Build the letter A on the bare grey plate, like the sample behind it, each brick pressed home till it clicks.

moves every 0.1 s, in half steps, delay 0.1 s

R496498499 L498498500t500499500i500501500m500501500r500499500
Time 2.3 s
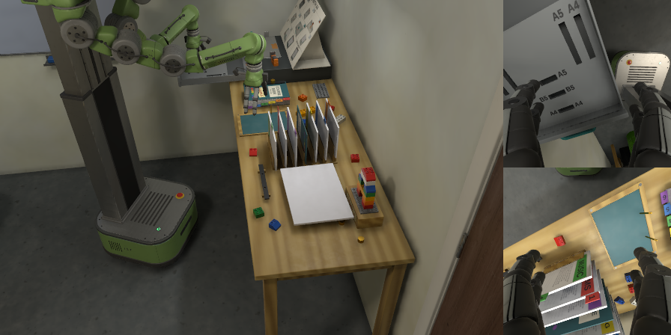C540 R497760658500600500533500595126t518426647i518574647m482574647r482426647e421705651 L423783793500600500467500405126t518574647i518426647m482426647r482574647e376733734

R488494489 L508488502500508500500t500494500i500506500m500506500r500494500
R475486472 L525470505500522500500t500488500i500512500m500512500r500488500
R459484451 L537456510500532500500t500489500i500511500m500511500r500489500
R445488431 L541452511500536500500t500491500i500511500m500511500r500489500
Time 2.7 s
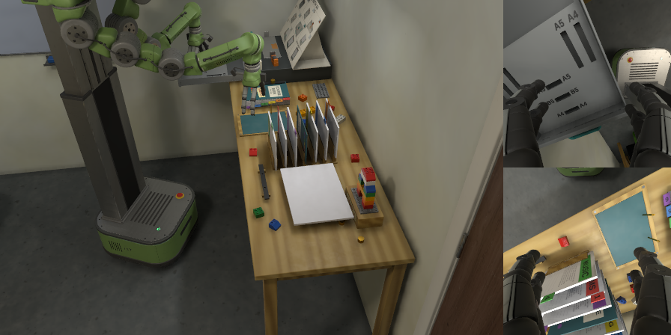C540 R494758655500600500532500595126t518426647i518574647m482574647r482426647e419709649 L427779794500600500458500409113t518565647i518435647m482435647r482565647e378732736

R433494419 L543452509502538500500t500494500i500511500m500511500r500489500
R429498412 L543452509502538500500t500495500i500511500m500511500r500489500
R429498410 L543454507500538500500t500495500i500511500m500511500r500489500
R429498412 L544456505500538500500t500493500i500511500m500511500r500489500
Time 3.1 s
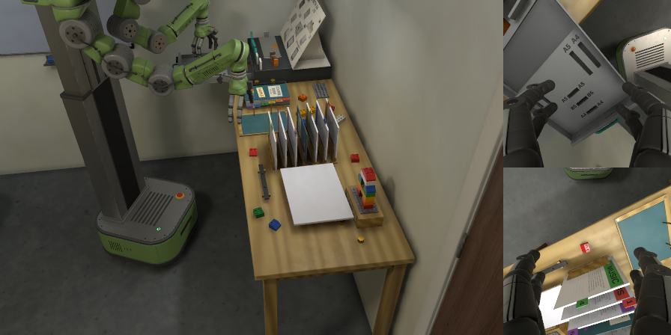C540 R481757638501600500533500595126t518426647i518574647m482574647r482426647e409721642 L437769797499600501434500425092t518556647i518449647m482449647r482551647e384728743

R429498412 L544460503500538500500t500492500i500511500m500511500r500489500
R427500411 L543462501502536500500t500492500i500512500m500512500r500488500
R427500409 L544462497502536500500t500491500i500512500m500512500r500488500
R429500410 L544466493500538500500t500491500i500511500m500511500r500489500
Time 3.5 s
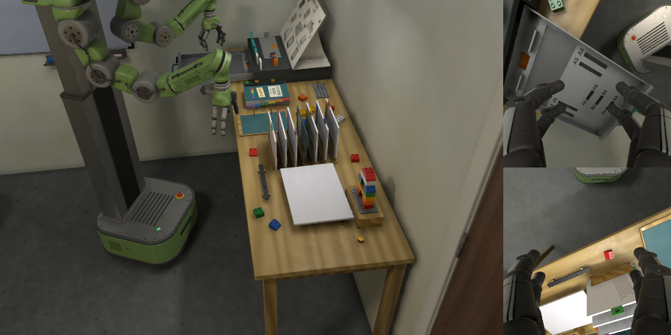C540 R466757619501600500532500595126t518426647i518574647m482574647r482426647e397722634 L447761797498600502416500446068t518546647i518462647m482462647r482538647e391723748

R429500410 L545468489500538498500t500492500i500505500m500505500r500495500
R429500412 L546470487502536498500t500489500i500504500m500504500r500496500
R429500412 L544472485502536500500t500496499i500507498m500507498r500493498
R429500412 L544476483500538500500t500485497i500524493m500524493r500476493
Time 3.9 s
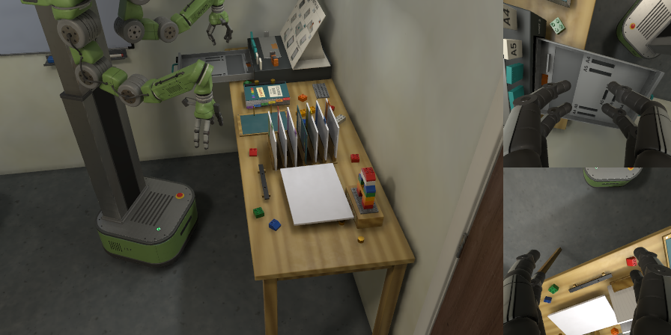C540 R451757600500600500532500595126t518426647i518574647m482574647r482426647e385722628 L457754795499600503404500471048t518534647i518470647m482470647r482530647e398719751

R430500412 L545480479500538498500t500496500i500499500m500499500r500501500
R430500412 L544484474500538498500t500490498i500507498m500507498r500493498
R430500412e485500485 L540488463500536500500t500502501i500488503m500488503r500512503e520480492
R428500414 L536494454502536500500
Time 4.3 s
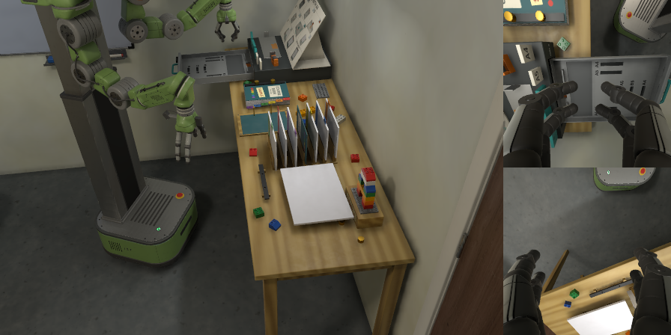C540 R436757582500600500532500595126t518426647i518574647m482574647r482426647e377722622 L467750790500600503400500500029t518525645i518480644m482480644r482520644e404716752

R429498412 L531498449502538498500
R429500412 L525500448500538498500
R430498412 L519498447500538498500t500501500
R430500414 L516498444500538498500
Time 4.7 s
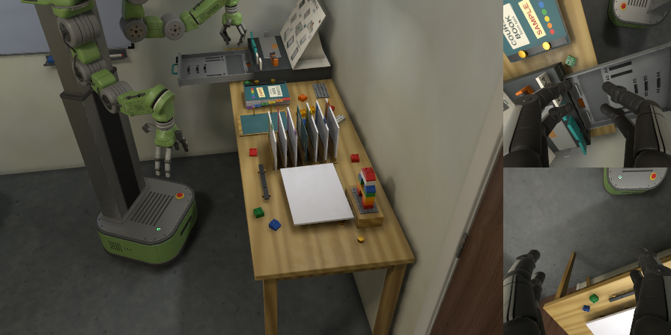C540 R421757563500600501532499595126t518426647i518574647m482574647r482426647e372721616 L474750779501600504404500527041t518528646i518471647m482471647r482529647e407715749

R430498416 L514500444500536500500
R428498414 L510498443500536500500
R430498414 L504500442500538500500
R430498414 L500500441500538500500
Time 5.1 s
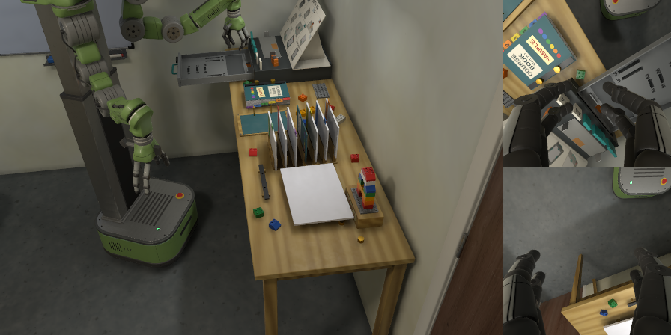C540 R407757544500600501532499595126t518426647i518574647m482574647r482426647e369720607 L477750767502600505415500553042t518529646i518471647m482471647r482529647e407716745

R430498414498500500500 L495498438500538498500
R432498416 L491498437500536498500
R447498440 L488500438498536500500
R475498474 L489500443498534500500
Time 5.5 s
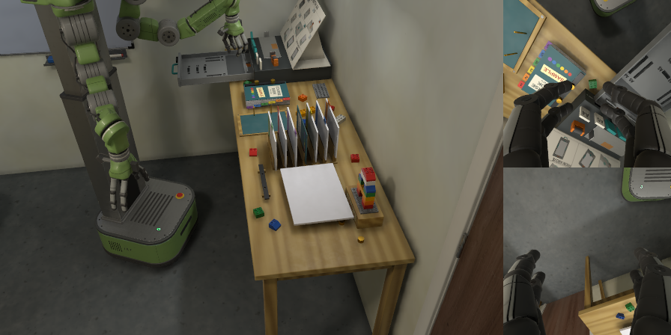C540 R392757526500600501532499595126t518426647i518574647m482574647r482426647e365717595 L476750753504600505433499574042t518529646i518471647m482471647r482529647e403718741

L492500461500524500500
L495502487
L498500500498502500500
hold
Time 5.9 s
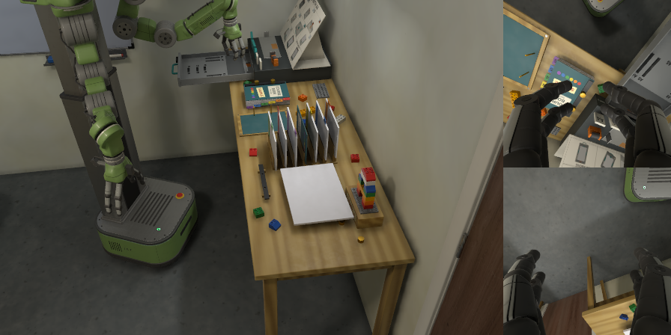C540 R391757524500600500532500595126t518426647i518574647m482574647r482426647e364716593 L475750746505600504444499583042t518529646i518471647m482471647r482529647e401718738

hold
hold
hold
L497500504
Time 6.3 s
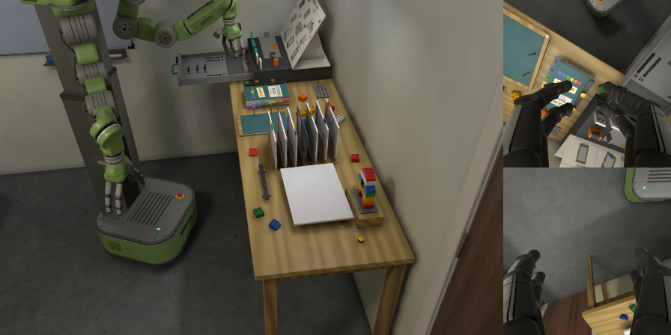C540 R391757524500600500532500595126t518426647i518574647m482574647r482426647e364716593 L475750746505600503444500583042t518529646i518471647m482471647r482529647e401718738

R499496504
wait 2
R498498502
hold
B504499500
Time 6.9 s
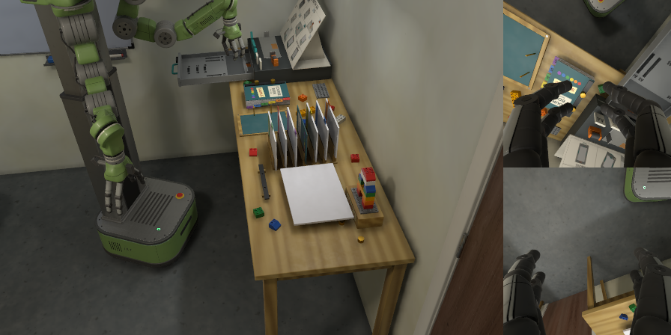C540 R391757524500600500532500595126t518426647i518574647m482574647r482426647e364716593 L474750746505600503444500583042t518529646i518471647m482471647r482529647e401718738

B510498500
L502500502 B516496500
B522494500
B528492500
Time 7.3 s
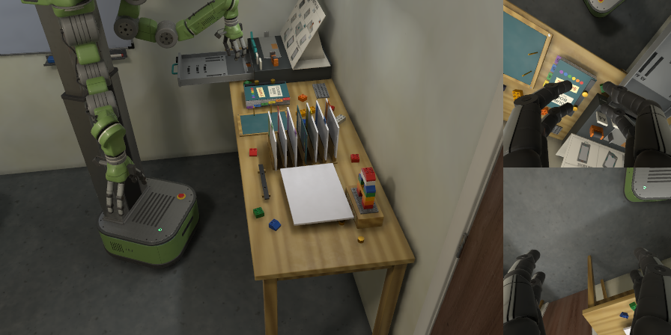C540 R393756523500600500532500595126t518426647i518574647m482574647r482426647e368716591 L477750744506600503444500583042t518529646i518471647m482471647r482529647e404718736

B534491499
B539490499
B544488499
B548487500
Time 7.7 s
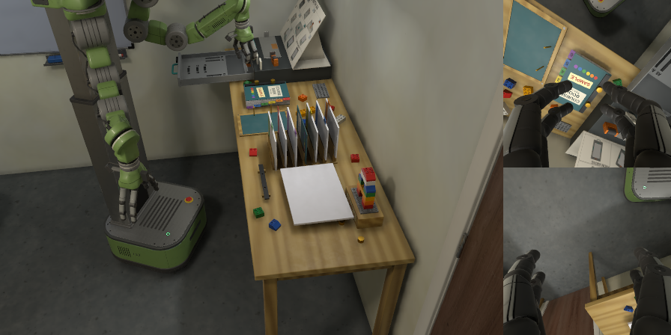C540 R405757514500600500533500595126t518426647i518574647m482574647r482426647e379716583 L490750736505600503444500583042t518529646i518471647m482471647r482529647e416718728

B552487500
B554486500
B557485499
B558485499
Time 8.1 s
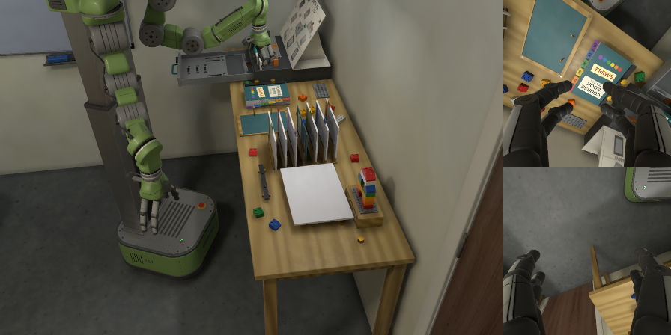C540 R424757501500600500533500595126t518426647i518574647m482574647r482426647e398716570 L509750723505600503444500583042t518529646i518471647m482471647r482529647e435718715

B560485499
B560484499
B559484499
B558485500
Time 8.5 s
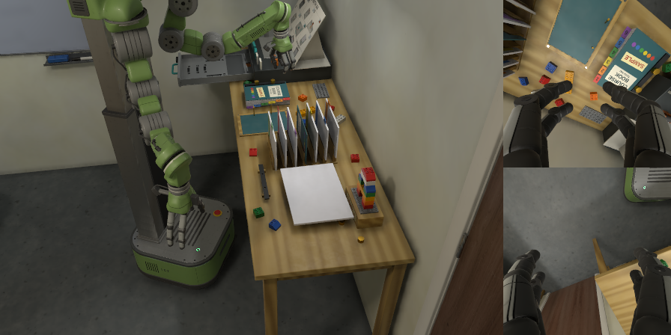C540 R446757486500600500533500594126t518426647i518574647m482574647r482426647e420716556 L531750708505600503445500583042t518529646i518471647m482471647r482529647e457718701

B556486500
B554486499
B550487499
B546488500
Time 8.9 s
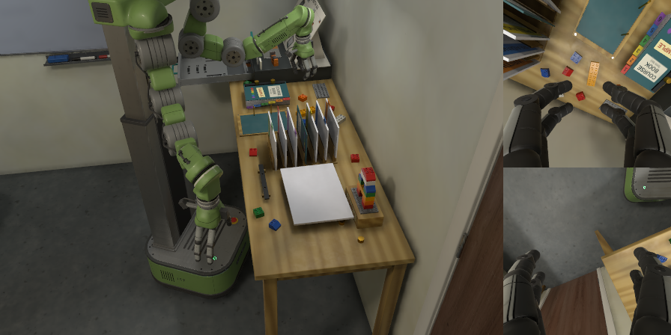C540 R466757472500600500533500594126t518426647i518574647m482574647r482426647e440716542 L552750694505600503445500583042t518529646i518471647m482471647r482529647e478718686

B542489500
B537490499
B532491499
B526493500
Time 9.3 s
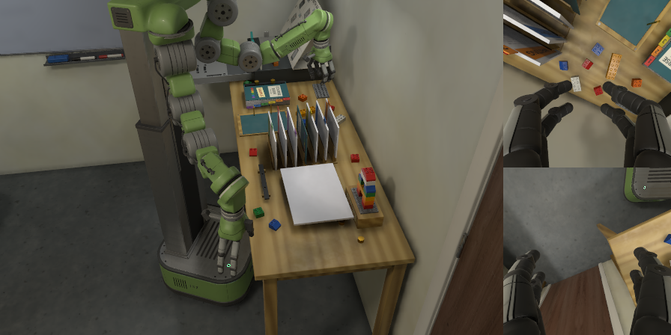C540 R482757461500600500533500594126t518426647i518574647m482574647r482426647e456716531 L568750683505600504445500583042t518529646i518471647m482471647r482529647e493718676

B520495500
B513497500
B507498500
hold
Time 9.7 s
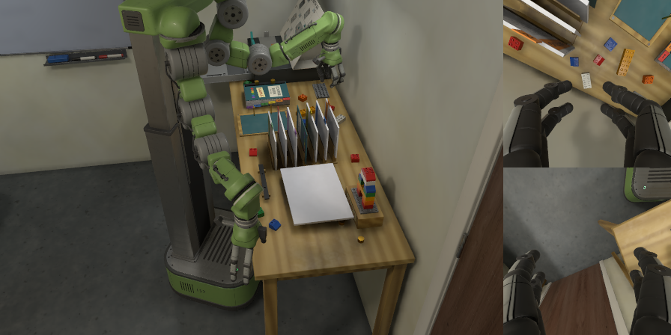C540 R490757456500600500533500594126t518426647i518574647m482574647r482426647e463716526 L576750677505600504445500583042t518529646i518471647m482471647r482529647e501718670

L495498503
hold
hold
hold
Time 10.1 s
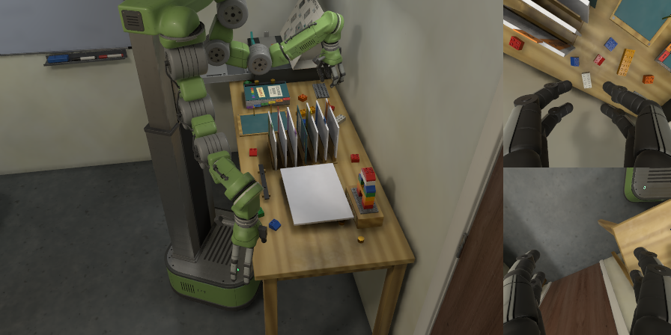C540 R489757456500600500533500594126t518426647i518574647m482574647r482426647e464716525 L575750677506600503445500583042t518529646i518471647m482471647r482529647e501718670

L511506478500506500500
L522512452500512500500e515496489
Re500500500 L529516428500518500500e518486481
L534520415500522498500e525492477
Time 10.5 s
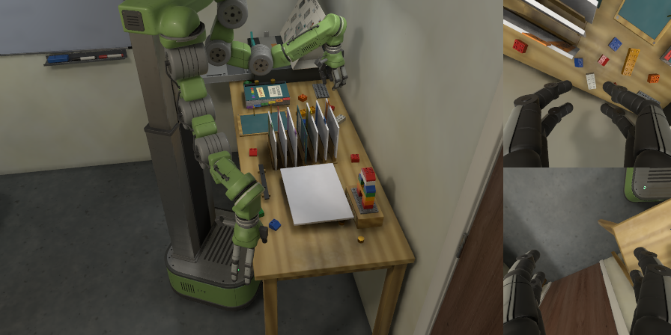C540 R490757456500600500533500594126t518426647i518574647m482574647r482426647e464716525 L578751672505600503449500586042t518529646i518471647m482471647r482529647e503718669

L538524408498524498500e534504474
L538526404498526498500
L539526402498526498500
L539528402498526500500
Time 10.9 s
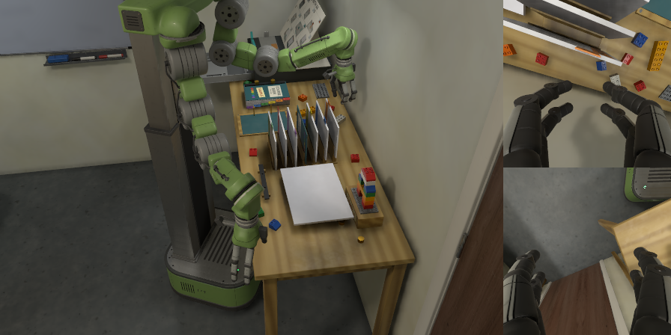C540 R490757456500600500533500594126t518426647i518574647m482574647r482426647e464717525 L586757652506600503464499593042t518529646i518471647m482471647r482529647e510718663

L538532404498526500500
L536536407498526498500
L528544424498524498500
L522550441498522498500
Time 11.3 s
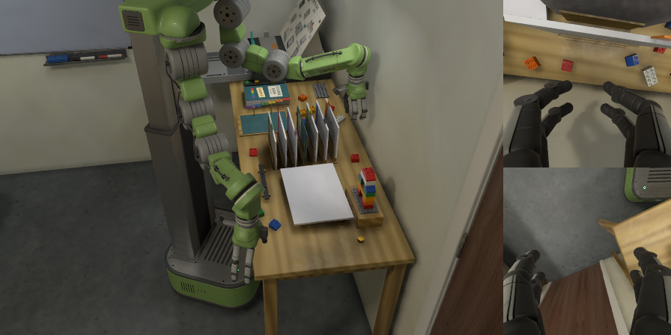C540 R490757456500600500533500594126t518426647i518574647m482574647r482426647e464716525 L594764631506600502483499598042t518529646i518471647m482471647r482529647e519718655

L517548459498520498500
L512544472498518498500
L510542482498514498500
L507542485498512498500
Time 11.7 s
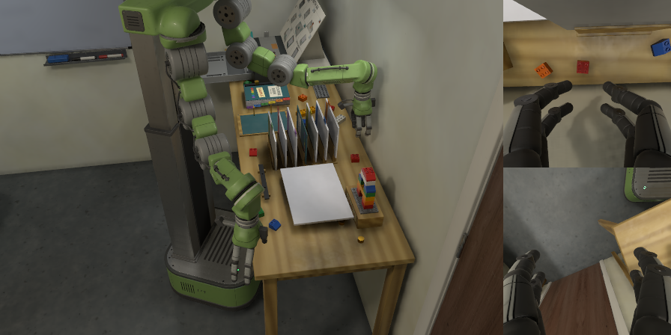C540 R490757456500600500533500594126t518426647i518574647m482574647r482426647e464716525 L598774621506600501498499600042t518529646i518471647m482471647r482529647e523721650

L504540491498512498500
L501542494498512498500
L500542500498510500500
L500542502498510500500
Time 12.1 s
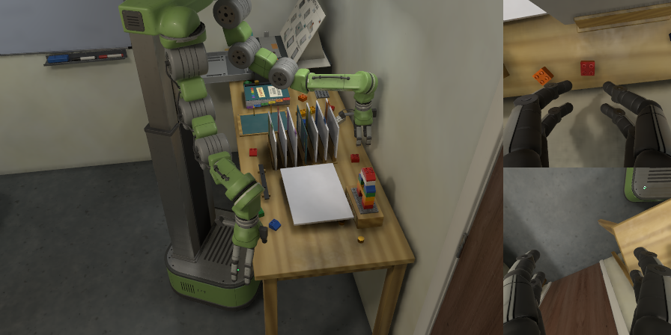C540 R490757456500600500533500594126t518426647i518574647m482574647r482426647e464716525 L600783618507600500507500600042t518529646i518471647m482471647r482529647e524723649

L500542502500510498500
L497540504500510498500
L497524504
hold
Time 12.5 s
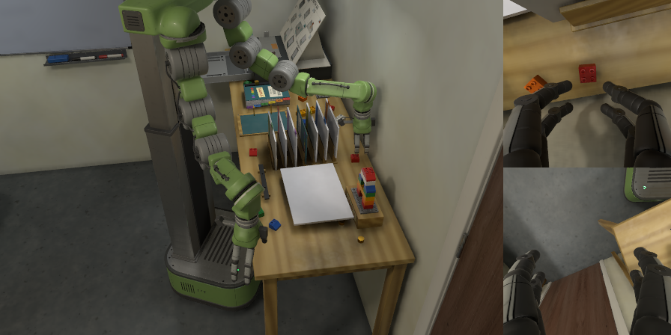C540 R490757456500600500533500594126t518426647i518574647m482574647r482426647e464716525 L600793618507600499514500599042t518529646i518471647m482471647r482529647e524726649

L500498502
hold
hold
hold
L500512502
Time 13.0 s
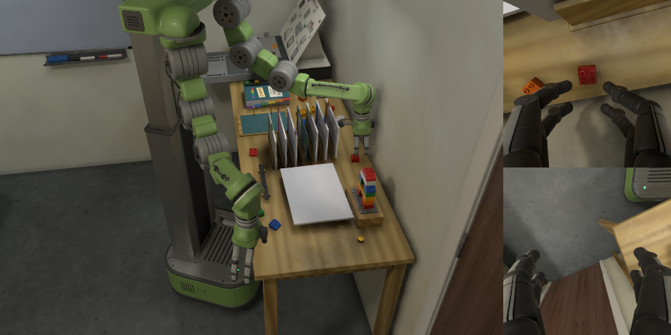C540 R490757456500600500533500594126t518426647i518574647m482574647r482426647e464716525 L600794618508600499515500599042t518529646i518471647m482471647r482529647e524726649

L497524504500502500500
L497530504
L497530504
L497530504
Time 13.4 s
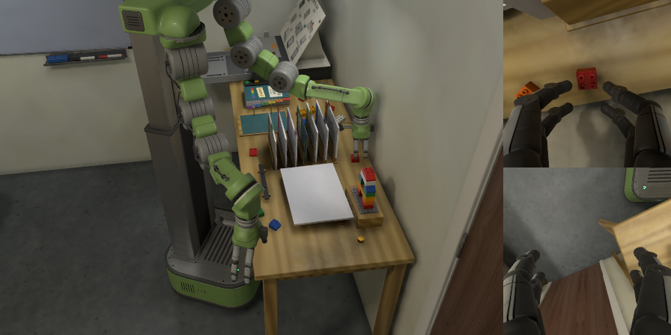C540 R490757456500600500533500594126t518426647i518574647m482574647r482426647e464716525 L600799618508600499516500599042t518529646i518471647m482471647r482529647e524727649

L498530502
L500518502
hold
hold
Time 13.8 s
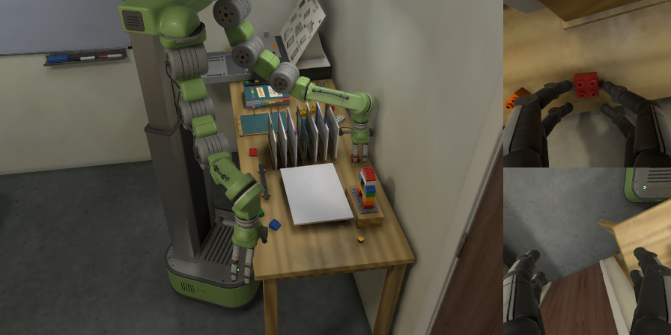C540 R490757456500600500533500594126t518426647i518574647m482574647r482426647e464716525 L600804618508600499516500599042t518529646i518471647m482471647r482529647e525728649

hold
Lt500496500i500505500m500505500r500495500
hold
Lt500496500i500505500m500505500r500495500
Lt500496500i500505500m500505500r500495500
Lt500496500i500505500m500505500r500495500
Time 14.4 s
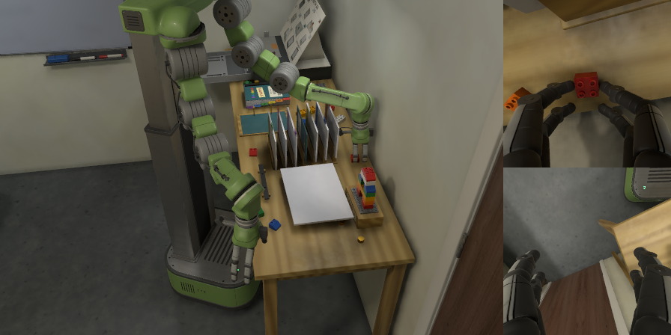C540 R490757456500600500533500594126t518426647i518574647m482574647r482426647e464716525 L600804618508600499516500599033t518525646i518476647m482476647r482524647e525728649

Lt500498500i500501500m500501500r500499500
Lt500488496i500518493m500517494r500483494
Lt500477490i500534483m500532484r500468484
Lt500472486i500540477m500535479r500465479
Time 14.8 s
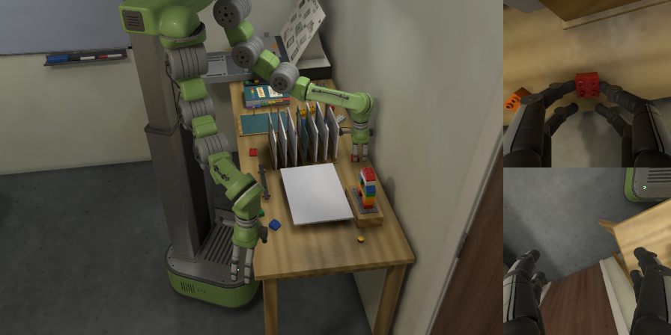C540 R490757456500600500533500594126t518426647i518574647m482574647r482426647e464716525 L600804618508600499516500599028t518522646i518478646m482482646r482518646e525728649

Lt500476489i500534483m500518490r500482490
Lt500478491i500532486m500514494r500486494
Lt500480493i500529488m500512496r500488496
Lt500482493i500527489m500510496r500490496
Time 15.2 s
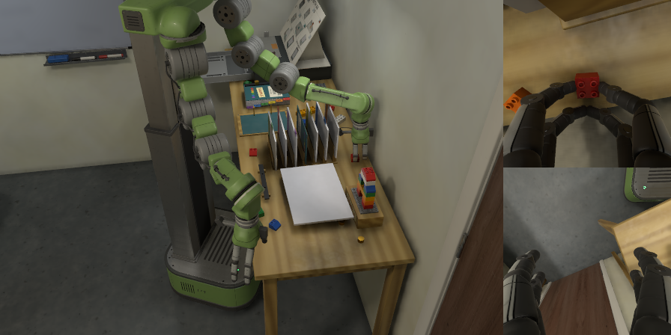C540 R490757456500600500533500594126t518426647i518574647m482574647r482426647e464716525 L600804618508600499516500599025t518521646i518480646m482495641r482505641e525728649

L497490504t500474489i500537481m500520488r500480488
L497472504500498502500t500467483i500545472m500529480r500471480
L499458506500496502500t500466482i500546471m500529479r500471479
L501454506500496502500t500466482i500547471m500530479r500471479
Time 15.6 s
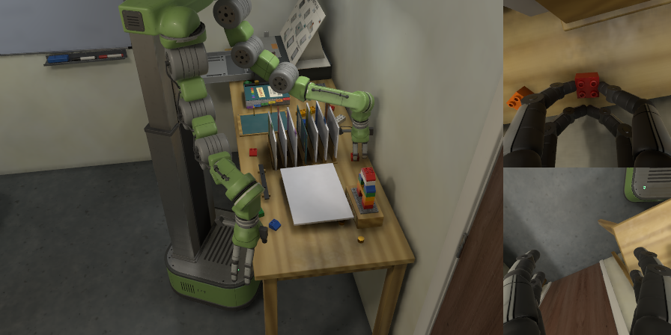C540 R490757456500600500533500594126t518426647i518574647m482574647r482426647e464716525 L600802618507600499515500599025t518521646i518480646m482495641r482505641e525727649

L496456509500494502500
L496456511500492502500
L497456514500492502500
L495456513500492502500
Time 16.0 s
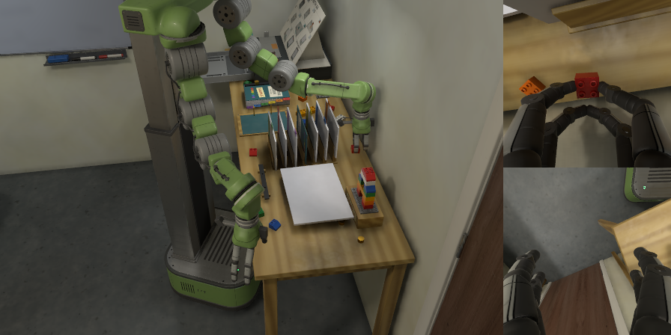C540 R490757456500600500533500594126t518426647i518574647m482574647r482426647e464716525 L599792620506600499511500599025t518520646i518480646m482495641r482505641e524726650

L494458517500490502500
L492460521502488502500
L490460527502488502500
L487464532500486502500e493498513
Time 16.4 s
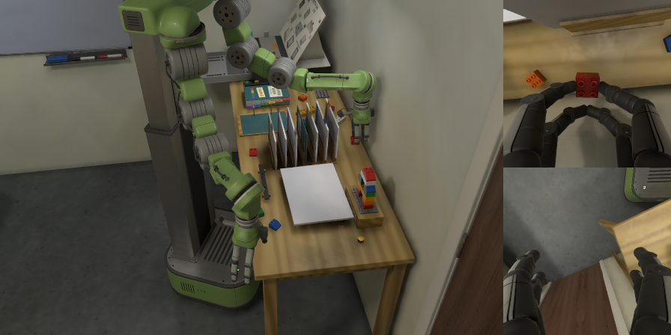C540 R490757456500600500533500594126t518426647i518574647m482574647r482426647e464716525 L598783623505600500503500600024t518520646i518480646m482495641r482505641e523724651

L480466547500482502500e481506521
L469470569500476500500
L463476588500470498500
L463486601500468498500
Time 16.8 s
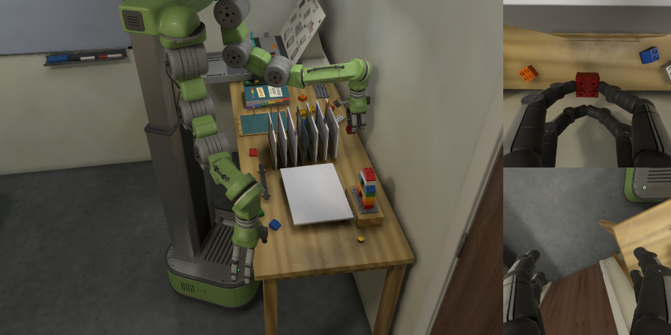C540 R490757456500600500533500594126t518426647i518574647m482574647r482426647e464716525 L594776633505600500490500599024t518520646i518480646m482495641r482505641e518724656

L469494608500468500500
L477498610502468502500
L483500609502466502500
L485502609502464500500
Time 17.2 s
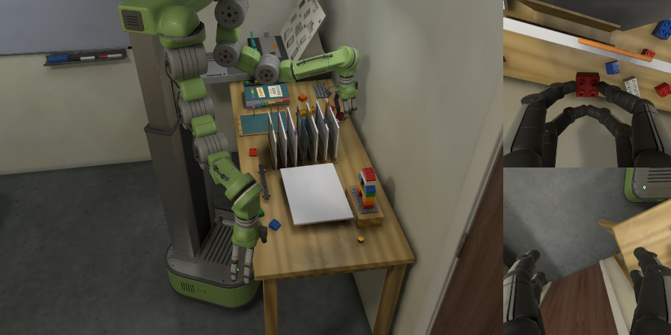C540 R490757456500600500533500594126t518426647i518574647m482574647r482426647e464716525 L588774655506600501467501594024t518520646i518480646m482495641r482505641e509726664

L484506607502464498500
L480510604502464498500
L481512600502462500500
L482512598502462500500
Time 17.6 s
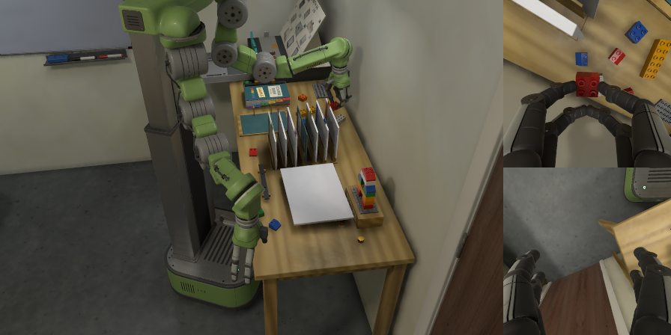C540 R490757456500600500533500594126t518426647i518574647m482574647r482426647e464716525 L585775677505600503443500582024t518520646i518480646m482495641r482505641e505727670

L484516599502462498500
L486520597502464498500
L488522598502464498500
L485526599502464500500e510510529
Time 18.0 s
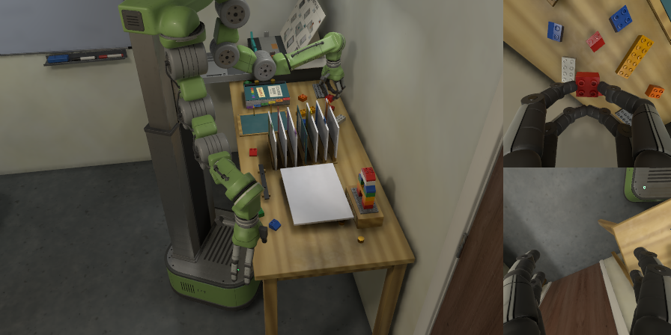C540 R490757456500600500533500594126t518426647i518574647m482574647r482426647e464716525 L581779698504600505422500563024t518520646i518480646m482495641r482505641e505728675

L485530599502462500500
L485534599500462498500
L487536601500464498500
L489542602502466500500
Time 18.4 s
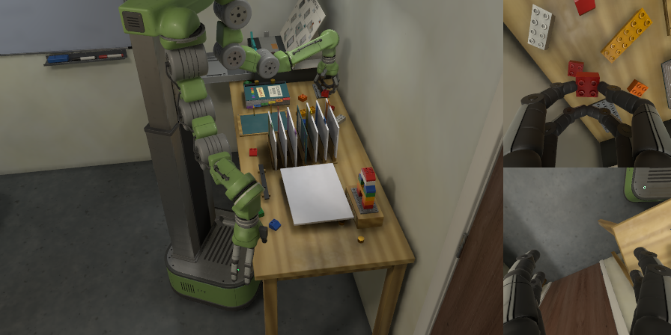C540 R490757456500600500533500594126t518426647i518574647m482574647r482426647e464717525 L579785719503600506408500539024t518520646i518480646m482495641r482505641e508729682

L494542599502466500500
L498542596502468500500
L501536584502472498500
L500530567502478498500
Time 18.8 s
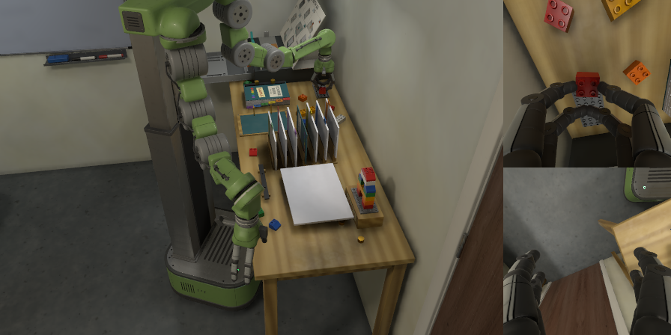C540 R490757456500600500533500594126t518426647i518574647m482574647r482426647e464717525 L577794741500600507401499514024t518520646i518480646m482495641r482505641e514728693

L499520545502484498500
hold
L500498502
hold
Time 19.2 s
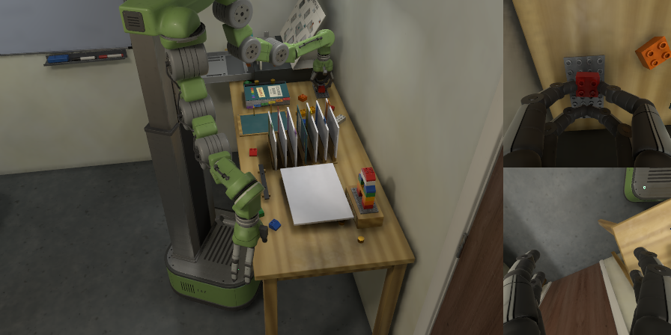C540 R490757456500600500533500594126t518426647i518574647m482574647r482426647e464717525 L577799751500600507400500502024t518520646i518480646m482495641r482505641e517726699

hold
hold
hold
L500500500
hold
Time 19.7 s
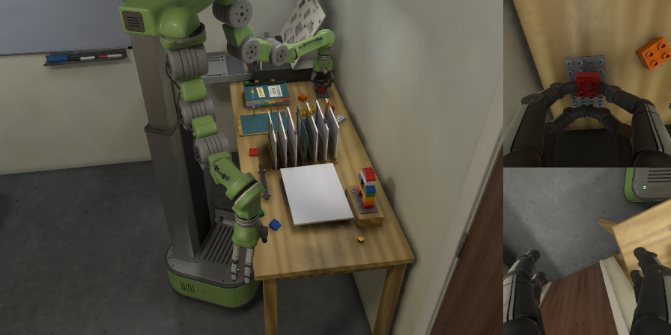C540 R490757456500600500533500594126t518426647i518574647m482574647r482426647e464717525 L577799751500600508400500502024t518520646i518480646m482495641r482505641e517726699

hold
hold
L499504496500490500500
L499508494500482500500
L501510496500486500500
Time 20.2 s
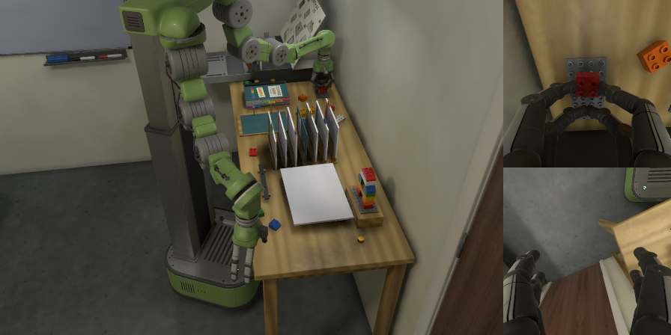C540 R490757456500600500533500594126t518426647i518574647m482574647r482426647e464717525 L578800750500600508400500498024t518520646i518480646m482495641r482505641e518726699

L500510500
L498510502
L496508501
L496508499
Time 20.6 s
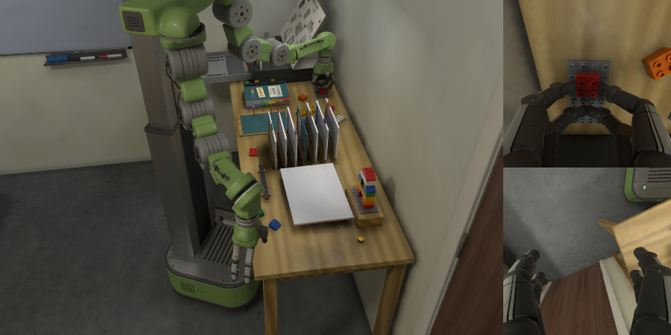C540 R490757456500600500533500594126t518426647i518574647m482574647r482426647e464717525 L578801750499600508400500493024t518520646i518480646m482495641r482505641e518726699

hold
hold
L498500502
L498496502
L498494502
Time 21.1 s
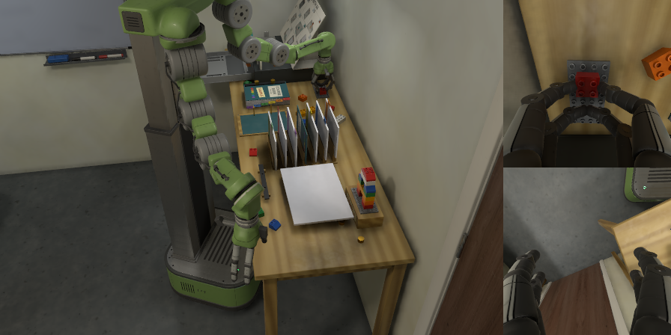C540 R490757456500600500533500594126t518426647i518574647m482574647r482426647e464717525 L578801750499600508400500493024t518520646i518480646m482495641r482505641e518726699

L496494501500498500500
L496498501
L496504501
L498508500
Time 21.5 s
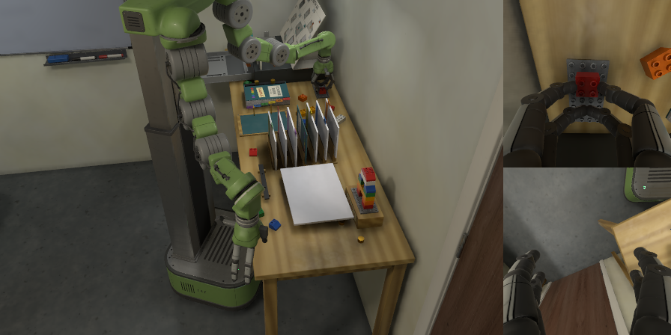C540 R490757456500600500533500594126t518426647i518574647m482574647r482426647e464717525 L578801750499600508400500492024t518520646i518480646m482495641r482505641e518726699

L498508500
L498508500
hold
hold
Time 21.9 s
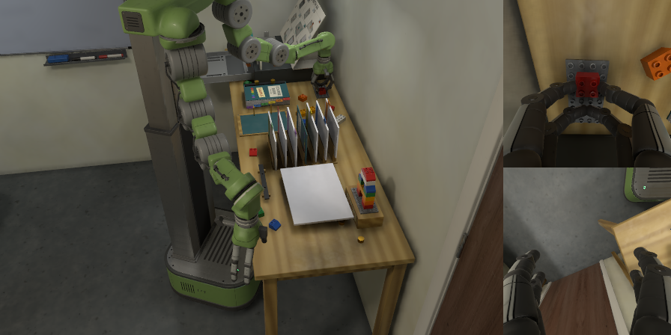C540 R490757456500600500533500594126t518426647i518574647m482574647r482426647e464717525 L577801750500600508400500493024t518520646i518480646m482495641r482505641e518726699

L500502500
L500496500
L500494500500502500500
L502494500
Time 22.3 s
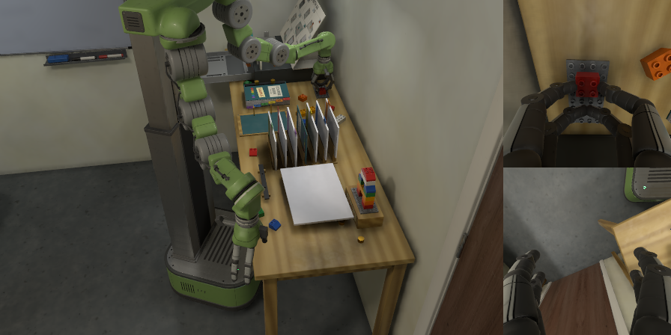C540 R490757456500600500533500594126t518426647i518574647m482574647r482426647e464717525 L578801750499600507400500493024t518520646i518480646m482495641r482505641e518726699

L500500500
L498504500
L498506502
L498508502
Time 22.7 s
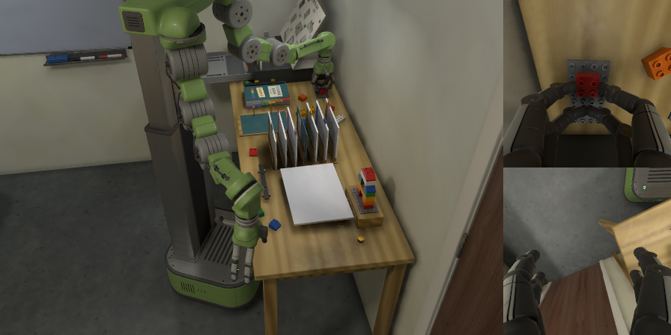C540 R490757456500600500533500594126t518426647i518574647m482574647r482426647e464717525 L578801750499600508400500493024t518520646i518480646m482495641r482505641e518726699

L496508499
hold
hold
L498502502
L498496502
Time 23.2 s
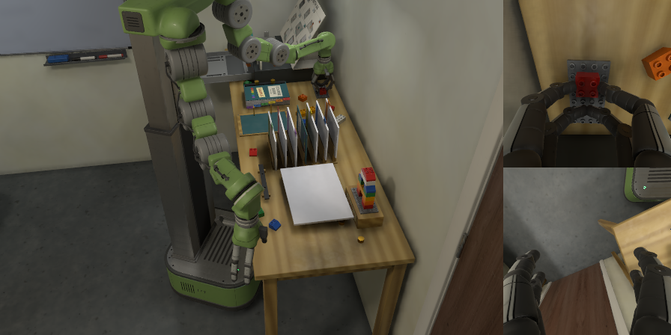C540 R490757456500600500533500594126t518426647i518574647m482574647r482426647e464717525 L578801750500600508400500493024t518520646i518480646m482495641r482505641e518726699

L498494502
L498494502
L496500501
L496504499
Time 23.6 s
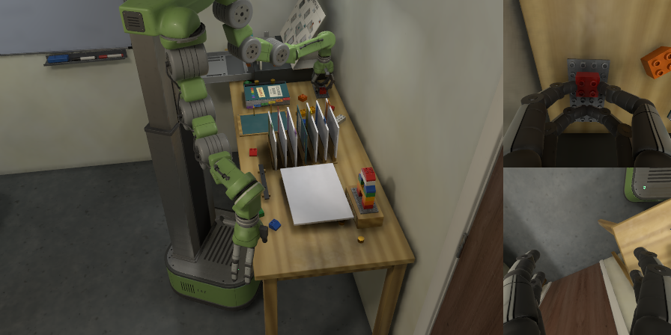C540 R490757456500600500533500594126t518426647i518574647m482574647r482426647e464717525 L578801750499600508400500493024t518520646i518480646m482495641r482505641e518726699

L498508500
L498508500
hold
L498506500500500502500
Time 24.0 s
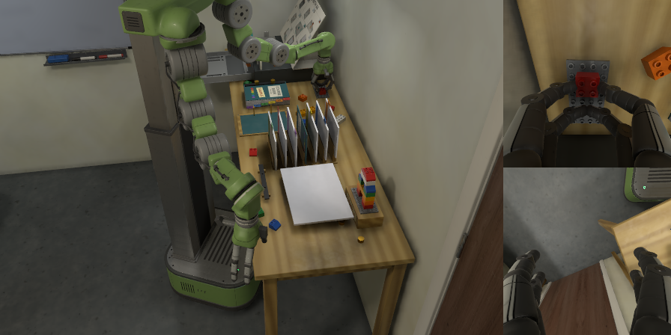C540 R490757456500600500533500594126t518426647i518574647m482574647r482426647e464717525 L578802750500600508400500493024t518520646i518480646m482495641r482505641e518726699

hold
hold
L496514499
L494522499
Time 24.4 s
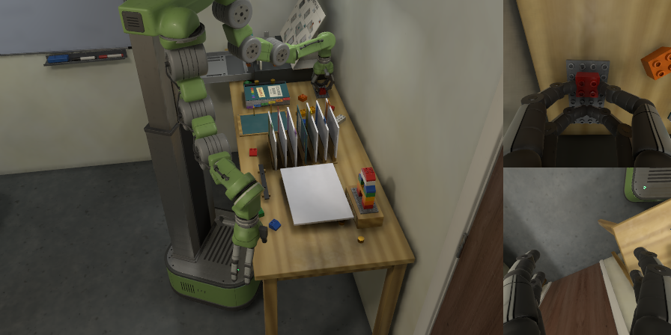C540 R490757456500600500533500594126t518426647i518574647m482574647r482426647e464717525 L578802750499600508400499493024t518520646i518480646m482495641r482505641e518726699

L495526497
L495526497
L495528497
hold
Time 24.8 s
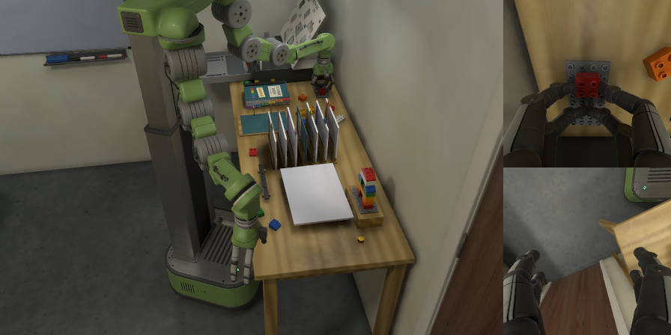C540 R489757456500600500533500594126t518426647i518574647m482574647r482426647e464717525 L578803750500600508400500493024t518520645i518480645m482495641r482505641e519726699

hold
L496514499t500474488i500538481m500523485r500477485
L498504500t500491497i500514496m500509496r500491496
L498502500t500501500i500500501m500500501r500500501
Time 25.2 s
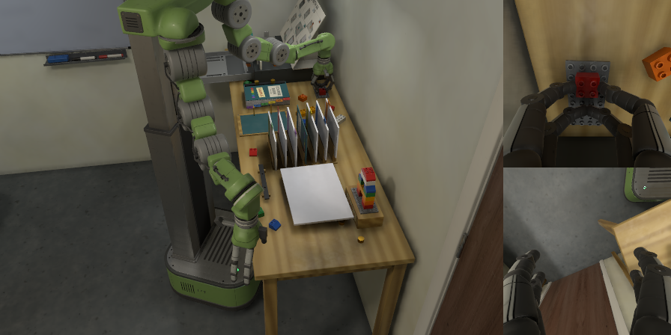C540 R490757456500600500533500594126t518426647i518574647m482574647r482426647e464717525 L578803750499600507400500493025t518520646i518479646m482495641r482505641e519726700

L498500500t500501500i500499500m500499500r500501500
R496498501 Lt500500499i500498500m500499499r500501499
L496496499t500501500i500498500m500499499r500501499
L495478497502502500500t500505500i500495500m500492501r500508501
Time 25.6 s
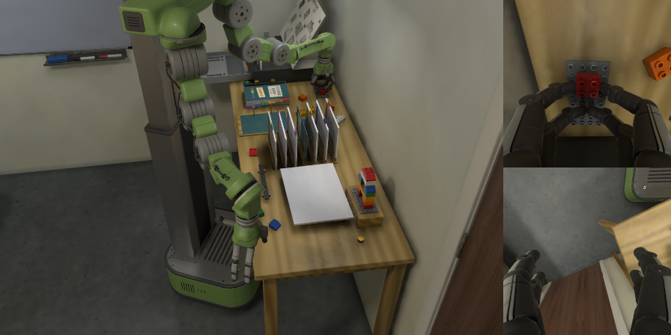C540 R490757456500600500533500594126t518426647i518574647m482574647r482426647e464717525 L578803750499600507400499493030t518523646i518477646m482493642r482507642e519726699

L489458492502506498500t500513501i500488500m500480504r500520504
L478442477502514498500t500511501i500490500m500478504r500522504
L465436462504520501500t500505500i500494500m500483503r500517503
L464438446506526501500m500490501r500509501
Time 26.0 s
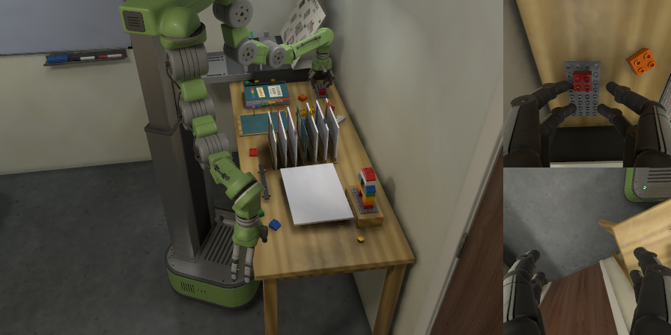C540 R490757456500600500533500594126t518426647i518574647m482574647r482426647e464717525 L575793747500600509400500501051t518534647i518467646m482474646r482526646e514727695

L469446432506532499500t500499500r500505500
L482462421506534499500r500503500
L497480416508532500500
L519506420506532499500
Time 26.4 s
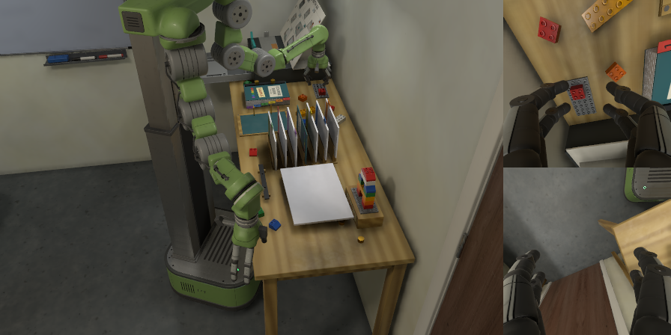C540 R490757456500600500533500594126t518426647i518574647m482574647r482426647e464717525 L570783732504599515403500523051t518534646i518467646m482467646r482533646e503729684

L537530430506534499500
L548546445505532497500
L552550458505530497500
L545546471505524497500
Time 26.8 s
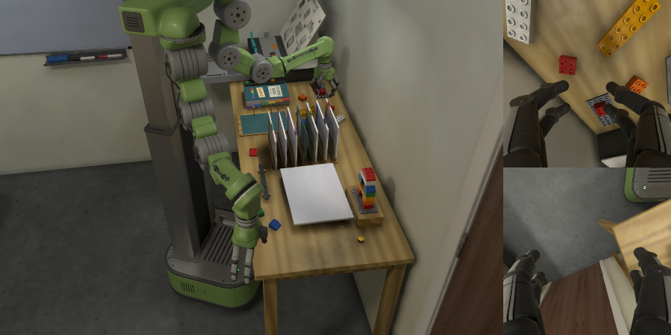C540 R490757456500600500533500594126t518426647i518574647m482574647r482426647e464717525 L578790718509598519411499545051t518534646i518467646m482467646r482533646e501732678

L535538481503518496500
L518522492
L504506499500504498500
hold
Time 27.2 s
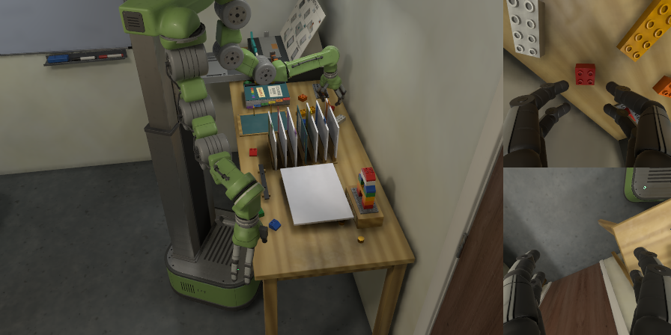C540 R490757456500600500533500594126t518426647i518574647m482574647r482426647e464717525 L585796714512597520416499555051t518534646i518467646m482467646r482533646e504734677

hold
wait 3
L499500504
hold
hold
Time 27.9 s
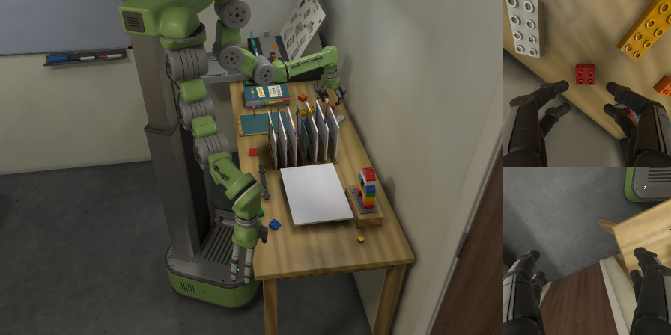C540 R490757456500600500533500594126t518426647i518574647m482574647r482426647e464717525 L585796714513597520417500555051t518534646i518467646m482467646r482533646e504734677

L498500502
hold
L500510500t500495500i500505500m500505500r500495500
L501528496500498500500t500489500i500511500m500511500r500489500
L503536495t500488500i500512500m500511500r500489500
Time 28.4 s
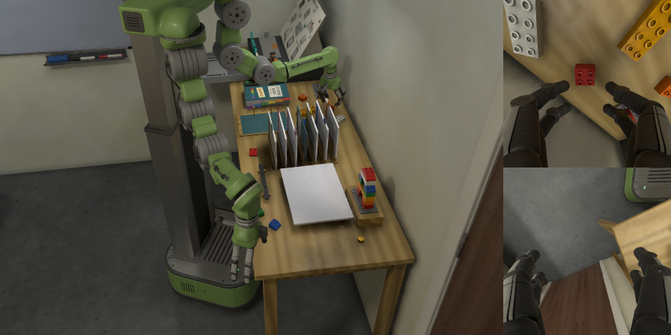C540 R490757456500600500533500594126t518426647i518574647m482574647r482426647e464717525 L585798714512597520416499555046t518531647i518469646m482469646r482531646e504734677

L502530498t500497499i500504499m500504499r500496499
L500518500t500486496i500520494m500520494r500480494
L498508500t500501500i500499500m500503500r500497500
Lt500491497i500512496m500510497r500490497
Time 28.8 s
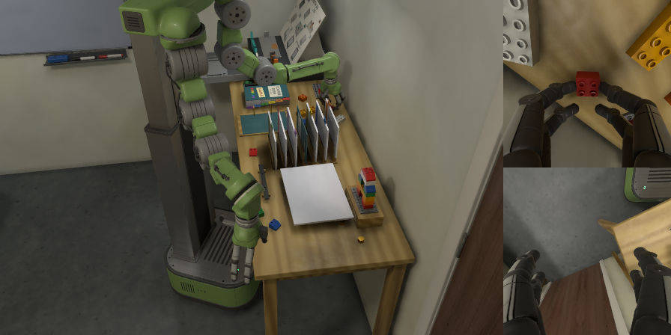C540 R490757456500600500533500594126t518426647i518574647m482574647r482426647e464717525 L585803713512597520416499554027t518522646i518479645m482485644r482516644e505736677

Lt500479491i500529487m500521490r500479490
L498502502t500469485i500542476m500534479r500466479
Lt500472486i500540478m500525485r500475485
Lt500472488i500538481m500520489r500480489
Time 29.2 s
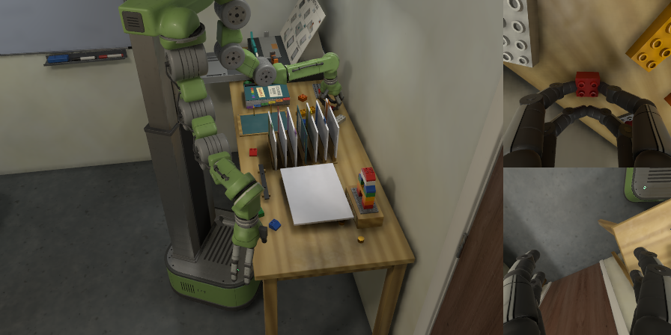C540 R490757456500600500533500594126t518426647i518574647m482574647r482426647e464717525 L585803713512597520416499554025t518520645i518480645m482495640r482505640e504736677

L495488505t500469485i500543476m500525485r500475485
L488466510500496498500t500468484i500545474m500526483r500474484
L473446523500488498500t500468483i500546472m500527482r500473482
L455432538500480500500
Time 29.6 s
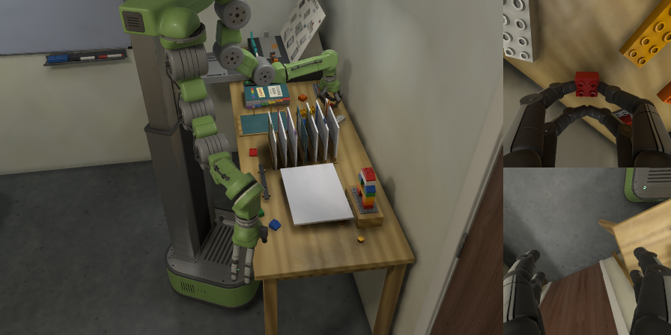C540 R490757456500600500533500594126t518426647i518574647m482574647r482426647e464717525 L583799715513597520415500553025t518520645i518479646m482495640r482505640e503735677

L445434556500474502500
L445444576500470502500
L452462592500468500500
L462478602500468500500
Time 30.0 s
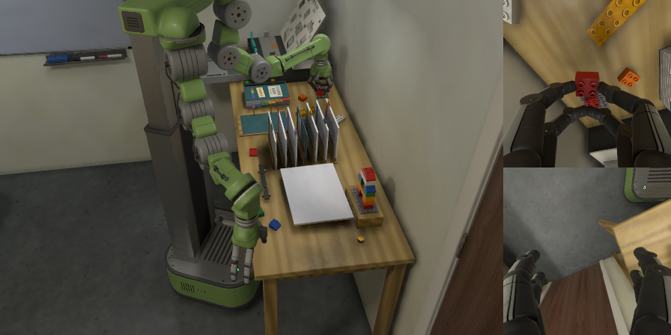C540 R490757456500600500533500594126t518426647i518574647m482574647r482426647e464717525 L572786728508597522406500535025t518520645i518479645m482495640r482505640e499732678

L480496608500468500500
L498516608500468502500
L516534601502470502500
L528546592502470500500
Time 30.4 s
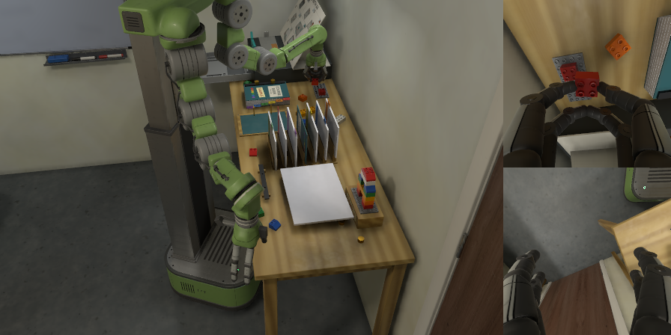C540 R490757456500600500533500594126t518426647i518574647m482574647r482426647e464717525 L569787750502597522401500512024t518520645i518479645m482495640r482505640e505729688

L533548576502474498500
L531544556502480498500
L521530535502486498500
L509512514
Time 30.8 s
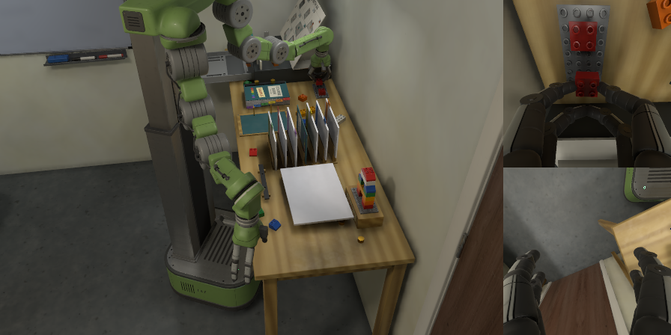C540 R490757456500600500533500594126t518426647i518574647m482574647r482426647e464717525 L576797765498597523400499494024t518520645i518479645m482495640r482505640e518724701

hold
hold
hold
hold
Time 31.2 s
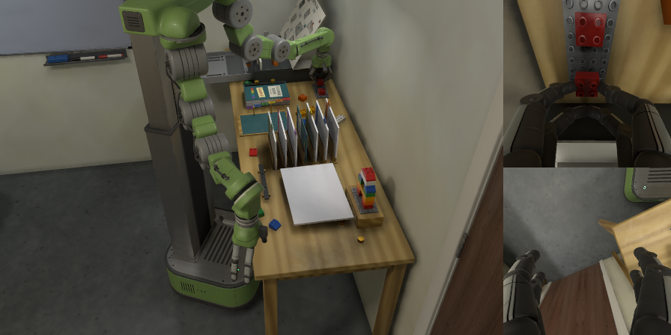C540 R490757456500600500533500594126t518426647i518574647m482574647r482426647e464717525 L576798766498597523400500493024t518520645i518479645m482495640r482505640e519724702

L500500500
L500500498
hold
hold
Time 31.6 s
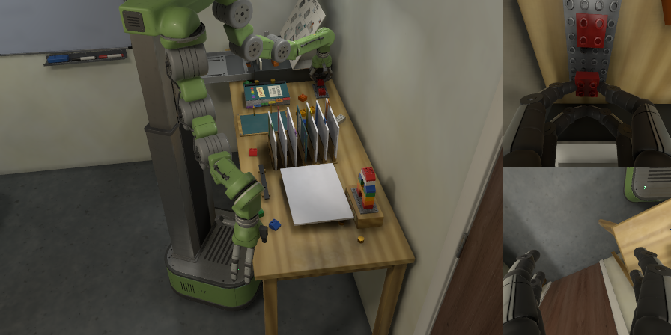C540 R490757456500600500533500594126t518426647i518574647m482574647r482426647e464717525 L577798766498597524400500493024t518520645i518479645m482495640r482505640e519724702

hold
L496506499500502500500
L496512499
L496514499
L498510500
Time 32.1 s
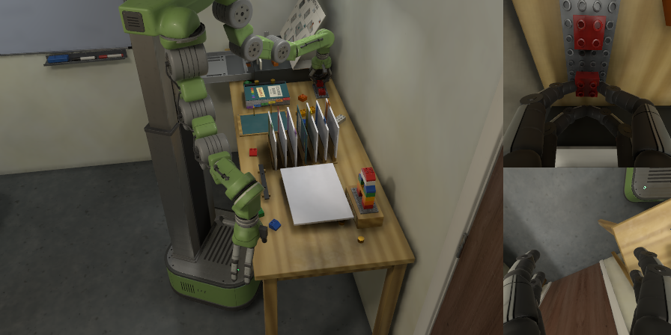C540 R490757456500600500533500594126t518426647i518574647m482574647r482426647e464717525 L576799765498597524400500494024t518520645i518479645m482495640r482505640e519724702

L498510500
L498510500
hold
hold
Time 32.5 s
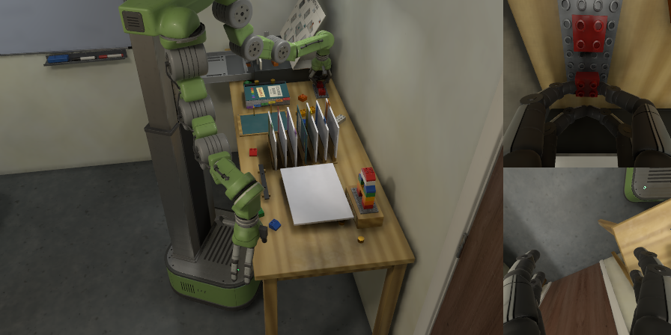C540 R490757456500600500533500594126t518426647i518574647m482574647r482426647e464717525 L576801765498597524400500494024t518520645i518479645m482495640r482505640e519724702

hold
L496514499
L496522497
L495526497
L495528497
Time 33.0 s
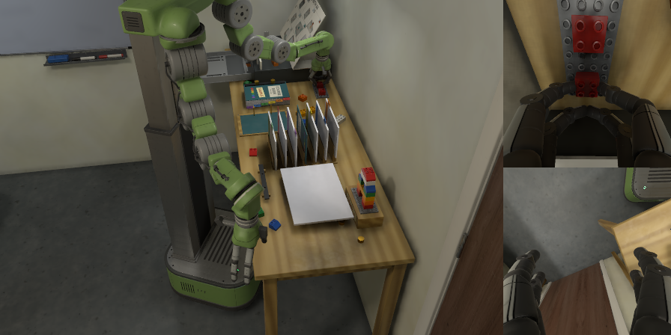C540 R490757456500600500533500594126t518426647i518574647m482574647r482426647e464717525 L576802765499597524400500494024t518520645i518479645m482495640r482505640e520725702

L495528497
L495528497
hold
hold
L496514499t500483493i500526490m500515492r500485492
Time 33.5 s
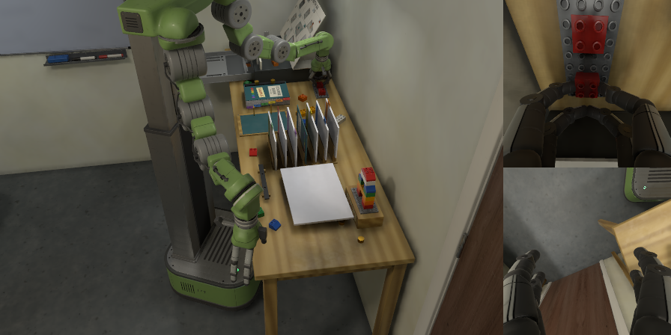C540 R489757456500600500533500594126t518426647i518574647m482574647r482426647e464717525 L576802765499597524400501494024t518519645i518479645m482495640r482505640e520724703

L498504500t500499500i500501500m500501500r500499500
L498502500t500501500i500499500m500499500r500501500
L498500500t500501500i500499500m500499500r500501500
Lt500501500i500499500m500499500r500501500
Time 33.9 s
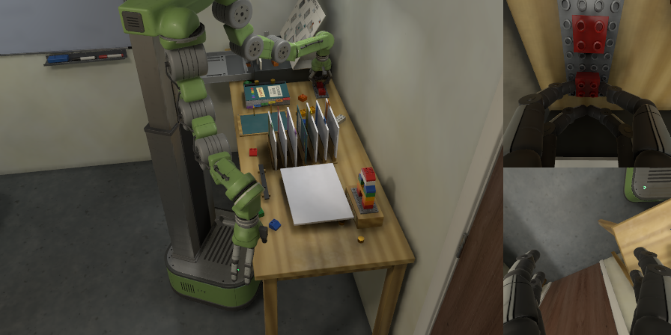C540 R490757456500600500533500594126t518426647i518574647m482574647r482426647e464717525 L577802765498597523400500494028t518522646i518477646m482494642r482507641e520724703

L496494499t500502500i500499500m500498500r500502500
L493476494502498500500t500508500i500493500m500486502r500514502
L486458487502492500500t501508501i500493501m500483504r500517504
L473452472506482501500t501505501i500495501m500484504r500516504
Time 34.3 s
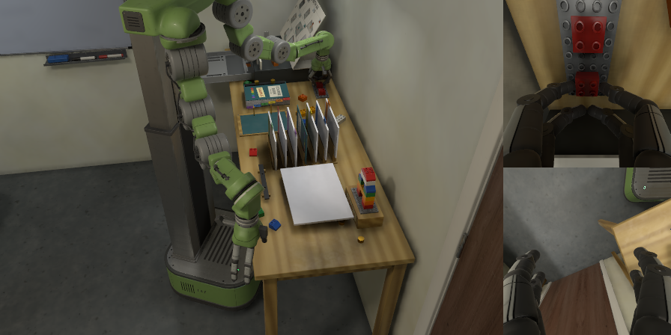C540 R490757456500600500533500594126t518426647i518574647m482574647r482426647e464717525 L576800765498597524400500493035t518525646i518475646m482489642r482511642e519725702

L458460457508472502500t500500501i500500501m500490503r500510503
L449472449510466502500i500501500m500494501
L446482444510466502500t500499500r500503501
L444490443509466504500
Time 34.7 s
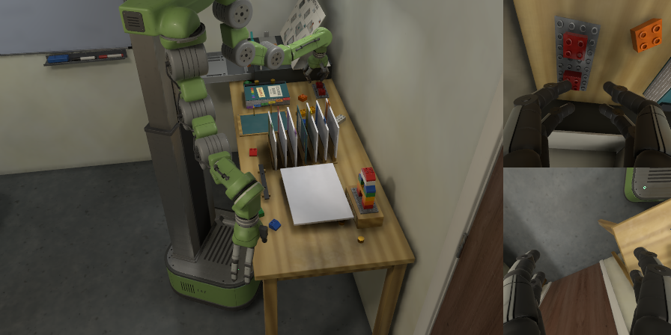C540 R490757456500600500533500594126t518426647i518574647m482574647r482426647e464717525 L568792757493596528403500476043t518529647i518471647m482473646r482527646e511727693

L446496444509466506500
L447504448509464506500
L453512451509464506500
L463524462509468508500
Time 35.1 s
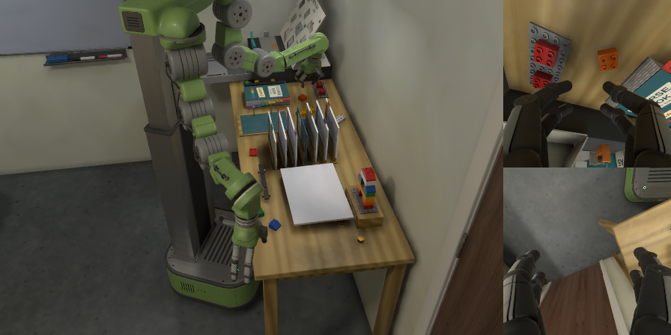C540 R490757456500600500533500594126t518426647i518574647m482574647r482426647e464717525 L557790745483593532412501452042t518529647i518471647m482472646r482528647e503730683

L476530477507474508500
L488522489503484505500
hold
hold
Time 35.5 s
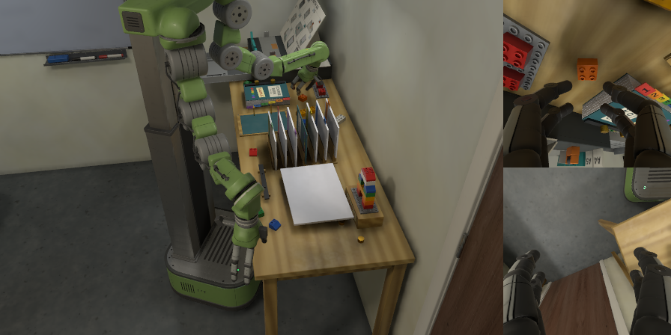C540 R490757456500600500533500594126t518426647i518574647m482574647r482426647e464717525 L551795739473590533423500436042t518529647i518471647m482472646r482528647e501731681

L498500502
hold
hold
L502518500
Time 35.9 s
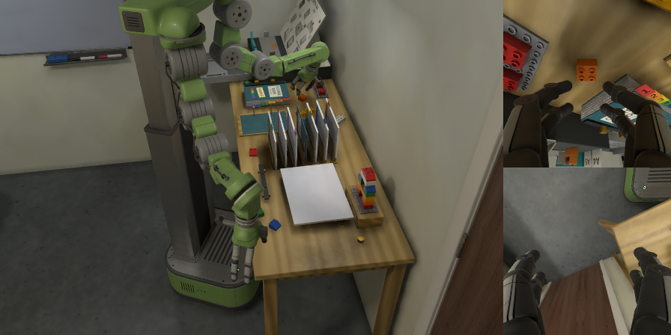C540 R490757456500600500533500594126t518426647i518574647m482574647r482426647e464717525 L551795739472590533423500436042t518529647i518471647m482472646r482528647e501731681

L504536501
L502536500500500498500
L500526500
L498514500
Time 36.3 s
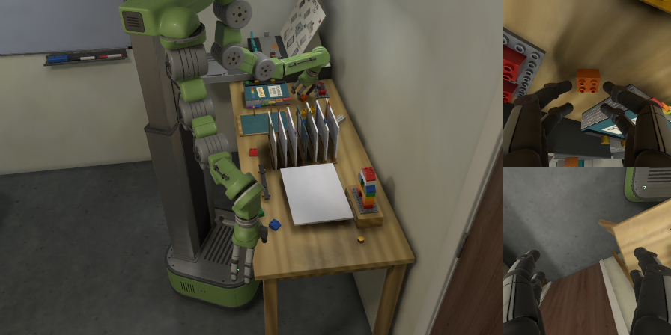C540 R490757456500600500533500594126t518426647i518574647m482574647r482426647e464717525 L552802739473590533423500436042t518529647i518471647m482472646r482528647e502732681

hold
hold
hold
L500500502t500497500i500503500m500502500r500497500
Lt500495500i500505500m500504500r500495500
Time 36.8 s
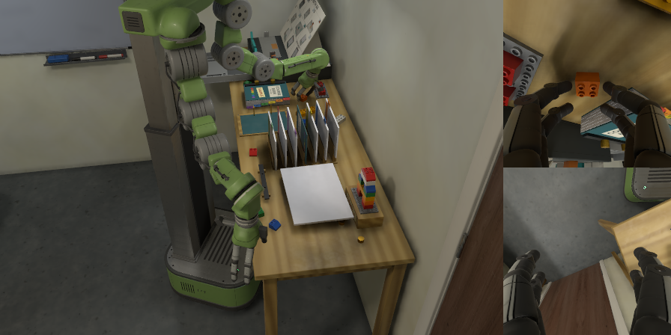C540 R490757456500600500533500594126t518426647i518574647m482574647r482426647e464717525 L552803739473591533423500436042t518529647i518471647m482472646r482528647e502732681

Lt500495500r500495500
Lt500495500i500505500m500504500r500495500
Lt500495500i500505500m500504500r500495500
Lm500504501
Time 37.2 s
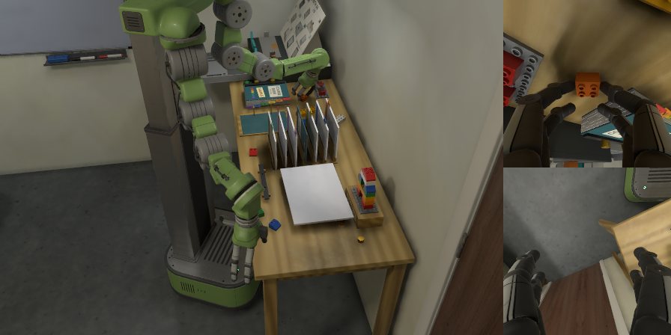C540 R490757456500600500533500594126t518426647i518574647m482574647r482426647e464717525 L552803739473591533423500436031t518523647i518476646m482476646r482523647e502732681

Lt500499499i500502499m500501500r500498499
Lt500487495i500519493m500516494r500483493
Lt500477490i500532485m500529486r500470485
Lt500475489i500534483m500529485r500471485
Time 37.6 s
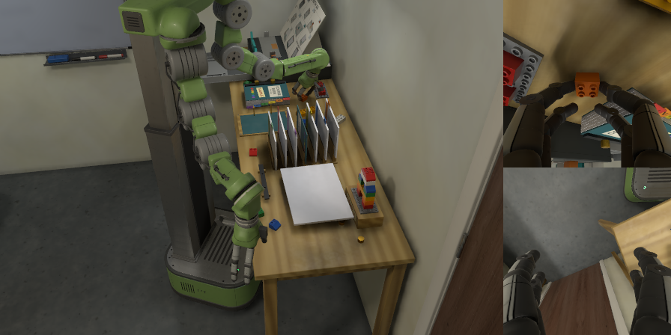C540 R490757456500600500533500594126t518426647i518574647m482574647r482426647e464717525 L552803739473591533423500436027t518521646i518478646m482482645r482516645e502732681

Lt500477491i500532486m500515493r500485493
Lt500482493i500526489m500509497r500492497
Lt500485495i500522493m500504500r500496500
L500496502t500484494i500524491m500506498r500495498
L503478507500502500500t500474488i500537481m500520489r500481489
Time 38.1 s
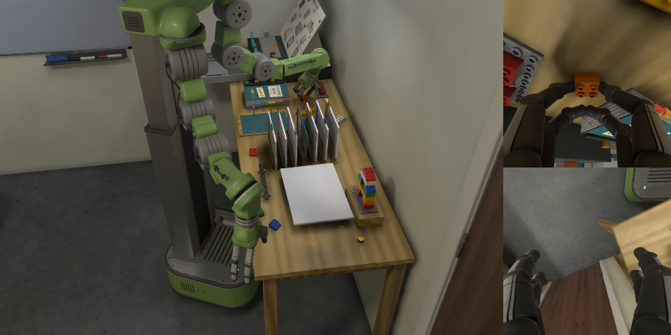C540 R490757456500600500533500594126t518426647i518574647m482574647r482426647e464717525 L552803739473591533423500436026t518520646i518478646m482492642r482505641e502732681

L510460512500508500500t500466482i500547471m500529480r500472480
L521450525500518500500m500529480r500472480
L531450537500528500500t500465481i500548470m500529480r500471480
L541460547500532500500
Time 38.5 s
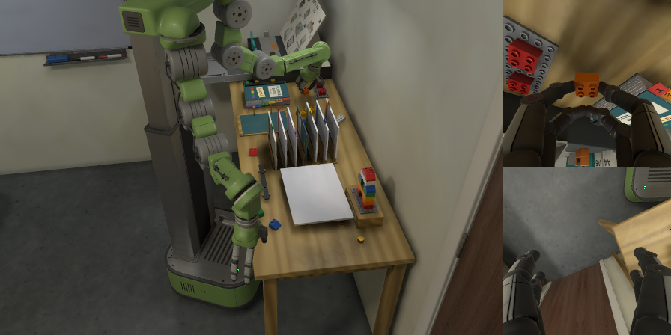C540 R490757456500600500533500594126t518426647i518574647m482574647r482426647e464717525 L555794742476591535417500444025t518519646i518479646m482494641r482503641e503731682

L546474553500534500500r500472480
L548484555500534500500
L548490555500534500500
L548496555500534500500
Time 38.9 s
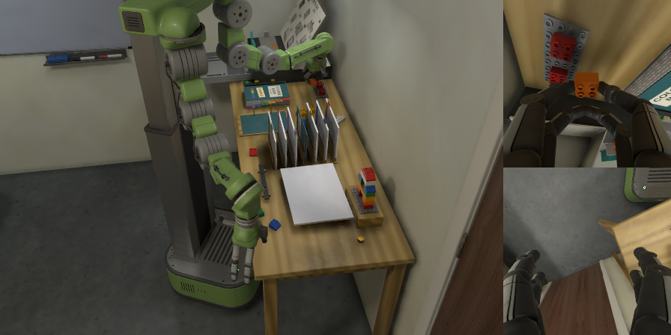C540 R490757456500600500533500594126t518426647i518574647m482574647r482426647e464717525 L566789754485591540406500466024t518519646i518479646m482494641r482503641e509729687

L546504553500534500500
L536514542500532498500
L524520530500528498500
L511516515500518498500
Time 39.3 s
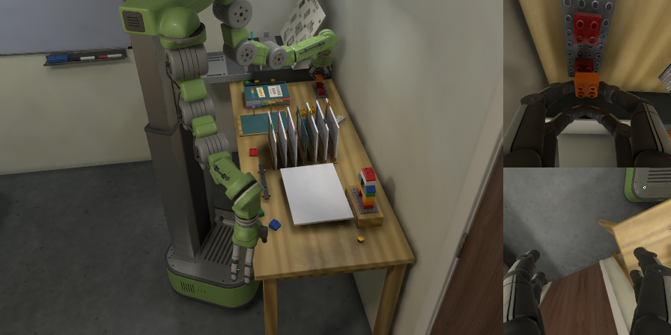C540 R490757456500600500533500594126t518426647i518574647m482574647r482426647e464717525 L575791764495591542401499489024t518519646i518479646m482494641r482503641e515727693

hold
hold
L498498500
L498500500
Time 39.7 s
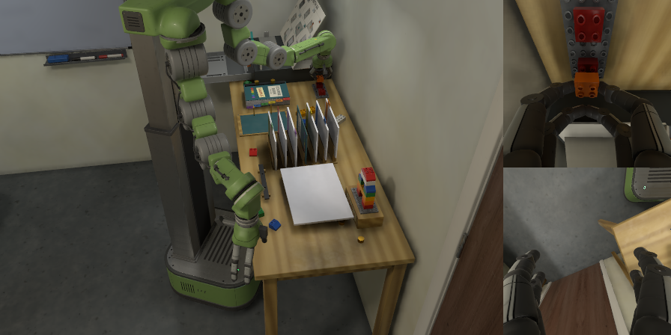C540 R490757456500600500533500594126t518426647i518574647m482574647r482426647e464717525 L576792765498591542400500495024t518519646i518479646m482494641r482503641e515727694

L496506499500498500500
L495514497
L496514497500498500500
L498512500
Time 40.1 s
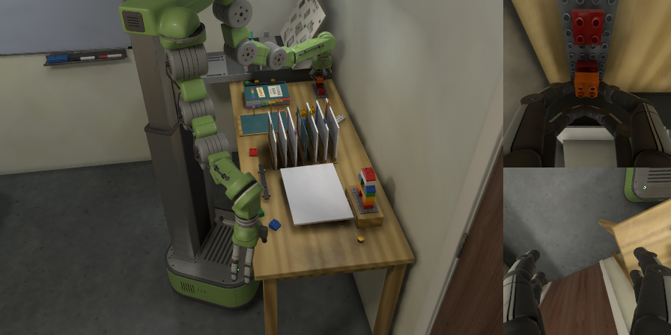C540 R490757456500600500533500594126t518426647i518574647m482574647r482426647e464717525 L576794764497591542400500494024t518519646i518479646m482494641r482503641e515728694

L500510500
L498510500
hold
hold
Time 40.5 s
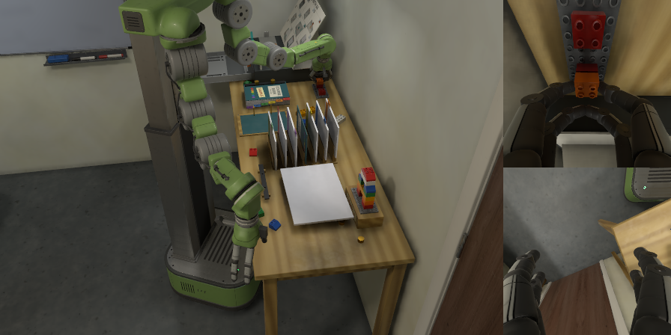C540 R490757456500600500533500594126t518426647i518574647m482574647r482426647e464717525 L576796764497591542400500493024t518519646i518479646m482494641r482503641e515728694

hold
L496514499
L494522499
L494526499
L494528499
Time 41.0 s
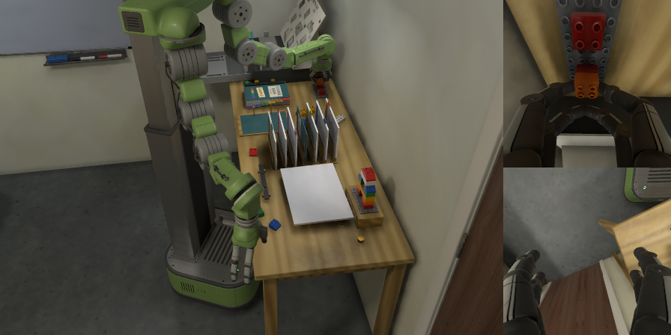C540 R490757456500600500533500594126t518426647i518574647m482574647r482426647e464717525 L576797764498590543400500493024t518519646i518479646m482494641r482503641e515728694

L494528499
L494528499
hold
hold
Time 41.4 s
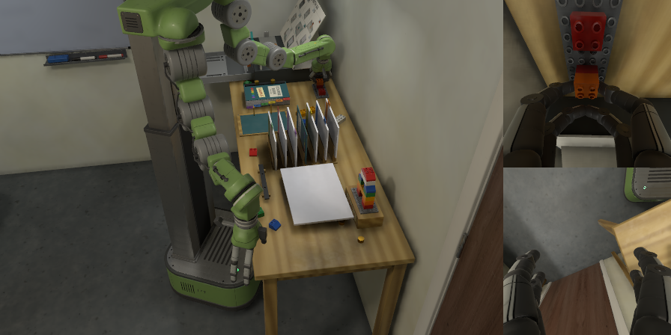C540 R489757456500600500533500594126t518426647i518574647m482574647r482426647e464717525 L576797764498590543400501493024t518519646i518478646m482494641r482503641e516728694

hold
L496514499t500482492i500527489m500516491r500485491
L498504500t500499500i500501500m500501500r500499500
L498502502t500501500i500499500m500499500r500501500
L498500502t500501500i500499500m500499500r500501500
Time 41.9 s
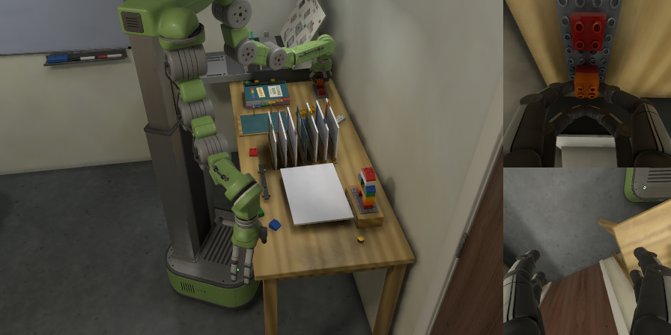C540 R490757456500600500533500594126t518426647i518574647m482574647r482426647e464717525 L576797764498591542400500493026t518520646i518478646m482493642r482504641e516728694

Lt500501500i500499500m500499500r500501500
L496494499t500502500i500499500m500498500r500502500
L496474491500498500500t500509500i500492500m500487502r500515503
L499452477498496500500m500484503r500519504
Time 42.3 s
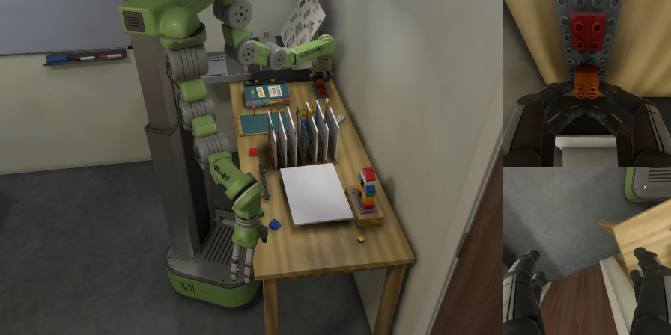C540 R490757456500600500533500594126t518426647i518574647m482574647r482426647e464717525 L576797764497591542400500493031t518522646i518475647m482490642r482506642e515728694

L502440453492492498500t500505500i500495500m500485503r500518504
L501440429488486498500t501500500i500501500m500491502r500511502
L500440410486482497500m500495501r500506501
L502444402484480499500t500499500m500497501
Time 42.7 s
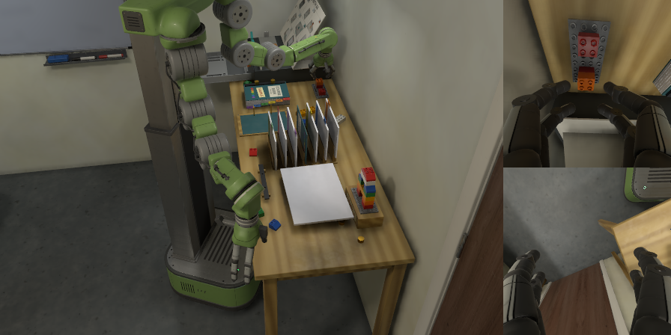C540 R490757456500600500533500594126t518426647i518574647m482574647r482426647e464717525 L576785755496592538401501487045t518530646i518469647m482474646r482525646e513726690

L506448401484480499500
L508450402484480497500
L507452399484482497500r500501500
L507452397484482497500
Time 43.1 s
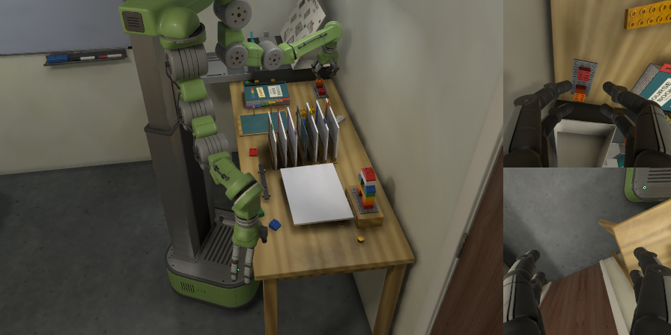C540 R490757456500600500533500594126t518426647i518574647m482574647r482426647e464717525 L577774733494596528404502473042t518529646i518471647m482471647r482528646e512721684

L509456396484480497500
L508458395484480497500
L507458397487480495500
L508458395487482495500e497476475
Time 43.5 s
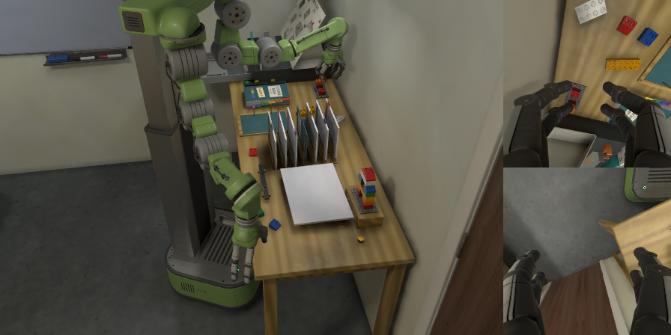C540 R490757456500600500533500594126t518426647i518574647m482574647r482426647e464717525 L579764711494598518408501461042t518529646i518471647m482471647r482529646e510715678

L508460393487482495500e501490476
L509464396489482496500e503496476
L512468394489482496500e505492475
L512472392489484494500e505492475
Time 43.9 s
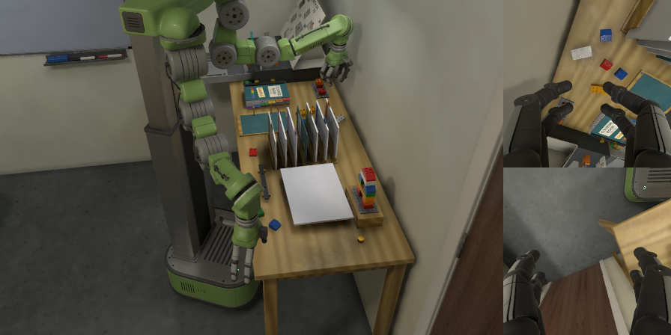C540 R490757456500600500533500594126t518426647i518574647m482574647r482426647e464717525 L581756688496599509414502449042t518529646i518471647m482471647r482529646e509712672

L513476390491484494500e508492473
L513480390493486496500e512496472
L515484391491486494500e514494470
L513490390491486494500e513492468
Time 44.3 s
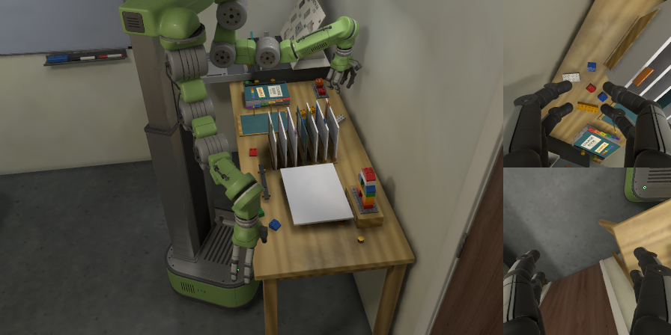C540 R490757456500600500533500594126t518426647i518574647m482574647r482426647e464717525 L584751664500600504421502439042t518529646i518471647m482471647r482529646e511710666

L513492390493486494500e513492466
L511498390493486494500e516496462
L512506392493488494500e520498461
L514514393495490495500
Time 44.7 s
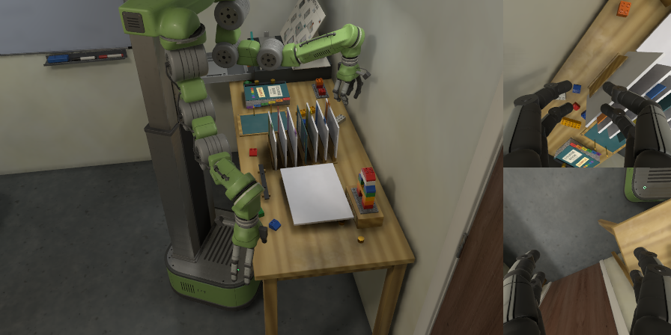C540 R490757456500600500533500594126t518426647i518574647m482574647r482426647e464717525 L587749640504600500428502431042t518529646i518471647m482471647r482529646e513709659

L517528397495492495500
L518542402495494495500
L518556416495496497500
L515568430495496497500
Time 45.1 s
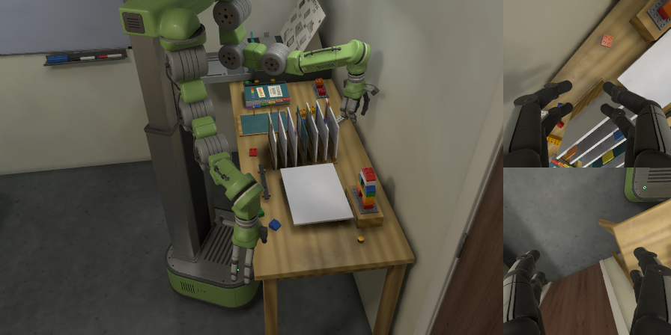C540 R490757456500600500533500594126t518426647i518574647m482574647r482426647e464717525 L591755617506600497432502426042t518529646i518471647m482471647r482529646e518709650

L509578445
L507584457
L505588466496502499500
L505586475
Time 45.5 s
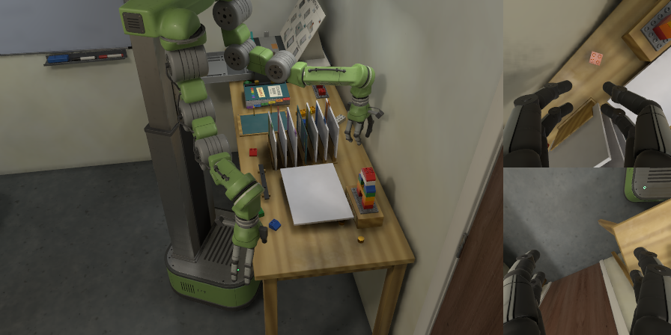C540 R490757456500600500533500594126t518426647i518574647m482574647r482426647e464717525 L593771603507600496434501425042t518529646i518471647m482471647r482529646e522714644

L504584478
L506580481498502498500
L507572485
L506558491
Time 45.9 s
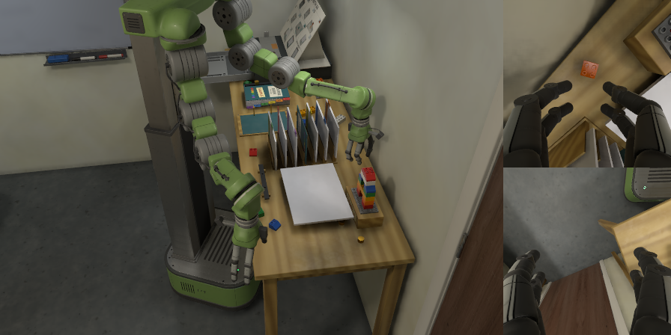C540 R490757456500600500533500594126t518426647i518574647m482574647r482426647e464717525 L595789597506600495433500426042t518529646i518471647m482471647r482529646e525718640

L503534496
L502512502
hold
hold
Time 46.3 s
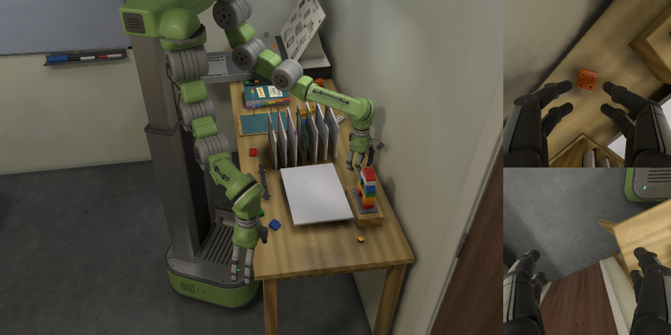C540 R490757456500600500533500594126t518426647i518574647m482574647r482426647e464717525 L596797595507600494433500426042t518529646i518471647m482471647r482529646e527719639

hold
hold
L497498504
hold
hold
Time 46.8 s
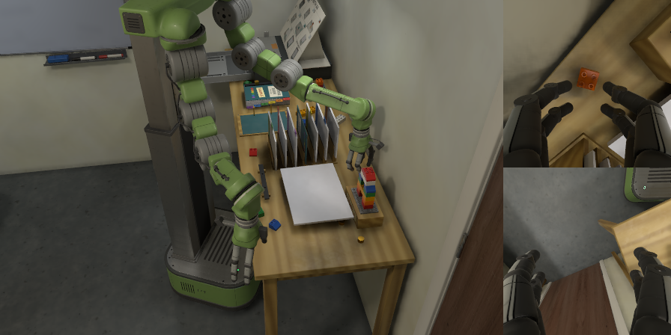C540 R490757456500600500533500594126t518426647i518574647m482574647r482426647e464717525 L596798595507600494433501426042t518529646i518471647m482471647r482529646e527719639

L499498504
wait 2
L500524502500500502500t500496500i500505500m500505500r500496500
L500544500
L500536500t500496500i500505500m500505500r500496500
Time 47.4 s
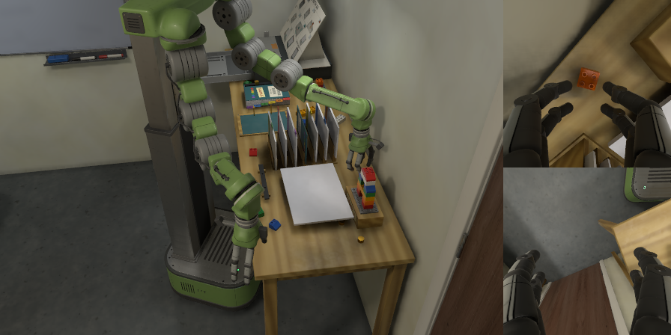C540 R490757456500600500533500594126t518426647i518574647m482574647r482426647e464717525 L596799595507600494433500426040t518528646i518472647m482472647r482528646e527720639

L500516502t500496500i500505500m500505500r500496500
Lt500496500i500505500m500504500r500496500
L497500504t500501500i500501500m500503500r500496500
Lt500494498i500510497m500509497r500492498
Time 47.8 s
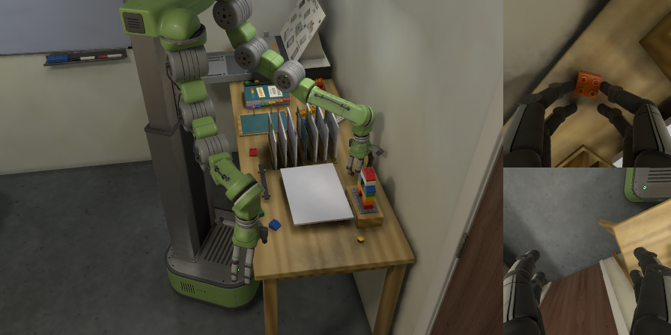C540 R490757456500600500533500594126t518426647i518574647m482574647r482426647e464717525 L596805595506600494433500426030t518523647i518477647m482479647r482523646e529720638

Lt500481493i500528488m500526489r500475490
Lt500469486i500541477m500538478r500463479
Lt500470485i500540477r500470482
L498494502t500471486m500521487r500478487
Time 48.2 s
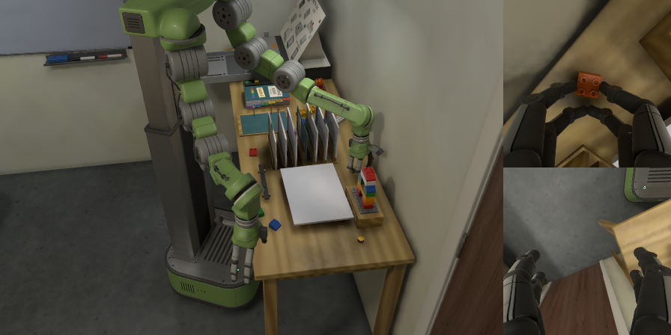C540 R490757456500600500533500594126t518426647i518574647m482574647r482426647e464717525 L596805595506600494433500426026t518522646i518480646m482496640r482506641e529720638

L497476504t500469484i500543474m500524484r500475484
L497456505i500544472m500525483r500474483
L496442509t500469483
L494436511
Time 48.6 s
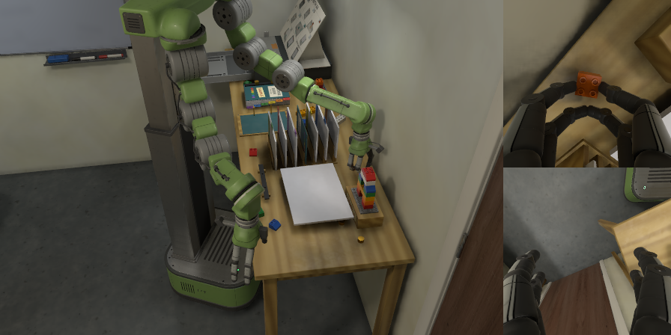C540 R490757456500600500533500594126t518426647i518574647m482574647r482426647e464717525 L596800595507600494433500426025t518521646i518480646m482496640r482506640e527720639

L493432513e490492510
L492426517e490492510
L491420523
L492416529
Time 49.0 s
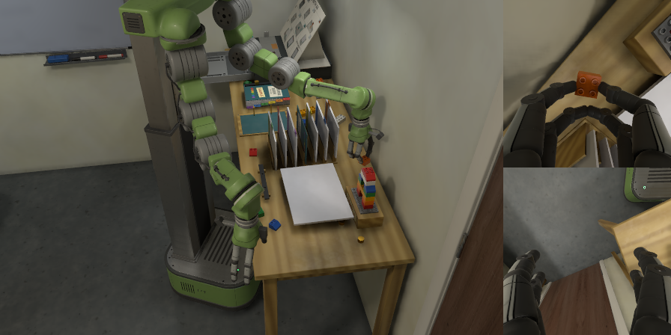C540 R490757456500600500533500594126t518426647i518574647m482574647r482426647e464717525 L595786598507600494433500426025t518521645i518480646m482496640r482506640e524718642

L490412539
L490408549500502502500
L489412563500504500500
L488420575502506500500
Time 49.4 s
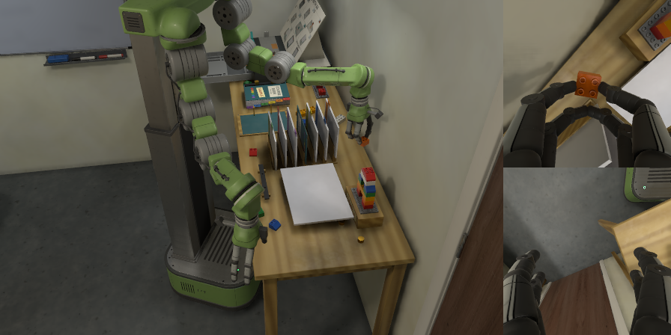C540 R490757456500600500533500594126t518426647i518574647m482574647r482426647e464717525 L593767605507600493432500426025t518521645i518480646m482496640r482506640e521713646

L486436589502506502500
L484450599500508502500
L482468607500508500500
L483480611500508500500e473506541
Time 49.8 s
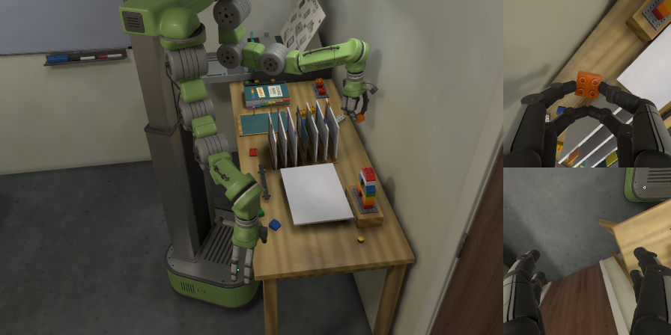C540 R490757456500600500533500594126t518426647i518574647m482574647r482426647e464717525 L590753623507599493429500430025t518521645i518480646m482496640r482506640e515710654

L483494613502510500500e473512539
L485502613502510500500e476512536
Re502498498 L487506614500510500500e482514535
L488510614500510500500
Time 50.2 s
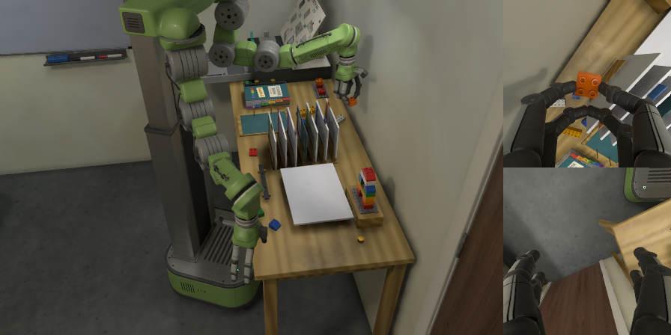C540 R490757456500600500533500594126t518426647i518574647m482574647r482426647e464717525 L587751646508599492424501435025t518521645i518480646m482496640r482506640e509712663

L488514614500510500500
L491516613502510500500
L489522610502510500500
L490528608502510500500
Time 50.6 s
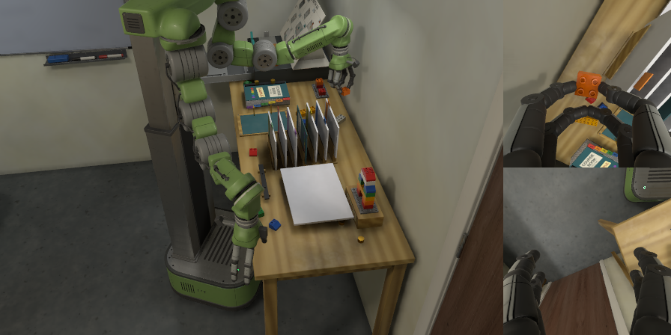C540 R490757456500600500533500594126t518426647i518574647m482574647r482426647e464717525 L585753670507599491420501441025t518520645i518480646m482496640r482506640e507714670

L488532608500512500500
L488538606500512500500
L487544601502512500500
L485550599502514500500
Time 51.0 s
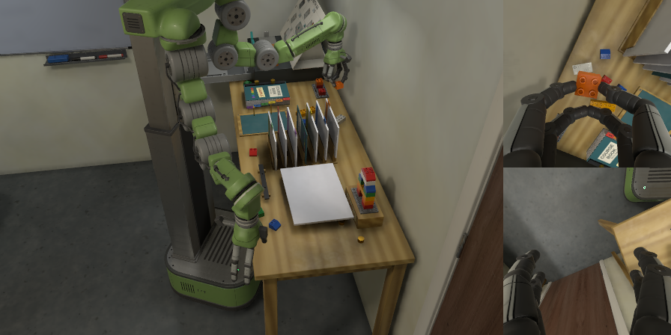C540 R490757456500600500533500594126t518426647i518574647m482574647r482426647e464717525 L582760693506599490415500448025t518520645i518480646m482496640r482506640e507718677

L486554597502514500500
L487558593502514500500
L487560591502514500500
L489562590502514500500
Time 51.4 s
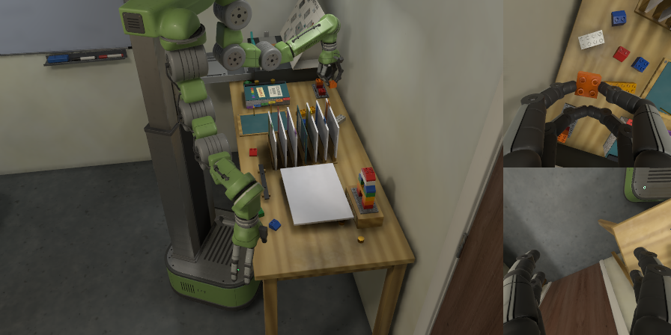C540 R490757456500600500533500594126t518426647i518574647m482574647r482426647e464717525 L580772713504599490410500457025t518520645i518480646m482496640r482506640e510723685

L491560592504514499500
L493558594504514499500
L493552593502514498500
L494548589502514500500
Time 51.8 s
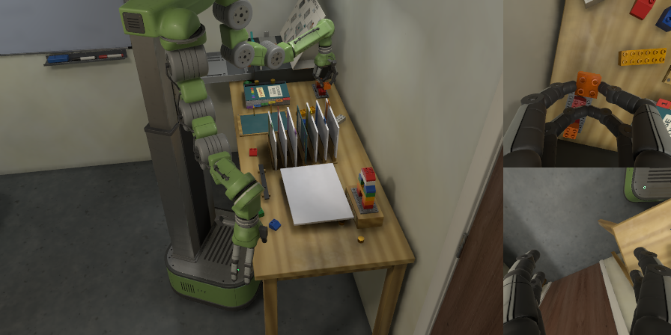C540 R490757456500600500533500594126t518426647i518574647m482574647r482426647e464717525 L578785733503599490406499467025t518520645i518480646m482496640r482506640e514726694

L495540574504512501500
L496530556504508499500
L498516530502504498500
hold
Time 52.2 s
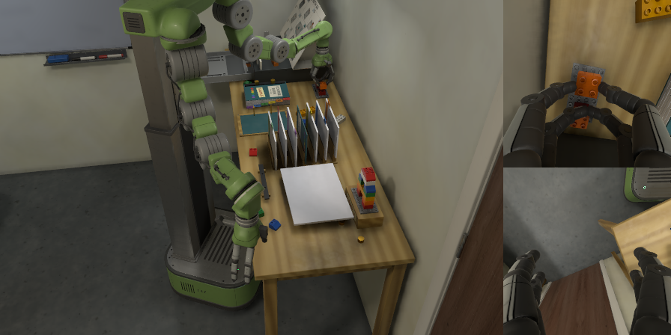C540 R490757456500600500533500594126t518426647i518574647m482574647r482426647e464717525 L577794750501600490403499475025t518520645i518480646m482496640r482506640e519724704

hold
hold
L500498500
hold
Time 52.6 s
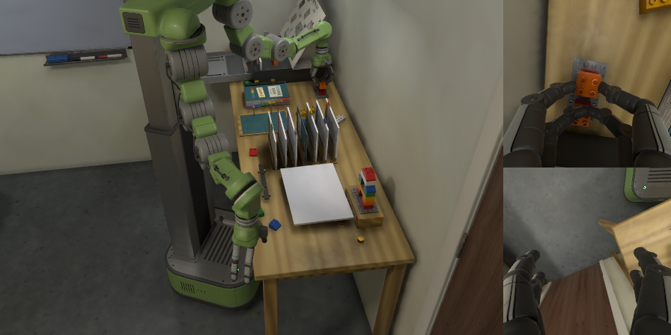C540 R490757456500600500533500594126t518426647i518574647m482574647r482426647e464717525 L577794751502600491403499476025t518520645i518480646m482496640r482506640e519724705

L498504502
L496510501500502498500
L496512499
L498512500500502500500
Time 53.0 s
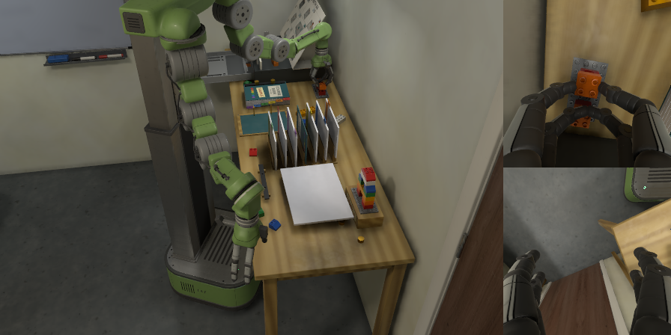C540 R490757456500600500533500594126t518426647i518574647m482574647r482426647e464717525 L576796751502600491403500477025t518520645i518480646m482496640r482506640e519725705

L498510500
L498510500
L498508500
hold
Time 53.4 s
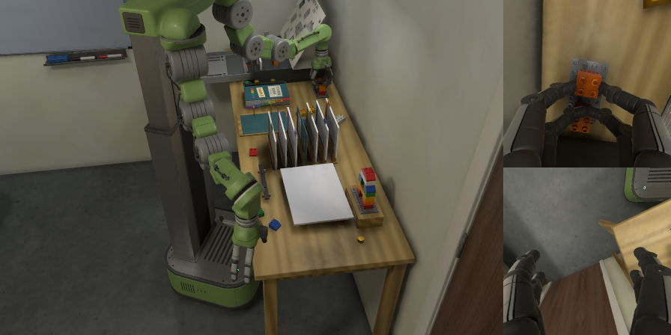C540 R490757456500600500533500594126t518426647i518574647m482574647r482426647e464717525 L577798751502600491403500477025t518521645i518480646m482496640r482506640e519725705

hold
hold
L496514497
L495522497
L495526497
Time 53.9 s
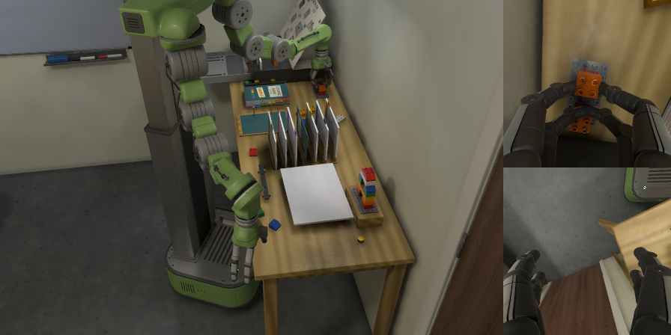C540 R490757456500600500533500594126t518426647i518574647m482574647r482426647e464717525 L577798751502600491403500477025t518521645i518480646m482496640r482506640e519725705

L493526496
L493526494
hold
L495526497
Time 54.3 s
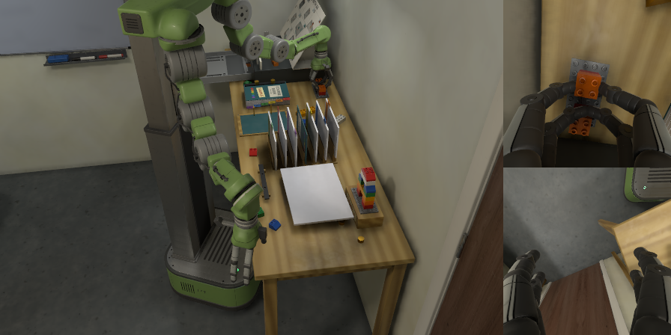C540 R489757456500600500533500594126t518426647i518574647m482574647r482426647e464717525 L576799751503600491403501477025t518520644i518479645m482496640r482506640e519725705

hold
hold
L496514497t500484494i500525490m500514492r500486492
L498504500t500499500i500501500m500501500r500499500
L498502500t500501500i500500501m500499500r500501500
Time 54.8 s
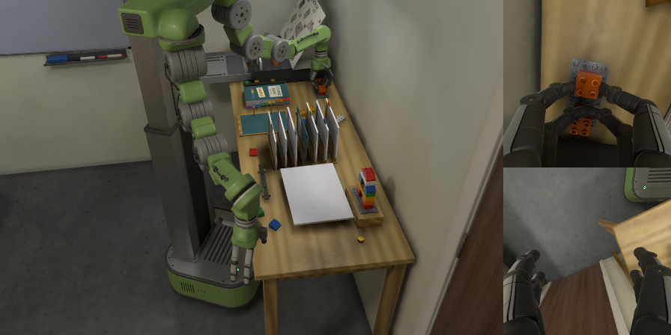C540 R489757456500600500533500594126t518426647i518574647m482574647r482426647e464717525 L576799751503600491403501477025t518520644i518479645m482496640r482506640e519725705

L498502500t500501500i500499500m500499500r500501500
L498500500t500501500i500499500m500499500r500501500
L496494499t500502500i500498500m500498500r500502500
L495476497502504500500t500510501i500491500m500484503r500515503
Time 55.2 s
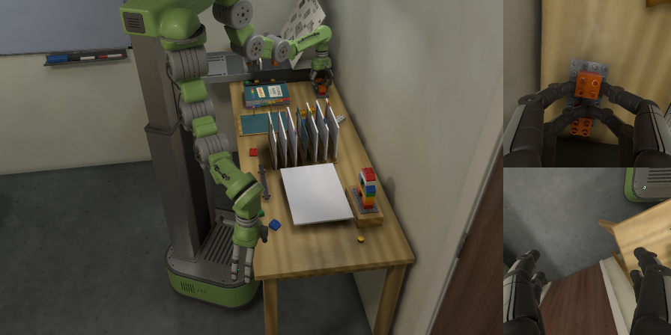C540 R490757456500600500533500594126t518426647i518574647m482574647r482426647e464717525 L577799751502600491403500477030t518523645i518477646m482494641r482509641e519725705

L494458491502510500500t500512501i500489500m500478504r500520504
L493452482502520500500t500508501i500492501m500479505r500519504
L490460471502530500500t500502501m500486503r500512503
L487470465502534500500t500499501m500492502
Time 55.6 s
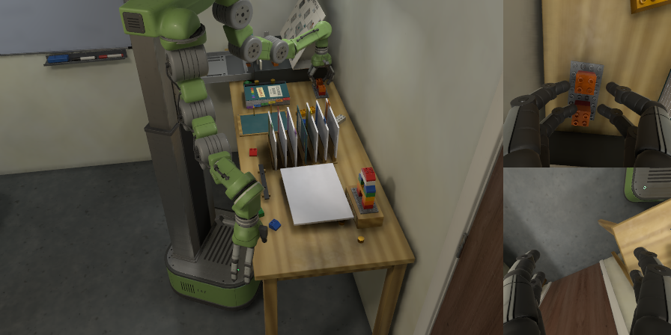C540 R490757456500600500533500594126t518426647i518574647m482574647r482426647e464717525 L576792749501600492401500485051t518534646i518468646m482475645r482526645e517725702

L485480462500534500500r500503500
L484490460500534500500r500502500
L484498460502534500500
L484504460502534500500
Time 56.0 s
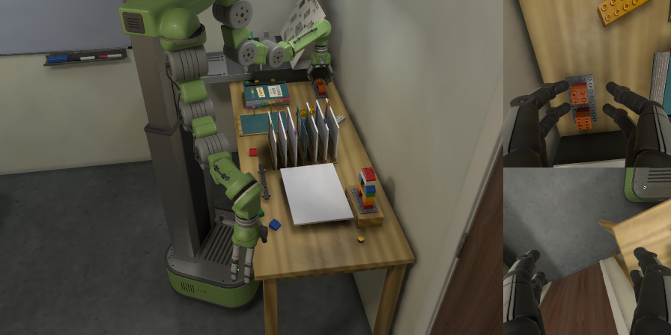C540 R490757456500600500533500594126t518426647i518574647m482574647r482426647e464717525 L573787740500600494401500511051t518533647i518466647m482467647r482532646e513727696

L484510460502536500500
L485516462500534500500
L487518465500530500500
L490512480500520500500
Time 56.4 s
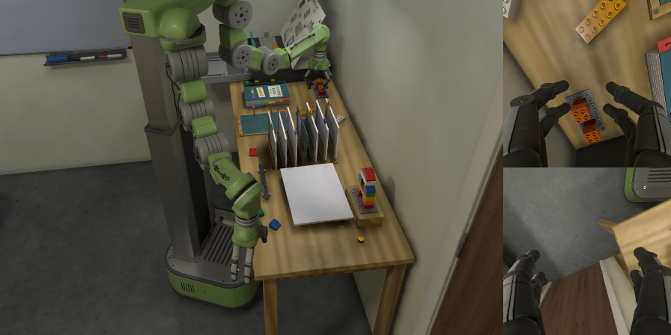C540 R490757456500600500533500594126t518426647i518574647m482574647r482426647e464717525 L570789732498600496407500536051t518533647i518466647m482467647r482533646e508731690

hold
hold
hold
L500500500
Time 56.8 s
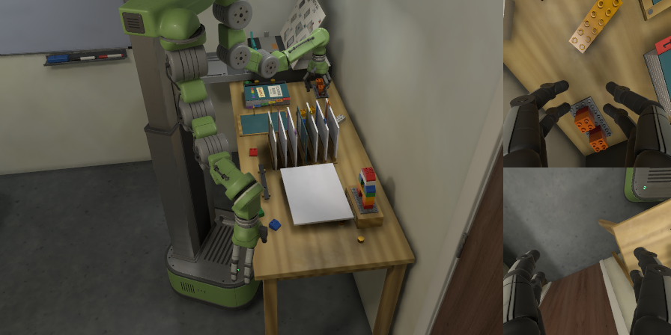C540 R490757456500600500533500594126t518426647i518574647m482574647r482426647e464717525 L569791729498600496410500544051t518533647i518466647m482467647r482533646e507733688

B497498500
B490493500
B484489500
B486490500
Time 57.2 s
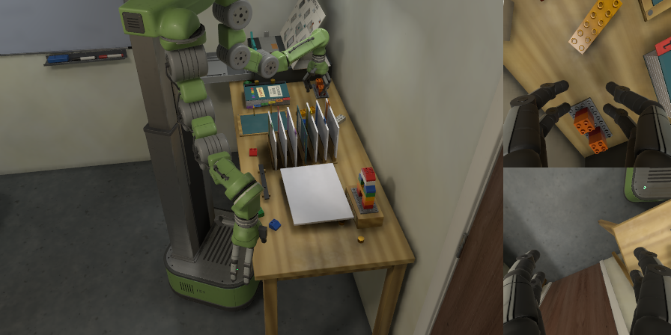C540 R489757456500600500533500594126t518426647i518574647m482574647r482426647e462717525 L568792729497600496410500544051t518533647i518466647m482467647r482533646e505733687

hold
hold
hold
hold
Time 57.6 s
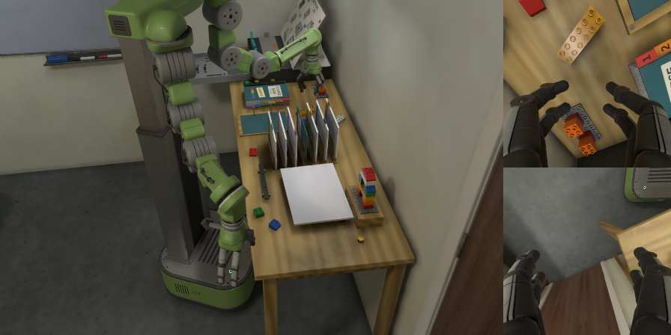C540 R481757454501600500533499594126t518426647i518574647m482574647r482426647e458717523 L561790727499600496410501544051t518533647i518466647m482467647r482533646e501733686

hold
hold
L490494500
hold
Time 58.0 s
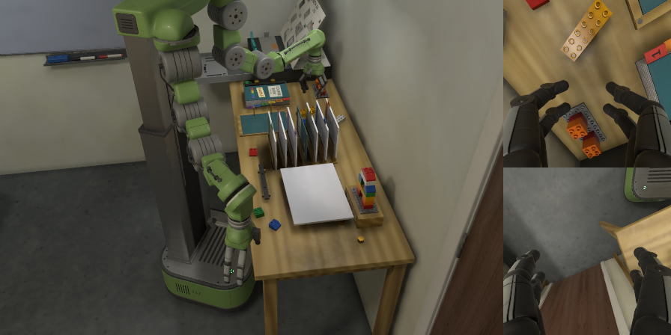C540 R485757455500600500533500594126t518426647i518574647m482574647r482426647e458717523 L563791728498600496410500544051t518533647i518466647m482467647r482533646e501733686

hold
hold
L497506485500514500500
L488508467502530498500
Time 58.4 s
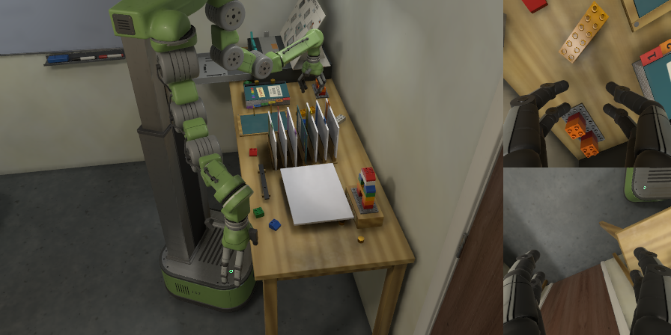C540 R483757454500600500533500594126t518426647i518574647m482574647r482426647e458717523 L562791727498600496410500544051t518533647i518466647m482467647r482533646e501733686

L482510459502536498500
L482510459502536498500
L484510460500536498500
R498498502 L486512460500538498500
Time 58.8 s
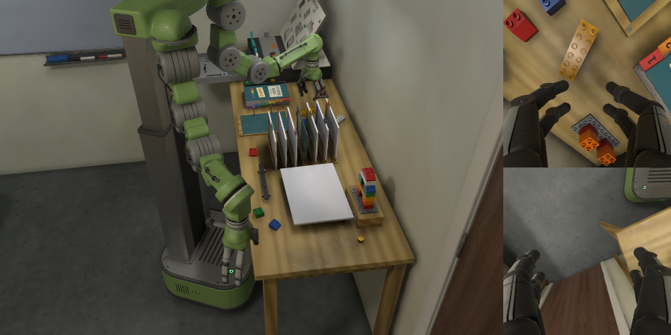C540 R484757454500600500533500594126t518426647i518574647m482574647r482426647e458717523 L560793720498600498423500564051t518533647i518466647m482467647r482533646e496736681

L486514460500538498500
L486514460500536500500
L485512462500536498500
L485510464500534498500
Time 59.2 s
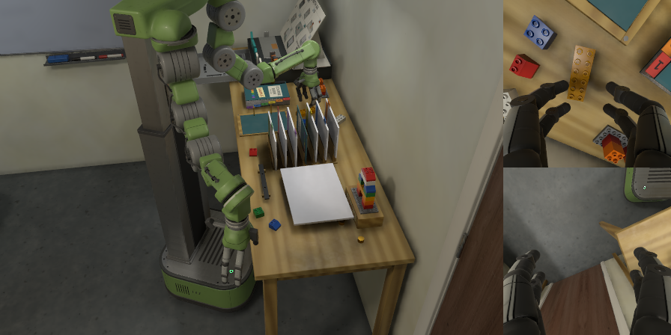C540 R484757454500600500533500594126t518426647i518574647m482574647r482426647e458717523 L557796711499600499443500582051t518533647i518466647m482467647r482533646e490739675

L488506477500520498500
hold
L500500502500500500500
hold
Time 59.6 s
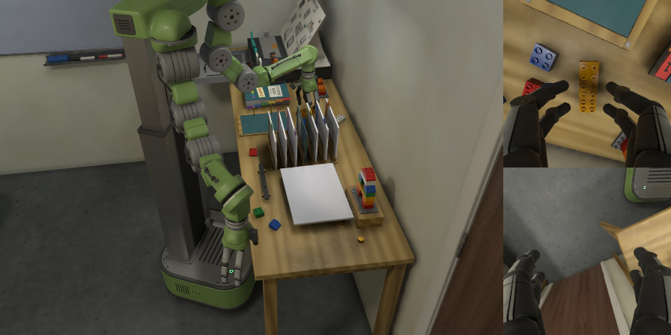C540 R483757454500600500533500594126t518426647i518574647m482574647r482426647e458717523 L555797705500600500457500590051t518533647i518466647m482467647r482533646e486740673

L499504504t500497500i500503500m500503500r500497500
L497518504t500491500i500509500m500509500r500492500
L495532505t500487500i500512500m500512500r500488500
L495534503t500496499i500505499m500505499r500495499
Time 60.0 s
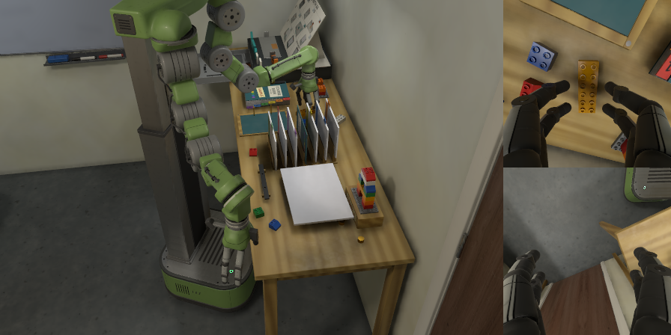C540 R484757454500600500533500594126t518426647i518574647m482574647r482426647e458717523 L555799706500600500457500590044t518530647i518469647m482470647r482530647e486740673

L498526502t500485495i500521493m500521493r500479493
L500514502t500497500i500504500m500504500r500497500
Lt500491498i500513497m500513497r500487497
Lt500479491i500530487m500530487r500470487
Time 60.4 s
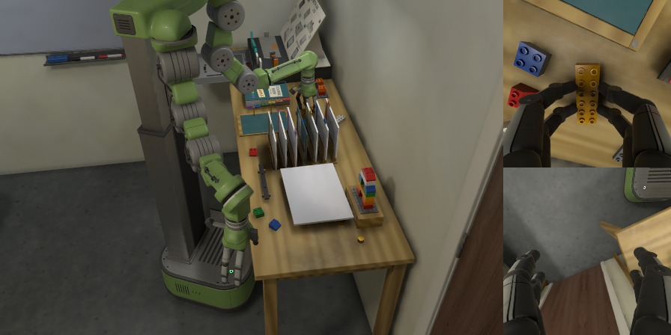C540 R483757454500600500533500594126t518426647i518574647m482574647r482426647e458717523 L555804706500600500457500590027t518521646i518478646m482479646r482522645e486741673

Lt501468483i500544474m500544473r500456474
Lt501471485i500540477m500540476r500460477
Lt500473487i500538479m500538479r500463480
L498500502t500472486i500540477m500540477r500460478
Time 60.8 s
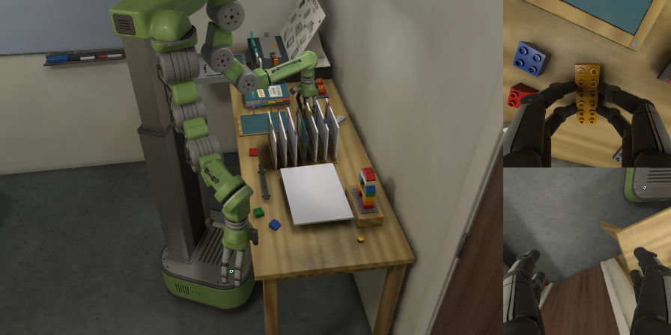C540 R483757454500600500533500594126t518426647i518574647m482574647r482426647e458717523 L555804706500600500457500590025t519520645i518479645m482480645r482520645e486742673

L502480509500494502500t500470484i500543474m500543474r500458475
L506458520500486500500t500469483r500457474
L513444533500474500500m500543473
L518444543500466500500
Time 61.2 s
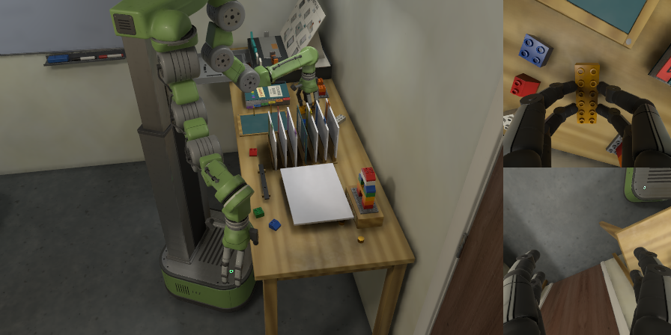C540 R484757454500600500533500594126t518426647i518574647m482574647r482426647e458717523 L556799709500600500451500587025t518520645i518479645m482480645r482520645e487740674

L522454550500462500500
L523466554500462500500
L525476556500462500500
L525480558500462500500
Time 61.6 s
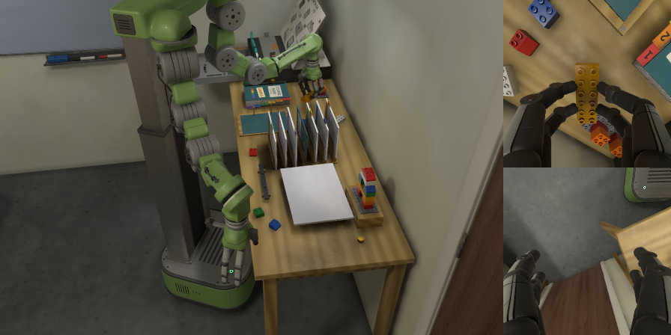C540 R483757454500600500533500594126t518426647i518574647m482574647r482426647e458717523 L561790719500600500429500570025t518520645i518479645m482480645r482520645e494736679

L525482558500462500500
L525484558500462500500
L525488558500462500500
L526492561502462498500
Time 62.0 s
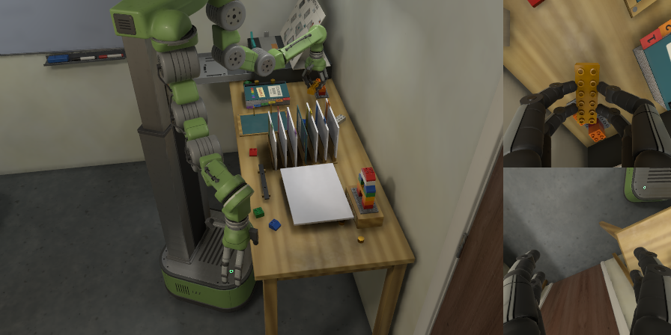C540 R483757454500600500533500594126t518426647i518574647m482574647r482426647e458717523 L567786732499600499412500547025t518520645i518479645m482480645r482520645e503730687

L526496561502462498500
L526500561500462500500
L527504559500462498500
L523506556502462498500
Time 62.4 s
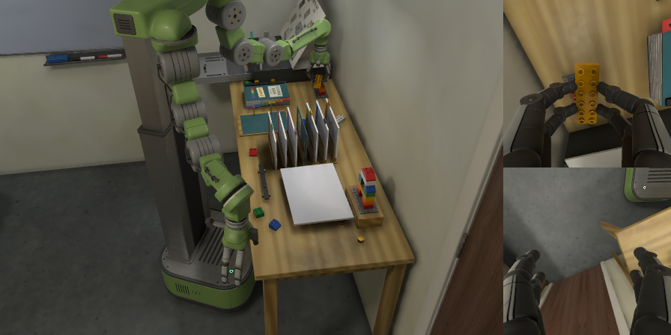C540 R483757454500600500533500594126t518426647i518574647m482574647r482426647e458717523 L573786745499600499402499520025t518520645i518479645m482480645r482520645e512725697

Re500498500 L519512545502464498500e528484532
Re500496500 L515518536502468498500e523490527
L506514520502480500500
hold
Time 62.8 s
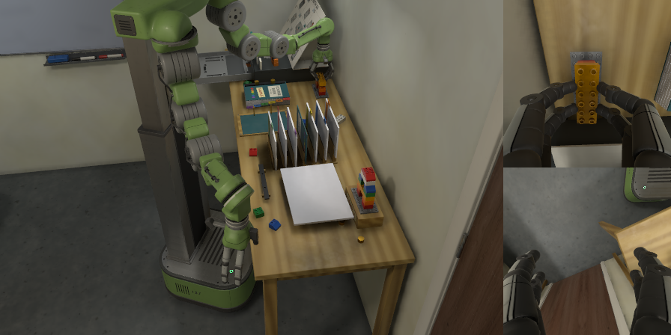C540 R484757455500600500533500594126t518426647i518574647m482574647r482426647e458716524 L577789754499600500400499495025t518520645i518479645m482480645r482520645e518720704

L498498500500500498500
hold
hold
hold
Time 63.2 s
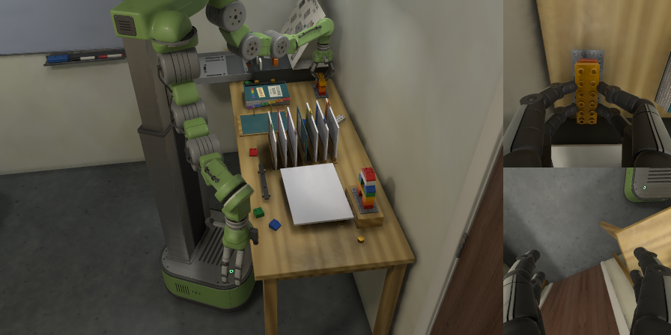C540 R483757454500600500533500594126t518426647i518574647m482574647r482426647e458716524 L577789754500600500400500494025t518520645i518479645m482480645r482520645e518720705

hold
L500498498
hold
R498500500 L498498498
hold
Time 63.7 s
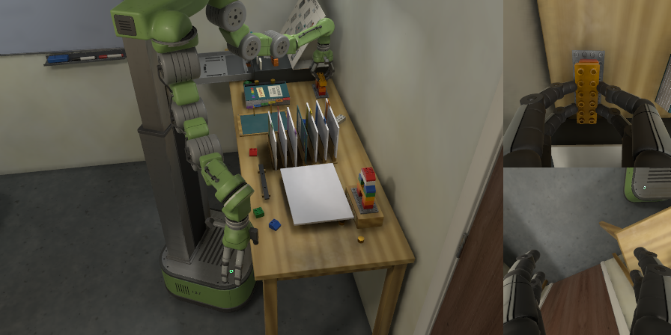C540 R484757454500600500533500594126t518426647i518574647m482574647r482426647e458716524 L577789754500600500400500494025t518520645i518479645m482480645r482520645e518720705

hold
hold
L496504501e502488500
L494508501e500490502
L496510501
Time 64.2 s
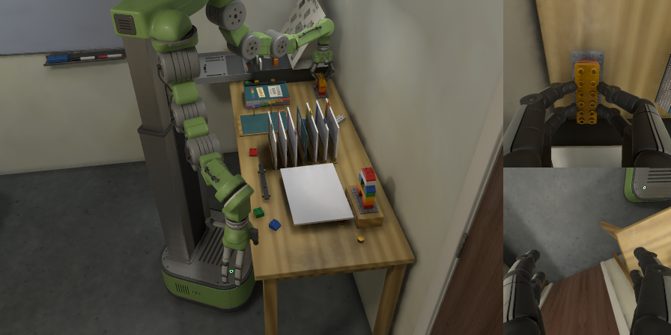C540 R484757454500600500533500594126t518426647i518574647m482574647r482426647e458716524 L577790754500600500400500494025t518520645i518479645m482480645r482520645e518719705

L496512501
L498508500
L498508500
L498506498
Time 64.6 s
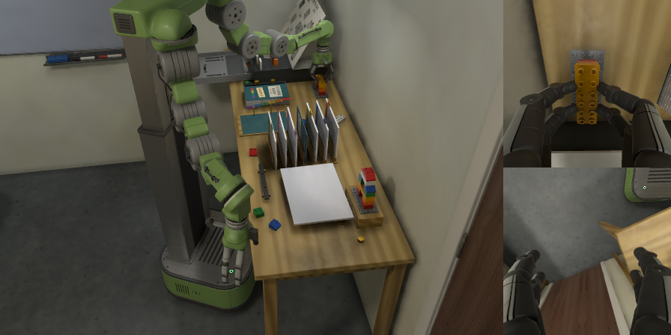C540 R484757454500600500533500594126t518426647i518574647m482574647r482426647e458716524 L577792754500600500400500494025t518520645i518479645m482480645r482520645e518719705

hold
hold
L496518497
L495528497
L493536494
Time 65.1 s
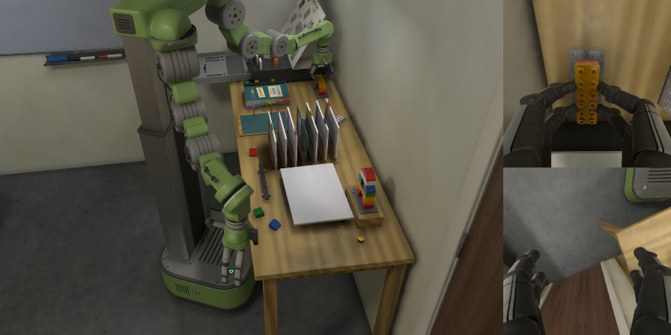C540 R483757454500600500533500594126t518426647i518574647m482574647r482426647e458716524 L577792754500600500400500494024t518520645i518479645m482480645r482520645e518719705

L493542494
L493540494
hold
hold
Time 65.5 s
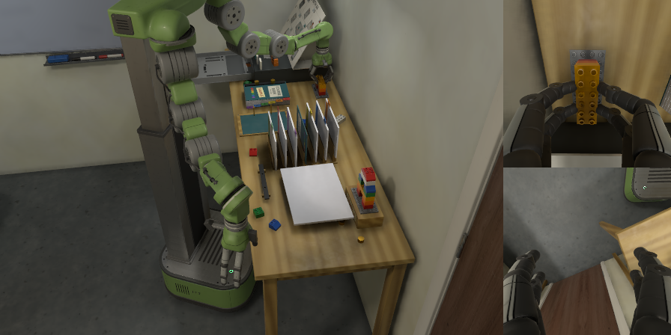C540 R483757454500600500533500594126t518426647i518574647m482574647r482426647e458716524 L577793754501600501400501494024t518520645i518479645m482480645r482520645e518719705

L495520497t500476489i500535483m500534483r500466483
L498504500t500492497i500513496m500513496r500487496
L498500500t500501500i500501500m500501500r500500501
L498500500t500501500i500499500m500499500r500501500
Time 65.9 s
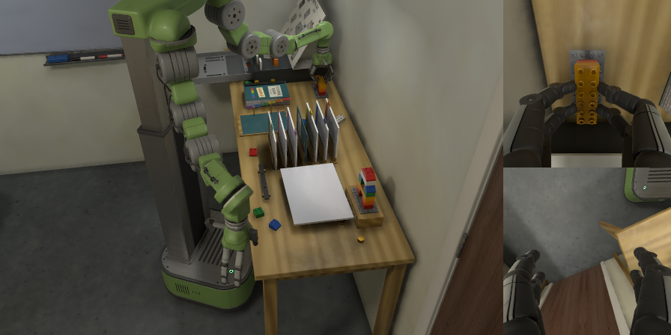C540 R483757454500600500533500594126t518426647i518574647m482574647r482426647e458716524 L577793754500600500400500494025t518520645i518479645m482479645r482521645e519719705

Lt500501500i500498500m500499500
L496496499500502500500t500501500i500498500m500498500r500500499
L498476500500504500500t500503500i500497500m500497500r500502500
L498456500498510500500m500497500
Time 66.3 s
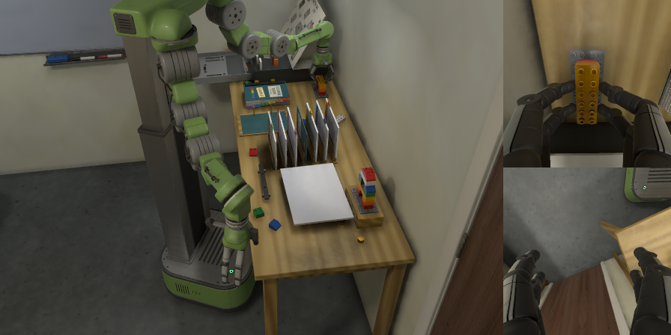C540 R484757454500600500533500594126t518426647i518574647m482574647r482426647e458716524 L577793754500600500400500495031t518523645i518476646m482477646r482523645e518719705

L488452500498520500500i500497500m500496500r500503500
L473460501498528500500t500502501r500503501
L455474501498532500500t500503501i500498501m500497501r500503501
L440484502498534502500i500498501r500503501
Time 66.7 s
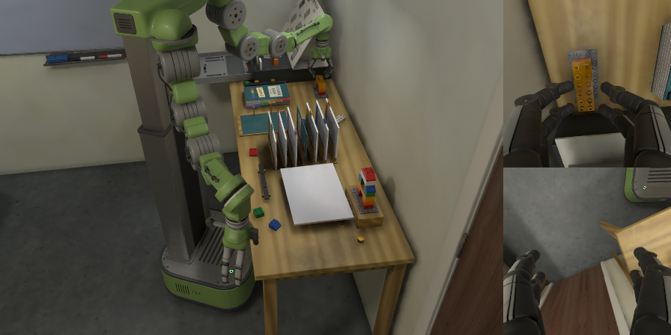C540 R484757454500600500533500594126t518426647i518574647m482574647r482426647e458716524 L574784754500600499400500508037t518526646i518473646m482473646r482526646e516718704

L430490502496534501500e460524488
L426492503496534501500e458526487
L422496502498534502500
L418498501498534502500t500501500
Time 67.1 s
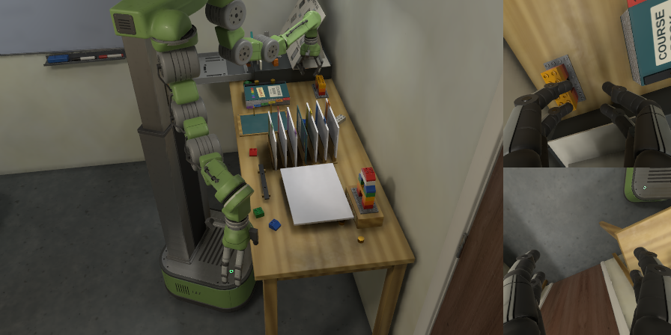C540 R483757454500600500533500594126t518426647i518574647m482574647r482426647e458716524 L560781754500600497406500533041t518528646i518471647m482471647r482528646e507723701

L416500501497534504500
L418500501497532504500
L428500501498528502500
L440500502498522502500
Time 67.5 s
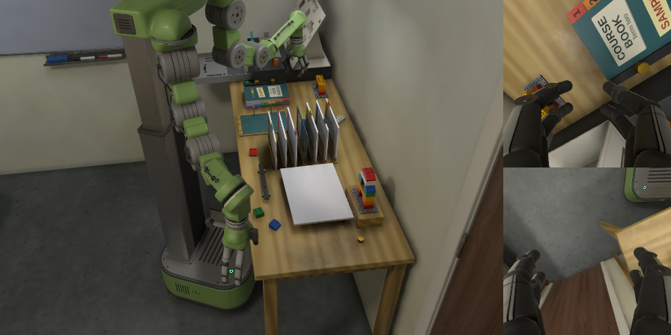C540 R484757454500600500533500594126t518426647i518574647m482574647r482426647e458716524 L543781754498600497417500555042t518529646i518471647m482471647r482529646e497727697

L465502501500512502500
L487502501500504502500
hold
hold
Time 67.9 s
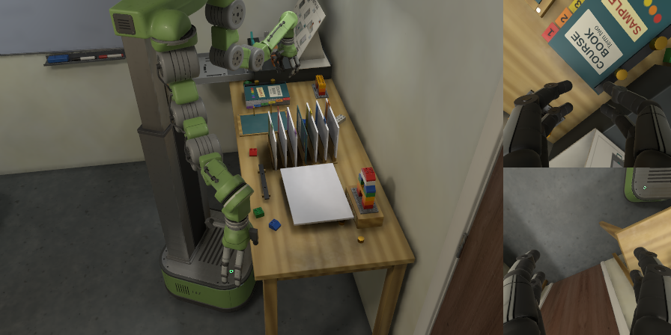C540 R483757454500600500533500594126t518426647i518574647m482574647r482426647e458716524 L535781754497600496423500564042t518529646i518471647m482471647r482529646e493729695

B499499500
B494494500
B484483500
B473472500
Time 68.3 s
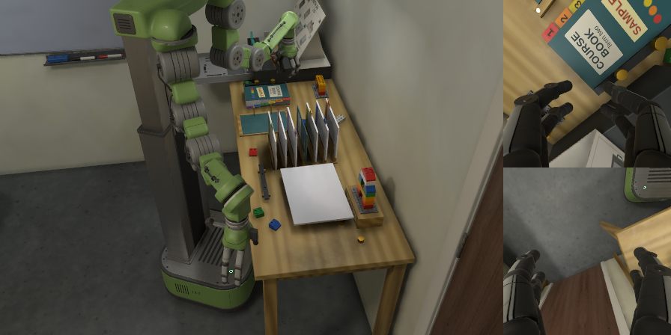C540 R483757454500600500533500594126t518426647i518574647m482574647r482426647e457716523 L535782754496600496423500564042t518529646i518471647m482471647r482529646e492729694

L487490493 B465464499
B463462499
B466464499
B473472500
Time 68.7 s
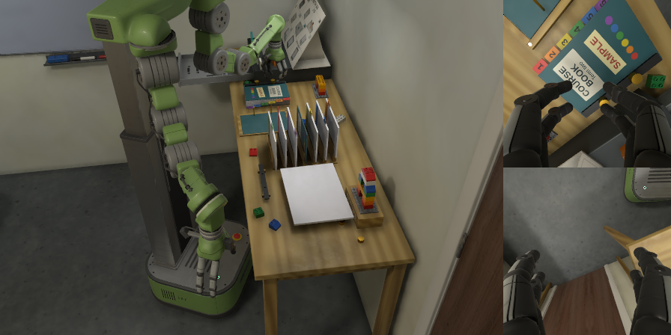C540 R464757445500600500533500594126t518426647i518574647m482574647r482426647e439716514 L516781745497600496423500564042t518529646i518471647m482471647r482529646e474729685

B484483500
hold
hold
hold
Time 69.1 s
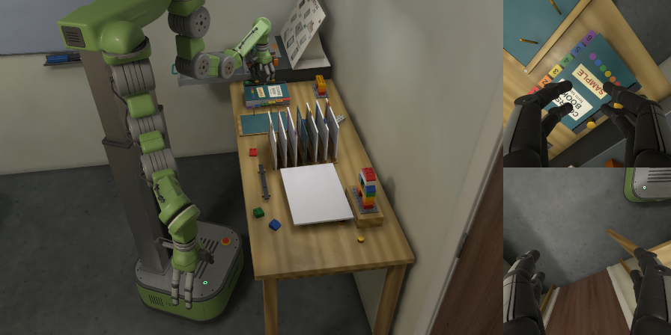C540 R453757439501600500533499594126t518426647i518574647m482574647r482426647e429716509 L505780739497600496423500564042t518529646i518471647m482471647r482529646e465729681

hold
hold
hold
hold
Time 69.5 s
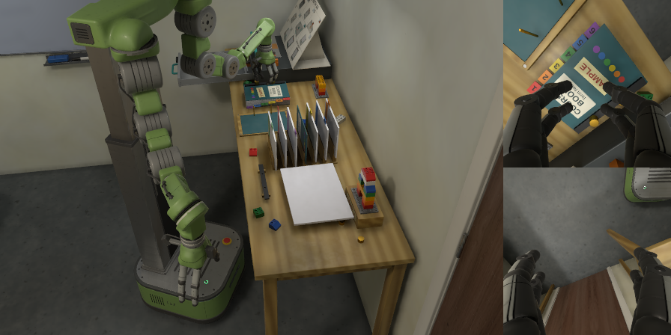C540 R456757441500600500533500594126t518426647i518574647m482574647r482426647e430716510 L508782740496600496423500564042t518529646i518471647m482471647r482529646e465729681

hold
hold
hold
L485492521500510500500
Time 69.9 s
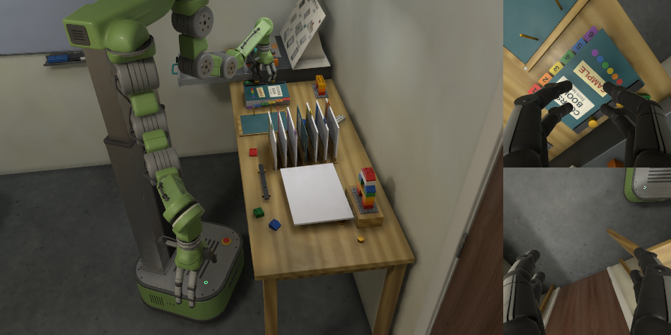C540 R455757440500600500533500594126t518426647i518574647m482574647r482426647e429716509 L507781740497600496423500564042t518529646i518471647m482471647r482529646e465729681

L467484542500522500500
L455482560498530502500
L449486567498536502500
L448494571500538502500
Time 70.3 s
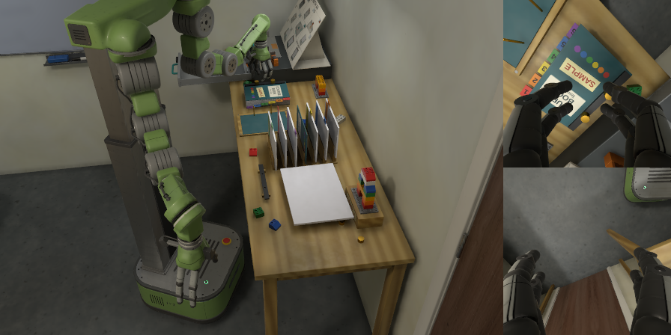C540 R455757440500600500533500594126t518426647i518574647m482574647r482426647e429716509 L502779748496600496433500574042t518529646i518471647m482471647r482529646e465728686

L449506569500538502500
L454518562500536502500
L458532557500536502500
L461544549502538502500
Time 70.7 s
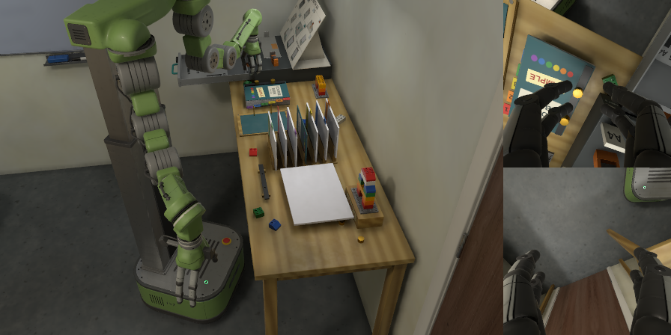C540 R455757440500600500533500594126t518426647i518574647m482574647r482426647e430716509 L491780762493600496456501590042t518529646i518471647m482471647r482529646e464726695

L464554544502538502500
L472556537502532502500
L480550528502526502500
L489530514
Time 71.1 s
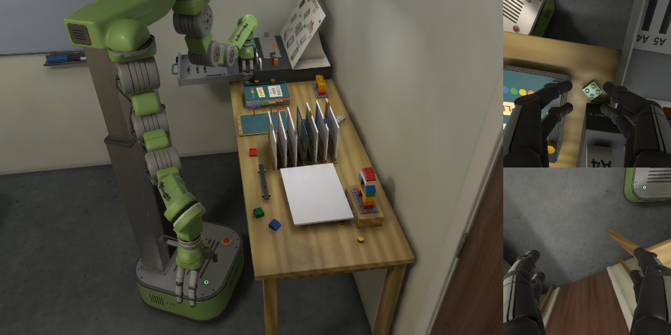C540 R455757440500600500533500594126t518426647i518574647m482574647r482426647e430716509 L484791772491600497481501598042t518529646i518471647m482471647r482529646e463728702

L495510503502506500500
hold
L498500498502500500500
hold
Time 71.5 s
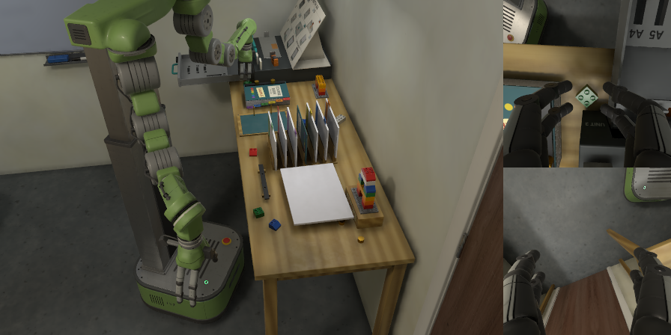C540 R455757440500600500533500594126t518426647i518574647m482574647r482426647e430716509 L483795774490599498488501599042t518529646i518471647m482471647r482529646e463728703

Lt500498500i500503500m500503500r500497500
Lt500496500i500505500m500505500r500495500
Lt500496500i500505500m500505500
L498498500t500496500i500505500m500505500r500495500
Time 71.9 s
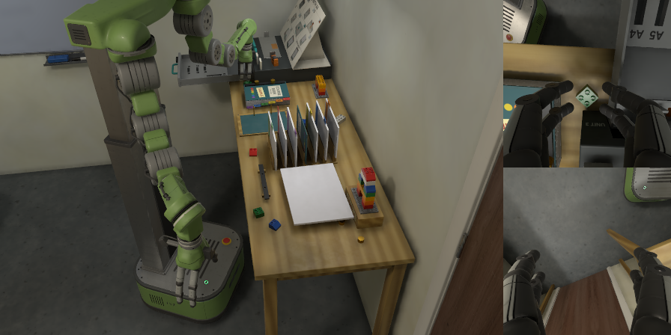C540 R455757440500600500533500594126t518426647i518574647m482574647r482426647e430716509 L483795774490599499488500599038t518527646i518474647m482473647r482526646e463728702

Lt500496500i500505500m500505500r500495500
Lt500496500i500505500m500505500r500495500
Lt500496500i500505500m500505500r500495500
Lt500496500i500505500m500505500r500495500
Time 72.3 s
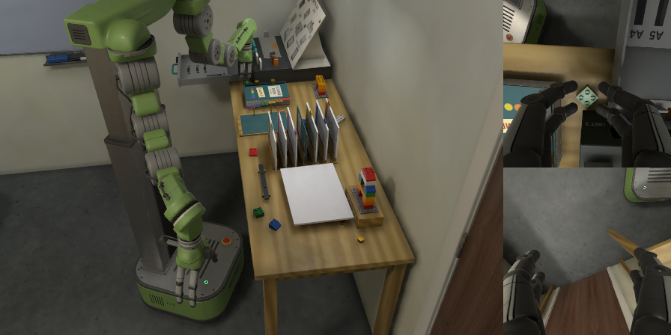C540 R455757440500600500533500594126t518426647i518574647m482574647r482426647e430716509 L483794774490599499488500599026t518522646i518480647m482479647r482521646e463728702

Lt500496500i500505500m500505500r500495500
Lt500496500i500505500m500505500r500495500
Lt500496500i500505500m500505500r500495500
Lt500496500i500505500m500505500r500495500
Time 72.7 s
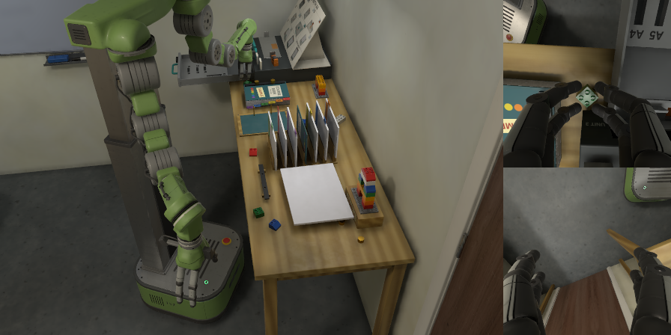C540 R455757440500600500533500594126t518426647i518574647m482574647r482426647e430716509 L483795774490599499488500599015t518517646i518485647m482485647r482515647e463728702

Lt500496500i500505500m500505500r500495500
Lt500496500i500505500m500505500r500495500
Lt500496500i500505500m500506500r500495500
Lt500496501i500505500m500505500r500495500
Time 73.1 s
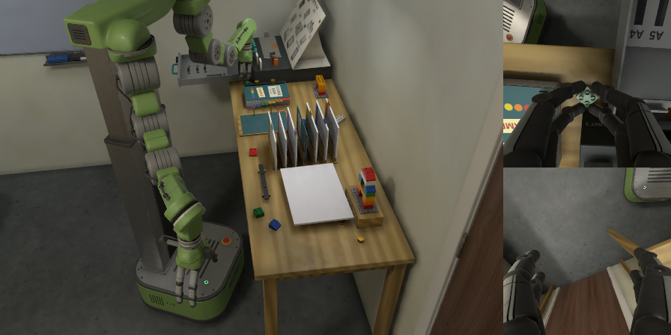C540 R455757440500600500533500594126t518426647i518574647m482574647r482426647e430716509 L483795774490599499488500599005t518512646i518491647m482491647r482509647e463728702

Lt500496501
Lt500495500
Lt500495498i500508497m500509497r500492497
Lt500492496i500512494m500513494r500487494
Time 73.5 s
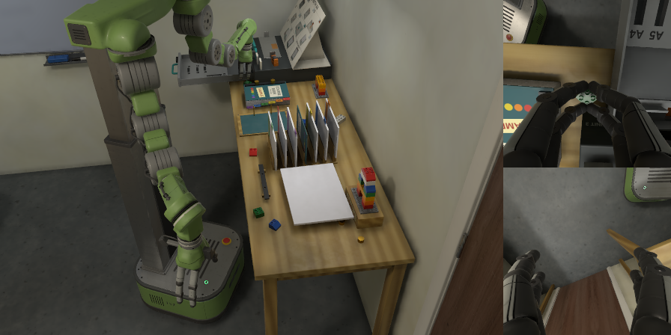C540 R455757440500600500533500594126t518426647i518574647m482574647r482426647e430716509 L483795774490599499488500599000t518507647i518494648m482493648r482507647e463728702

Lt500496498i500507497m500507497r500493497
Lm500507497r500493497
Lt500497498m500506497
Li500506497
L496500501r500494497
Li500505497
Lm500506497
Li500505498
Li500505498
L498504500t500497498
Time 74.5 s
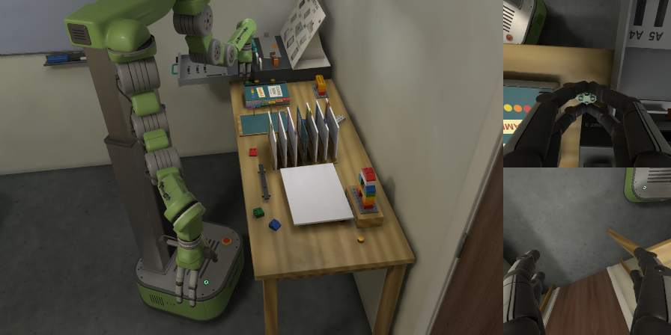C540 R455757440500600500533500594126t518426647i518574647m482574647r482426647e430716509 L483795774490599499488500599000t518507646i518495647m482494647r482506647e463728702

L496516499500500498500r500495497
L496524499i500505498m500505497
L498522500t500497499
L498516500
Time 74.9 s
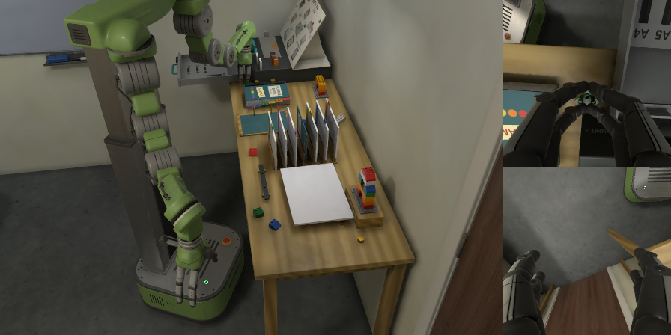C540 R455757440500600500533500594126t518426647i518574647m482574647r482426647e430716509 L482798774490600499488500599000t518508646i518495647m482494647r482506646e462729702

L498512500i500504498r500495498
L495506497t500497499
L489502494
L482502488m500504498r500496498
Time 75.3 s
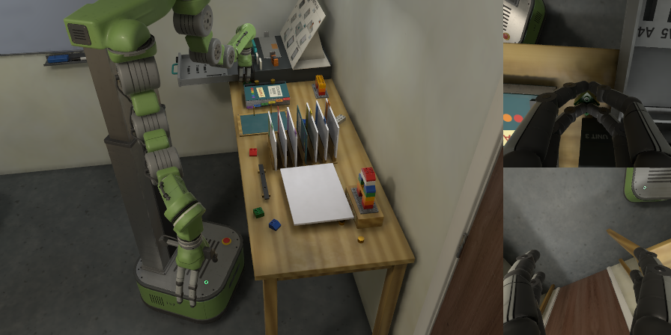C540 R455757440500600500533500594126t518426647i518574647m482574647r482426647e430716509 L482800773490600499488500599000t518508646i518495646m482494646r482506646e462729702

L473502482
L467502481
L465502481
L471502482
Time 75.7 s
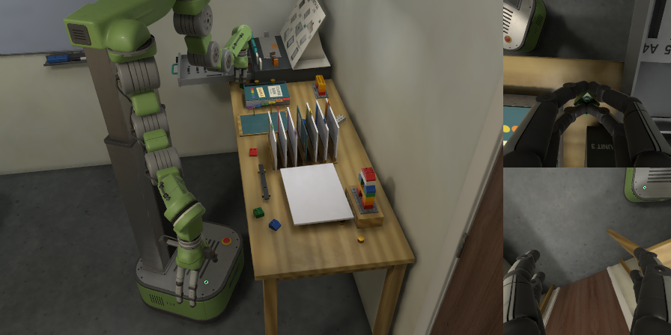C540 R455757440500600500533500594126t518426647i518574647m482574647r482426647e430716509 L477800770491600499488500599000t518508646i518495646m482494646r482506646e460732698

L479502485r500497498
L484502488m500503498
L490502490t500498498
L491502486
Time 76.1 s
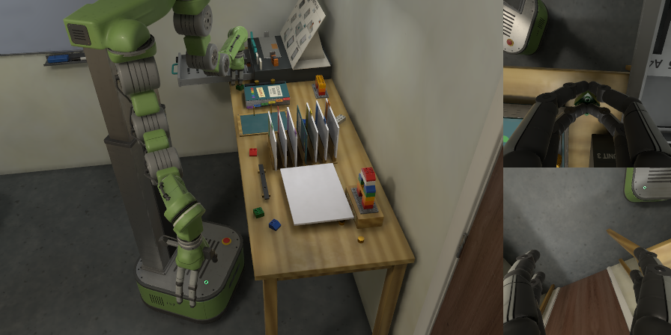C540 R455757440500600500533500594126t518426647i518574647m482574647r482426647e430716509 L473800767491600499488500599000t518508646i518495646m482494645r482507645e457735694

L490500481t500498499
L490500480r500497499
L493500482m500503499
L496500489t500500501i500498501m500497502r500503502
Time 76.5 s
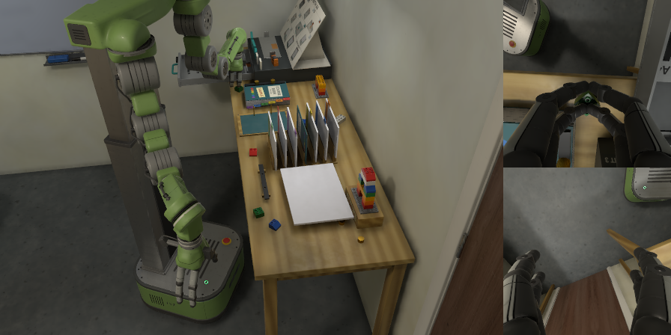C540 R455757440500600500533500594126t518426647i518574647m482574647r482426647e430716509 L471800763490600499488500599000t518508646i518495646m482494645r482507645e456737691

L497502495t500499500
Lt500498500r500502501
Lt500491494i500516491m500510493r500489492
Lt500479486i500533477m500526480r500473479
L498500502t500484489i500526482m500521484r500478484
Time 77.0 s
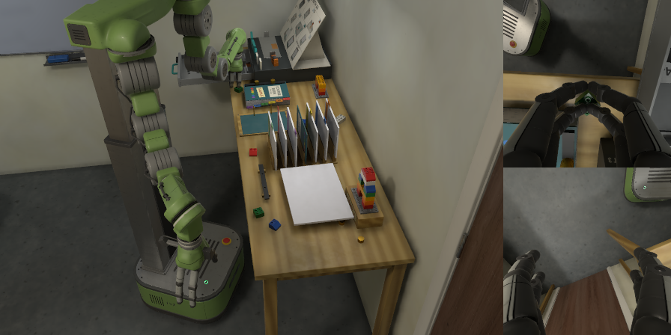C540 R455757440500600500533500594126t518426647i518574647m482574647r482426647e430716509 L471800762491600499488500599000t518507646i518495646m482494645r482507645e455737689

Lt500503498i500503495m500500497r500499497
L500490502t500523502i500477502m500475504r500525504
L498480502t500530502i500466503m500466504r500534504
L498470502500490500500t500524502i500470503m500471504r500528504
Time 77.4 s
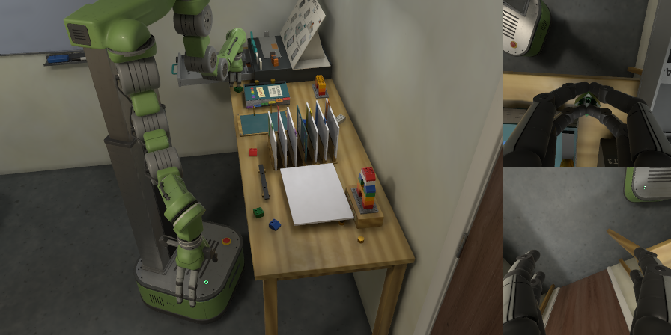C540 R455757440500600500533500594126t518426647i518574647m482574647r482426647e430716509 L471800762490600499488500599004t518513644i518493644m482490643r482510643e455737689

L498464502500476498500t500510501i500484501m500486501r500514501
L500462500501466496500i500495500m500497500r500503500
L500460502501462496500t500499500i500499500
L498460502500460498500i500501500m500501500r500499500
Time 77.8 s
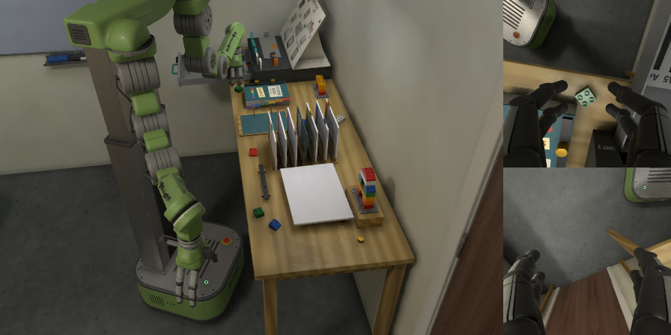C540 R455757440500600500533500594126t518426647i518574647m482574647r482426647e430716509 L471793762492600498473500596056t518536647i518464647m482463647r482537647e455735690

L498462502500460498500m500501500r500498500
L498462502500462498500t500499500m500502500
L500460502501462496500
L498462502501462496500r500499500
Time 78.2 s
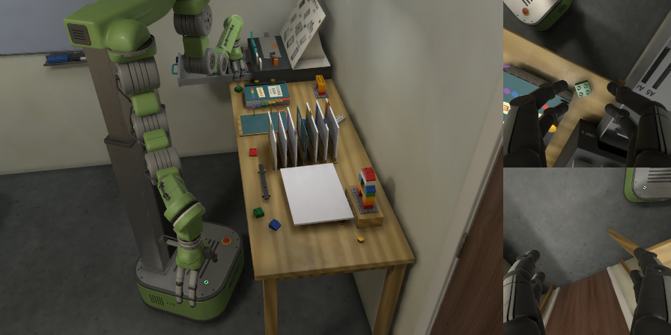C540 R455757440500600500533500594126t518426647i518574647m482574647r482426647e430716509 L471784763494600497446499584054t518535646i518465647m482464647r482535647e455731691

L498462502500462498500i500501500e498486508
L499462504500462498500m500501500r500499500
L499462504500460498500t500499500r500499500
L498462502502460498500m500501500r500499500
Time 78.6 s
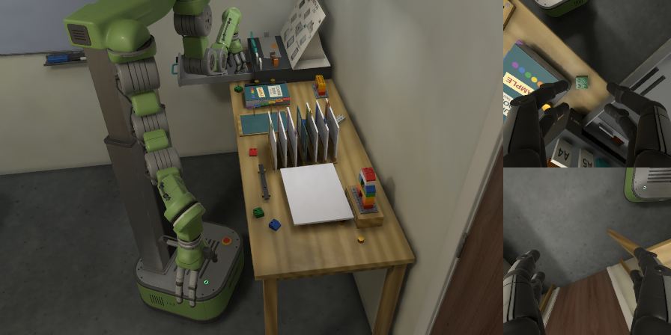C540 R455757440500600500533500594126t518426647i518574647m482574647r482426647e430716509 L471776763497600497425500566053t518534646i518466647m482465647r482535647e455728692

L500462502502462498500
L499464504502462498500
L499464504502462498500
L499480504502462498500
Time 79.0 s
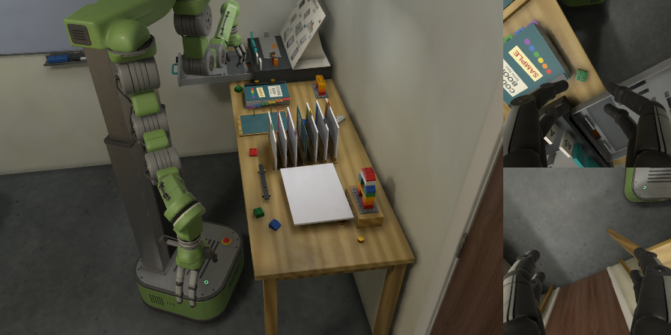C540 R455757440500600500533500594126t518426647i518574647m482574647r482426647e430716509 L471768764499600498409500541052t518533646i518466647m482466647r482534647e454723692

L501506506500462498500
L501528506502462498500
L499536506502462498500
L499536504502462500500
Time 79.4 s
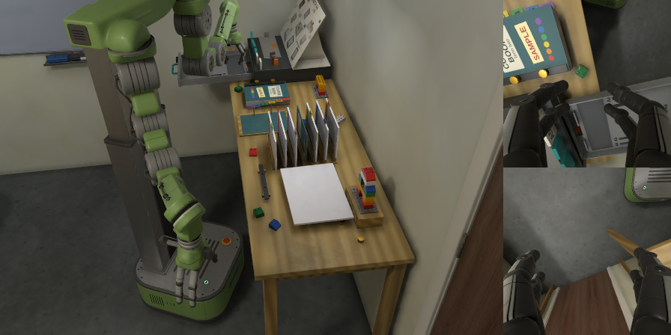C540 R455757440500600500533500594126t518426647i518574647m482574647r482426647e430716509 L472768765500600500401500513052t518533646i518466647m482466647r482534647e454722692

L500536502504462501500
L500536502504462501500
L498538502504462501500
L500538502504462501500
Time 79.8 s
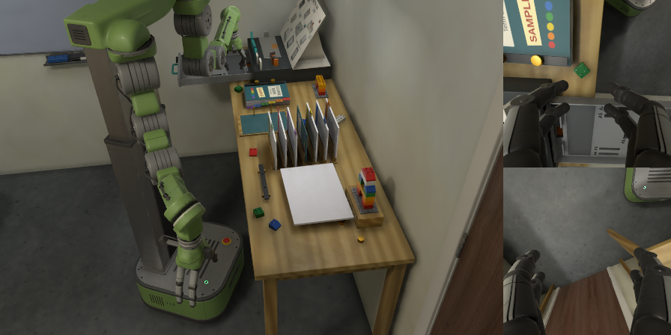C540 R455757440500600500533500594126t518426647i518574647m482574647r482426647e430716509 L472776765500600502401500485052t518533646i518466647m482466647r482534647e454725690

L500538500502462498500
L500538500502462500500
L500538502504462501500
L500538502504462501500
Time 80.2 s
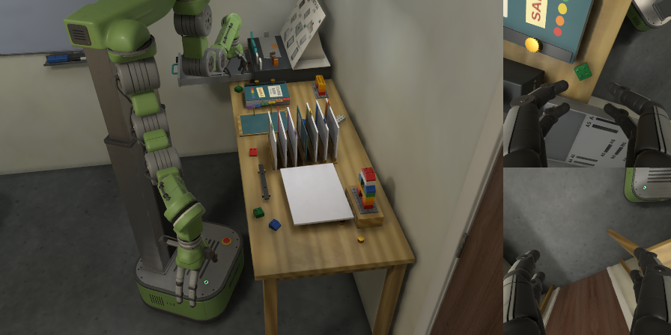C540 R455757440500600500533500594126t518426647i518574647m482574647r482426647e430716509 L472784765498600503410500457052t518533646i518466647m482466647r482534647e454727689

L498538502502462500500
L498538502502462500500
L500538502504460503500
L500530500502470502500
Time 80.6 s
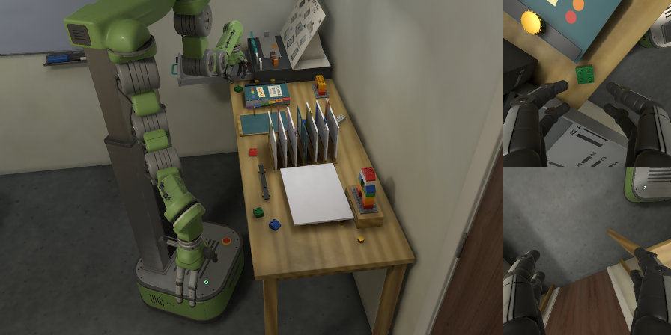C540 R455757440500600500533500594126t518426647i518574647m482574647r482426647e430716509 L472793766496600504426500433052t518533646i518466647m482466647r482534647e454729689

L500514500502486500500
hold
hold
hold
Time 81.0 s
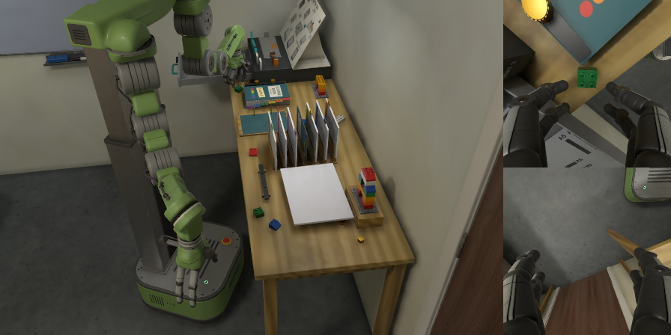C540 R455757440500600500533500594126t518426647i518574647m482574647r482426647e430716509 L472797766495600505436500423052t518533646i518466647m482466647r482534647e455730689

L500518500t500495500i500506499m500506500r500494500
L502534500500502500500t500489500i500512499m500511500r500489500
L502534500t500488500i500512500m500512500r500488500
L500524500t500496499i500506499m500506499r500494499
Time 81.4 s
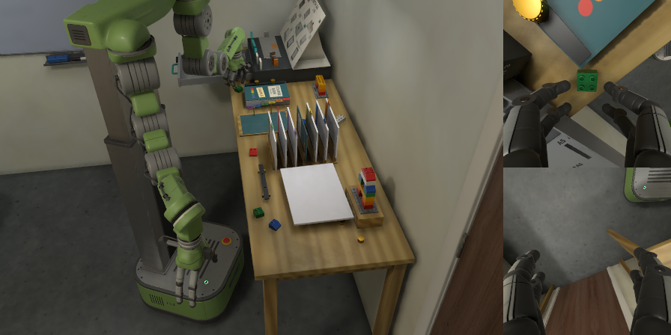C540 R455757440500600500533500594126t518426647i518574647m482574647r482426647e430716509 L472800766495600505435500424041t518528647i518471647m482471647r482529647e455731689

L498514500t500486496i500521493m500521493r500478493
Lt501500500i500501500m500503500r500497500
Lt500488496i500516495m500514495r500486495
Lt500476490i500533485m500523488r500477488
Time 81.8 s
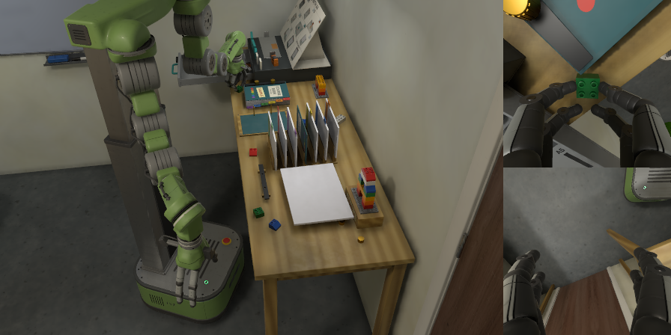C540 R455757440500600500533500594126t518426647i518574647m482574647r482426647e430716509 L473804766495600505435500424027t518522646i518478646m482487643r482513644e455731689

Lt500472487i500539479m500530482r500470482
Lt500476489i500534483m500517491r500483490
L500498502t500476489i500535483m500517491r500483491
L500480500500502500500t500470484i500542475m500524485r500476484e498502498
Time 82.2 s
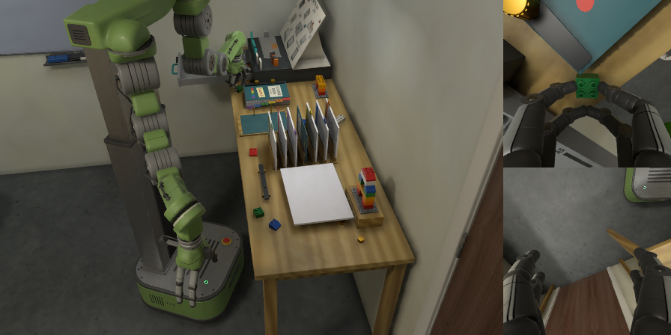C540 R455757440500600500533500594126t518426647i518574647m482574647r482426647e430716509 L473804766495600505435500424025t518520646i518479646m482495640r482505640e455731689

L498458500500504500500t500469483i500544473m500526483r500474483e499498496
L498444500498508500500t500466482i500546471m500528481r500472481e498492498
L502438498498510500500
L525436487500518500500t500467483m500528482
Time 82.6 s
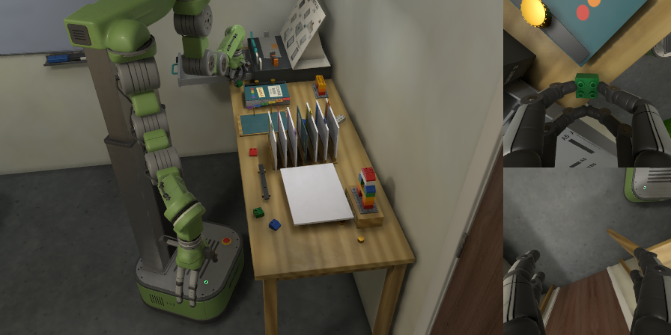C540 R455757440500600500533500594126t518426647i518574647m482574647r482426647e430716509 L473795766495600505432500427024t518520645i518479646m482495640r482505640e455731689

L553438472500526500500
L578452459498530500500
L592470452498528500500
L597484449500526500500
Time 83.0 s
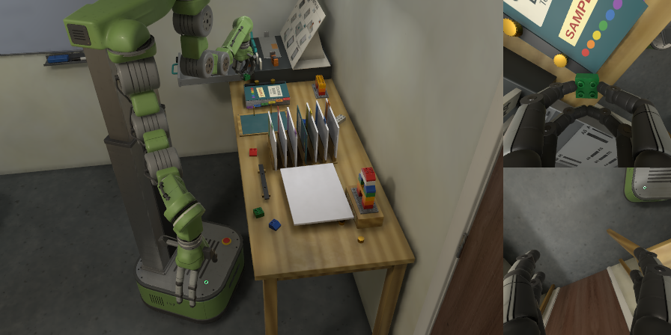C540 R455757440500600500533500594126t518426647i518574647m482574647r482426647e430716509 L486783759496600506419500441024t518519645i518479646m482496641r482505640e458728685

L598492449498526500500
L598494451498526500500
L598496449498526500500
L597498449500524498500
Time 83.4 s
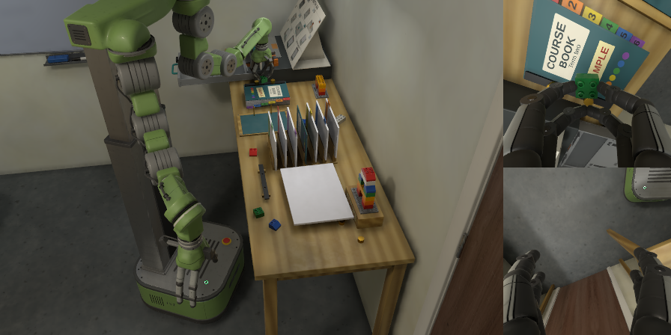C540 R455757440500600500533500594126t518426647i518574647m482574647r482426647e430716509 L507781748496600507410500457024t518519645i518479646m482496641r482505641e464727681

L597500449498524498500
L597498449498524498500
L598498451500524498500
L596498453500522498500
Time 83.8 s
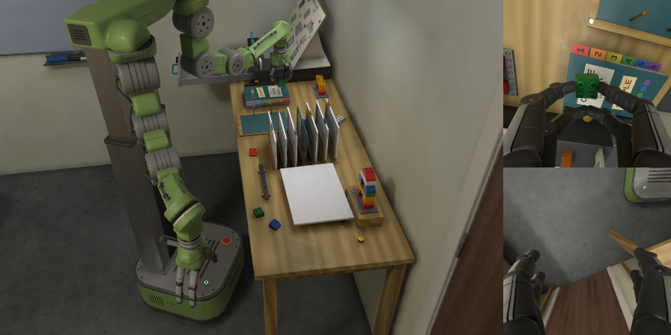C540 R455757440500600500533500594126t518426647i518574647m482574647r482426647e429716509 L528781736498600507403500474024t518519645i518479646m482496641r482505641e472725680

L589500453498522500500
Re500498500 L580498457498520500500e547492498
L565498464500516498500
L537498479500510498500
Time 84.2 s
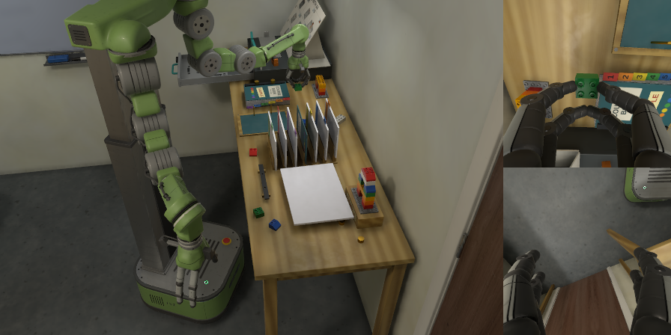C540 R455757440500600500533500594126t518426647i518574647m482574647r482426647e429716509 L547781727499600507401499489024t518519645i518479646m482496641r482505641e483722679

hold
hold
hold
hold
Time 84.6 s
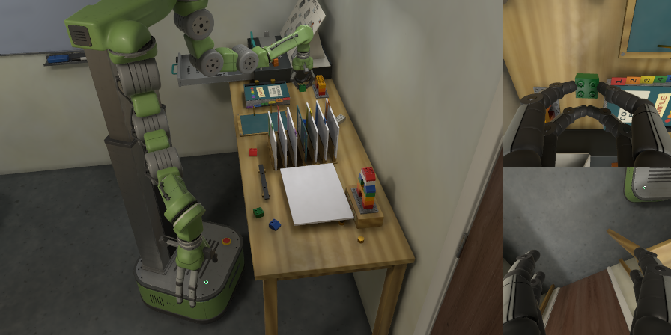C540 R455757440500600500533500594126t518426647i518574647m482574647r482426647e429716510 L550781725499600507400500493024t518519645i518479646m482496641r482505641e486722679

hold
B501504500
B504515500
B508530500
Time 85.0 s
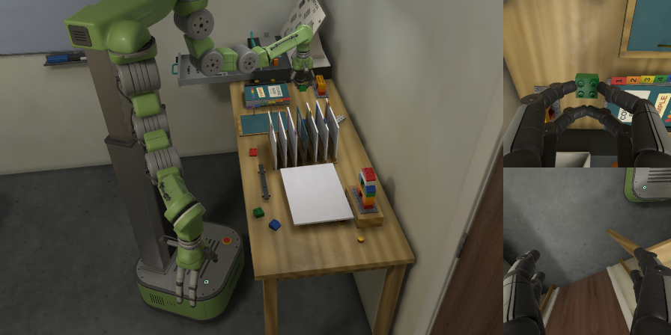C540 R455757440500600500533500594126t518426647i518574647m482574647r482426647e430716510 L551781725500600508400500492024t518519645i518479646m482496641r482505641e486722679

B512542500
B514548500
B513547500
B510539500
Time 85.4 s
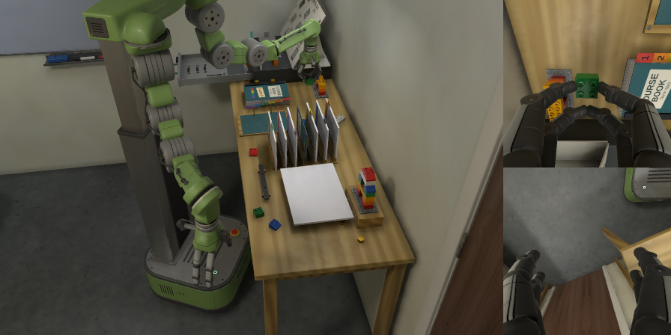C540 R467757457500600500533500594126t518426647i518574647m482574647r482426647e439716524 L562782741499600507400500492024t518519645i518479646m482496641r482505641e496722693

B507525500
hold
hold
hold
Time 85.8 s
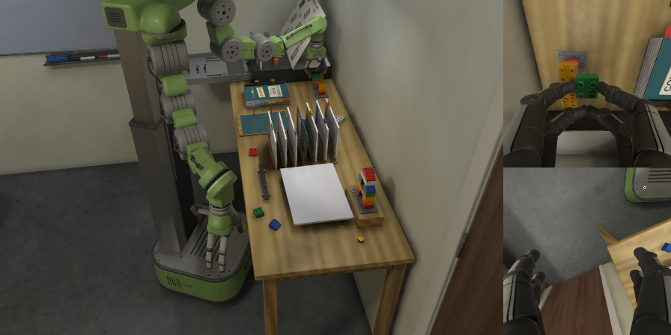C540 R472756465500600499533501594126t518426647i518574647m482574647r482426647e446716533 L568782750499600507400500492024t518519645i518479646m482496641r482505641e502722702

hold
hold
hold
hold
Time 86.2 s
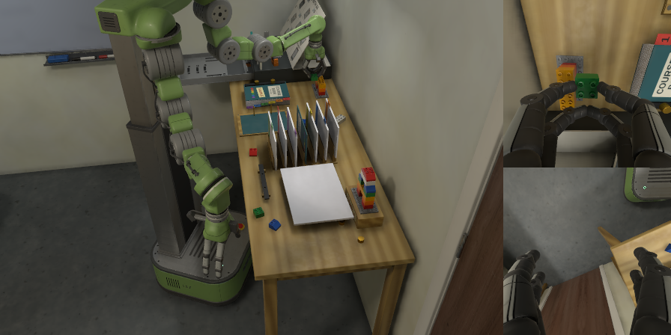C540 R471757463500600500534500594126t518426647i518574647m482574647r482426647e446716533 L567781748500600508400500493024t518519645i518479646m482496641r482505641e502722702

hold
hold
hold
L516496499
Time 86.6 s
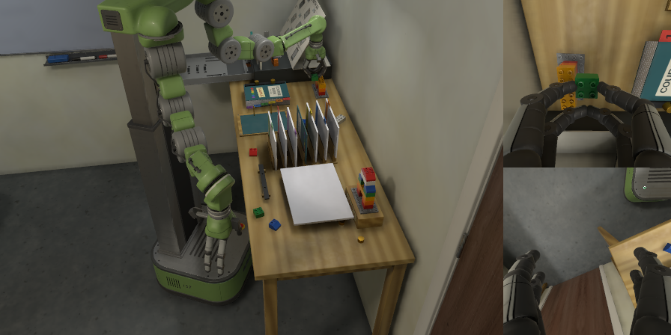C540 R472757464500600500533500594126t518426647i518574647m482574647r482426647e446716533 L567781748499600507400500492024t518519645i518479646m482496641r482505641e502722702

L538500504
L547508508
L542516507
L524510503
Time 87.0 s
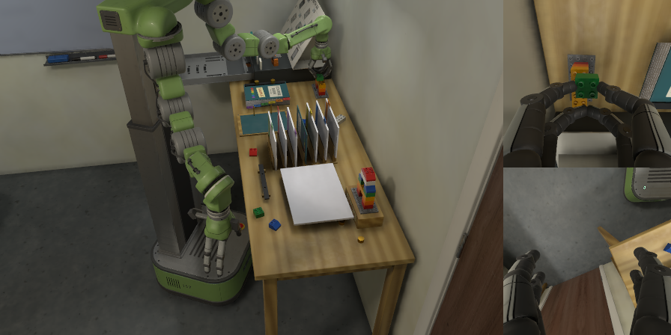C540 R471757463500600500533500594126t518426647i518574647m482574647r482426647e446716533 L575782749499600507400500492024t518519645i518479646m482496641r482505641e508719704

L506500499
hold
hold
hold
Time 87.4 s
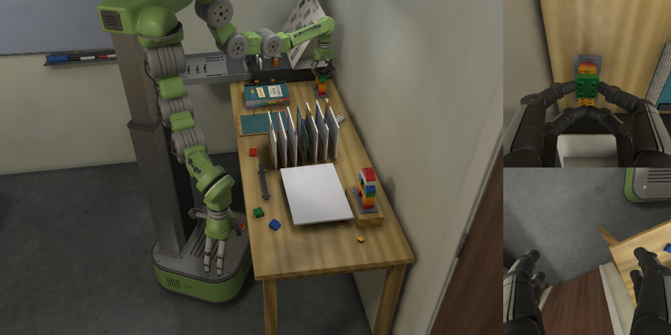C540 R471757463500600500533500594126t518426647i518574647m482574647r482426647e446716533 L577783749499600507400500493024t518519645i518479646m482496641r482505641e511718705

hold
L500502502
L502502502
hold
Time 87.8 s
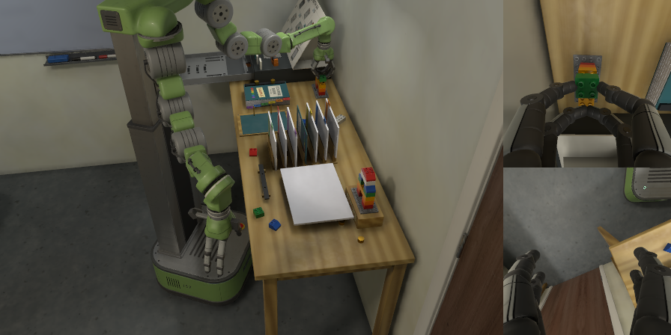C540 R472757464500600500533500594126t518426647i518574647m482574647r482426647e446716533 L577783749499600507400500493024t518519645i518479646m482496641r482505641e511718705

hold
hold
L496506501e500492500
L495514503500502500500e500494502
L495514503e500500502
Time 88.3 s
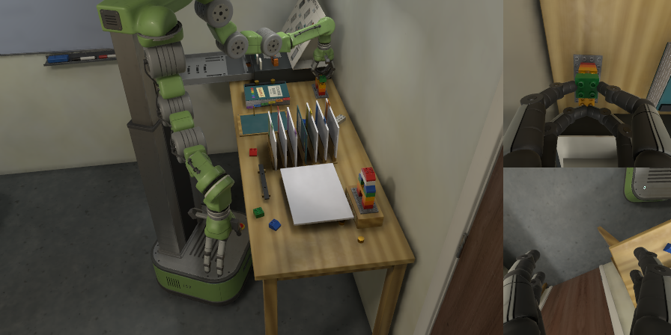C540 R471757463500600500534500594126t518426647i518574647m482574647r482426647e446716533 L577784749499600507400500493024t518519645i518479646m482496641r482505641e511717705

L496512501
L498510500
L498510500
hold
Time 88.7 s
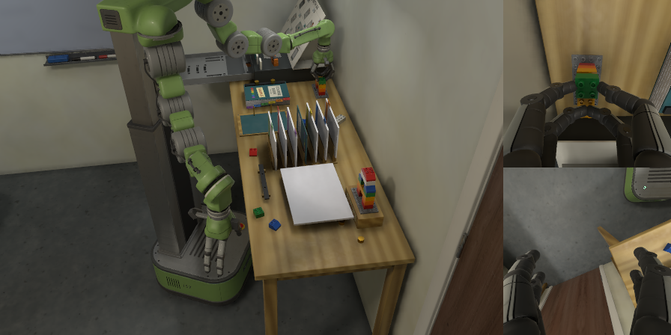C540 R471757463500600500533500594126t518426647i518574647m482574647r482426647e446716533 L577787750500600507400500493024t518519645i518479646m482496641r482505641e511718706

hold
L496506499
hold
L496504499
L498498500
L498492500
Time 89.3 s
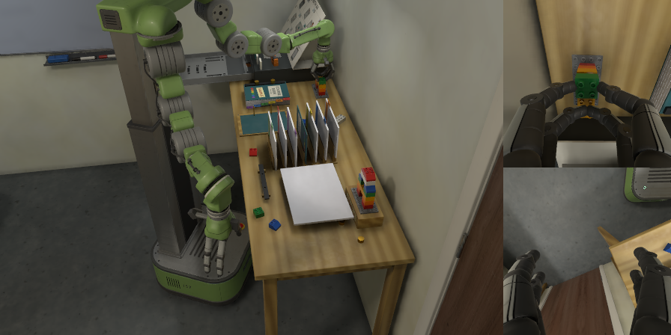C540 R471757463500600500533500594126t518426647i518574647m482574647r482426647e446716533 L577787750500600507400500493024t518519645i518479646m482496641r482505641e511718706

L498492500500502500500i501547471m500528481
hold
L498500500
L500502500
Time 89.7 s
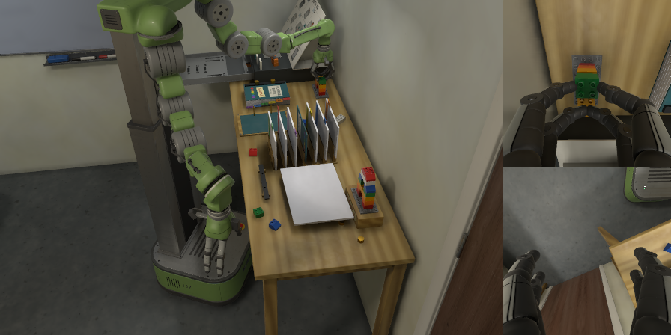C540 R471757463500600500533500594126t518426647i518574647m482574647r482426647e446716533 L577786750500600507400500494024t518519645i518479646m482496641r482505641e511718706

L498506500
L498510500
hold
hold
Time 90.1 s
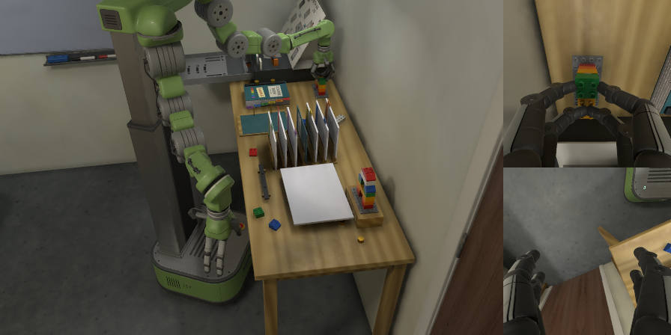C540 R471757463500600500533500594126t518426647i518574647m482574647r482426647e446716533 L577787749500600507400500494024t518519645i518479646m482496641r482505641e511718706

hold
L496512499
L494520499
L495526497
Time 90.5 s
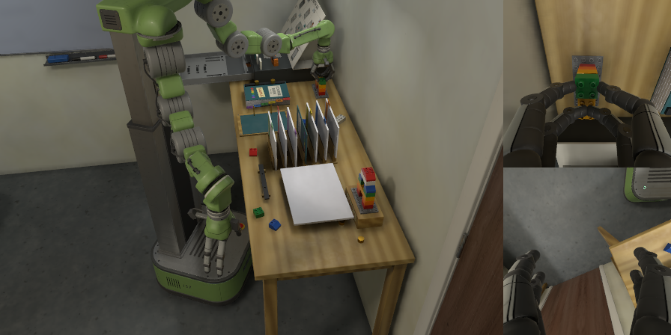C540 R471757463500600500533500594126t518426647i518574647m482574647r482426647e446716533 L577788749500600507400500494024t518519645i518479646m482496641r482505641e511718706

L494526499
L493526496
hold
hold
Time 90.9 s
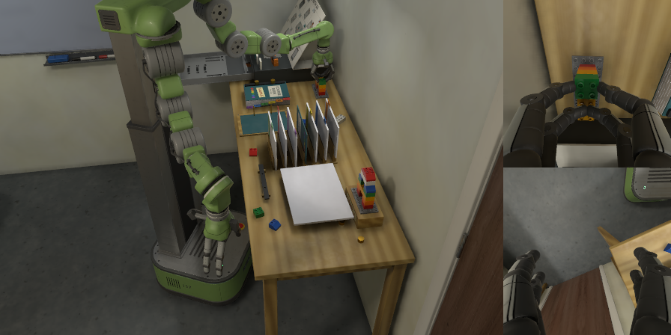C540 R471757463500600500533500594126t518426647i518574647m482574647r482426647e446716533 L577788749501600507400501494024t518519645i518479645m482496641r482505641e511718706

L496512499t500482493i500526490m500515492r500484492
L498500500t500499500i500501500m500501500r500499500
L498498500500500502500t500501500i500499500m500499500r500501500
L498498500t500501500i500499500m500499500
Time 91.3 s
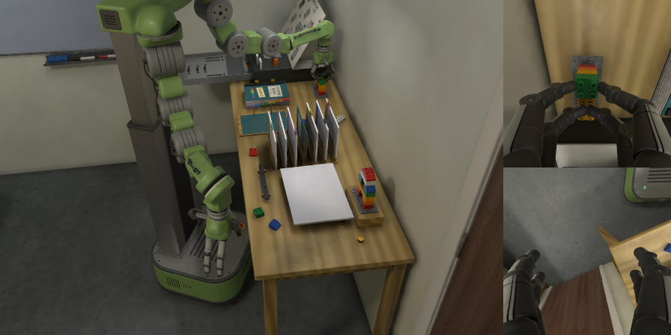C540 R472757463500600500533500594126t518426647i518574647m482574647r482426647e446716533 L577788749500600507400500494027t518521646i518478646m482494642r482507642e511718706

L498498502t500501499i500499500m500499499r500501499
L498494500t500502500i500498500m500498500r500502500
L496476489500504500500t500509500i500492500m500484503r500515503
L493456474500510500500t500513501i500488500m500478504r500521504
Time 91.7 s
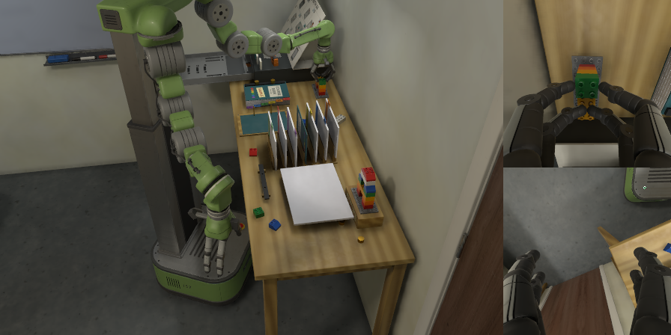C540 R471757463500600500534500594126t518426647i518574647m482574647r482426647e446716533 L577787749500600507400500494032t518523645i518475646m482492641r482509641e511718706

L489446447502520500500t500509501i500492500m500480504r500520504
L483448423502528500500t500503500i500497500m500487502r500513502
L479450406502532500500m500493501r500507501e462516447
L478452401500536500500e462516449
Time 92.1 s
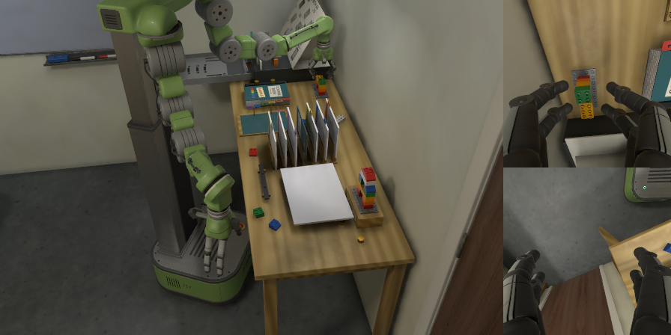C540 R471757464500600500533500594126t518426647i518574647m482574647r482426647e446716533 L574776736501600508401500511051t518534646i518466646m482470646r482531646e506719699

L478454401500538500500t500500501
L478454401500536500500
L477452403500536500500
L477448403500536500500
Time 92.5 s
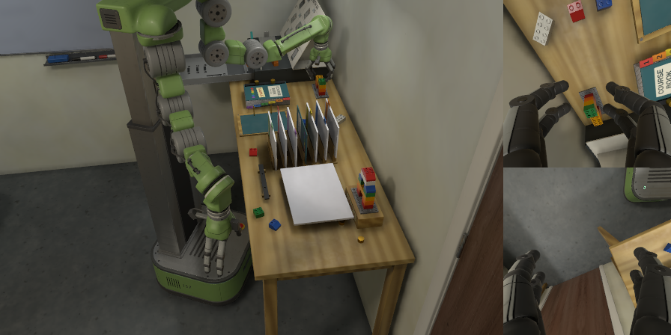C540 R471757463500600500533500594126t518426647i518574647m482574647r482426647e446715533 L570766715505599509407501537051t518533647i518467646m482468646r482533646e496721688

L479448404500538500500m500499501
L480450402500538500500
L480454402500538502500
L480458400500538502500
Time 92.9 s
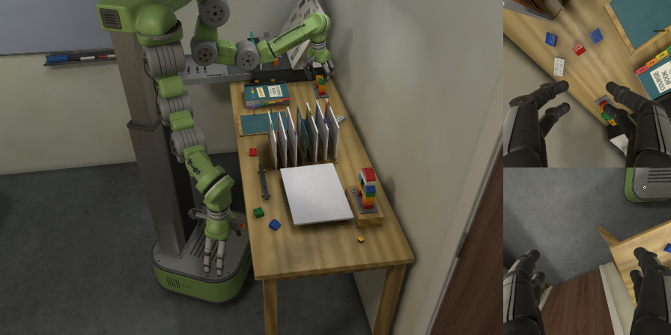C540 R471757463500600500533500594126t518426647i518574647m482574647r482426647e446715533 L566755694508599509421501561051t518533647i518467646m482466647r482533646e489719680

L480464398498538500500
L480470398498538500500e483490476
L479480395498538500500e486498477
Re500498498 L475488393498538500500e493508476
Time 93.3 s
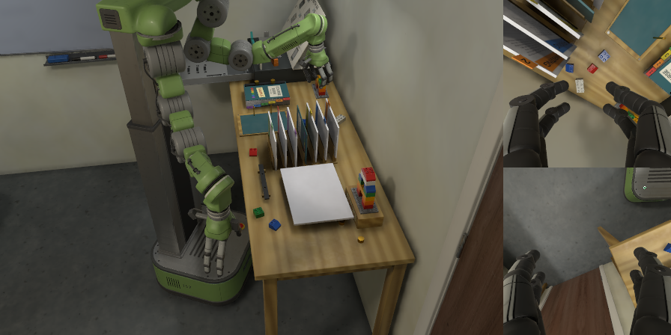C540 R471757463500600500533500594126t518426647i518574647m482574647r482426647e446715533 L562748672511599507441501580051t518533647i518467646m482466647r482533646e484715675

L473496392500536500500e490508478
Re500496500 L471500394500536500500e493506476
L467502395500536500500e490504478
Re500496500 L462504396500536500500e492506478
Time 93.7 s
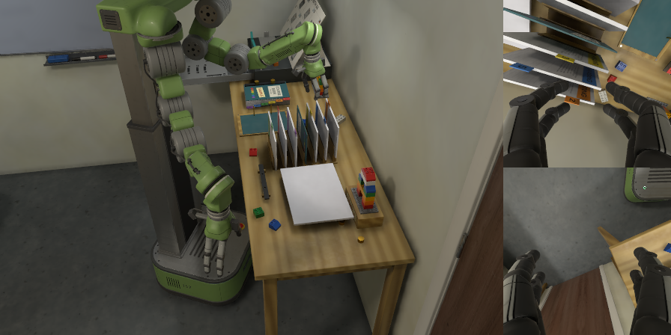C540 R471757463500600500533500594126t518426647i518574647m482574647r482426647e446715533 L556747649513599505464501593051t518533647i518467646m482466647r482533646e482717669

L458502397498534500500e490504478
Re500496500 L456502399498534500500e492504478
L453504402498534500500e492502478
L451504404498536498500
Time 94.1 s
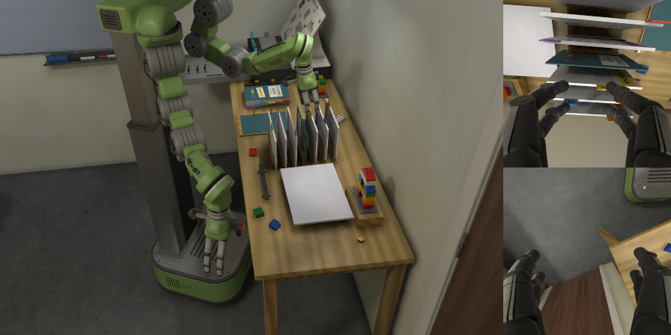C540 R471757463500600500534500594126t518426647i518574647m482574647r482426647e446714533 L547748626515599502489500599051t518533647i518467646m482466647r482533646e479718665

L449508403498536498500
L448512405498536498500
L450520408498536498500
L450528408498538498500
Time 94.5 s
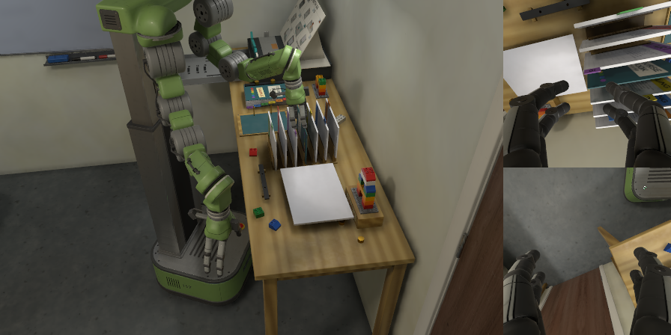C540 R471757463500600500533500594126t518426647i518574647m482574647r482426647e446714533 L536750605517599498516500599051t518533647i518467646m482466647r482533646e478719659

L449534412498538498500
L450540416498538500500
L451548420496538499500
L452556425496538497500
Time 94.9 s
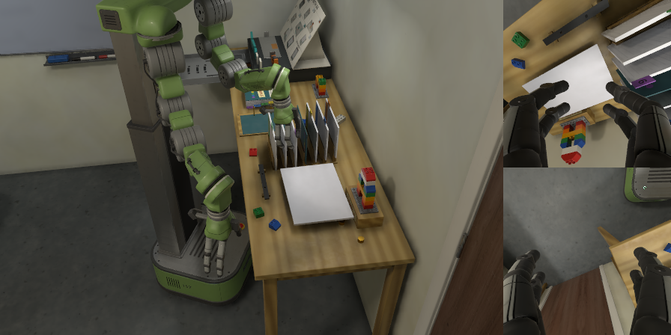C540 R471757463500600500533500594126t518426647i518574647m482574647r482426647e446714534 L526758585517598493543499590051t518533647i518467646m482466647r482533646e477723652

Re503510496 L449562430496538497500e495516487
L450564434496538499500
L452564435496538499500
L452566435496538497500
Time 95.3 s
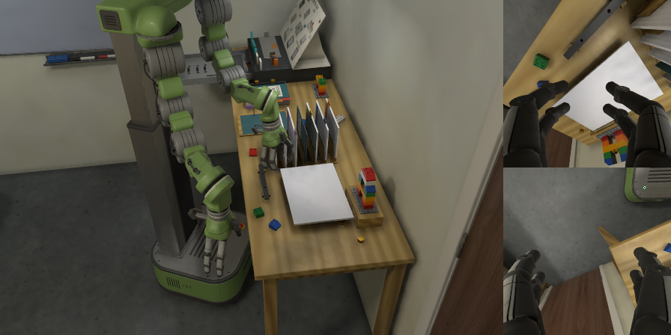C540 R471757463500600500533500594126t518426647i518574647m482574647r482426647e446715533 L515771570515598487566499575051t518533647i518467646m482466647r482533646e475727647

L450566434495538497500
L451564433494538499500
L453560433496536499500
L454556437496534499500
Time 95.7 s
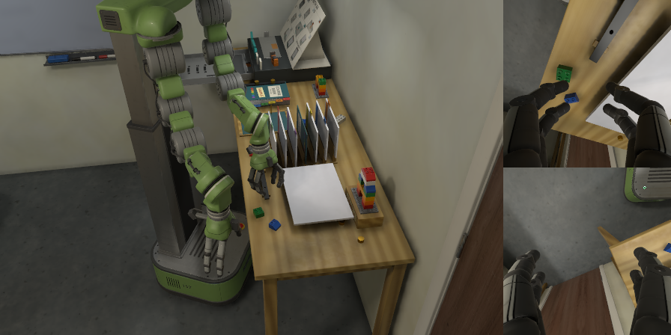C540 R471757463500600500533500594126t518426647i518574647m482574647r482426647e446715533 L504786554512598482585500553051t518533647i518467646m482466647r482533646e473730641

L462548447496530499500
L471538461496524499500
L484522480
hold
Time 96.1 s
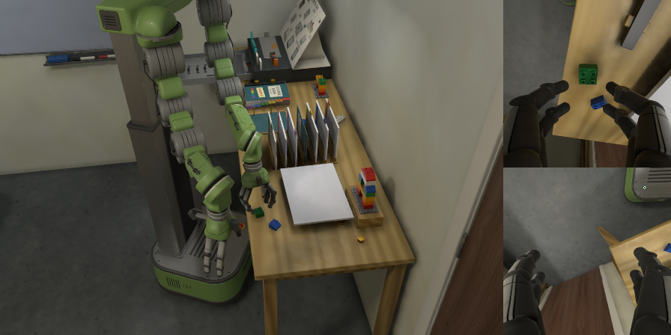C540 R471757463500600500533500594126t518426647i518574647m482574647r482426647e446715533 L496795543509597479594499535051t518533647i518467646m482466647r482533646e472730632

L502498502498500502500
hold
hold
hold
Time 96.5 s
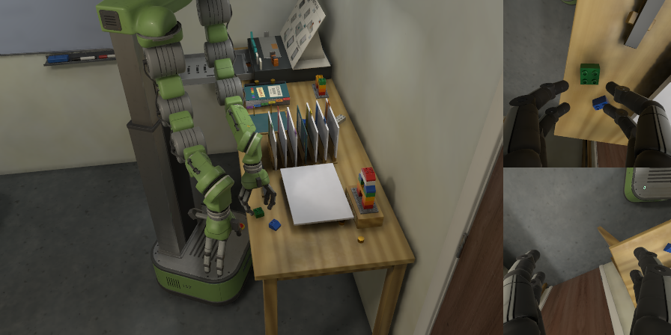C540 R471757463500600500533500594126t518426647i518574647m482574647r482426647e446715533 L497796543508597478594500535051t518533647i518467646m482466647r482533646e472730632

hold
hold
L499496504
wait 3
L503520505t500497500i500502501m500503500r500498501
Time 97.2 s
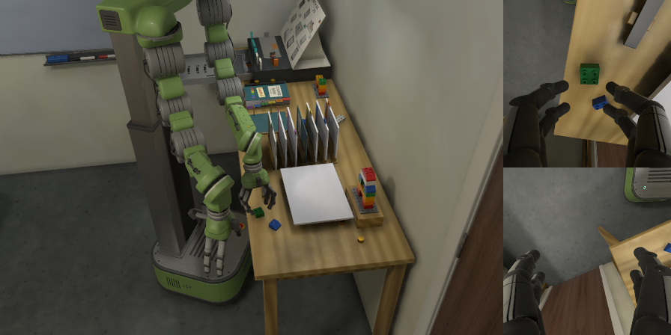C540 R471757463500600500533500594126t518426647i518574647m482574647r482426647e446715533 L497795543508597478594500535051t518533647i518467646m482466647r482533646e472730632

L505538505500500498500t500491500i500508501m500509500r500492501
L503538505t500487499i500512500m500513499r500488500
L501526504t500498499i500505499m500505499r500495499
L500514502t500490497i500514496m500514496r500486496
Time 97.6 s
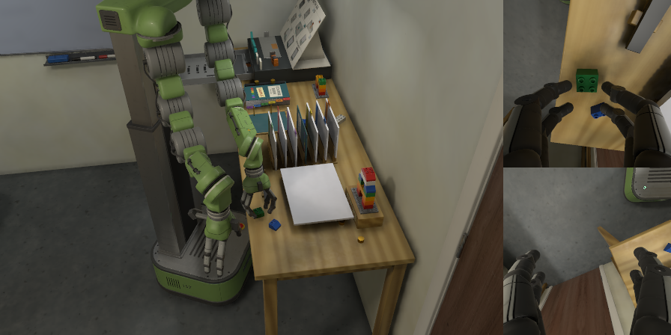C540 R471757463500600500533500594126t518426647i518574647m482574647r482426647e446715533 L498801544509597478594500535036t518525647i518473647m482474647r482526647e473731632

Lt500498500i500502500m500502500r500498500
Lt500500501i500500501m500502501r500498501
Lt500490496i500518494m500513495r500487495
Lt500476490i500535483m500532484r500468484
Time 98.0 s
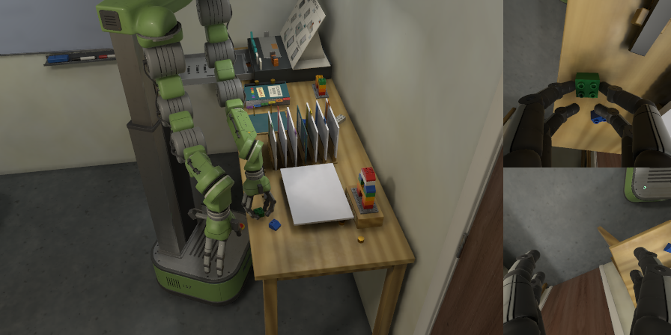C540 R471757463500600500533500594126t518426647i518574647m482574647r482426647e446715533 L498803544509597478594500535030t518523646i518477646m482480646r482520646e473732632

Lt500471485i500541476m500536478r500464478
L499494504i500540477m500523485r500477485
L506476511500496500500t501470484i500542475m500525484r500475484
L514454523500490500500i500543474
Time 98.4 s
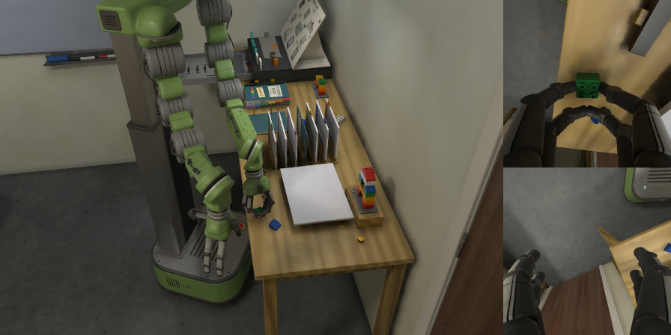C540 R471757463500600500533500594126t518426647i518574647m482574647r482426647e446715533 L498803544509597478594500535025t518521645i518480645m482495640r482505640e473732632

L526440542500480500500
L538434561500472500500m500525483r500475483
L548434571502466500500
L552434574502462500500
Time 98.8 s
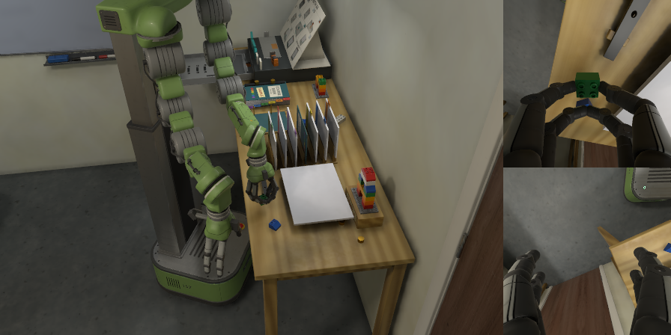C540 R471757463500600500533500594126t518426647i518574647m482574647r482426647e446715533 L503792552512597479588500547025t519520645i518480645m482495640r482505640e473732639

L554432575502460500500
L554430573504462501500
L555430571504462501500
L553428570502462500500
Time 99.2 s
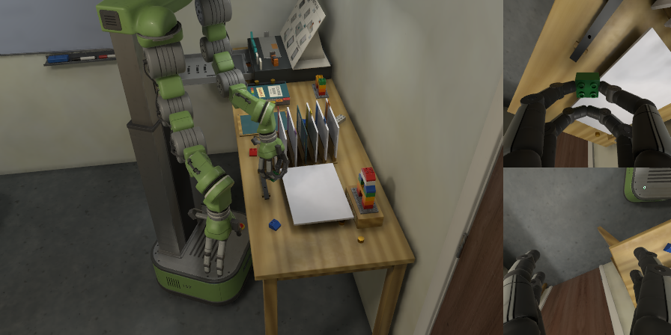C540 R471757463500600500533500594126t518426647i518574647m482574647r482426647e446715533 L515777567516597484572500570025t519520645i518480645m482495640r482505640e474730647

L552430574502462500500
L551432578502462502500
L552438582504462503500
L552442584504462501500
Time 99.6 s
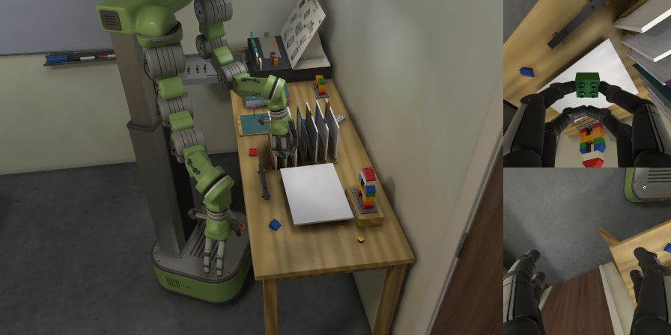C540 R471757463500600500533500594126t518426647i518574647m482574647r482426647e446715533 L526763583519598489550500587025t519520645i518480645m482495640r482505640e476725653

L551450588502462500500
L550456592502462500500
L551464597502462502500
L551470598504464503500
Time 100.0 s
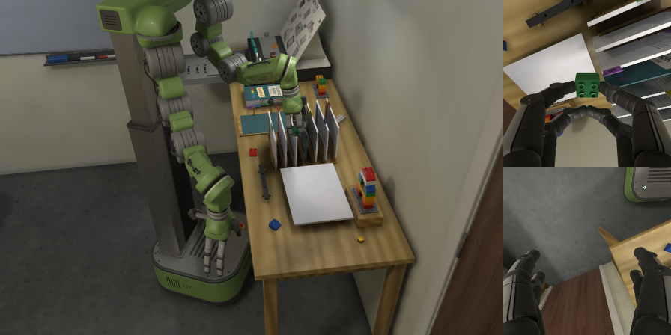C540 R471757463500600500533500594126t518426647i518574647m482574647r482426647e446715533 L537752601520598495525500597025t519520645i518480645m482495640r482505640e477719658

L551478600504466503500i501543473
L548482602502466500500i501543473
L546488604502466500500i501543473
L543490605502466500500i502543473
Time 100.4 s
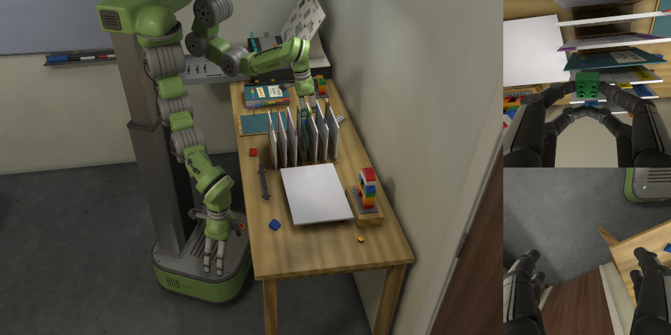C540 R471757463500600500533500594126t518426647i518574647m482574647r482426647e446715533 L548747622519598501499499600025t519520645i518480645m482495640r482505640e479715663

L541492607502466500500i502543473
L537494606500466500500i502543473
L533498607500466500500i502543473
L528502610502466498500i502543473
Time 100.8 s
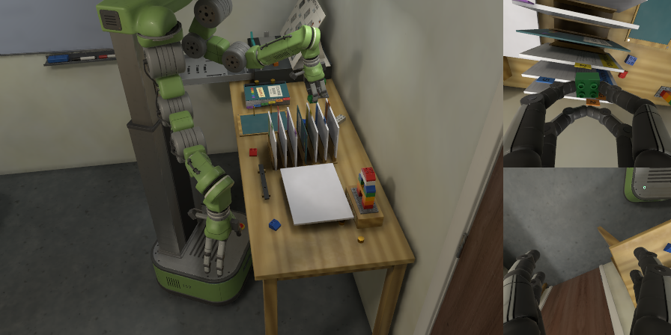C540 R471757463500600500533500594126t518426647i518574647m482574647r482426647e446715533 L558745644517598506474499596025t519520645i518480645m482495640r482505640e481713668

L524506611502466498500i502543473
L522512611502466498500i502543473
L518520610503464496500i502543473
L516528610501464496500i502543473
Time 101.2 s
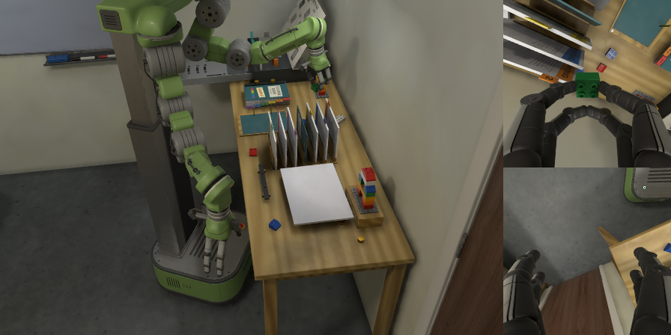C540 R471757463500600500533500594126t518426647i518574647m482574647r482426647e446715533 L563746668515598510450499587025t519520645i518480645m482495640r482505640e483713672

L514534607501466496500i502543473
L513536605503466496500t499470484i502543473
L511540604503466496500i503543473
L513540605502466498500i503543473
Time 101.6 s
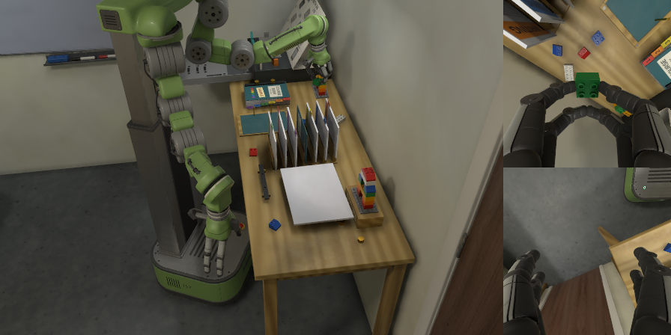C540 R471757463500600500533500594126t518426647i518574647m482574647r482426647e446715533 L567753691513598514430499571025t519520645i518480645m482495640r482505640e485716677

L513540605502466498500i503543473
L512538607503466496500i503543473
L514536607503466496500i503543473
L516534608502466498500i503543473
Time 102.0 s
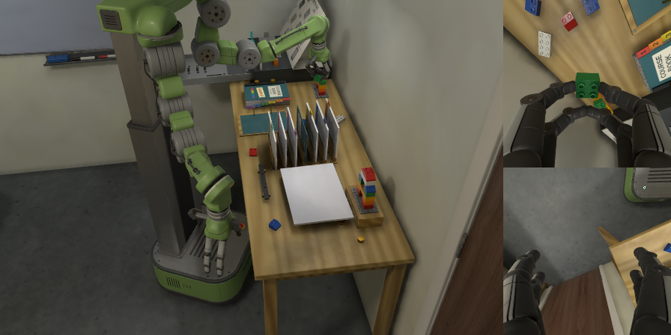C540 R471757463500600500533500594126t518426647i518574647m482574647r482426647e446715533 L569762713510598518414500551025t518520645i518480645m482495640r482505640e490719683

L517534606502466498500i503543473
L515536605503466496500i503543473
L515538605505466497500t500471485i503543473
L515538603504466499500i503543473
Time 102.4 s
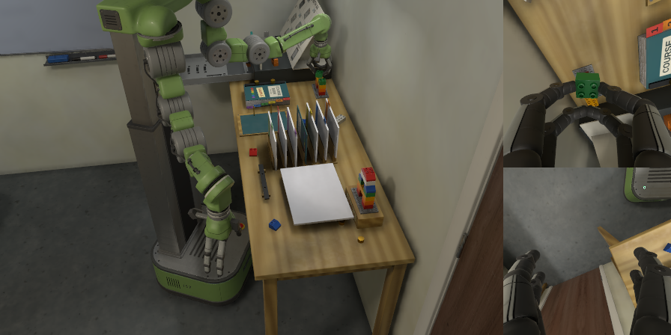C540 R471757463500600500533500594126t518426647i518574647m482574647r482426647e446715533 L573770736505598521404500527025t518520645i518480645m482495640r482505640e499718693

L516540599502468498500i503543473
L515542593502470498500i503543473
L513540576502474498500i503543473
L509532557503480496500i503543473
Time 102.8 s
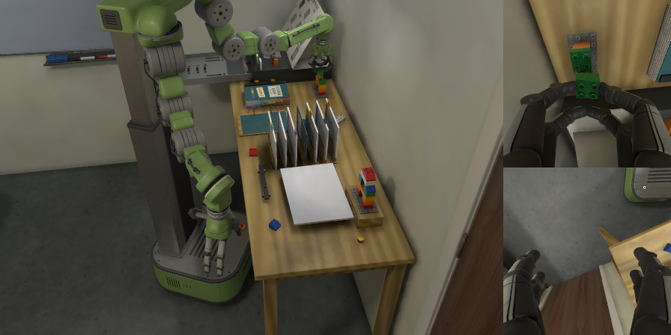C540 R471757463500600500533500594126t518426647i518574647m482574647r482426647e446715533 L576779758500597522400499503025t518520645i518480645m482495640r482505640e509714704

L504518529i502543473
L503504507502498498500i502543473
Li502543473
Li502543473
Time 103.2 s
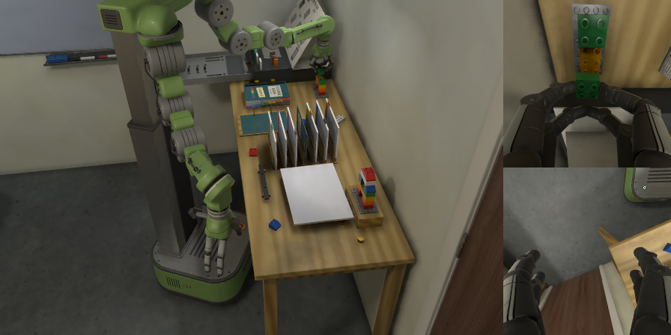C540 R472757464500600500533500594126t518426647i518574647m482574647r482426647e446715533 L577783766498597523400500494025t518520645i518480645m482495640r482505640e513712710

Li502543473
Li502543473
L498500500i502543473
Li502543473
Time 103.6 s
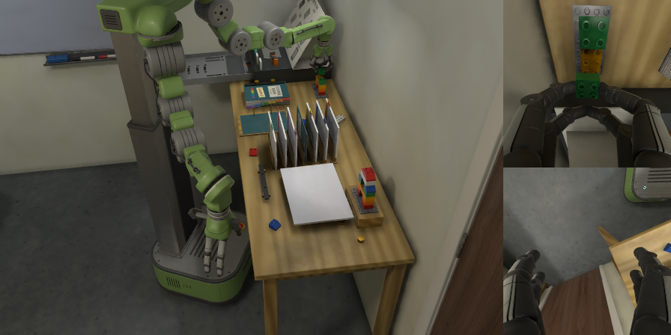C540 R471757464500600500533500594126t518426647i518574647m482574647r482426647e446715533 L577783765499597524400500494025t518520645i518480645m482495640r482505640e513712709

Li502543473
Li502543473
Li502543473
Li502543473
L496504499i502543473
L492510498500498500500i502543473
L490514498i502543473
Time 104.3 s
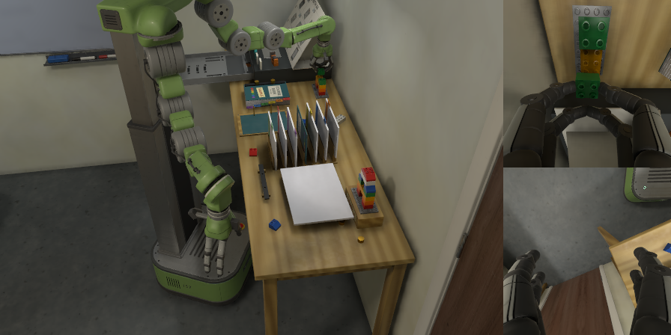C540 R471757464500600500533500594126t518426647i518574647m482574647r482426647e446715533 L577784765499597524400500494025t518520645i518480645m482495640r482505640e513713709

L494512499i502543473
L496512499i502543473
L498510500i502543473
L498508500i502543473
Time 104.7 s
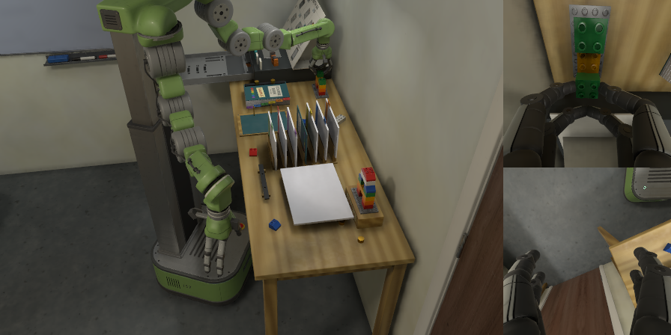C540 R471757464500600500533500594126t518426647i518574647m482574647r482426647e446715533 L576787765498597524400500493025t518520645i518480645m482495640r482505640e513714709

Li502543473
Li502543473
Li502543473
Li502543473
L496510499i502543474
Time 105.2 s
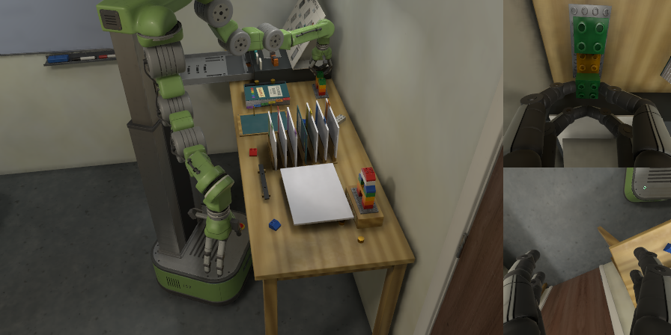C540 R471757463500600500533500594126t518426647i518574647m482574647r482426647e446715533 L576787765498597524400500493024t518520645i518480645m482495640r482505640e513714709

L496518499i502543474
L494524499i502543474
L494528499i502543473
L494530499i502543473
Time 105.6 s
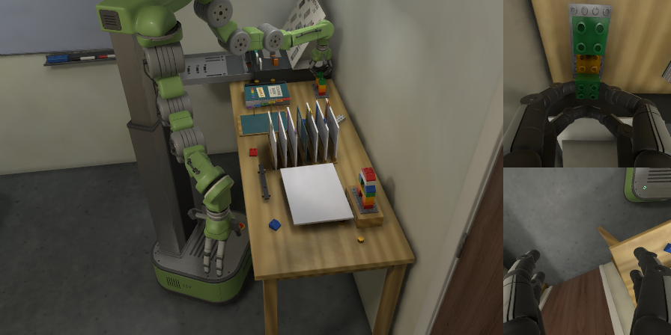C540 R471757463500600500533500594126t518426647i518574647m482574647r482426647e446715533 L576788765499597524400501493024t517520645i518480645m482495640r482505640e513714709

Li500543475
hold
hold
L494514499t501484494i500524491m500514493r500486493
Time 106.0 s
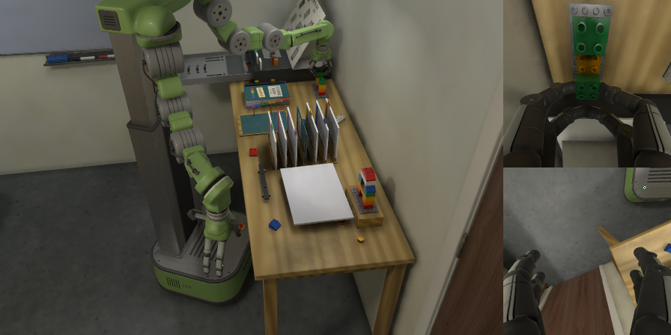C540 R471757463500600500533500594126t518426647i518574647m482574647r482426647e446715533 L576788765499597524400501493024t517520644i518480645m482495640r482505640e513714709

L496504499t500499500i500501500m500501500r500499500
L498500500t500501500i500500501m500499500r500501500
L498500500t500501500i500499500m500499500r500501500
L498498502t500501499m500499499r500501499
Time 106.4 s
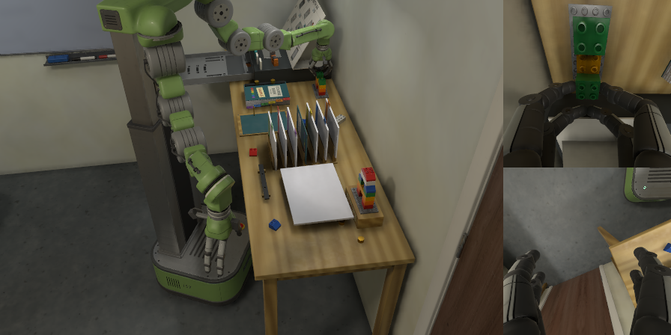C540 R472757464500600500533500594126t518426647i518574647m482574647r482426647e446715533 L576788765498597523400500493029t517523645i518478646m482493641r482507641e513714709

L496494499t500502500i500498500m500498500r500502500
L497474487500502500500t500507501i500494500m500487503r500513503
L494456470500506500500t501507502i500493501m500483505r500517505
L489450443500514500500t501504501i500496500m500484504r500516504
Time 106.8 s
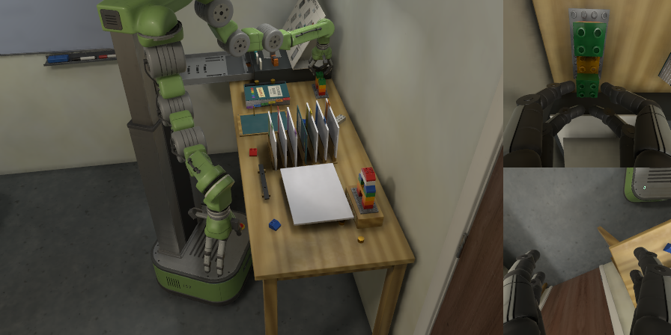C540 R471757464500600500534500594126t518426647i518574647m482574647r482426647e446715533 L576785763499597524400500494037t518527645i518474646m482486643r482514643e512714708

L486452419500520500500t501500501i500498501m500490503r500510503
L484454403502524500500m500494501r500506501
L483458396502526502500
L483462394500528502500
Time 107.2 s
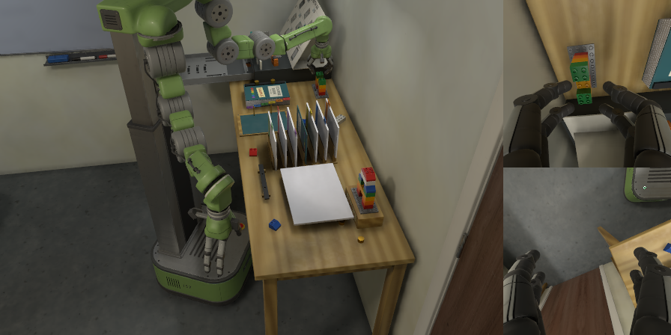C540 R471757463500600500533500594126t518426647i518574647m482574647r482426647e446715533 L573775745503597525400500510042t519529647i518471647m482473646r482527646e504717698

L483462394500528502500
L483462394500526502500
L485458397500526502500m500499501
L485456397500526502500
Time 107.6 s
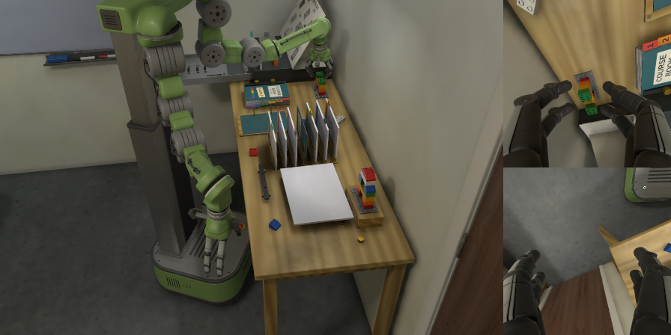C540 R471757463500600500533500594126t518426647i518574647m482574647r482426647e446715533 L570766723507597525404500529042t519529647i518471647m482472646r482528646e494718686

L485456397500526502500e470494467
L485458397500526502500e476498470
L485458397498526502500e481500474
Re500498498 L485460397498524502500e489506475
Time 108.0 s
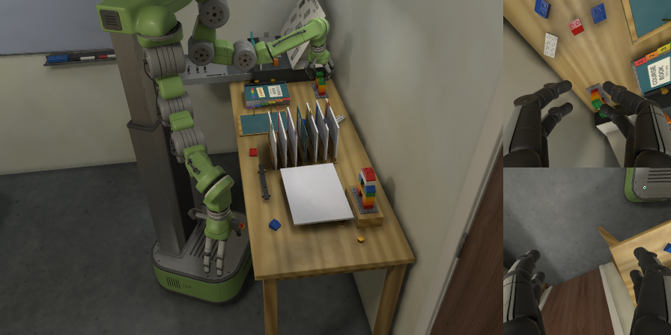C540 R471757463500600500533500594126t518426647i518574647m482574647r482426647e446715533 L567757700512596524412499547042t519529647i518471647m482471647r482528646e487718679

L485462395500526502500e491500476
Re500496500 L483466394500526502500e495500476
L481470394500528502500e491494476
L480480392500528500500e491498476
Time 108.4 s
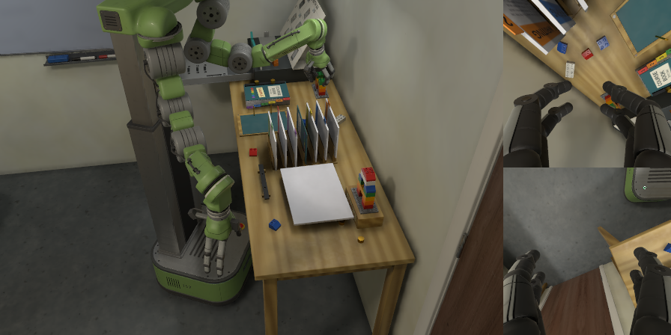C540 R471757463500600500533500594126t518426647i518574647m482574647r482426647e446715533 L564749678516596522422499563042t519529647i518471647m482471647r482528646e484718674

Re500498498 L478484391500528500500e495502474
L474492390500528500500e493502476
L471496392500528500500e491498476
L469500391500530500500e493502476
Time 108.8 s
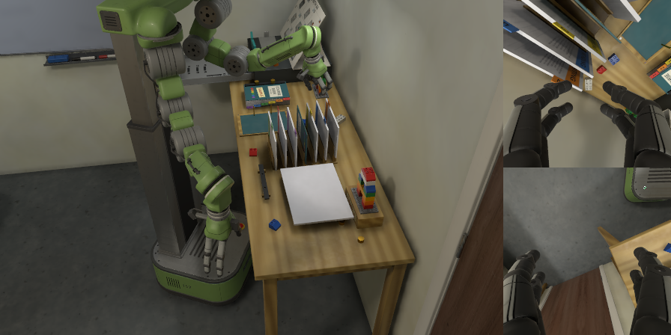C540 R471757463500600500534500594126t518426647i518574647m482574647r482426647e446714533 L559746654521596520437498578042t519529647i518471647m482471647r482528646e481718668

L467504393500530498500
L467506395498530498500
L464506397498530498500
L462510396498530498500
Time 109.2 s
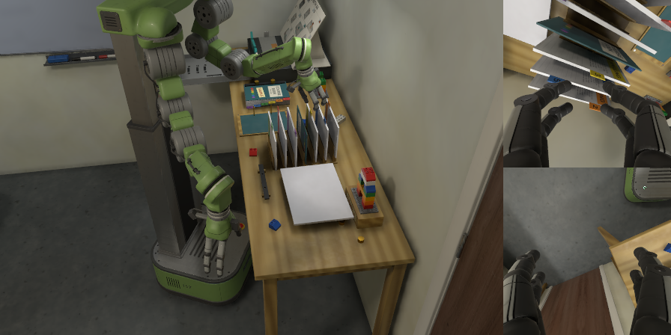C540 R471757463500600500533500594126t518426647i518574647m482574647r482426647e446715533 L553747631527595515456498590042t519529647i518471647m482471647r482528646e479719663

L460514398498530498500
L460518398498530498500
L462522400499530496500
L461530402499532496500
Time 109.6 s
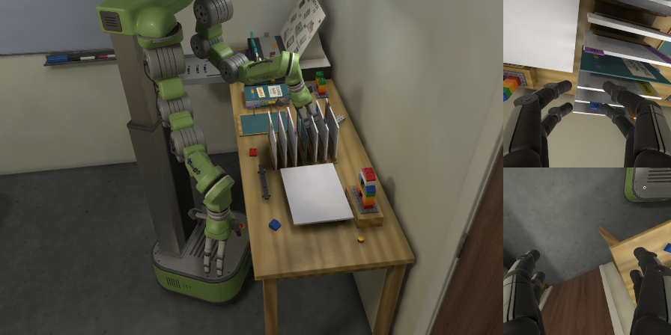C540 R471757463500600500533500594126t518426647i518574647m482574647r482426647e446715533 L544750608531594509476498597042t519529647i518471647m482471647r482528646e478720657

L461536404498532498500
L462540406498530498500
L462544406497530495500
L461550410497532495500
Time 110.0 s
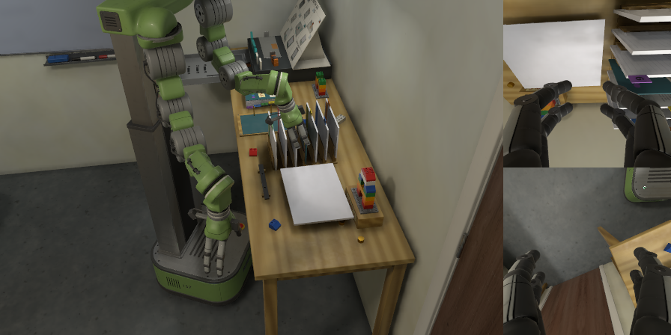C540 R471757463500600500533500594126t518426647i518574647m482574647r482426647e446715533 L536758586535594502499498600042t519529647i518471647m482471647r482528646e477723649

L461554412496532497500
L463558415496532497500
L462558417497532495500
L462560417497532495500
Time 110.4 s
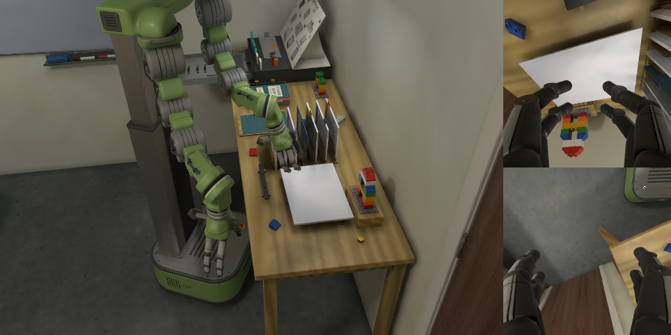C540 R471757463500600500533500594126t518426647i518574647m482574647r482426647e446715533 L528770567537593493522499598042t519529647i518471647m482471647r482528646e476726642

L462560417496532497500
L462560417496532497500
L464560417495532497500
L466558417495532497500
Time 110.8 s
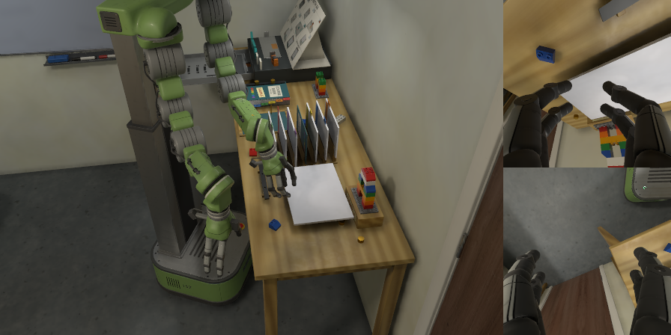C540 R471757463500600500533500594126t518426647i518574647m482574647r482426647e446715533 L520783548537592484544498590042t519529647i518471647m482471647r482528646e475728633

L467554424496530497500
L473544435496524499500
L478534450496520499500
L489516475
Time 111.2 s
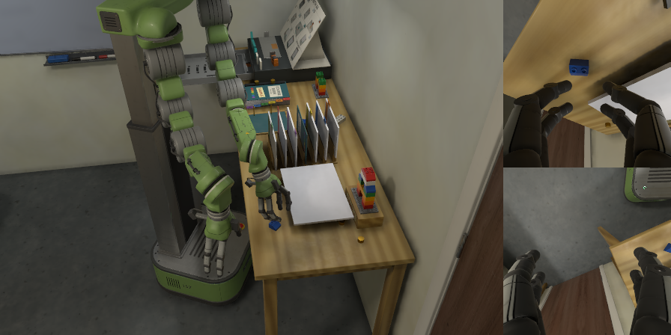C540 R471757463500600500533500594126t518426647i518574647m482574647r482426647e446715534 L513794531534591476560499580042t519529647i518471647m482471647r482528646e474725623

L497504495
hold
hold
hold
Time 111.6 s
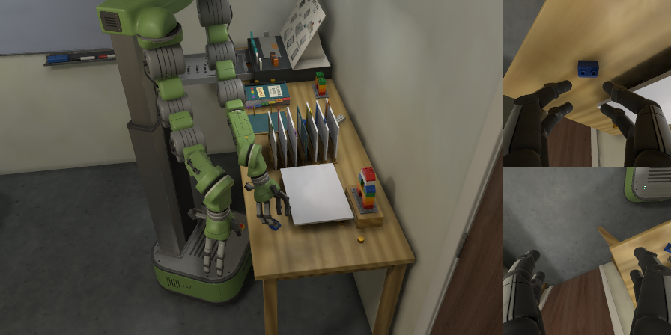C540 R471757463500600500533500594126t518426647i518574647m482574647r482426647e446715534 L512796529533591474563499578042t519529647i518471647m482471647r482528646e474724620

hold
hold
L499498504
hold
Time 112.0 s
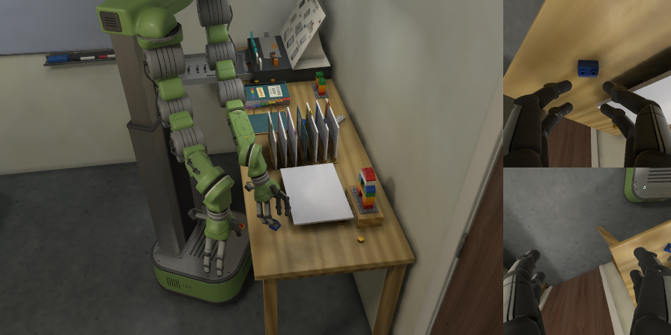C540 R471757463500600500533500594126t518426647i518574647m482574647r482426647e446715533 L513796529533591474563500578042t519529647i518471647m482471647r482528646e474725620

hold
hold
L499524504t500495500i500505500m500506500r500496501e504486493
L499546504498500500500
L499540504t500494500i500506500m500506500r500496501
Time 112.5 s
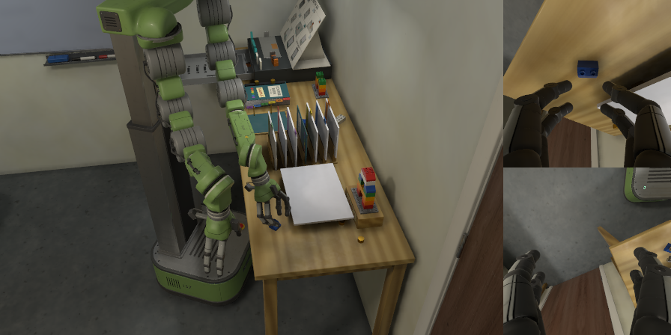C540 R471757463500600500533500594126t518426647i518574647m482574647r482426647e446714534 L513797530533591474563500578040t519528647i518472647m482472647r482528646e474724620

L499518504t500495500i500506500m500506500r500494500
Lt500496499i500505499m500506499r500494499
Lt500487495i500519493m500519493r500481493
Lt500479491i500530486m500529486r500471486
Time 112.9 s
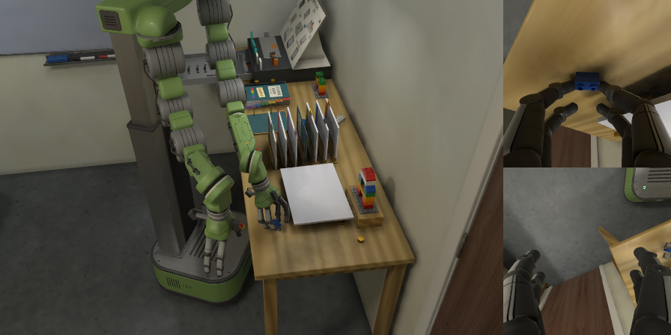C540 R471757463500600500534500594126t518426647i518574647m482574647r482426647e446714534 L513803530533590473563500578029t519522647i518477647m482480647r482521647e475724619

Li500529487m500523489r500477489
Lt500482493i500526490m500510496r500490496
Lt500485495i500522493m500505499r500495499
Lt500487496i500518494m500502500r500498500
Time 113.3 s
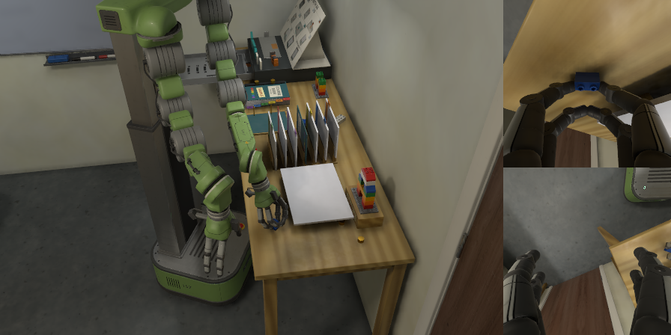C540 R471757463500600500533500594126t518426647i518574647m482574647r482426647e446714534 L513803530533590473563500578026t519520646i518479646m482495641r482506641e475724619

Lt500490497i500515495m500499500r500501500
Lt500492498i500512497m500496502r500504502
L497498504t500494498i500509497m500494502r500506502
Lt500495499i500507499m500493503r500507503
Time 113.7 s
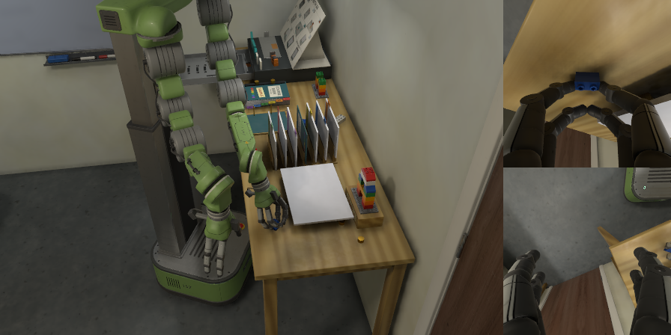C540 R471757463500600500533500594126t518426647i518574647m482574647r482426647e446714534 L513803530533590473563500578027t519521647i518478646m482493642r482508642e475724619

Lt500496499i500506499m500494502r500506502
Li500505499m500495502r500505502
Lt500497499i500504499m500496501
L500486508t500489497i500515495m500508497r500492497
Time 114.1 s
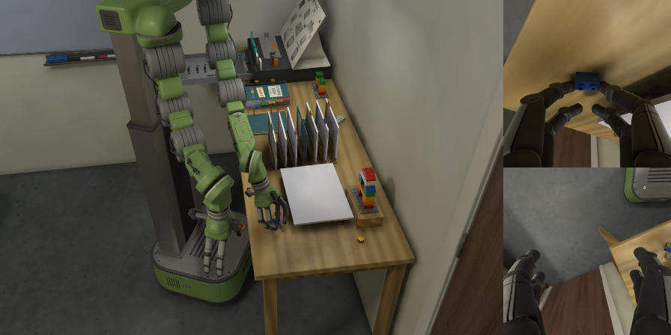C540 R471757463500600500533500594126t518426647i518574647m482574647r482426647e446714534 L512803530533590473563500578028t519521647i518478647m482486645r482516645e475724619

L504464519500494500500t500478491i500531486m500525488r500475488
L515444538500486500500t500467483i500545473m500537476r500463476
L524436560500478500500t500466481i500547470m500530478r500469479
L531436578500472500500t500465481i500548470m500530479
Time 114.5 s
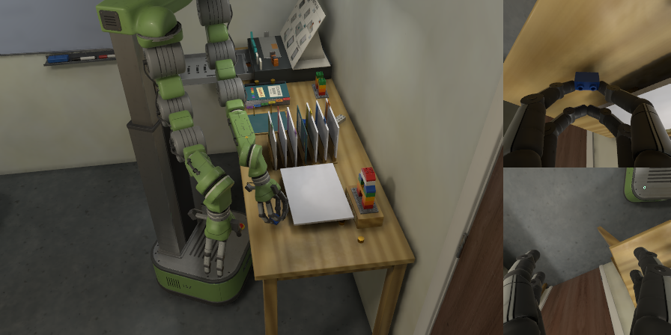C540 R471757463500600500533500594126t518426647i518574647m482574647r482426647e446714534 L514797534534590475559500581025t519520646i518479646m482495641r482506641e474725624

L535438589502466500500i500549469r500470480
L536440591502464500500
L537440589502466500500
Re500498498 L537440589502466500500e502502539
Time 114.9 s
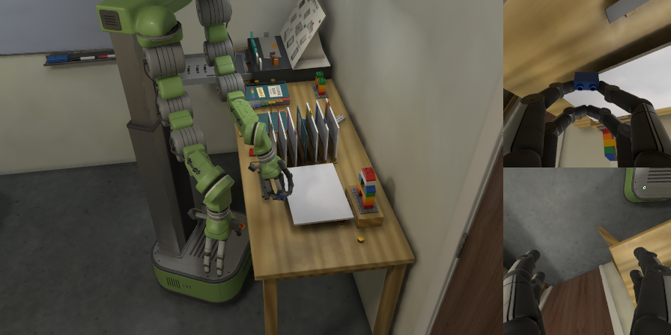C540 R471757463500600500533500594126t518426647i518574647m482574647r482426647e446714534 L521783551539591483540501592024t519519646i518478646m482496641r482505641e474728636

L536438591502466498500
L536436591502466498500
L534436591504464501500
L536438591504464501500
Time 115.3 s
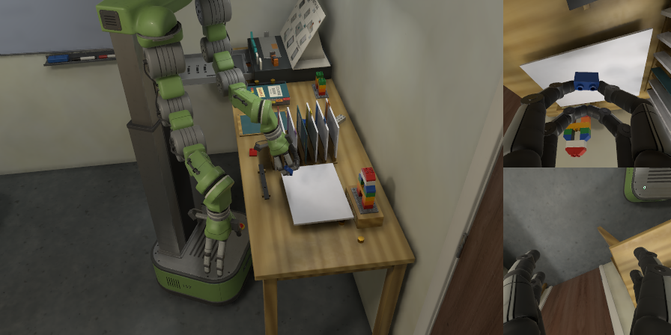C540 R471757463500600500533500594126t518426647i518574647m482574647r482426647e446714534 L529771570542591493517500599024t519519646i518478646m482496641r482505641e474727645

L536440591502466500500
L538444594502466500500
L537448598502466500500
L536454601502466500500
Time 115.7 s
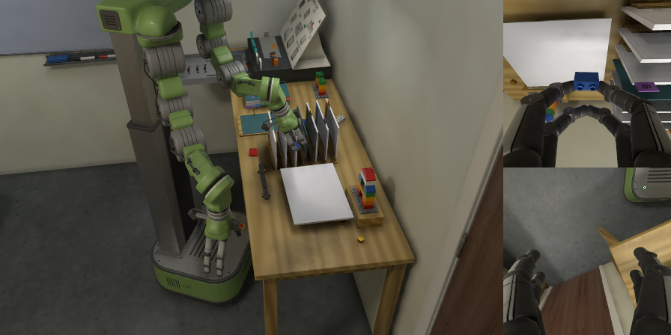C540 R471757463500600500533500594126t518426647i518574647m482574647r482426647e446714534 L537758589541591504492499600024t519519646i518478646m482496641r482505641e475724652

L534460603502466500500
Re500498498 L533466605502466500500e505490526
L535472607502466500500
L537478608502466502500
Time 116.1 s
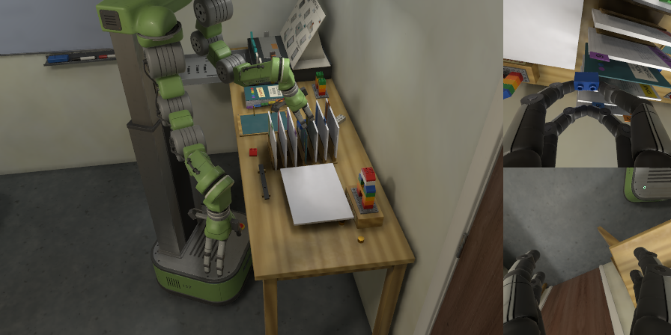C540 R471757463500600500533500594126t518426647i518574647m482574647r482426647e446714533 L544749611539591514469499595024t519519646i518478646m482496641r482505641e475721659

L536480610502468502500
L539482608502468500500
L541486607502468500500
L541492609502468500500
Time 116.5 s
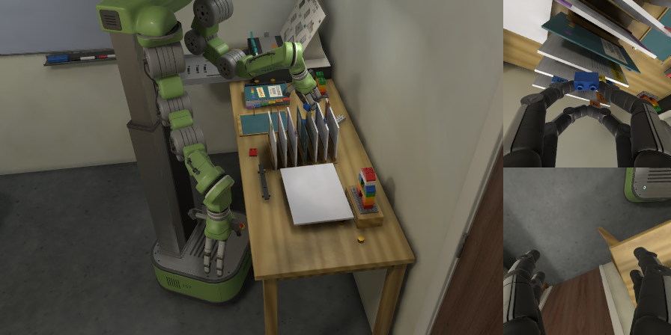C540 R471757463500600500533500594126t518426647i518574647m482574647r482426647e446714534 L552745633533592522448498585024t519519646i518478646m482496641r482505641e476718664

L541496609502468500500
L537502608502470500500
L532508609500472500500
L528516610500472498500
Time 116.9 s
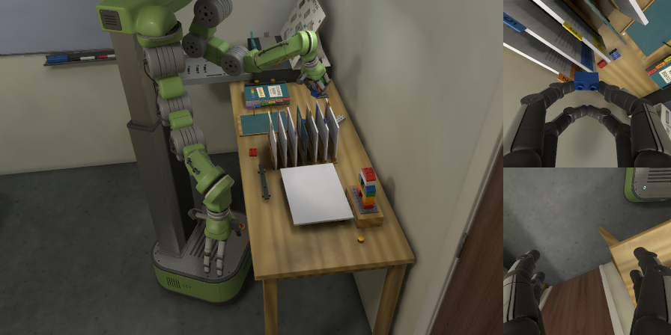C540 R471757463500600500533500594126t518426647i518574647m482574647r482426647e446714533 L561744656526592530429497571024t519519646i518478646m482496641r482505641e480717667

L524522611502472498500
L520528608502474498500
L518532610500476498500
L516536610500476498500
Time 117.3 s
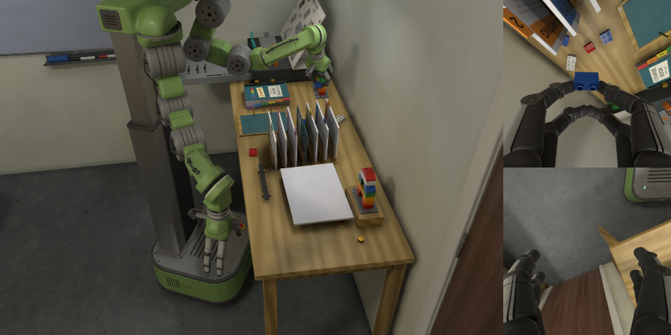C540 R471757463500600500533500594126t518426647i518574647m482574647r482426647e446714533 L566749679520592534417497555024t519519646i518478646m482496641r482505641e483719672

L514536609503476496500
L514536609503478496500
L512536609502478498500
L512538609502478498500
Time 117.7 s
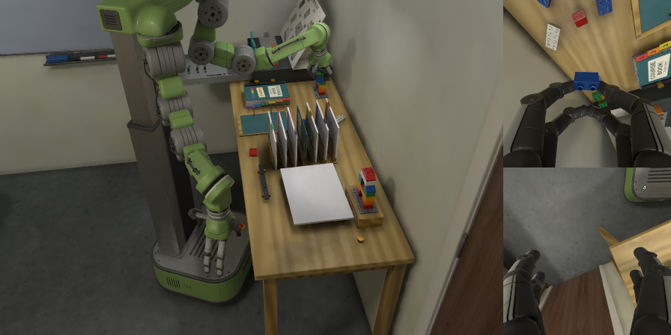C540 R471757463500600500533500594126t518426647i518574647m482574647r482426647e446714533 L569756703514592537408498540024t519519646i518478646m482496641r482505641e487722677

L512538607501478496500
L512538609501476496500
L512538607502476498500
L512538607502478498500
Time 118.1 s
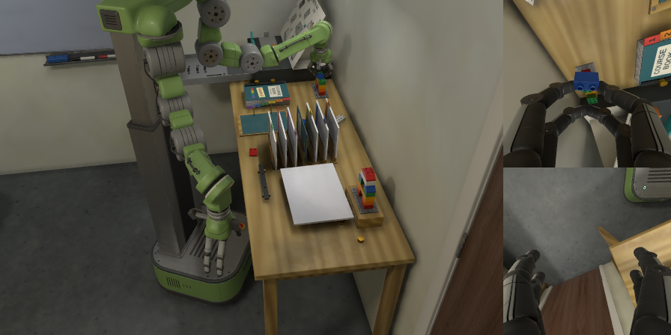C540 R471757463500600500533500594126t518426647i518574647m482574647r482426647e446714533 L572765726508591540403499523024t519519646i518478646m482496641r482505641e493723683

L514536607503478496500
L512536607503478496500
L513536605502478498500
L511532592502482498500
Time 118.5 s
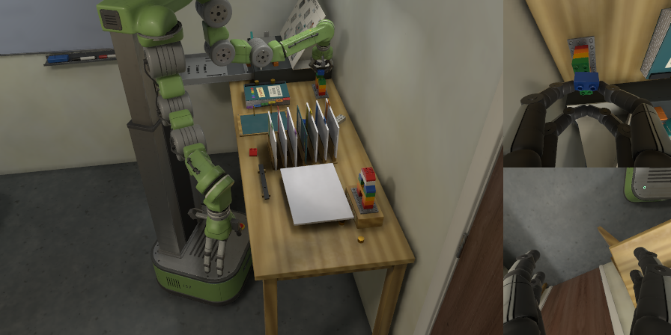C540 R471757463500600500533500594126t518426647i518574647m482574647r482426647e446714533 L575773748502591541400499506024t519519646i518478646m482496641r482505641e502722693

L509524573503486496500
L506516550503490496500
hold
L499500504
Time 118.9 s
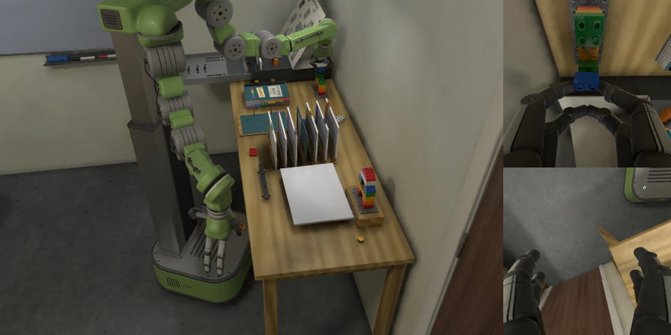C540 R472757464500600500533500594126t518426647i518574647m482574647r482426647e446714533 L577778765497591542400500495024t519519646i518478646m482496641r482505641e510718702

hold
L498498500500500500500
hold
hold
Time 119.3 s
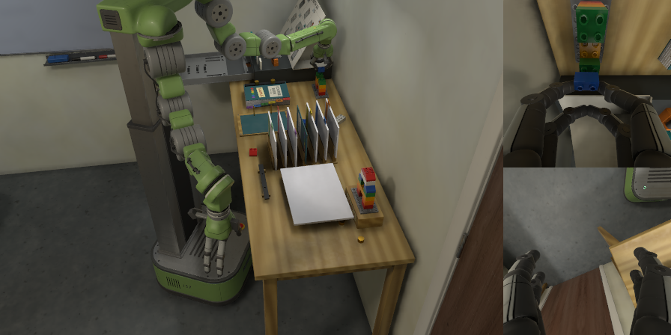C540 R471757463500600500533500594126t518426647i518574647m482574647r482426647e446714534 L577779765498591542400500494024t519519646i518478646m482496641r482505641e510718702

hold
hold
L498500498
hold
hold
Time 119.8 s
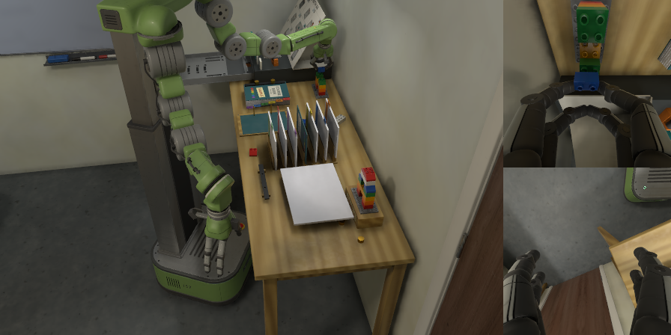C540 R471757464500600500533500594126t518426647i518574647m482574647r482426647e446714533 L577779765497591542400500494024t519519646i518478646m482496641r482505641e510718702

hold
L494504501
L489508502
L491510502
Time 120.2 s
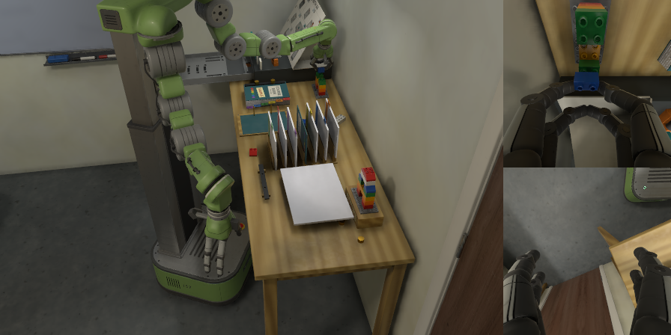C540 R471757463500600500533500594126t518426647i518574647m482574647r482426647e446714533 L576780765497591542400500494024t519519646i518478646m482496641r482505641e510718702

L496508501
L498510500
L498510500
L498506500
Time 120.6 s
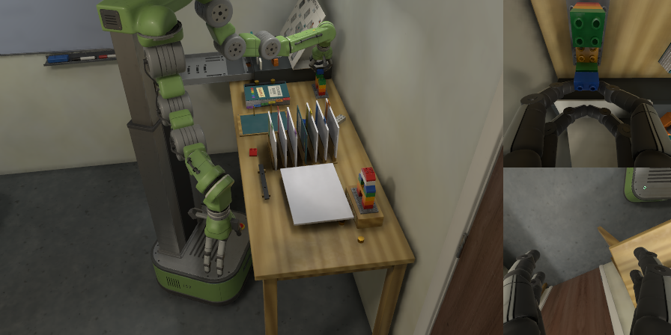C540 R471757463500600500533500594126t518426647i518574647m482574647r482426647e446714533 L576782765497591542400500494024t519519646i518478646m482496641r482505641e509719702

hold
Lt499466482i501548469
hold
L498506500i501549469
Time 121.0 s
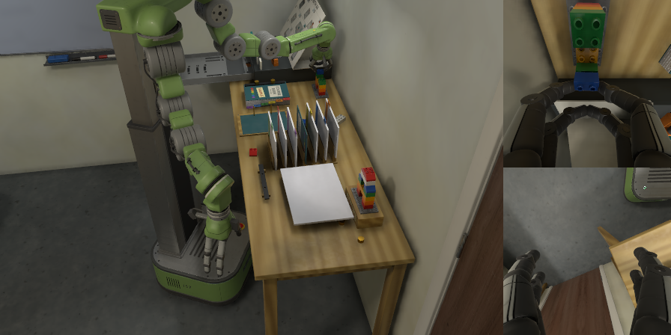C540 R471757463500600500533500594126t518426647i518574647m482574647r482426647e446714533 L576782765498591542400500494024t518519646i518478646m482496641r482505641e509719702

L496514499
L494522499
L494528501
L494530501
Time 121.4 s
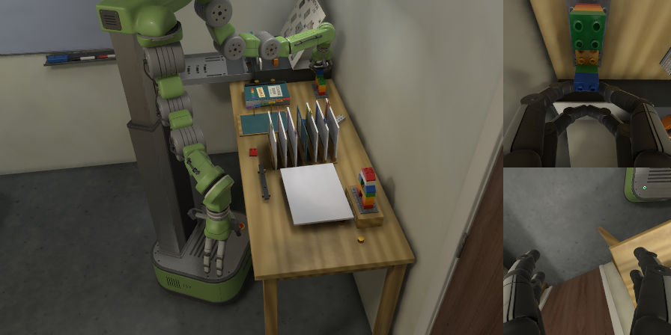C540 R471757463500600500533500594126t518426647i518574647m482574647r482426647e446714533 L576783765498590543400501494024t518519646i518478646m482496641r482505641e509720702

Lt501466481i500548470
L494530499
hold
hold
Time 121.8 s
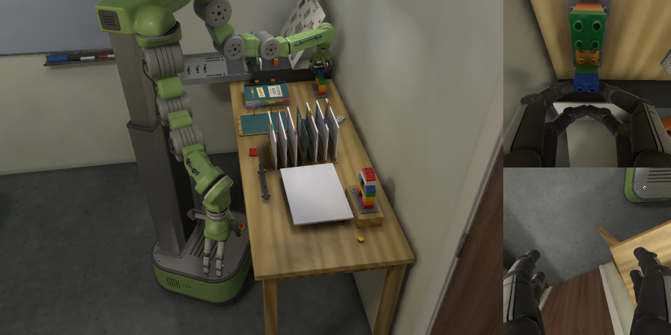C540 R471757463500600500533500594126t518426647i518574647m482574647r482426647e446714533 L575783765499590543400501494024t518518646i518478646m482496641r482505641e509720702

hold
L496516499t500482493i500528489m500516491r500484491
L498504502t500501500i500501500m500501500r500499500
L500502502i500500501m500499500r500501500
L498500502t500501500i500499500m500499500r500501500
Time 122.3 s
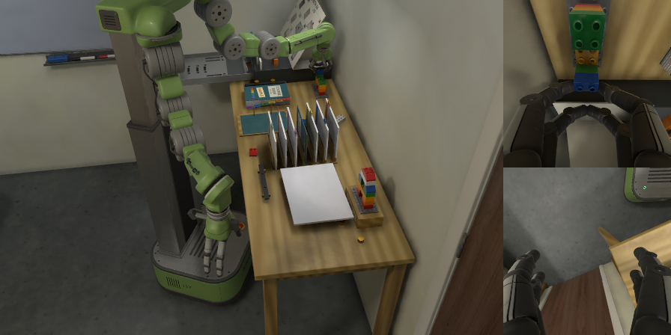C540 R471757463500600500533500594126t518426647i518574647m482574647r482426647e446714533 L576783765498591542400500494026t518520646i518477646m482495642r482506642e510719702

Lt500501500i500499500m500499500r500501500
L496494497t500502500i500498500m500498500r500502500
L497482483498506498500t500509500i500492499m500485502r500514502
L501472465497516493500m500482503r500517503
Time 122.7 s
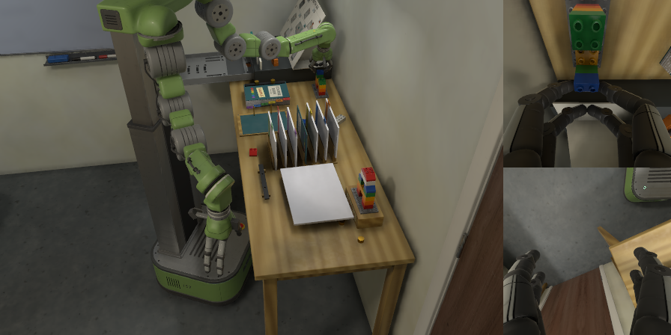C540 R471757463500600500534500594126t518426647i518574647m482574647r482426647e446714533 L576783765497591542400500494031t518522646i518475647m482492642r482508642e509720702

L502478443496524491500t500504500i500496499m500484503r500516503
L501488425492530490500i500501500m500490502r500510502
L503494417490534488500
L503496417490536488500m500497501r500503501
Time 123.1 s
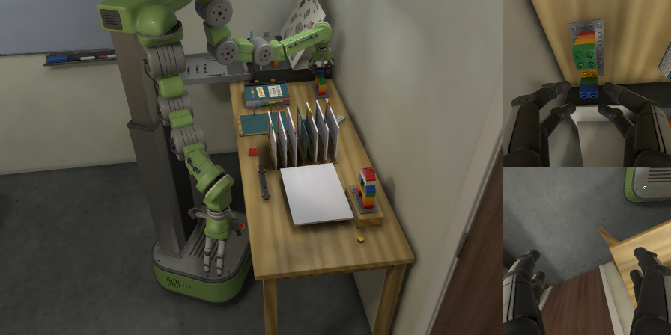C540 R471757463500600500533500594126t518426647i518574647m482574647r482426647e446714534 L576778753510592538401506511044t518529646i518469646m482474645r482526645e501724695

L505502417490536490500
L505504417488534489500t501500500
L505506417486534491500
L505504417486536491500
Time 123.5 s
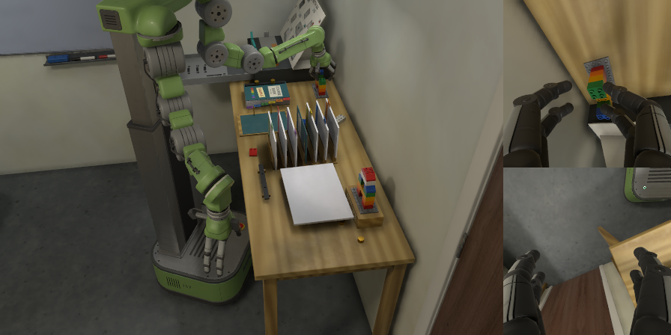C540 R471757463500600500533500594126t518426647i518574647m482574647r482426647e446714533 L578778735526593527408516535042t518529646i518471646m482472646r482528646e491728688

L505506417486536491500
L505506415486534491500
L505506415485534493500
L505504415485536493500
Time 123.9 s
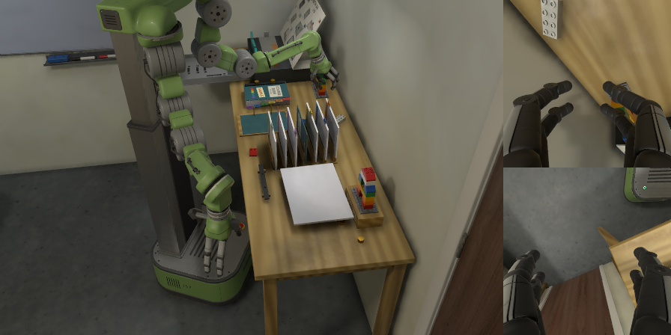C540 R471757463500600500533500594126t518426647i518574647m482574647r482426647e446714533 L580779716537592510421526555042t519529646i518471646m482472646r482528646e484730684

L505506417483536494500
L507506418483534494500
L507506418482534496500
L507508416482534496500
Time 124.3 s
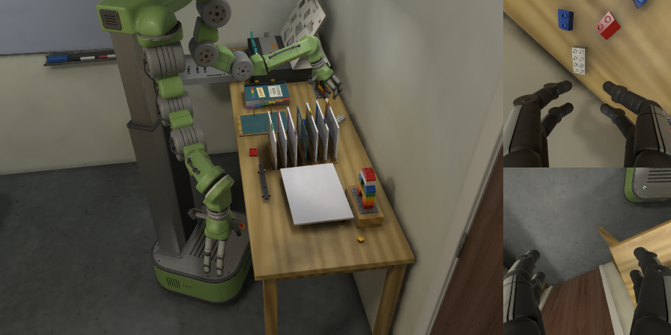C540 R471757463500600500533500594126t518426647i518574647m482574647r482426647e446714533 L581780697541591490439536570042t519529646i518471646m482472646r482528646e482731682

L507510420482534496500
L506514422482534498500
L507518428482534500500
L508522434482534500500
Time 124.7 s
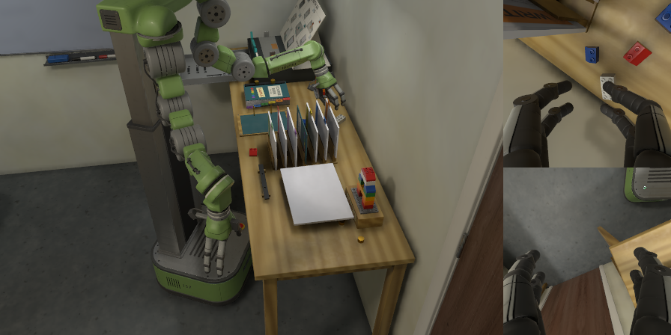C540 R471757463500600500533500594126t518426647i518574647m482574647r482426647e446714533 L583783678538587469458546578042t519529646i518471646m482472646r482528646e484731681

L506534452484532501500
L502540472485526501500
L500526490492514500500
L498508500496506499500
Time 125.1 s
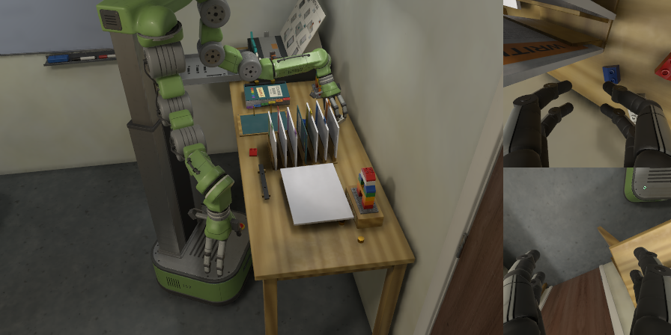C540 R471757463500600500533500594126t518426647i518574647m482574647r482426647e446714533 L584789666528583451476555580042t519529646i518471646m482472646r482528646e491732682

hold
hold
hold
L500500502
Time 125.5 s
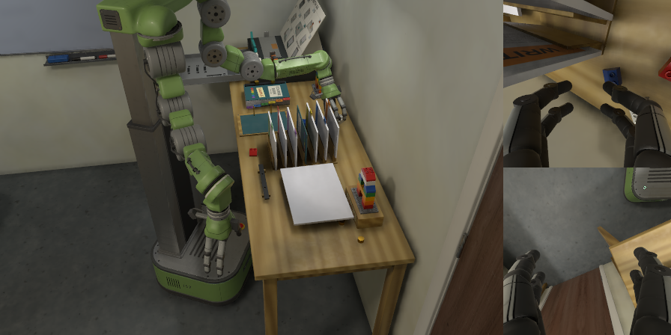C540 R471757463500600500533500594126t518426647i518574647m482574647r482426647e446714534 L584790666526582449479557580042t519529646i518471646m482472646r482528646e492732682

hold
L501500504
hold
hold
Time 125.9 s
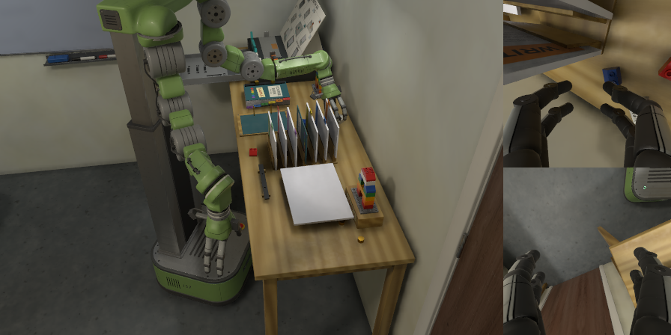C540 R471757463500600500533500594126t518426647i518574647m482574647r482426647e446714533 L584791666526582449479557580042t519529646i518471646m482472646r482528646e492732682

hold
L496514501
L496526501
L496526501
L498520502500498500500
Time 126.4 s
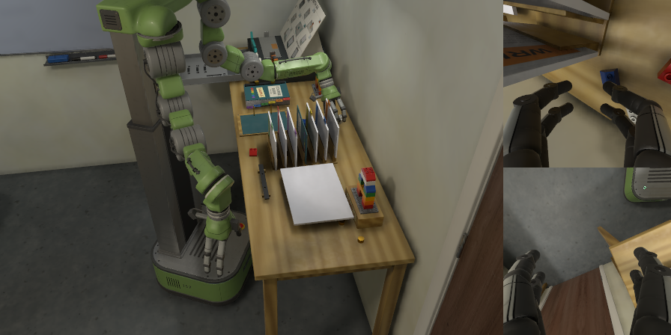C540 R471757463500600500533500594126t518426647i518574647m482574647r482426647e446714533 L584794666526582449479557580042t519529646i518471646m482472646r482528646e492733682

L498514502
L498510502
L502504500
L508500500
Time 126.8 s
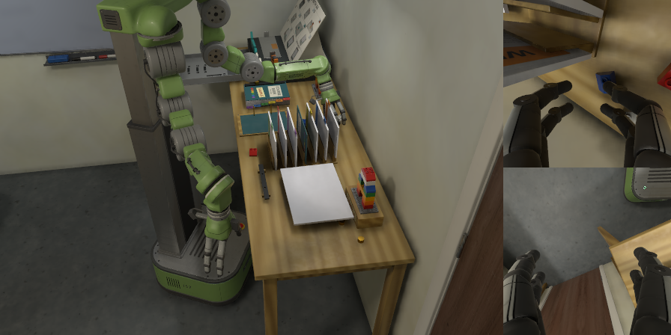C540 R471757463500600500533500594126t518426647i518574647m482574647r482426647e446714533 L584797666527582449478557579042t519529646i518471646m482472646r482528646e492733682

L518500500
L526500501
L526500501
L527498499t499501501
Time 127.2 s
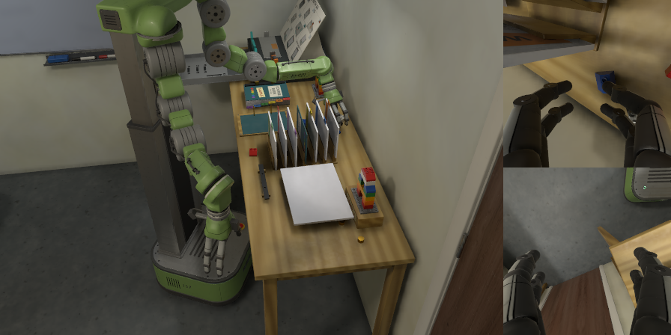C540 R471757463500600500533500594126t518426647i518574647m482574647r482426647e446714533 L587797666527582449478556579041t519528646i518471646m482472646r482528646e496732683

L520498500t499502501
L512500500
L506500501
hold
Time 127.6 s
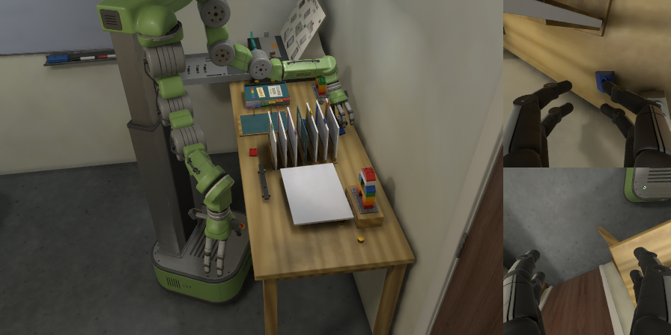C540 R471757463500600500533500594126t518426647i518574647m482574647r482426647e446714533 L592797666526582449478556580041t518528647i518471646m482472646r482528646e501731683

hold
Lt500502500
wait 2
L498496502
L498486502
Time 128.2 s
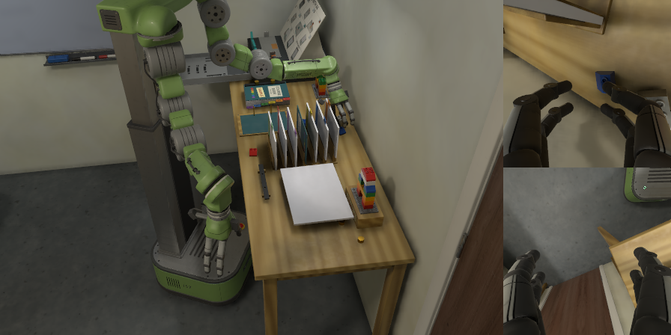C540 R471757463500600500533500594126t518426647i518574647m482574647r482426647e446714533 L592797666527582449478556580041t518528646i518471646m482472646r482528646e501731683

L499476504502498500500
L496466511505486503500t501500500
L490462516507472508500t500499500
L487460522508464510500t500499500
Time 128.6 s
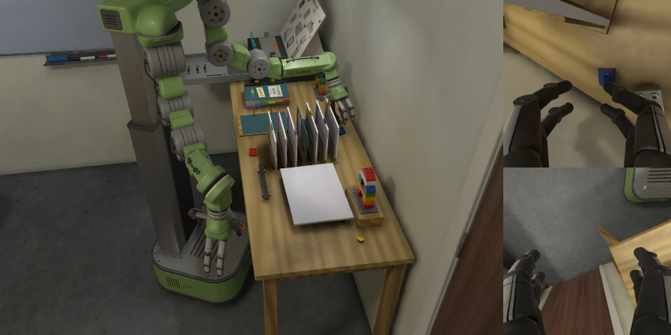C540 R472757463500600500533500594126t518426647i518574647m482574647r482426647e446714534 L592792667529584453471554579043t519530647i518471646m482472646r482528646e499730683

L487460524508464510500
L489460524508464512500
L491462523507464514500
L492464521508466512500
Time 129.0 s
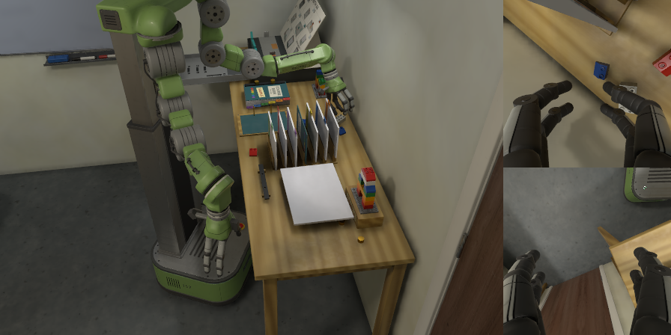C540 R471757463500600500533500594126t518426647i518574647m482574647r482426647e446714534 L590783672532589467446546571042t518529647i518471646m482472646r482528646e493729681

L494466517506466511500
L497470514506464511500
L496478507506462511500
L498488502506464511500
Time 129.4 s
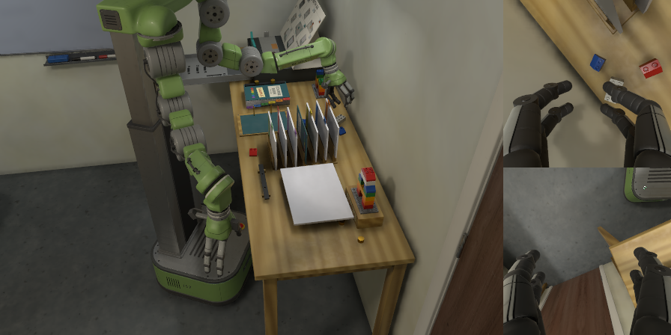C540 R471757463500600500533500594126t518426647i518574647m482574647r482426647e446714533 L589777676532593480426537556042t518529647i518471646m482472646r482528646e492725680

L500496498506464511500
L503506495506464511500
L501516494506464509500
L499522494506464509500
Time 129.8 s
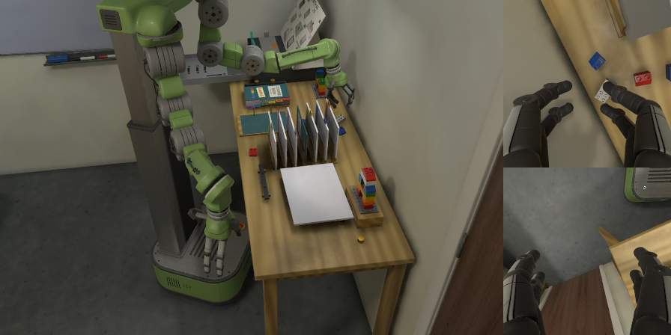C540 R471757463500600500533500594126t518426647i518574647m482574647r482426647e446714533 L589777675527596492411528535042t518529647i518471646m482472646r482528646e495723677

L498526491504462511500
L498528491504462511500
L500528490504464511500
L500528490501464513500
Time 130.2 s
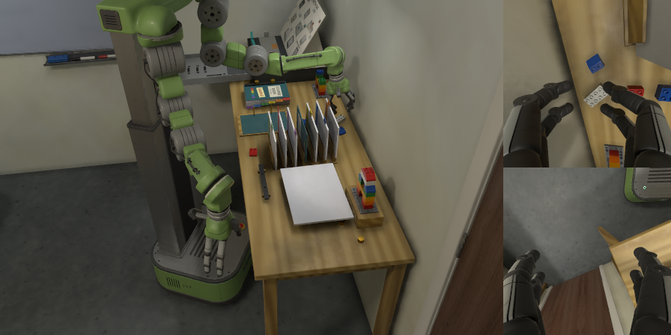C540 R471757463500600500533500594126t518426647i518574647m482574647r482426647e446714534 L589783674520598503402520509042t518529647i518471646m482472646r482528646e498722675

L498528491501464513500
L495528493500464512500
L495530495500464512500
L495530497500464512500
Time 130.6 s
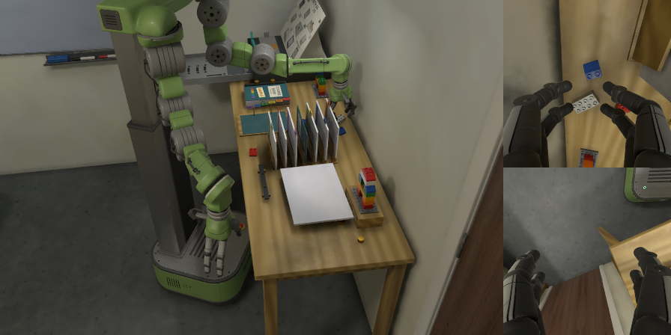C540 R471757463500600500533500594126t518426647i518574647m482574647r482426647e446714534 L588790671509599507402510483042t518529647i518471646m482472646r482528646e505719673

L493528496498464510500
L493528496496464509500
L493526496496466509500
L494514499497478505500
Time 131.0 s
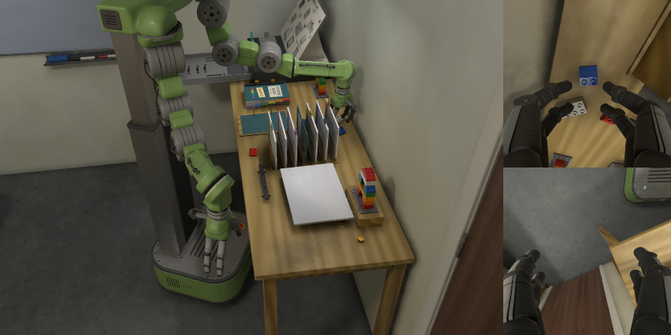C540 R471757463500600500533500594126t518426647i518574647m482574647r482426647e446714534 L587796670499600507410502457042t518529647i518471646m482472646r482528646e511717672

L496504501
hold
L498498502500500500500
hold
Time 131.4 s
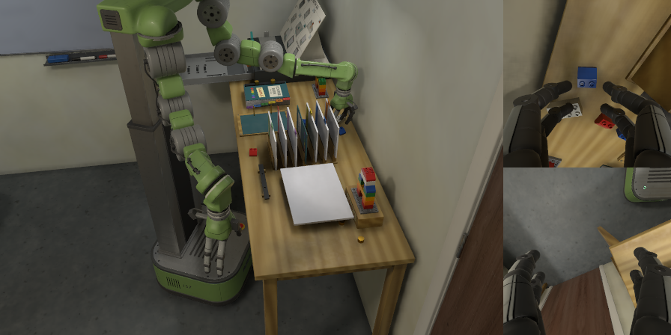C540 R471757463500600500533500594126t518426647i518574647m482574647r482426647e446714534 L586797670497600506413500451042t518529647i518471646m482472646r482528646e513717672

hold
L502518500
L504534499
L500534500
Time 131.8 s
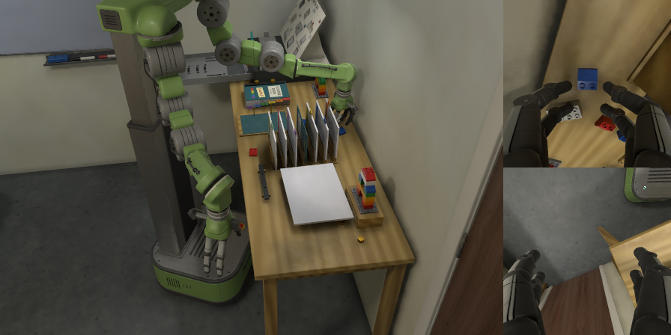C540 R471757463500600500533500594126t518426647i518574647m482574647r482426647e446714534 L587800670496600506413500451042t518529647i518471646m482472646r482528646e514717672

L500524500
L498512502
hold
hold
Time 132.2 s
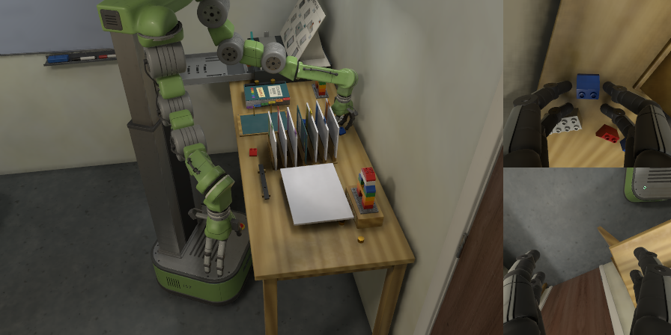C540 R471757463500600500533500594126t518426647i518574647m482574647r482426647e446714534 L587805670496600506413500451042t518529647i518471646m482472646r482528646e516718672

hold
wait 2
Lt500495500i500504500m500505500r500495500
hold
Lt500495500i500504500
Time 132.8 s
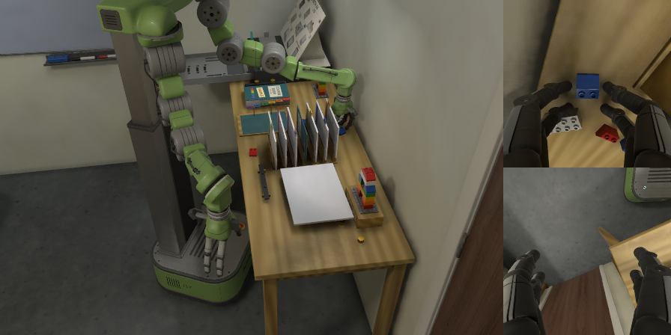C540 R471757463500600500533500594126t518426647i518574647m482574647r482426647e446714534 L587804670497600506413500451040t518528647i518472646m482473646r482528646e516718672

Lt500495500i500504500m500505500r500495500
Lt500496500i500504500
Li500504500
Lt500494498i500508498m500508498r500492498
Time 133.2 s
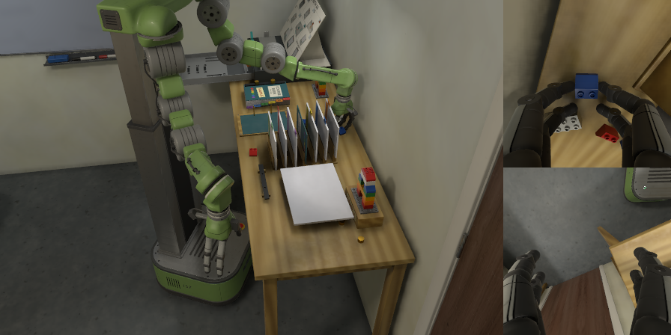C540 R471757463500600500533500594126t518426647i518574647m482574647r482426647e446714534 L587804670497600506413500451030t518522647i518476646m482479646r482521646e515718672

Lt500483493i500524490m500523490r500477490
Lt500474488i500535483m500533483r500468483
Lt500479491i500530487m500520490r500480490
Lt500482493i500526490m500509497r500491497
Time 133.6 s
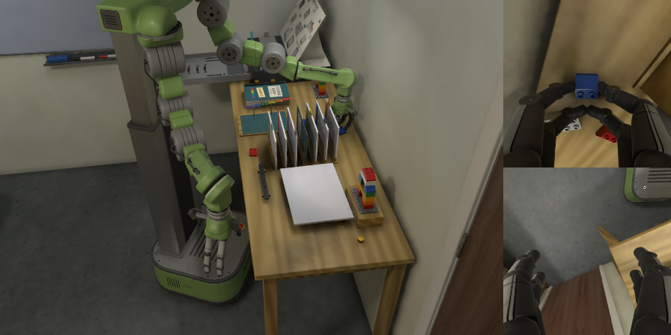C540 R471757463500600500533500594126t518426647i518574647m482574647r482426647e446714534 L587804670497600506413500451025t518520646i518478646m482495640r482506640e515718672

Lt500486495i500521493m500504499r500495499
Lt500488496i500517495m500501500r500499500
Lt500491497i500513496m500498501r500502501
Lt500493498i500510497m500495502r500505502
Lt500495499i500508499m500493503r500506503
Lt500496499i500506499m500493503r500507503
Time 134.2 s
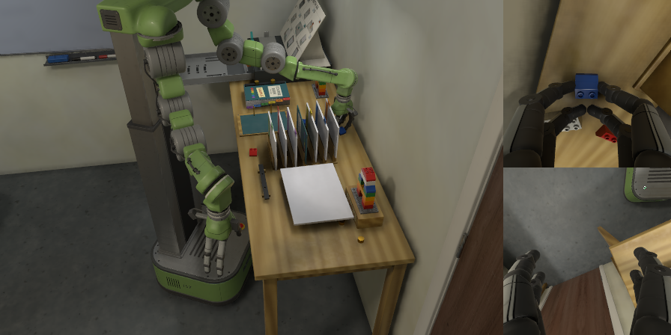C540 R471757463500600500533500594126t518426647i518574647m482574647r482426647e446714534 L587804670497600506413500451027t518520646i518477646m482491643r482509643e515718672

Li500505499m500494502r500506502
Lt500497499i500504499m500496501r500505501
Lm500497501
L498494502t500494498i500509497m500503499r500497499
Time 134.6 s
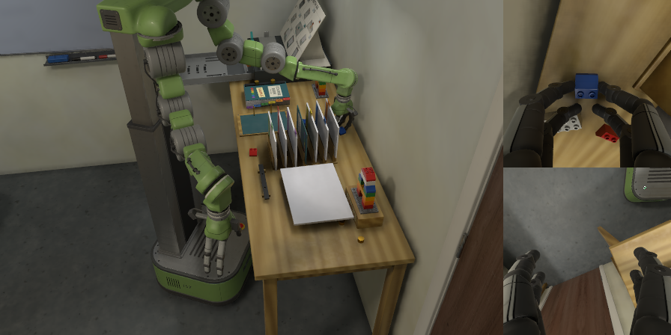C540 R471757463500600500533500594126t518426647i518574647m482574647r482426647e446714534 L587804670497600506413500451028t518521647i518477647m482484645r482516645e515718672

L497476505500502500500t500483494i500524491m500518492r500481492
L496454511t500472487i500539480m500533481r500467482
L490444529500504500500t500466481i500547471m500535476r500465476
L486444548500508502500m500529480r500471480
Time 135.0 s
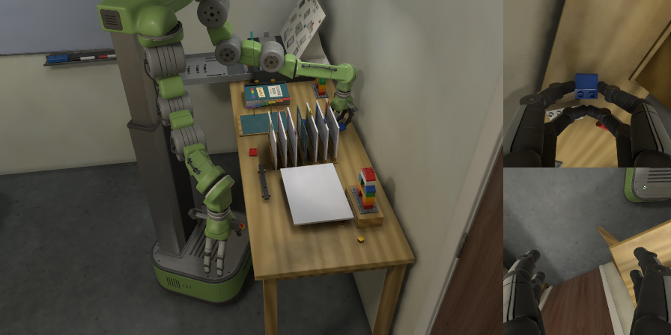C540 R471757463500600500533500594126t518426647i518574647m482574647r482426647e446714534 L587798671497600506412500452025t518519646i518478646m482495641r482505641e514717672

L481450572500512502500t500466481i500548471m500529480r500471480
L477458589500514500500
L477468601500516500500e478504536
L482474607500516502500e488504538
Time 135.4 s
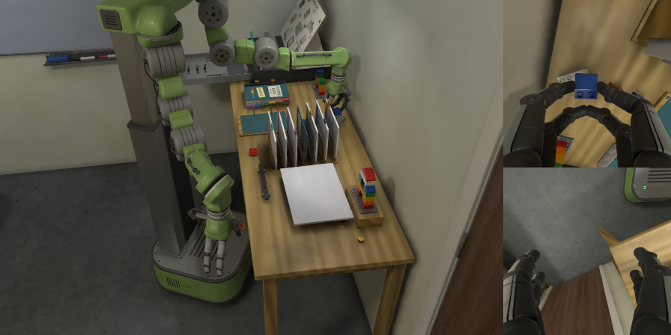C540 R471757463500600500533500594126t518426647i518574647m482574647r482426647e446714534 L582788687498600506408500461024t518518646i518478646m482495641r482505641e508715678

L486478605500516502500
L488478608502516500500
L490480608502516500500
L490482608500518500500
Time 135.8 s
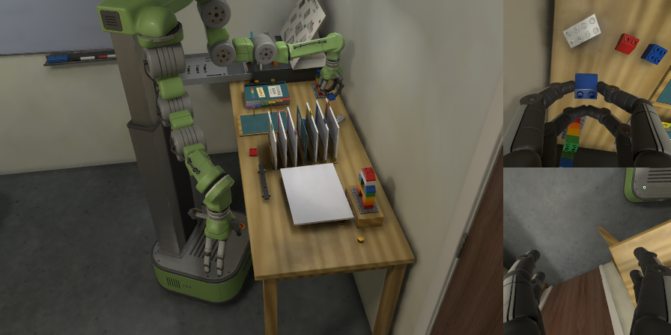C540 R471757463500600500533500594126t518426647i518574647m482574647r482426647e446714533 L580783710498600506404500472024t518518646i518478646m482495641r482505641e506716686

L488484606500518500500
L488484606502516500500
L491488604502516500500
L492492598502516500500
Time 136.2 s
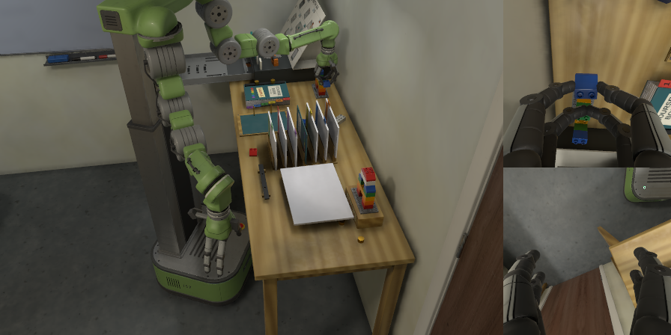C540 R471757463500600500533500594126t518426647i518574647m482574647r482426647e446714533 L578780733499600506401500485024t518518646i518478646m482495641r482505641e508714696

L493496582502512500500
L493498564500510498500
L495498536
hold
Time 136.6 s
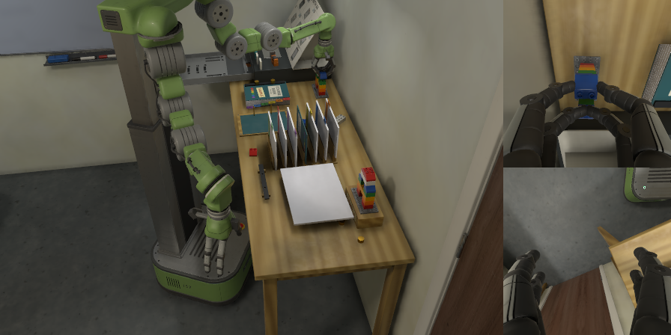C540 R472757464500600500533500594126t518426647i518574647m482574647r482426647e446714533 L577780749499600506400500494024t518518646i518478646m482495641r482505641e511711705

L498498498502500500500
hold
L498500500
L498508500
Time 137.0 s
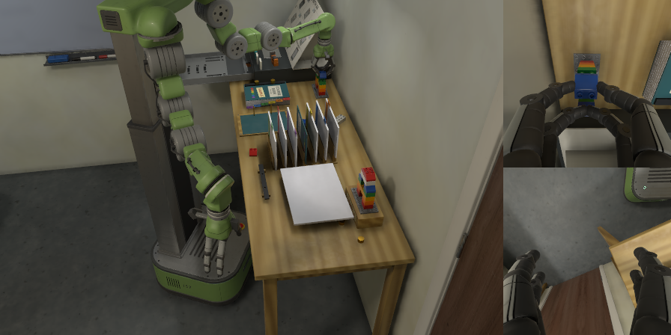C540 R471757463500600500533500594126t518426647i518574647m482574647r482426647e446714533 L577779750499600507400500494024t518518646i518478646m482495641r482505641e511711706

L496514499
L496514499500498500500
L498512502
L498510500
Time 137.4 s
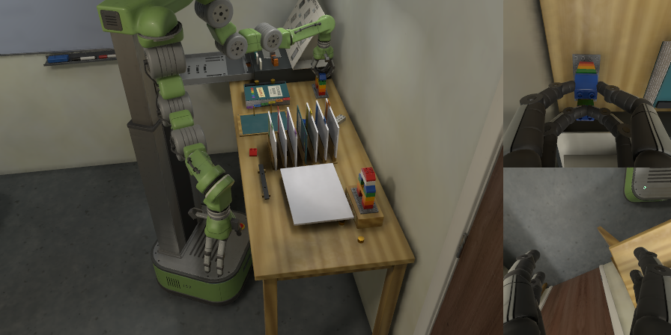C540 R471757464500600500533500594126t518426647i518574647m482574647r482426647e446714533 L576782749499600507400500493024t518518646i518478646m482495641r482505641e511712706

L496508499
L496506499
hold
hold
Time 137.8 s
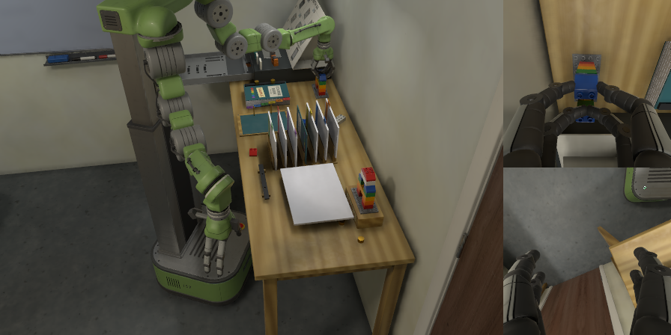C540 R471757463500600500533500594126t518426647i518574647m482574647r482426647e446714533 L576783750499600507400500493024t518518646i518478646m482495641r482505641e511713706

L496514499
L494522499
L493526496
L493528496
hold
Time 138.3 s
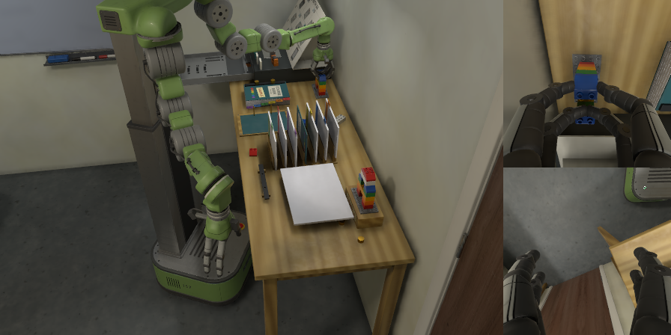C540 R471757463500600500533500594126t518426647i518574647m482574647r482426647e446714533 L576784750500600507400501493024t518518646i518478646m482495641r482505641e511713706

hold
L495528497
hold
hold
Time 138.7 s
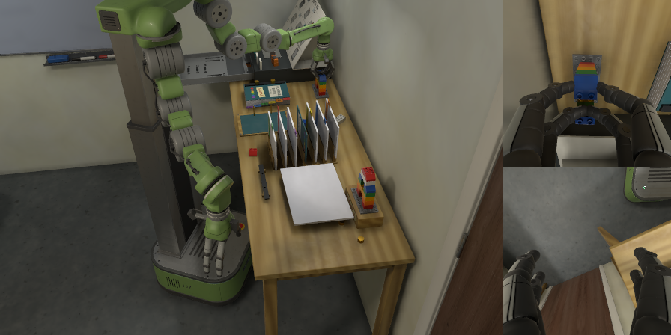C540 R471757463500600500533500594126t518426647i518574647m482574647r482426647e446714533 L576784750501600507400501493024t518518645i518478646m482495641r482505641e511713706

L496514499t500482493i500527490m500516492r500484492
L498504500t500501500i500501500m500501500r500499500
L498500500i500500501m500499500r500501500
L498500500t500501499i500499500m500499499r500501499
Lt500501499i500499499m500499499r500501499
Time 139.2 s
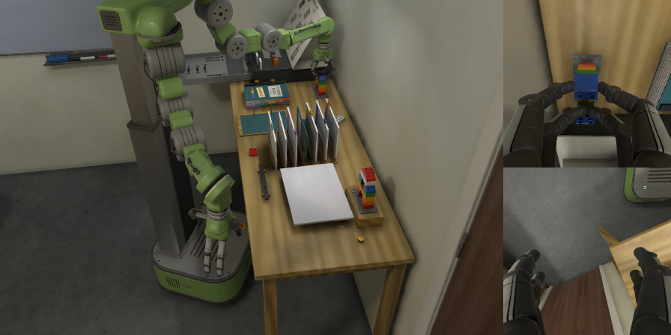C540 R472757463500600500533500594126t518426647i518574647m482574647r482426647e446714533 L577784749499600507400500493028t518520646i518476647m482493642r482507642e511713706

L498494500t500501500i500498500m500498500r500502500
L497474495500502500500t500508501i500492500m500486503r500515503
L499454487500506500500t500508501m500483504r500517504
L502456460502516500500t500506501i500496500m500484504r500516504
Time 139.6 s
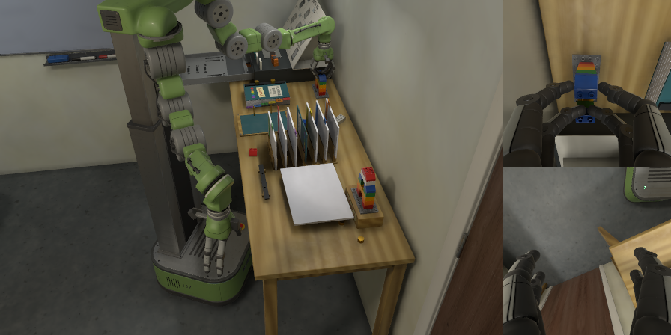C540 R471757464500600500534500594126t518426647i518574647m482574647r482426647e446714533 L577782749499600507400500493035t518523646i518473646m482489642r482511642e511712706

L504474431500528500500t500501500i500501500m500490502r500510502
L505500415500534500500m500494501
L507518409500536500500i500502500m500497501r500503501
L507532409500536500500m500498501
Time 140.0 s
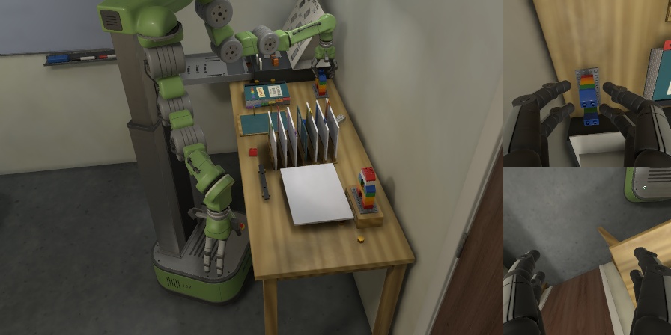C540 R471757463500600500533500594126t518426647i518574647m482574647r482426647e446714533 L578777736501600508401500511043t518529646i518470647m482473646r482527646e508713698

L507536409500538500500
L509538410500538500500
L512538411500536500500
L516540411500536500500
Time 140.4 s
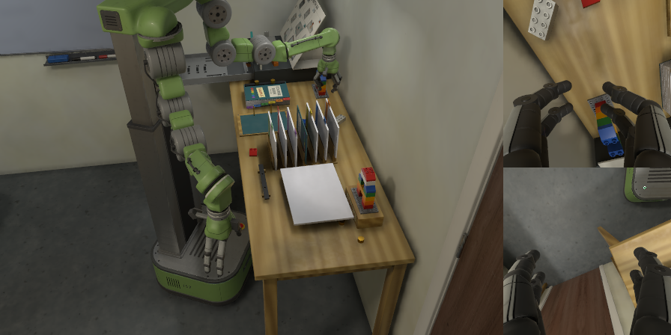C540 R471757463500600500533500594126t518426647i518574647m482574647r482426647e446714533 L580784717503600508408500538042t518529646i518471647m482471647r482529647e504719689

L523538411498536498500
L526538414498536498500
L527534422500534500500
L522528435500528500500
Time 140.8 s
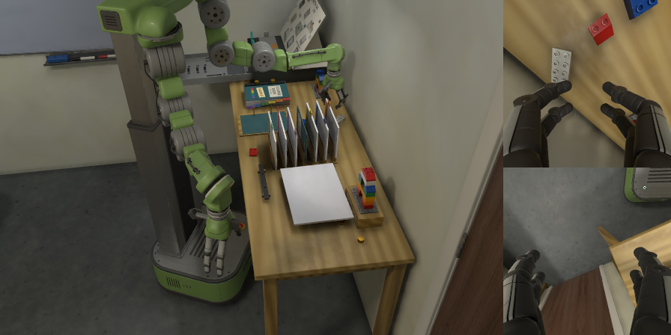C540 R471757463500600500533500594126t518426647i518574647m482574647r482426647e446714533 L585792697505600507421500561042t518529646i518471647m482471647r482529647e505722682

L519522449498522498500
L510512471498512498500
hold
hold
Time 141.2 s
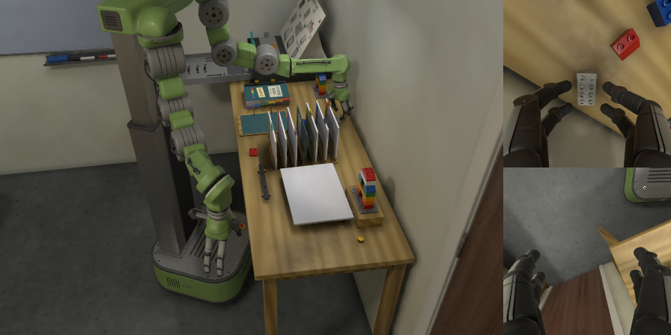C540 R471757463500600500533500594126t518426647i518574647m482574647r482426647e446714533 L589797686506600507432500574042t518529646i518471647m482471647r482529647e508723678

hold
L497524504t500498500i500503500m500503500r500497500
L497544504t500496500i500505500m500505500r500495500
L498538502i500505500m500505500r500495500
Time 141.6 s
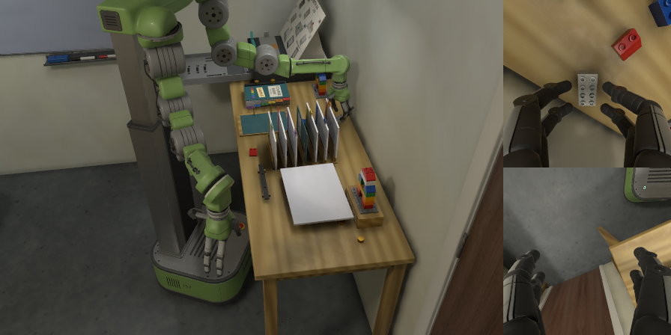C540 R471757463500600500533500594126t518426647i518574647m482574647r482426647e446714533 L589799686507600506432500574041t518528646i518471647m482472647r482528647e508724678

L500516502t500496500i500505500m500505500r500495500
Lt500496500i500505500m500505500r500495500
Lt500496500i500504500
Lt500495499i500509498m500509497r500491497
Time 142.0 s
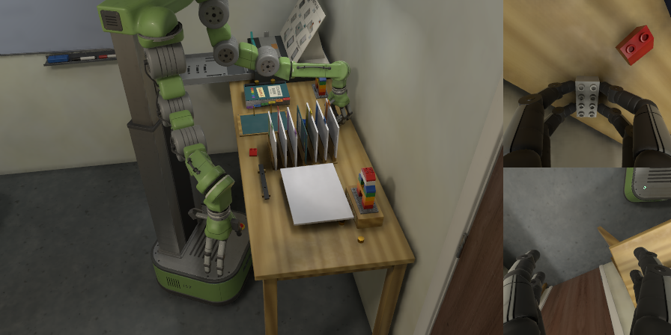C540 R472757463500600500533500594126t518426647i518574647m482574647r482426647e446714533 L589804686507600506432500573030t518523646i518477647m482477647r482523647e509725678

L498500502t500483493i500527489m500528488r500473488
Lt500472487i500540478m500541477r500459477e504508499
Lt500474487i500538479m500539479r500461479
Lt501475488i500536480m500537480r500463480
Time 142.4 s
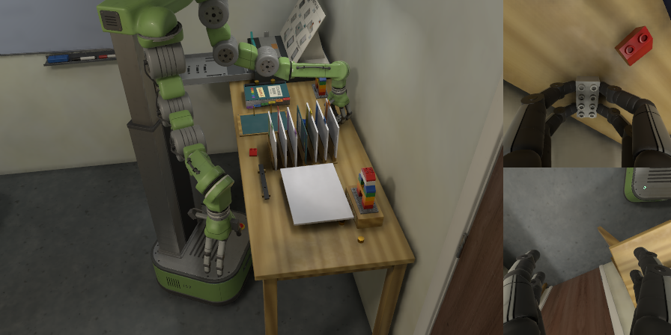C540 R471757463500600500533500594126t518426647i518574647m482574647r482426647e446714533 L588805686507600506432500573025t518521646i518480646m482479646r482521646e509725678

L498496502t501473486i500539477m500540477r500460477
L492476507500496500500t500470485i500543474m500543474r500457474
L487454512500492500500t500470484i500543473m500544472r500456472
L477434522500486500500
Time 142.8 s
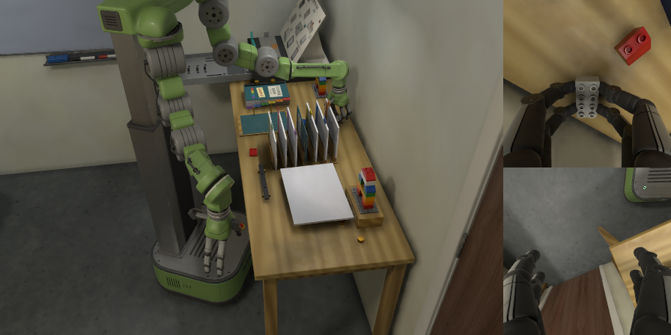C540 R471757463500600500533500594126t518426647i518574647m482574647r482426647e446714533 L588803686507600506431500573025t519520645i518480646m482480646r482520646e508725678

L465424531500478502500
L458420542500472502500e469486512
L456422552500470500500e470490514
Re502500500 L458430565500468500500e476484519
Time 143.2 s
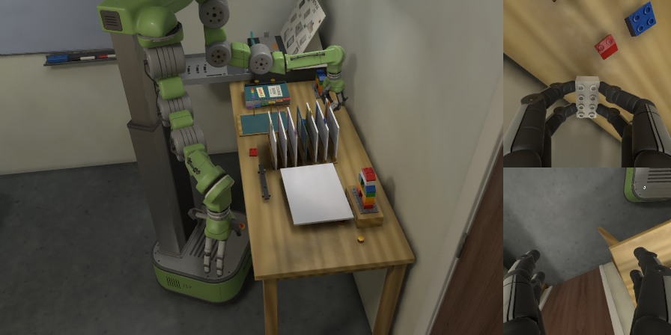C540 R471757463500600500533500594126t518426647i518574647m482574647r482426647e446714533 L582787693506600507421500562025t518520645i518480646m482480646r482520646e501723680

L459442577500466502500
L461452588500464502500
L466462593500464502500
L475478599500466502500
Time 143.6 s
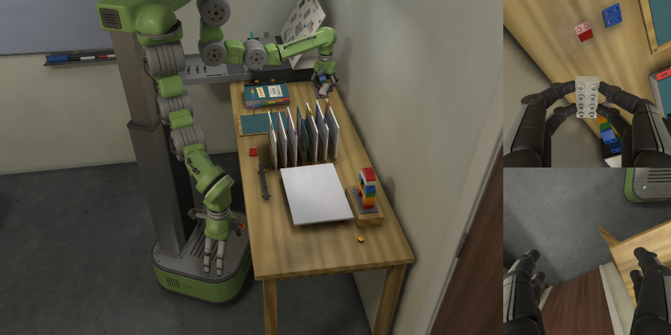C540 R471757463500600500533500594126t518426647i518574647m482574647r482426647e446714533 L573774708504600508409501541025t518520645i518480646m482480646r482520646e496719685

L486492605500468500500
L498504606500470500500
L507508606502470500500
L516510599502470500500
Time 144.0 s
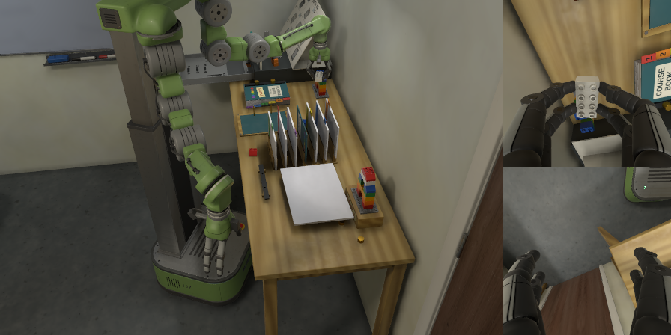C540 R471757463500600500533500594126t518426647i518574647m482574647r482426647e446714533 L570772730502600508402500518025t518520645i518480646m482480646r482520646e499716693

L524510591502472500500
L525510575502476498500
L523508556502482498500
L514504530i500544472r500456473
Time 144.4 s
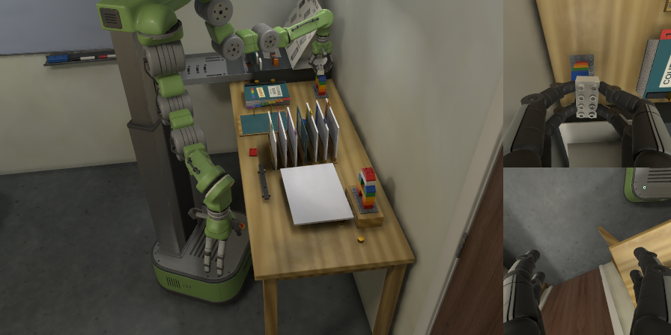C540 R472757464500600500533500594126t518426647i518574647m482574647r482426647e446714533 L575774749499600508400499497025t518520645i518480646m482480646r482520646e509711704

hold
L498498498500500498500
L498498498
L498500500
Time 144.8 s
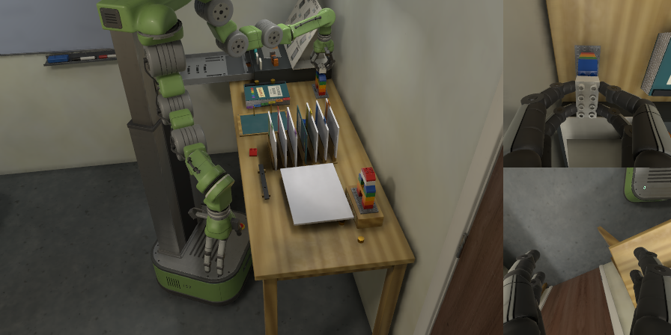C540 R471757464500600500533500594126t518426647i518574647m482574647r482426647e446714533 L577775753499600509400500493025t518520645i518480646m482480646r482520646e511709707

L498506500
L498512498
L498514498
L498512500
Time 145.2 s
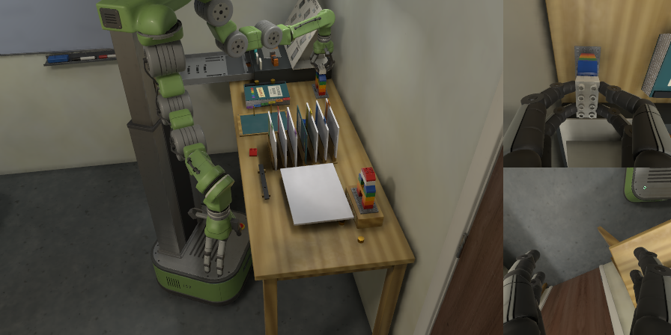C540 R471757464500600500533500594126t518426647i518574647m482574647r482426647e446714533 L577776753499600509400500493025t518520645i518480646m482480646r482520646e511710707

L496510499
L496508499
hold
L496506499500500500500
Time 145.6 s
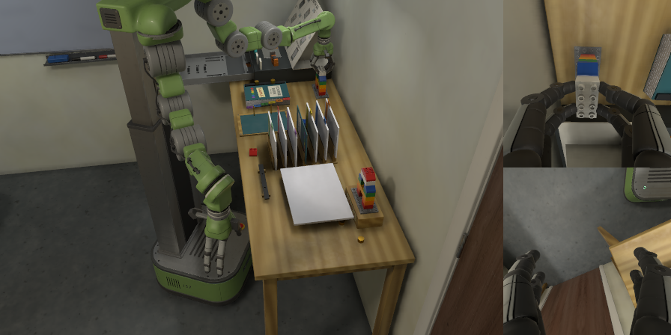C540 R471757463500600500533500594126t518426647i518574647m482574647r482426647e446714533 L577778752500600509400500493024t518520645i518480646m482480646r482520646e511711707

hold
hold
L496518499
L494528499
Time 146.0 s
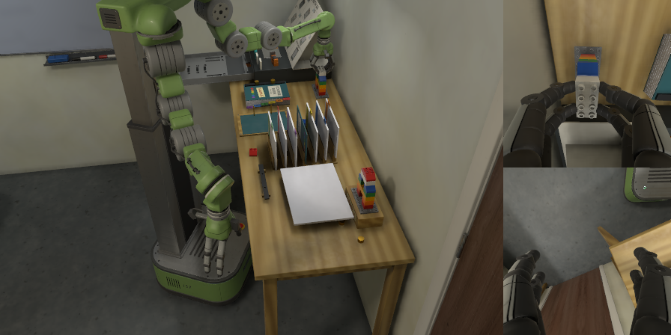C540 R471757463500600500533500594126t518426647i518574647m482574647r482426647e446714533 L577779752500600509400501493024t518520645i518480646m482480646r482520646e511711707

L493532496
L491538496
L493540496
hold
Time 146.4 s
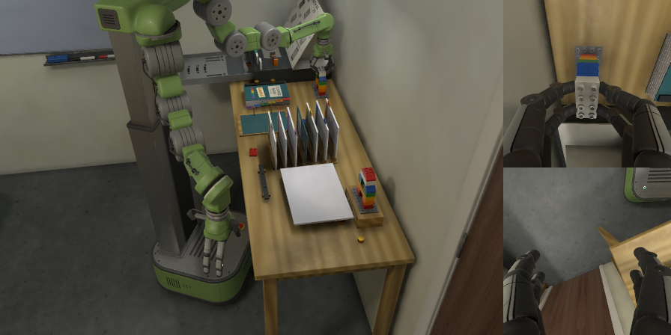C540 R471757463500600500533500594126t518426647i518574647m482574647r482426647e446714533 L577780752501599510400502493024t518520644i518479645m482479646r482520645e511712707

hold
L494520499t500477490i500535482m500536482r500465482
L498502500t500492497i500513496m500513496r500487496
L500500500t500501500i500501500m500500501r500500501
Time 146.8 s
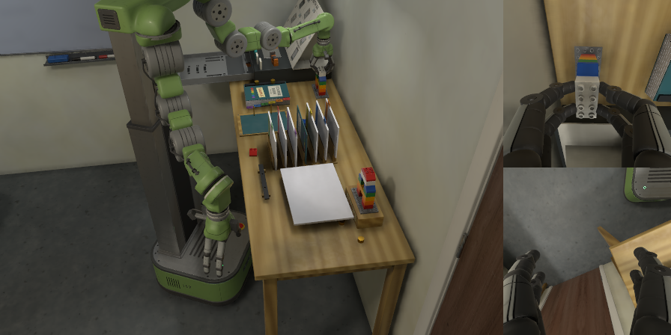C540 R471757463500600500533500594126t518426647i518574647m482574647r482426647e446714534 L577779752501600509400501493025t518520645i518479645m482479646r482520645e511711707

L498498500t500501500i500499500m500499500r500501500
Lt500501500i500499500m500498500
L496494499t500501500i500498500m500498500r500500499
L493476494t500503500i500497500m500497500r500502500
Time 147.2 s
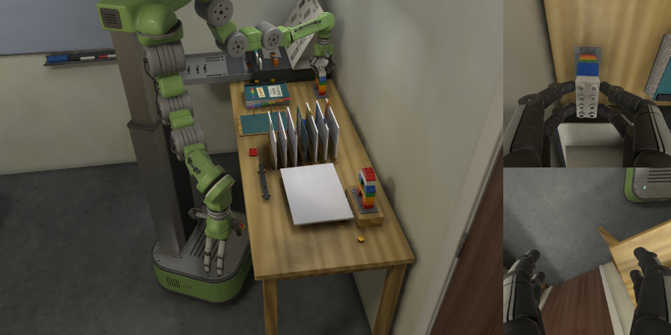C540 R471757464500600500534500594126t518426647i518574647m482574647r482426647e446714533 L577779752500600509400500493030t518523645i518477646m482477646r482523646e511711707

L489456483i500497500r500503500
Re502502498 L474450460502502498500t500501500i500497500m500497500r500504500e468510467
L459456434t500501500i500497500m500497500r500504500
L446470415502502498500t500502501
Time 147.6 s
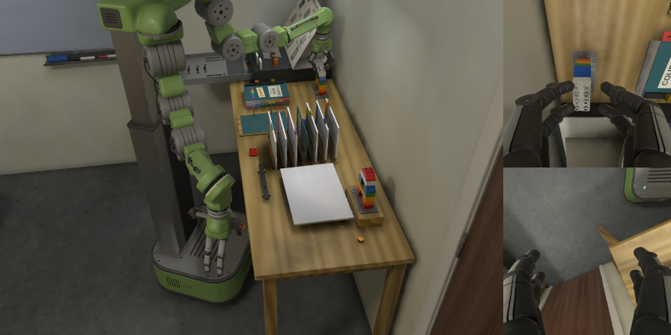C540 R472757464500600500534500594126t518426647i518574647m482574647r482426647e446714533 L573771746501599510400502494036t518526645i518474646m482474646r482526646e507711703

L442484408502502498500t500503501m500498500
L442500408502502498500i500499500
L446510415502502498500r500501501
L457518430500502500500
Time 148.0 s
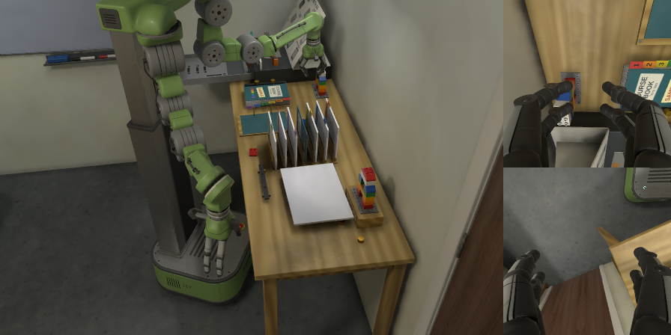C540 R471757463500600500534500594126t518426647i518574647m482574647r482426647e446714533 L562768727504599513400504496040t518528646i518472646m482472646r482528646e492716690

L468520448500502500500
L481514472
hold
hold
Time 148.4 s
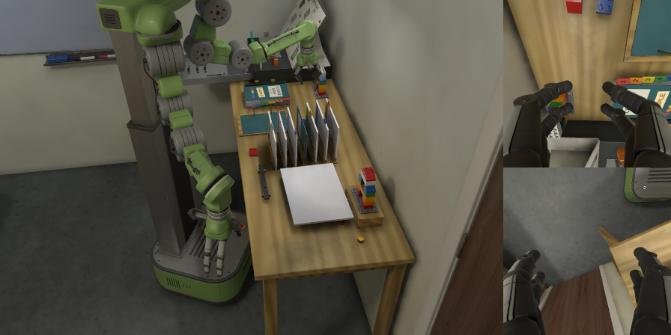C540 R471757463500600500533500594126t518426647i518574647m482574647r482426647e446714533 L556771718504599514400505497041t518528646i518472646m482471646r482529647e482719683

hold
hold
B500501500
B497509500
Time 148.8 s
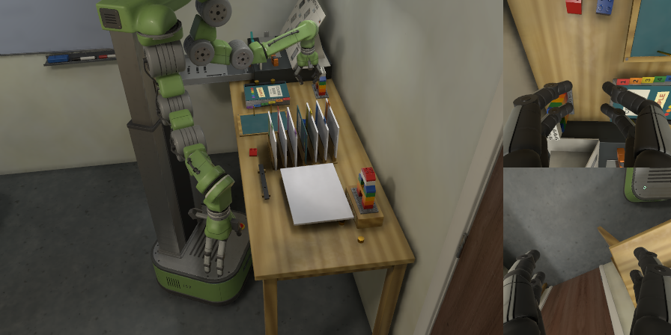C540 R471757463500600500533500594126t518426647i518574647m482574647r482426647e446714533 L556771718504599514400505497041t518528646i518472646m482471646r482529647e482719683

B491523500
B485537501
B482543501
B483541501
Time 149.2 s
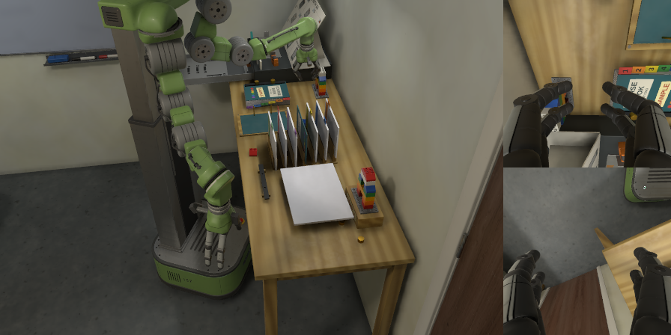C540 R471758474500600501533499594126t518426647i518574647m482574647r482426647e445714543 L556770729504599514400504497041t518528646i518472646m482471646r482529647e482719693

B487532500
B493517500
hold
L499492477
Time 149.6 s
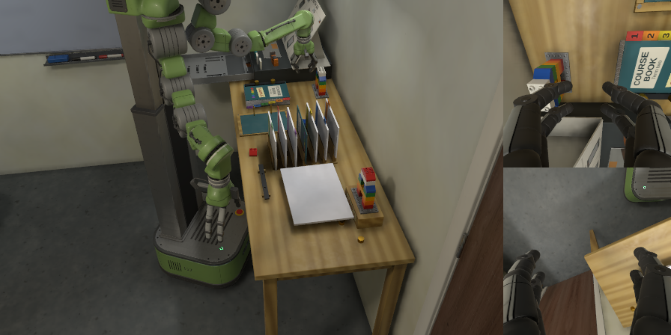C540 R471755491500600499533501594126t518426647i518574647m482574647r482426647e445714558 L555772745504599512400504496041t518528646i518472646m482471646r482529647e481719708

hold
hold
hold
hold
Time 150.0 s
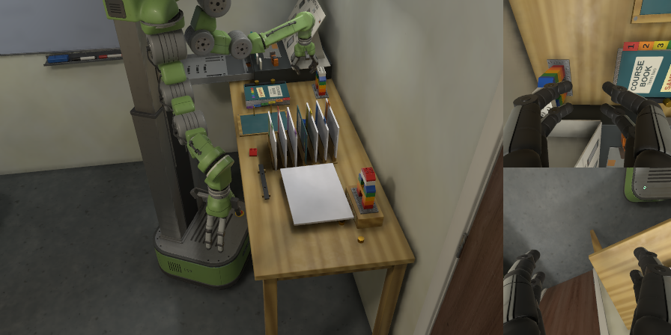C540 R471758485500600501533499594126t518426647i518574647m482574647r482426647e445714557 L555771740504599514400504497041t518528646i518472646m482471646r482529647e481719707

hold
hold
hold
L496496469502496500500
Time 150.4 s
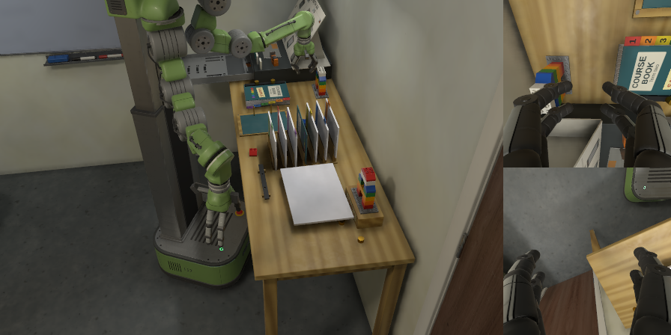C540 R471757488500600500533500594126t518426647i518574647m482574647r482426647e445714557 L555771743504599513400504496041t518528646i518472646m482471646r482529647e481719707

Re500498500 L493496443504492501500e488510481
L492496421506490501500e483508476
L491496406506488501500e485504474
L491496394506486501500e489500475
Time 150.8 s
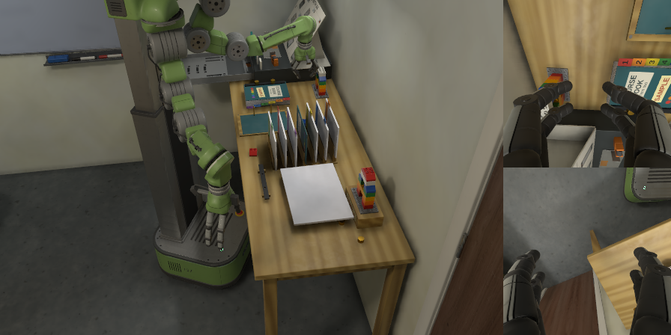C540 R471757487500600500533500594126t518426647i518574647m482574647r482426647e445714557 L554770729502598517401504491041t518528646i518472646m482471646r482529647e478720704

L489498387505486503500e497504477
L487498387505486503500e503500478
L482498388505486503500e505494477
L474500390505486505500e504494478
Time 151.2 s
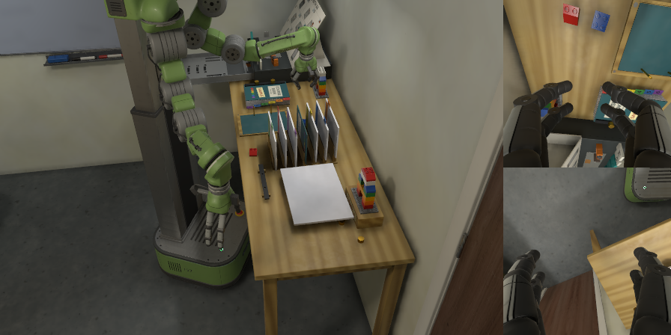C540 R471757487500600500533500594126t518426647i518574647m482574647r482426647e445714557 L551770705499597523402503481041t518528646i518472646m482471646r482529647e476721699

L460502396503486505500e498494479
L441504410502488502500e480500488
L422506424500490502500e460506498
L403510445498490502500e442510512
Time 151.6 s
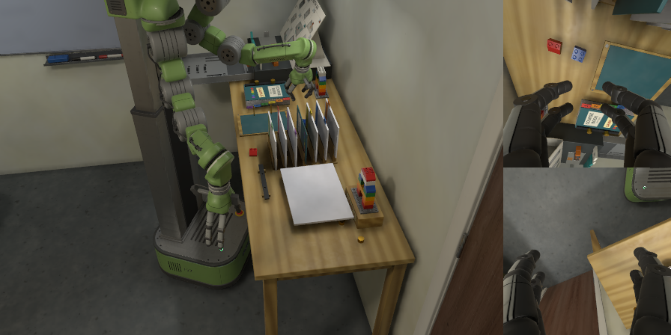C540 R471757487500600500533500594126t518426647i518574647m482574647r482426647e445713557 L541770683495596526404503472041t518528646i518472646m482471646r482529647e474720695

L396510462496492499500e431508527
L391514475e427508536
L388518481498496502500e429502545
L390524479e441502549
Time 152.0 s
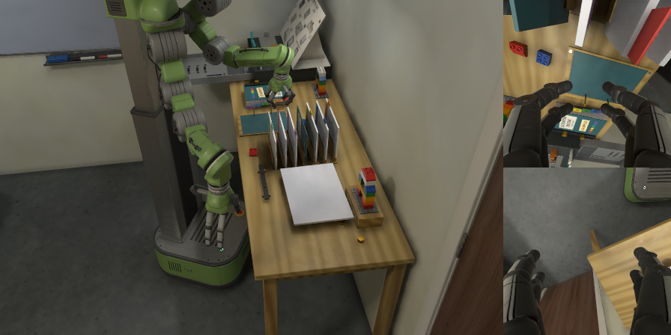C540 R471757487500600500533500594126t518426647i518574647m482574647r482426647e445714557 L519773675495597525405504468041t518528646i518472646m482471646r482529647e459722700

L392528478500498502500e457502548
L398534471504498503500e481498543
L407538458507500506500e507492526
L422546443509508504500e531500498
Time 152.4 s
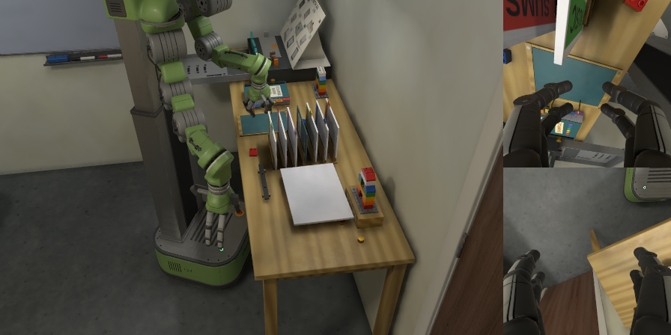C540 R471757487500600500533500594126t518426647i518574647m482574647r482426647e445714557 L497779669495596527406504467041t518528646i518472646m482471646r482529647e450722710

L439550430510516500500e541510472
L465548425505524495500
L491542427498530491500
L510536433494536491500
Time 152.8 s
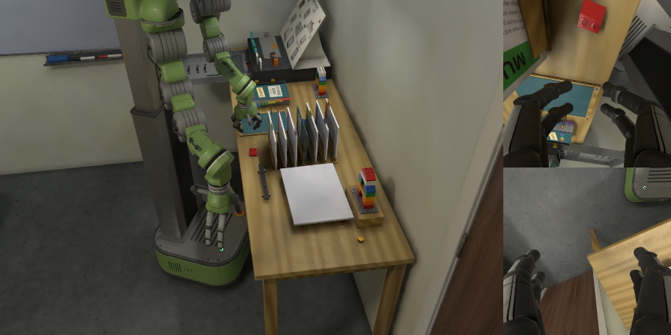C540 R471757487500600500533500594126t518426647i518574647m482574647r482426647e445714557 L487789654502594534402509480041t518528646i518472646m482471646r482529647e457724707

L519532437492536490500
L522528443489534492500
L522524452489530492500
L516514471493518494500
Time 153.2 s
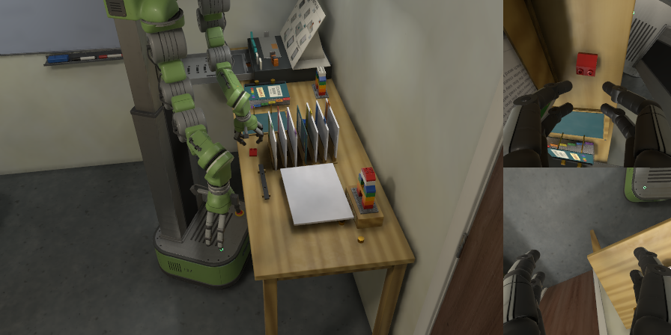C540 R471757487500600500533500594126t518426647i518574647m482574647r482426647e445714557 L491795641515595527401515505041t518528646i518472646m482471646r482529647e460731699

hold
hold
hold
L497524504t500498501i500502501m500502500r500497500
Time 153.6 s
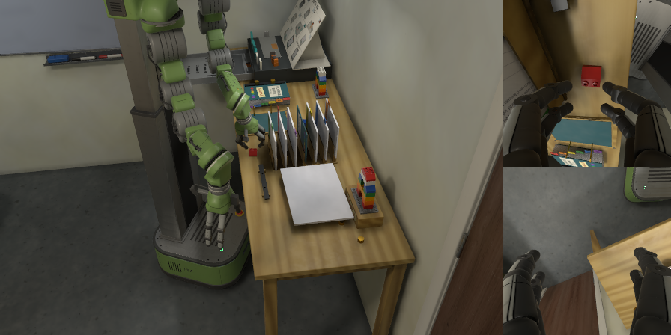C540 R471757487500600500533500594126t518426647i518574647m482574647r482426647e445714557 L492797638518595524402517509041t518528646i518472646m482471646r482529647e461733698

L497546505t500496501i500504501m500505500r500495500
L497538505t500496500i500504500r500495500
L500516502t500494500i500505500m500505500r500495500
Lt500495500i500506500m500505500r500495500
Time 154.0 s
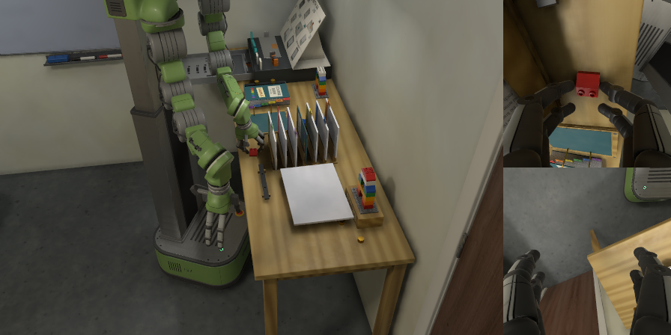C540 R471757487500600500533500594126t518426647i518574647m482574647r482426647e445714557 L492804639518595524402517509034t518525647i518475647m482476646r482524647e461735698

L500500502498500500500t500497499i500505499m500504499r500495499
Lt500485494i500522491m500521492r500478491
Lt500475488i500536482m500533483r500466482
Lt500482493i500526489m500520491r500480491
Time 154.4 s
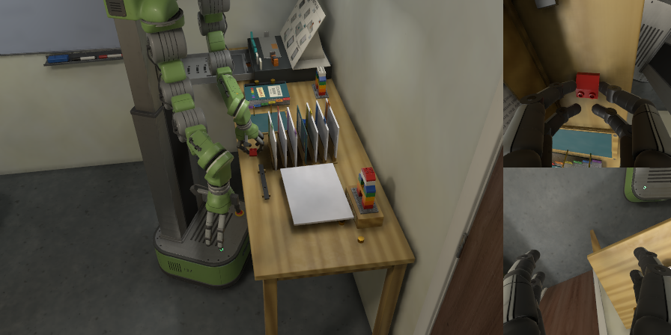C540 R471757487500600500533500594126t518426647i518574647m482574647r482426647e445714557 L492804639518595523402517509026t518521646i518479646m482490642r482509642e461735698

Lt500489496i500515495m500500501r500501501
L497496504t500491497i500514496m500498502r500503502
L496476509502496502500t500486495i500520493m500504499r500496499
L492454519504492503500i500521492m500506497r500494497
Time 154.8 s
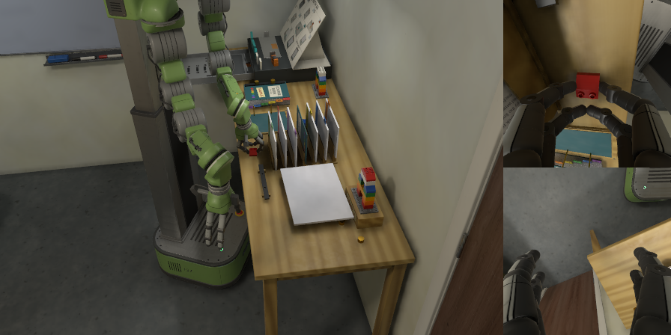C540 R471757487500600500533500594126t518426647i518574647m482574647r482426647e445714557 L492803639518595524402516509027t518521646i518479646m482492642r482507642e461735698

L486446540507484506500t500481493i500526490m500511495r500489495
L481446563511474508500t500477491i500530487m500515493r500486493
L481450580512468511500t500474489i500535484m500518490r500482490
L486456587512468511500t500472487i500539480m500522487r500478487
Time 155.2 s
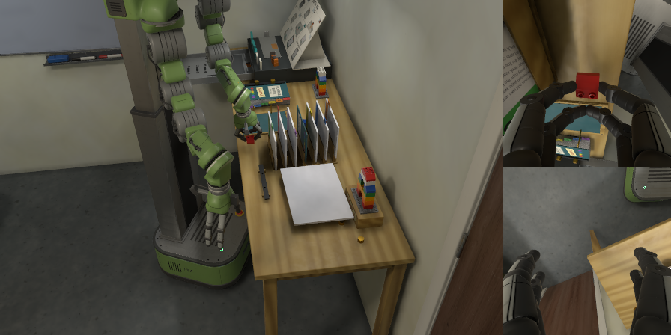C540 R471757487500600500533500594126t518426647i518574647m482574647r482426647e445714557 L489792649510595530401512495026t518520646i518479646m482494641r482505641e459729702

L506456591507474508500t500469484i500543476m500525484r500475484
L529454588501482504500t500466482i500546472m500529480r500472481e465476542
Re500498500 L551456578498490502500e462494525
L567458569494498499500
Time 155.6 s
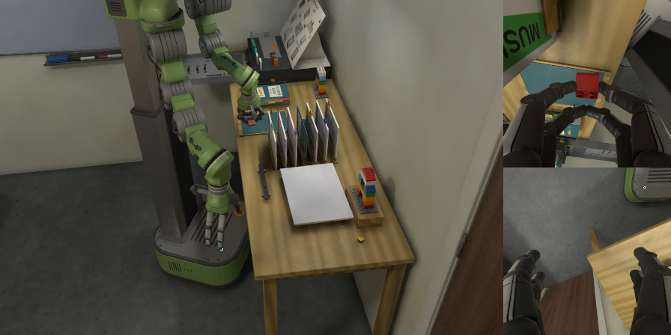C540 R471757487500600500533500594126t518426647i518574647m482574647r482426647e445714557 L492782667499594533402507479025t518520646i518479646m482495641r482504641e454722712

L582462558495502497500t500467482
L593466546497504495500
L601472537
L604474530503502496500
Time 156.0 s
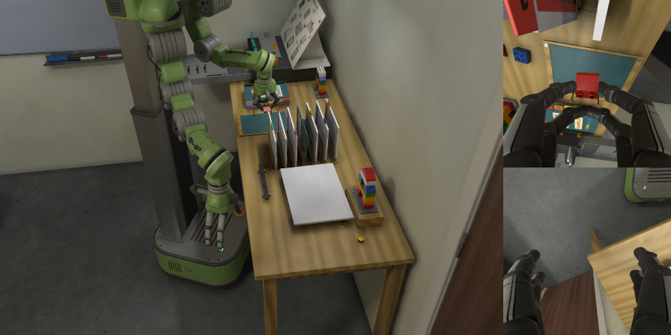C540 R471757487500600500533500594126t518426647i518574647m482574647r482426647e445713557 L510774678501596529402507480025t518520646i518479646m482495641r482504641e449723709

L607478526505502497500
L607480526505504497500
L606484532505504497500e571498464
L602486538505502497500
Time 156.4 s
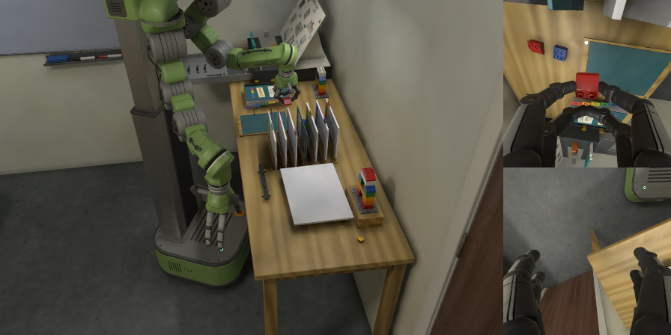C540 R471757487500600500533500594126t518426647i518574647m482574647r482426647e445714557 L532770683502595531402508482025t518520646i518479646m482495641r482504641e462726699

L598488551503504495500
L589490563
L575492579499506494500
L563494591499508494500
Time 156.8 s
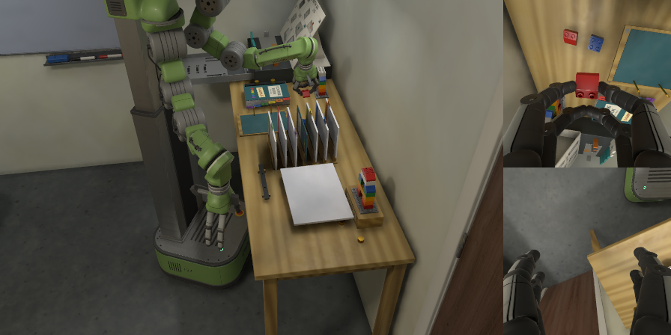C540 R471757487500600500533500594126t518426647i518574647m482574647r482426647e445713557 L552768694504594533402510483025t518520646i518479646m482495641r482504641e476726694

L553498601499508496500
L545500605497508495500
L539500606497510493500
L537502608497510493500
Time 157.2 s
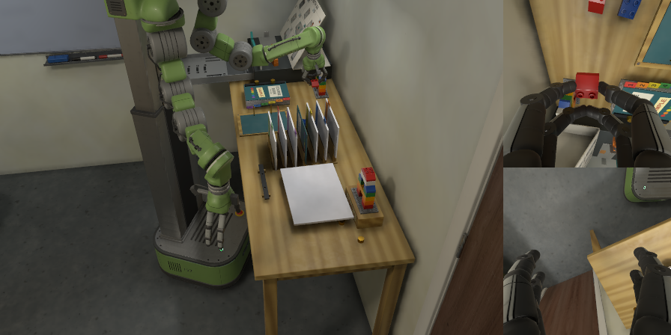C540 R471757487500600500533500594126t518426647i518574647m482574647r482426647e445713557 L563768715508595530401512489025t518520646i518479646m482495641r482504641e483728698

L537502608497508495500
L535504607499508496500
L533504607499508496500
L530504602499506496500
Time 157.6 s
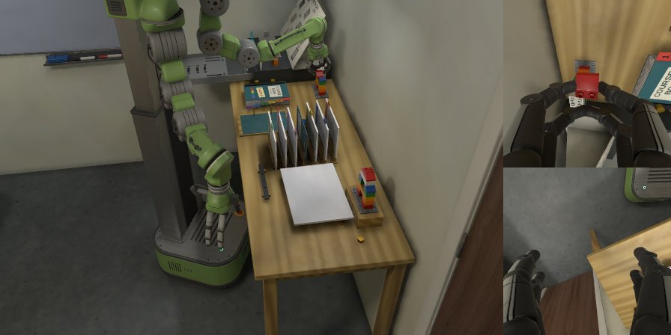C540 R471757487500600500533500594126t518426647i518574647m482574647r482426647e445713557 L571769737513595527401515495025t518520646i518479646m482495641r482504641e489729705

L525504587498506498500
L519502567498506498500
L508500539
Re502498500 Le505510505
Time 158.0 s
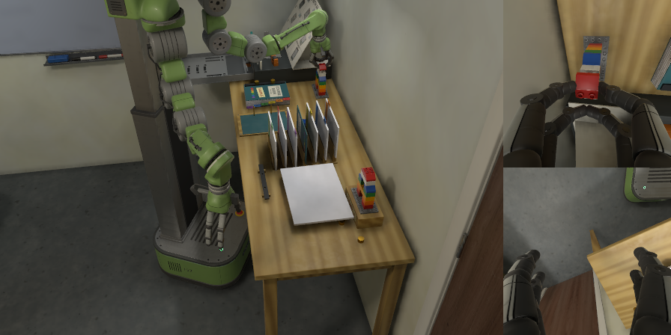C540 R471757487500600500533500594126t518426647i518574647m482574647r482426647e445713557 L576770753515596525401516498025t518520646i518479646m482495641r482504641e496727712

Lt500469483i500543475m500525483r500475483
Lt500475489i500536483m500518490r500482490
Lt500481492i500528489m500510495r500490495
Lt500484494i500524491m500506497r500494497
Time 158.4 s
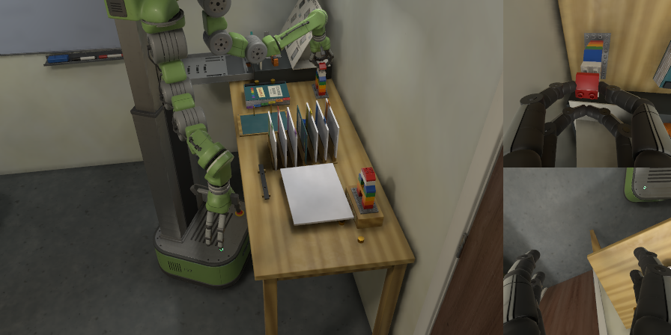C540 R471757487500600500533500594126t518426647i518574647m482574647r482426647e445713557 L576769753515596525401516498025t518520646i518479646m482494641r482505641e496728713

Lm500507497
L500502502r500493497
hold
hold
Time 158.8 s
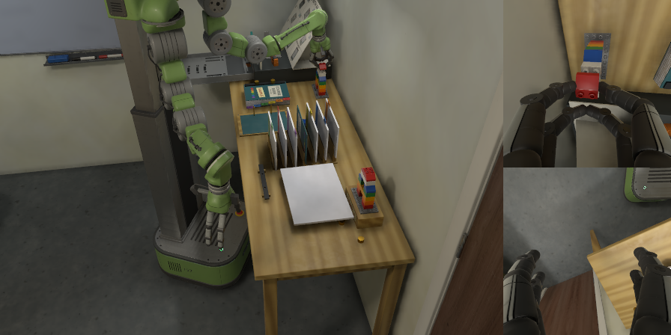C540 R471757487500600500533500594126t518426647i518574647m482574647r482426647e445713557 L577770753515596525401516498026t518520646i518478646m482494642r482505641e496729713

hold
L496504499
L494510499
L496512499
L498510500
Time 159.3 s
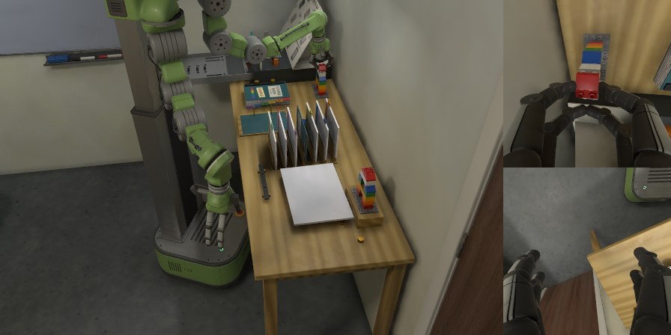C540 R471757487500600500533500594126t518426647i518574647m482574647r482426647e445713557 L576771753515596525401516498026t518520646i518478646m482494642r482505641e496729712

L498508500
L498508502
L498506502
Lt500482493i500527489m500510495r500490495
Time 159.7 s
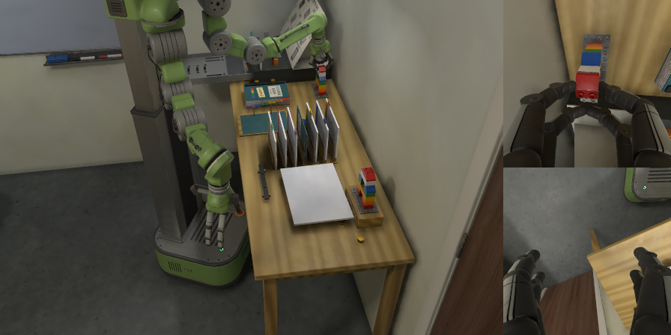C540 R471757487500600500533500594126t518426647i518574647m482574647r482426647e445713557 L576773753515595525401516498026t518520646i518478646m482494642r482505641e495730712

Lt500478490i500531486m500514492r500486492
Lt500475488i500536482m500518489r500482489
L498506502t500471485i500542477m500524485r500477485
L496512501t500468483i500545473m500527482r500473482
L496520501t500467482i500547471m500529480r500472480
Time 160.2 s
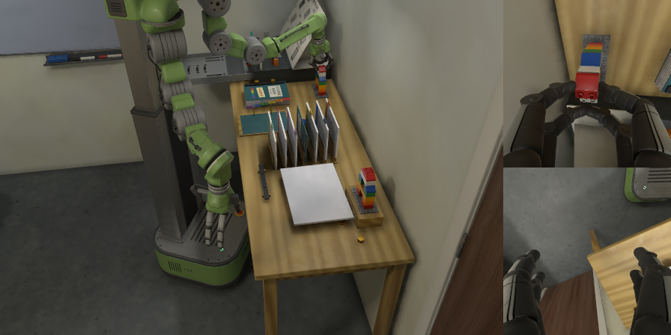C540 R471757487500600500533500594126t518426647i518574647m482574647r482426647e445713557 L576773753516595525401517498025t518519646i518478646m482494641r482504641e495730712

L496524501
L494524501r500473481
L494526499
Lt501470484
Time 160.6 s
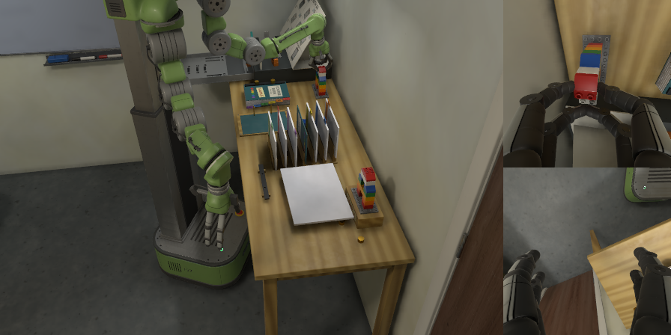C540 R470757487500600500533500594126t518426647i518574647m482574647r482426647e445713557 L576774753516595525402517498025t518518645i518477646m482495641r482504640e495730712

L496524499499500504500
hold
hold
L498512500t500476489i500539481m500522486r500478486
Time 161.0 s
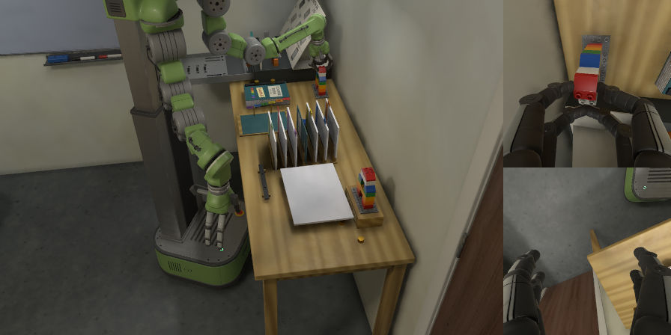C540 R470757487500600500533500594126t518426647i518574647m482574647r482426647e445713557 L576774753516596525401517498025t518517644i518477646m482495641r482504641e495730712

L500502502t500492497i500515496m500508496r500492496
L500500502t500501500i500500501m500500501r500500501
Li500499500m500499500r500501500
L498500502t500500499i500498500m500499500r500501500
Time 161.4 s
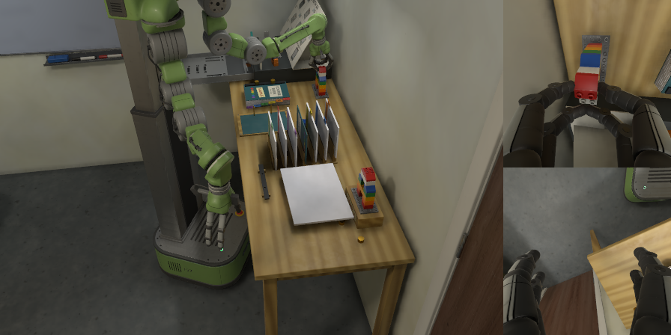C540 R471757487500600500533500594126t518426647i518574647m482574647r482426647e445713557 L576774753515596525401516498028t518520645i518476647m482493642r482506642e496730712

L498496500t500501499i500498499m500499499r500502499
L496480489t500506501i500496500m500493501r500508501
L495464474498500502500t500510502i500494500m500484503r500517504
Re502508498 L491462445495500505500t500508502i500496500m500483504r500517504
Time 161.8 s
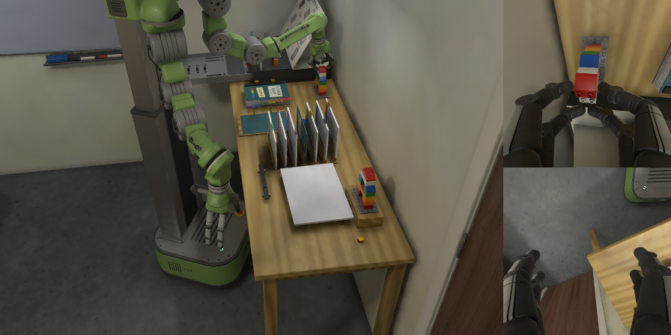C540 R471757487500600500533500594126t518426647i518574647m482574647r482426647e445713557 L576771751515596525401516498036t518524645i518472647m482488642r482511642e495729712

L487474416492500507500t500503501i500499500m500487503r500514503
L484484399490502508500i500502500m500493502r500508502
L484492392488502508500i500502500m500496501
L484502392488502510500r500502501
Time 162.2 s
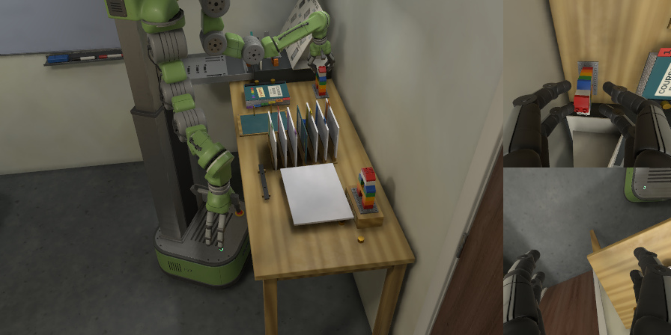C540 R471757487500600500533500594126t518426647i518574647m482574647r482426647e445714557 L573766733510598520401511498043t518529646i518470647m482473646r482527646e494727707

L485512395490502510500
L486530401487502512500r500501500
L485548405487502512500
L487564416487502512500
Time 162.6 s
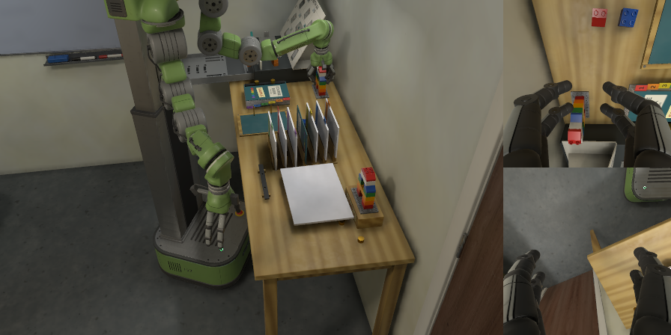C540 R471757487500600500533500594126t518426647i518574647m482574647r482426647e445714557 L570770710503599512400504499042t518529646i518471647m482472647r482528647e492724701

L489576426488502510500
L490584439488504508500
L492584449488504508500
L494574462491502506500
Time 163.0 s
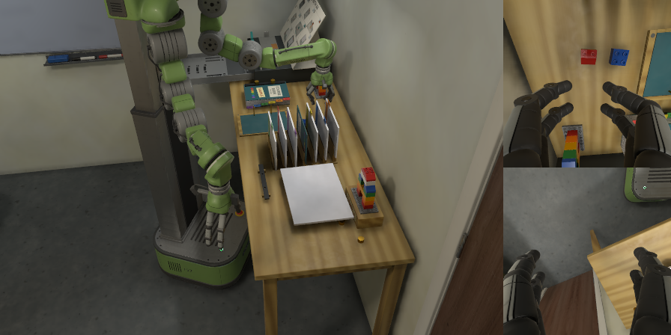C540 R471757487500600500533500594126t518426647i518574647m482574647r482426647e445714557 L567787694496600504400496501042t518529646i518471647m482472647r482529647e493727698

L496558473493502505500
L497532485
hold
hold
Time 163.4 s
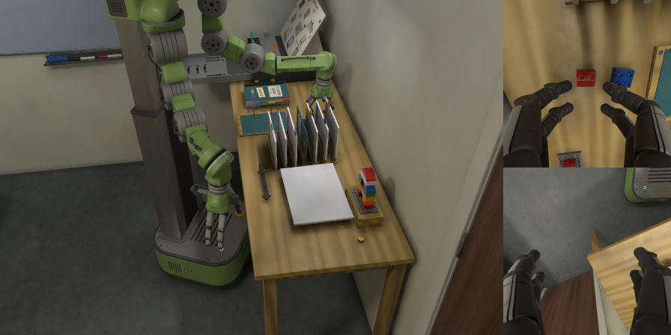C540 R471757487500600500533500594126t518426647i518574647m482574647r482426647e445714557 L567798689492600501400492502042t518529646i518471647m482472647r482529647e495730696

L497498504
L498502502t500497500i500503500m500503500r500497500
L500524502500498500500t500495500i500505500m500505500r500495500
L502544502i500505500m500505500r500495500
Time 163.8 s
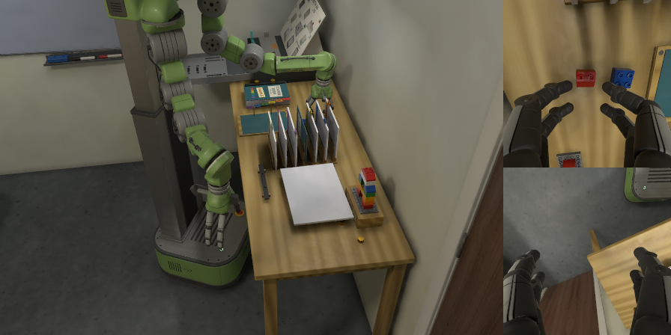C540 R471757487500600500533500594126t518426647i518574647m482574647r482426647e445714557 L567798689493600500400493502039t518527646i518472647m482473647r482527647e494730696

L500536502t500495500i500505500m500505500r500495500
L500516502t500495500i500505500m500505500r500495500
Lt500492498i500512497m500512497r500488497
Lt500480492i500529488m500528488r500472488
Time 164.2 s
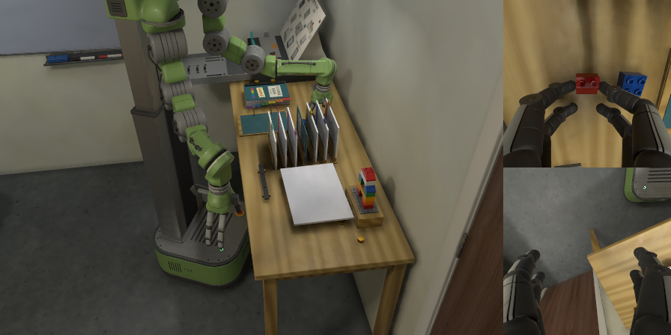C540 R471757487500600500533500594126t518426647i518574647m482574647r482426647e445714557 L567805689493600501400493501029t518522647i518477647m482479647r482521647e495732696

Lt500471485i500540477m500537478r500463478
Lt500477489i500533483m500521488r500479488
Lt500484494i500526489m500508497r500492497
Lt501488495i500521492m500503499r500497499
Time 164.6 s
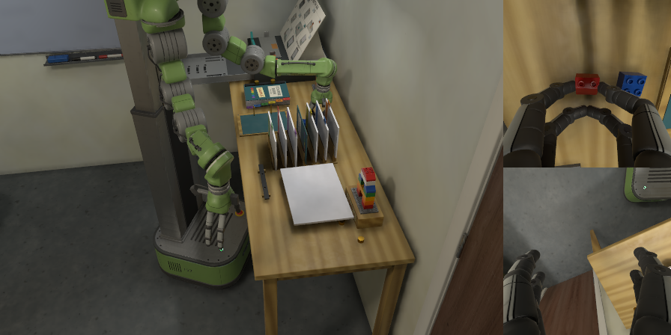C540 R471757487500600500533500594126t518426647i518574647m482574647r482426647e445714557 L567805689493600501400493501025t518520646i518479646m482495640r482505640e495732696

Lt501489496i500518493m500501500r500499500
L498500502t500491497i500515495m500499501r500501501
L499486506t500482493i500525489m500509495r500491495
L500462512t500471486i500539478m500523485r500476485
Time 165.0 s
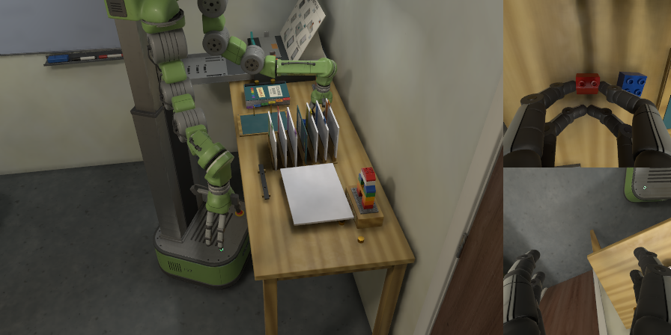C540 R471757487500600500533500594126t518426647i518574647m482574647r482426647e445714557 L567804689493600501400493502026t519521646i518479646m482493642r482507642e495732696

L501438525498498500500t500468483i500544473m500527481r500473481
L502420539t500466482i500546471m500529481r500471481
L505410552500498500500
L506406558500496500500
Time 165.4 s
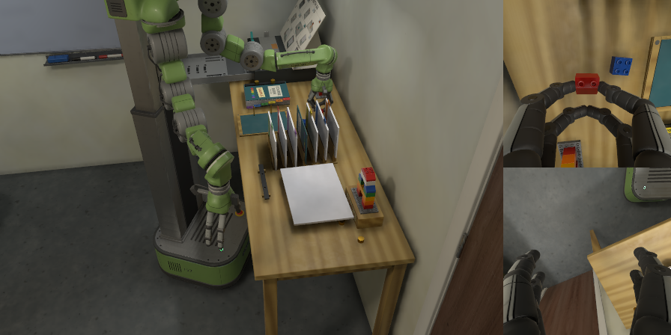C540 R471757487500600500533500594126t518426647i518574647m482574647r482426647e445714557 L567790695493600500400493501025t519520645i518479646m482495640r482505640e494729698

L506414569i500547471
L507426583502496502500
L511436596
L511446602500496502500
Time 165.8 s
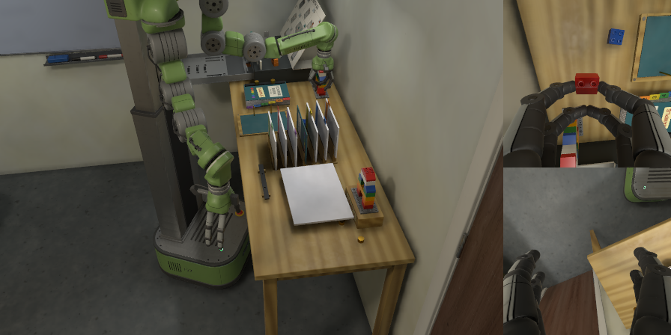C540 R471757487500600500533500594126t518426647i518574647m482574647r482426647e445714557 L569773711493600500400493498025t519520645i518479646m482495641r482505641e497721702

L511454604
L511464606500498500500
L512478611502496500500
L511492613
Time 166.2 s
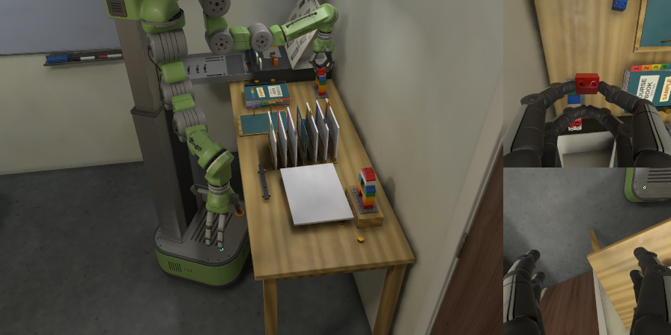C540 R471757487500600500533500594126t518426647i518574647m482574647r482426647e445714557 L572764733493600499400493496025t519520645i518479646m482495641r482505641e503714711

L512500611502498498500
L511506606502498498500
L508512588
L505518562500498498500
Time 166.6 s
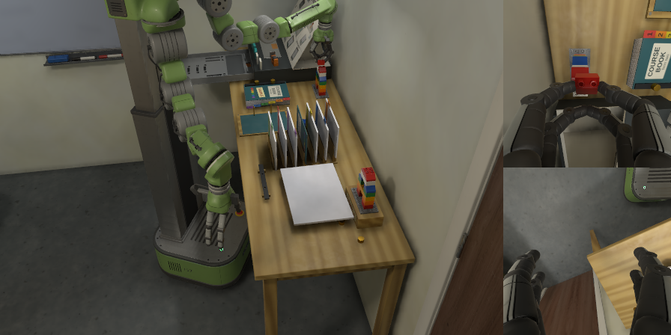C540 R471757487500600500533500594126t518426647i518574647m482574647r482426647e445714557 L575764756492600499400492494024t519520645i518479646m482495641r482505641e510711722

L503516535
L501508513502498498500
hold
hold
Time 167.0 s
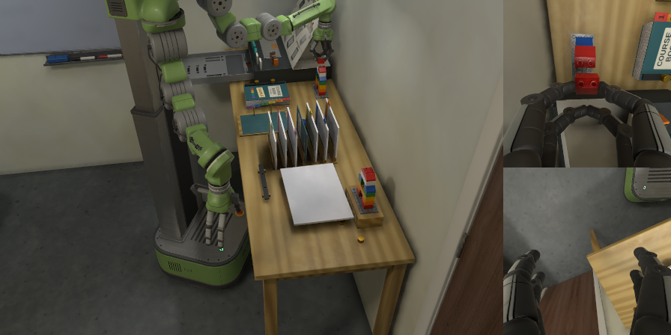C540 R471757487500600500533500594126t518426647i518574647m482574647r482426647e445714557 L576767763493600499401493492024t519520645i518479646m482495641r482505641e512711727

L498498500
hold
Li501547470m500528480
L500508498500502498500i501547470
L501518496i501547470
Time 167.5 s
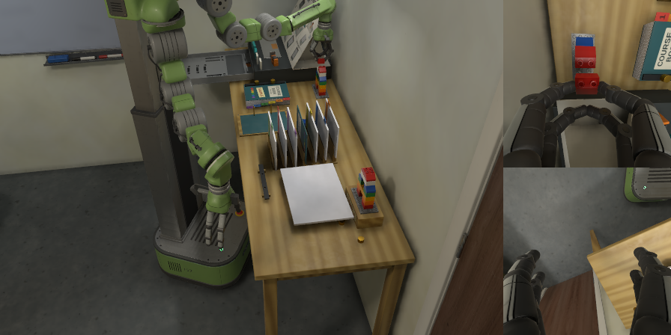C540 R471757487500600500533500594126t518426647i518574647m482574647r482426647e445714557 L576767763493600500401493492024t519520645i518479646m482495641r482505641e512711727

L499524496500502498500i501547470
L499522496i501547470
L498516498i501547470
L498510498i502547470
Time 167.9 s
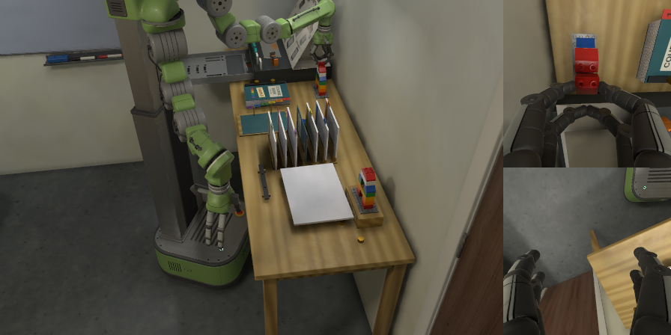C540 R471757487500600500533500594126t518426647i518574647m482574647r482426647e445714557 L576772762494600500400494494024t519520645i518479646m482495641r482505641e511713726

L496510499i502547470
L496510499i502547470
Lt499467483i502547470
Li502547470
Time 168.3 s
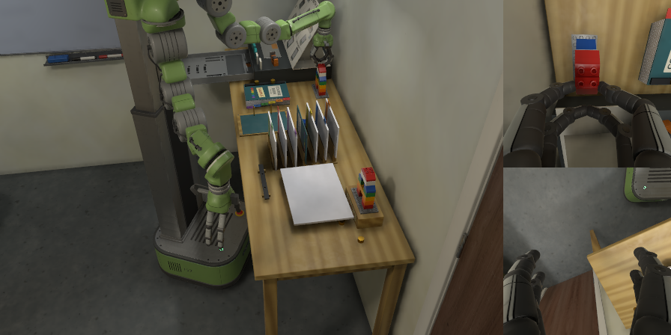C540 R471757487500600500533500594126t518426647i518574647m482574647r482426647e445714557 L576774762495600500400495494024t519520645i518479646m482495641r482505641e511714726

Li502547470
Lt500467483i502547470
L498506500i502547470
L496514499i502547470
L494522499i502547470
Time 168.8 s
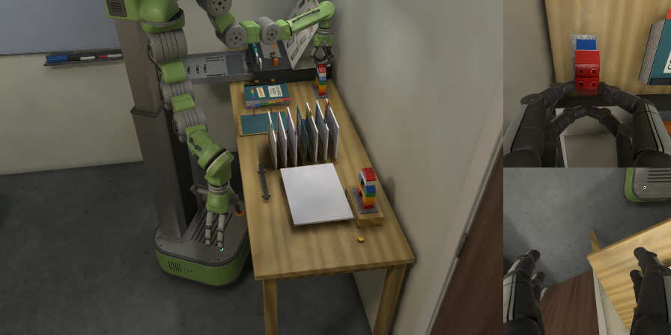C540 R471757487500600500533500594126t518426647i518574647m482574647r482426647e445714557 L576774761495600500400495493024t518520645i518479646m482495641r482505641e511714726

L494526499i502547470
L492526498i502547471
L492528498
hold
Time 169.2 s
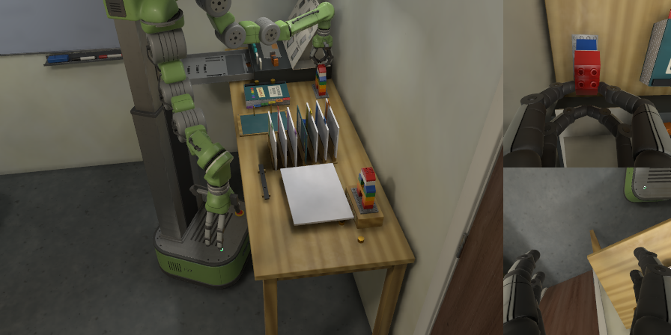C540 R470757487500600500533500594126t518426647i518574647m482574647r482426647e445714557 L576775761496600500400496493024t518519645i518479646m482495641r482505641e511715726

hold
L496514499t500482493i500527489m500516491r500484491
L498504502t500499500i500501500m500501500r500499500
L500502502t500501500i500500501m500499500r500501500
L498500502t500501500i500499500m500499500r500501500
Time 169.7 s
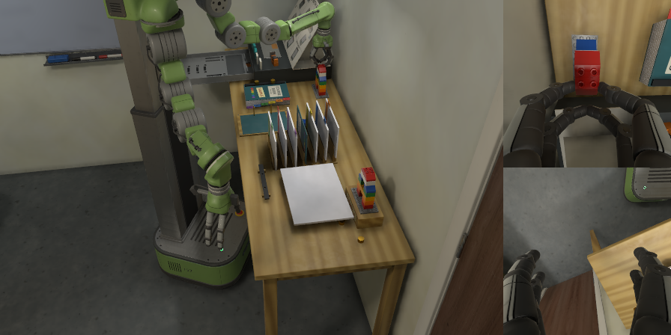C540 R471757487500600500533500594126t518426647i518574647m482574647r482426647e445714557 L576775761495600500400495493026t518521646i518478646m482495641r482506641e511715726

Lt500501500i500499500m500499500r500501500
L498494500t500501500i500498500m500498500r500502500
L498482498t500509500i500492500m500485503r500515503
L497468495t500515500i500485500m500476504r500524504
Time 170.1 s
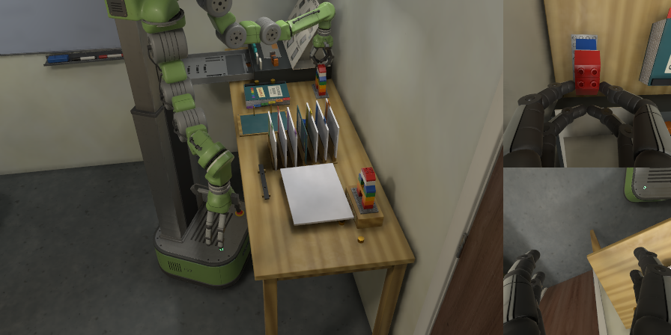C540 R471757487500600500533500594126t518426647i518574647m482574647r482426647e445714557 L576775762494600500400494494031t518523646i518476646m482492642r482508642e511715726

L495458493t500517501i500484500m500473504r500527504
L496450489t500510501i500490500m500480502r500520502
L494444480t500503500
L493440474m500494500r500505500
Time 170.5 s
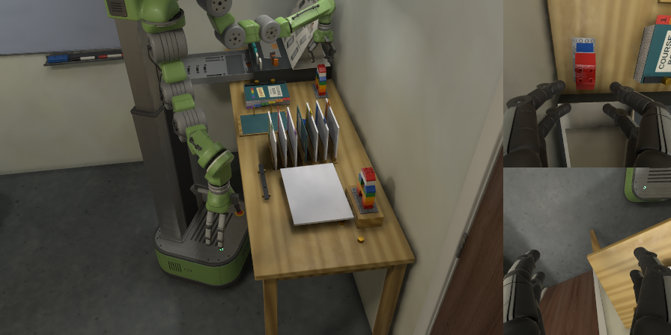C540 R471757487500600500533500594126t518426647i518574647m482574647r482426647e445714557 L576766760495600500400495494064t518540647i518461647m482465646r482535647e511711725

L489440463
L489444453
L488456442r500501500
L486468438
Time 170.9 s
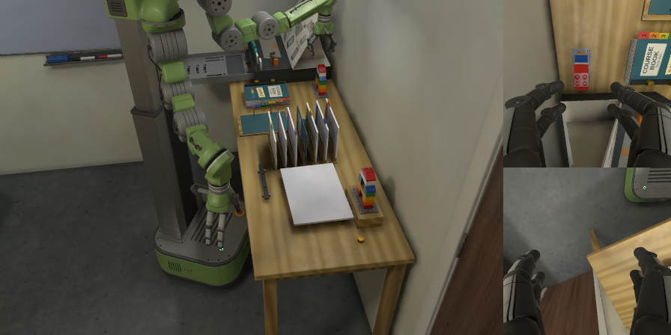C540 R471757487500600500533500594126t518426647i518574647m482574647r482426647e445714557 L574754752495600501400495494064t518540646i518460647m482460646r482539646e508706721

L486478438t500501500
L488486442
L488494449
L488498459
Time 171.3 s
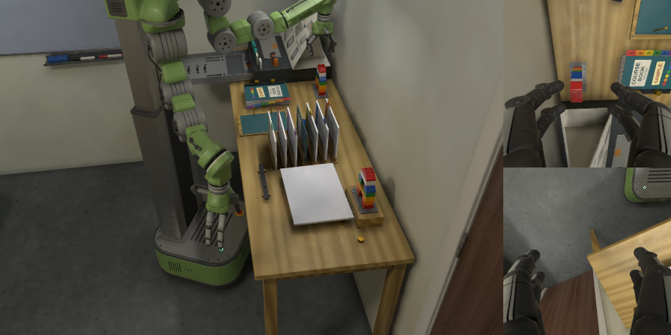C540 R471757487500600500533500594126t518426647i518574647m482574647r482426647e445714557 L572748739495600501400495494065t518540646i518460647m482460646r482540646e504703714

L493500476
hold
hold
hold
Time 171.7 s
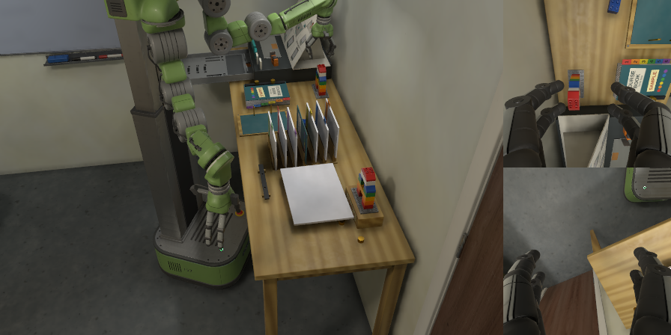C540 R471757487500600500533500594126t518426647i518574647m482574647r482426647e445714557 L570748733494600500400495494065t518541646i518460647m482460646r482540646e502703712

hold
hold
hold
hold
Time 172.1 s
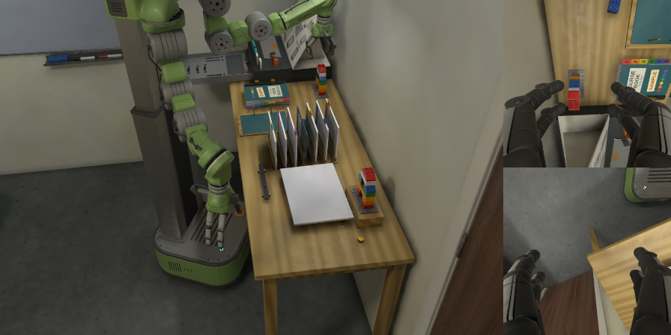C540 R471757487500600500533500594126t518426647i518574647m482574647r482426647e445714557 L571748733494600500400494494065t518541646i518460647m482460646r482540646e502703712

hold
hold
hold
hold
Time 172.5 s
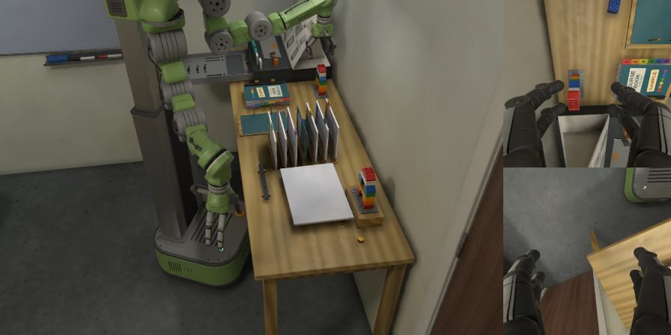C540 R471757487500600500533500594126t518426647i518574647m482574647r482426647e445714557 L571748733494600500400494494065t518541646i518460647m482460646r482540646e502703712

hold
hold
hold
hold
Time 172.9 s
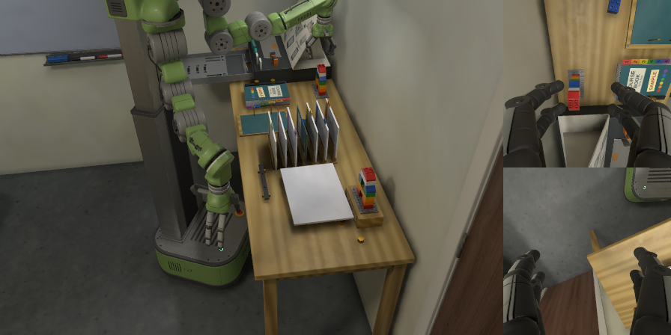C540 R471757487500600500533500594126t518426647i518574647m482574647r482426647e445714557 L571748733494600500400494494065t518541646i518460647m482460646r482540646e502703712

done
